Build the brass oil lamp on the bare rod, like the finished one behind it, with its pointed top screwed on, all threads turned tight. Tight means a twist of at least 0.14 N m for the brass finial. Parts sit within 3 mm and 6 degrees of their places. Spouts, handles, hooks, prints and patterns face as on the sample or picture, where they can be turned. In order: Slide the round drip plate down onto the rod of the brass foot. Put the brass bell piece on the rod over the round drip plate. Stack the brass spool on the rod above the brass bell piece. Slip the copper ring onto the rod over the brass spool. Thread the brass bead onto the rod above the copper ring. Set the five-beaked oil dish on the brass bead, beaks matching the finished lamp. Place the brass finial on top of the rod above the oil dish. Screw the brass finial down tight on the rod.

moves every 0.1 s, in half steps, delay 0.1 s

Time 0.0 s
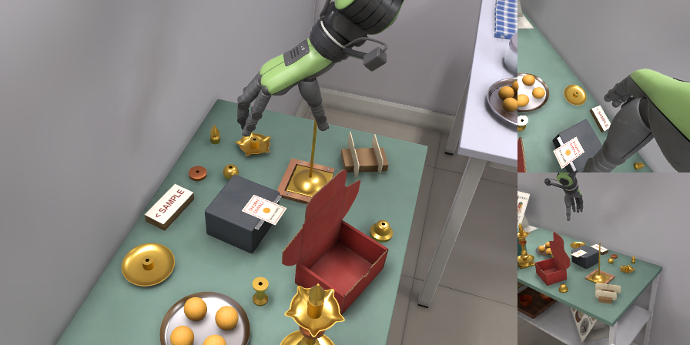C545 R511641415500600500400500493096t515488623i521606624m504606625r487607622e579536425

hold
Rm500498500
Ri498500500m500481499r500489501
Ri496500500m500456485r500458494
Ri495500500m502444462r502436467
Rm502458456r503448447
Ri498500500m502482468r502477457
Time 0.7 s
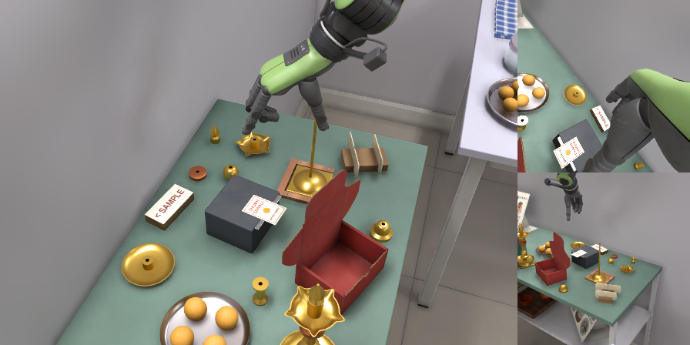C545 R511641415500600500400500493073t515488623i516605624m505548592r489543592e579536425

Rr501496478
Rm500499494r500499493
Rt500501500i500499500m500500496r500500495
R501502506498504500500t500509501i500491501r500501496
R503504514496510501500t500513501i500488501m500500498
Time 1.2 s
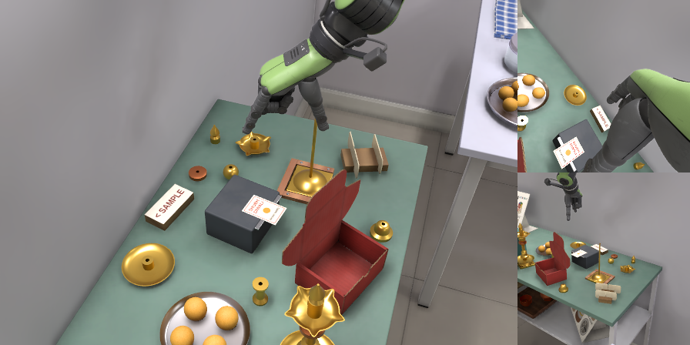C545 R511641416500600499400500495063t515493624i516599625m506544575r490540566e579536425

R506508525495516503500t500515501i500485501
R508510533495522503500t500513500i500486500
R511512537493524504500t500513500i500487500
R511514538492524502500t500514500i500488500
R513514536492524502500t500508500i500494500
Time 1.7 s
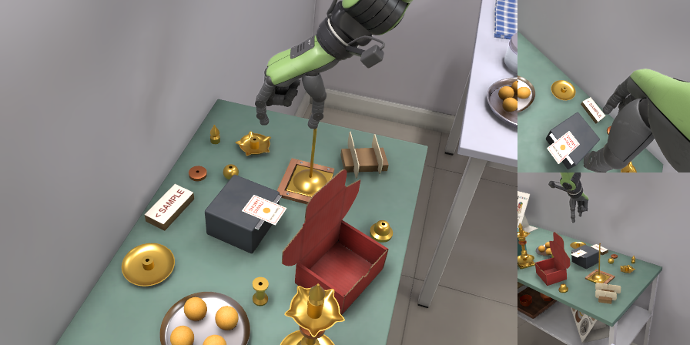C545 R513644424497600493401498513035t515512624i516580625m506544574r490540566e585541425

R514512534493522504500t501520497i501481497m500500497r500500498
R516514531493522504500t500502500i500498500m501500500r500500501
R518514531491522504500t500503500i500495500r500500501
R517516529491522504500t499494501i499507501m500500502r500500501
R519516528493522504500
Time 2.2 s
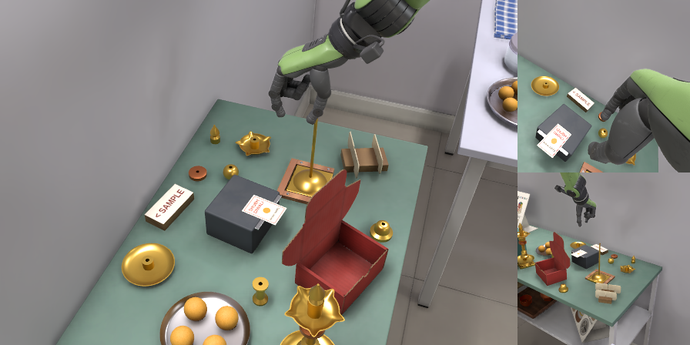C545 R517648432492599486406497533021t515521624i516571625m507544574r490540566e591546424

R521518528492522502500
R523518527492522502500
R523520527490522502500
R524520525491524504500
R526520523491524504500
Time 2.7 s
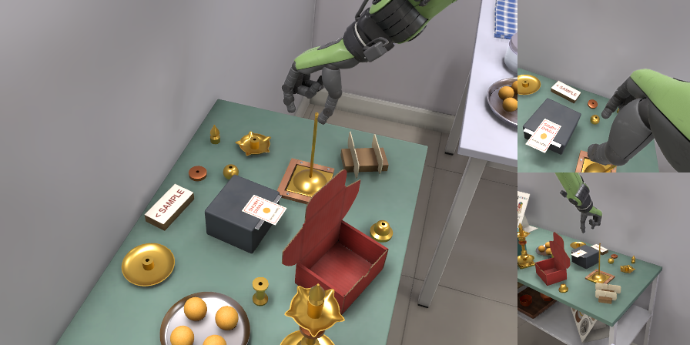C545 R522653439486597481414498551025t515519624i515575625m506544574r490540566e596552422

R528522522490524502500
R525520519492520502500
R518516514494514501500
R510508508497510503500
R505504503
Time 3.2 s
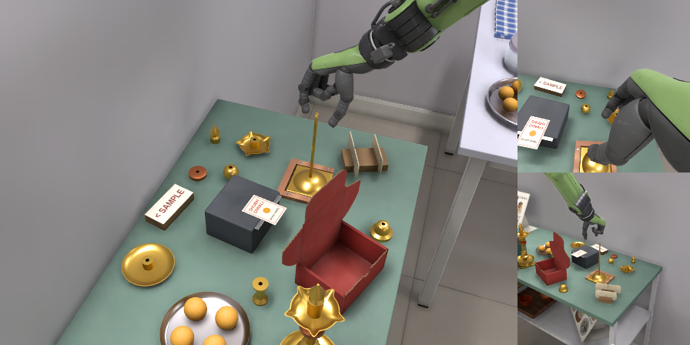C545 R528657443480595477424500565025t515519624i515575625m506544574r490540566e600557419

hold
hold
hold
B501500504
B505500516
B509500532
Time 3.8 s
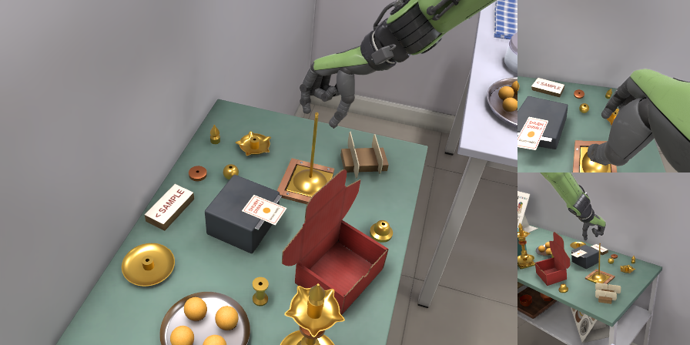C545 R527657443480595477424500565025t515519624i515575625m506544574r490540566e598558418

R495500497 B514501547
R493500496 B517501559
B520501568
R497498497 B521501572
B522502574
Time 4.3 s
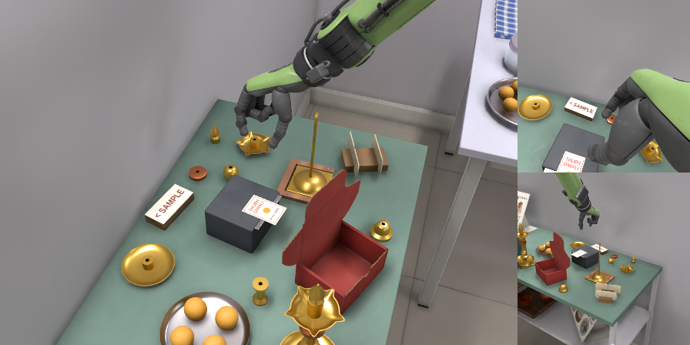C545 R492658423485595473412500548025t515519624i515575625m506544574r490540566e564558413

B521501572
B519501565
B516501554
B513501543
R505500503 B508500527
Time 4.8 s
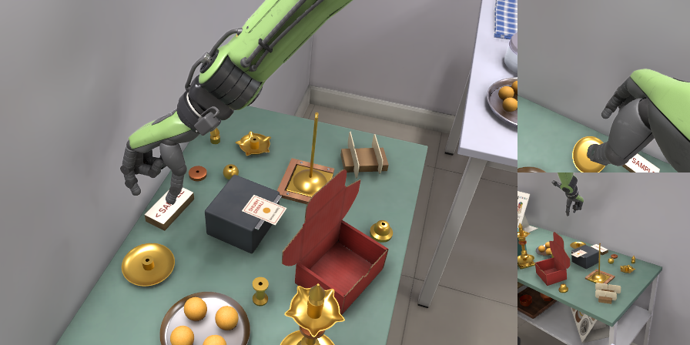C545 R456657390492595471404500526025t515519624i515575625m506544574r490540566e531557399

R503500505 B504500511
hold
R503500503
hold
hold
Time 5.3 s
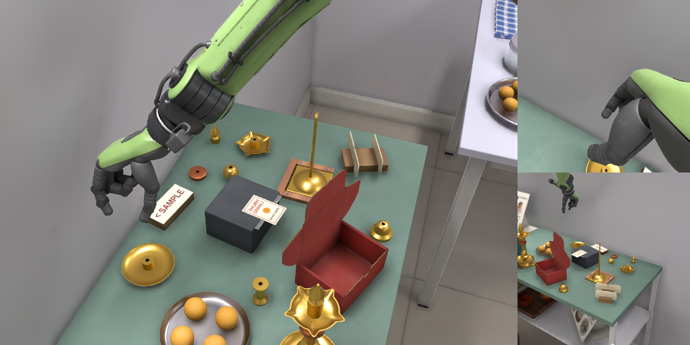C545 R453657386493595471403500523025t515519624i515575625m506544574r490540566e528558397

hold
R500504500
R502514500e500514500
R500530500e498530500
R498546500e500546500
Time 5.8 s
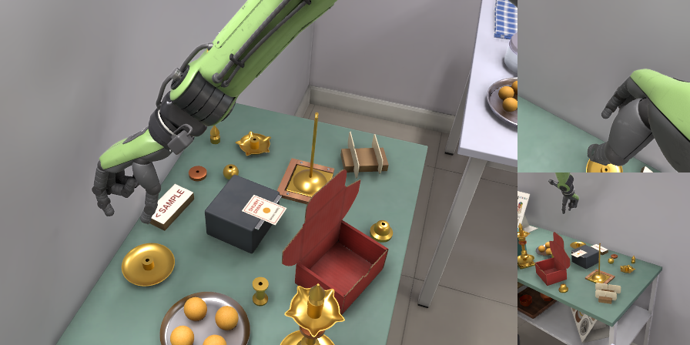C545 R453660386492595471403500523025t515519624i515575625m506544574r490540566e528561397

R498556500e507560496
R498558499e507562496
R498550499e503554497
R500548500e502548500
R500548500e502548500
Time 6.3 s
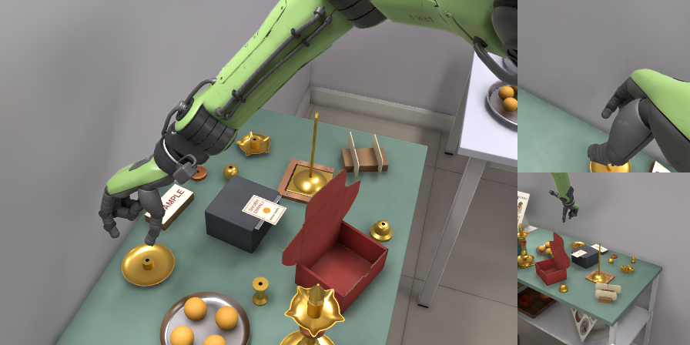C545 R453674386491595471403498524025t515519624i515575625m506544574r490540566e529575397

R498548500e502548500
R498540500e495536503
R498524500e491520504
hold
hold
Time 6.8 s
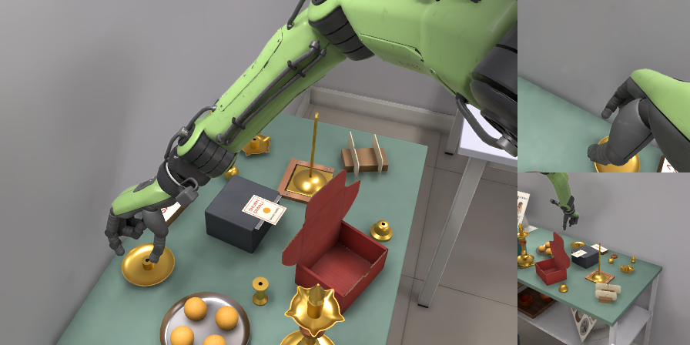C545 R452683386493595471403500523025t515519624i515575625m506544574r490540566e528583397

hold
hold
hold
R501504504500508500500
R502510508500516500500
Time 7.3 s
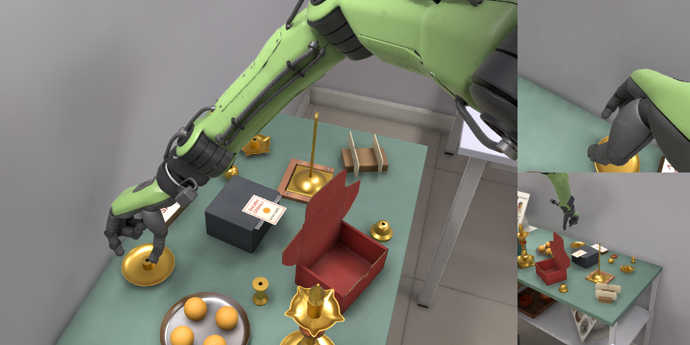C545 R452683387492595471403500525025t515519624i515575625m506544574r490540566e528583397

R503514512498520500500
R502516516498520500500
R503518520496520501500
R502520524495516503500
R502518524493512504500
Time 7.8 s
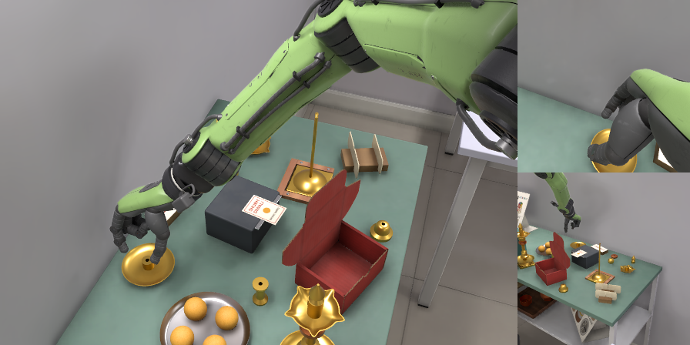C545 R453687390487594470408500540025t515519624i515575625m506544574r490540566e531589396

R502516526493510504500
R504516524493510504500
R504518524495510503500
R501518522495512503500
R501520520495514503500
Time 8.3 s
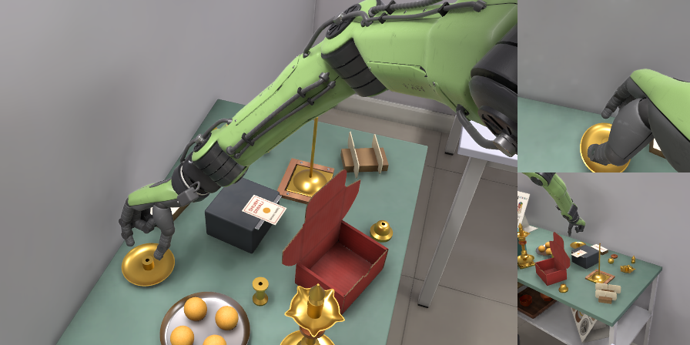C545 R453691397481592466413500549025t515519624i515575625m506544574r490540566e533595392

R503524514497516503500
R502528510499516502500
R501530506500516500500
R499530502500518500500
R490522509500524500500
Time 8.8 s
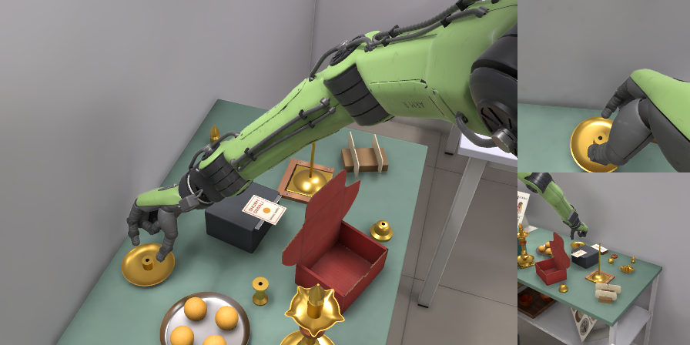C545 R453699400474591467421500562025t515519624i515575625m506544574r490540566e534603387

R481516517500532500500
R476510522500538500500
R478510522498540500500
R480506519498540500500
R481506517500540500500
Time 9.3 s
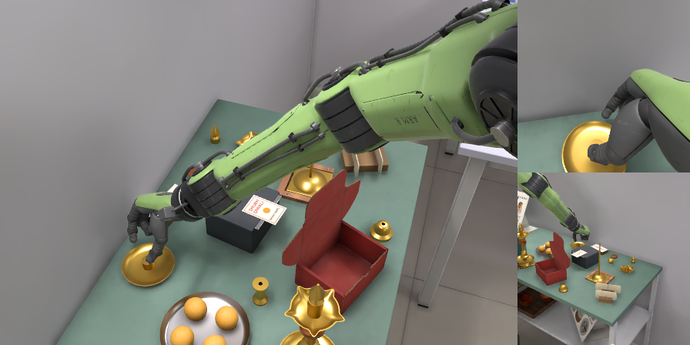C545 R449702405465590474443501582025t515519624i515575625m506544574r490540566e530608381

R485506516500540500500
R487506513498540500500
R491504513498540500500
R492502508498540500500
R496502507498540500500
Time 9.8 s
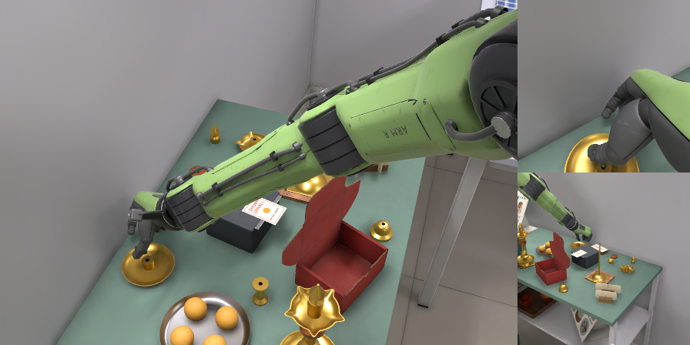C545 R445703409458590489479502598025t515519624i515575625m506544574r490540566e525612375

R497502505498540500500
R500502500498540500500
R501500498500540500500
R505500495500538498500
R504498493500538500500
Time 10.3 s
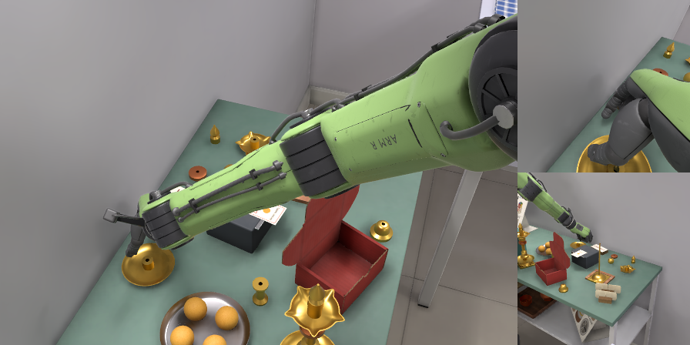C545 R445704410456590502512504599025t515519624i515575625m506544574r490540566e519615369

R508498490500538500500
R507496486500538500500
R510496483500538498500
R509494479500538498500
R511492477501536498500
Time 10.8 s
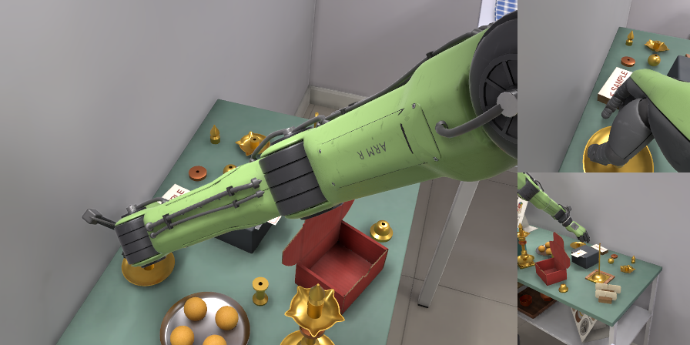C545 R447703407459590517545504589025t515519624i515575625m506544574r490540566e512616362

R512490474501536498500
R512490472501534498500
R512488471501532498500
R510488475501528496500
R509490479501520496500
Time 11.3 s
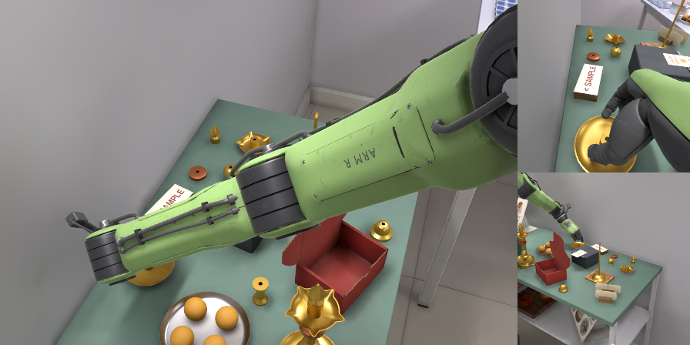C545 R450701401468590529570501572025t515519624i515575625m506544574r490540566e506616355

R505494488501510498500
hold
hold
hold
R500500500500492500500
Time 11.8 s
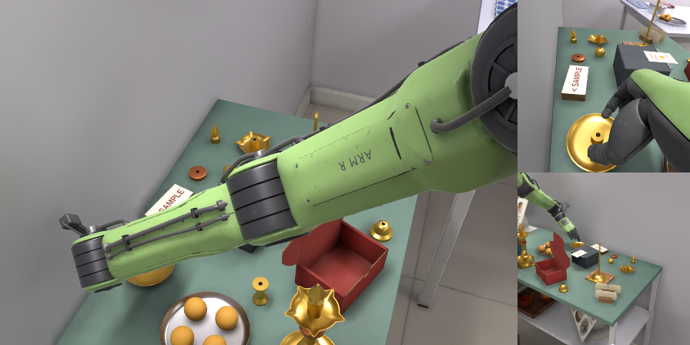C545 R451700399472591532574500567025t515519624i515575625m506544574r490540566e505616354

R500500500500482500500
R502500501500474500500
R503500503500468500500
R504500501500464500500
R502502501498462500500
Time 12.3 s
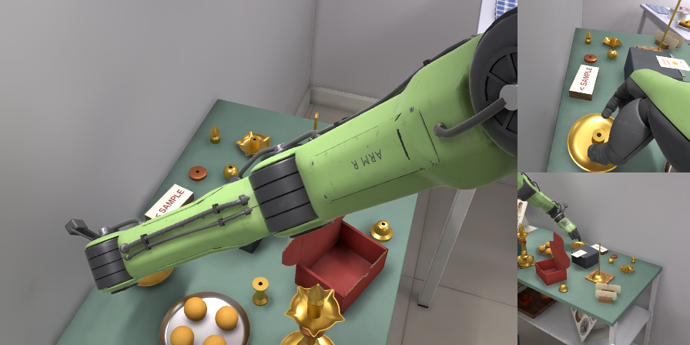C545 R451700399466591526560499580025t515519624i515575625m506544574r490540566e515618362

R502502501498462500500
R502500501499464502500
R502500501499464502500
R502500501498464500500
R502500501498464500500
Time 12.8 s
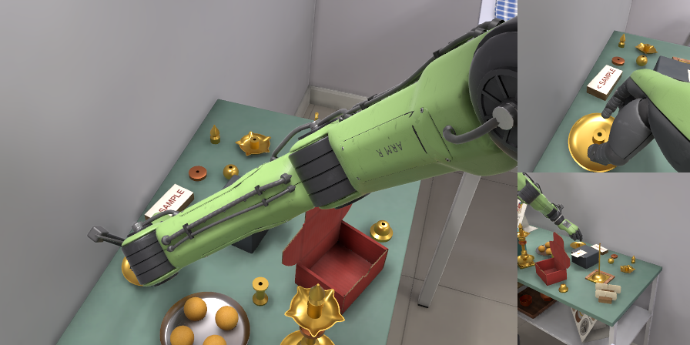C545 R452700399459591510527501596025t515519624i515575625m506544574r490540566e526616372

R502500501498464500500
R503502503496464501500
R501500504496464501500
R503500503498464500500
R502500501498464499500
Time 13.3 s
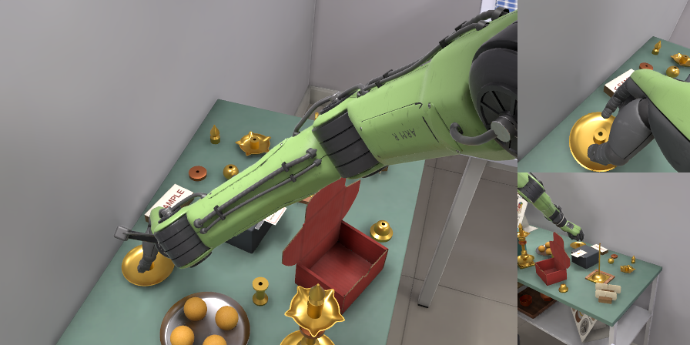C545 R452700399458591494494504600025t515519624i515575625m506544574r490540566e532611380

R501500504498464500500
R501500504498464500500
R501500504498464500500
R501500504498464500500
R501500504500464500500
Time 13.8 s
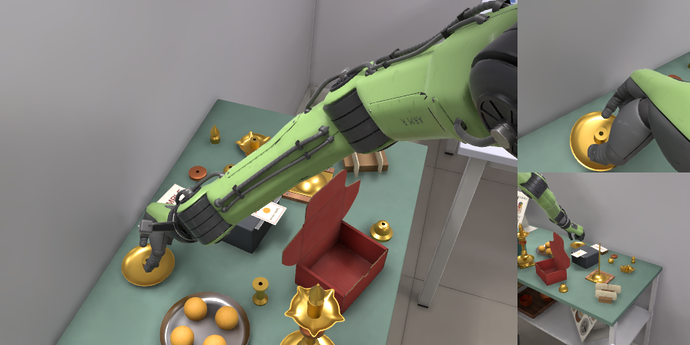C545 R452700399463590479462506592025t515519624i515575625m506544574r490540566e534606385

R499500504502464500500
R499500502502464501500
R499500504502464501500
R499500504503466503500
R500500502503468503500
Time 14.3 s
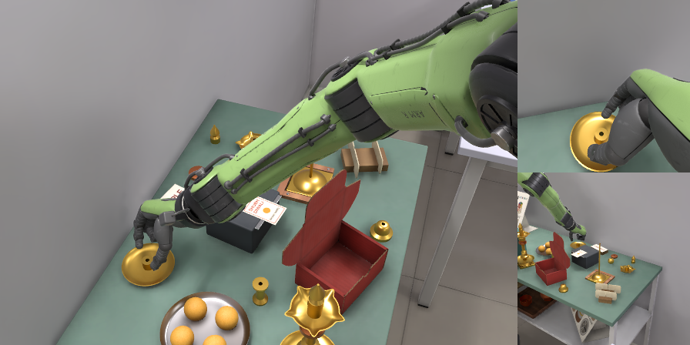C545 R453700400469591471437504577025t515519624i515575625m506544574r490540566e534604386

R500500500503474503500
R500500502503480503500
hold
R500500500
R500500498500500500500
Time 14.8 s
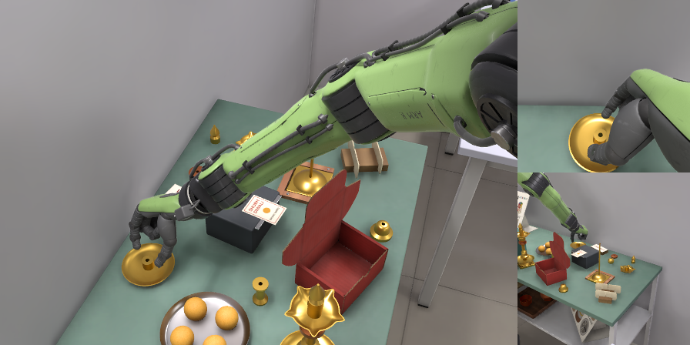C545 R453700400472590468424500565025t515519624i515575625m506544574r490540566e533605385

hold
R500500500t500504500i500497500
R497504503502504500500i500496500
R495508505502508500500t500504500
R495516505500512500500t500503500i500497500
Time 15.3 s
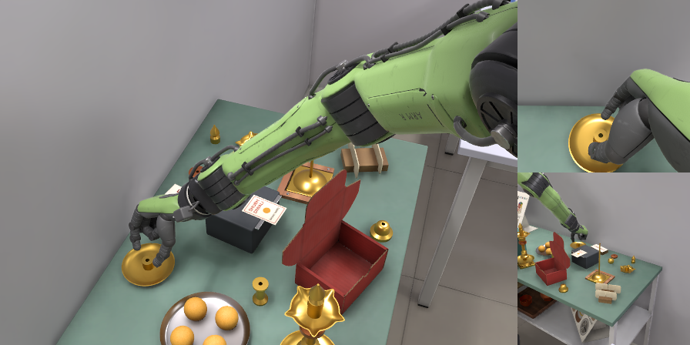C545 R452701400472591469426500567020t515522624i515572625m506544574r490540566e533606384

R497524503500512500500t501513498i501488498m500500498r500500498
R499526502500510500500t500503500i500497500m500500499r500500499
R498524500500508500500t501510498i501490498m500500498r500500498
R500518500t499493501i499506501m500500501r500500501
R502514500500502500500i499505501
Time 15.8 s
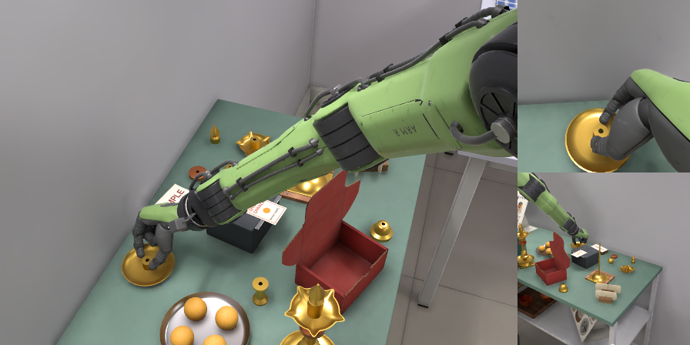C545 R452707401469591471431500573008t516530623i516564624m506543573r490540565e530612378

R500506500500502500500t499491501i499507501
Rt500496500
R500500500i500501500
Rt501506500i500496500
Rt500505500
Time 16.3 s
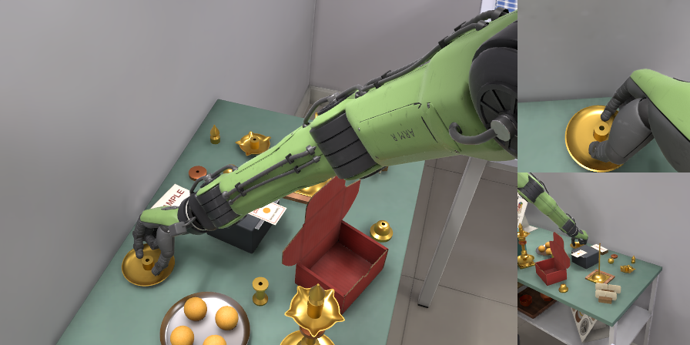C545 R452708401469591471432500573018t515523624i515570625m506543574r490540566e530612377

Ri500496500
Rt500504500i500496500
Ri500496500
Rt500503500i500496500
Rt500503500i500495500
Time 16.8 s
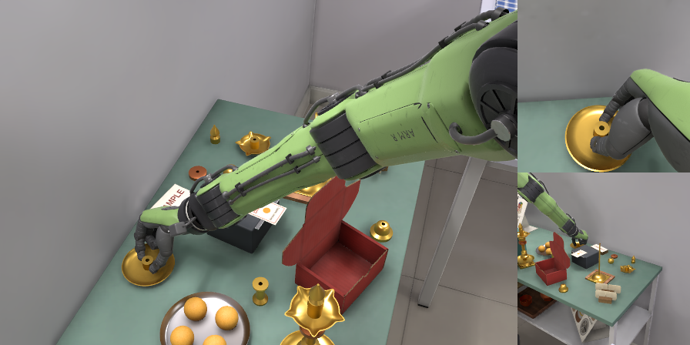C545 R452708401469591471432500573009t515530624i515564625m506543574r490540566e530612377

Rt499504500i500495500
Rt500499500i500499500
Rt501515495i502485494m500500499r500500499
Rt503530488i506470486m500500497r500500497
Rt505540479i508462477
Ri508463479m500500497r500500497
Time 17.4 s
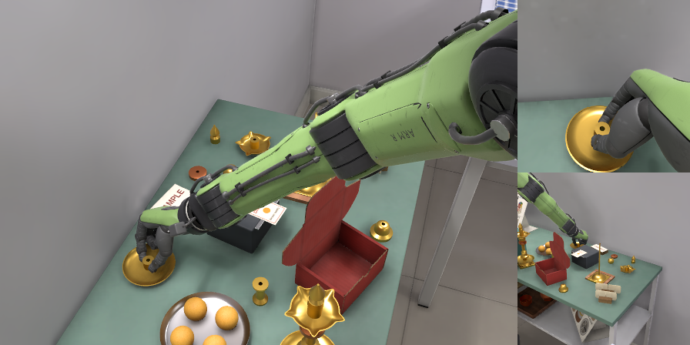C545 R452708401469591471432500573003t515533624i516559625m506544572r490540563e530612377

Rt505536482i507466481m500500497r500500497
Rt503520491i503482491m500500497
Rt505524488i504478488m500500497r500500497
Rt501495504i498509504m500500505r500500505
Rt502502501i499502501r500500505
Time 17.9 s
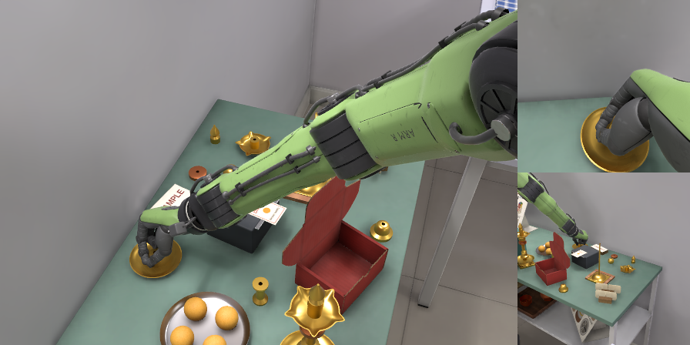C545 R452708401469591471432500573000t514542622i518551623m506544569r490540561e530612377

Rt501496503i498507503r500500505
R500492500500498500500t501506499i500497499m500500501
Rt500497501i499503501m500500501r500500501
Ri500501501
Rt500496501
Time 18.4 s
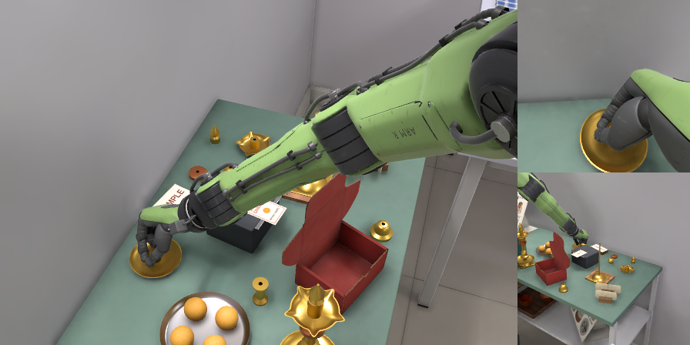C545 R452707401469591471431500573000t515540624i516556625m506544574r490540566e530612378

Rt500490501i499508501
R500500500t501483500i499516500
Rt500482500i499518500
hold
Rt500494500
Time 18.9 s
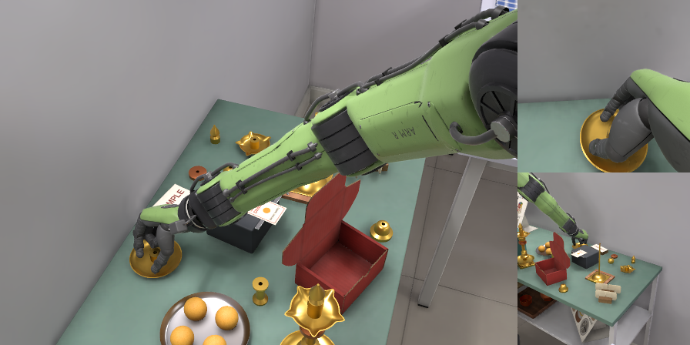C545 R452707401469591471431500573023t515521624i515574626m506544575r490540566e530612378

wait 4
Rt500499500
hold
hold
R509500512t501500500i500499500
R516500523
R516502523t500501500
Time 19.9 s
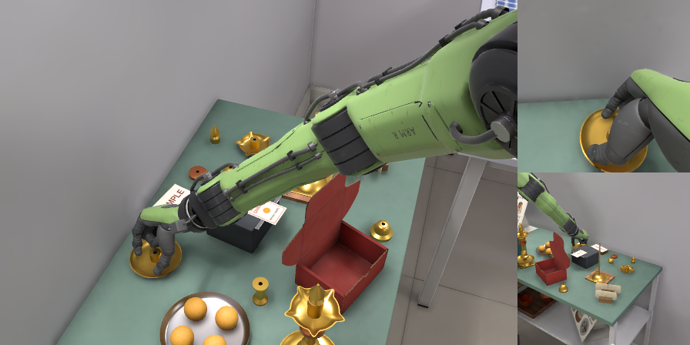C545 R453707403469591471431500573026t515519624i515575626m506544575r490540566e531611378

R510502514500502500500
R506502507
hold
hold
R500500500t500504500i500495500
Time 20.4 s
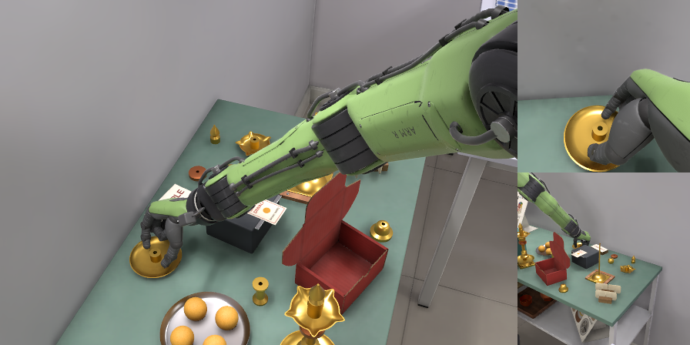C545 R455708406469591471432500573025t515519624i515575626m506544575r490540566e530611378

Rt500505500i500494500
Ri500494500
Rt500504500i500494500
Rt500504500i500494500
Rt500504500i500494500
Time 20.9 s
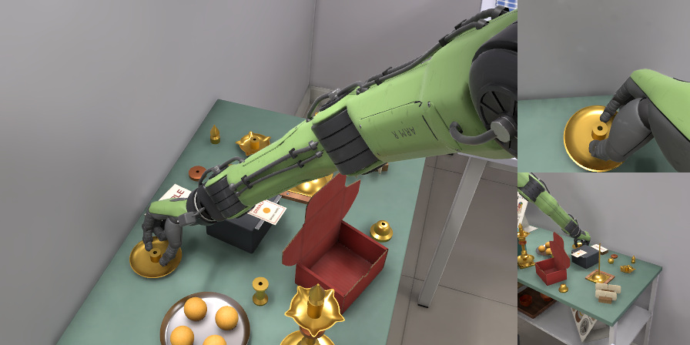C545 R455708406469591471432500573014t515525624i515566626m506544575r490540566e530612378

Rt500504500i500493500
Rt500504500i501493500
Rt500505500i500498499
Rt500501500i501496499
Rt500506498i501492497m500500499r500500499
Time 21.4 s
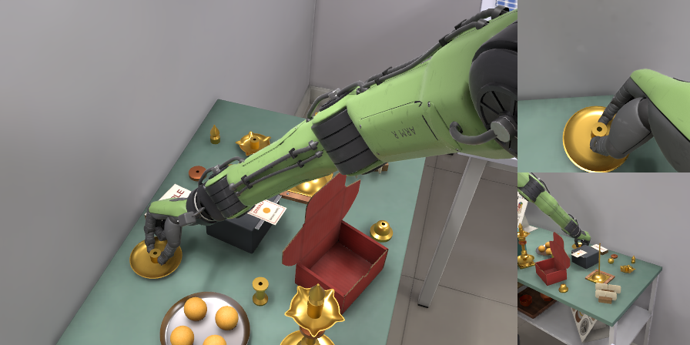C545 R455708406469591471432500573009t515529625i515562626m506544575r490540566e530612378

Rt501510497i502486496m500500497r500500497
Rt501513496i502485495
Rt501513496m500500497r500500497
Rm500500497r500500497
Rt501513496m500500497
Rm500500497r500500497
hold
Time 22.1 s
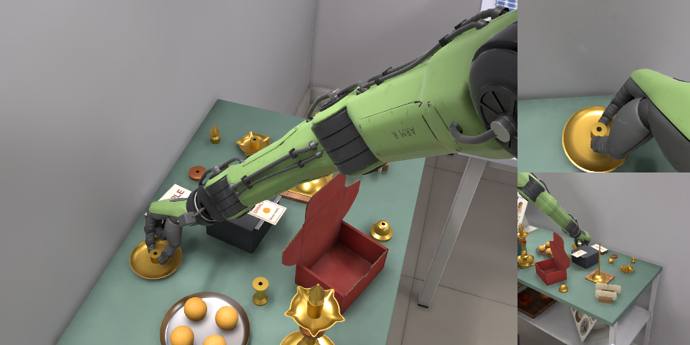C545 R455708406469591471432500573007t515529624i516559625m507544569r490540560e530612378

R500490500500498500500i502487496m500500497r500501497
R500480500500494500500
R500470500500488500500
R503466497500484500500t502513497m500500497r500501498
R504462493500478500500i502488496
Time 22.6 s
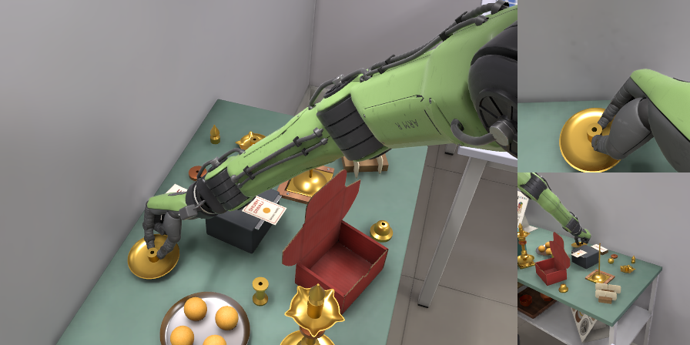C545 R455702405471591469427500568000t516538622i517550623m507544566r490541557e533607384

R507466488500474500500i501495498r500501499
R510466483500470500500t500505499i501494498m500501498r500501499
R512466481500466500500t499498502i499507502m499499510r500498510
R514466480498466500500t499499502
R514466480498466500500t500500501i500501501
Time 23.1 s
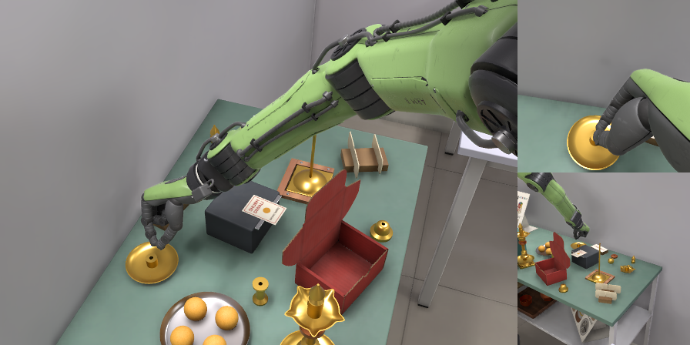C545 R458694401481591462411500546000t515537624i517554624m506543571r490540563e535597391

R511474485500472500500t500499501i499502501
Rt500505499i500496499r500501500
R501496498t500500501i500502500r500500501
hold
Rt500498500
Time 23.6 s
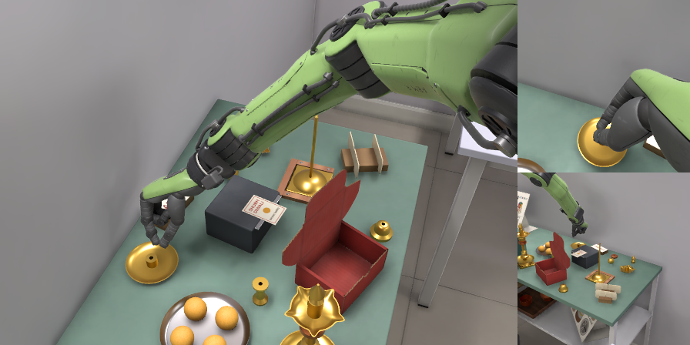C545 R459690399486591460406500534000t515538625i517555625m506543574r490540566e534594394

Rt500493500i499508501
Rt500485500i498516501r500500499
Rt500482500i499519500
hold
hold
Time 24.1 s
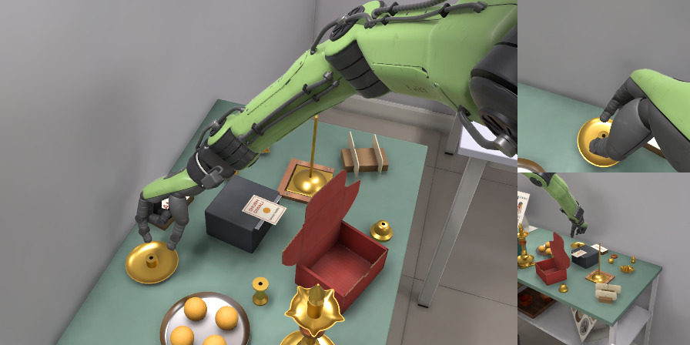C545 R459690399486591460406500534024t515520625i516575625m506543574r490540566e534594394

hold
hold
hold
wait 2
R493500504500508500500t500505500i499496500
R485502508500516500500
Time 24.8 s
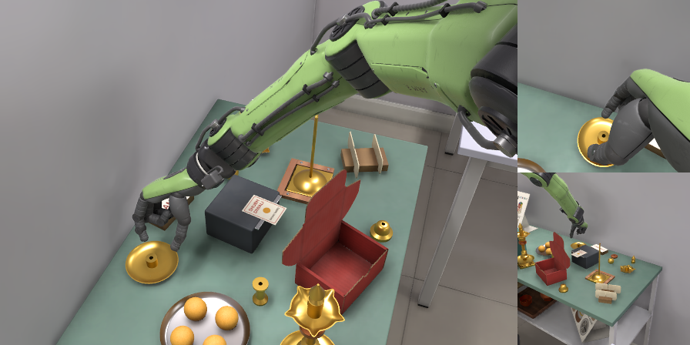C545 R459690399485591461407500536025t515519624i515575625m506543574r490540566e534594393

R478506511500522500500t500504500
R478510511500528500500t500502500i500498500
R481516509500530500500t501507499i501494499m500500499r500500499
R487524507500528500500t500501500i500499500m500501501r500500501
R495542503500528502500t500506499i500494499m500501499r500500499
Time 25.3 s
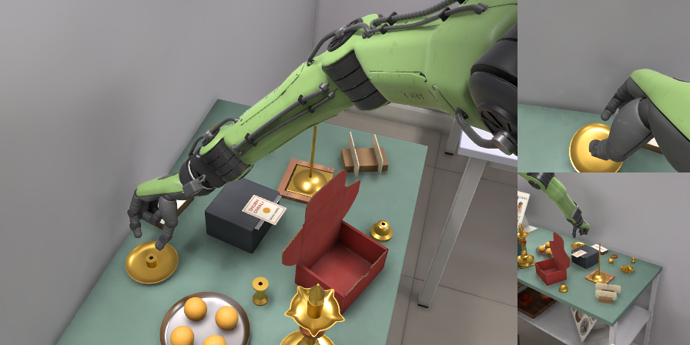C545 R454694402476591465418500557014t516527624i515570625m506543573r490540565e533598390

R498556500502530500500t499496501i499501501m500501501r500500501
R500556498502524500500t500497500m500500501
R500546498500516500500
R500534500500510500500t500498500
R500522500500508500500i500499500
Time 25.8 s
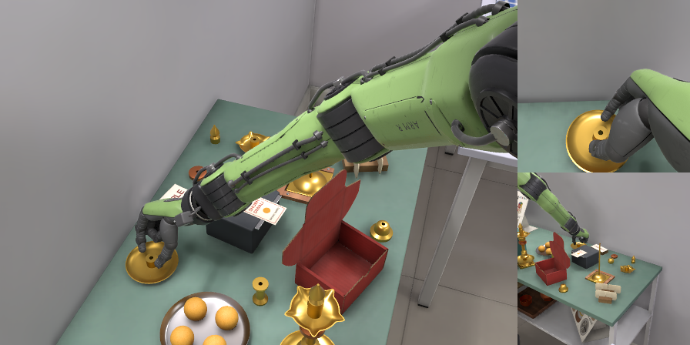C545 R453706402470591470430500571018t515524624i515571626m506543574r490540566e531611380

R500510500
hold
R500500500
Rt500505500i500494500
hold
Rt500505500i500493500
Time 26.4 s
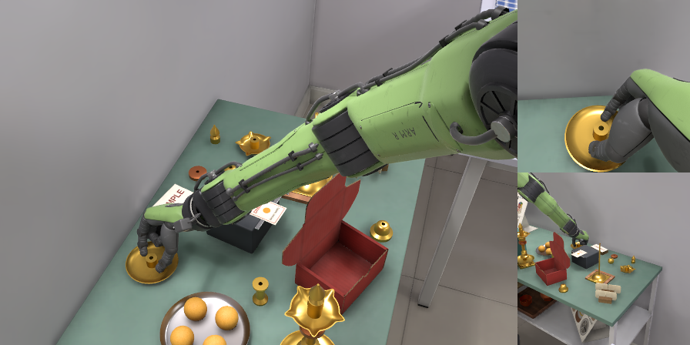C545 R453708402469591471431500572014t515526624i515567626m506543574r490540566e530612378

Rt500505500i501493500
Rt500504500i501493500
Rt500504500i500497499
Rt500502499i500495498
Rt500508498i501490497m500500498r500500498
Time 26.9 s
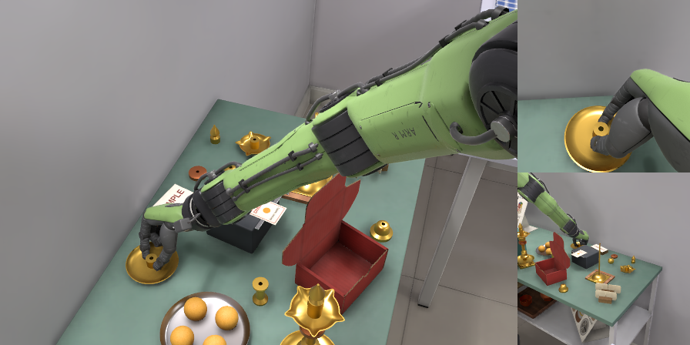C545 R453708402469591471431500572008t515530625i515562626m506544574r490540566e530612378

Rt501513496i502485496m500500497r500500497
Rt501515495i502485495m500500497
Rt502516495i503485495m500500497r500500497
Rm500500497r500500497
Rm500500497
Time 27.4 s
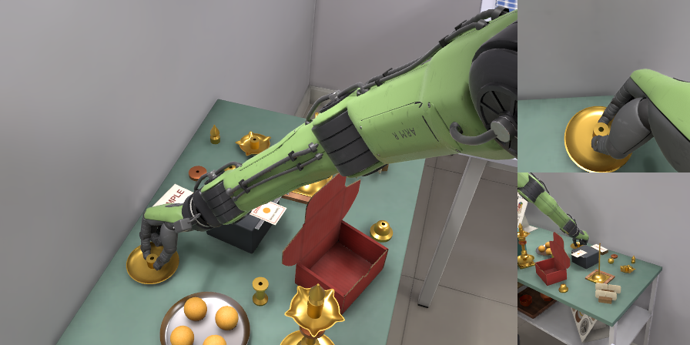C545 R453708402469591471431500572006t514531624i516560626m506544571r490540563e530612378

Rm500500497r500500497
hold
Ri501485495m500500497r500501497
hold
R500498500t503515496m500500497r500501498
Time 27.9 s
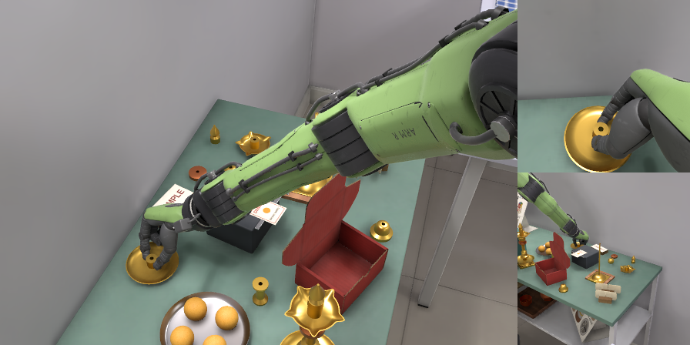C545 R453708402469591471431500572006t514531624i516560626m506544566r490541558e530612378

R500496500
R500496500500498500500m500501498r500501499
R500494500
R500492500
R500490500500498500500m500500499r500501499
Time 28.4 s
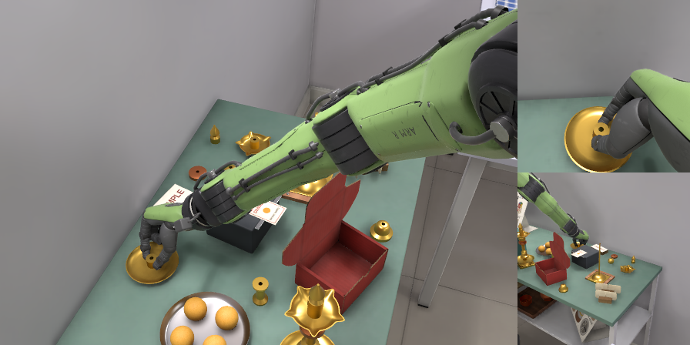C545 R453707402470591470430500572006t514531624i515560626m506545564r490542557e531611379

R502492500
hold
hold
R500498500
hold
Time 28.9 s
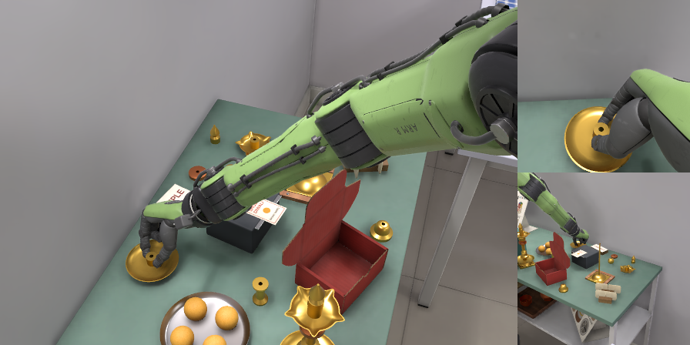C545 R453706402470591470430500571006t514531624i515560626m506545563r490543556e531610380

R500496500
R500494500500498500500
R500490500
R502488500500496500500
R502486500500496500500
R500486500500496500500
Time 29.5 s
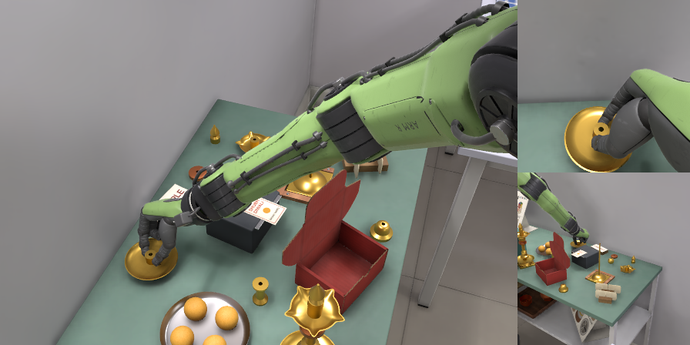C545 R453704402471591469428500570006t514531624i515560626m506545563r490543556e532608382

R500488500t504515496
R500492500500498500500
R500496498
hold
hold
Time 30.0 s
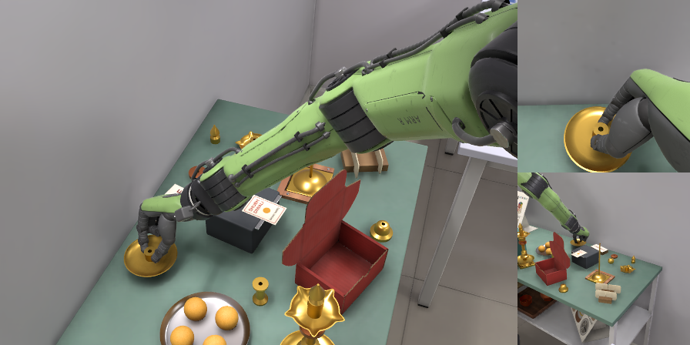C545 R453702402471591469427500568006t516531624i515560626m506545563r490543556e533607383

R500490500500496500500
R500480502500492500500
R502470501500488500500
R503466497500484500500
R507466494500476500500
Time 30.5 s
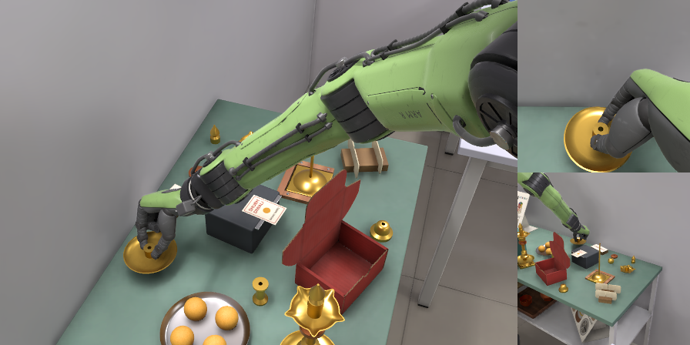C545 R454698402473591467423500564006t516531624i515560626m506545563r490543556e534602388

R509468494500472500500
R513468493500468500500
R516468490500466500500
R518468490500464500500
R518468490500464500500
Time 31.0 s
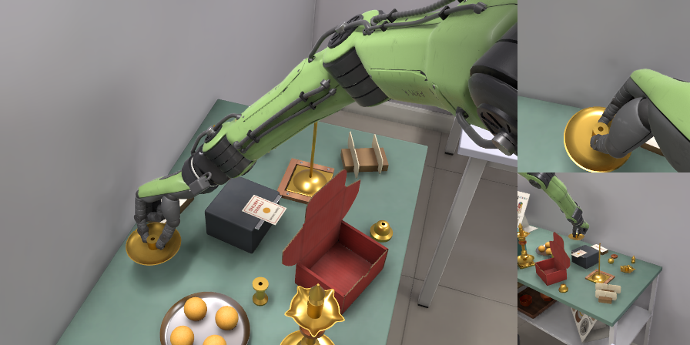C545 R457690400483591462408500540006t516531624i515560626m506545563r490543556e533593394

R520468489500464500500
R518468490500464500500
R516466490498466500500
R515462492498466500500
R510458498500466500500
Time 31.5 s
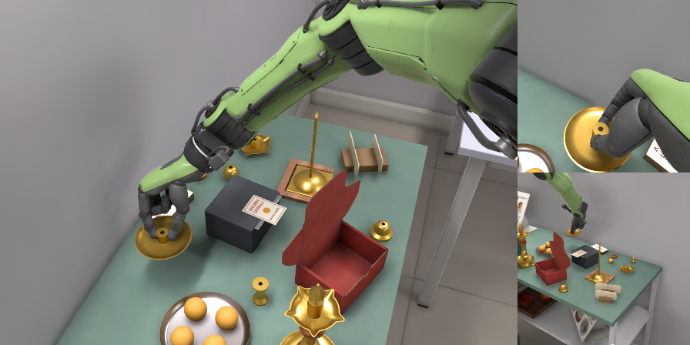C545 R462682398496591458400500509006t516531624i515560626m506545563r490543556e531585397

R503452503500468500500
R493444514500472500500
R483436525500476500500t501515495
R475428533500482500500
R471424536500484500500
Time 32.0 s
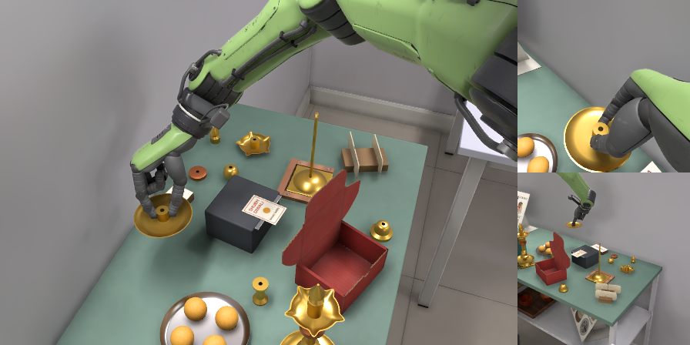C545 R460666402508591458402500482006t515531624i515560626m506545563r490543556e523575398

R478426530500482500500
R486432520500480500500
R495448512500482500500
R499462504500486500500
R502480501500492500500
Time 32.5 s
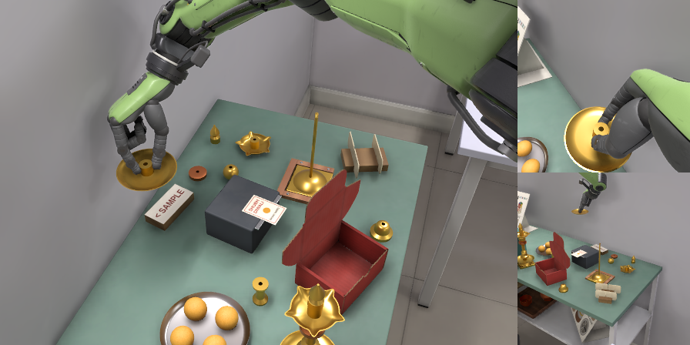C545 R457652407514591460405500468006t515531624i515560626m506545563r490543556e516569397

hold
hold
hold
B496500496
B485500485
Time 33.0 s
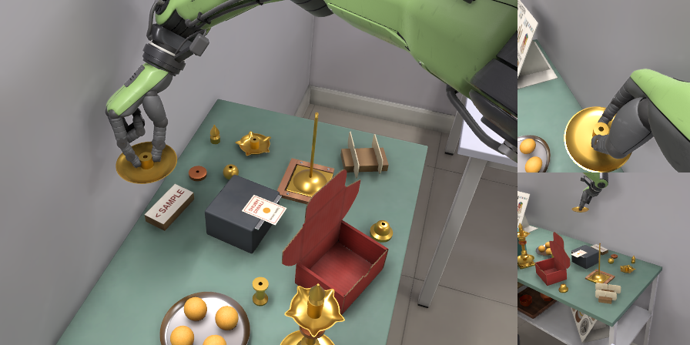C545 R457651408515591460406500466006t515531624i515560626m506545563r490543556e516569398

B470501470
R510496506 B456502455
R514496509 B446503446
R512496505 B442503443
B444503446
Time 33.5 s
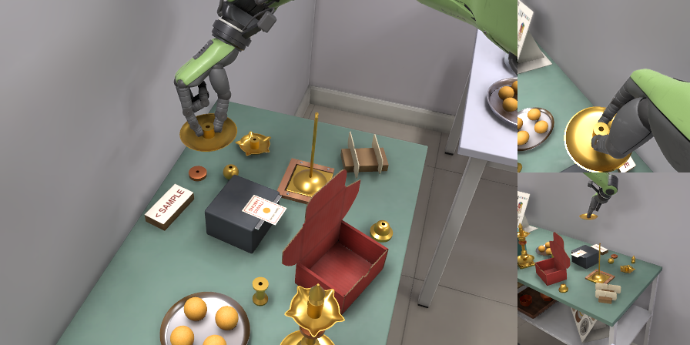C545 R492651434509591459402500479006t515531624i515560626m506545563r490543556e554569418

B452502454
B464501466
B480501481
R491500496
R488500495
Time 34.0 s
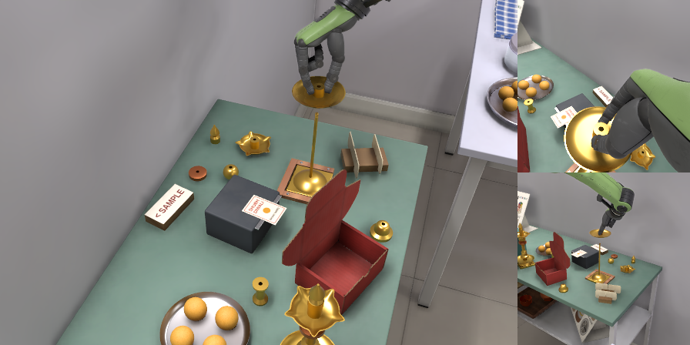C545 R529650454503591458400499492006t515531624i515560626m506545563r490543556e582569428

hold
hold
hold
hold
hold
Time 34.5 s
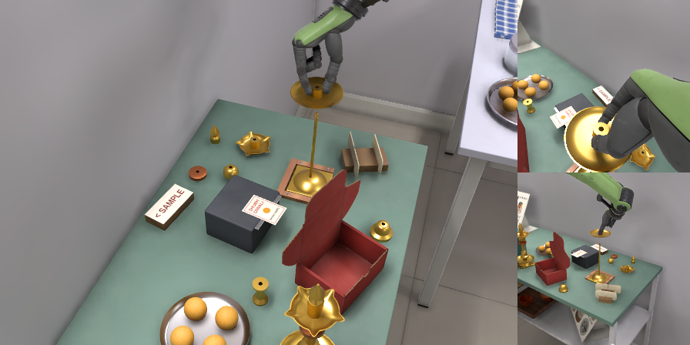C545 R527650453503591458400500491006t515531624i515560626m506545563r490543556e581569428

hold
hold
hold
R502500500500502500500
R502504500
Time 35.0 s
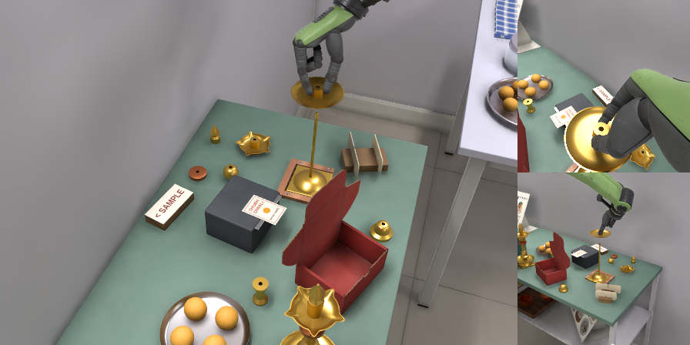C545 R527651453504591458400500491006t515531624i515560626m506545563r490543556e581569428

R502508500500504500500
R502508500500504500500
R502506501500504500500
R502506501500504500500
Rt504515496
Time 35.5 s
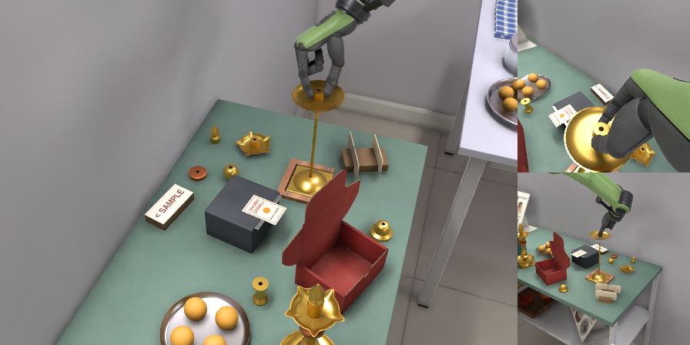C545 R527653453502591458400500495006t515531624i515560626m506545563r490543556e582570428

hold
R502496500500498500500
hold
R502502500500500500500
R502508500500506500500
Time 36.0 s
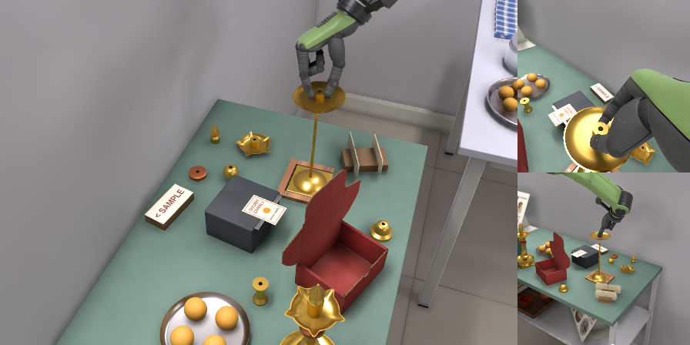C545 R527653453502591458400500495006t516531624i515560626m506545563r490543556e582570428

R502518500500510500500t501515495
R502524500500514500500
R502520500500512500500
R500512500500508500500
R500506500
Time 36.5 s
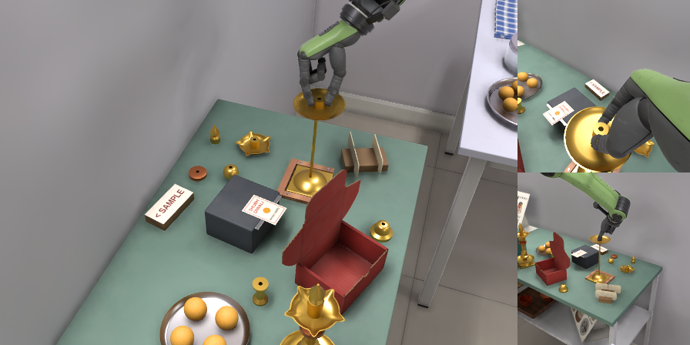C545 R528658453498591458400500504006t515531624i515560626m506545563r490543556e584573427

hold
hold
hold
R498500500500502500500
R496502499
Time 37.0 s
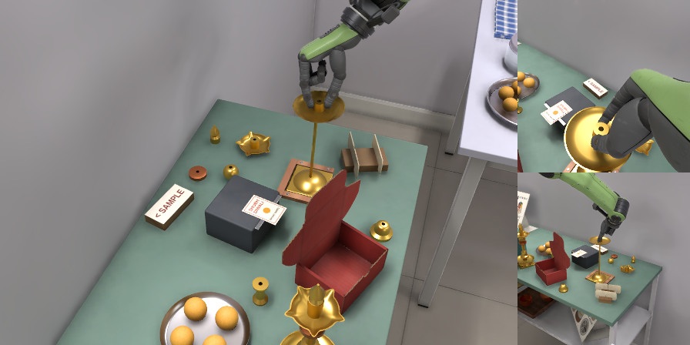C545 R527659453498591458400500506006t515531624i515560626m506545563r490543556e585573427

R498506499500504500500
R498508499500506500500
R500510500500508500500
R500510500500508500500
R502508500500506500500
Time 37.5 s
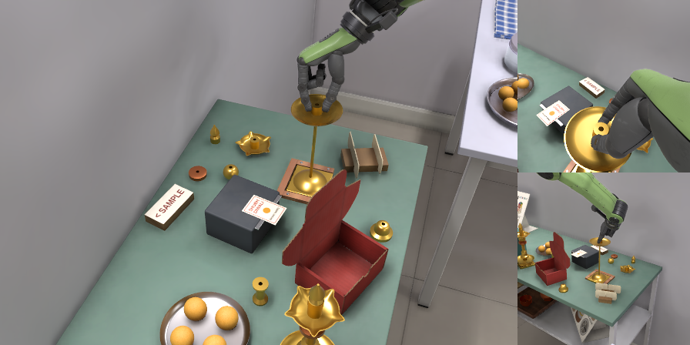C545 R527661453495591458401500511006t515531624i515560626m506545563r490543556e586574427

R500506500
R500504500500502500500
R500502500500502500500
hold
hold
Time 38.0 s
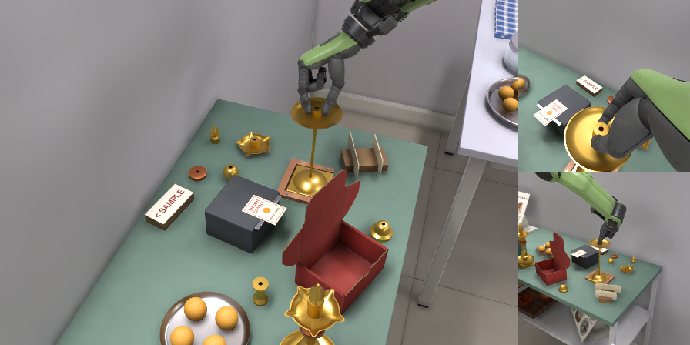C545 R527662453494591458401500513006t515531624i515560626m506545563r490543556e586575427

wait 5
R500514500500508500500
R502530500500518500500
R502546500500528500500
R502554500500534500500
R502556500500536500500
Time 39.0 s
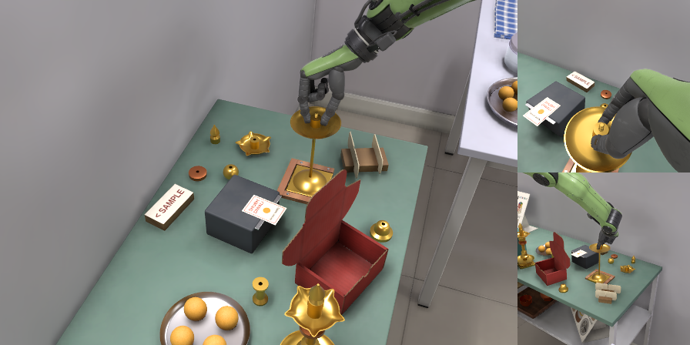C545 R527672453486591460406500534006t515531624i515560626m506545563r490543556e590580426

R501556498500536500500
R502556500500536500500
R502554500500536500500
R502554500502536500500
R502554500502538500500
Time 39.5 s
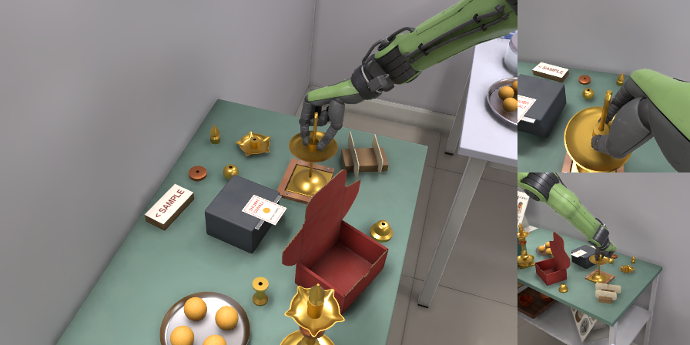C545 R527687453474591467422500563006t515531624i515560626m506545563r490543556e595591421

R501556498500536500500
R501556498500536500500
R502550500500530500500
R501542498500524500500
R502528500502516500500
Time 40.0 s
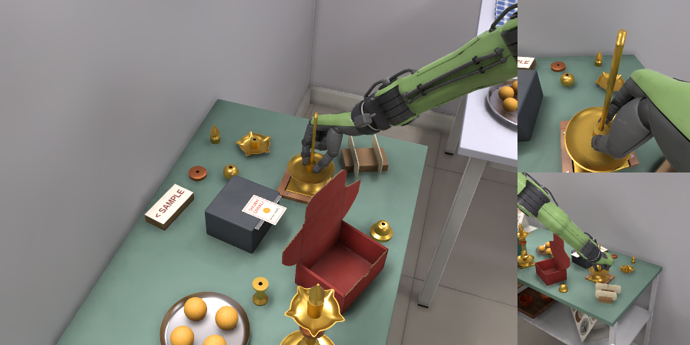C545 R527699453466590474441500580006t515531624i515560626m506545563r490543556e596603413

R500516500502508500500
R500506500
hold
R500498500500500500500
hold
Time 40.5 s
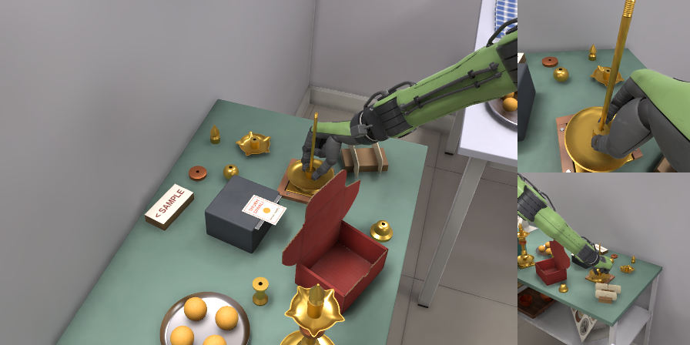C545 R527702453465591476444500583006t515531624i515560626m506545563r490543556e595606411

R500500500t503511497i502488496
Rt501504499i501496499
Rt500499500i500501500
Rt500498500i500502500
Rt500497500i499503500
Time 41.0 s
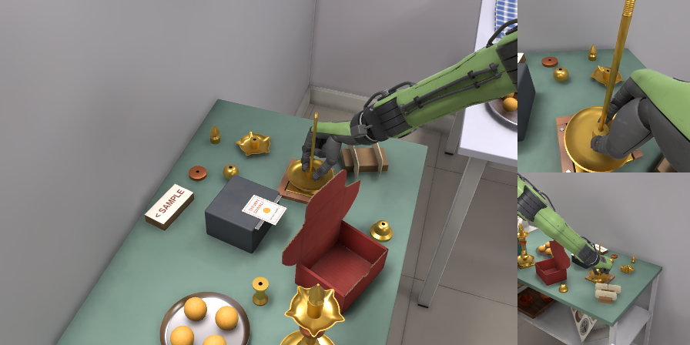C545 R527702453465591476444500583010t515528624i515562626m506545563r490543556e595606411

Rt500496500i499504500
Rt500493500i499508499m500499505r500498504
Rt500497500m500499504r500499505
Rm500499508r500500506
Ri500501500m500500504r500499506
Rm500501504
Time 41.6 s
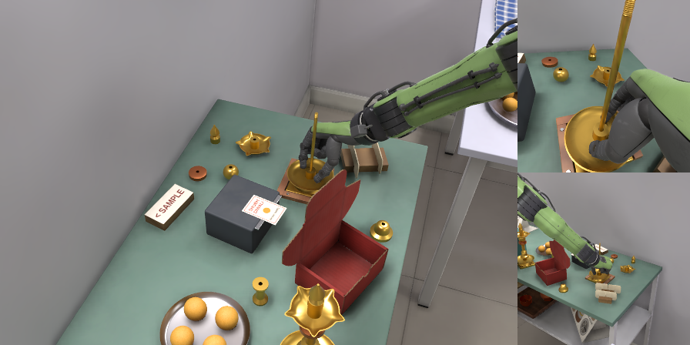C545 R527702453465591476444500583018t515524624i515570625m506543569r490542561e595606411

Rm500500502r500498503
Rm500500502
Rm500500502r500500501
Rm500500502
R502498500t500496500i500504500m500500502
R512488507500494500500t500490500i500509500
R523476517500486500500i500509500
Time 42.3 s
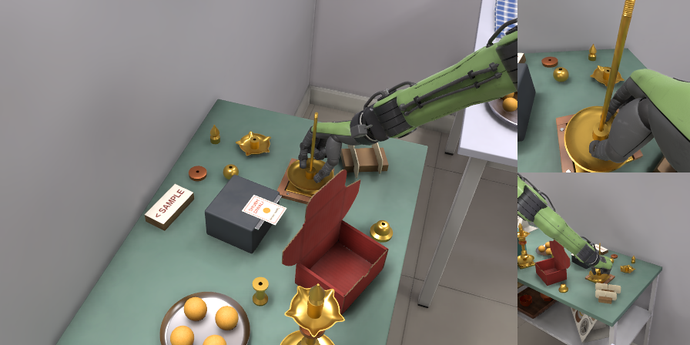C545 R528701453466591476442500582023t515520624i515574625m506543574r490540566e595605412

R535468525500480500500
R539466526500476500500
R544470520499474502500
R548474513499474502500
R557476507497472503500
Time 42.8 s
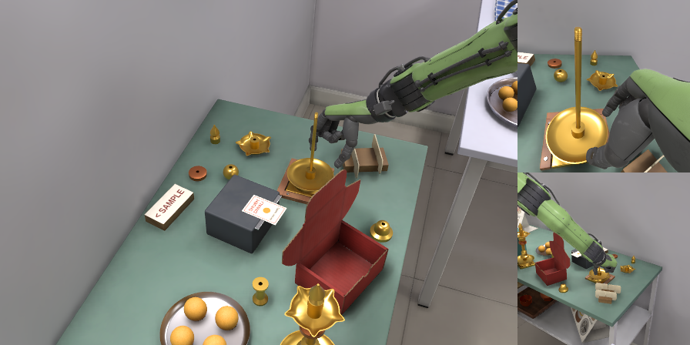C545 R539693459471590468426500568032t515514624i515580625m506543574r490540566e598599416

R567472505497472503500
R583470503495472503500
R591468501495472503500
R592470490493472504500
R583474478493474504500
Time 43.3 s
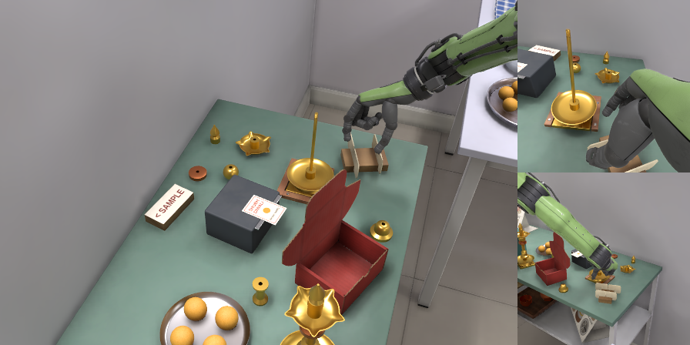C545 R560686459477588458412500547032t515514624i515580625m506543574r490540566e602597417

R563484462493474504500
R539494448492472502500
R514506431490472502500
R495516417490474502500
R478526409492480502500
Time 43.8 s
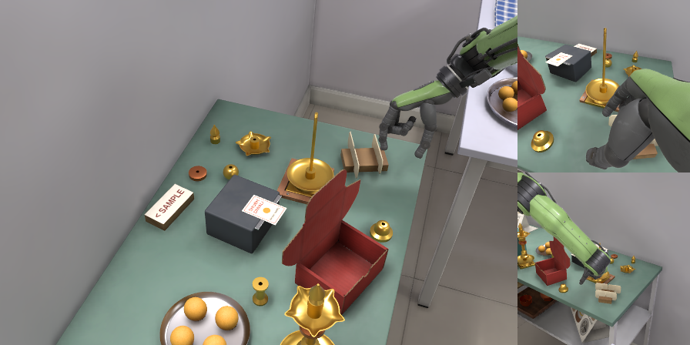C545 R569685446485584449404500527032t515514624i515580625m506543574r490540566e609595417

R469530405494486499500
R468536409494496499500
R473540420494506501500
R483540444496512501500
R490536467498514500500
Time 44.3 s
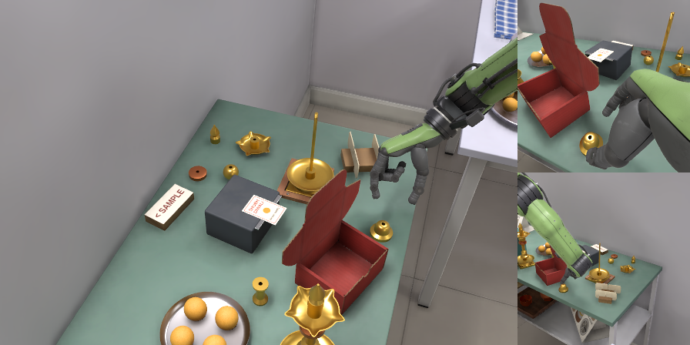C545 R562694423487581443402500522032t515514624i515580625m506543574r490540566e614597415

R497526486498512500500
R500516498500508500500
hold
R500502500
hold
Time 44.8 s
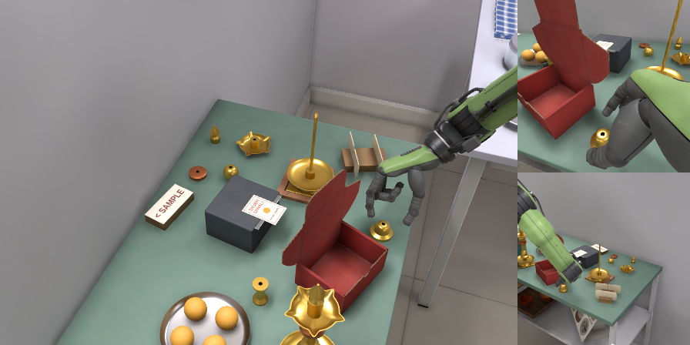C545 R561699421483581444404500529032t515514624i515580625m506543574r490540566e614600412

hold
R496502501500502500500t500505500i500496500
R492508502500506500500
R492518502500510500500t501510499i501491499m500500498r500500498
R496526501500514500500t500501500i500498500m500500501r500500501
R500528500500514500500t501507499i501492499m500500499r500500499
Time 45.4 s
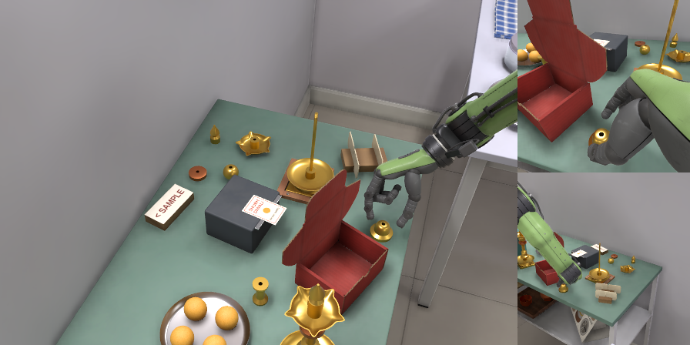C545 R560702421479581445407500536021t515521624i515573625m506543573r490540565e614604410

R500524500500512500500t500497500i500502500m500500501r500500501
R500518500500508500500
R500512500
R500506500500502500500
hold
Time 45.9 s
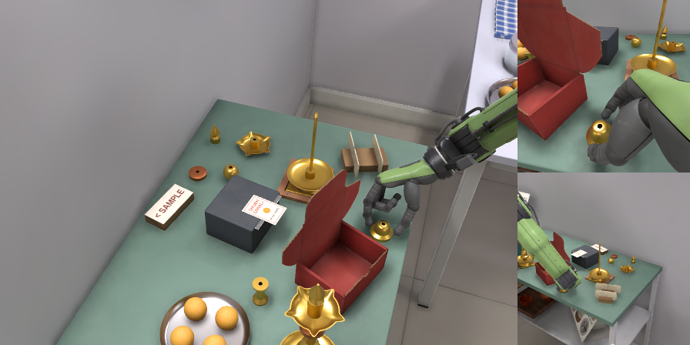C545 R560706421475581446409500542025t515519624i515574625m506543574r490540566e613608406

R500500500
Rt500504501i500497501
Rt500511501i500490501
Rt500512500i500489500
Ri500491500
Rt500505498i500494498
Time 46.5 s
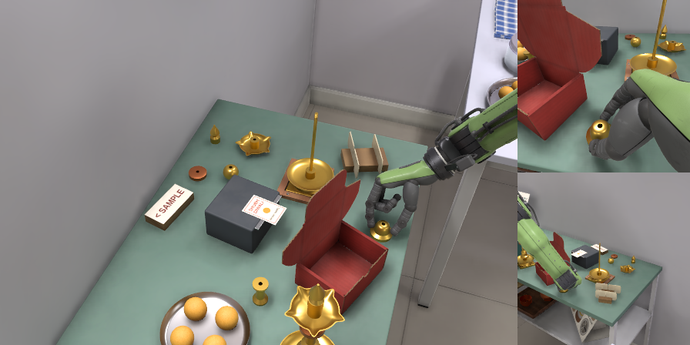C545 R560706421475581447409500542013t515527625i515567626m506543574r490540566e613608406

Rt501511497i502488496m500500497r500500497
Rt502517495i503482494
Ri503484495m500500497r500500497
Rt502517495i502483495m500500497r500500497
Rm500500497
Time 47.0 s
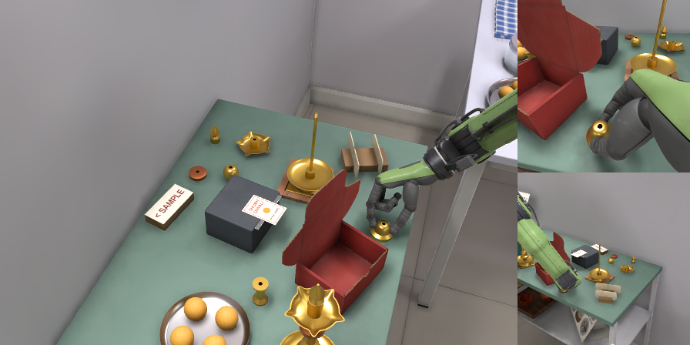C545 R560706421476581447409500542011t515528624i516565625m507544571r490540563e613608406

Rm500500497r500500497
Rm500500497r500501497
hold
R500498500m500500497r500501497
R500492500500496500500
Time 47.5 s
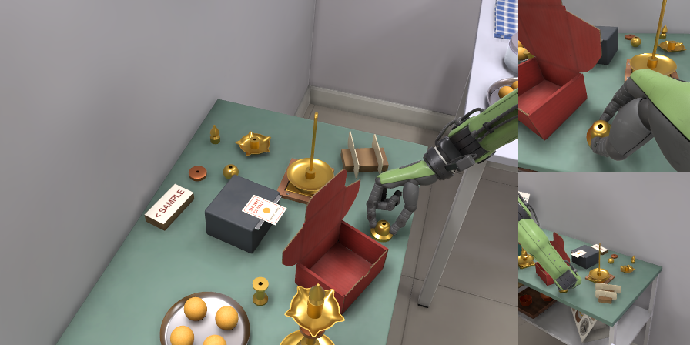C545 R560706421475581447409500542011t515528624i515565625m507544566r490541558e613608406

R498482500500492500500
R499470504500488500500m500501498r500501499
R503460512500484500500
R509444531500480500500
R515432548500478500500
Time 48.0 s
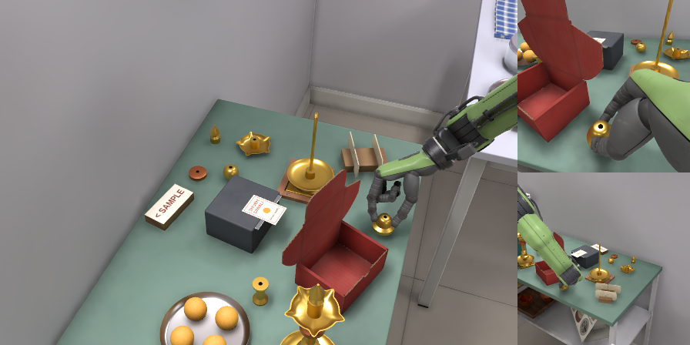C545 R560700423481581445405500533011t514529624i515565625m507545563r490542556e613600412

R520424565500480500500
R521422573498482500500
R523418579498486500500
R518418578500490502500
R502416567500492502500
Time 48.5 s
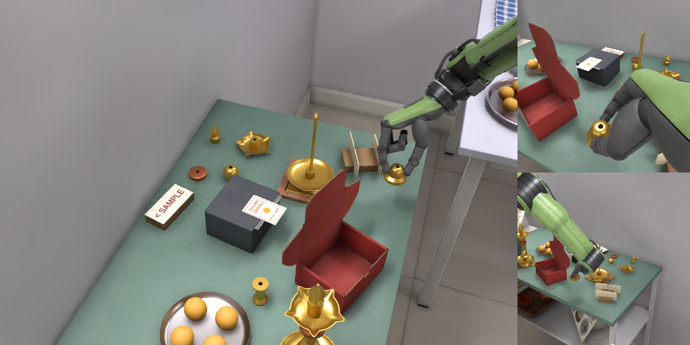C545 R566680441490581442401500517011t514529624i515565625m507545563r490543556e606590420

R478420553500490500500
R447432527500486500500
R422446502500484500500
R403460482500486500500
R396468475500490500500
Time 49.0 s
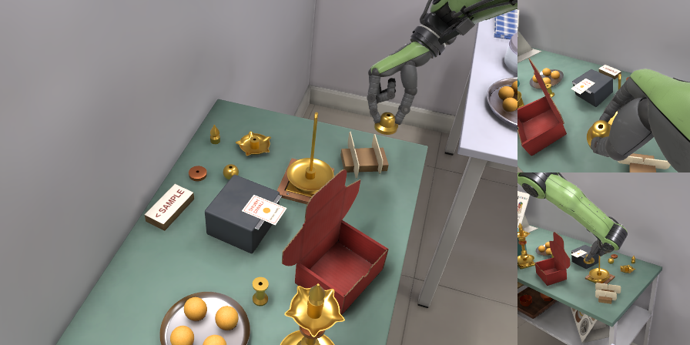C545 R555663450496581441400500506011t514529624i515565625m507545563r490543556e596581425

R399470483500498500500
R413472498500506500500
R439476510500510500500
R464484515500510500500
R484492512
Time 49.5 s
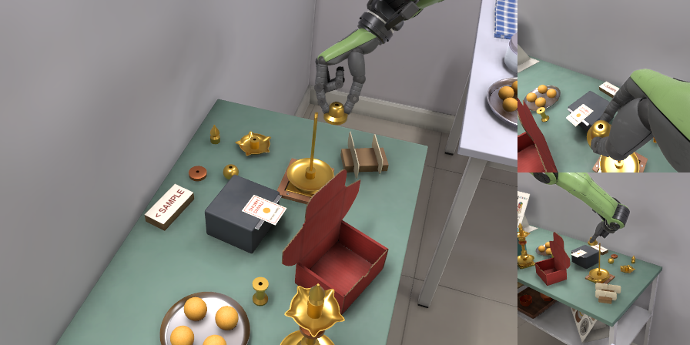C545 R533656448496581442400500507011t514529624i515565625m507545563r490543556e587576427

hold
hold
R500498500500502502500
hold
R501498498
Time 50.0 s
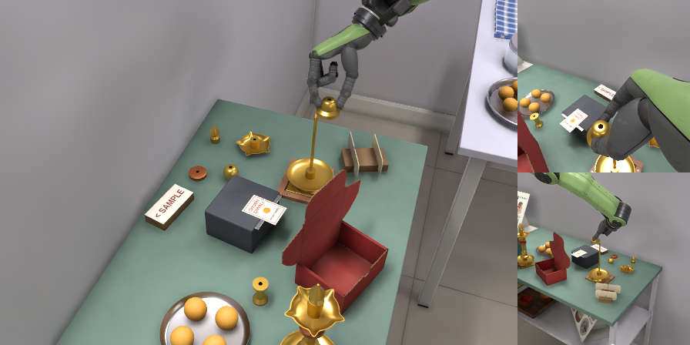C545 R532655449494581441400500509011t514529624i515565625m507545563r490543556e587577426

R501496498500500500500t504516496r500501500
hold
R500500500 B501500499
B510500493
B525500481
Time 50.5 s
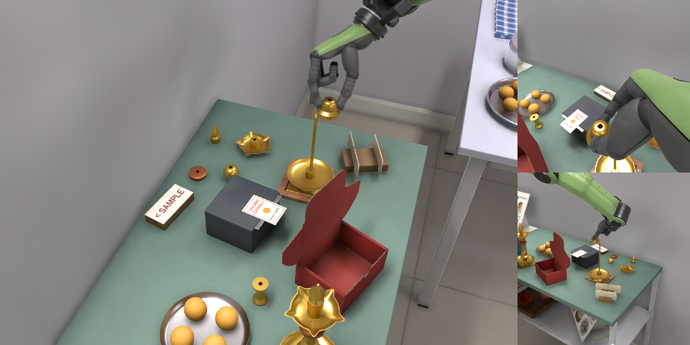C545 R532655449494581442400500510011t515528624i515565625m507545563r490543556e586576426

R496498499 B539499465
B544497454
B540497459
B526498472
R507498503
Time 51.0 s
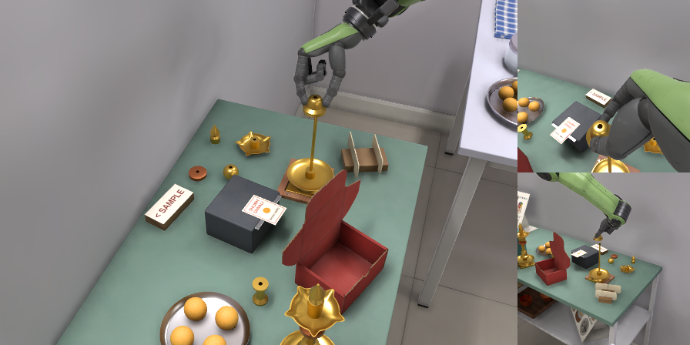C545 R525655452489581442402500519011t516528624i515565625m507545563r490543556e579576424

R506498501
hold
hold
hold
hold
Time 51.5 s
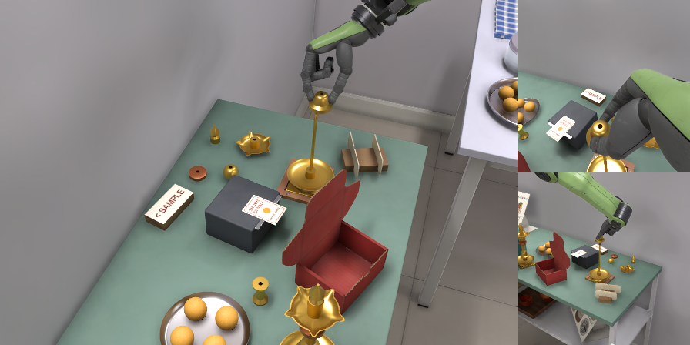C545 R528655453488581443402500520011t516528624i515565625m507545563r490543556e581576425

hold
hold
hold
hold
R498502500500502500500t502517495 B500500500
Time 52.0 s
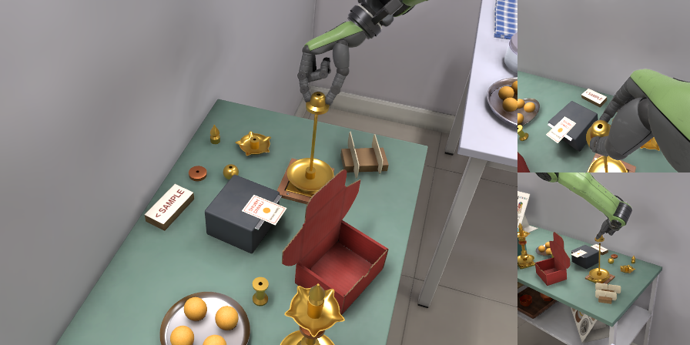C545 R527655453488581443402500520011t516528624i515565625m507545563r490543556e580576424

R500504502500506500500
R500512502500510500500
R500518500500512500500
R500518500500510500500
R502514500500508500500
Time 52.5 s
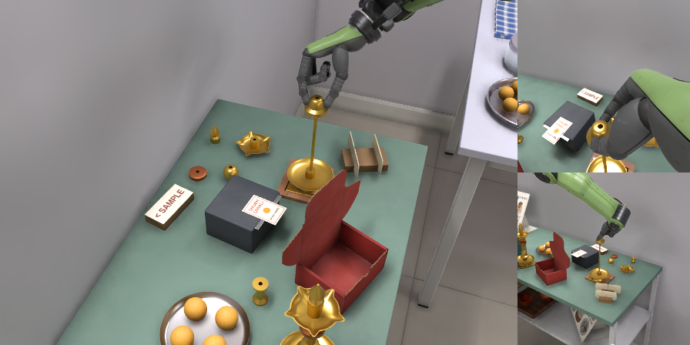C545 R527659453484581443404500527011t515529624i515565625m507545563r490543556e582579424

R502510500
R500506500502504500500
R500502500
R500502500500502500500
hold
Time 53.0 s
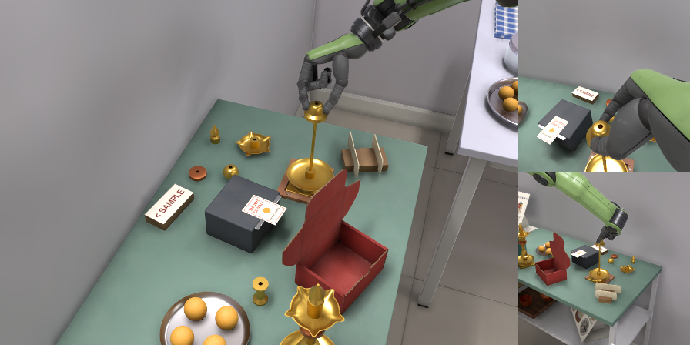C545 R527661453482581444405500530011t515528624i515565625m507545563r490543556e582580423

hold
hold
R500512498500508500500
R501530498500514500500
R503546497500522500500
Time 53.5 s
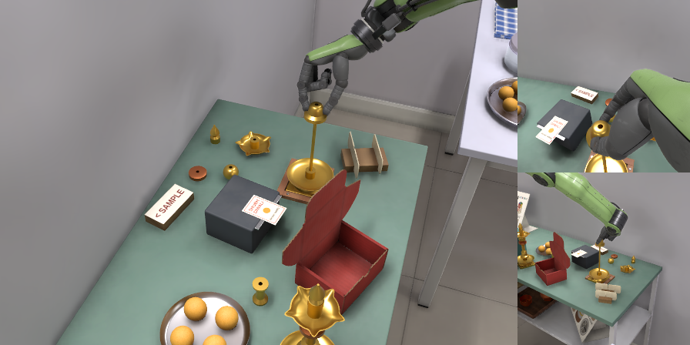C545 R527664453479581445406500535011t515528624i515565625m507545563r490543556e584582422

R504556499500528500500
R504560499500532500500
R501562498502532500500
R501562498502530500500
R503562497502530500500
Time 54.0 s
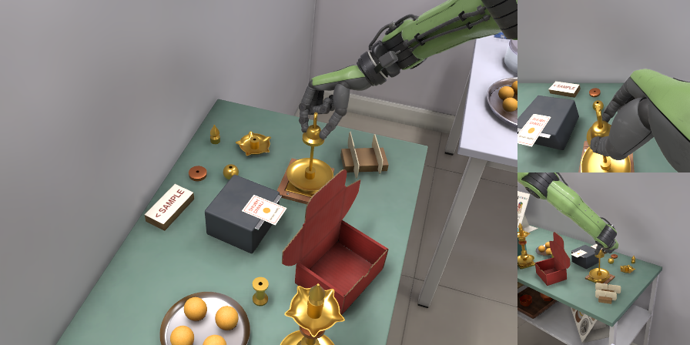C545 R527678453467581451417500556011t515529624i515565625m507545563r490543556e588593417

R504562499500530500500
R502560500500530500500
R502550500500524500500
R502536500502518500500
R500522500502512500500
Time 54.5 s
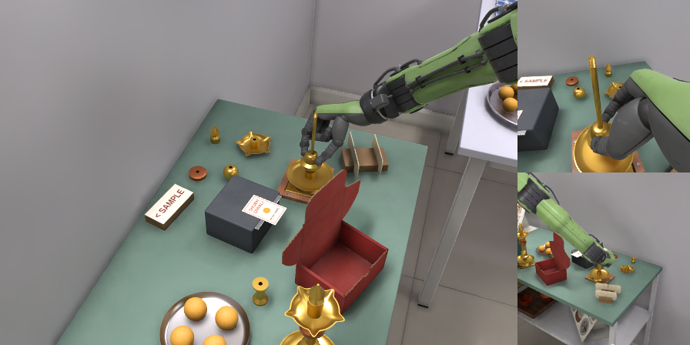C545 R527693453456581461434500575011t515529624i515565625m507545563r490543556e586604409

R500514500500508500500
hold
hold
R500502500t502513496i502487496
Rt501504499i501496499
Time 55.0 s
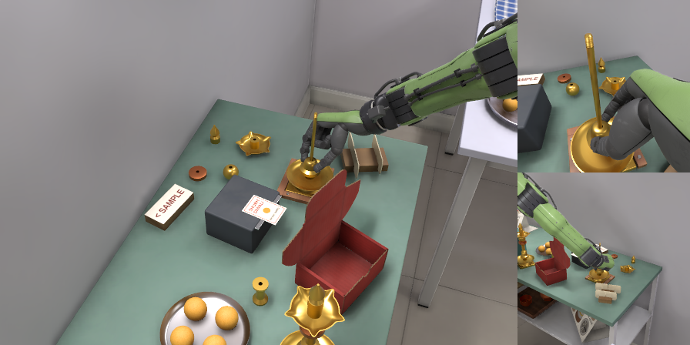C545 R527696453454581463437500578011t515528624i515565625m507545563r490543556e586606408

Rt500499500i500501500
Rt500498500i500502500
Rt500497500i500503500
Rt500496500i500504500
Rt500494500i500507500m500499505r500498504
Ri500505500m500500506r500497506
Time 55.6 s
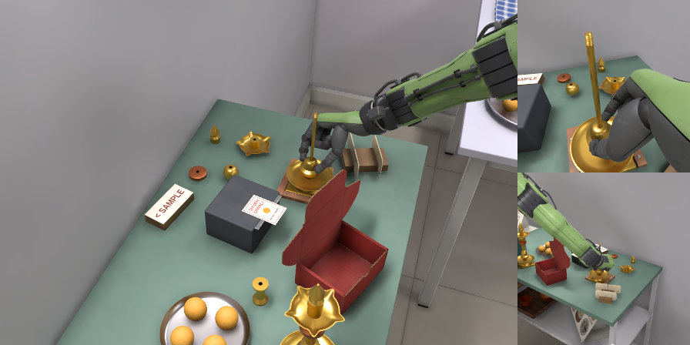C545 R527696453454581463437500578018t515524624i515570626m507545563r490543556e585606408

Rm500500506r500497507
Rm499500506r500499506
Rm499499505
hold
Rm500500502r500500501
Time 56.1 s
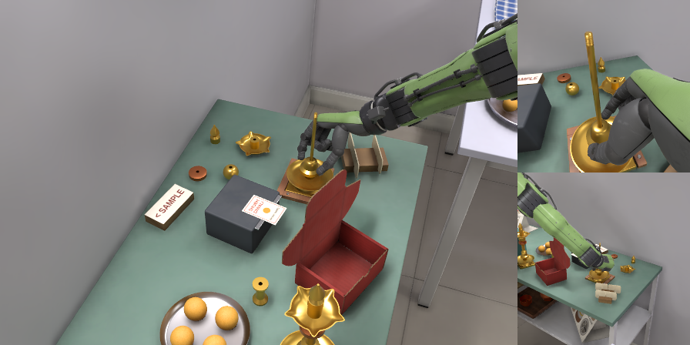C545 R527696453454581463437500578024t515520624i515574626m506543574r490540566e585606408

Rr500500501
hold
R502496501t500496500i500504500
R515482513500496500500t500495500
R529466526500490500500i500504500
R534456529500486500500
R530450522500482500500
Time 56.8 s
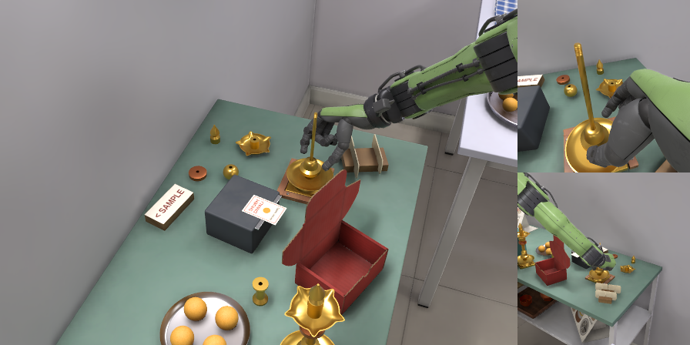C545 R532690457456581461433500574031t515515624i515579626m506544574r490540566e587602411

R528448512500478500500
R525450502500474500500
R528454495500472500500
R529456491498472500500
R532460486498470500500
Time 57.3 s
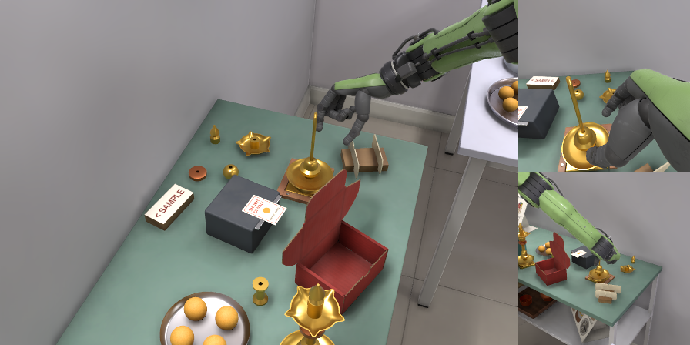C545 R540678458467581452418500557031t515515624i515579626m506544574r490540566e589594416

R531460482499470502500
R526462479499470502500
R516460480498470500500
R501460479498470500500
R489460478498470500500
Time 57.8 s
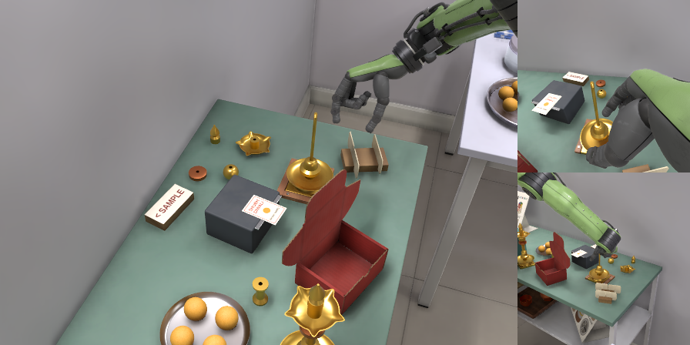C545 R546668453480580443405500533031t515515624i515579626m506544574r490540566e590586420

R476460475498470500500
R463460474498472500500
R457462473498474500500
R459464473498474499500
R467468473498476499500
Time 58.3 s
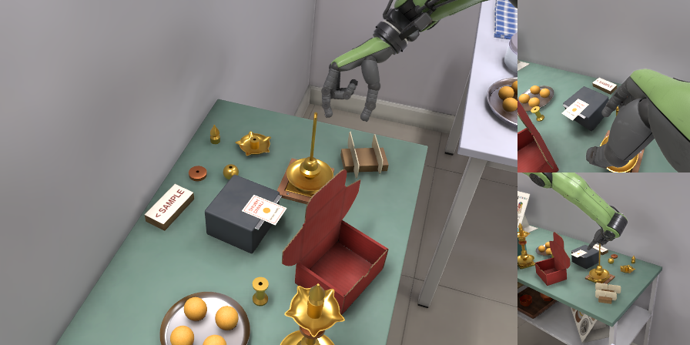C545 R538659447493579439401500510031t515515624i515579626m506544574r490540566e584577424

R475476473498478500500
R485484479500484500500
R492490483500488500500
hold
hold
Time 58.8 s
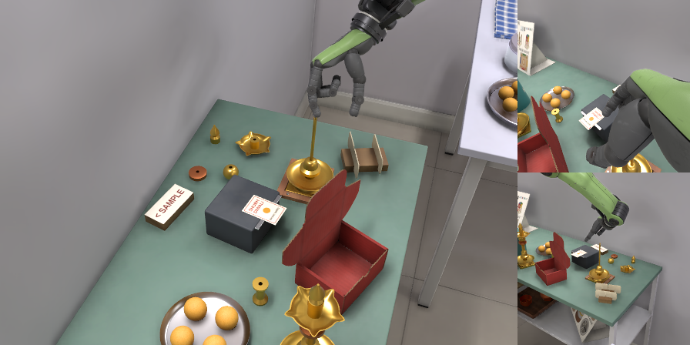C545 R534654441504579439400500494031t515515624i515579626m506544574r490540566e580572426

R502500500
hold
hold
B497500506
B492500517
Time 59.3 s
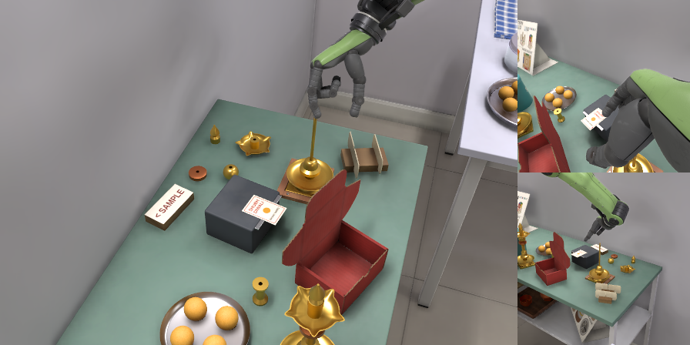C545 R534654441504579439400500494031t515515624i515579626m506544574r490540566e580572426

B486500531
R500498498 B481499542
B475499553
B471498562
R500500498 B468498569
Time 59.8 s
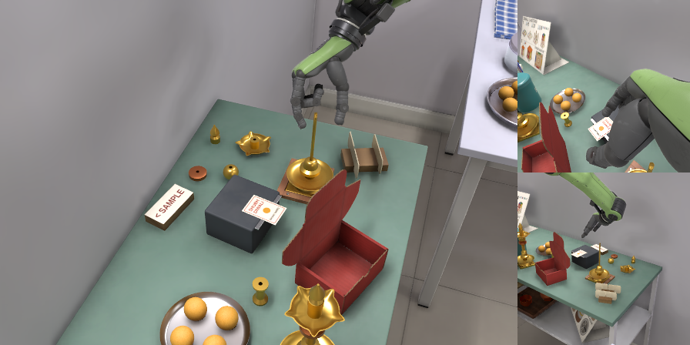C545 R524654432512579440402500481031t515515624i515579626m506544574r490540566e571572423

R500500498500498500500 B465498575
B463497577
B462497581
B463497579
R500500500 B464497575
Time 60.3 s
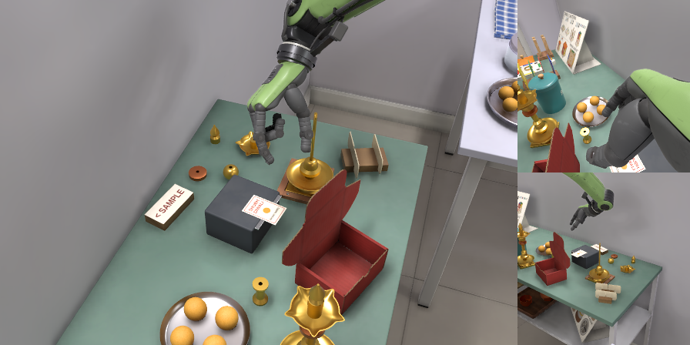C545 R509654411529579446412500453031t515515624i515579626m506544574r490540566e557572415

B467498572
B470498565
B473498557
R500500500 B477499548
B483499536
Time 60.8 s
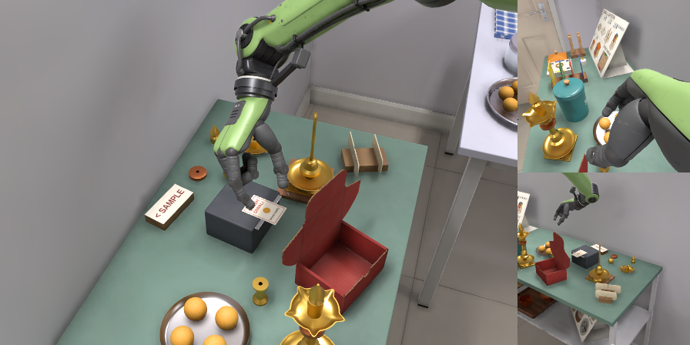C545 R502654390541579454425500433031t515515624i515579626m506544574r490540566e548572406

R500500502 B489499525
B494499513
R499500502500502500500
R500500502
hold
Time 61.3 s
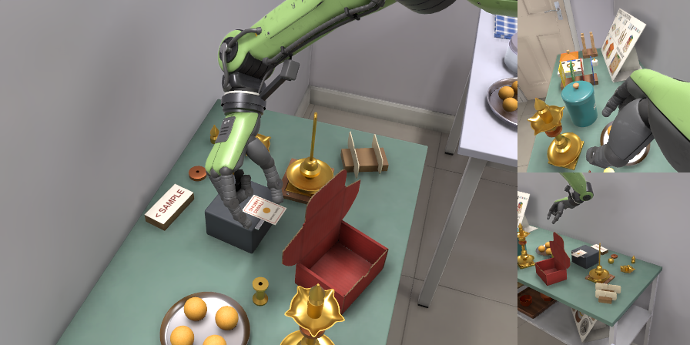C545 R501654386544579456429500430031t515515624i515579626m506544574r490540566e547572404

hold
B500500500
R500504500
R500514500e500514500
R500528500e500530500
R500540500e500542500
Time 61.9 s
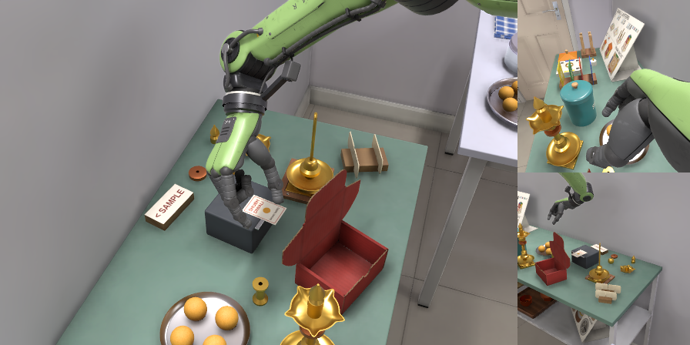C545 R502656385543579456429500430031t515515624i515579626m506544574r490540566e547575405

R498550500e502544501
R500556500e502548501
R500554500e502548501
R498548500e500546500
R498548500e500546500
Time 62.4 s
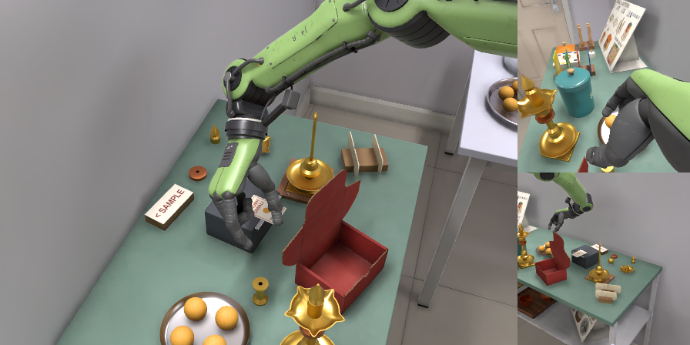C545 R502669385543579456428500430031t515515624i515579626m506544574r490540566e547588405

R498550500e500546500
R498548500e500546500
R498546500e500546500
R498548500e500546500
R498548500e500546500
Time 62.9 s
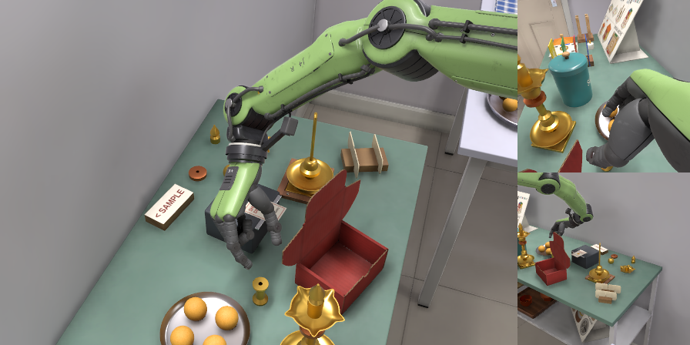C545 R502683385543579457428500430031t515515624i515579626m506544574r490540566e547600405

R498548500e500546500
R498544500e500544500
R500534500e498540499
R500518500e498526499
hold
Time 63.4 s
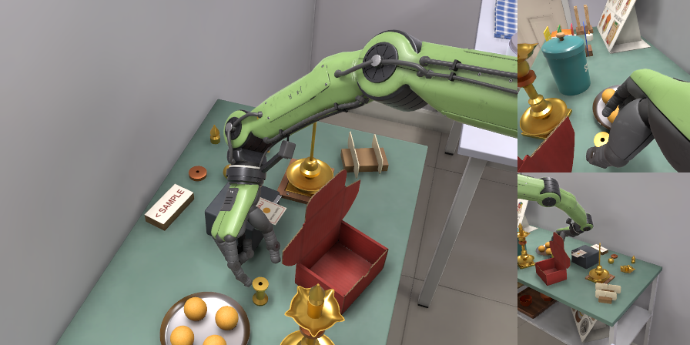C545 R501693386543579456429500430031t515515624i515579626m506544574r490540566e547611404

hold
hold
hold
hold
R500504498500502500500t500502500i500499500
R499510496500506500500t500507499i500494499m500500499r500500499
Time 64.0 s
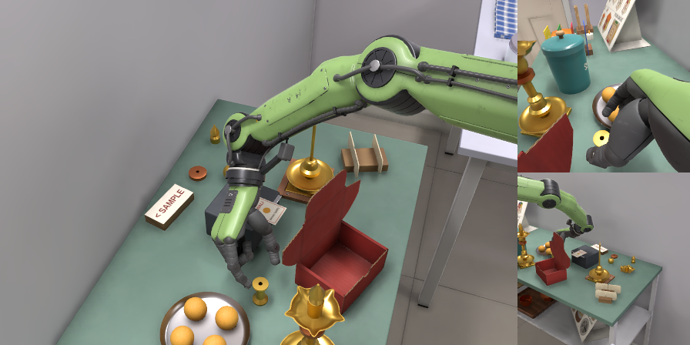C545 R501693385543579456429500430031t515515624i515579626m506544574r490540566e547611405

R499520496500512500500t500504500i500497500m500500501r500499500
R500528498500516500500t500504500i500497500m501500500r500499500
R502538500500520500500t501508499i501493499m500500498r500500498
R502542500500522500500t500501500i500497500m500500499r500501500
R502538500500520500500t500498500i500501500m500500501
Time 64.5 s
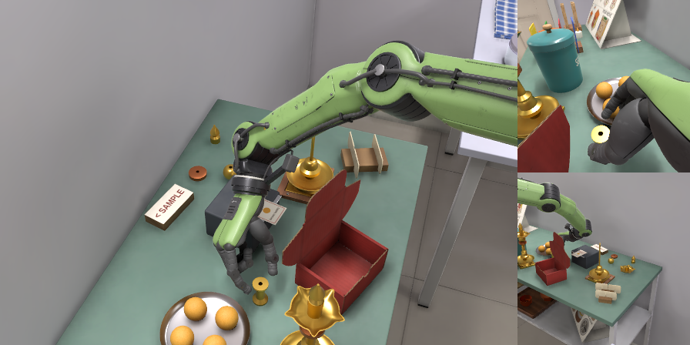C545 R501699385537579451420500440019t516523624i516571625m506544573r490540565e551616406

R500528502500516500500
R500520502500510500500m500500501r500500501
R500512500500506500500
R500508500500504500500
hold
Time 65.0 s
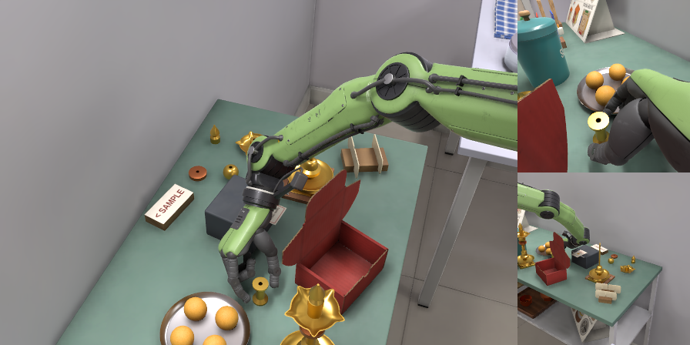C545 R501705385531579447414500449024t515520624i515574625m506543574r490540566e554619406

R500500500
Rt500504500i500497500
Rt500505500i500496500
Ri500496500
Rt500503500i500496500
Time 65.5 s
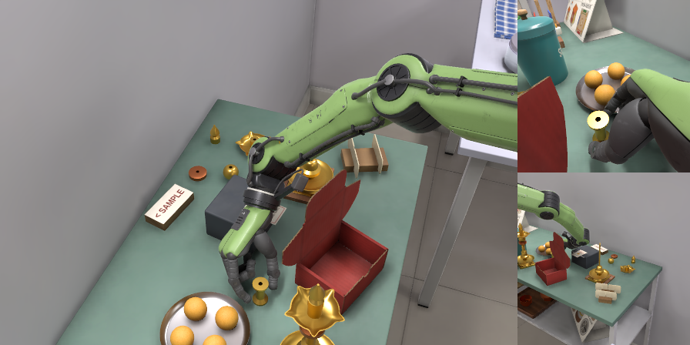C545 R501705385531579447414500450018t515524624i516571625m506543574r490540566e554619406

Rt500503500i500496500
Ri500496500
Rt500503500i500496500
Rt500503500i500496500
Rt500503500i500496500
Rt500503500i500496500
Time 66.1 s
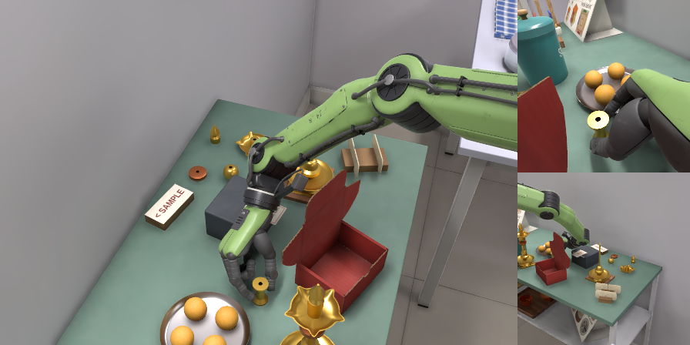C545 R501705385531579447414500450010t516528624i516564625m506543574r490540566e554619406

Rt500503500i500496500
Rt499503500i500495500
Rt499503500i500495500
Rt499503500i500495500
Rt500501500i500498499
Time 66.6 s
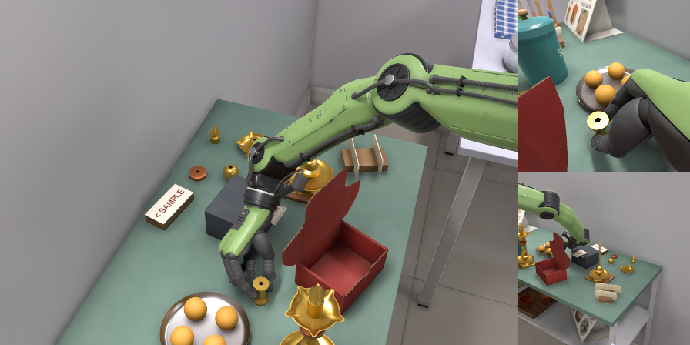C545 R501705385531579447414500450005t515532624i516559626m506543574r490540566e554619406

Rt501507498i501493497m500500498r500500498
Rt502512496i502488495m500500497r500500497
Rt501514495i502487495m500500497
Rm500500497r500500497
Rt501513496m500500497r500500497
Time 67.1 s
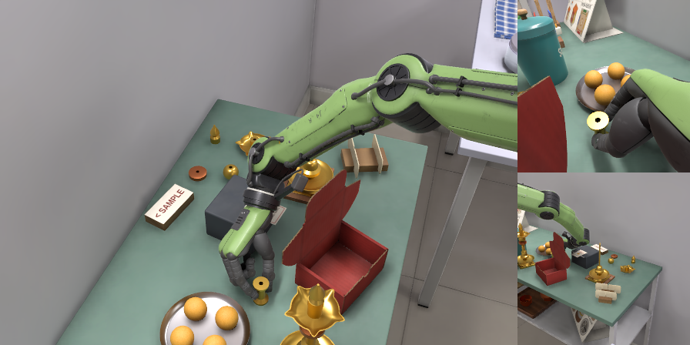C545 R501706385531579447414500450003t515533624i516558625m506544571r490541563e554619407

Ri502487495m500500497
Rm500500497r500500497
hold
R500498500t503512497m500500497r500501497
R500492500500496500500
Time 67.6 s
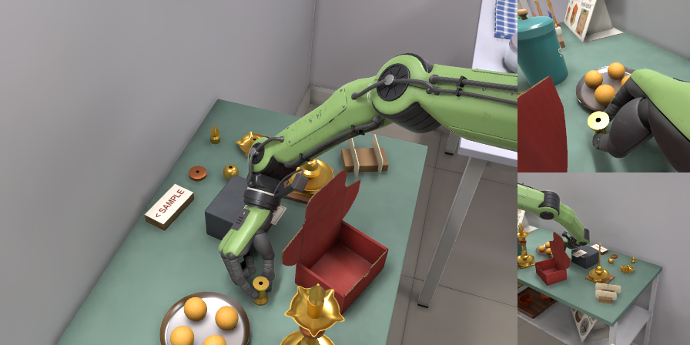C545 R501705385531579447414500450002t514533624i516558625m507544567r490541559e554619406

R500482500500490500500i502487496m500500497r500501498
R498468499500482500500
R497458497500476500500
R497450497500472500500t503513496m500501498r500501499
R498444499500470500500
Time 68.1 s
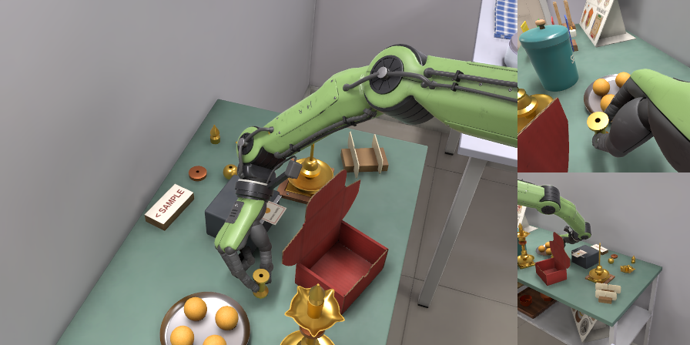C545 R501696385541579454425500434003t514533624i516557625m507545563r490542556e549613405

R498442499500468498500
R499442496500468498500
R499444494500468500500
R499446496500470500500
R501456496500476500500
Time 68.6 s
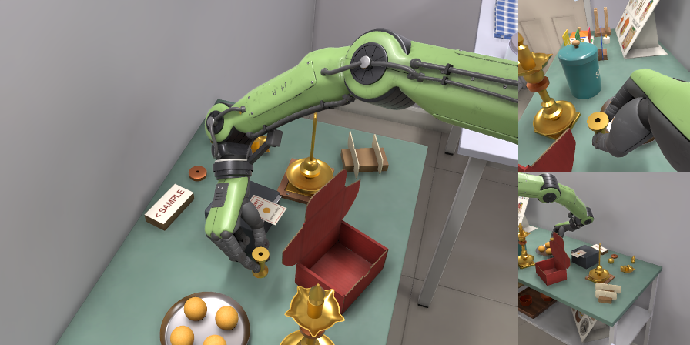C545 R501683384551579466444500417003t514533624i516557625m507545563r490543556e541605401

R501468498500482500500
R501482498
hold
hold
hold
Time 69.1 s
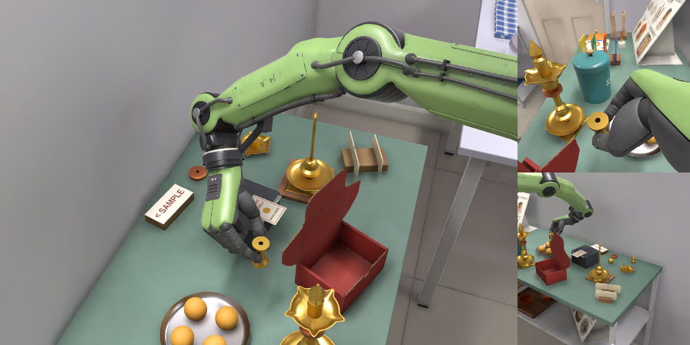C545 R501679384554579470451500413003t514533624i516557625m507545563r490543556e539602399

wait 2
R500496500
R502484500t504513496e500488500
R502468500e500470500
R501452498e500456500
R501444498e498452499
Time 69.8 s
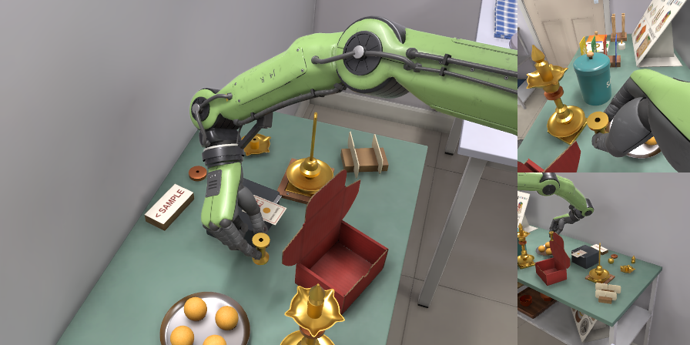C545 R501673384554578470451500413003t515533624i516557625m507545563r490543556e539597399

R501440498e498452499
R502446500e498454499
R502448500e500454500
R504450499e500454500
R504452499e500454500
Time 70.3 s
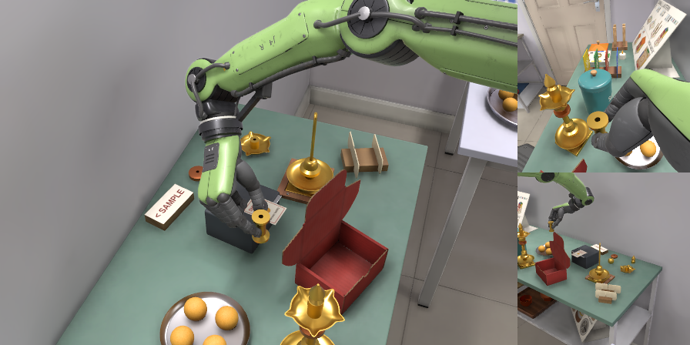C545 R500660384555578470451500413003t515533624i516557625m507545563r490543556e538584399

R503462497e502456501
R503478497e502470501
R502492500e500490502
hold
hold
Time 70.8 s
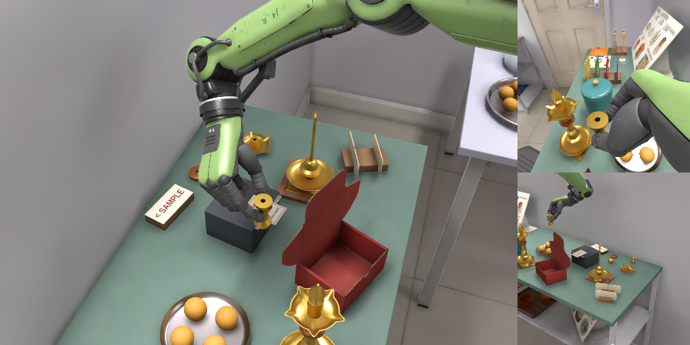C545 R501654384554579470451500413003t515533624i516558625m507545563r490543556e539578399

hold
hold
B501500497
B503500488
B506500474
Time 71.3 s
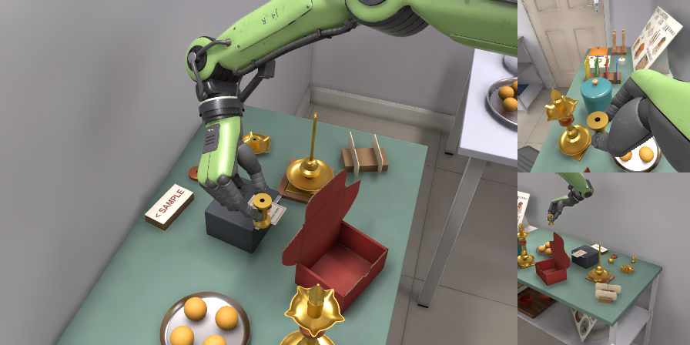C545 R501654385554579470451500413003t515533624i516558625m507545563r490543556e539578400

R500498502 B509500459
B512499447
B515499437
R502500501 B516499430
B517499426
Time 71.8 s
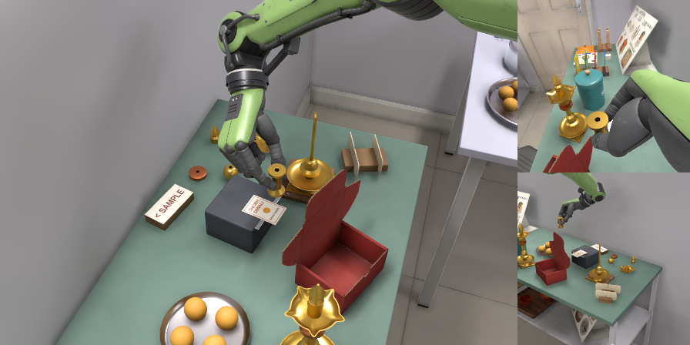C545 R511654408547579459434500425003t515533624i516558625m507545563r490543556e551578415

B518499423
B518499423
R500498500 B517499426
B516499432
B514499441
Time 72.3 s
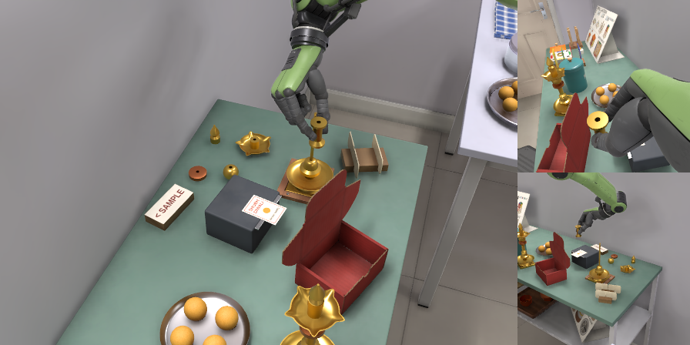C545 R531654435534579448416500445003t515533624i516558625m507545563r490543556e571578430

R500498498 B511499452
B508499464
R500498498 B505500478
R497498497
hold
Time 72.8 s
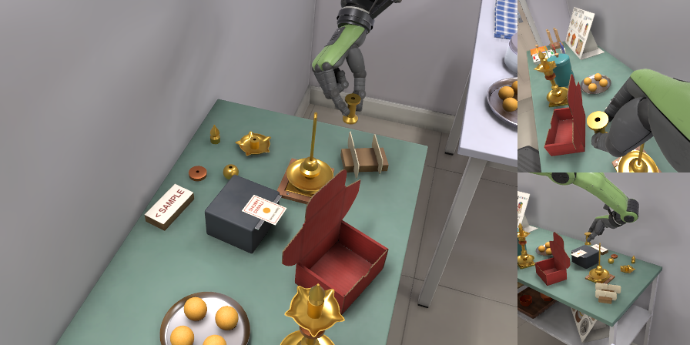C545 R541654444528579445410500456003t515533624i516558625m507545563r490543556e580578435

hold
hold
hold
R497498503500504500500
R491498506500508500500
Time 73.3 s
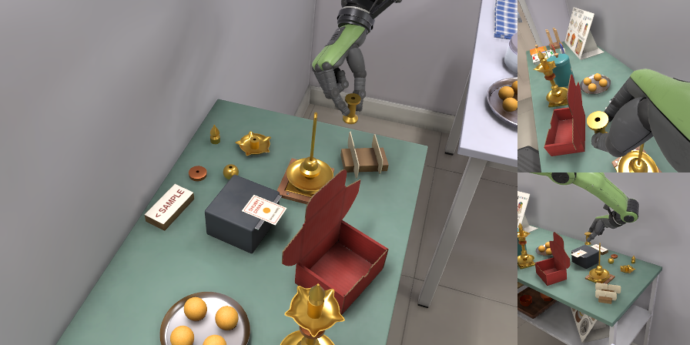C545 R540654444527579444410500457003t515533624i516558625m507545563r490543556e580578435

R486498510500512500500
R482496512500516500500
R481494515500516500500
R481494515500516500500
R479492515500516500500
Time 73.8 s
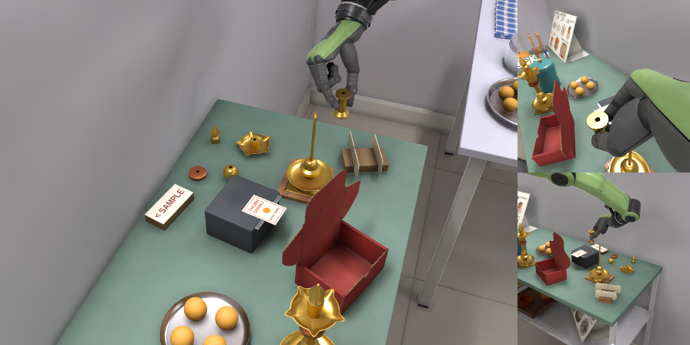C545 R535653447520578441405500468003t515533624i516558625m507545563r490543556e581579435

R479492517500516500500
R479492515500514502500
R481492515500514502500
R481492515500514500500
R483494514500514500500
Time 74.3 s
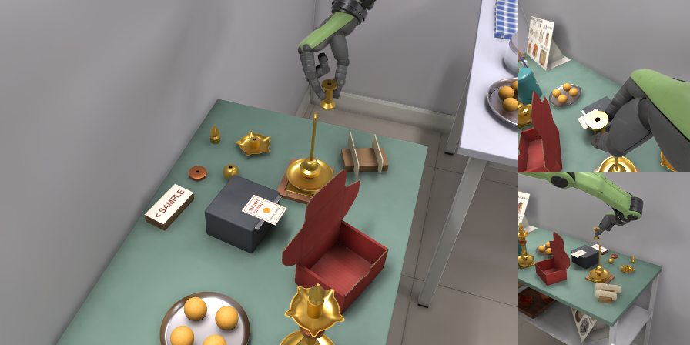C545 R529651452511579439402500482003t515533624i516558625m507545563r490543556e581580435

R484502512500514500500
R490510509500514500500
R493518506500514500500
R497520503500512500500
R500518500500510500500
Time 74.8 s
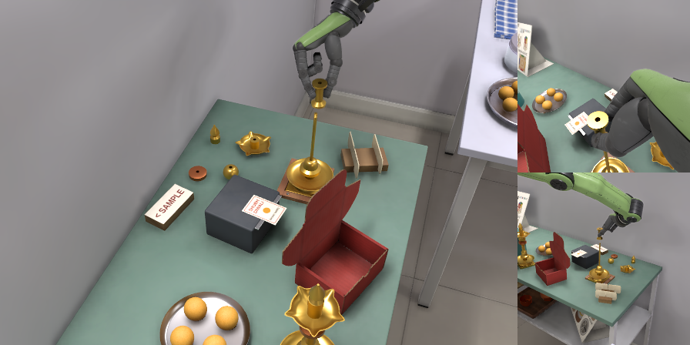C545 R527654453504579438400500493003t515533624i516558625m507545563r490543556e582583434

R500512500
R500506500
hold
R500500500500500500500
hold
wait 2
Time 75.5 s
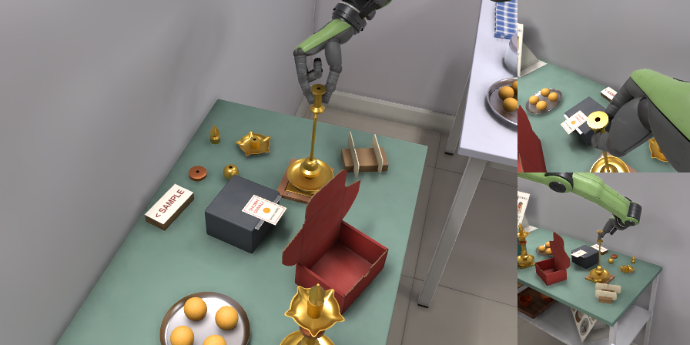C545 R527656453502579438400500496003t516533624i516558625m507545563r490543556e583584434

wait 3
R500500500500502500500
R498502500500504500500
R498508500500504500500
R500510500500506500500
R500512500500506500500
R500512500500506500500
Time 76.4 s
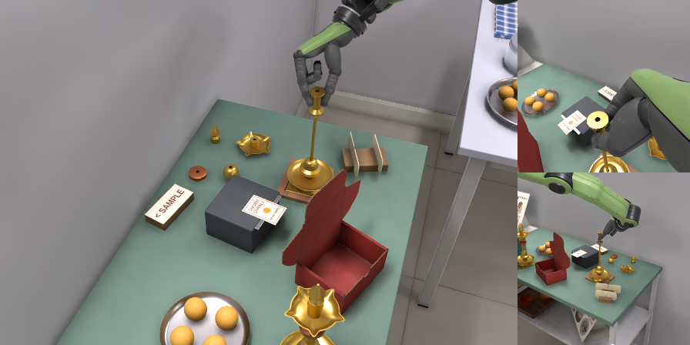C545 R527658454500579438400500500003t516533624i516558625m507545563r490543556e584585434

R500508500
R500504500500502500500
R500504500500502500500
R500504500
hold
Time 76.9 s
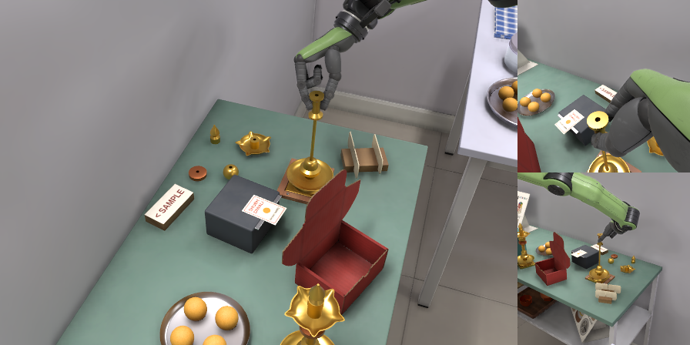C545 R527660454498579438400500503003t516533624i516558625m507545563r490543556e585586434

hold
R502514500500506500500
R502532500500514500500
R504548499500522500500
R504556501500526500500
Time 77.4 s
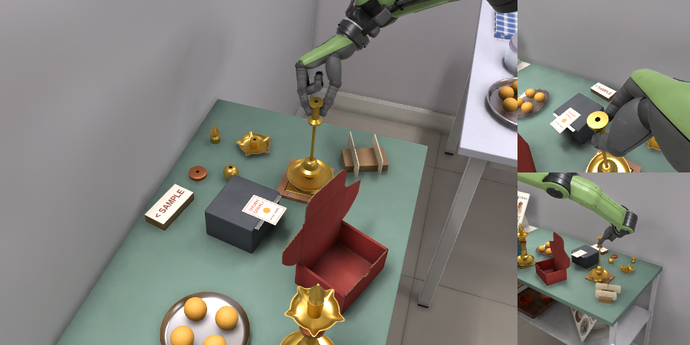C545 R527668454491579439401500514003t516533624i516557625m507545563r490543556e587589434

R504562501500528500500
R502562500502528500500
R502560500502528500500
R502558500500528500500
R502548500500524500500
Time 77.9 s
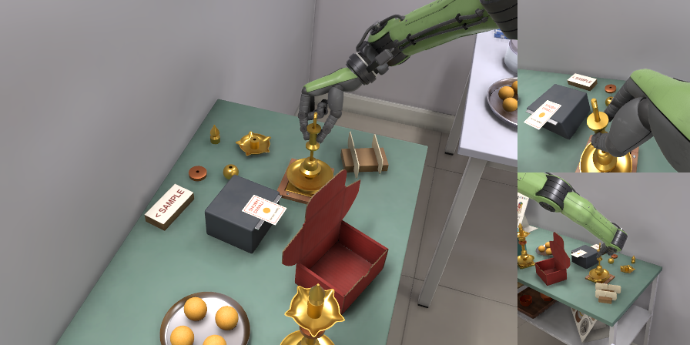C545 R527682454478579442407500536003t516533624i516557625m507545563r490543556e594599431

R502536500500518500500
R500522500500510500500
R502514500502506500500
Rt501513496
R500502500500502500500
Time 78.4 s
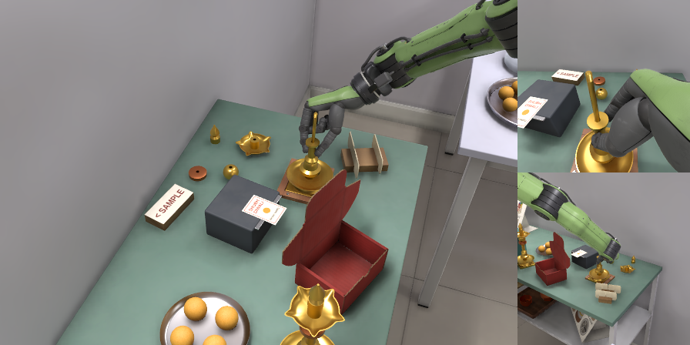C545 R527688454472579445411500545003t515533624i516557625m507545563r490543556e595603429

R500500500
hold
Rt502513496i502488495
Rt502507498i501496498m500500501
Rt501490503i499516503m500499503r500500501
Rt500470503i498529503m500499504r500499505
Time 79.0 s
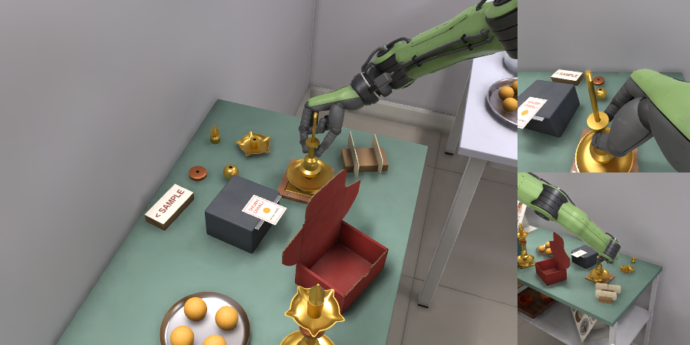C545 R527688454472579445411500546005t516532624i516560626m507545564r490543556e595603429

Rt499463500i498538500m500499505
Rt500468497i500533496m499499508r500499505
Rt500479496i501521496m499499507r500499505
Rm500500505r500499505
hold
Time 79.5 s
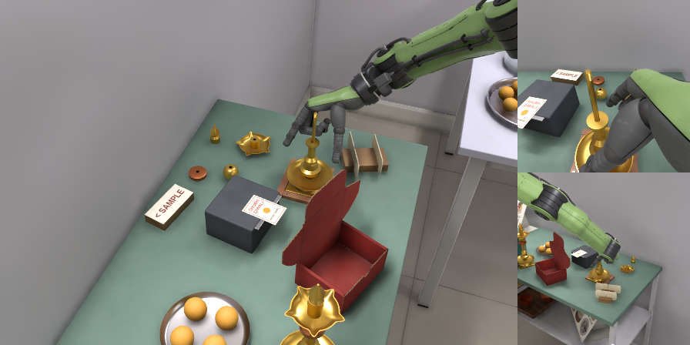C545 R527688454472579445411500546068t515491624i515604624m506543573r490541564e595603429

hold
hold
hold
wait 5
R505494511t500511501i500493501
R512490524500502500500t500516501i500488501
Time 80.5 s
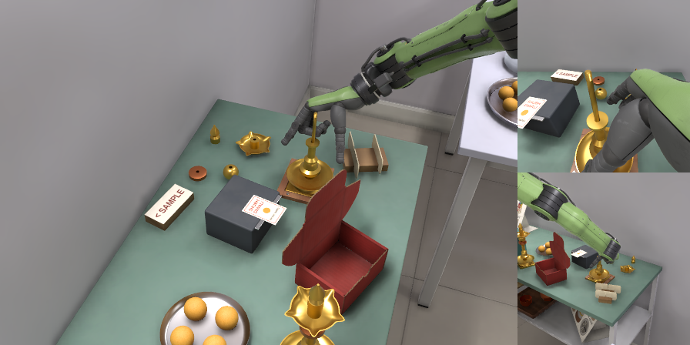C545 R527688454472579445411500546067t515490624i515602625m507543574r490541566e595603429

R516484533500504500500t500515498i500489500
R519482537500504500500t500511493i500494499
R516484533500504500500t501512485i500492489
R512488524500504500500t501510485i501488483
R507494513t500504491i501490483
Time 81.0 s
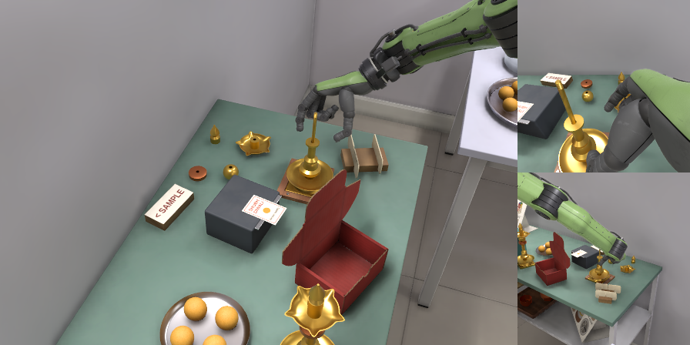C545 R532684463470579446413500549032t516515609i516580613m507543574r490541566e594603429

Rt500502497i500501500
R500500500t500506498i499500504m500500499r500500499
Rt500500501i500499499m499500500r500499500
Rt500502501i501494494m500500499r500500499
Rt500504500i502492493m500500497r500500497 B501500499
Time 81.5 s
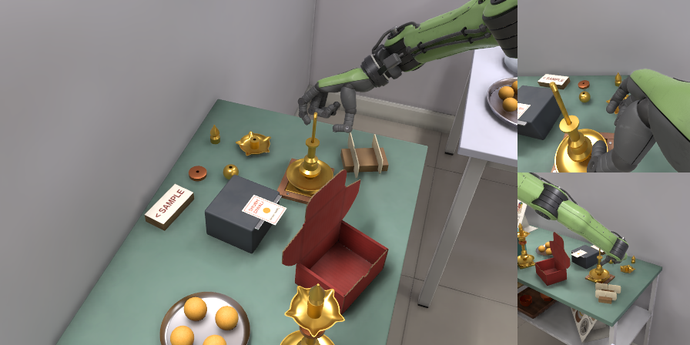C545 R532684463470579446413500549028t516517609i516576609m506543573r490540565e594603429

Rt500507498i501492496 B508500492
Rt500498498i500503499m500500502r500500501 B522500480
R498500500i499506501m500500503r500500503 B538499465
R496502499 B550498453
R498502500 B557497447
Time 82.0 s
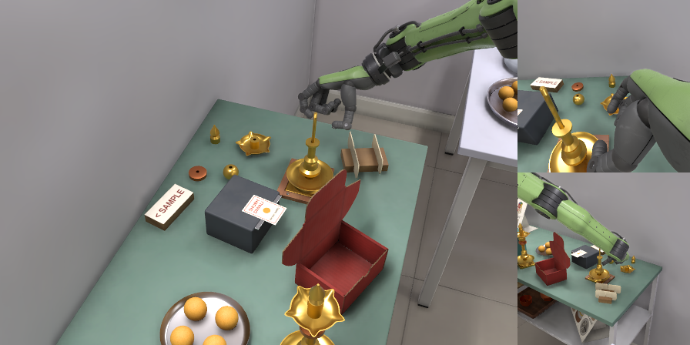C545 R531683468465579450418500558029t516516607i516577608m506543574r490540566e591603428

B558497447
B554497451
B545498459
R500500500 B533499471
B517499486
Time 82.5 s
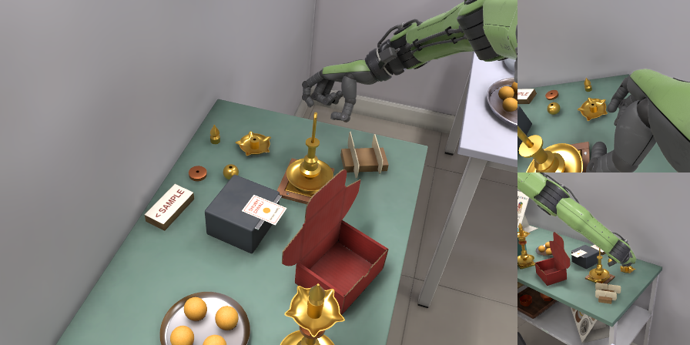C545 R532684475458579456428500569029t516516607i516578608m506543574r490540566e584603426

R500498498
hold
hold
hold
hold
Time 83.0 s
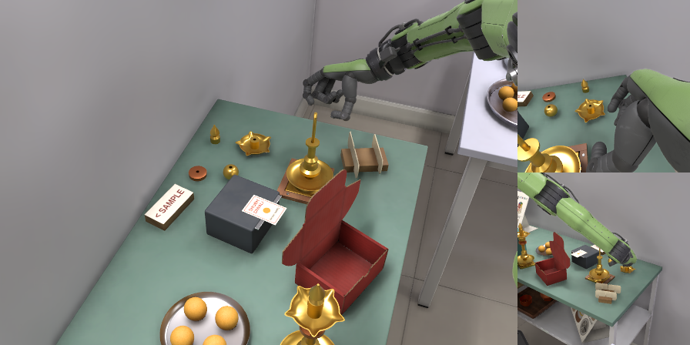C545 R532684475457579456428500569029t516516607i516578608m506543574r490540566e584603426

hold
hold
R482502510504506499500
R460504522510512498500
R438504531516518498500
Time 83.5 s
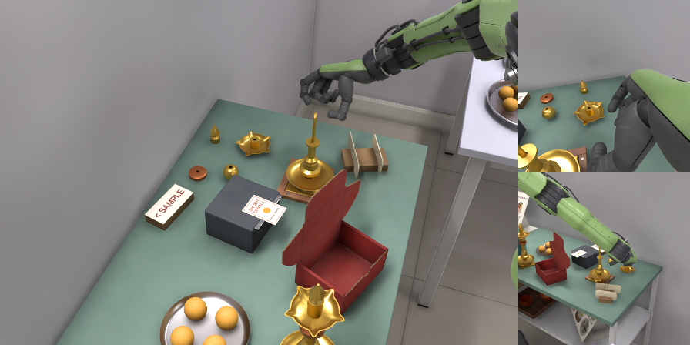C545 R528684478456580460431499572029t516516607i516578608m506543574r490540566e582602427

R424504536520522499500
R418500534521522501500
R416494528521522501500
R413490523519522502500
R409486513519522504500
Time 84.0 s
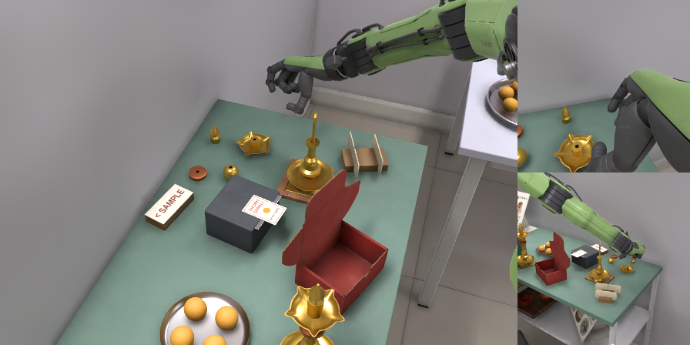C545 R507683487451585483446485583029t516516607i516578608m506543574r490540566e576604427

R406486504515520505500
R408486495513520503500
R415490489511522502500
R424494483506524501500
R432504473500526500500
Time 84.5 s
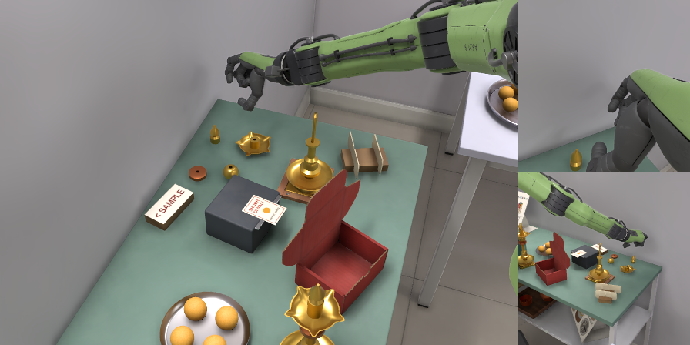C545 R484681486447585502463475590029t516516607i516578608m506543574r490540566e568610424

R436506464498528499500
R442514456493528497500
R451524450489526496500
R464538443486522493500
R475552436484520492500
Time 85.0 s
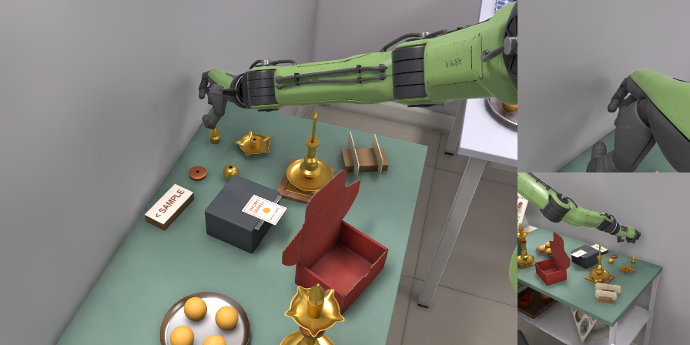C545 R470686475451587508485483597029t516516607i516578608m506543574r490540566e558620415

R488564431480518492500
R496572431480514492500
R502568440482510492500
R503556452486506493500
R502536473
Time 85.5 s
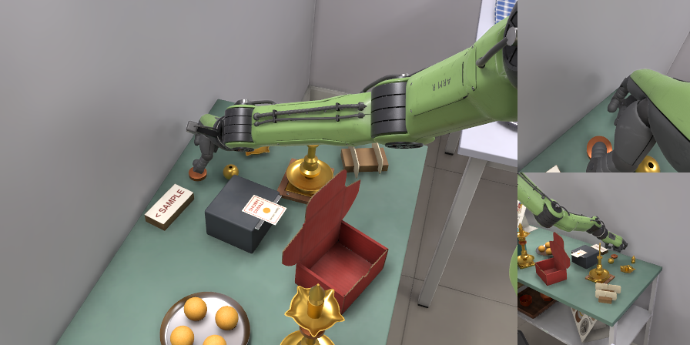C545 R469704457458591499496500600029t516516607i516578608m506543574r490540566e551629405

R502520489498498499500
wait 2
R500500500
hold
Rt500501500i500499500
R499504504t500503499i500497499m500500499r500500499
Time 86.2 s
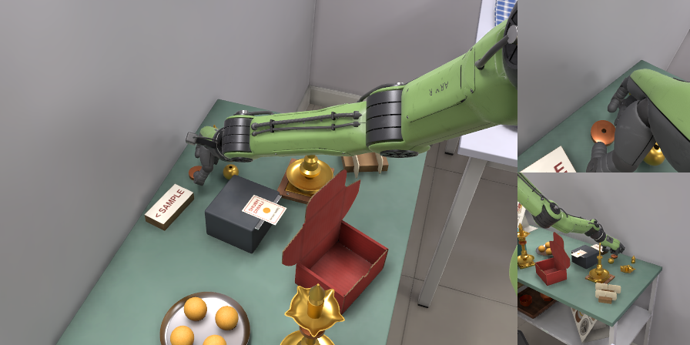C545 R469705457458591498495500600029t516516607i516577608m506543574r490540566e550630404

R498508509t500501500i500499500m500500501r500499500
R498518509500496502500m500500501
R497526507500494502500m500500501r500500501
R499526504500492500500
R499520502500494500500
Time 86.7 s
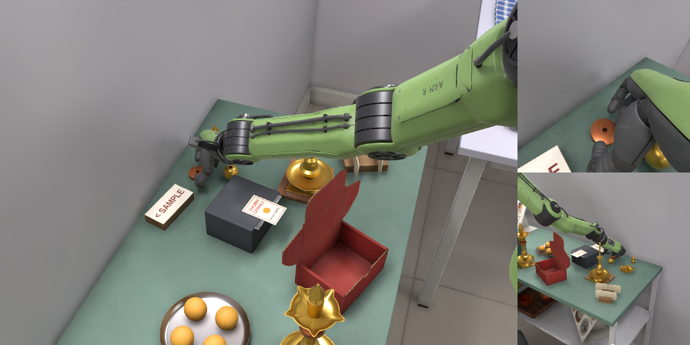C545 R468710459458591496491500600027t516517607i516576608m506543575r490540566e545629402

R502516501500496500500
R502510500
R500506500500498500500
hold
hold
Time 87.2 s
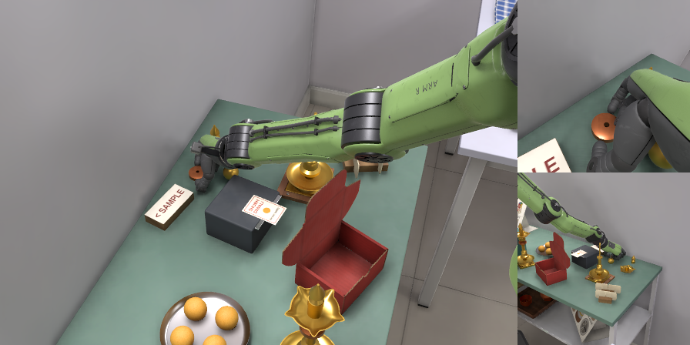C545 R468713459458590495488500599027t516517607i516576608m506543575r490540567e541629401

Rt501505500i501496500
Rt501512500i501488500
Rt501511500i501491500
Rt500502499i500498499m500500498r500500499
Rt500504497i501496496m500500497r500500497
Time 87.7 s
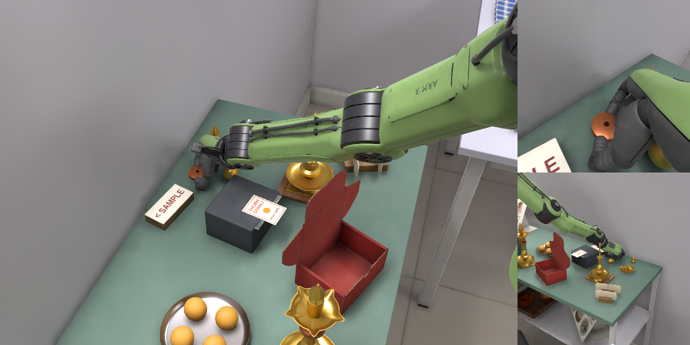C545 R468713459458590495488500599018t517524608i517571609m506543574r490540566e541629401

Rt500507496i501492495m500500497
R500498500i501493497m500500497r500500497
Rt501510497i502491498m500500497r500500497
Ri501491498m500500497r500500497
Rt501510497m500500497r500500497
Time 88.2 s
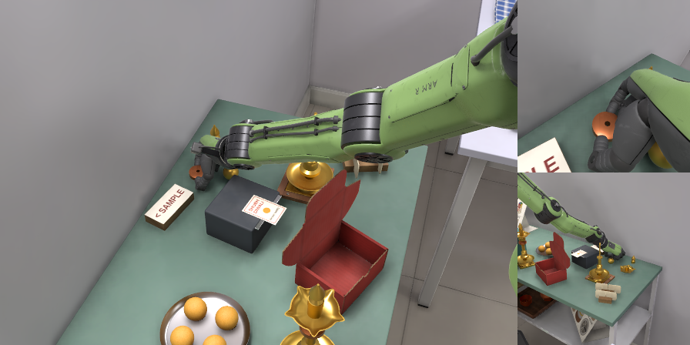C545 R468713459458590495488500599018t517524606i517570607m506544569r490540561e541629401

Rt501511497i501491497m500500497r500500497
R500498500
R500490500500502500500m500500497r500501497
R500480500500506500500
R500464498500510500500t500507497i501493498m500500497
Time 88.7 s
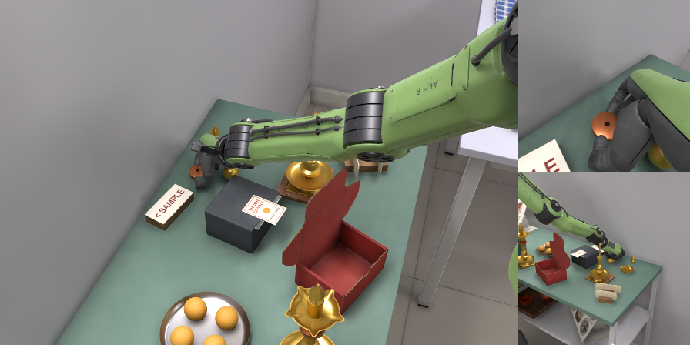C545 R468711459458591496490500600018t517524607i517570607m506544565r490541557e544629401

R499448494500514500500t500504498i501496499m500501498r500501499
R494434483500516500500t500506498i501495499
R489430470500514500500t500507498i501494498m500501499r500501499
R483428453500510500500t501508497i501493497r500501499
R475428438t501509497i501492497
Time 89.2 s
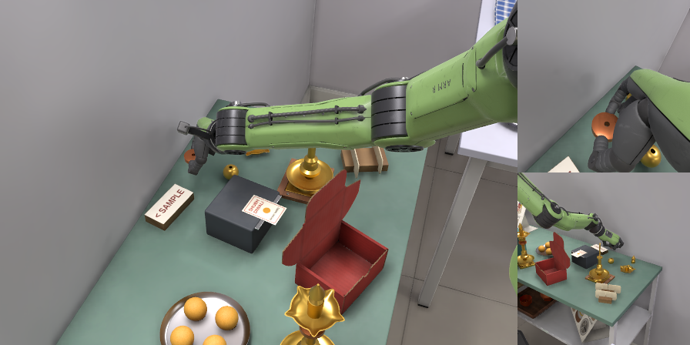C545 R466695454458591501503500600018t517524607i517570607m506545563r490543556e554628406

R470428427500498500500t501510497i501491497
R469428423500492500500i502490497
R469430421500490500500t501511496
R469432421500488500500
R467432422498488500500
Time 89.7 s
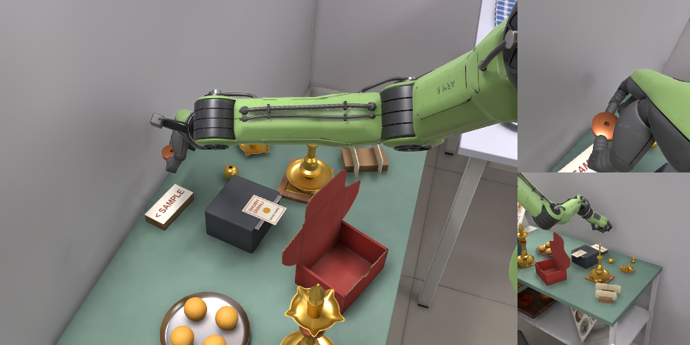C545 R459676435458591499497500600018t517524607i518570608m506545563r490543555e555629406

R467430423500486500500
R470430427500486500500
R474430432500486500500
R478442443500488500500
R484458459500490500500
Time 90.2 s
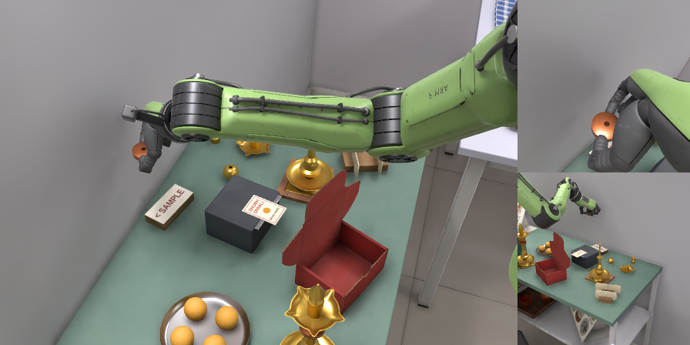C545 R452658417458591494485500599018t517524607i518570608m506545563r490543555e549631402

R491478478
hold
hold
hold
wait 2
B497500496
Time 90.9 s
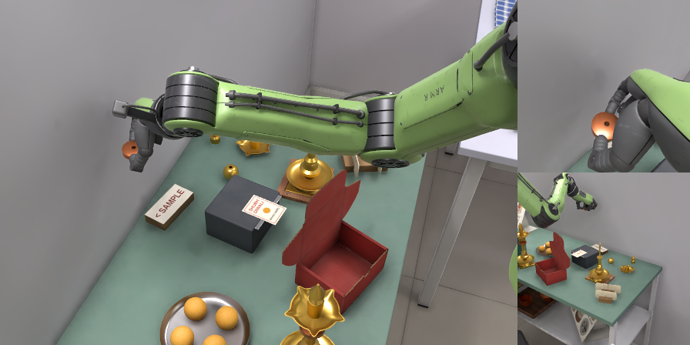C545 R450656414458591493483500599018t517524607i518570608m506545563r490543555e547631400

B491500484
B481501465
R507496503 B472502445
B464503429
R509496502 B461503422
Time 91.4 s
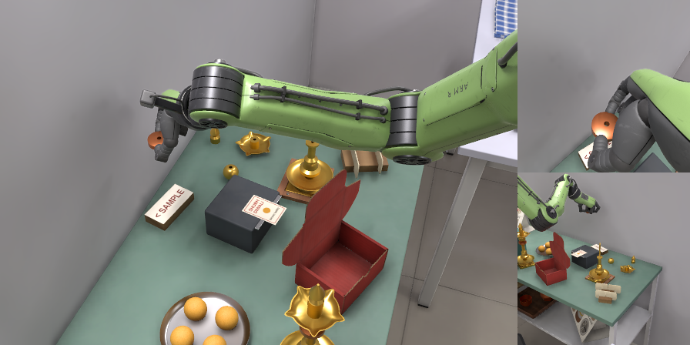C545 R469656426458591497492500600018t517524607i518570608m506545563r490543555e568631405

B460504420
B462504425
B467503435
B474503451
R496500499 B484502468
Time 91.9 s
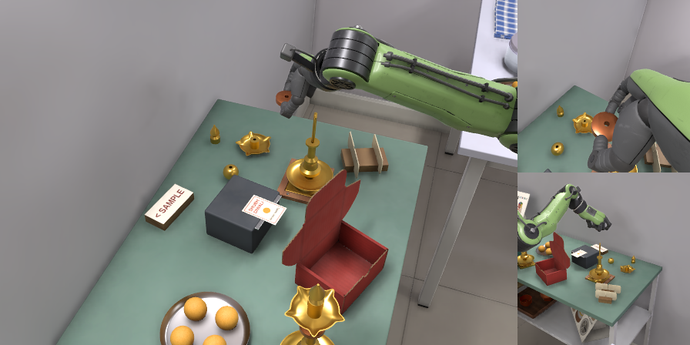C545 R520655451458590507516500599018t517524607i518570608m506545563r490543555e609631406

R493500497 B493502487
R491500498
hold
hold
hold
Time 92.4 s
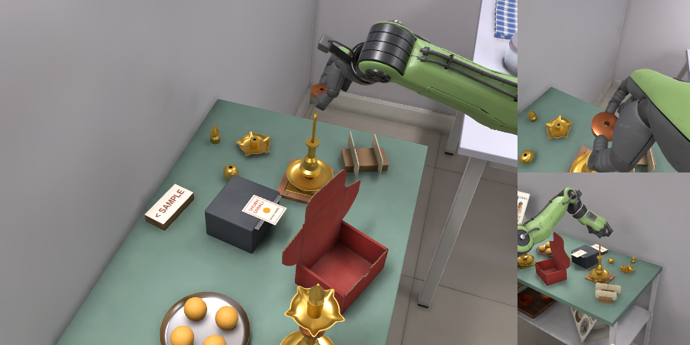C545 R527656453459591509520500598018t517524607i518570608m506545563r490543555e613631405

hold
hold
hold
hold
hold
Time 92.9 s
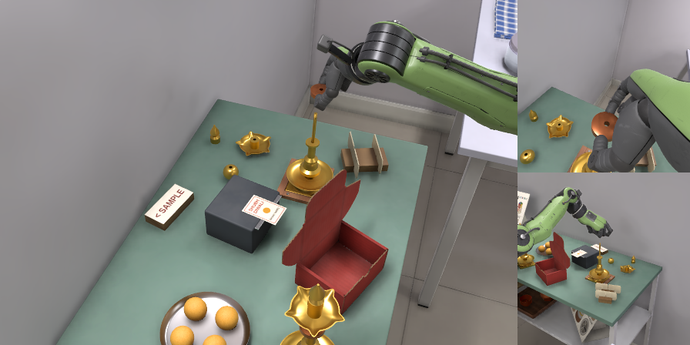C545 R527656453459591509520500598018t517524607i518570608m506545563r490543555e612631405

R500500498 B500500500
R500504498500498500500
R498506499
R500508498500498500500
R498506499500498500500
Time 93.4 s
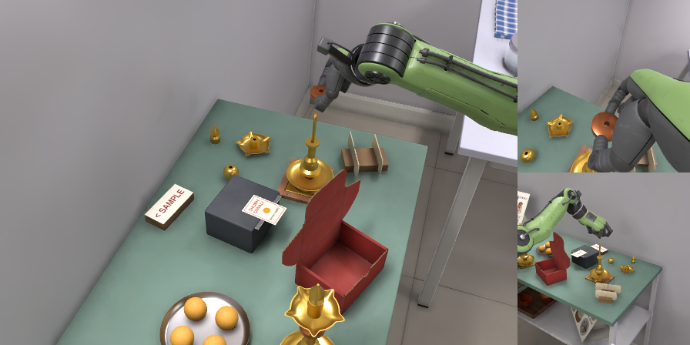C545 R527657453458591508519500598018t517524607i518570608m506545563r490543555e613631405

R498504499500498500500
R498502499500498500500
R500504498
R500504498500498500500
R498504499
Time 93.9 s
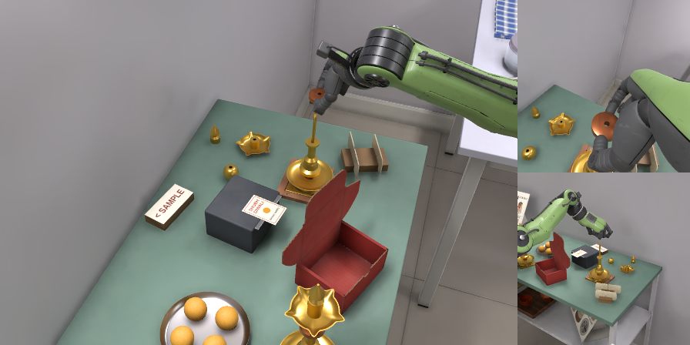C545 R527658453458591507517500598018t517524607i518570608m506545563r490543555e613632405

R498506499500498500500
R498510499500496500500
R500516498500496500500
R501518498500496500500
R500516500500496500500
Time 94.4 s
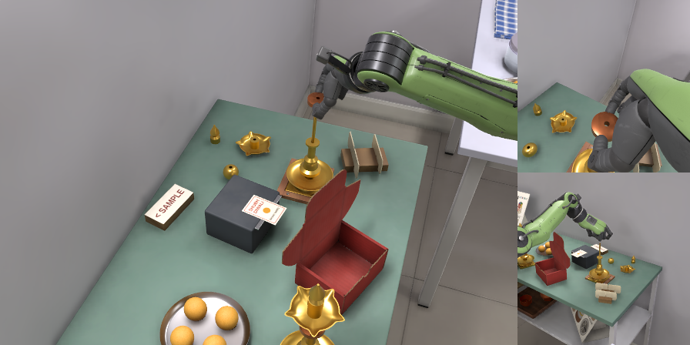C545 R526661453458591506515500599018t517524607i518570608m506545563r490543555e614633404

R500512500
hold
hold
hold
R498500499500498500500
R497502497
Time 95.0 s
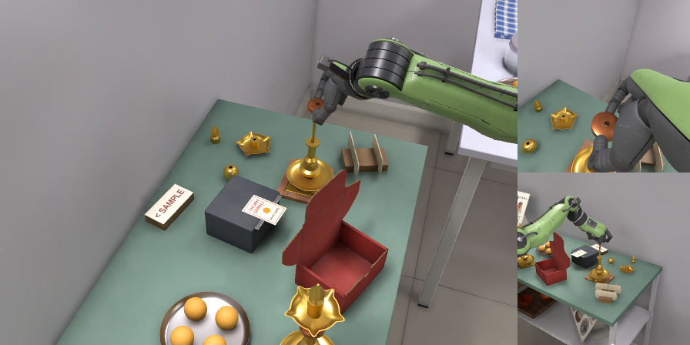C545 R526663453458591506513500599018t517524607i518570608m506545563r490543555e614633403

R497508497500496500500
R498512499
R500512498500496500500
R500512498
R500508500500498500500
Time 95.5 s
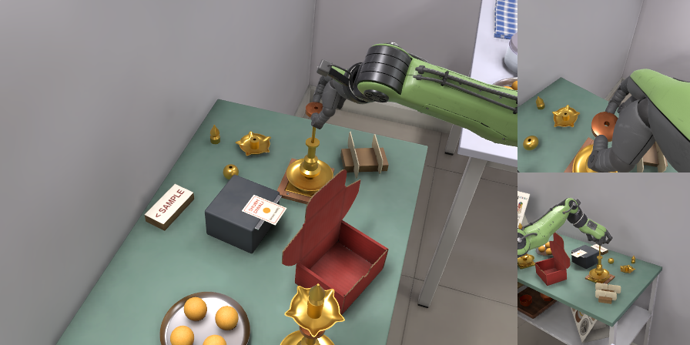C545 R526666452458591504510500599018t517524607i518570608m506545563r490543555e614634402

R500506500
R500504498
R500504498
hold
Rt502511496i501490496
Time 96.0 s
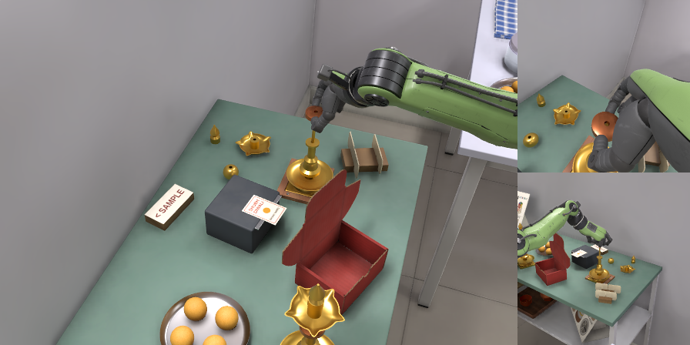C545 R526668452458591504509500600018t517524607i518570608m506545563r490543555e614634402

R500498500
hold
R500500500500498500500
R500510498500496500500
R500522498500494500500
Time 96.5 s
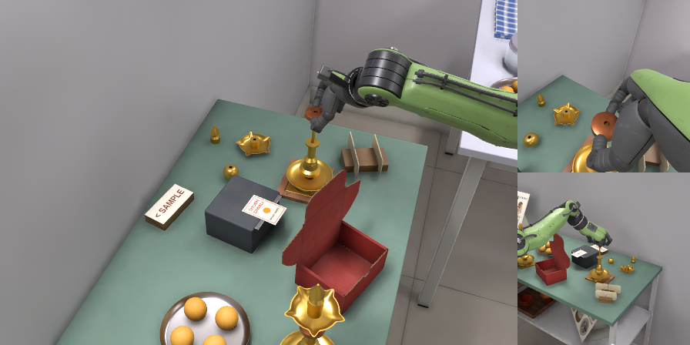C545 R526668452458591504508500600018t518524607i517570607m506545563r490543555e615634402

R500534500500492500500
R500542500500492500500
R500546498500492500500
R500544498500492500500
R502536500500492500500
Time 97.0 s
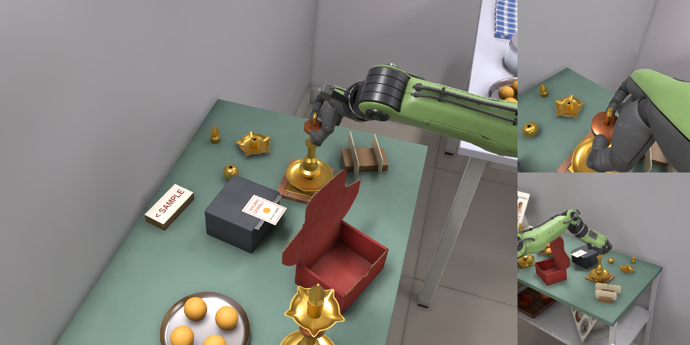C545 R526678452458591501502500600018t518524606i517570607m506545563r490543555e615636399

R500524500
R500514498500496500500
R500508498
hold
hold
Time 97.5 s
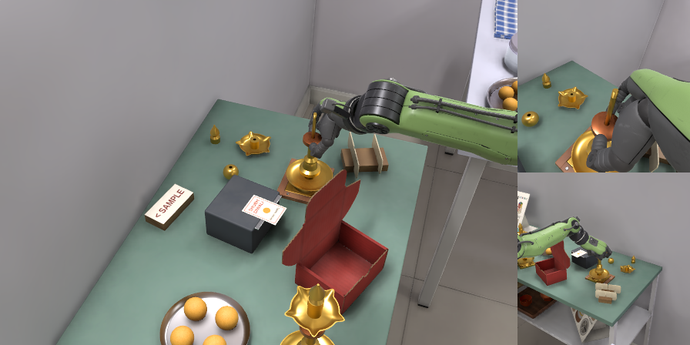C545 R526684452458591499498500600018t519524606i517570607m506545563r490543555e615636398

hold
R500500500t500510498i501491499
Rt500504507i499500510m500500502r500500501
Rt500490516i497518518m500499505r500499503
Rt498472517i497528515m500499509r500497506
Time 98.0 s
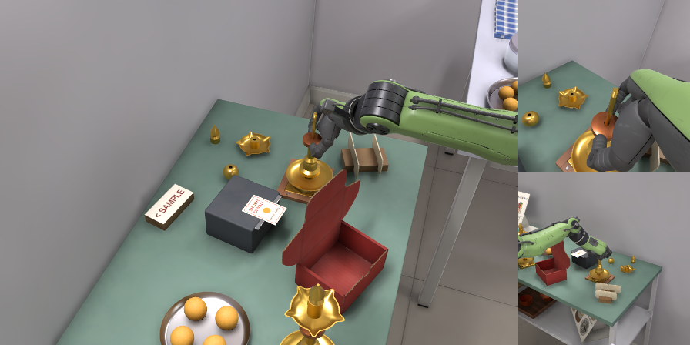C545 R526683452458591499498500600020t519524614i515575619m506544565r490543557e615636398

Rt496465509i500527506m500499509r500498508
Rt498473501m500500506r500498507
Rt499487498i502508498m500500503r500500505
hold
hold
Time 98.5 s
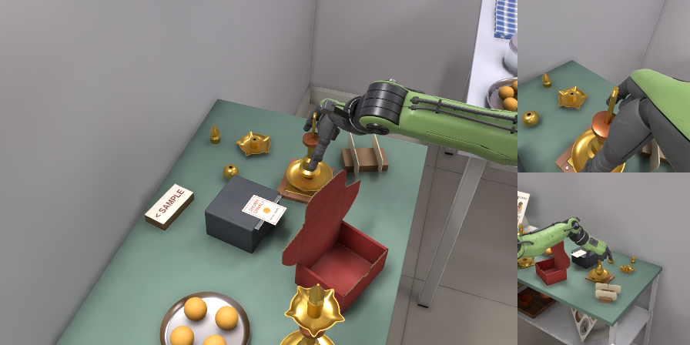C545 R526684452458591499498500600070t516489623i515603624m506544574r490540566e615636398

hold
hold
hold
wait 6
R518484500500506500500t499507501i499493502
R534468498500512500500t499515501i499482502
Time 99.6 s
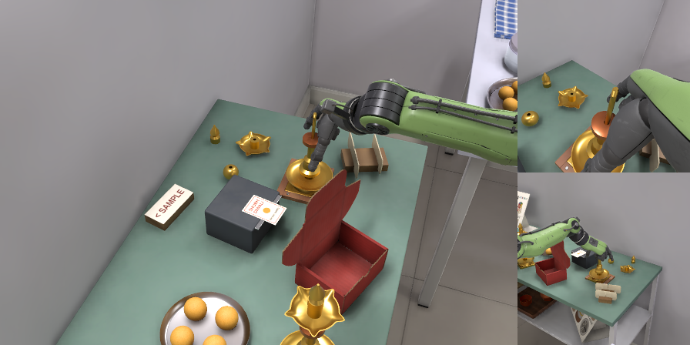C545 R527683452458591500499500600069t516490624i515604624m506543574r490540566e617636398

R540454497500518500500t500515501
R535448494500518500500t500512500i500489500
R523440484499516496500t500511500i500492500
R510436471501510494500t500506500i501496500r500500499
R500436457500502490500i500499500r500499500
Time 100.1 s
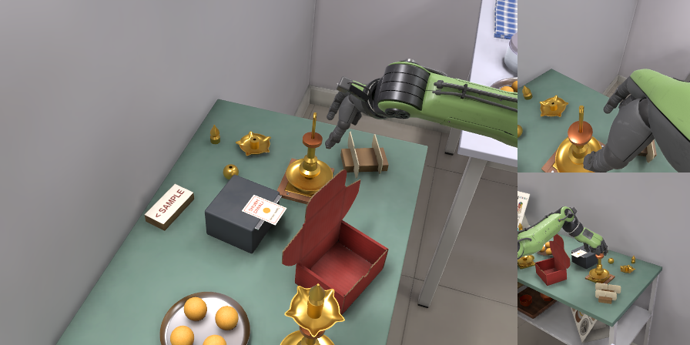C545 R535668449460591505513500599038t515510625i515584626m506543574r490540566e623633402

R496442448499494486500t500503500i500498500r500500499
R488452449498486484500t500510499i500491499m500500498r500500498
R482464457498482484500t500501500i500499500m500500501r500501500
R473478472499478486500t501509499i501491499m500500499r500500499
R467492483501476485500t500496500i500503500m500500501r500500502
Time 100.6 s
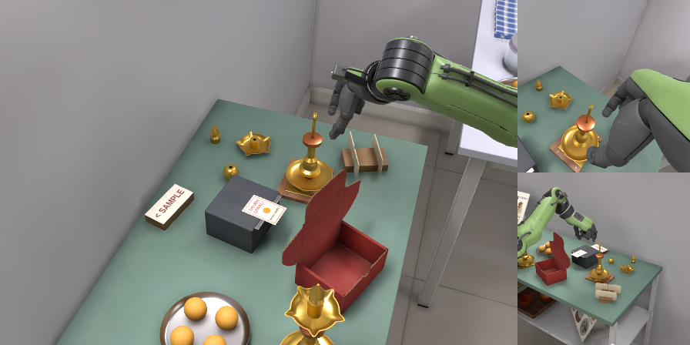C545 R532657438472596501501500600031t515515624i515579625m506543574r490540565e615635400

R464504496500476484500r500500501
R462510505501476485500
R459516510503474485500
R458520514503472487500
R458524512504472489500
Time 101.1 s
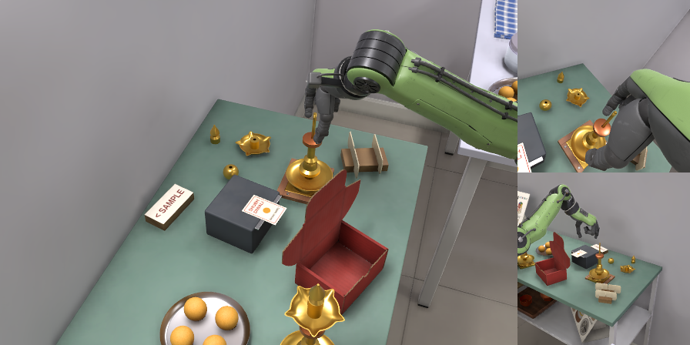C545 R522660439486599497478500597035t515512624i515581625m506543574r490540566e604636398

R459526510504474489500
R462526503502476491500
R465524500503478495500
R472522496503482497500
R482516494502488500500
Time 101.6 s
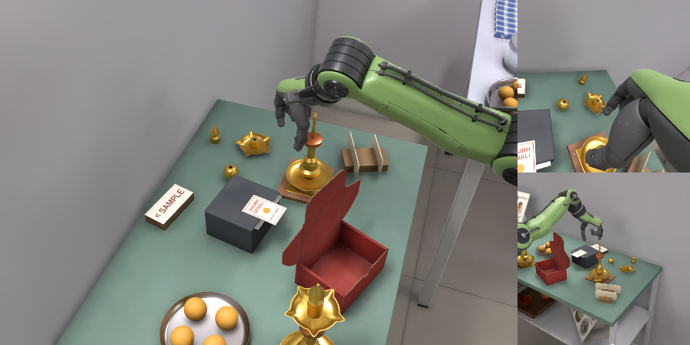C545 R513667440494600497458500591035t515512624i515581625m506543574r490540566e595636395

R491508496500494500500
R497502497
hold
hold
R500500500 B501500499
B509500495
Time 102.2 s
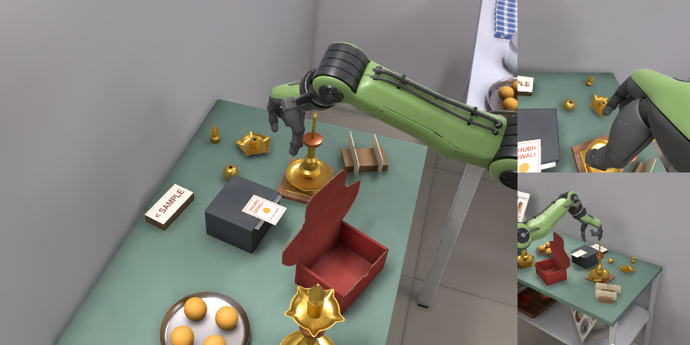C545 R512668439494600497455500589035t515512624i515581625m506543574r490540566e595636394

B524500488
B540499480
B550499474
R495506503 B553499473
B549499476
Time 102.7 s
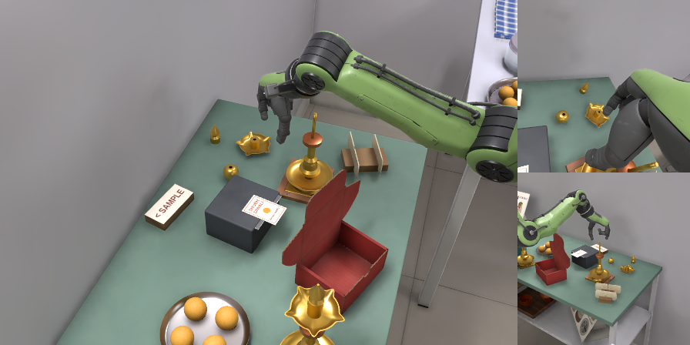C545 R502668453494600497461500592035t515512624i515581625m506543574r490540566e582636403

B537499481
B520500490
hold
R505494497
hold
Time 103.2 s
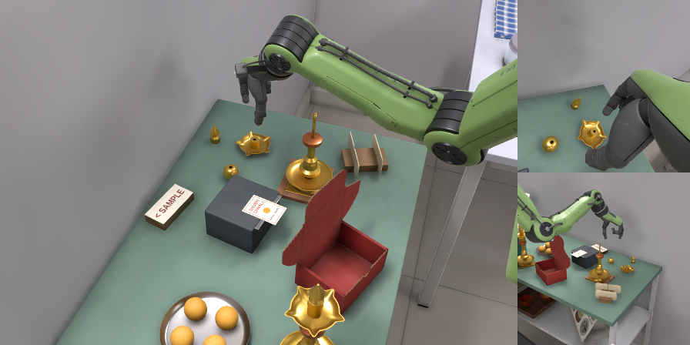C545 R498668461494600497465500594035t515512624i515581625m506543574r490540566e576636407

hold
hold
hold
hold
R501500498
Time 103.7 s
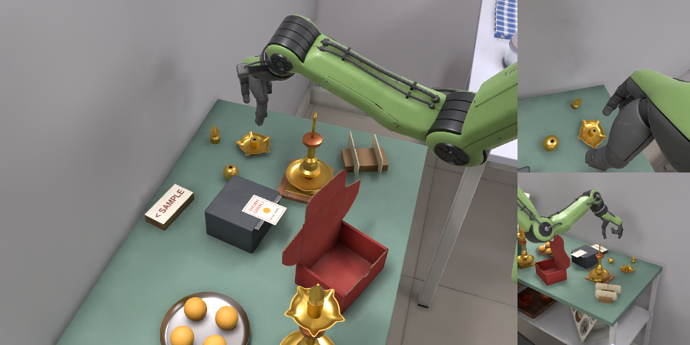C545 R498668460493600497465500594035t515512624i515581625m506543574r490540566e576636407

R496510499500496500500
R491524496500492500500
R488534495501488498500
R486536493501484496500
R484536494503482495500
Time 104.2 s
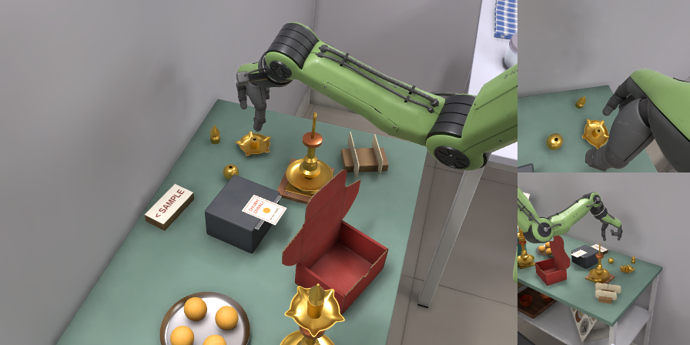C545 R496673460495600498459500591035t515512624i515581625m506543574r490540566e575637405

R484534494503480493500
R484532494504480493500
R484530494504480493500
R486532493505480495500
R486532493505480495500
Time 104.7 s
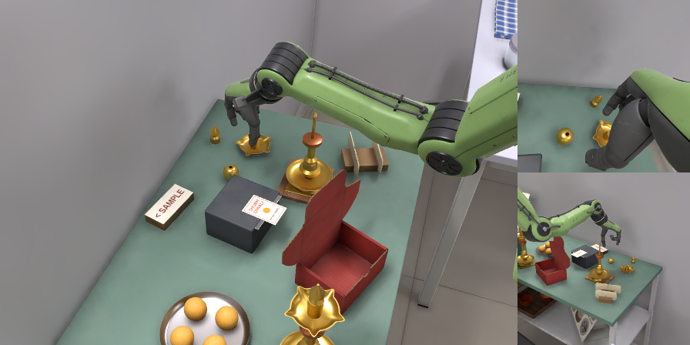C545 R492682458501600500443500582035t515512624i515581625m506543574r490540566e571637403

R484532494505480495500
R484534494505482495500
R486536493503484495500
R490538494503486497500
R493540497503490497500
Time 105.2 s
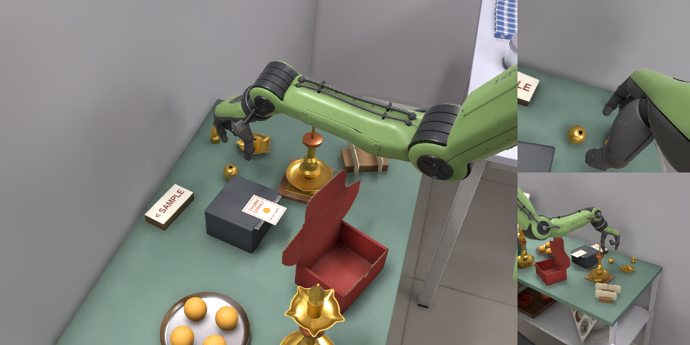C545 R489691457506600505431500572035t515512624i515581625m506543574r490540566e567637401

R498540499502492500500
R498528499
R500516498
R500506500500500500500
hold
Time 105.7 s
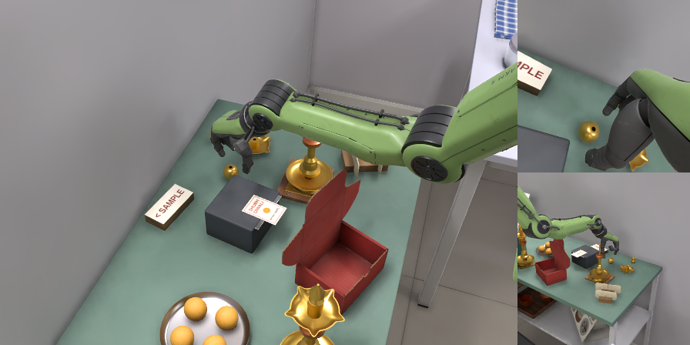C545 R488699456506600506427500568035t515512624i515581625m506543574r490540566e566637400

hold
R495502505t500505500i500496500
R490508509
R489518507500498500500t500510499i500491499m500500498r500500498
R493526504t500501500i500498500m500500501r500499500
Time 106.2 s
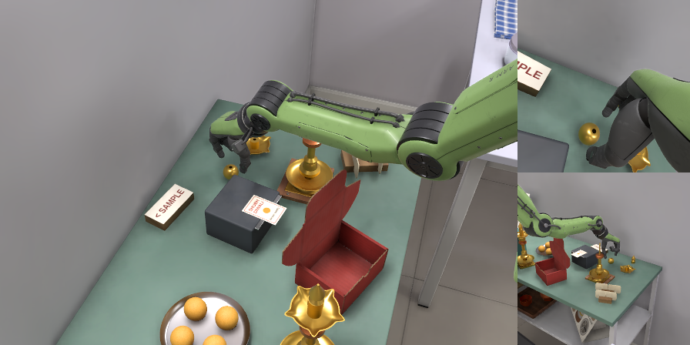C545 R486701458506600506427500568027t515518624i515576625m506543574r490540566e563636401

R497528503500498500500t500507499i501493499m500500499r500500499
R500526502500498500500t500497501i500502501m500500501r500500501
R500522500
R500516500500498500500
Ri500502500
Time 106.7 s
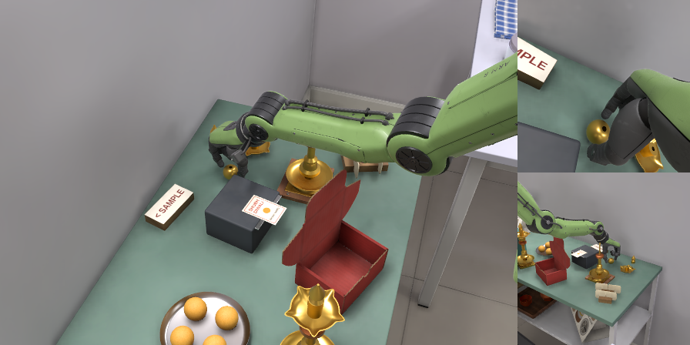C545 R486707458506600506426500567027t515517625i515576626m506543574r490540566e560634401

hold
hold
Rt500510500i500490500
Rt500513500i500488500
Rt500509500i500491500
Rt500505499i500496499
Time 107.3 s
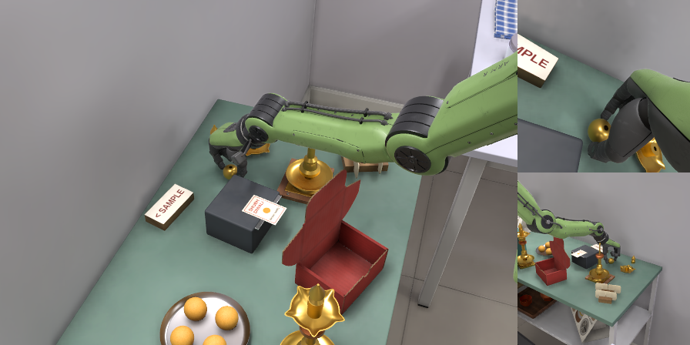C545 R486707458506600506425500567016t515525625i515569626m506543574r490540566e560634401

Rt501510497i502489497m500500497r500500497
Rt501516495i502483495
R500500500m500500497r500500497
Rt501517496i502482495m500500497r500500497
Rm500500497
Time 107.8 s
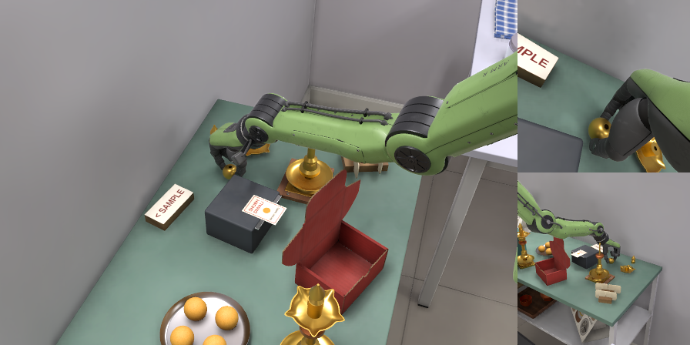C545 R486707458506600506425500567014t516527624i515568625m506544571r490540563e560634401

Rm500500497r500500497
Rt500517495m500500497r500501497
R500494500
R500486500m500500497r500501497
R502472500500502500500
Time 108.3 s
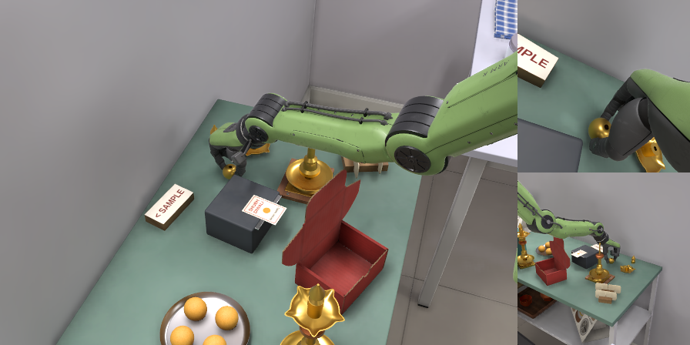C545 R486707458506600506425500567014t515527624i515568625m507544566r490541558e560634401

R506462499500504500500
R514444497500508500500m500501498r500501499
R528426495500510500500
R540410495500514500500
R546406493500518500500
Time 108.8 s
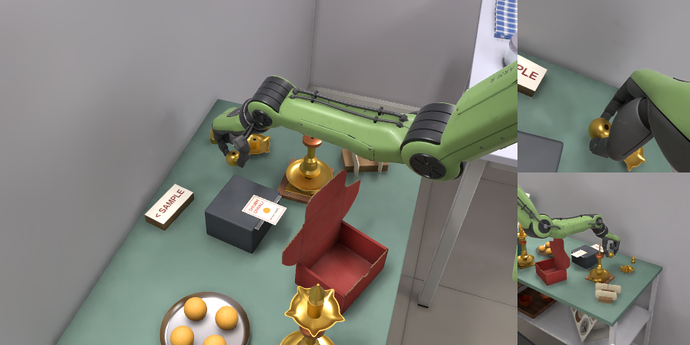C545 R490693457506600506430500571014t515527624i515568625m507545563r490542556e570638401

R550402494500520500500
R553404491500522500500
R555408491500524500500
R558416492500528498500
R560426494500528498500
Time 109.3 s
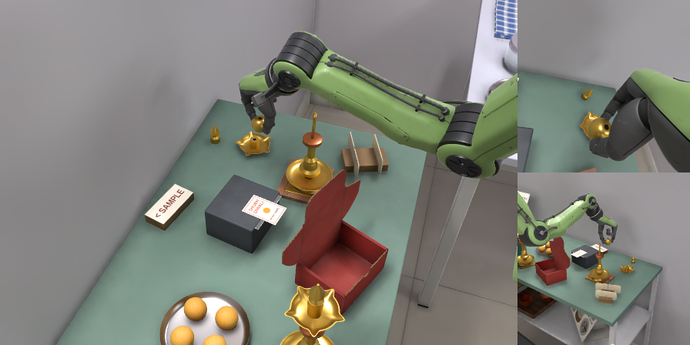C545 R504668455507600505445499583014t515527624i515568625m507545563r490543556e582638406

R560438492500530500500
R558450492500530500500
R556460493500528498500
R552472494500526498500
R546484495500524498500
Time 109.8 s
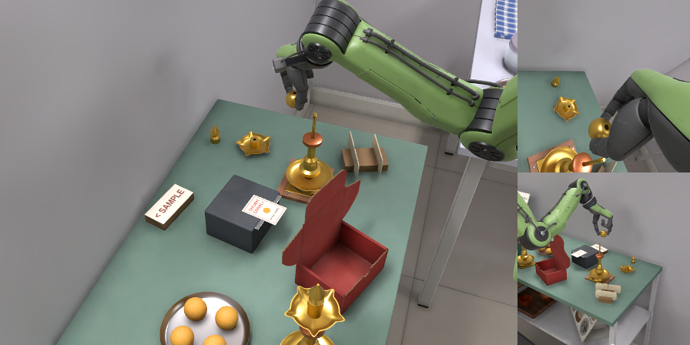C545 R521654453508600503470500595014t515527624i515568625m507545563r490543556e591635411

R536496498500518500500
R524512498
R514520499
R504516499
R500508500
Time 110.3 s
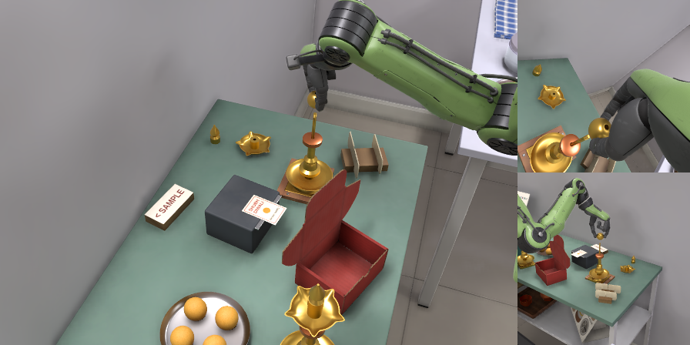C545 R527657452508600502478500597014t515527624i515568625m507545563r490543556e596635411

hold
R500500498
hold
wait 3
Rt499516495r500501500
hold
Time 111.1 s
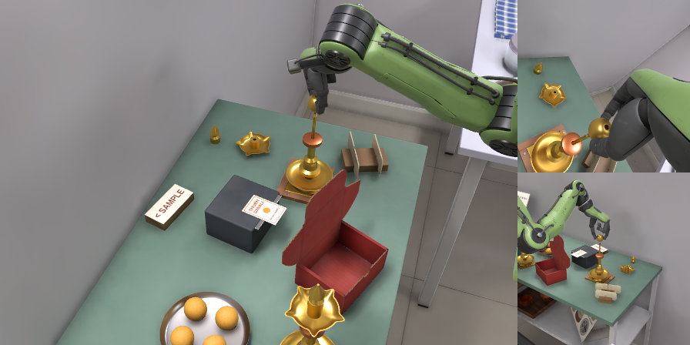C545 R526657452508600502478500597014t515527624i515568625m507545563r490543556e596635411

hold
R498500499500498500500
R498502499
R498508499500496498500
R500512498500496498500
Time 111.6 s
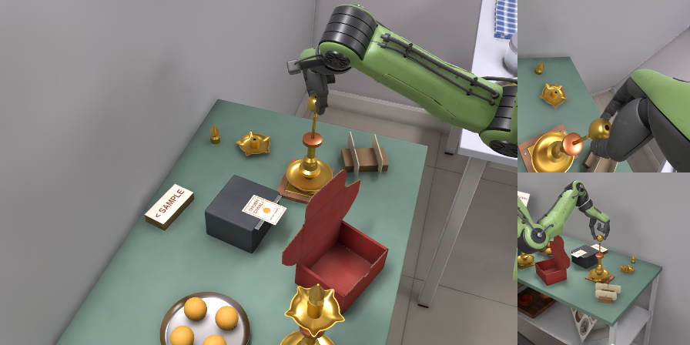C545 R526658452509600502476500597015t514526624i515567625m507545563r490543556e596635411

R500512498500496500500
R500510498500496500500
R500508498
R500506500
R500504500
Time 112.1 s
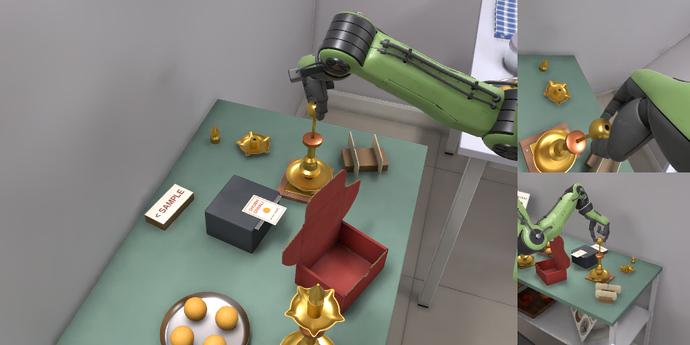C545 R526661452509600502473501596014t514526624i515567625m507545563r490543556e597636410

R500502498500498500500t502517496
R500500498
hold
hold
R500508500500498502500
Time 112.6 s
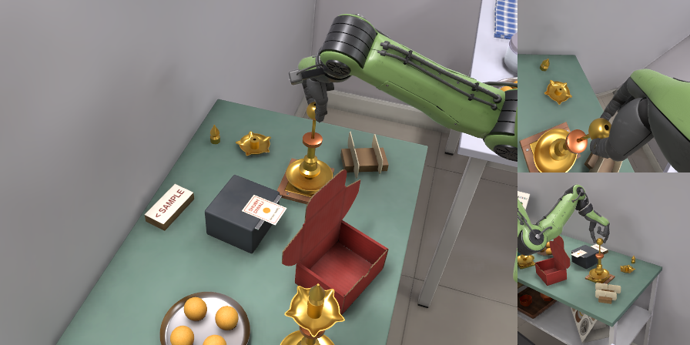C545 R526662452509600502473501596014t515526624i515567625m507545563r490543556e598636409

R500518498500494502500
R501530498500492500500
R500536498500490500500
R500538498500490500500
R500536498500490500500
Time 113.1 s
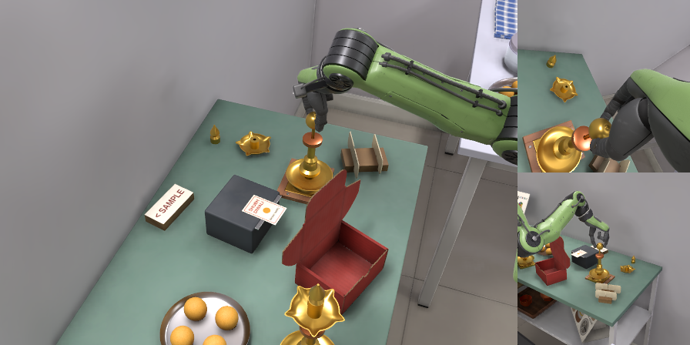C545 R526670452508600503466500594014t515527624i515568625m507545563r490543556e601637407

R500528498500492500500
R500520498500494500500
R499514496500496500500
R500516498
hold
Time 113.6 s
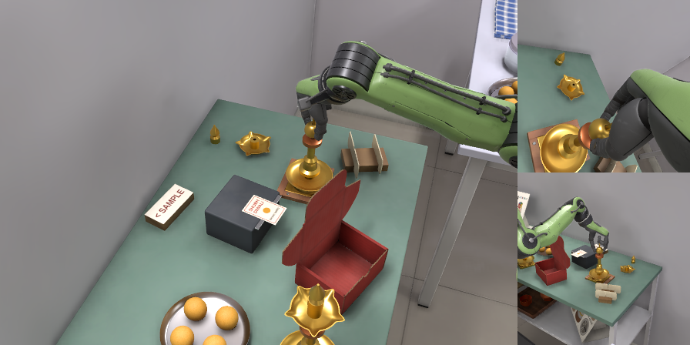C545 R526673452508600504461500592015t514526625i515567625m506545560r490543556e602638406

hold
R504514501500500498500
hold
hold
R505512505
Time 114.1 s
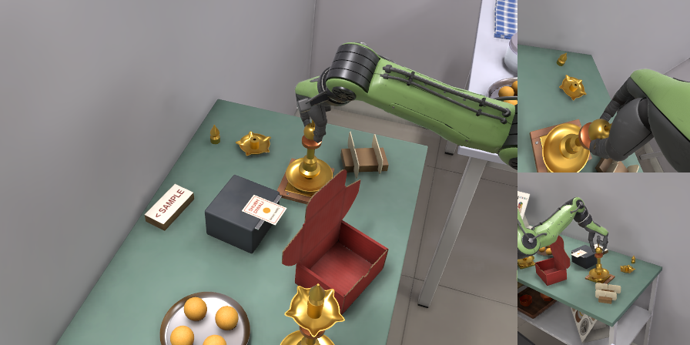C545 R525673451507600503461500592015t514525625i515566625m506545559r490543556e602638405

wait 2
R505504505500504500500
R506498507499510502500
R506494507497518505500
R505492505496524509500
R505492503497526515500
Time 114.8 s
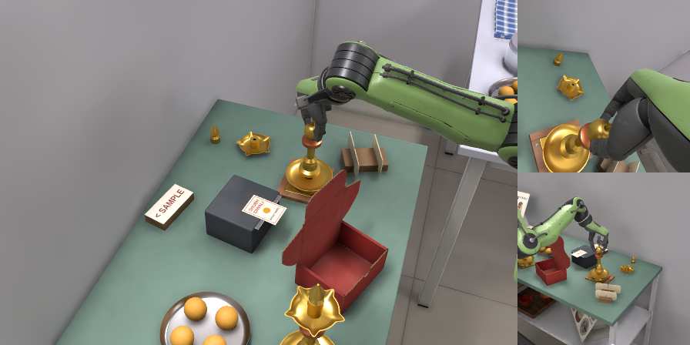C545 R526673452505600501469500595015t514526625i515567625m507545562r490543556e602638406

R504494501498526517500
R504496499496526519500
R504496499496526519500
R504498499499522521500
R503502497499518521500t504516496
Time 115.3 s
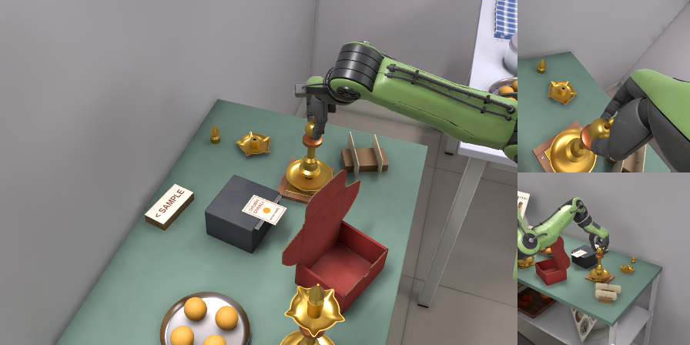C545 R526672452489599499491500600014t513527624i515568626m507545563r490543556e605637406

R503506497500512516500
R501510498499506513500
R500510498
R500506498
hold
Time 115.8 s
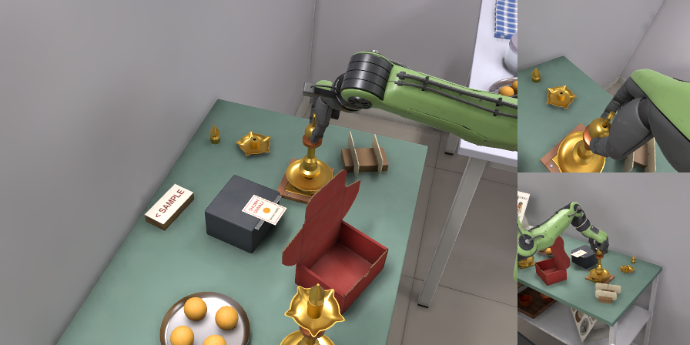C545 R527675452478598500499500600014t515527625i515568626m507545563r490543556e609636406

Rt501516495
hold
hold
R498502499t500511497i502487496
Rt500503499i500496499
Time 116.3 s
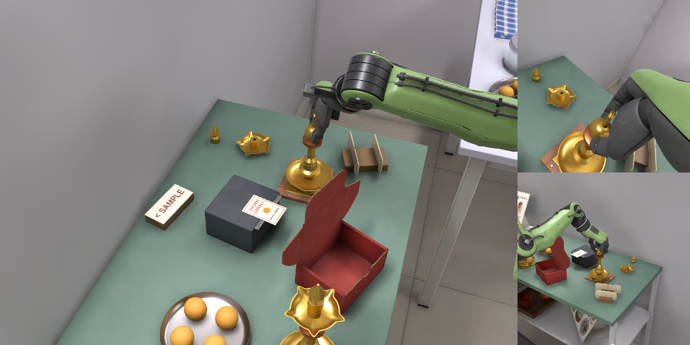C545 R527675452478598500498500600014t515527624i515568626m507545563r490543556e609636406

R500500498t500499500i500501500
Rt501498500i500502500
Rt501496500i500503500
Rt500495500i500504500
Rt500493500i501506500m500499505r500498504
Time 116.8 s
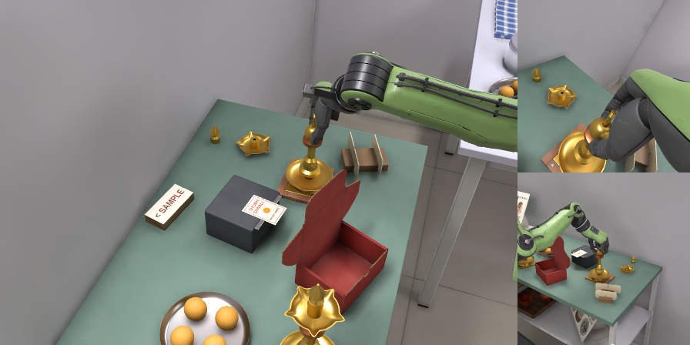C545 R527675452478598500498500600022t515522624i514573626m507545563r490543556e609636405

Ri501504500m500499506r500499505
Rm500500506r500499505
Rm500500506r500499505
Ri500499500m500500505r500499505
Rr500499504
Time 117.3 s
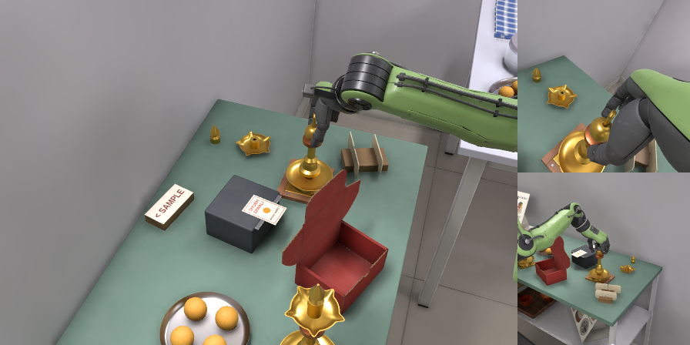C545 R527675452478598500499500600027t515518624i515576626m507544573r490541564e609636405

Rm500500502r500499502
hold
hold
R512490499500508500500t500501500i500498500
R525478500500516500500i500499500
R535466500500524500500
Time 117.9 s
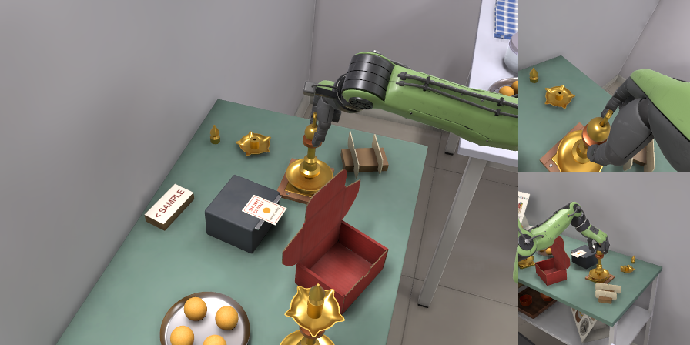C545 R529673452478597501504500600025t515518624i515574626m507544574r490540566e611635406

R537460501500528500500
R528458504500530500500
R516456508500528498500
R508458515500526498500
R505464521499526496500
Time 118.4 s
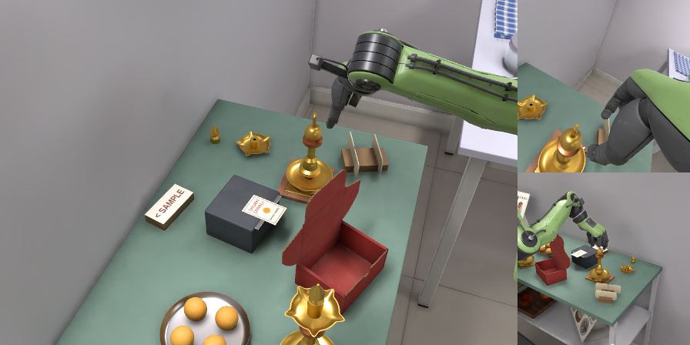C545 R535661454479598507531500595025t515519624i515574626m507544574r490540566e609633411

R501470531499524496500
R499476537499522494500
R496488544499518494500
R495502548496514493500
R496524552496506493500
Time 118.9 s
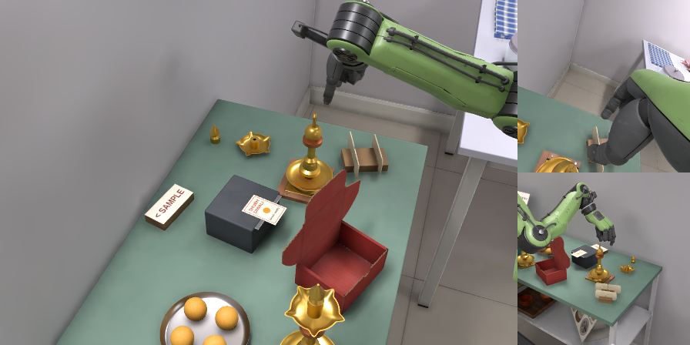C545 R535658465486599507546500589025t515519624i515574626m507544574r490540566e599631416

R496540554496496493500
R498554552498488492500
R497558550499486494500
R499552549499488494500
R499542549499492496500
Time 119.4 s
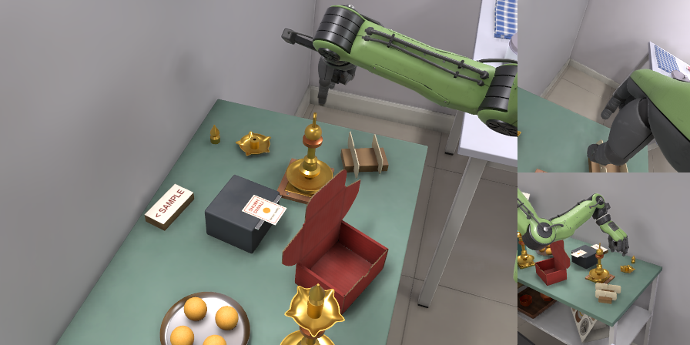C545 R534671477491600503539500592025t515519624i515574626m507544574r490540566e595630418

R500526543500496498500
R501514531
R502504516
hold
hold
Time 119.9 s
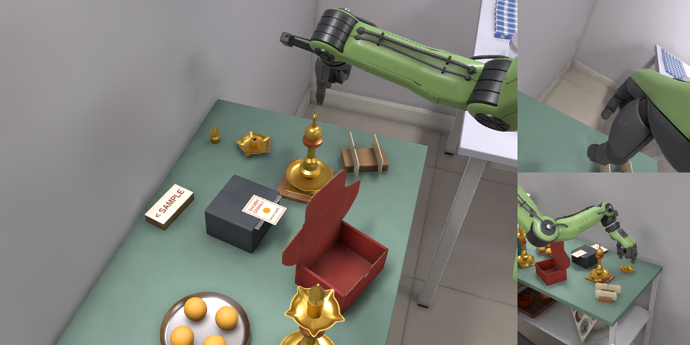C545 R534675484492600503537500593025t515519624i515574626m507544574r490540566e592629419

hold
B500500501
B500500510
B500500527
B500500547
B500500559
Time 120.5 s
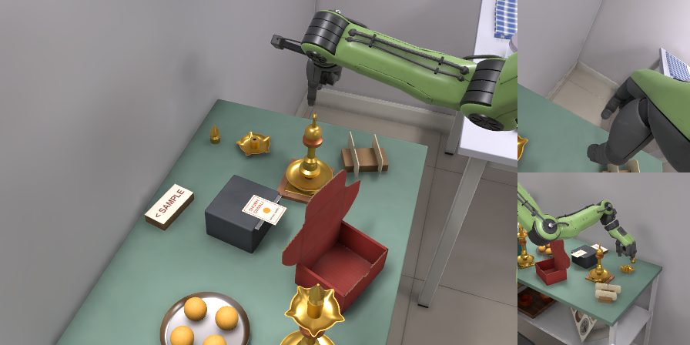C545 R523675480492600503531500595025t515519624i515574626m507544574r490540566e586629419

R496498499 B500500564
R498498499 B500500560
B500500550
R504500499 B500500533
hold
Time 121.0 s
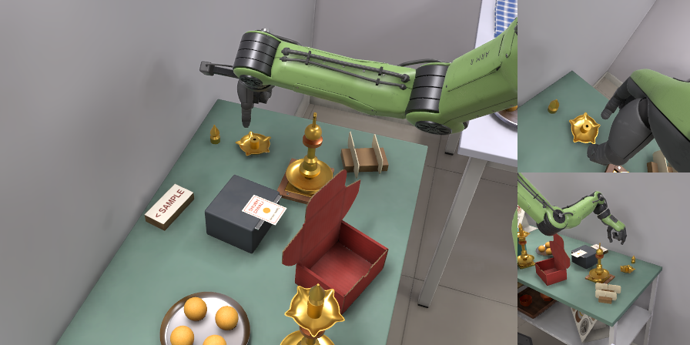C545 R493675463491600501512500599025t515519624i515574626m507544574r490540566e566629416

R503500503
R502500501
R500500500
hold
hold
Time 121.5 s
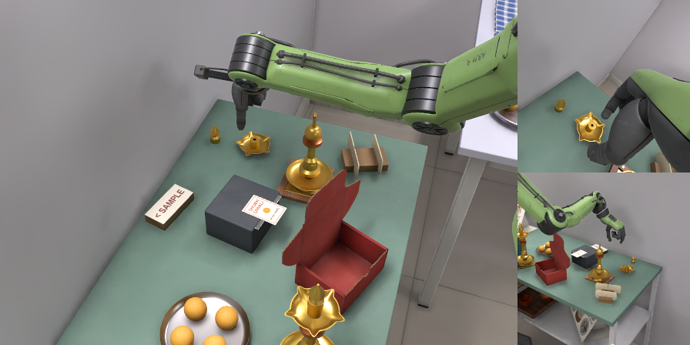C545 R493675464491600501512500599025t515519624i515574626m507544574r490540566e566629416

hold
R500502502
R501508506
R505516511
R507524519500498498500
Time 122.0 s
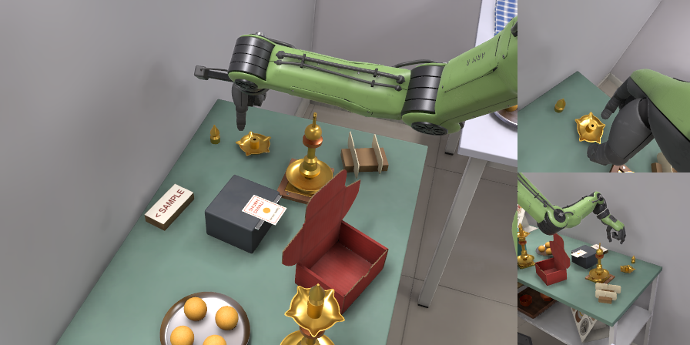C545 R493677465491600501512500599025t515519624i515574626m507544574r490540566e566629416

R510528524499496496500
R508528525501494494500
R508528525500492492500
R508526525500490492500
R508524525500490492500
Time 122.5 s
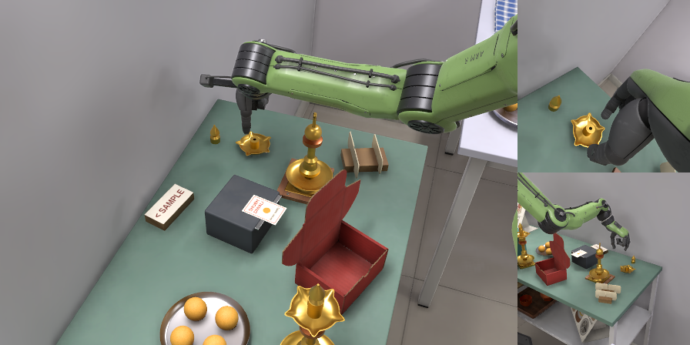C545 R496685472498600500505500600025t515519624i515574626m507544574r490540566e564628416

R508522525500490492500
R508524525501490494500
R509526522501488494500
R509526522501488494500
R507528519501488496500
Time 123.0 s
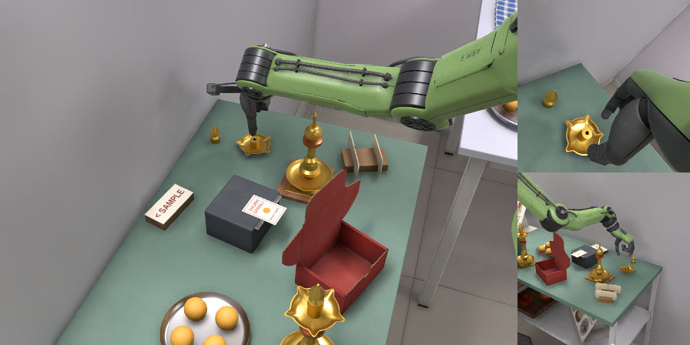C545 R498691478504600500496500600025t515519624i515574626m507544574r490540566e561627417

R505530513501486498500
R503532505501486498500
R503530503500486500500
R500522502500490500500
R502514500500494500500
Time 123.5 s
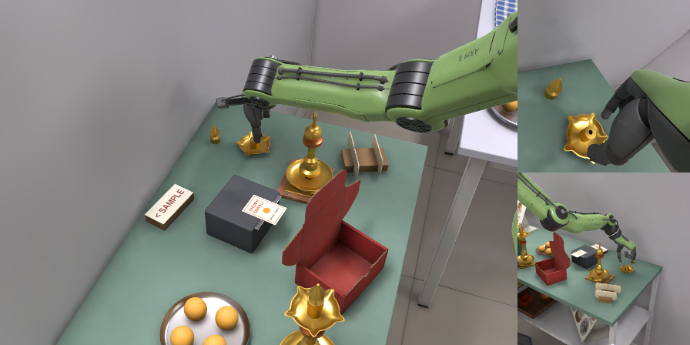C545 R499699480505600501484500599025t515519624i515574626m507544574r490540566e560628416

hold
hold
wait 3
R500500502
hold
hold
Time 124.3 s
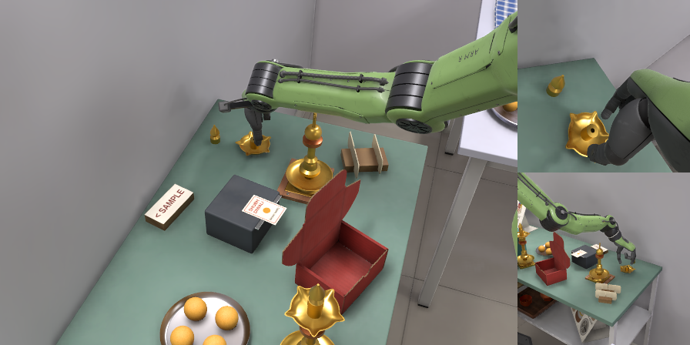C545 R499699480505600501483500599025t515519624i515574626m507544574r490540566e560628416

hold
R497502503500498500500t500505500i500496500
R496508507500496500500
R497518507500492500500t500501500i500498500
R499526504500490500500t500505499i500494499m500500499r500500499
R499526502500490500500t500501500i500499500m499500500r500500501
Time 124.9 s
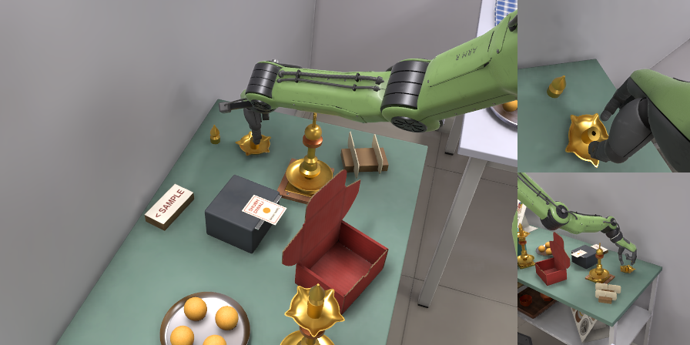C545 R498703481505600501478500598019t515523624i515570625m507544574r490540566e558627416

R500522500500490500500t500504499i500495499r500501500
R502516500t500499500i500502500m500500501r500500501
R502510500500496500500
R498504500
hold
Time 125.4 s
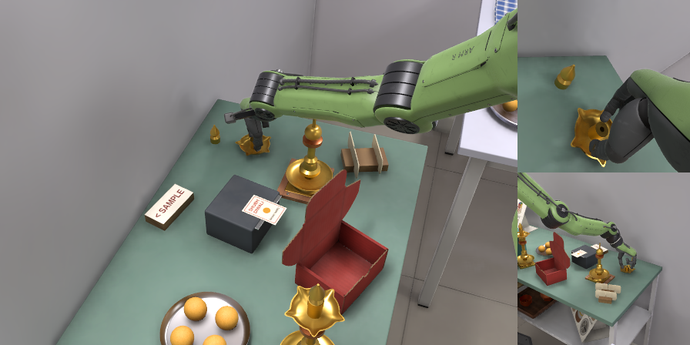C545 R498707481505600501473500596018t515524624i516570625m506544574r490540566e556627415

hold
Rt500503500i500497500
Ri500496500
Rt500503500
Rt500503500i500496500
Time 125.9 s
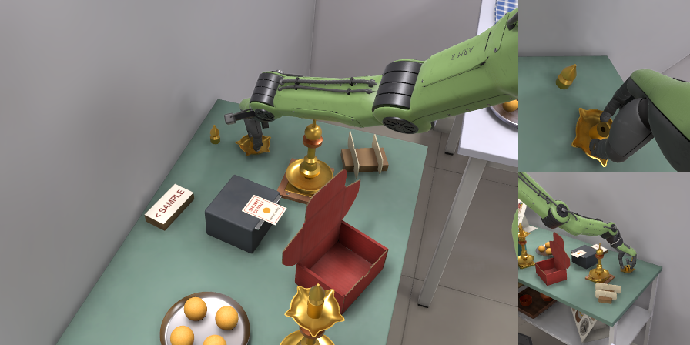C545 R498707481505600501473500596014t515527624i516567625m506544574r490540566e555627415

Ri500496500
Rt500502500i500496500
Rt500502500i500496500
Rt499503500i500496500
Ri500497500
Rt500502500i500497499
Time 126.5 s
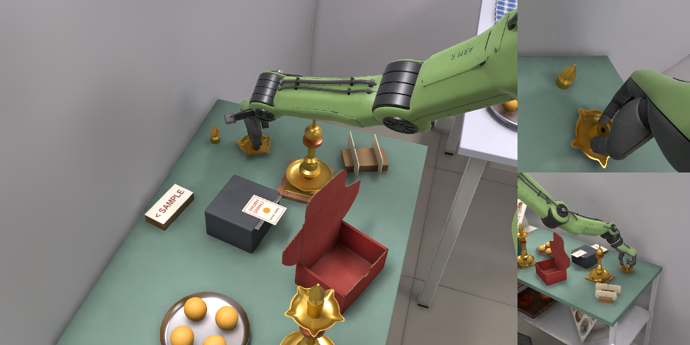C545 R498707481505600501473500596008t515529624i516562626m506544574r490540566e555627415

Rt501506498i501493497m500500498r500500498
Rt502511497i502488496m500500497r500500497
Rm500500497
Rt501512497m500500497r500500497
Ri502489497m500500497r500500497
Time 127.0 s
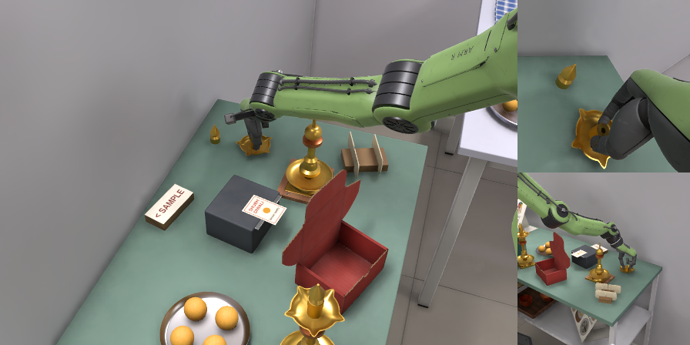C545 R498707481505600501473500596007t516530624i516560625m507544571r490540563e555627415

Rm500500497
Rm500500497r500500497
hold
R500488500500504500500t501512497m500500497r500501497
R500474500500510500500
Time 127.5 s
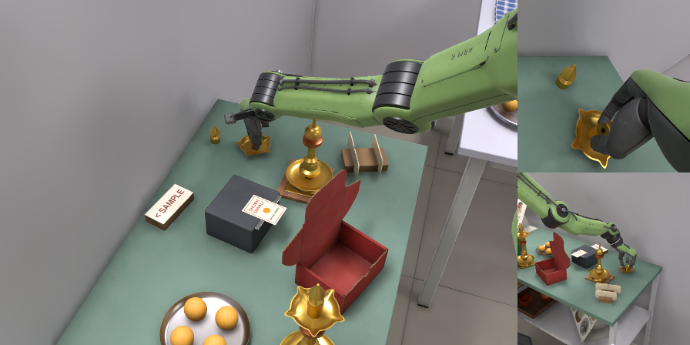C545 R498706481505600501474500597007t516530624i517560625m507544567r490540559e556627415

R500454500500518500500t500508498i500493498m500500497r500501498
R502438500500524500500t501505499i500495498m500501498r500501499
R500426500500530500500t500506499i500493498r500501499
R500420498500532500500t501508498i501491497m500501499r500501499
R498416500500534500500t501510497i501490497
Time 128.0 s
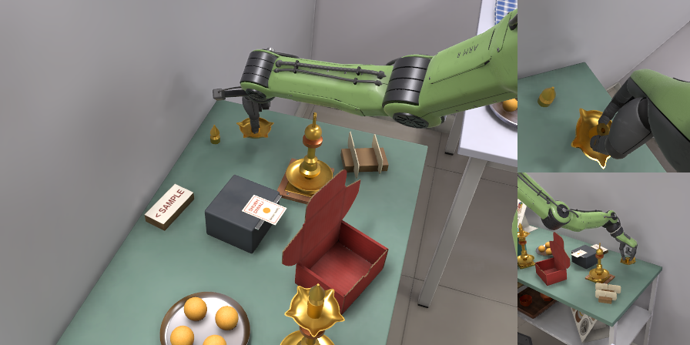C545 R498688481505600500499500600008t516530624i516560625m507545564r490542556e560626418

R500416500500534500500t501512496i502489496m500500499
R500412500500534500500t501513496i502488496
R500406500500534500500i502487495
R500402500500532500500
R500400500500528498500i502487496r500501499
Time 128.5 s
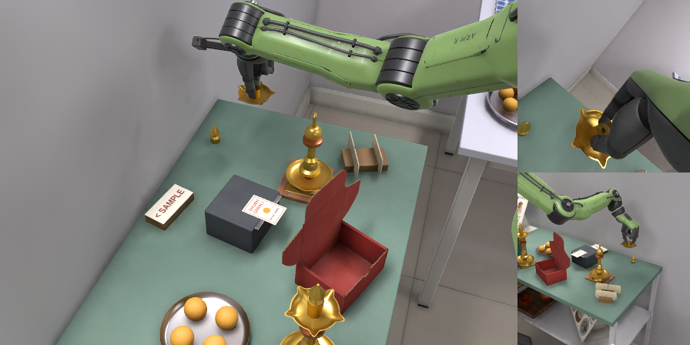C545 R498667481504600499527500596007t516531624i516560625m507545563r490543556e556620423

R500416498500520498500
R501438498500512498500
R502468500
R500488500500502500500
hold
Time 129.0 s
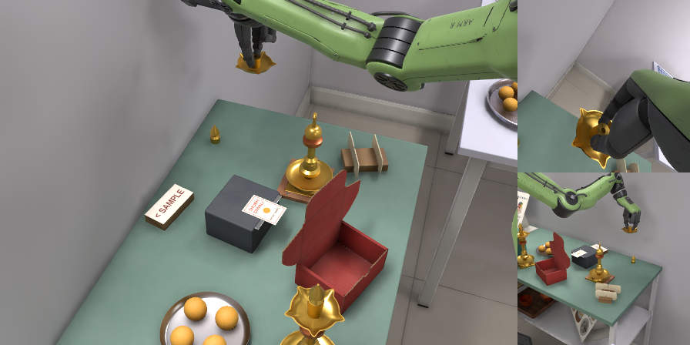C545 R498653481505600498537500593007t516531624i516560625m507545563r490543555e553615425

hold
hold
hold
B497500501
B487500504
R502498500 B472500509
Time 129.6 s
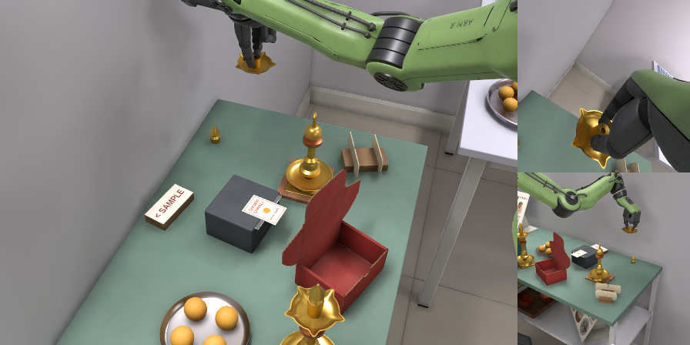C545 R499654481505600498536500593007t516531624i516560625m507545563r490543555e555615425

B458499514
B447499517
B440499518
B438499518
B439499519
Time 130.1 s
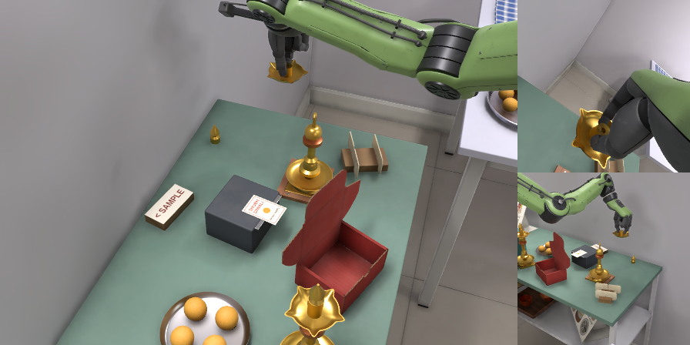C545 R518653472505600499531500595007t516531624i516560625m507545563r490543555e576615419

B444499517
B453499515
B466499511
B481500505
hold
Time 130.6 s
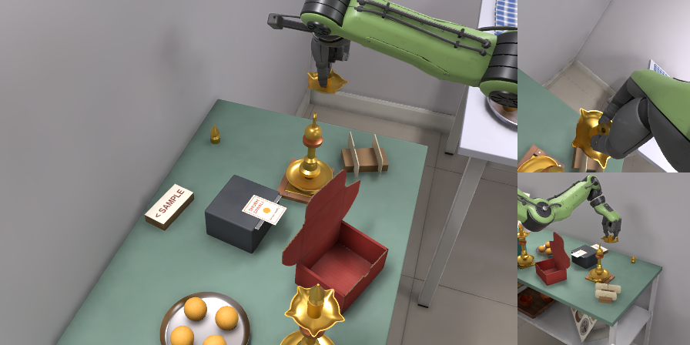C545 R532653465505600499526500596007t516531624i516560625m507545563r490543555e592615415

hold
hold
hold
hold
hold
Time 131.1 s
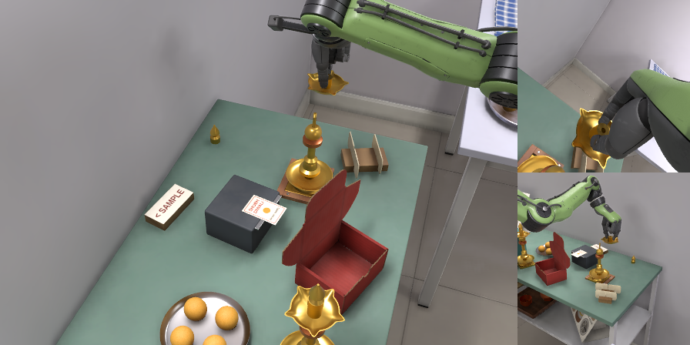C545 R532653465505600499527500596007t516531624i516560625m507545563r490543555e592615415

hold
hold
R499500494500498500500
R497498486500494500500
R493498481500492500500t499513496
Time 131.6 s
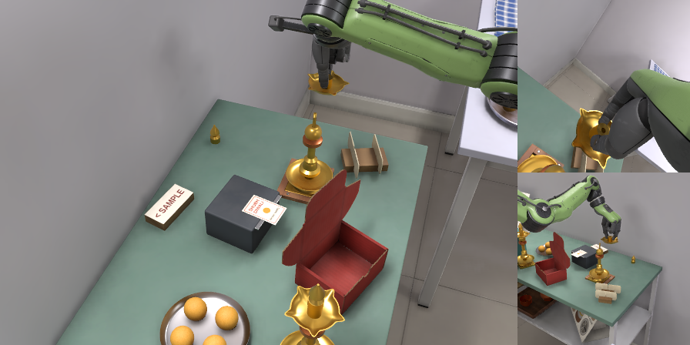C545 R531653464505600499525500597007t516531624i516560625m507545563r490543555e593616415

R491498478500490500500
R490498476500488500500
R491496478500488500500
R491494478500488500500t502512496
R488494476500488500500
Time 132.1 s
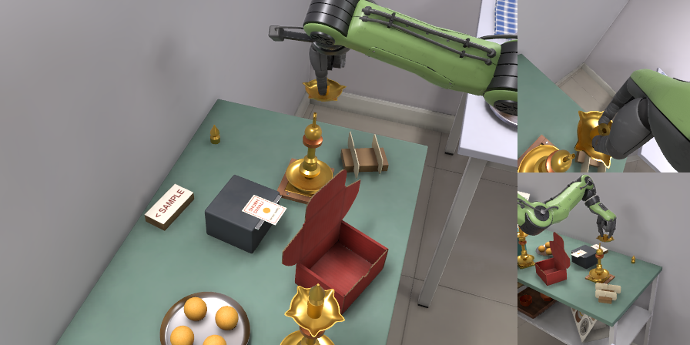C545 R529653458505600500514500599006t514531624i516560625m507545563r490543555e594618414

R490494476500488500500
R491496478500488500500
R491500480500488500500
R492506483500488500500
R493514489500490500500
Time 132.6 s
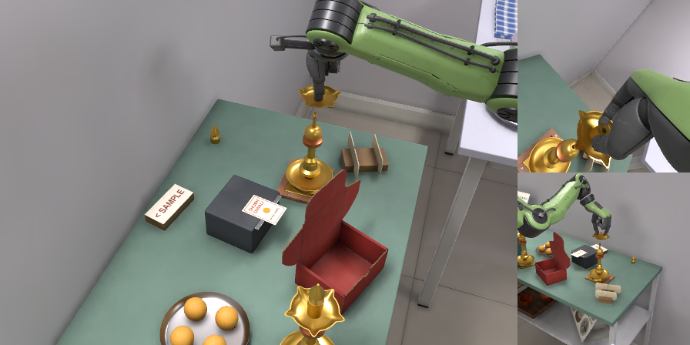C545 R527653453505600500504500600006t514531623i516560625m507545563r490543555e595620412

R496522493500492500500
R499520496
R500514498500498500500t503513497
R500506500500498500500
hold
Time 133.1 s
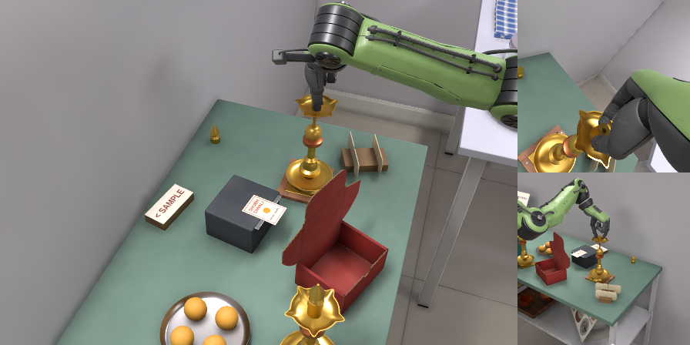C545 R526657452505600500499500600007t515531624i516560625m507545563r490543555e596622411

hold
hold
R500500500500502500500
R502502500
R501508498500500500500
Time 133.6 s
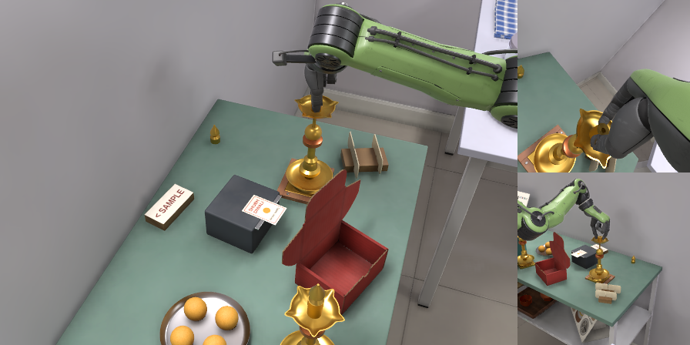C545 R526658453505600500500500600006t516531624i516560625m507545563r490543555e596622411

R501514498500498500500
R502514500
R500510500500498500500
R500506498
R500504498500498500500
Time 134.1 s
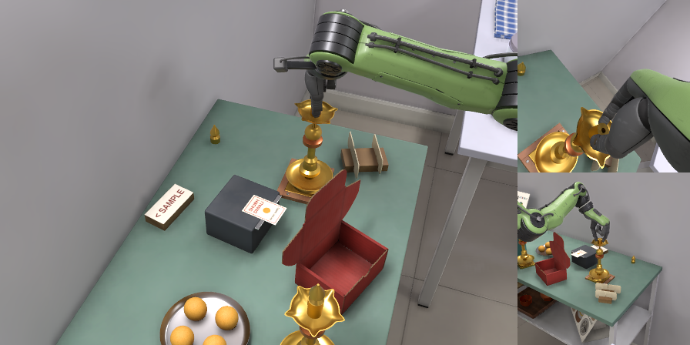C545 R526661452505600500498500600006t516531624i516560625m507545563r490543555e597623411

hold
R502500500
hold
hold
R500502500t499512496
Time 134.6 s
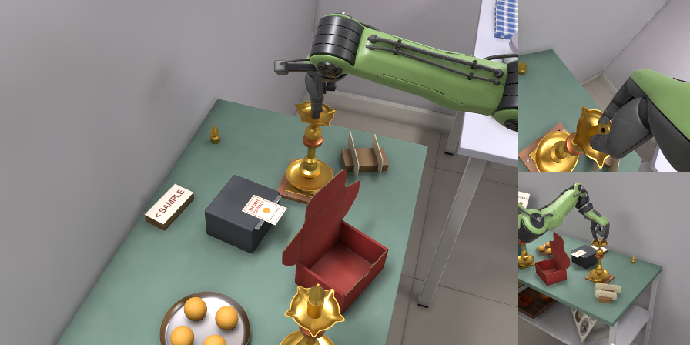C545 R526661452505600500498500600006t517531624i515560625m507545563r490543555e597623411

R500508498500498500500
R500512498500496500500
R501516498500494500500
R502516500
R502516500500496500500
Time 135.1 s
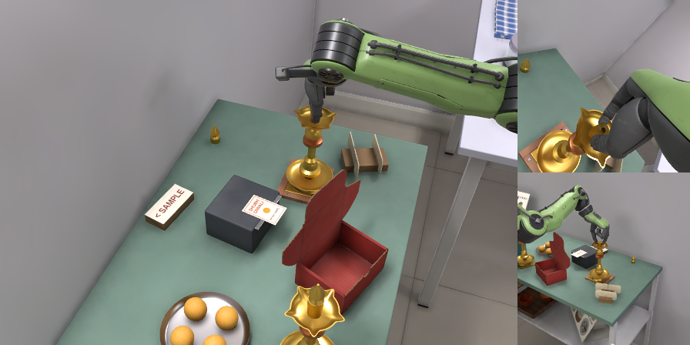C545 R526665452505600500495500600007t516531624i516560625m507545563r490543555e598624410

R500512500500496500500
R500510498500496500500
hold
R500502500
R500500500
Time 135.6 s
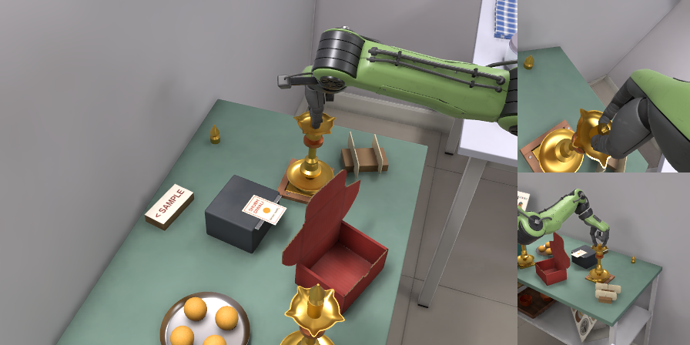C545 R526667452505600500492500600007t515531624i516560625m507545563r490543555e599625410

hold
hold
R502498500499506504500
R502498500500516508500
R502498500499522515500
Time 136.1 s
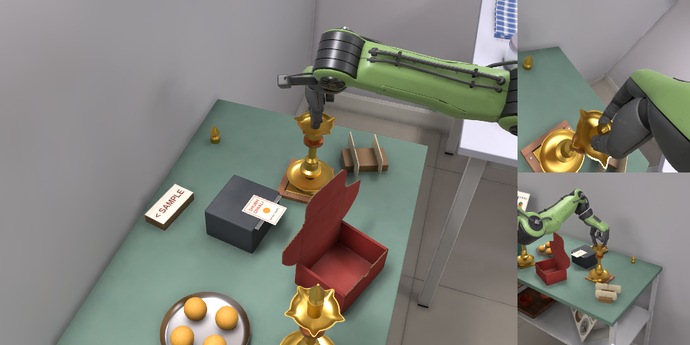C545 R526667452502600500497500600007t515531624i516560625m507545563r490543555e599625410

R504498499500526516500
R504498499501526520500
R504498499503524520500
R503500497502518518500
R503500497501512512500
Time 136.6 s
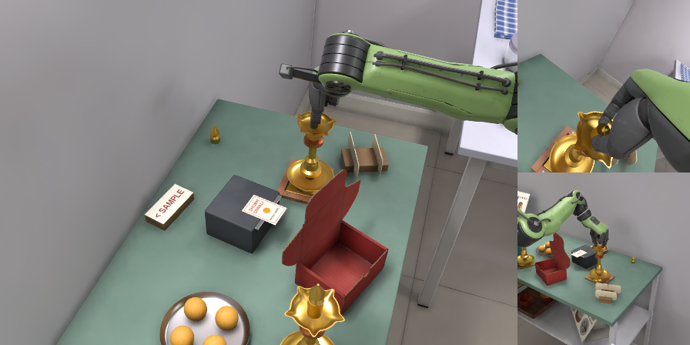C545 R527667452486599503519500598006t514531624i516560625m507545563r490543555e602626410

R501498498501506506500
R502498500500502502500
Rt502512496
hold
hold
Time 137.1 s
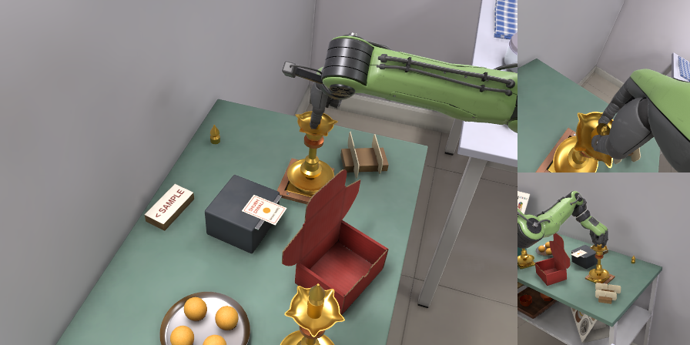C545 R527667452483599504521500598006t515531624i516560625m507545563r490543555e603626410

R500500498501504506500
R501500498502506510500
R501500498504508516500
R501500498504506518500
R503500497504504516500
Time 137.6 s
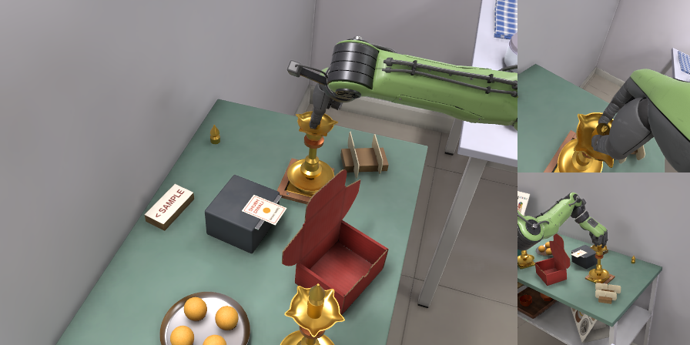C545 R527667452474596507526500597006t515531623i516560625m507545563r490543555e606627411

R501500498503502512500
R500500498502502508500
hold
hold
hold
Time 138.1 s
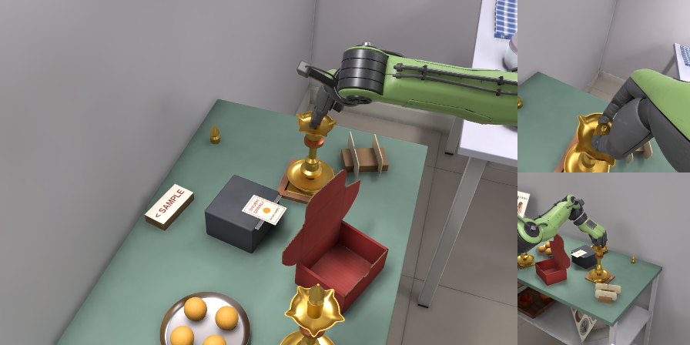C545 R527667452468594509527500596006t515532623i516560625m507545563r490543555e609627411

hold
hold
hold
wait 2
R500500498498504500500
R500500498496508501500
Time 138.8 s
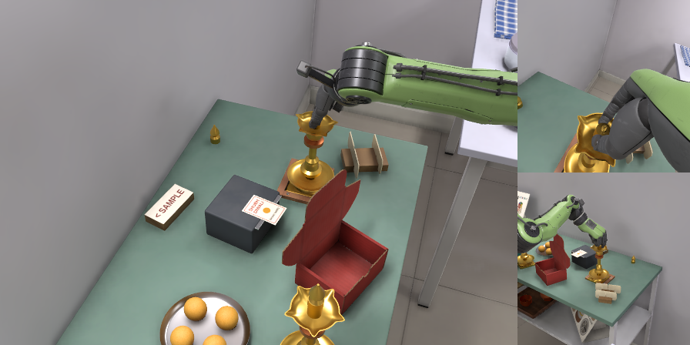C545 R527667452468595509527500596006t515532623i516560625m507545563r490543555e608627411

hold
Rt503511497
hold
hold
hold
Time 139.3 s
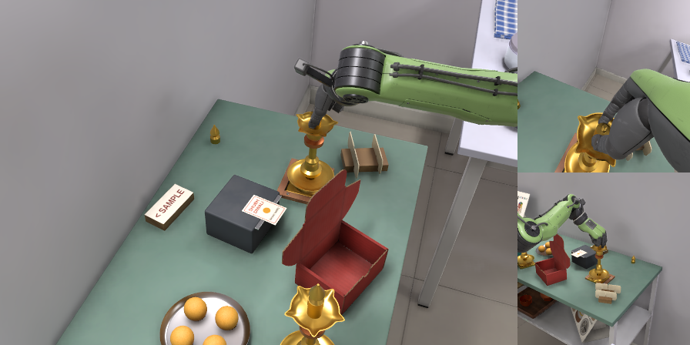C545 R527667452469595509531502595006t516532623i516560625m507545563r490543555e608627411

R500500498500500500500t501506499i501493498
Rt499500500i500499500
Rt500499500i500502500
Rt500497500i500503500
Rt500496500i500503500
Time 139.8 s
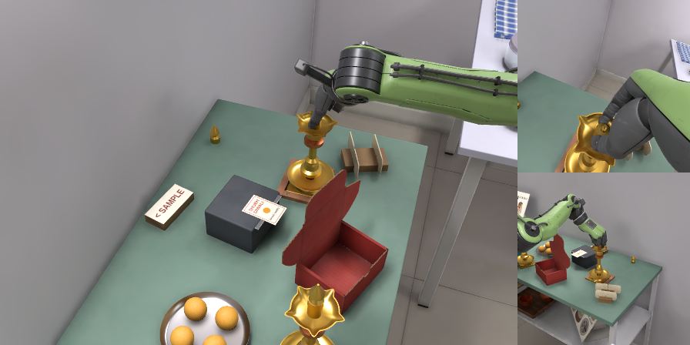C545 R527667452468595509531502595009t516530624i515563626m507545563r490543555e608627411

R500500500t500495500i500507500m500500502r500499503
Rt500497500m500497504r500499505
Ri500504500m500499506r500499505
Rt500499501m500500506r500499505
Rm499500506r500499505
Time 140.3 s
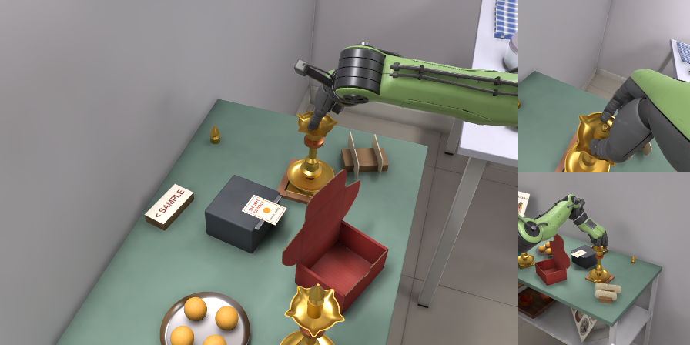C545 R527667452469595509531502595015t515526624i515569626m507543568r490542560e608627411

Rm500500502r500499504
Rm500500502r500499503
Rm500500502r500499502
hold
Rm500500502
R500490500t500492500i500507500
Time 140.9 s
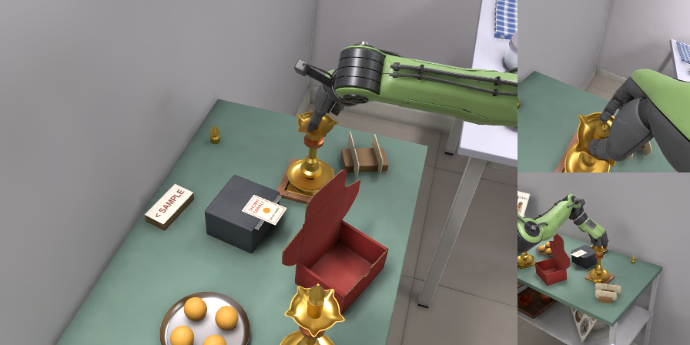C545 R527667452469595509531502595016t515525625i516570626m507543574r490540566e608627411

R500472500502502500500
R498460499502504500500
R496460499501504498500
R492470500499502496500
R486480503499498494500
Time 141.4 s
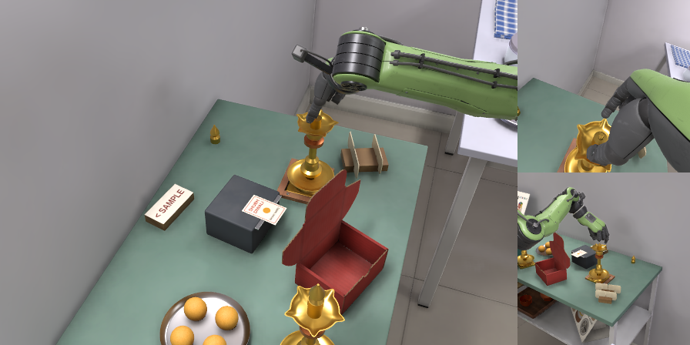C545 R526659452470595510533500594028t515517625i515576626m507543574r490540566e605625412

R481490505498492492500
R477498507498486490500
R473502508497482488500
R473502508497480488500
R473504508497478486500
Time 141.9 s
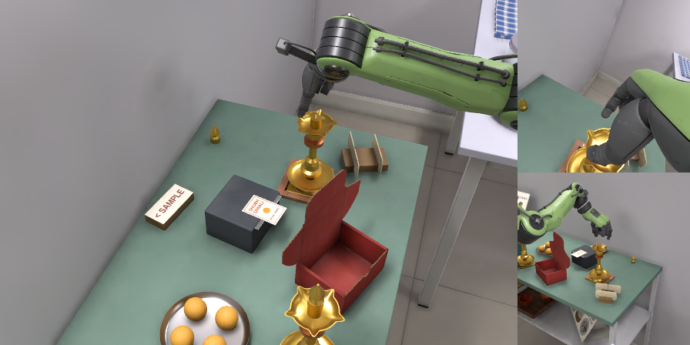C545 R520658454478597504521500598028t515517625i515576626m507543574r490540566e598623411

R475504508499476486500
R475502508499474488500
R478502509499474488500
R478504509501474487500
R478506509501474487500
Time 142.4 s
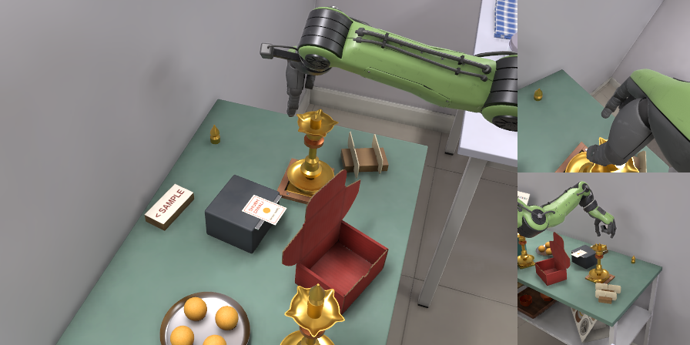C545 R514660456490599500498500600028t515517625i515576626m507543574r490540566e591621409

R477508507501474487500
R477514507502472489500
R475520508502474491500
R475526508503476493500
R477528507501478498500
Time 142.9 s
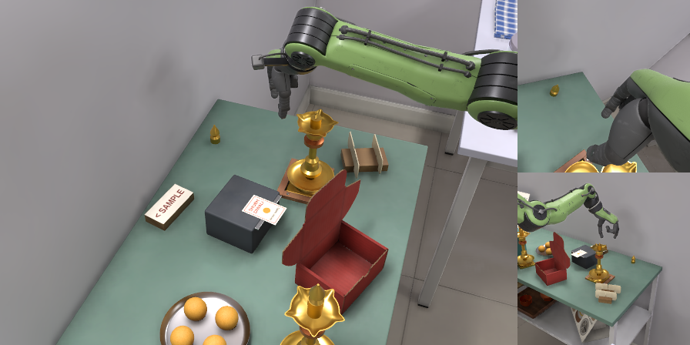C545 R508664459499600499474501597028t515517625i515576626m507543574r490540566e585619408

R481526505502484500500
R488518503500490500500
R494508501
hold
hold
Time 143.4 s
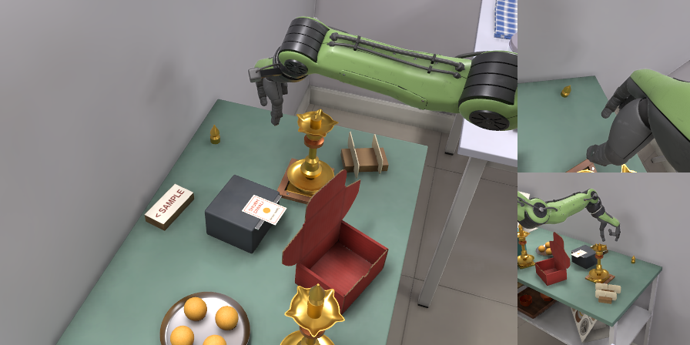C545 R506668459500600500466500594028t515517625i515576626m507543574r490540566e583618406

R502500500
B504500498
B514500494
B528500486
B542499478
R494504501 B553498472
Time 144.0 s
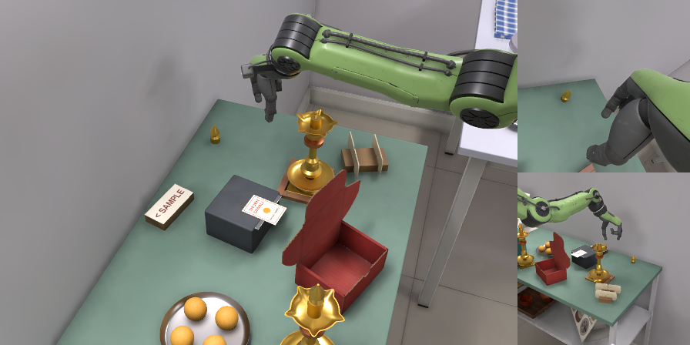C545 R499668465500600500470500596028t515517625i515576626m507543574r490540566e576618409

B560498471
R500502502500500500500 B563498472
R500500500 B561498473
B554498475
B544499480
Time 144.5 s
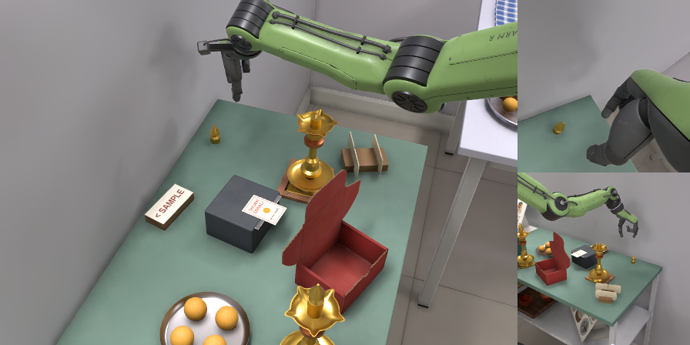C545 R484668482500600500480500598028t515517625i515576626m507543574r490540566e555618418

B532499486
R503496497 B517500493
hold
hold
hold
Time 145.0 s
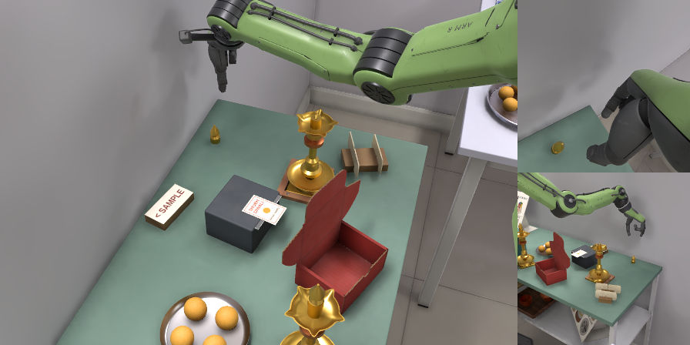C545 R482668485500600500482500598028t515517625i515576626m507543574r490540566e549618421

hold
hold
hold
hold
hold
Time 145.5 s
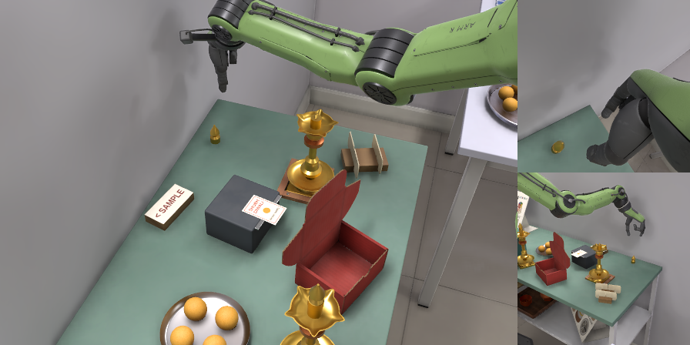C545 R482668485500600500482500598028t515517625i515576626m507543574r490540566e549618421

R500504500
R498518500e500516500
R500534498e500536500
R500546498e500546500
R500554500e500546498
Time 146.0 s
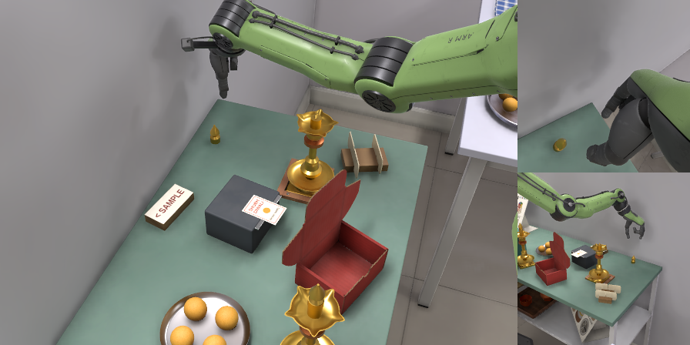C545 R482674485500600500482500598028t515517625i515576626m507543574r490540566e549624421

R498552500e498544499
R500548500e500546500
R500546500e500546500
R500548500e500546500
R500544500e500546500
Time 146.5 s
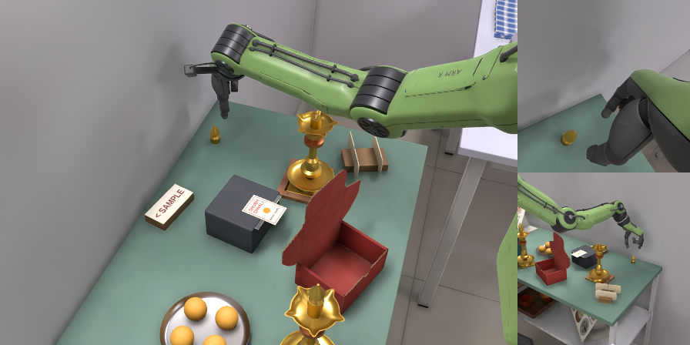C545 R482688485500600500482500598028t515517625i515576626m507543574r490540566e549636421

R498534499e500544502
R500520498e500532502
hold
hold
hold
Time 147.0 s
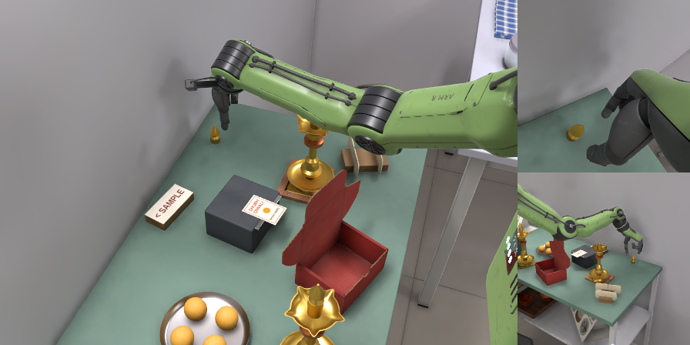C545 R481693485500600500482500598028t515517625i515576626m507543574r490540566e549643421

hold
hold
R488504501500492500500t500503499i500497499
R476508504500486500500t500509499i500492499m500500499r500500499
R474522504500484500500t500503500i500498500m499500500r499500500
R480536503500486500500t500507499i500494499m500500499r500500499
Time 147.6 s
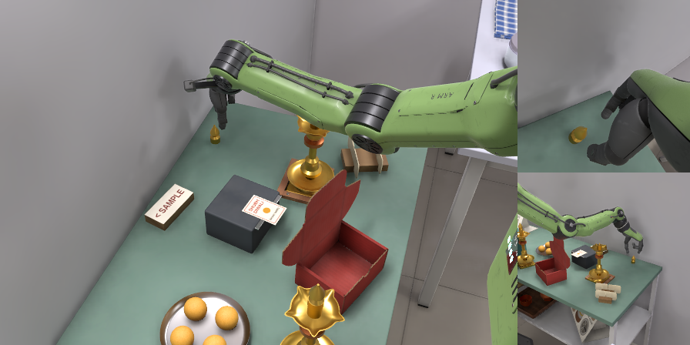C545 R478694486500600500476500597020t515522624i515571625m507543574r490540566e546641420

R490548500500488500500t500498500i500501500m500500501r500500501
R496550501500488502500t500504499i500495499m500501500r500500499
R500544500500490500500t500498501i500502501m500500501r500500501
R501530498500494500500
R500514498
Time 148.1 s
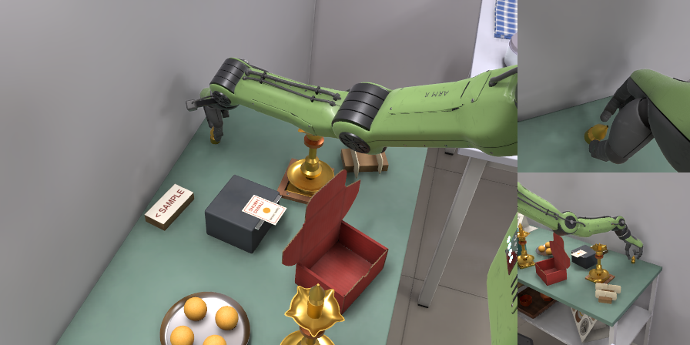C545 R476705486500600500466500594018t515524624i516570625m506543574r490540566e542640419

R502506500t500499500
hold
Rt500505500i500495500
hold
Rt500505500i500494500
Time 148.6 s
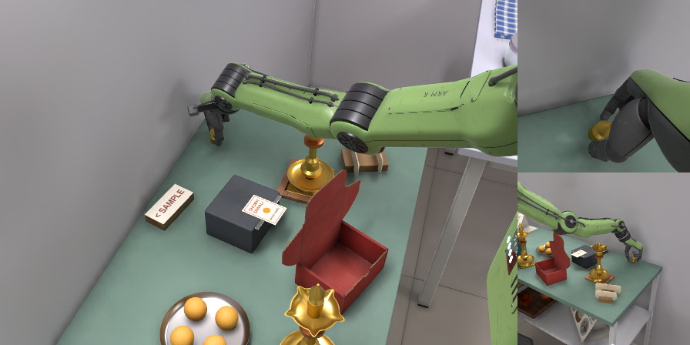C545 R477707486500600500466500594015t515525625i516568626m506543574r490540566e542640418

Rt500505500i500494500
Rt500505500i500494500
Ri500494500
Rt499504500i500494500
Rt500501499i500497499
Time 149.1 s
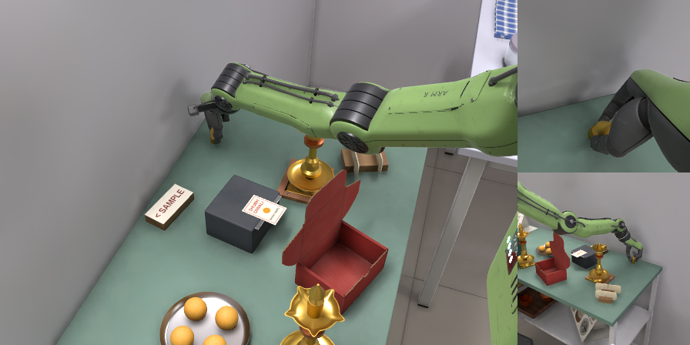C545 R477707486500600500466500594007t515531625i515562626m506543574r490540566e542640418

Rt500507498i501492497m500500499r500500499
Rt501508498i501492497m500500497r500500497
Rt501510498
Rm500500497r500500497
Rm500500497r500501498
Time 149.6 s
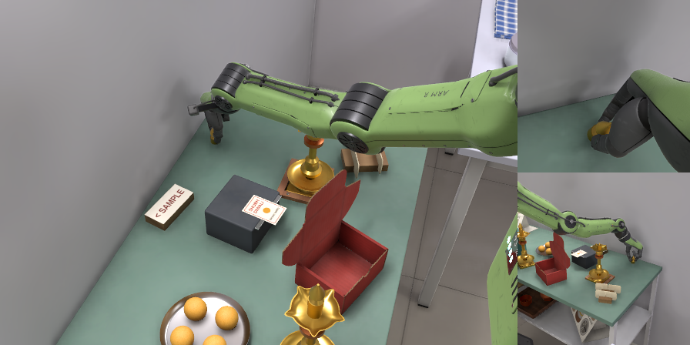C545 R477706486500600500466500594005t515532625i516560625m507543571r490541563e542640418

Ri501492498r500501498
Rt501510497i501491497m500500497r500501498
hold
R500496500t501512496i502489496m500500497r500501497e500494500
R500486500e500484500
R500472500t501514496i502488496m500501498r500501498e500472500
R500460498t502515495i502487495m500501498r500500498e502464500
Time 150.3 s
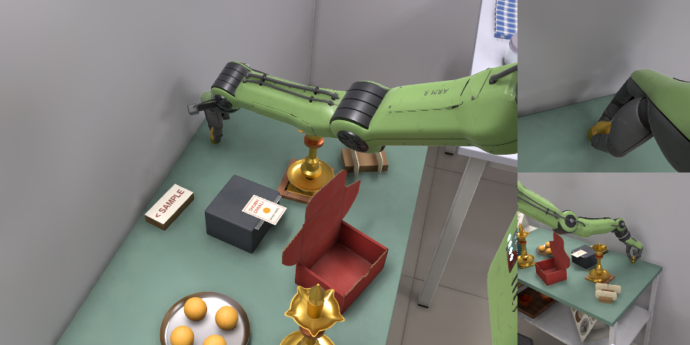C545 R477705486500600500466500594004t515532624i516559625m507544566r490542559e542637418

R500448498t502516495i502486495m500501498e504460501
R500442500e506460501
R500446502m500500498r500501499e504458501
R500456500e500458500
R501458498e500458500
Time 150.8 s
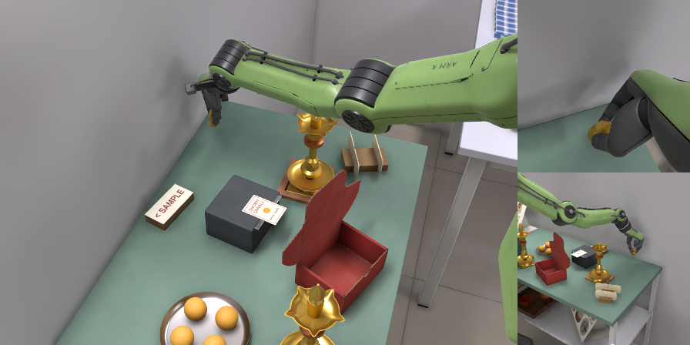C545 R477691486500600500466500594004t515533624i516559625m507545563r490543557e543626419

R500456498e500456500
R500454500e500456500
R500454500e500458500
R500454500e502458500
R500454500e502458500
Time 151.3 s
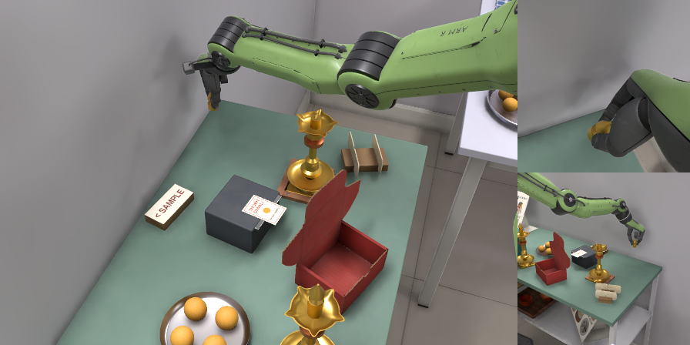C545 R476680486500600500466500594004t515533624i516559625m507545563r490543556e543615419

R502458500e500458500
R502456500e500458500
R500456500e500456500
R500454498e500458500
R500454498e502458500
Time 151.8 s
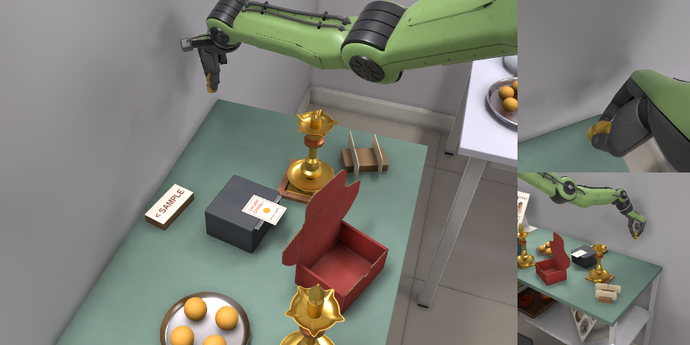C545 R477669486500600500466500594004t515533624i516559625m507545563r490543556e543603419

R500456500e500456500
R500456500e500456500
R500460500e500456500
R500468500e496456499
R500482500e498470499
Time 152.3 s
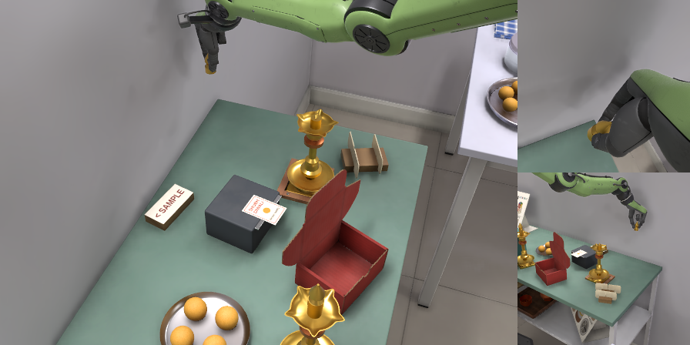C545 R477658486500600500466500594004t515533624i516559625m507545563r490543556e542592419

R500492498e500490500
Re502502500
hold
hold
R497496480500498500500
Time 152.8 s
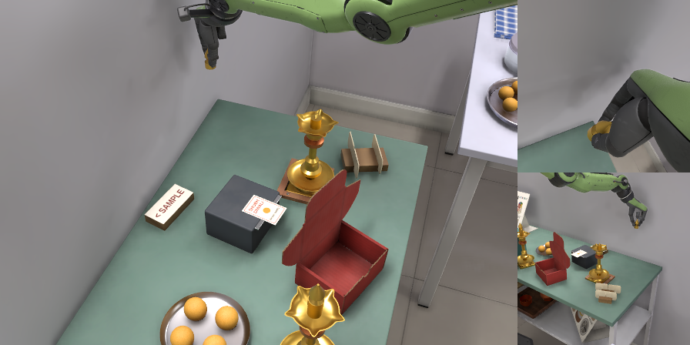C545 R477657486500600500466500594004t515533624i516559625m507545563r490543556e542591418

R493494454500496500500
R488494425500490500500
R486492405500484500500
R485494393500480500500
R485494395500476500500
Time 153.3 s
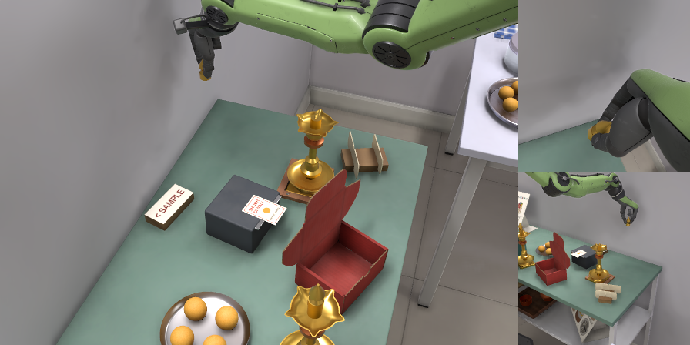C545 R474656470500600500458500591004t515533624i516559625m507545563r490543556e552602412

R482494399500474500500
R481496404500474500500
R482496408498474500500
R485496409500472500500
R485494411500472500500
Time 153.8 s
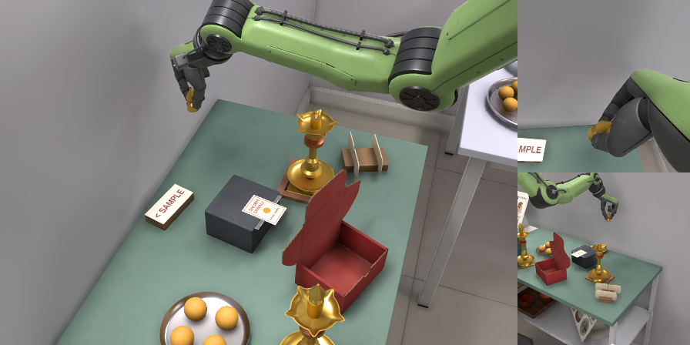C545 R470654445500600500438500578004t515533624i516559625m507545563r490543556e557611403

R487496411500472500500
R485496413500472500500
R485496413500472498500
R485494413500472500500
R485496411498472500500
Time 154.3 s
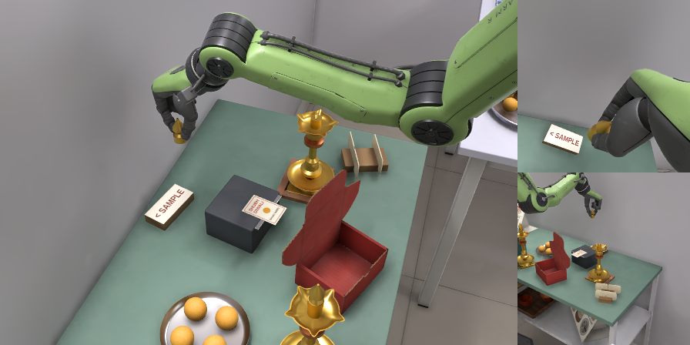C545 R467653423500600501420500560004t515533624i516559625m507545563r490543556e558616391

R487496411500472500500t503516495r500500499
R487494411500470500500
R487494411500470500500
R486496415500472500500
R489496429500476500500
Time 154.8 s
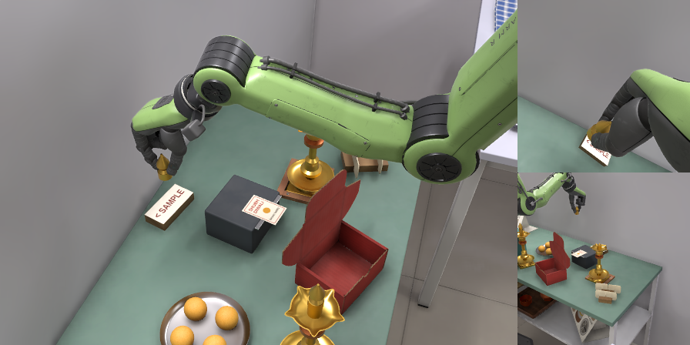C545 R463652400500600501407499537004t516533624i516559625m507545563r490543556e557619378

R492496448500482498500
R495498472
R497498488498498500500
hold
hold
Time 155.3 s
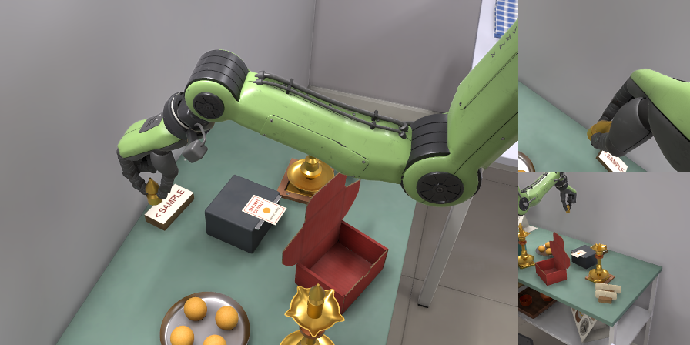C545 R462651391500600500404500527004t516533624i516559625m507545563r490543556e556619373

hold
hold
B500500497
B500500488
B500500474
R502500501 B500500460
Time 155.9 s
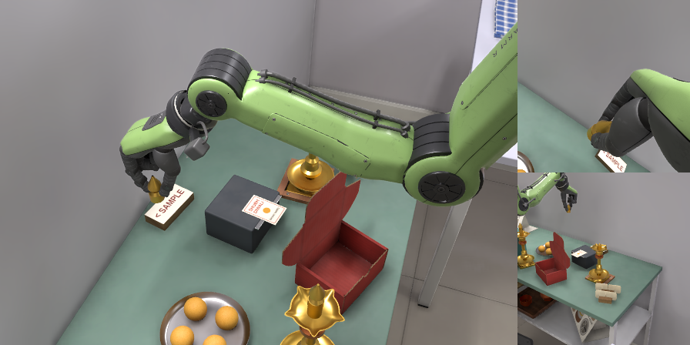C545 R464651395500600500405500530004t516533624i516559625m507545563r490543556e557619374

R503498503 B500500448
B500500438
R502498501 B500500430
R502500500500500500500 B500500425
B500500423
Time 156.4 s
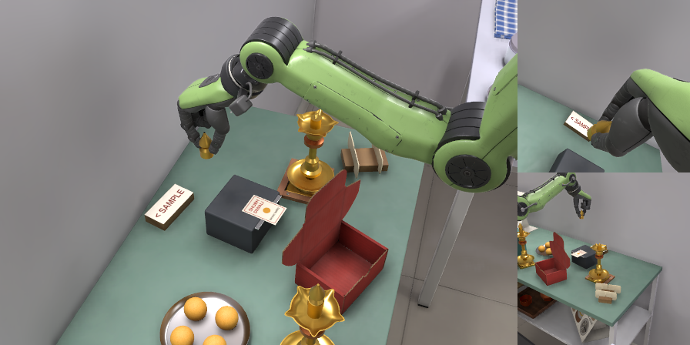C545 R488651425500600500415500553004t516533624i516559625m507545563r490543556e571620381

B500500422
R500498500 B500500424
B500500430
B500500437
B500500446
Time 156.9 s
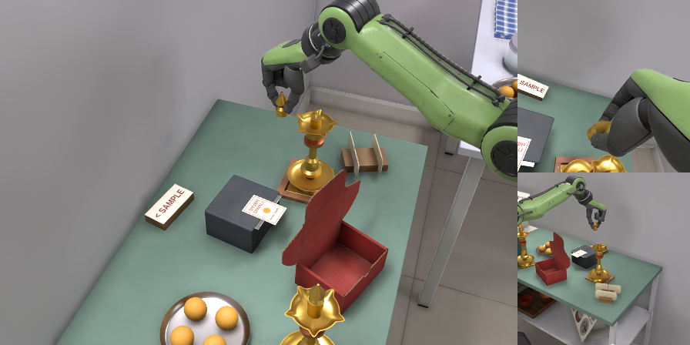C545 R516651446500600500430500572004t516533624i516559625m507545563r490543556e588620384

B501500458
B501500471
R498500499 B500500485
R496500499
hold
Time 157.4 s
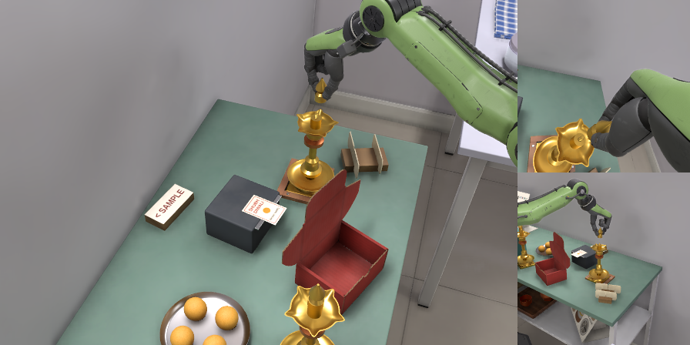C545 R528651453500600500437500578004t516533624i516559625m507545563r490543556e594620383

hold
hold
hold
Rt501516494
hold
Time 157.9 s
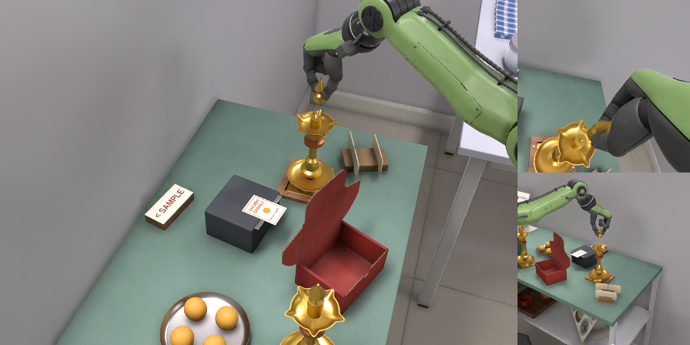C545 R528651453500600500437500578004t516533624i516559625m507545563r490543556e594620384

hold
R496510499500498500500
R493522497
R493526496500498500500
R495522497
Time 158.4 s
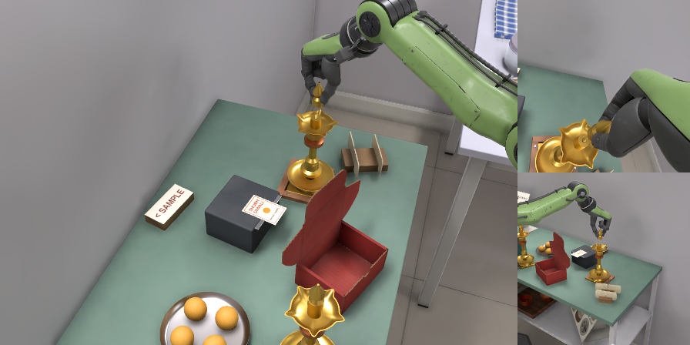C545 R527656452500600500436500577003t515533624i516559625m507545563r490543556e594620383

R498514499
hold
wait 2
R500500498
R500504498
R500508498
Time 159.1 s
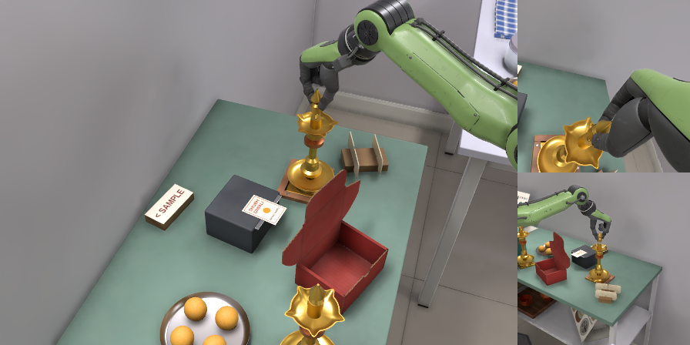C545 R527657452500600500436500577003t515533624i516559625m507545563r490543556e594620382

R500512500
R500512500
R500508500
R500506500
hold
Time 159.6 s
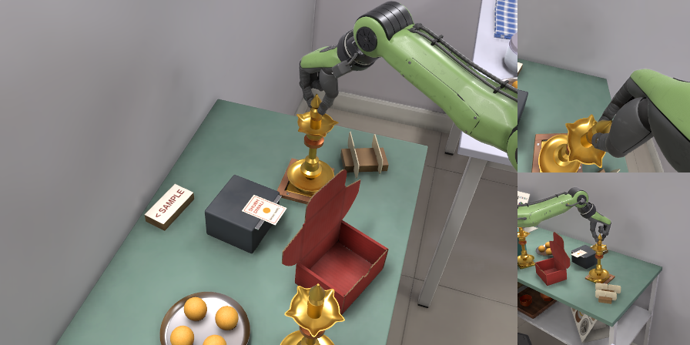C545 R527660452500600500436500577003t515533624i516559625m507545563r490543556e594620382

R500502498
hold
hold
Rt502514496i502490497
Rt501502501i500503502m499497509r500500501
Rt501484503i502524503m498506538r500499503
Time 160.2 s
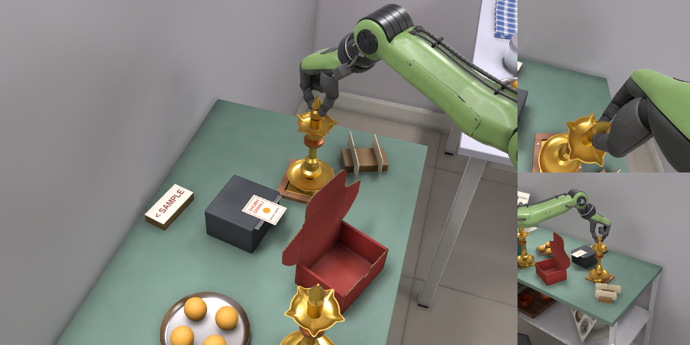C545 R527660452499600500436499577004t515532625i516561626m506542568r490543556e594620382

Rt499467502i505538501m498538559r500499505
R498502500t500460499i507537498m498561550r500497508
Ri506523496m500556527r500498507
Rt501483496i504511497m502533504r500499505
Rm502512499
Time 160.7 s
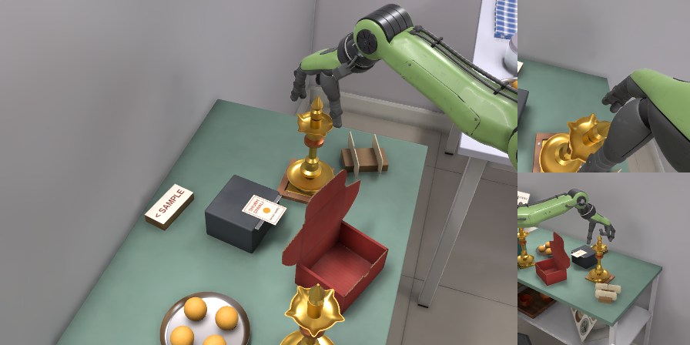C545 R526661452500600500436500577094t515492624i523600626m505602626r490540565e594620382

Rt500496499r500500501
hold
R500498500501494496500t500510501i500493501m500493500
R496494499503482487500t500512501i500488501m500488500
R493490497503468479500t500513501i500487500m500488500
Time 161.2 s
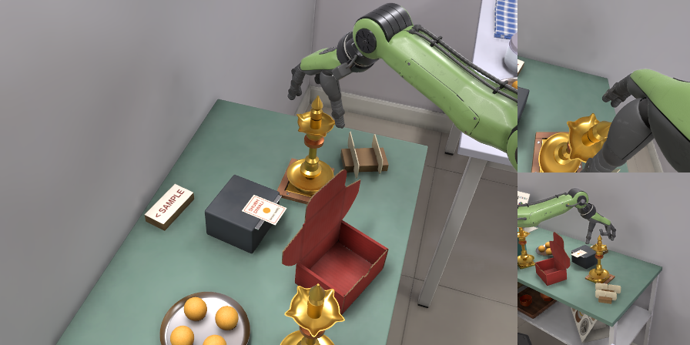C545 R526660452504600501432502573088t515496624i524598626m506600625r490540566e593620383

R493488497501460471500t500512500i500489500m500488500
R493490497498456466500t500513500i500489500m500488500
R494494499493454463500t500512500i500488500m500488500
R492498500489452463500t500512500i500489500m500488500
R492502500485454464500t500511500i500489500m500488500
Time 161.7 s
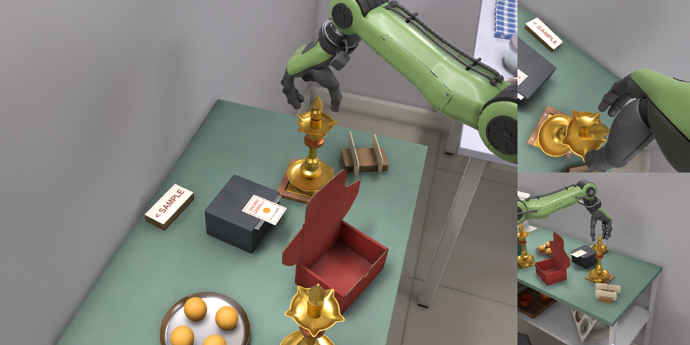C545 R526658452535594505412531537048t515516624i524578626m506579625r490540566e582614390

R491504498482454467500i500495500m500495500
R494506499480454468500t500502500i500495500m500495500
R494508499479454470500t500498500i500499500m500499500
R496510499477460475500t500503499i500496499m500497499
R496508499481470480500t500499500i500499500m501500500
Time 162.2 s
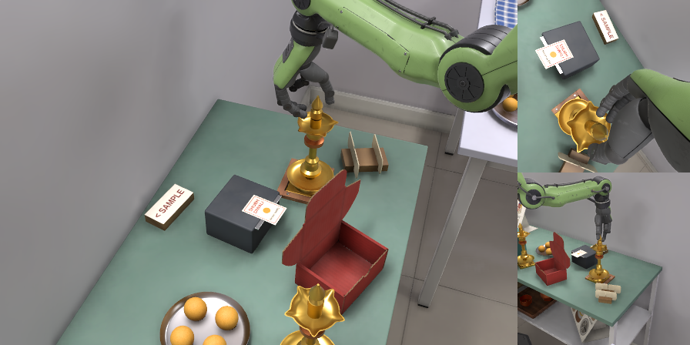C545 R525660452555583506417555497038t515520624i524572625m506573625r490540566e569601402

R498504499489484490500t500506499i500497499m500497499r500500499
Rt501511498i499495499m500495499r500500497
R501500496t500500501i500501500m500500501r500500501
R500500498500500500500t500497501m500501501r500500501
Rr500500502
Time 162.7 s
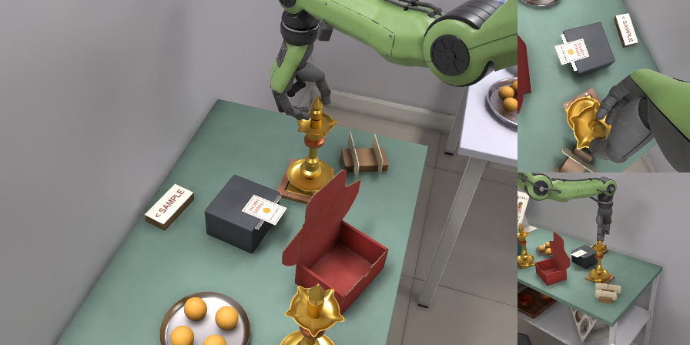C545 R525660452558581506420559489033t515523624i524570625m506571625r490540566e567597404

R498500500
hold
hold
R500500500500498500500
hold
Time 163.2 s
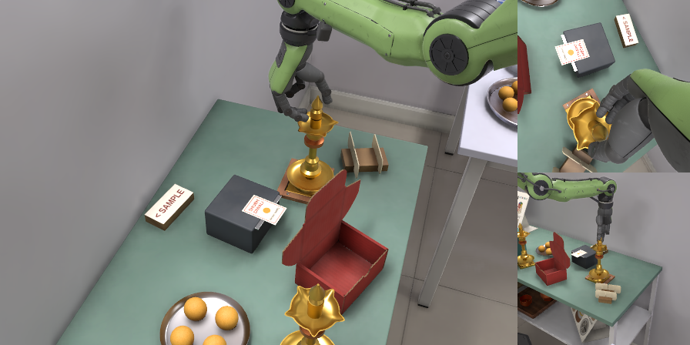C545 R525660452558581507420559488035t515522625i524572625m506571625r490540566e566597404

R498500500500500500500
hold
R500500500t500506500i500496500m500495500
hold
Rt500506500i500496500m500495500
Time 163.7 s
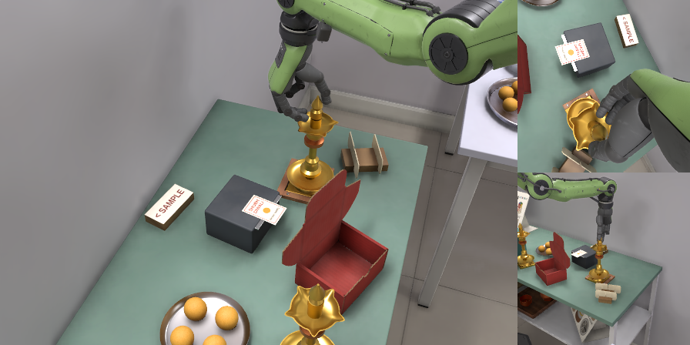C545 R525660452558581507420559488029t515524625i524569625m506568625r490540566e566597405

Rt500500499i500496500m500495500
Ri500496500
Rt500502499i500501500m500500499
Rt500508499i500500499m500499499r500500499
Rt501512498i499498499m500497498r500500497
Rt501515497i499495499m500495499
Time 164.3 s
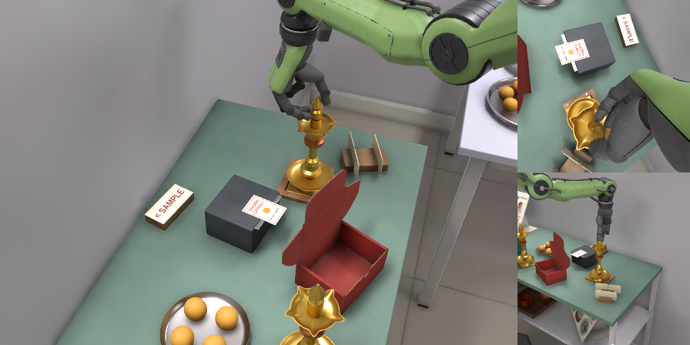C545 R525660452558581507420559488024t515525624i524566625m506564625r490540566e566597405

Rr500500497
R498502500500510500500m500495498r500500497
R497502505502538500500
R498502509501568498500r500500497
R501502512501588496500r500501497
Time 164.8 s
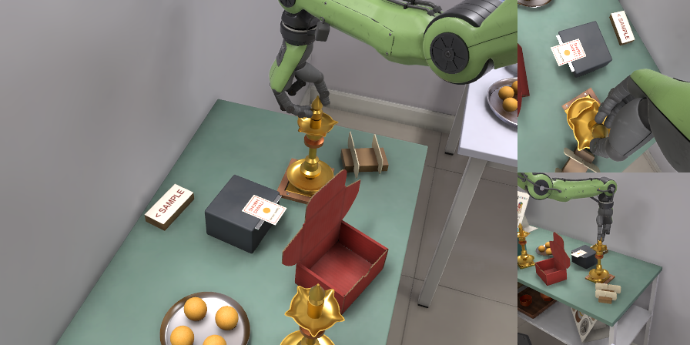C545 R525660452559581497419559503021t515527624i523562624m506564625r490540561e566596406

R503502512501598496500
R507502511503604497500r500501497
R509502510503604497500r500501498
R510502508503602497500
R512502507504602499500
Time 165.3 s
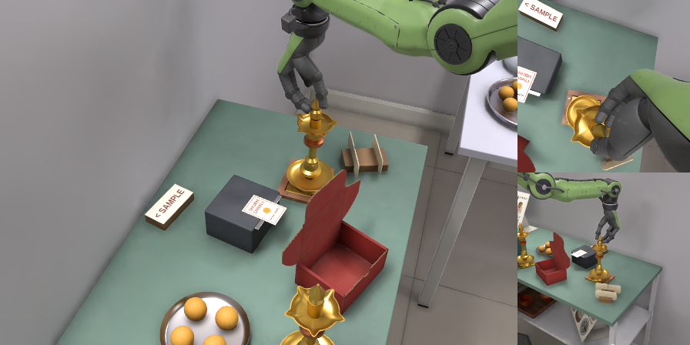C545 R526660453537580453452560564021t514527624i523562624m506565625r490542557e570597408

R513502503504602499500m499493498r500501499
R515502501504602499500
R514502499504602501500
R514502497504602501500
R513502495504602501500
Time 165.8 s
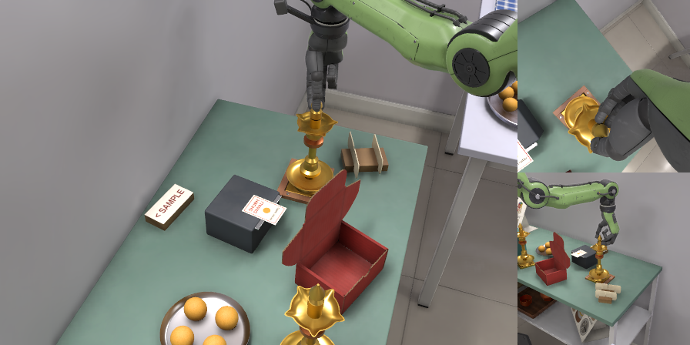C545 R527660453482583447530556577020t515528624i523562624m506565625r490543556e578605404

R513502493503602503500
R512504489503604503500
R509504487501604504500
R507504486499602504500
R505504486499602504500
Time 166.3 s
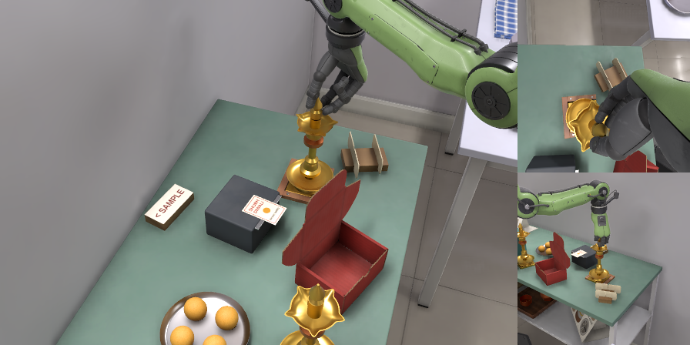C545 R528660453444582485578557525020t516528624i523562624m506564625r490543556e583611397

R501504485497602505500
R499504486497598505500
R497504486497588505500
R497504488497570503500
R496502493499540502500
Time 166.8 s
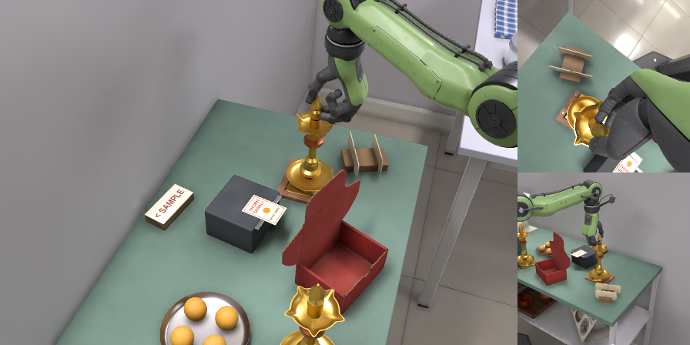C545 R528660452447580529570560461020t516527624i523562624m505564625r490543556e582613392

R499502496
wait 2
R500502498t499508498m500496499
Rt500502500m500499500
Rt500499500i500501500m500501500
Rt500498500i500503500m500503500
Rt500497499i500504500m500505500
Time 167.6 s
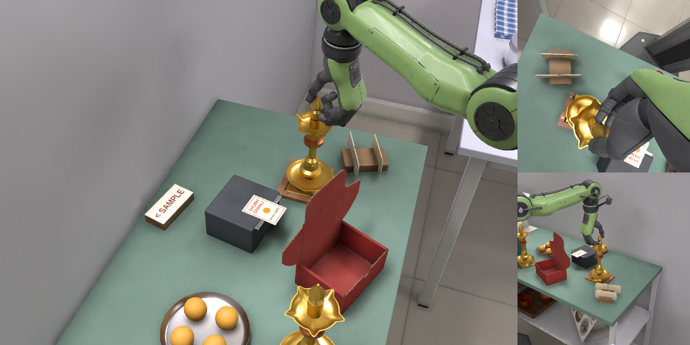C545 R528660451449580532567561457024t517525625i523563624m505565625r490543556e581613391

hold
Rt500499500i500501500m500502500
hold
R500500502500488498500t499498500i500504501m500503500r500498505
R501500506501456498500t499499500i501505501r500497506
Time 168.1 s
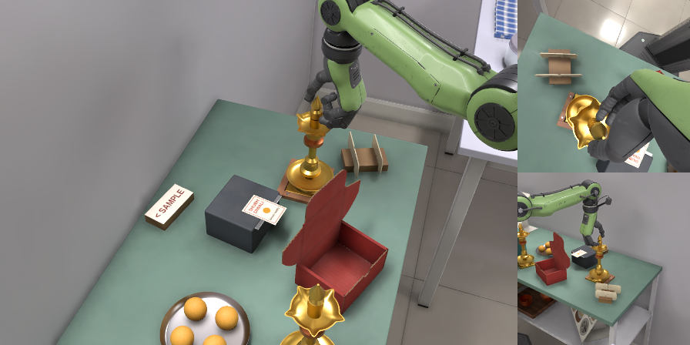C545 R528660451448580531568560459030t516523624i523566624m506569625r490542557e581613392

R502498510503422497500m501503500r500497507
R503498514503398495500t499500500i501503500r500499506
R500498516503386493500
R495500515501382494500i500501500
R493500514499382494500
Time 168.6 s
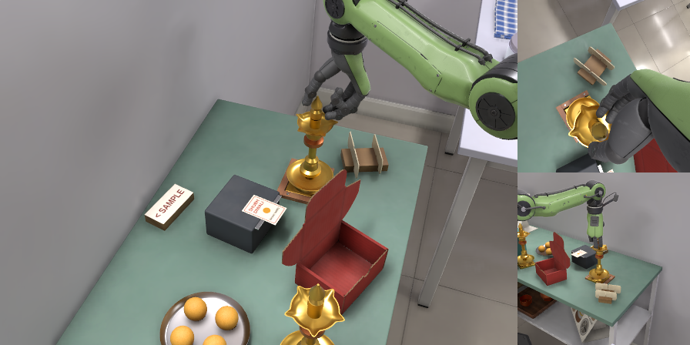C545 R528660453446582482577557529035t515522624i524571625m506572625r490540565e582611397

R493500512499382494500
R488498511497382497500
R487500507495380497500
R484500504495380497500
R484500500494382499500
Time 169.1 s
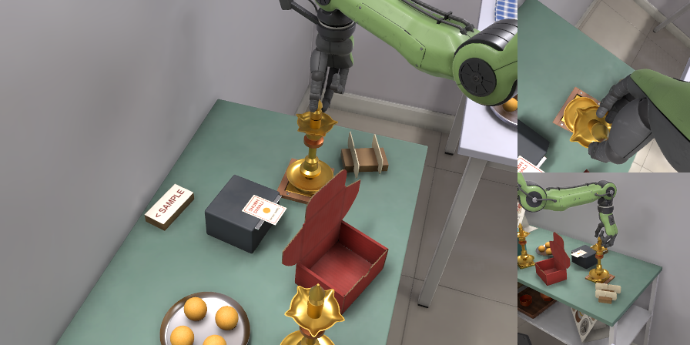C545 R527660454493582443515557581035t515522624i524572625m506572625r490540565e576603405

R485500497494382499500
R486500495496382501500
R488500493497382503500
R489500490497382503500
R491498488497382503500
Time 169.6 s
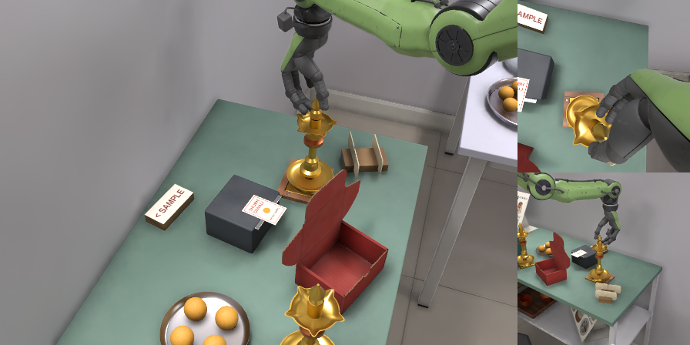C545 R525660453551580468432560543035t515522624i524572625m506572625r490540565e568595408

R494500485497382503500
R496498484497380505500
R502500483499382504500
R506500484499382504500
R509500486499382504500
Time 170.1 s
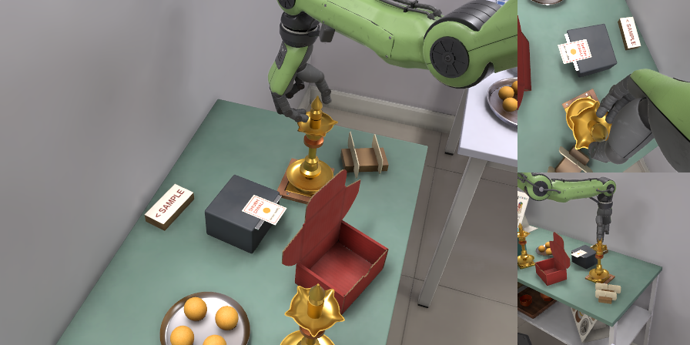C545 R525660451553582522425557468035t515522624i524572625m506572625r490540565e567600402

R510500489501382506500
R512500491503382505500
R515500494503382503500
R516500498505382503500
R516502500504384501500
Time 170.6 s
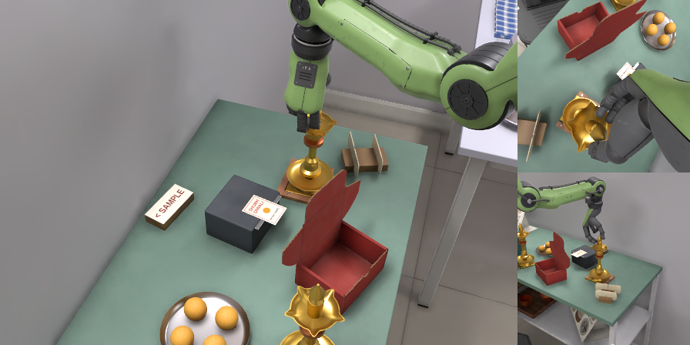C545 R526660450497582558497558418035t515522624i524572625m506572625r490540565e574609393

R515502503504396501500
R512500505504418499500t500505500i500496500m500496500
R505500505502454500500
Rm500496500
Rt500499500i500496500m500496500
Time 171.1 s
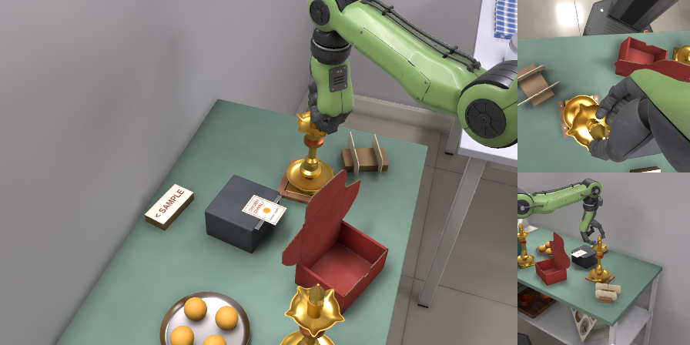C545 R527660451470580551536559428028t515525624i524568625m506568625r490540565e578612391

Rm500496500
Ri500496500m500496500
Rt500504499i500501500m499500500
Rt500509498i499499499m500499499r500501499
Rt501514497i499497499m500497498r500500497
Rt501514497i499495499m500496498r500500497
R501500498500500500500m500497499r500500497
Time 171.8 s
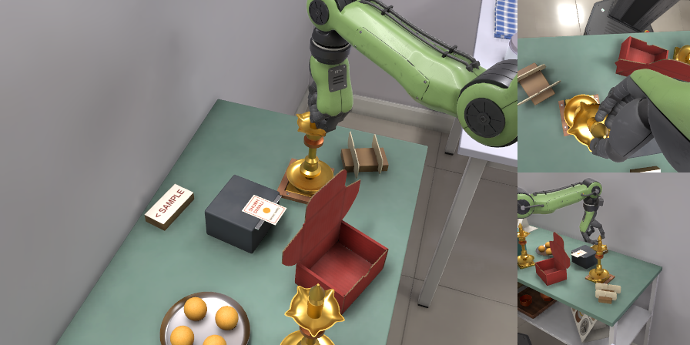C545 R527660451470580551535559428021t515527624i523564625m506563624r490540563e578611391

Rr500500497
R501502498500510500500
R497502497498542500500r500500497
R493500496496574499500
R489500496496596499500r500501497
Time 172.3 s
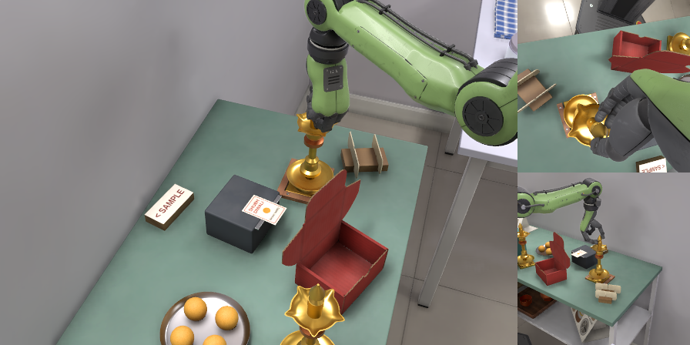C545 R527660451485581557514558420021t514528624i523564625m506563624r490540559e576610392

R485500499495606497500
R486502501495610497500r500501498
R486502503497612497500r500501499
R487502505497610497500r500501499
R487502507499610496500r500502499
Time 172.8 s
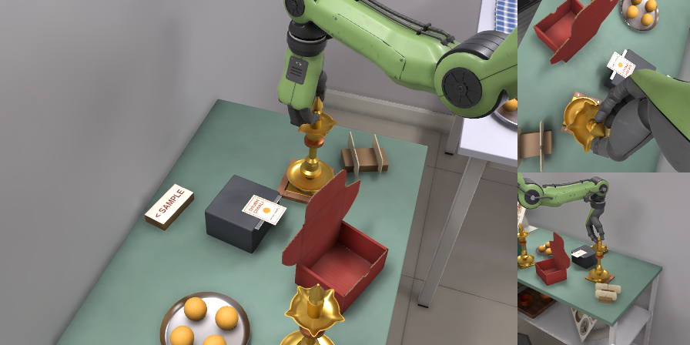C545 R526660452543582537437557447020t514528624i523563625m506563624r490542556e569603399

R490502509499610496500
R492502510501610496500
R495502512501610496500t503512497
R496502511501610496500
R501502512501610496500
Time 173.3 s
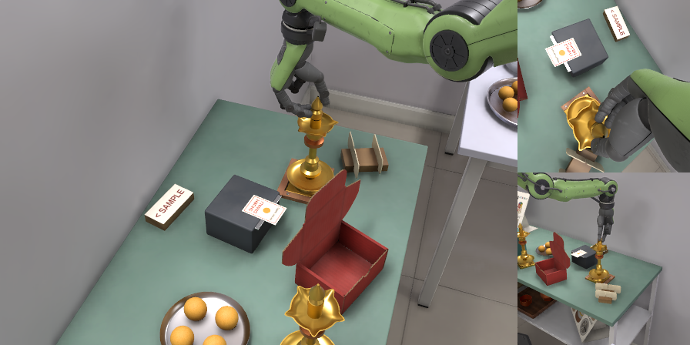C545 R525660453558580488421560515021t514527624i523563624m506563624r490544556e566595407

R505502511503610497500
R506502509503610497500
R508500508504610499500
R512500505504612499500
R513502503506610499500
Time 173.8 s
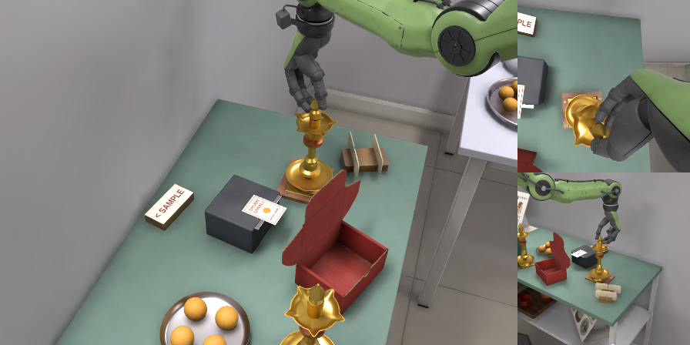C545 R526660454524581446471559575020t514528624i523563625m506563624r490544556e572598408

R515502501504610501500
R514502499504610501500
R514502497504610501500
R513502495505610503500
R512502491503610503500
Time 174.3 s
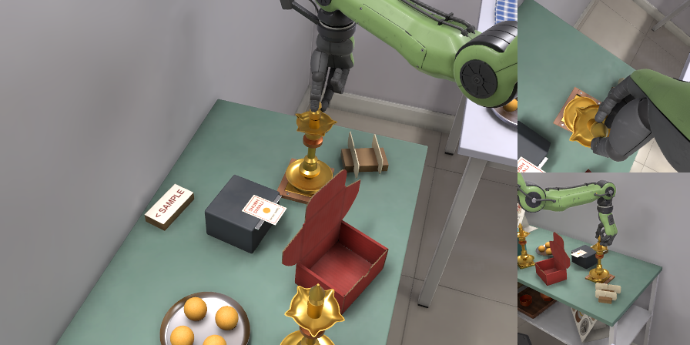C545 R527660453464583457553556563020t515528624i523563625m506563624r490544556e580607402

R510502489501610504500
R507502488501610504500
R507502486501612506500
R505502486499610506500
R501502485497606505500
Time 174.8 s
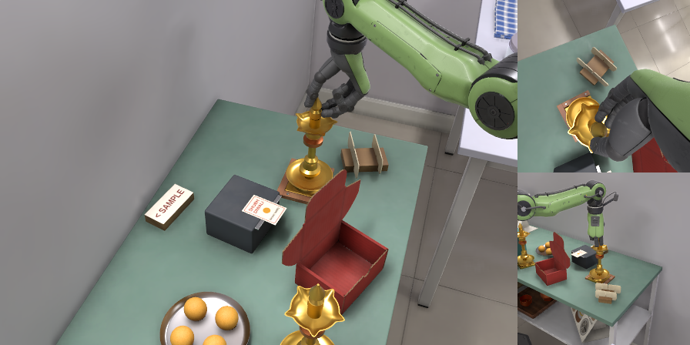C545 R528660452441581503581559500020t516528624i523563625m506563624r490544556e583612394

R497502486497596505500
R495502489497576505500t502510497m500498500
R496502493499544502500
Rt502512497
Rt501512497
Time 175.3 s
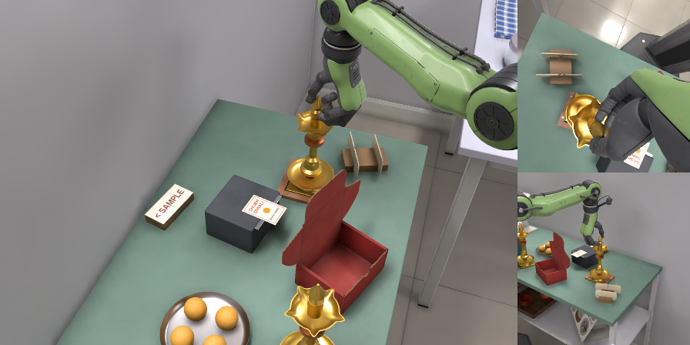C545 R528660451449580533567560457021t516527624i523563625m506563624r490544556e581613392

hold
Rt501508498i500498499m500499500
Rt500502500i500499500
Rt500499500i500501500m500501500
Rt500498500i500503500m500503500
Rt500498500m500504500
hold
R500500500500488500500t500497499i500503500m500503500
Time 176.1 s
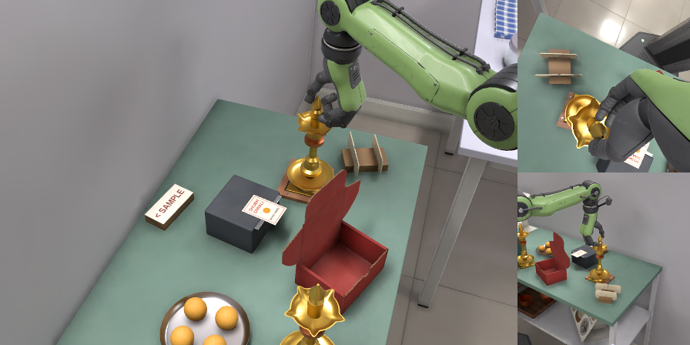C545 R528661451449580532567560457027t516524624i523566624m506566624r490544556e581613391

R501498506501456498500
R505498511503422495500t500499500i500503501m500504501r500498504
R503498514503398495500i500503501r500497506
R499500515503386493500t499500501m500503501r500498507
R495498515501382494500i500502500r500499506
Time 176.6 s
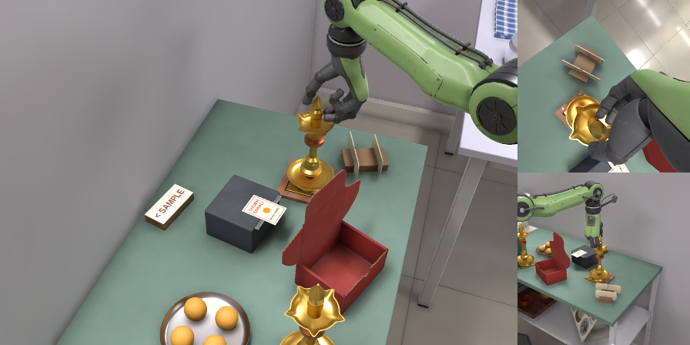C545 R528661452442581494581558512033t516522624i523570625m506570625r490541561e583612395

R493498514499382494500r500499504
R491500513499382494500m500501500r500499503
R488500511497382497500
R487500507495382497500r500500501
R487500505495382497500
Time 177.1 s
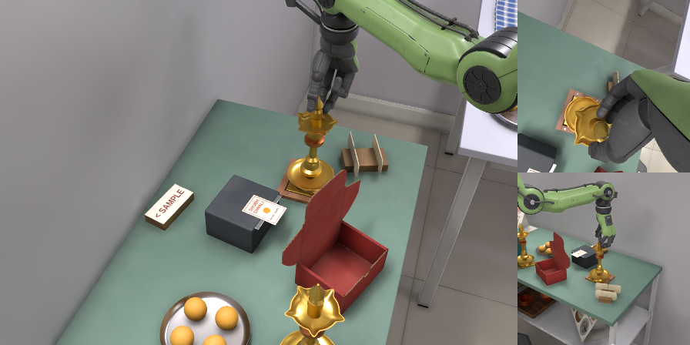C545 R527661453481582447532557576035t515522625i523572625m506572625r490540566e578605404

R484500502496382499500
R483500498494382501500
R486500493494382501500
R488500493496380501500
R489500490497380503500
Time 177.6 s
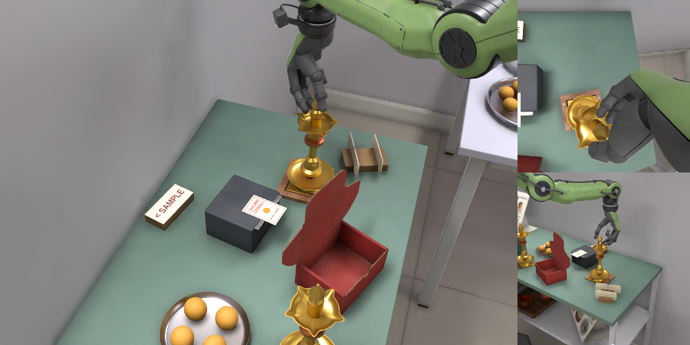C545 R526661453539580455450560562035t515522625i523572625m506572625r490540566e569596409

R491498488497382503500
R494498485497382503500
R498500484497382505500
R502500483499382504500
R506500484499382504500
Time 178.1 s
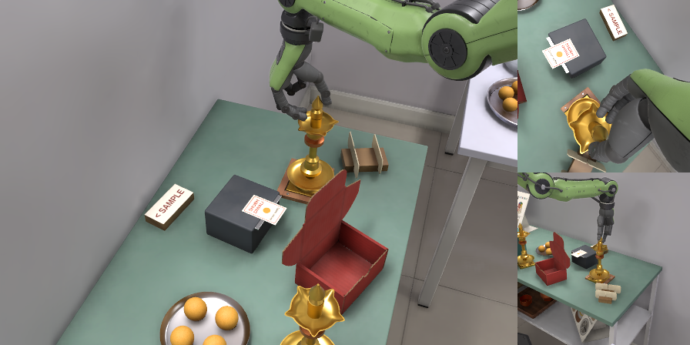C545 R525661452557581510420558484035t515522625i523572625m506572625r490540566e567598404

R507498486499382506500
R509500487501382506500
R512500491503380505500
R515502494503380503500
R516502498505382503500
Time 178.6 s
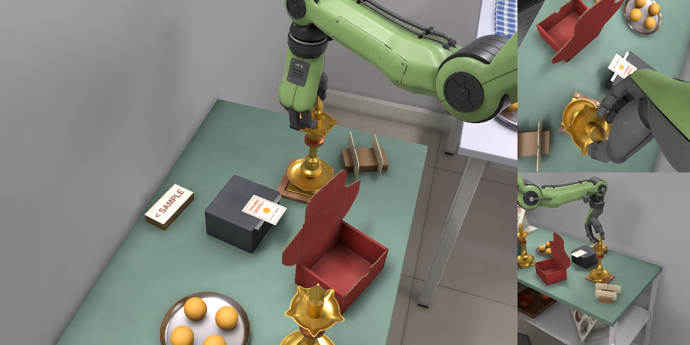C545 R526660450509582556481557420035t515521625i523572625m506572625r490540566e572607394

R517502502504386501500
R513500503504398501500
R511500504504418499500t500506500i500496500m500495500
R507500504502454500500
Rt500506500i500496500
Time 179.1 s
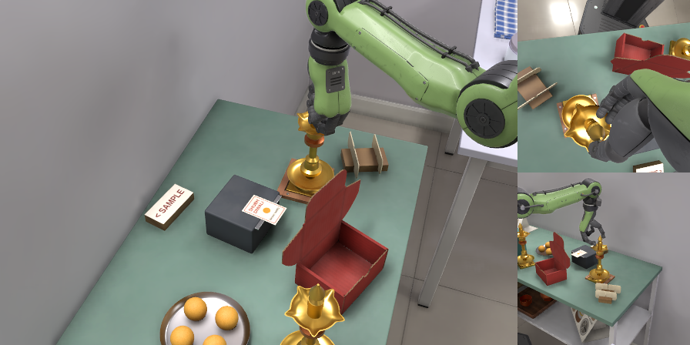C545 R527660451470580552535559427030t515524625i523569625m506568625r490540566e578612391

R500500502500498500500t500500499i500496500m500495500
Ri500496500
Rt500504499i500501500m500501500
Rt501509499i500500499m500500499r500500499
Rt501513498i500498499m500498499r500500497
Rt502515497i500495499m500495498
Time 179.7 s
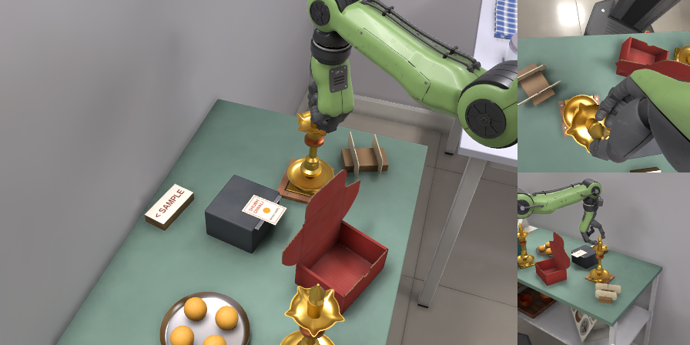C545 R527660451470580552535560428024t514526624i523566625m506565625r490540566e578612391

Rr500500497
R500502498500510500500i499495499r500500497
R495504497498542500500t501512497
R491502496496574499500i499495499r500500497
R487502497494596499500t502512497r500501497
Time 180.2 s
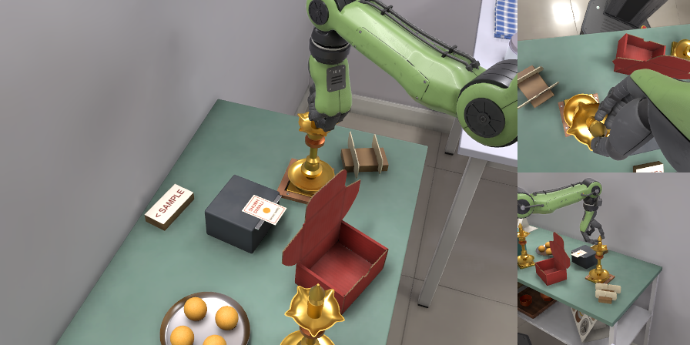C545 R527660451485581557515559420019t513529624i523565625m506562623r490540560e576610392

R485504497495608497500t503512497
R485504499495612497500r500501498
R486504501495612497500t504512497r500501498
R486504503497610495500
R487504505497610495500r500501499
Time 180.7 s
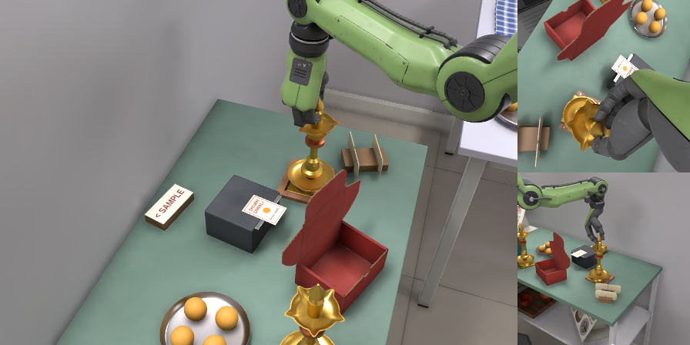C545 R526660452534582545448557436019t513529624i524564625m506561623r490542557e569603399

R489504507499610496500m500499500r500501499
R492504508501612496500t504513497r500501499
R494504510501612496500
R496504509501612496500
R498504509503610497500
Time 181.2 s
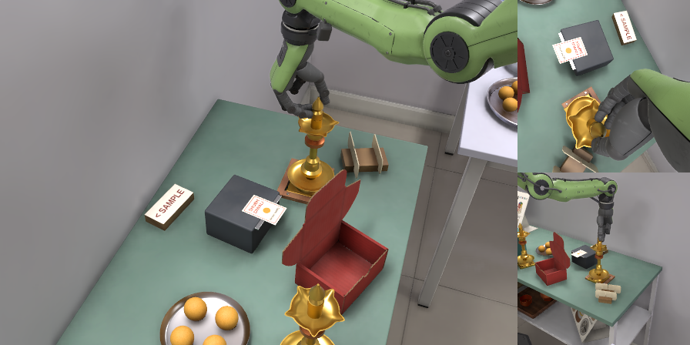C545 R526660453559580494420559506019t513528624i523563625m506561623r490543556e566595407

R502502508503610497500
R504502507503610497500
R508504506503612497500t505514496
R509504504504612499500m500498500
R511502502506612499500
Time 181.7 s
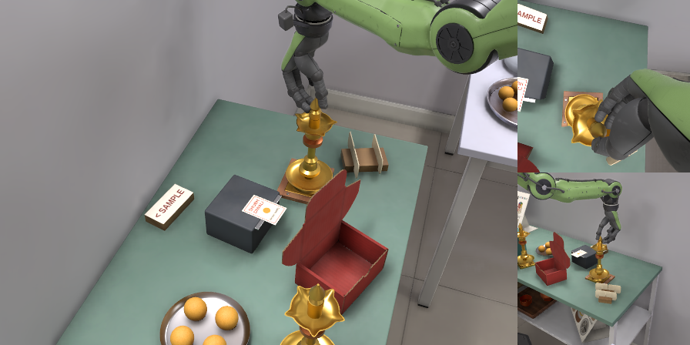C545 R526660454525581446470559575019t513529624i523564625m506562623r490543556e571598408

R512502499506612501500
R512504497504610501500
R511504495504610501500
R511504495505612503500t505512497
R509504494503612503500
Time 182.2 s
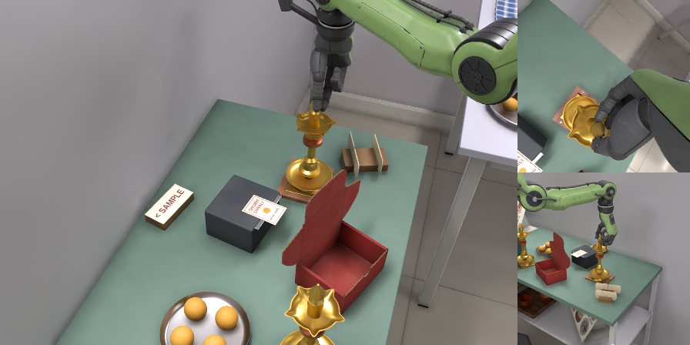C545 R527660453474583450540556572019t514529624i523564625m506562624r490543556e580607402

R508504492503610503500
R505504488501610506500
R503504487501612506500
R501504485499612506500
R501504487497608505500
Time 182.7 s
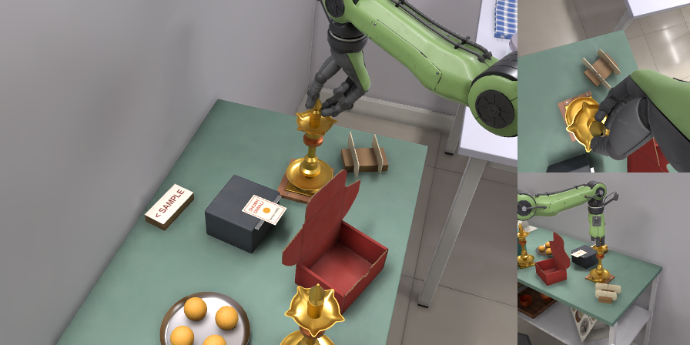C545 R528660452441581497581559508019t515529624i523564625m506561624r490543556e583612394

R497504488495596505500
R498504490497578503500
R499504494499544502500
R501504496498516500500
hold
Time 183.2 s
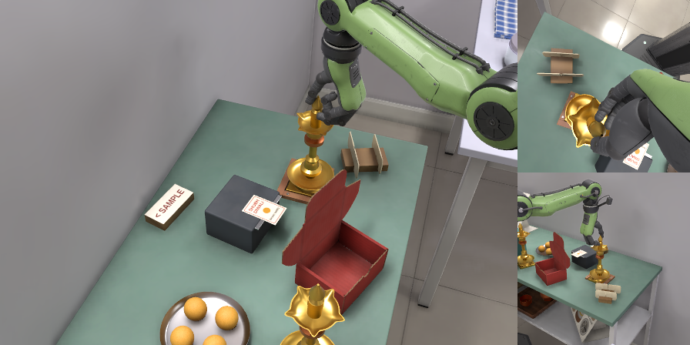C545 R528660451448579532567561458019t515528624i523564625m506561624r490543556e581613392

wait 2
Rt502508498i499497499
Rt501502500i500499500m500499500
Rt500499500i500501500m500501500
Rt500498500i500503500m500503500
Rt500497499i500504500m500505500
Ri500504500m500504500
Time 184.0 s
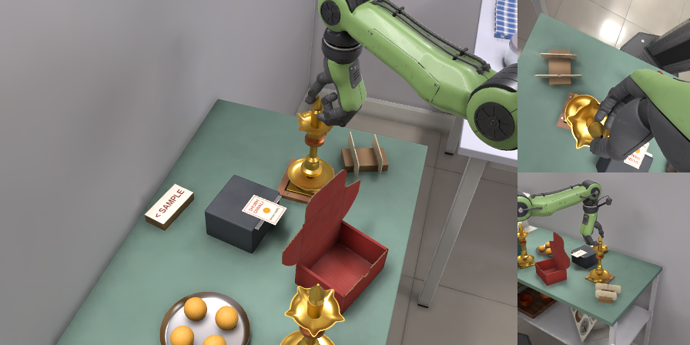C545 R528661451449580532567560457024t514525625i523566625m506562624r490543556e581613392

R498500500i500501500
Rt501499500
R500498502500490500500t501498501i500502501m500504501r500499503
R501498506501456498500m500505501r500498506
R502500510503420497500i500503500m500505501r500497507
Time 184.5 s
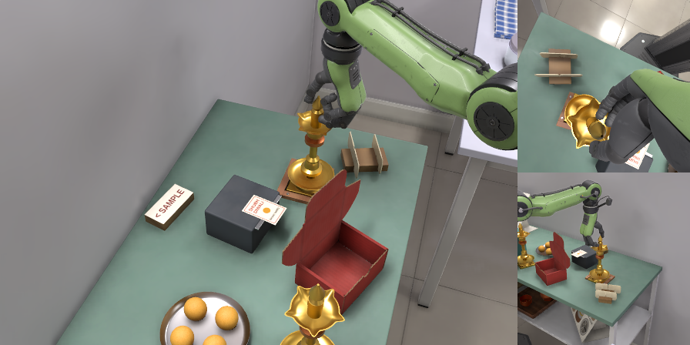C545 R528661451447580529570560461031t515522624i523569625m506567624r490542557e582613392

R501500514503398495500m500503501r500499506
R501500514503388493500i500501500r500500504
R497498515501382494500r500500503
R493498514499380494500
R491498513499382494500
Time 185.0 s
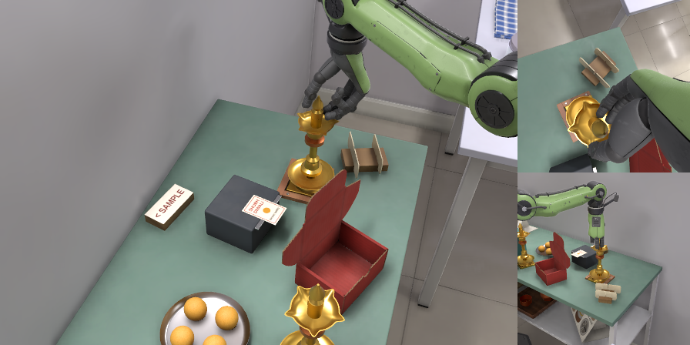C545 R528661453449582476574557537035t515522625i523571625m506571625r490540565e582609399

R488500511497382497500
R487500507495382497500
R484500504495382497500
R484500500496382499500
R485500497494380499500
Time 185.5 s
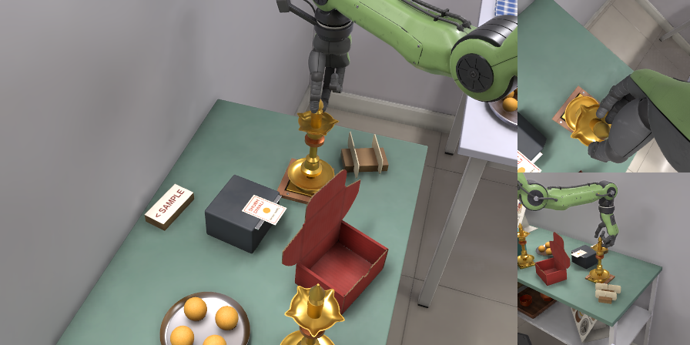C545 R526661454499582442507558581034t515522625i523571626m506571625r490540566e574601406

R486500495494380501500
R488500493496382501500
R489500488497382503500
R491498488497382503500
R494500485497382503500
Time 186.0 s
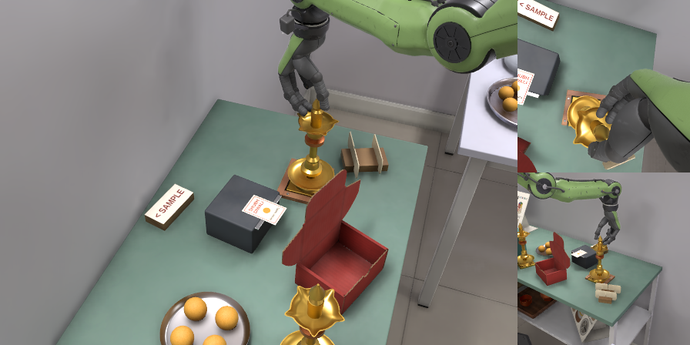C545 R525661453554580474428560535034t515522625i523571626m506571625r490540566e567595408

R498500484497382505500
R502500483499382504500
R505500485499380506500
R507500486499380506500
R510500489501382506500
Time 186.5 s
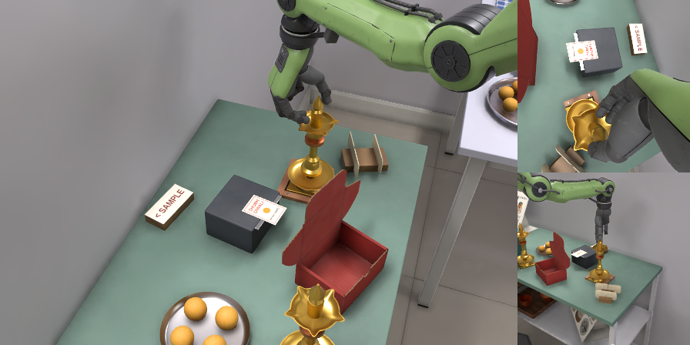C545 R525661451550582527428557460035t516521625i523571626m506571625r490540566e568602400

R513500493503382503500t499501499
R515500494503382503500
R516500498505382503500t498502499
R515502501504386501500
R515502503504396501500
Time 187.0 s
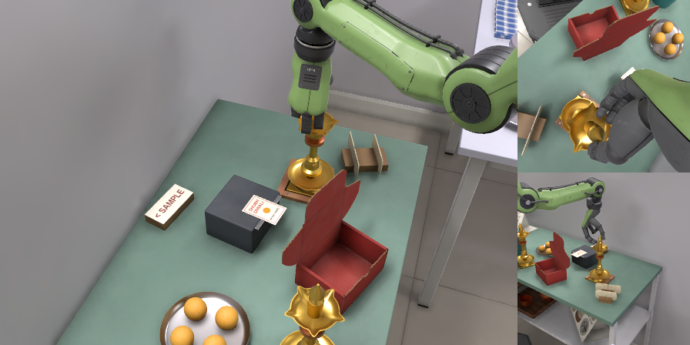C545 R526661450497582558497558418035t515522624i523571626m506571625r490540566e575610392

R512500505504418499500t500499500i500495500m500495500
R507500504502454500500
Ri500494500m500495500
Rt501500501i500499500m500499500
Rt501505499i500498499m500498499
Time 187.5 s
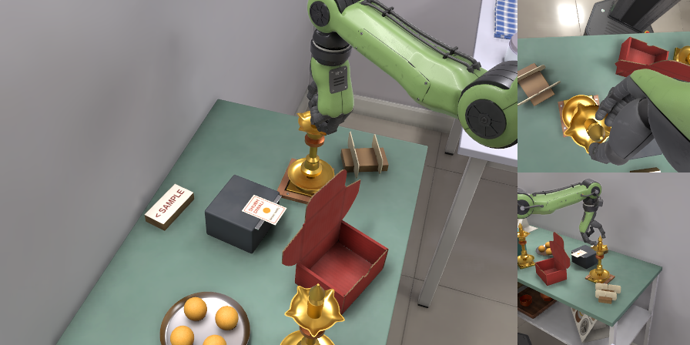C545 R527661451470580551536559428030t515521624i523566626m506566625r490540566e578612391

Rt500504500i500498500m500497500
Rt500505500
Rt500501500i500501500m500501500
Rt501505499i500499499m500499499r500500499
Rr500500497
R498500500500510500500t501505499
R495500497498540500500t500503500r500500497
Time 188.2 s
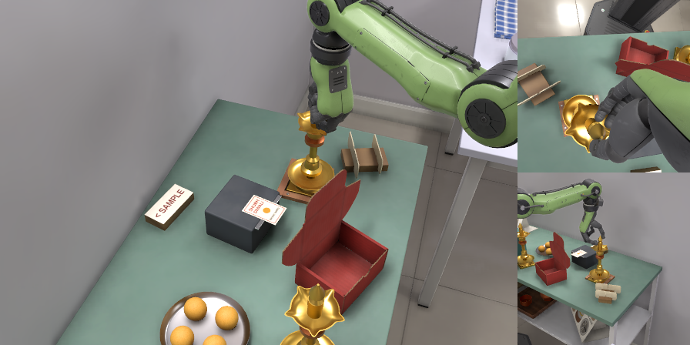C545 R527661451472580552533559427023t515525624i524564625m506563624r490540563e578611391

R491500496496570501500t501504500i500498500m500499500r500500497
R489500496496592499500
R487500499495602497500t502506499i500498500m500498500r500501498
R488502501495606497500t502507499i500498500r500501498
R486502503497606497500t502508498i499497499m500498499r500501498
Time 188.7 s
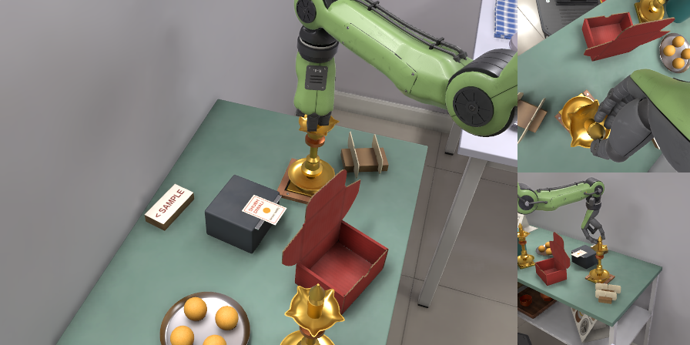C545 R526661451512582556479557421021t514526624i524562625m506562624r490541560e572607395

R486502503497606497500t502509498i499497499m500498499r500501497
R489502505497606495500t503510498i499496499m500498499
R489502507499608494500t503511497r500501498
R492502510501608496500r500501499
R494502510501606496500t504513498i500495499m500497500
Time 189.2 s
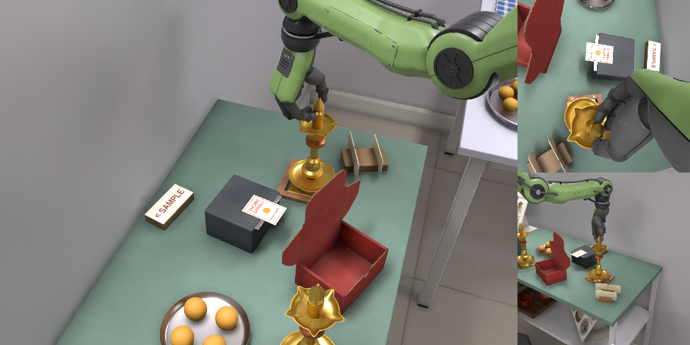C545 R526661452555581519424558470018t512527624i523561625m506559623r490542557e567598404

R496502509501606498500
R498502509503606497500
R500502510503604497500t505512497i499497499m500499499
R502502508503592497500t505509498i499499500m500501500
R501502506502574500500t506506498i500501500m500502500
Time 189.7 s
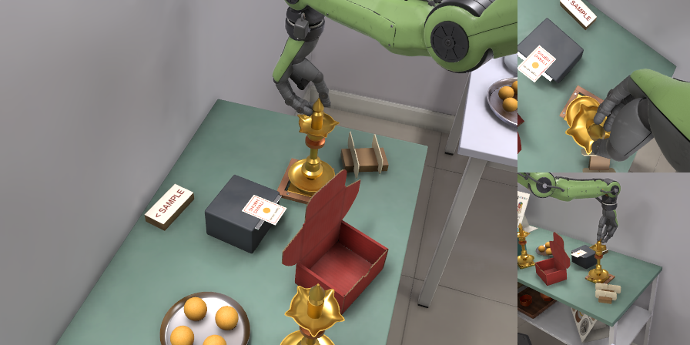C545 R526661453551580468433560544018t512526624i523560625m506559624r490543556e568595409

R502502501502540500500t506505499m500501501r500500501
R500502498500514500500r500499502
Rt506508499i499497499m500499500
Rt506512498i499495499m500496499
R500502498500504500500m500496498r500501499
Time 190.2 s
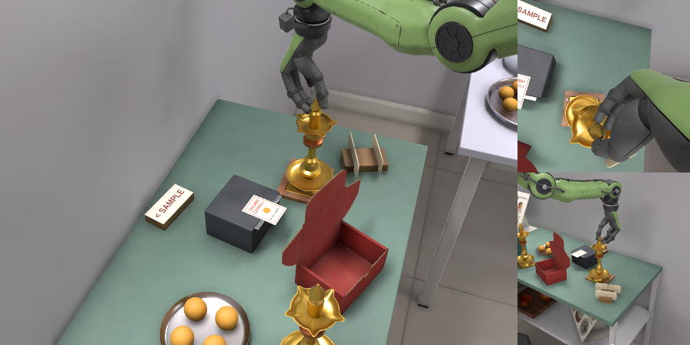C545 R526661454541580456447560560019t512526624i523561625m506560624r490542558e569595409

R501502498500522500500i500496499
R502502500502540500500t506510498i500497499m500498499r500501498
R504502499502554500500t506508498i500498499
R506502501502560500500t506507499m500499500
R506502499502562500500
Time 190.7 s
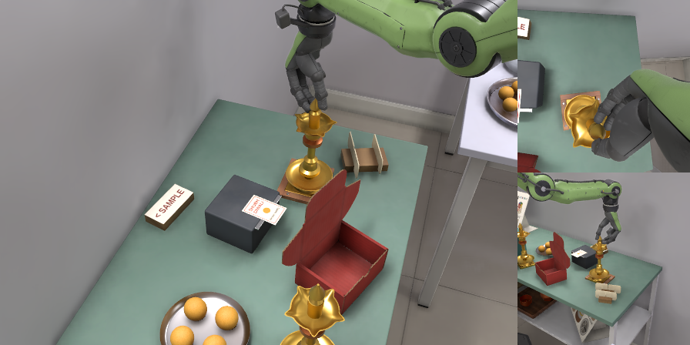C545 R526661454523581446472559576019t513527624i524561625m506560624r490543556e572598408

R506502499502560500500t506508498m500498499r500500501
R503502497502554500500
R501502498502542500500
R499502496500522500500t506509498i499495499m500496498r500500499
R497502497t506512498i499494499m499495498
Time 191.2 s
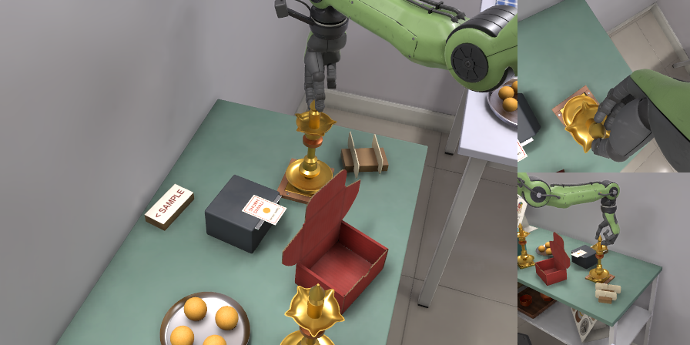C545 R527661454500582442505558582018t513527624i524562625m506560624r490543557e575602406

R495502497500500500500
hold
R497502497500508500500t506510498i499496499m500498499
R501502496502538500500t506507498i499497499m501499499
R505504495502570501500t505505499m501500500
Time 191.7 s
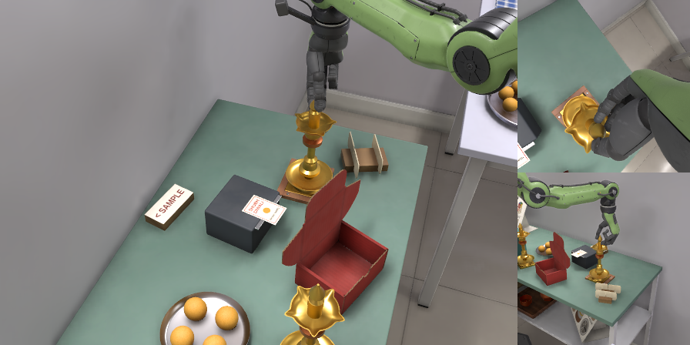C545 R527660454493582443515557581018t513528624i523562625m506558623r490543556e576603405

R506502492505592503500t505504499i500498499m500501500r500500501
R508502490503600503500t504506499i500497499r500499502
R508504490503604503500t504509498i500496499m500499500r500500501
R506502490503606503500t504510498i499494499
R504502489501606506500t505512497m500498499r500501499
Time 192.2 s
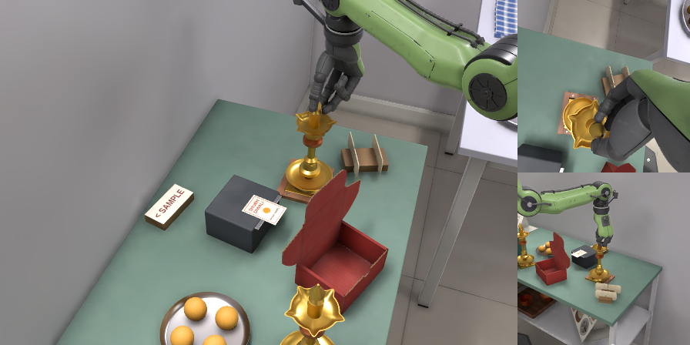C545 R528661452451583472571556542018t514527624i524562625m506559624r490543557e582610398

R502504489501606506500t505511497m500498499
R499504488499606506500t504510498i499496499m500499500
R497502488497602505500t504509498
R495502489497592505500
R496502491497572503500t504508499i500497499m500501501
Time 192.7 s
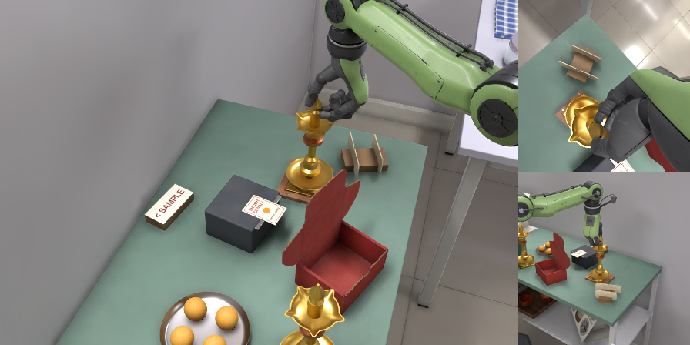C545 R528661452443580519576560476018t514527624i523561625m506558624r490543556e582613392

R497502495499540502500t504507499
Rt504506499i500498500
R500502498500502500500t503505499i500499500m500501500r500499501
Rt503504499m500502500r500499502
R500502500500500500500t503503499i500500499r500498503
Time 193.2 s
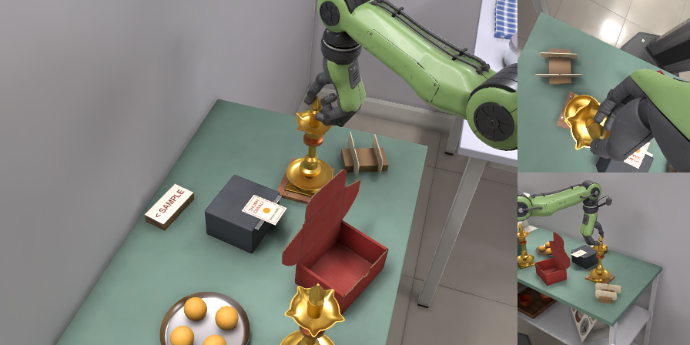C545 R528661451449580532567560457020t514525625i524561625m506560624r490543557e581613392

Rt502502500r500499502
Rt500501500i500500501m500499500r500501499
Rt500499500i500501501m500499500
Rt500498500i500503501m500501500r500501498
Rt501497500i500504500m500504500
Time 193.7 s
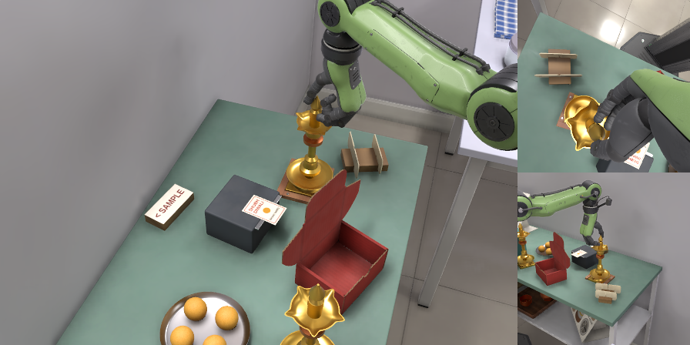C545 R528661451449580532567560457023t513523625i524562626m506560624r490543557e581613392

Rt501496500i500507500m500508500r500499500
Rt501498500i500506500m500507501r500498504
Rt501502500m500505501r500498506
R500498500500490500500t501501500i500504500m500504501r500498506
R501498504501458498500t501501500m500503500r500499505
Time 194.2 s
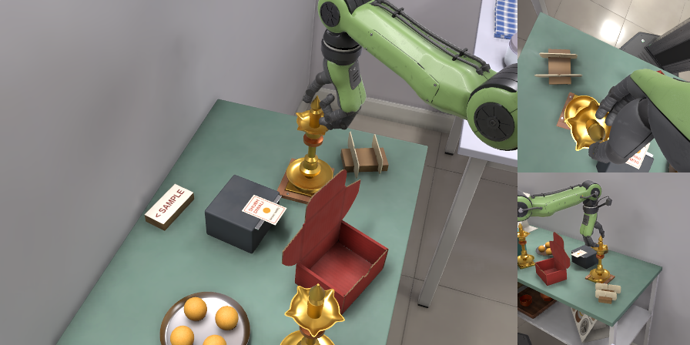C545 R528661451448580531568560458033t514522625i524570626m506569625r490540562e581613392

R502498510503426497500
R503500514503404495500r500500502
R501500514503394493500
R497498515501388494500
R493496514499388494500
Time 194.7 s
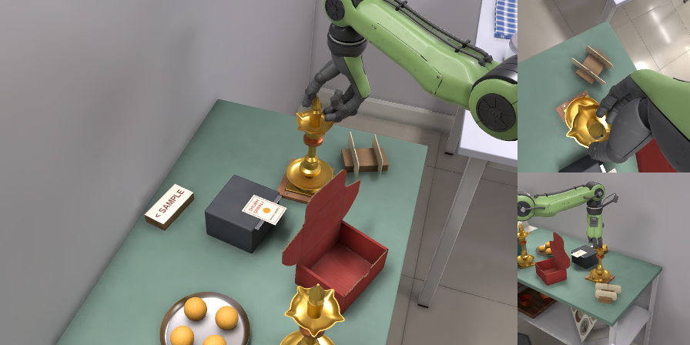C545 R528661453445582485578557524035t515522625i524572626m506571625r490540566e582611397

R493498512499388494500
R490498511497388497500
R487500507497386497500
R487500505495386497500
R486500501495388497500
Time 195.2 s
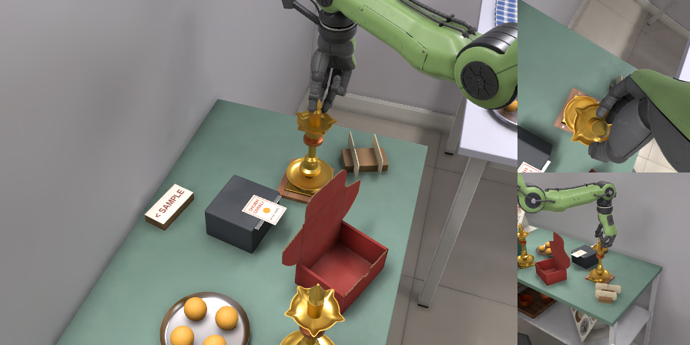C545 R527661454493582443515557581035t515522625i524572626m506571625r490540566e577604405

R485498499496388499500
R485498497496388501500
R486498495496388501500
R487500491496388501500
R489500488496388501500
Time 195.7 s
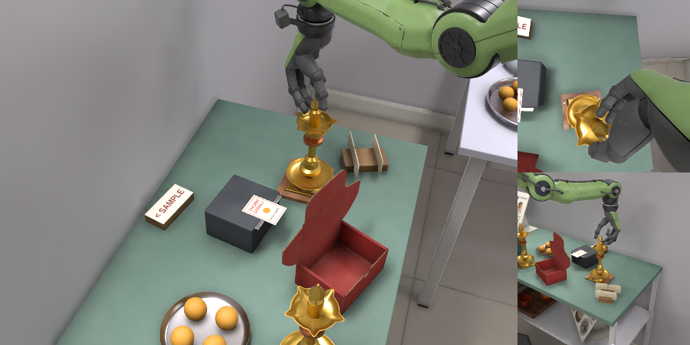C545 R525660453541580457446560559035t515522625i524572626m506571625r490540566e569596408

R493498487497388503500
R497498486497392503500
R497498486499402502500
R500498490499422502500
R501500494500456502500
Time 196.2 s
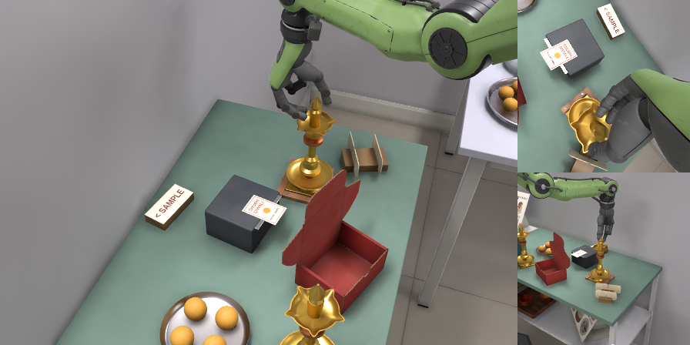C545 R525660452558581505420559490035t515522625i524572626m506571625r490540566e566597405

hold
hold
hold
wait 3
R502500500
hold
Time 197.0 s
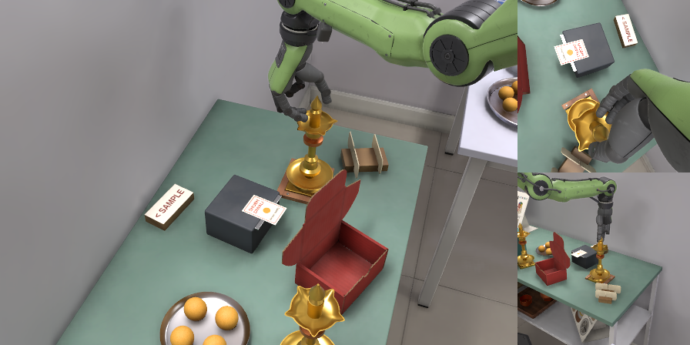C545 R525660452558581507419558489035t515522625i524572626m506571625r490540566e567597404

hold
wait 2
R498502500500500498500
R499504502
hold
R499502502
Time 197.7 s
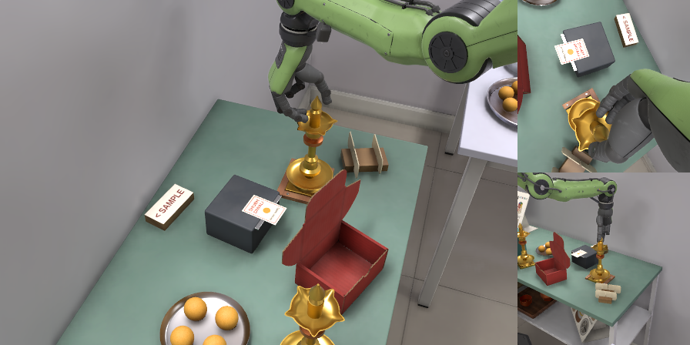C545 R525661452558581506420559488035t515522625i524572626m506571625r490540566e566597405

R499502502t500505500i500495500m500496500
R499500502t500506500i500494500m500495500
Rt500506500i500494500
Rt500500499i500495500m500495500
Rt500504499i500498499m500499500
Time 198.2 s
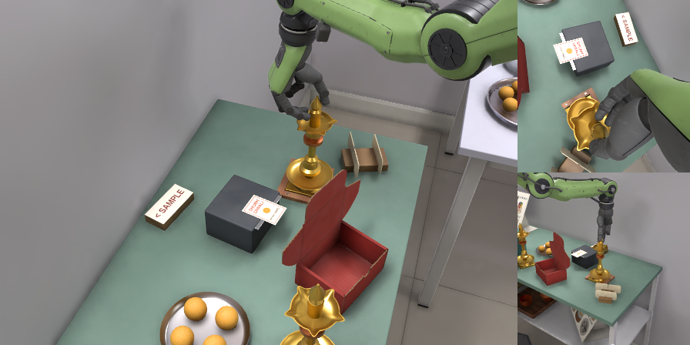C545 R525661453558581507420559489025t515525625i524565626m506565625r490540566e566596405

Rt501509498i499497499m500498499r500501498
Rt501514497i499496498m500497498r500500497
Rt501514497r500500497
Rt501514497i500496499m500496499r500500497
Rr500500497
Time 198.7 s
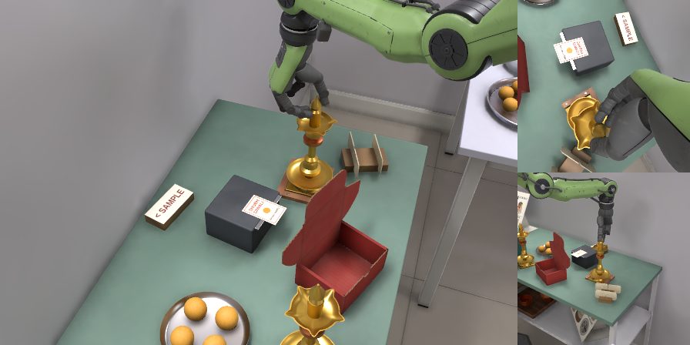C545 R525661453558581507420559489021t515527624i523562624m506565624r490540562e566596405

R498502499500504500500
R497502503500528498500r500500497
R497502507501554498500m500496498
R500502508501572498500r500501497
R500502510501582498500
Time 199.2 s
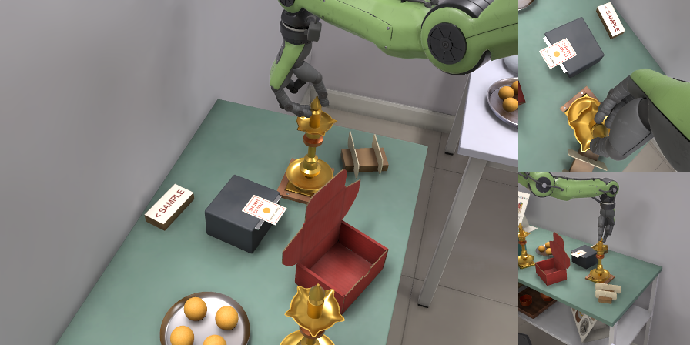C545 R525661453558580488421560515021t515527625i523561624m506564624r490541558e566594407

R503502512501586498500t502514496
R505502511503588497500i499499500r500501499
R506502509503588497500
R508502508503586497500
R508502506503578497500i500498499r500501499
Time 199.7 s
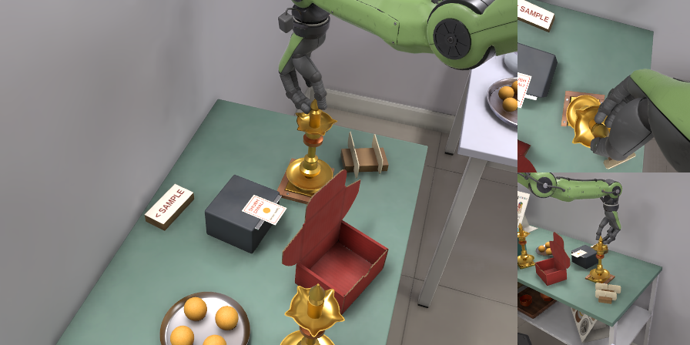C545 R525661454536580452455560566021t514527624i523562625m506565624r490542556e569595409

R507502504502564500500
R505502503502538500500
hold
hold
hold
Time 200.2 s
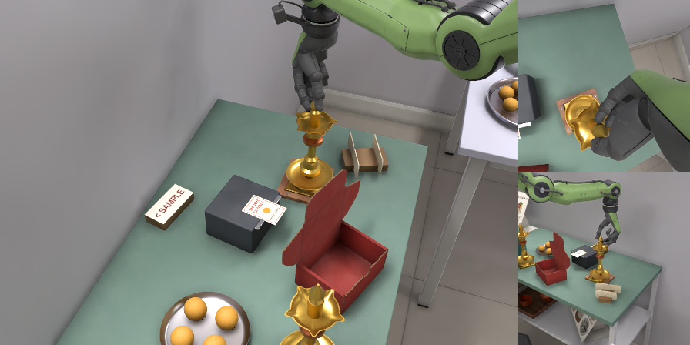C545 R526661454520581445477559578020t514528624i523562624m506565624r490543555e572598408

R504502501502534500500t503513497
R509502502502568500500
R513502501504592499500
R514502499504600501500
R513502495504604501500
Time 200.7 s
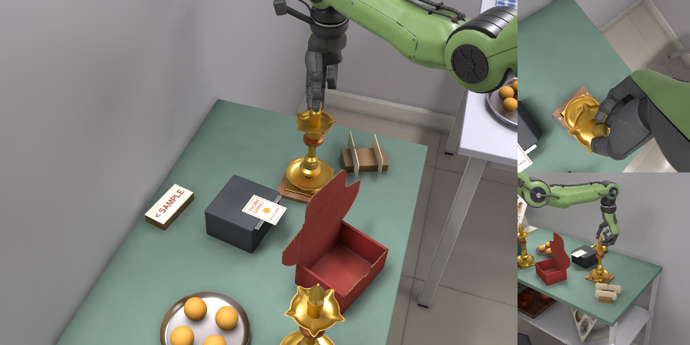C545 R527661454487582445523557579020t515528624i523562624m506565624r490543555e577603405

R513502493503606503500
R512504491503606503500
R510504489503606503500
R507504488501606504500
R505504486499606504500
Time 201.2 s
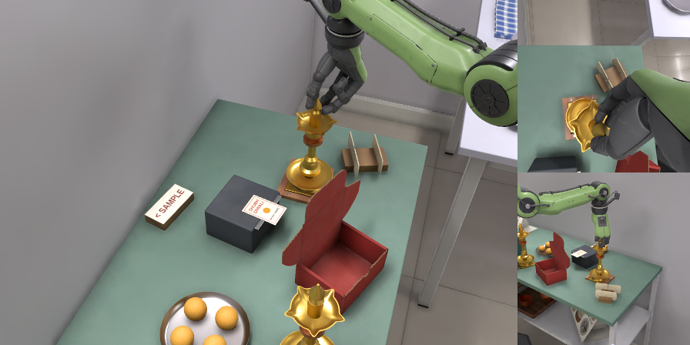C545 R528660453446582481576557530019t515529624i523562624m506565624r490543555e582610398

R503504485499606504500
R501504485497604505500t504512497m500494499
R499504486497594505500
R495504487497578503500t506513496
R496504491497548503500
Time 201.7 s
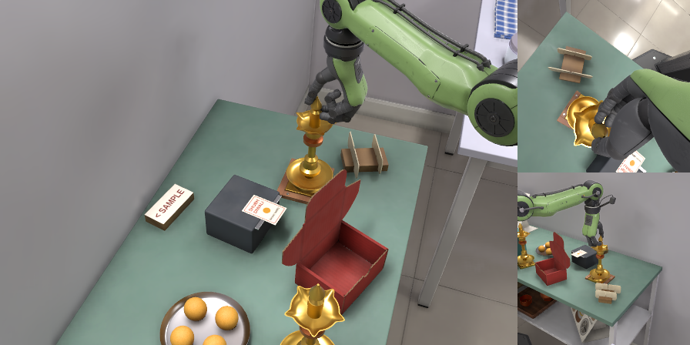C545 R528661452447580528571560463020t513528624i523561624m507565625r490543555e581612393

R497504495498520500500t508514496
hold
hold
Rt507511497m499496498
Rt502504499m500499499
Rt500499500i500501500m500501500
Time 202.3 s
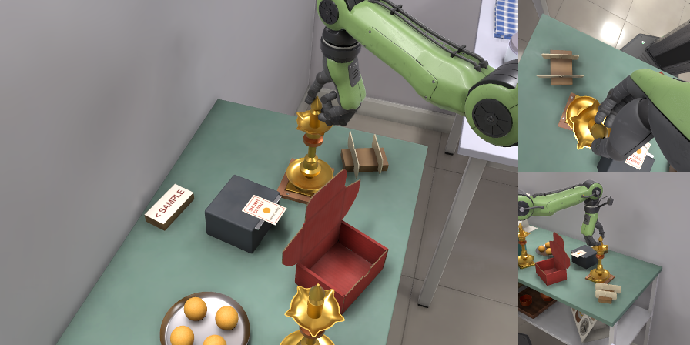C545 R528661452449580532568560457020t512527624i523560624m507564624r490543555e581612393

Rt500498500i500503500m500503500
Rt501497500i500504500m500504500
Rt501497500i500504501
hold
Rt501499500i500503501m500501501r500499503
R500498500500496500500t501498500i500505500m500503501r500499505
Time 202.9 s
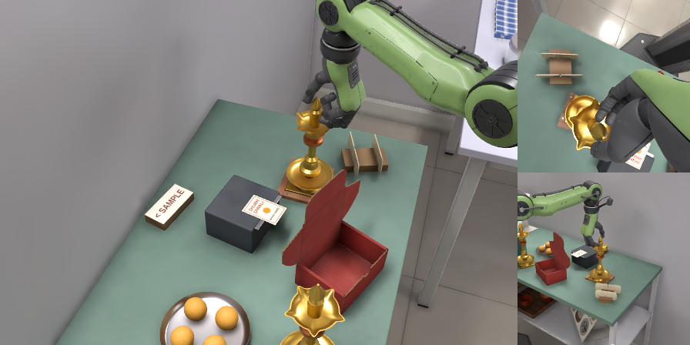C545 R528661452449580532567560457029t513523624i523565625m507568624r490543556e581612392

R501498504502474500500t502499500i500505501r500499506
R502500508501450498500i500504500r500499506
R502500510501430498500r500499505
R503500512503418497500i500501500r500499504
R501498512501412496500
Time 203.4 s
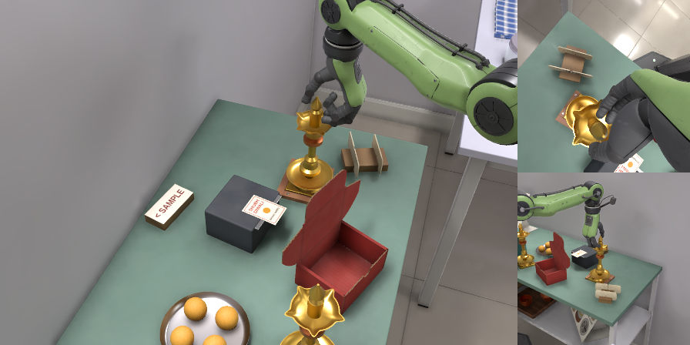C545 R528661453442581507581559493034t515522624i523571625m507571625r490541565e582612394

R498498511501412496500
R496498511499412496500
R496500509499414496500
R494500510499424496500
R495500505497438497500t500504500i500496500m500496500
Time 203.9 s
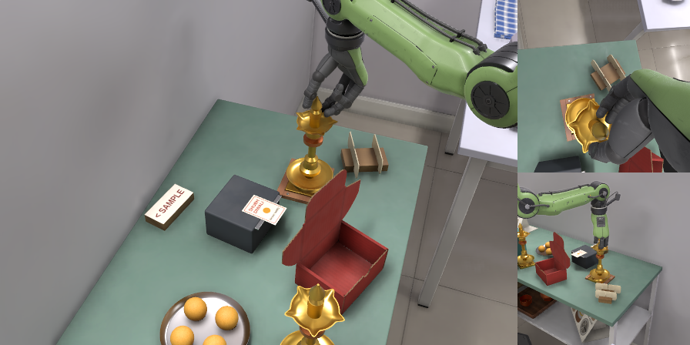C545 R527661454454583468568556547034t515522624i523571625m507571625r490540566e581608400

R497500503500464498500t500505500
Rt500505500i500496500m500495500
Rt500504500i500496500m500495500
R500498500500500500500t500501500i500496500
Rt500503499i500499499m499500499
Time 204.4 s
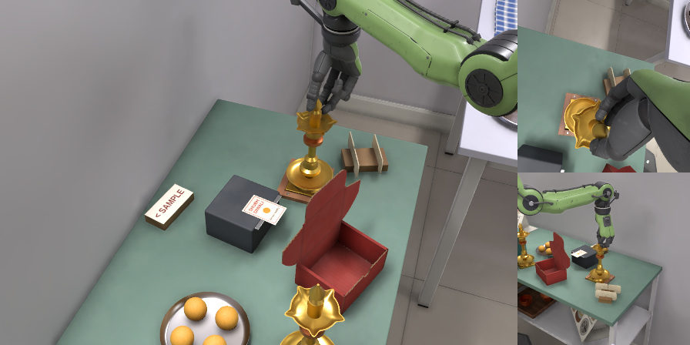C545 R527661454463583458556556561024t515526624i523565625m507565625r490540566e580607402

R500500500t501507498i500499499m499498498r500500497
Rt501505499i500501500m500500499
R501500498500504500500i500500501r500500497
R503500497500528502500r500500497
R505500495502552501500t500505499i500498500m500498500
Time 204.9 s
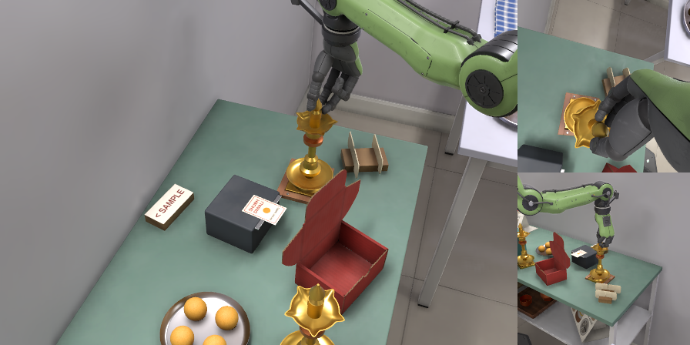C545 R527661454459583462561556557023t515527624i524565625m507565624r490540562e581608401

R504500493501572504500t500506499i500498499r500500497
R504500491501582504500t501508498i500498499m500497500r500501497
R504502489501586504500t502509498i500498499
R502502489499586504500t504510498m499495499r500501498
R499502488499588504500t505512497i499498499m499494498r500501498
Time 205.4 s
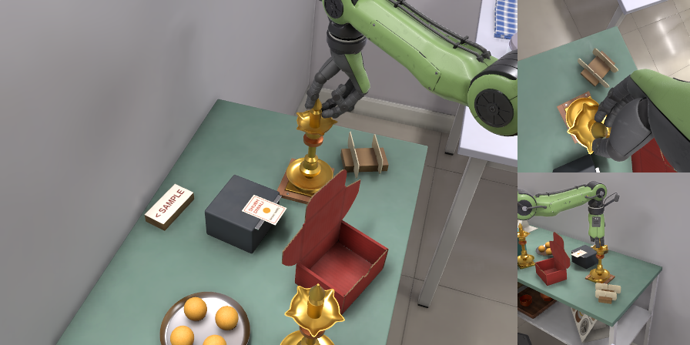C545 R528661453442581504581558498020t512528624i524563624m506563625r490542558e583612395

R498502490499586504500t506512497i499497499
R496502493499576504500t507512497m500497498
R497502495497562503500r500501499
R497502497498538500500t510511498m500499500
R500502498498516500500t511510498
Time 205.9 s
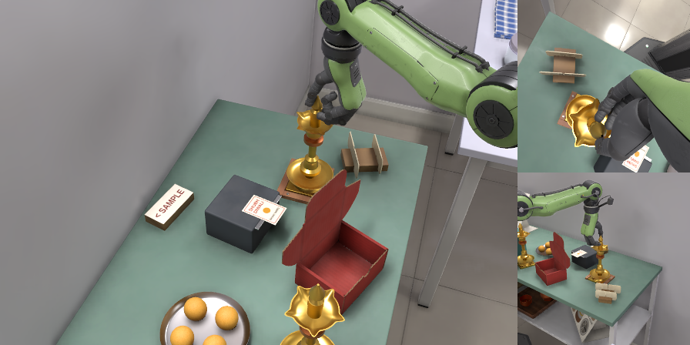C545 R528661452449580532567560457016t509531623i524563624m506561623r490543556e581612392

R500502500i499496499
hold
Rt509507499i499497500
Rt503502500i500499500
Rt500499500i500501500m500501500
Rt500498500i500502500m500503500
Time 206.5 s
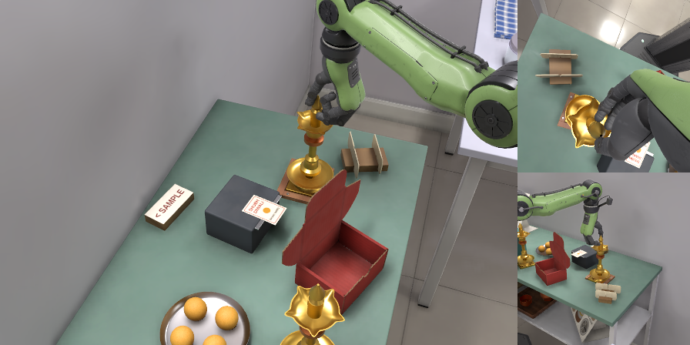C545 R528661452449580532567560457017t509530624i524564625m506561624r490543556e581612392

Rt501497500i500504500m500504500
Ri500504500m500504500
Rt501498500i500502500
Rt501499500i500499500
R500500500500494500500t501497500i500501500m500504500r500499501
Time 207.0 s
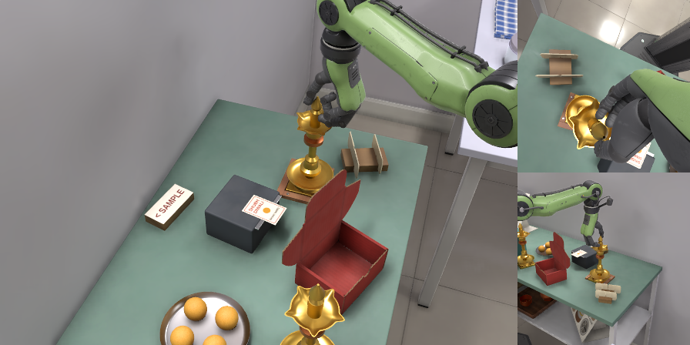C545 R528661452449580532567560457025t509526623i524567625m506565624r490543556e581612392

R501500504502464500500t503497500i500503500m500505501r500498505
R502500508501432498500t504497501r500499505
R503498512503406495500t504498501i500503501m500503502r500499505
R501498514503394495500m500502501r500499505
R499498515501388494500t502500500r500499505
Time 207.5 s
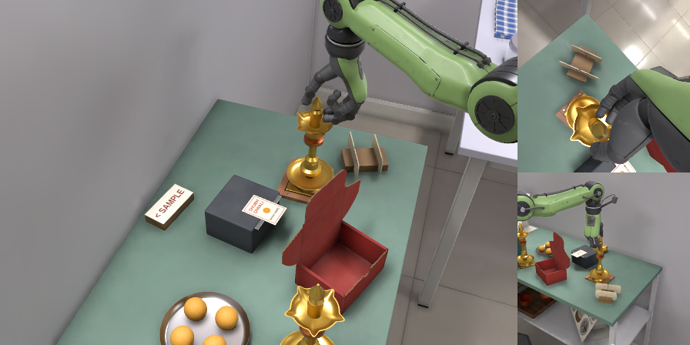C545 R528661453442581499581558505034t514522624i524571625m506571625r490541562e583612395

R495498512499388494500t501500500
R493498512499388494500
R490498511497388497500
R489498507495388497500
R487500505495388497500
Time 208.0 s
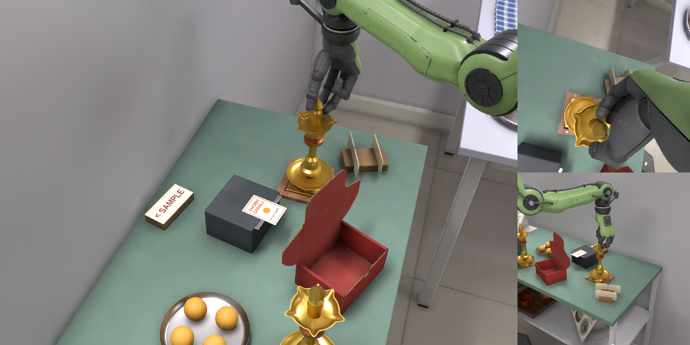C545 R527661454474583450541556572034t515522624i524571626m506572625r490541566e579605403

R486500501496388499500
R485498499494386499500
R486498495494388499500
R486498495494388501500
R489500490497388503500
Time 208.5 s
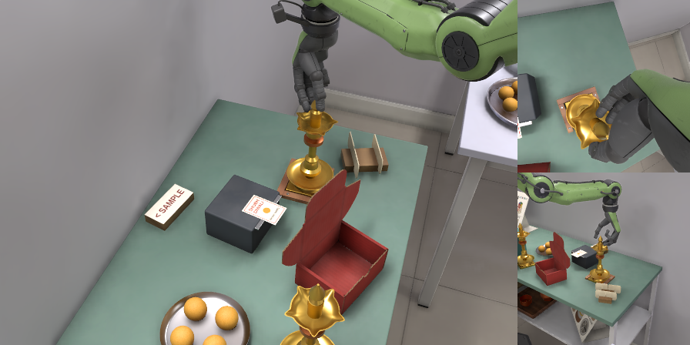C545 R526660453536580451456560566034t515522624i524571626m506572625r490541566e570597409

R491498488497388503500
R492500485497388503500
R495498487497390503500
R497498486497400505500
R499498488499416504500
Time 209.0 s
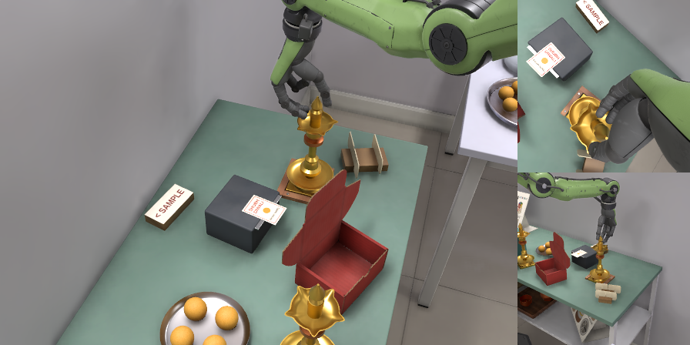C545 R525660452559580494420559507034t515522624i524571626m506572625r490541566e566596406

R501500494499450502500
hold
R500500500
R500500500500500500500
hold
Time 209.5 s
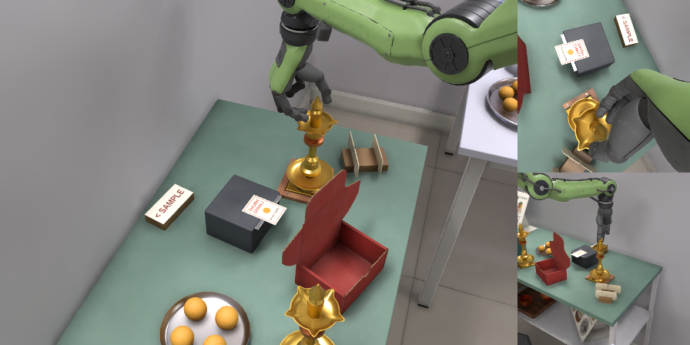C545 R525660452558581506420559488034t515522624i524571626m506572625r490541566e566597404

R500500498
R500502500
R500504502
R499504504
R499506502
R499506502
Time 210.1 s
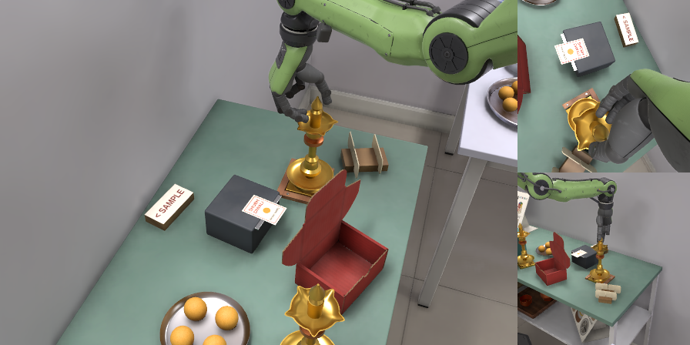C545 R525661452558581506420559489034t515522624i524571626m506572625r490541566e566596405

R500504502t500504500i500495500m500496500
Rt500505500i500494500m500495500
Rt500502500i500494500m500495500
Rt500499500i500494500m500495500
Rm500495500
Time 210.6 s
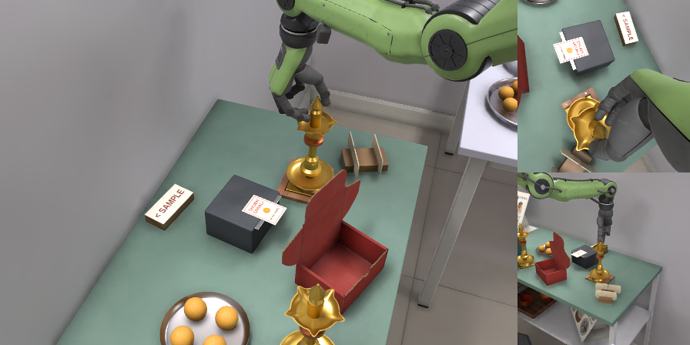C545 R525661453558581507420559489027t515523625i524565626m506566625r490541566e566596405

Rt500505499i499498499m500499499
Rt501515497i499495498m500496498r500500498
Rt502523494i499492497m500492496r500500497
R500500500500504500500t502518495i499494498m500493497
R499500502500518500500t502520494i499494498m500491496r500500497
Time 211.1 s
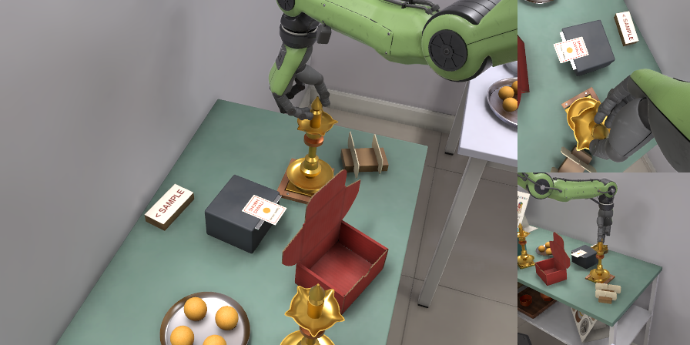C545 R525661453558581506420559489021t515526624i524560624m506564625r490541564e566596405

R499500504500534498500t502522494i499494498m500490496r500500497
R500500508501546498500t503524492i499492497m500488495
R502500510501554498500t504527491i498491497m500487495r500500497
R502500510501556498500t506527491i498492497
R505500511501556498500r500501497
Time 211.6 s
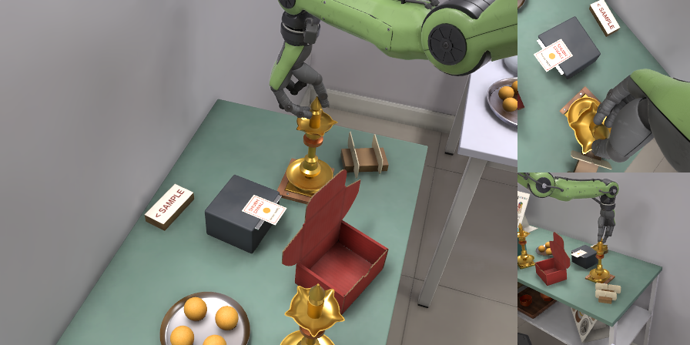C545 R525661453558580486422559518020t511526624i524558624m507565625r490541559e566594408

R505502511501556498500t510528491i499494498
R507502511501558498500
R509502510501558498500t514528491m498487495r500501499
R509502510501556498500
R510502508501550498500t515526491r500501499
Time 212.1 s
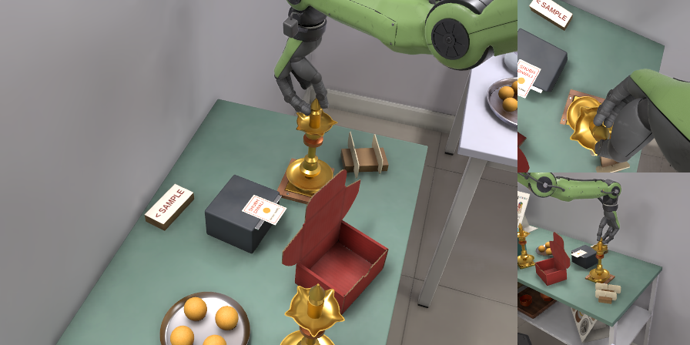C545 R525661453544580460441559555019t508527624i524557624m507564624r490542557e568595409

R510502506501542498500
R507502504500526498500t516525492i498496499m499489496
Rt517524492
Rt518524492
Rt518523492i499497498m500490496
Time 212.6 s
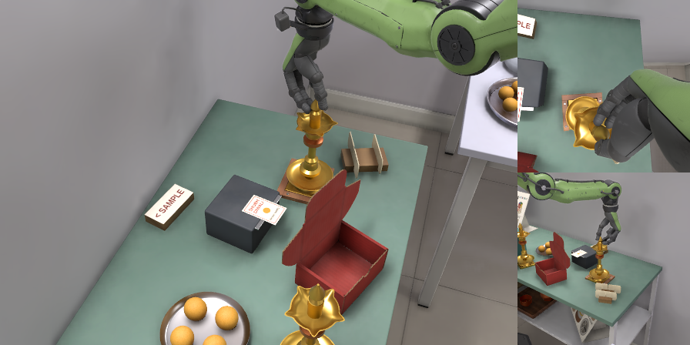C545 R525661454533581452456559568019t509527624i523557624m506563624r490543556e570596409

Rt513517496i499498499m500493498
Rt504506499i500499500m500498499
Rt498499500i500500501m500501500
Rt499498500i500502500m500502500
Rt500497499i500504500m500504500
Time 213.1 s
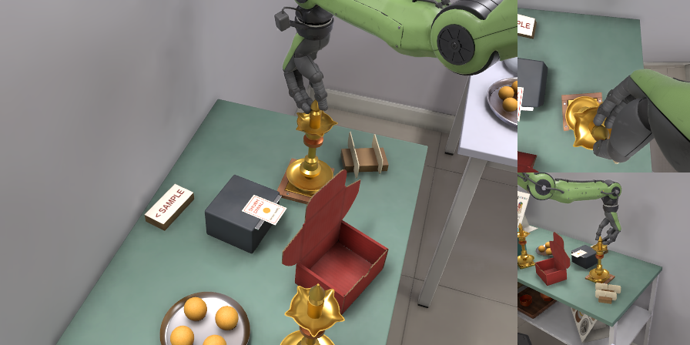C545 R525661454534581451457559568021t508524624i523557624m506564624r490543556e570596409

Rt500497499i500505500m500505500
Rt504497500i500511501m500505501r500498504
Rt505499501r500499505
R500496500t505498501i500510501m500505501r500499505
R502480501500502500500t503493500i500511500m500510500r500499506
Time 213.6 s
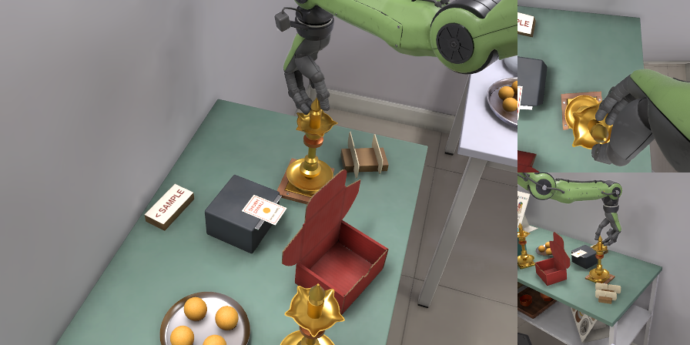C545 R526661454534580451457560568034t512521624i523569625m506570625r490541560e570596409

R505458505i500509500r500499505
R516434515501502498500t501495500
R527418527503502495500
R542414539505500495500
R550416548506500492500
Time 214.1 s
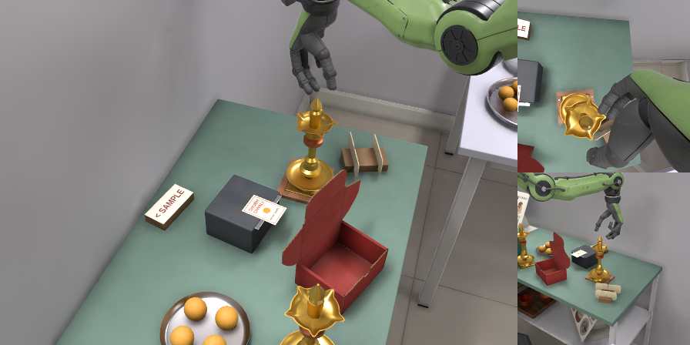C545 R531645459535581453460559570050t515514624i523579625m506580625r490540566e573596411

R558426554506500492500
R560436556506500492500
R552452547504500493500
R539466536503500495500
R523484519
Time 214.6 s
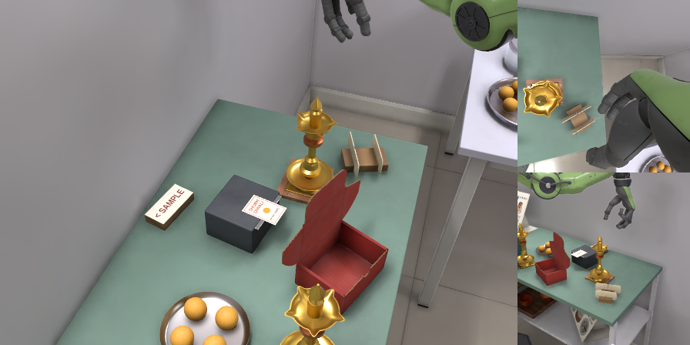C545 R545630472540581457463558573050t515514624i523579625m506580625r490540566e579591420

hold
R502500500
R500500498500500500500
hold
R500500500
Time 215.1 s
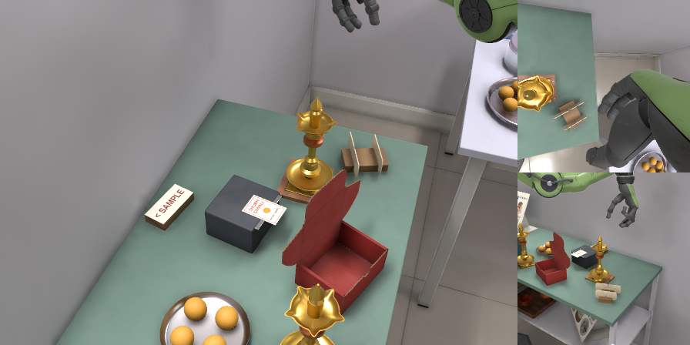C545 R546629472541581457463558573050t515514624i523579625m506580625r490540566e579591420

hold
R500500500
hold
hold
hold
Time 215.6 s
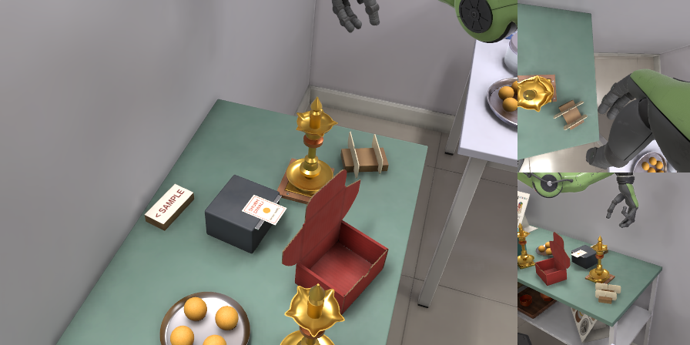C545 R546629472541581457463558573050t515514624i523579625m506580625r490540566e579591420

done
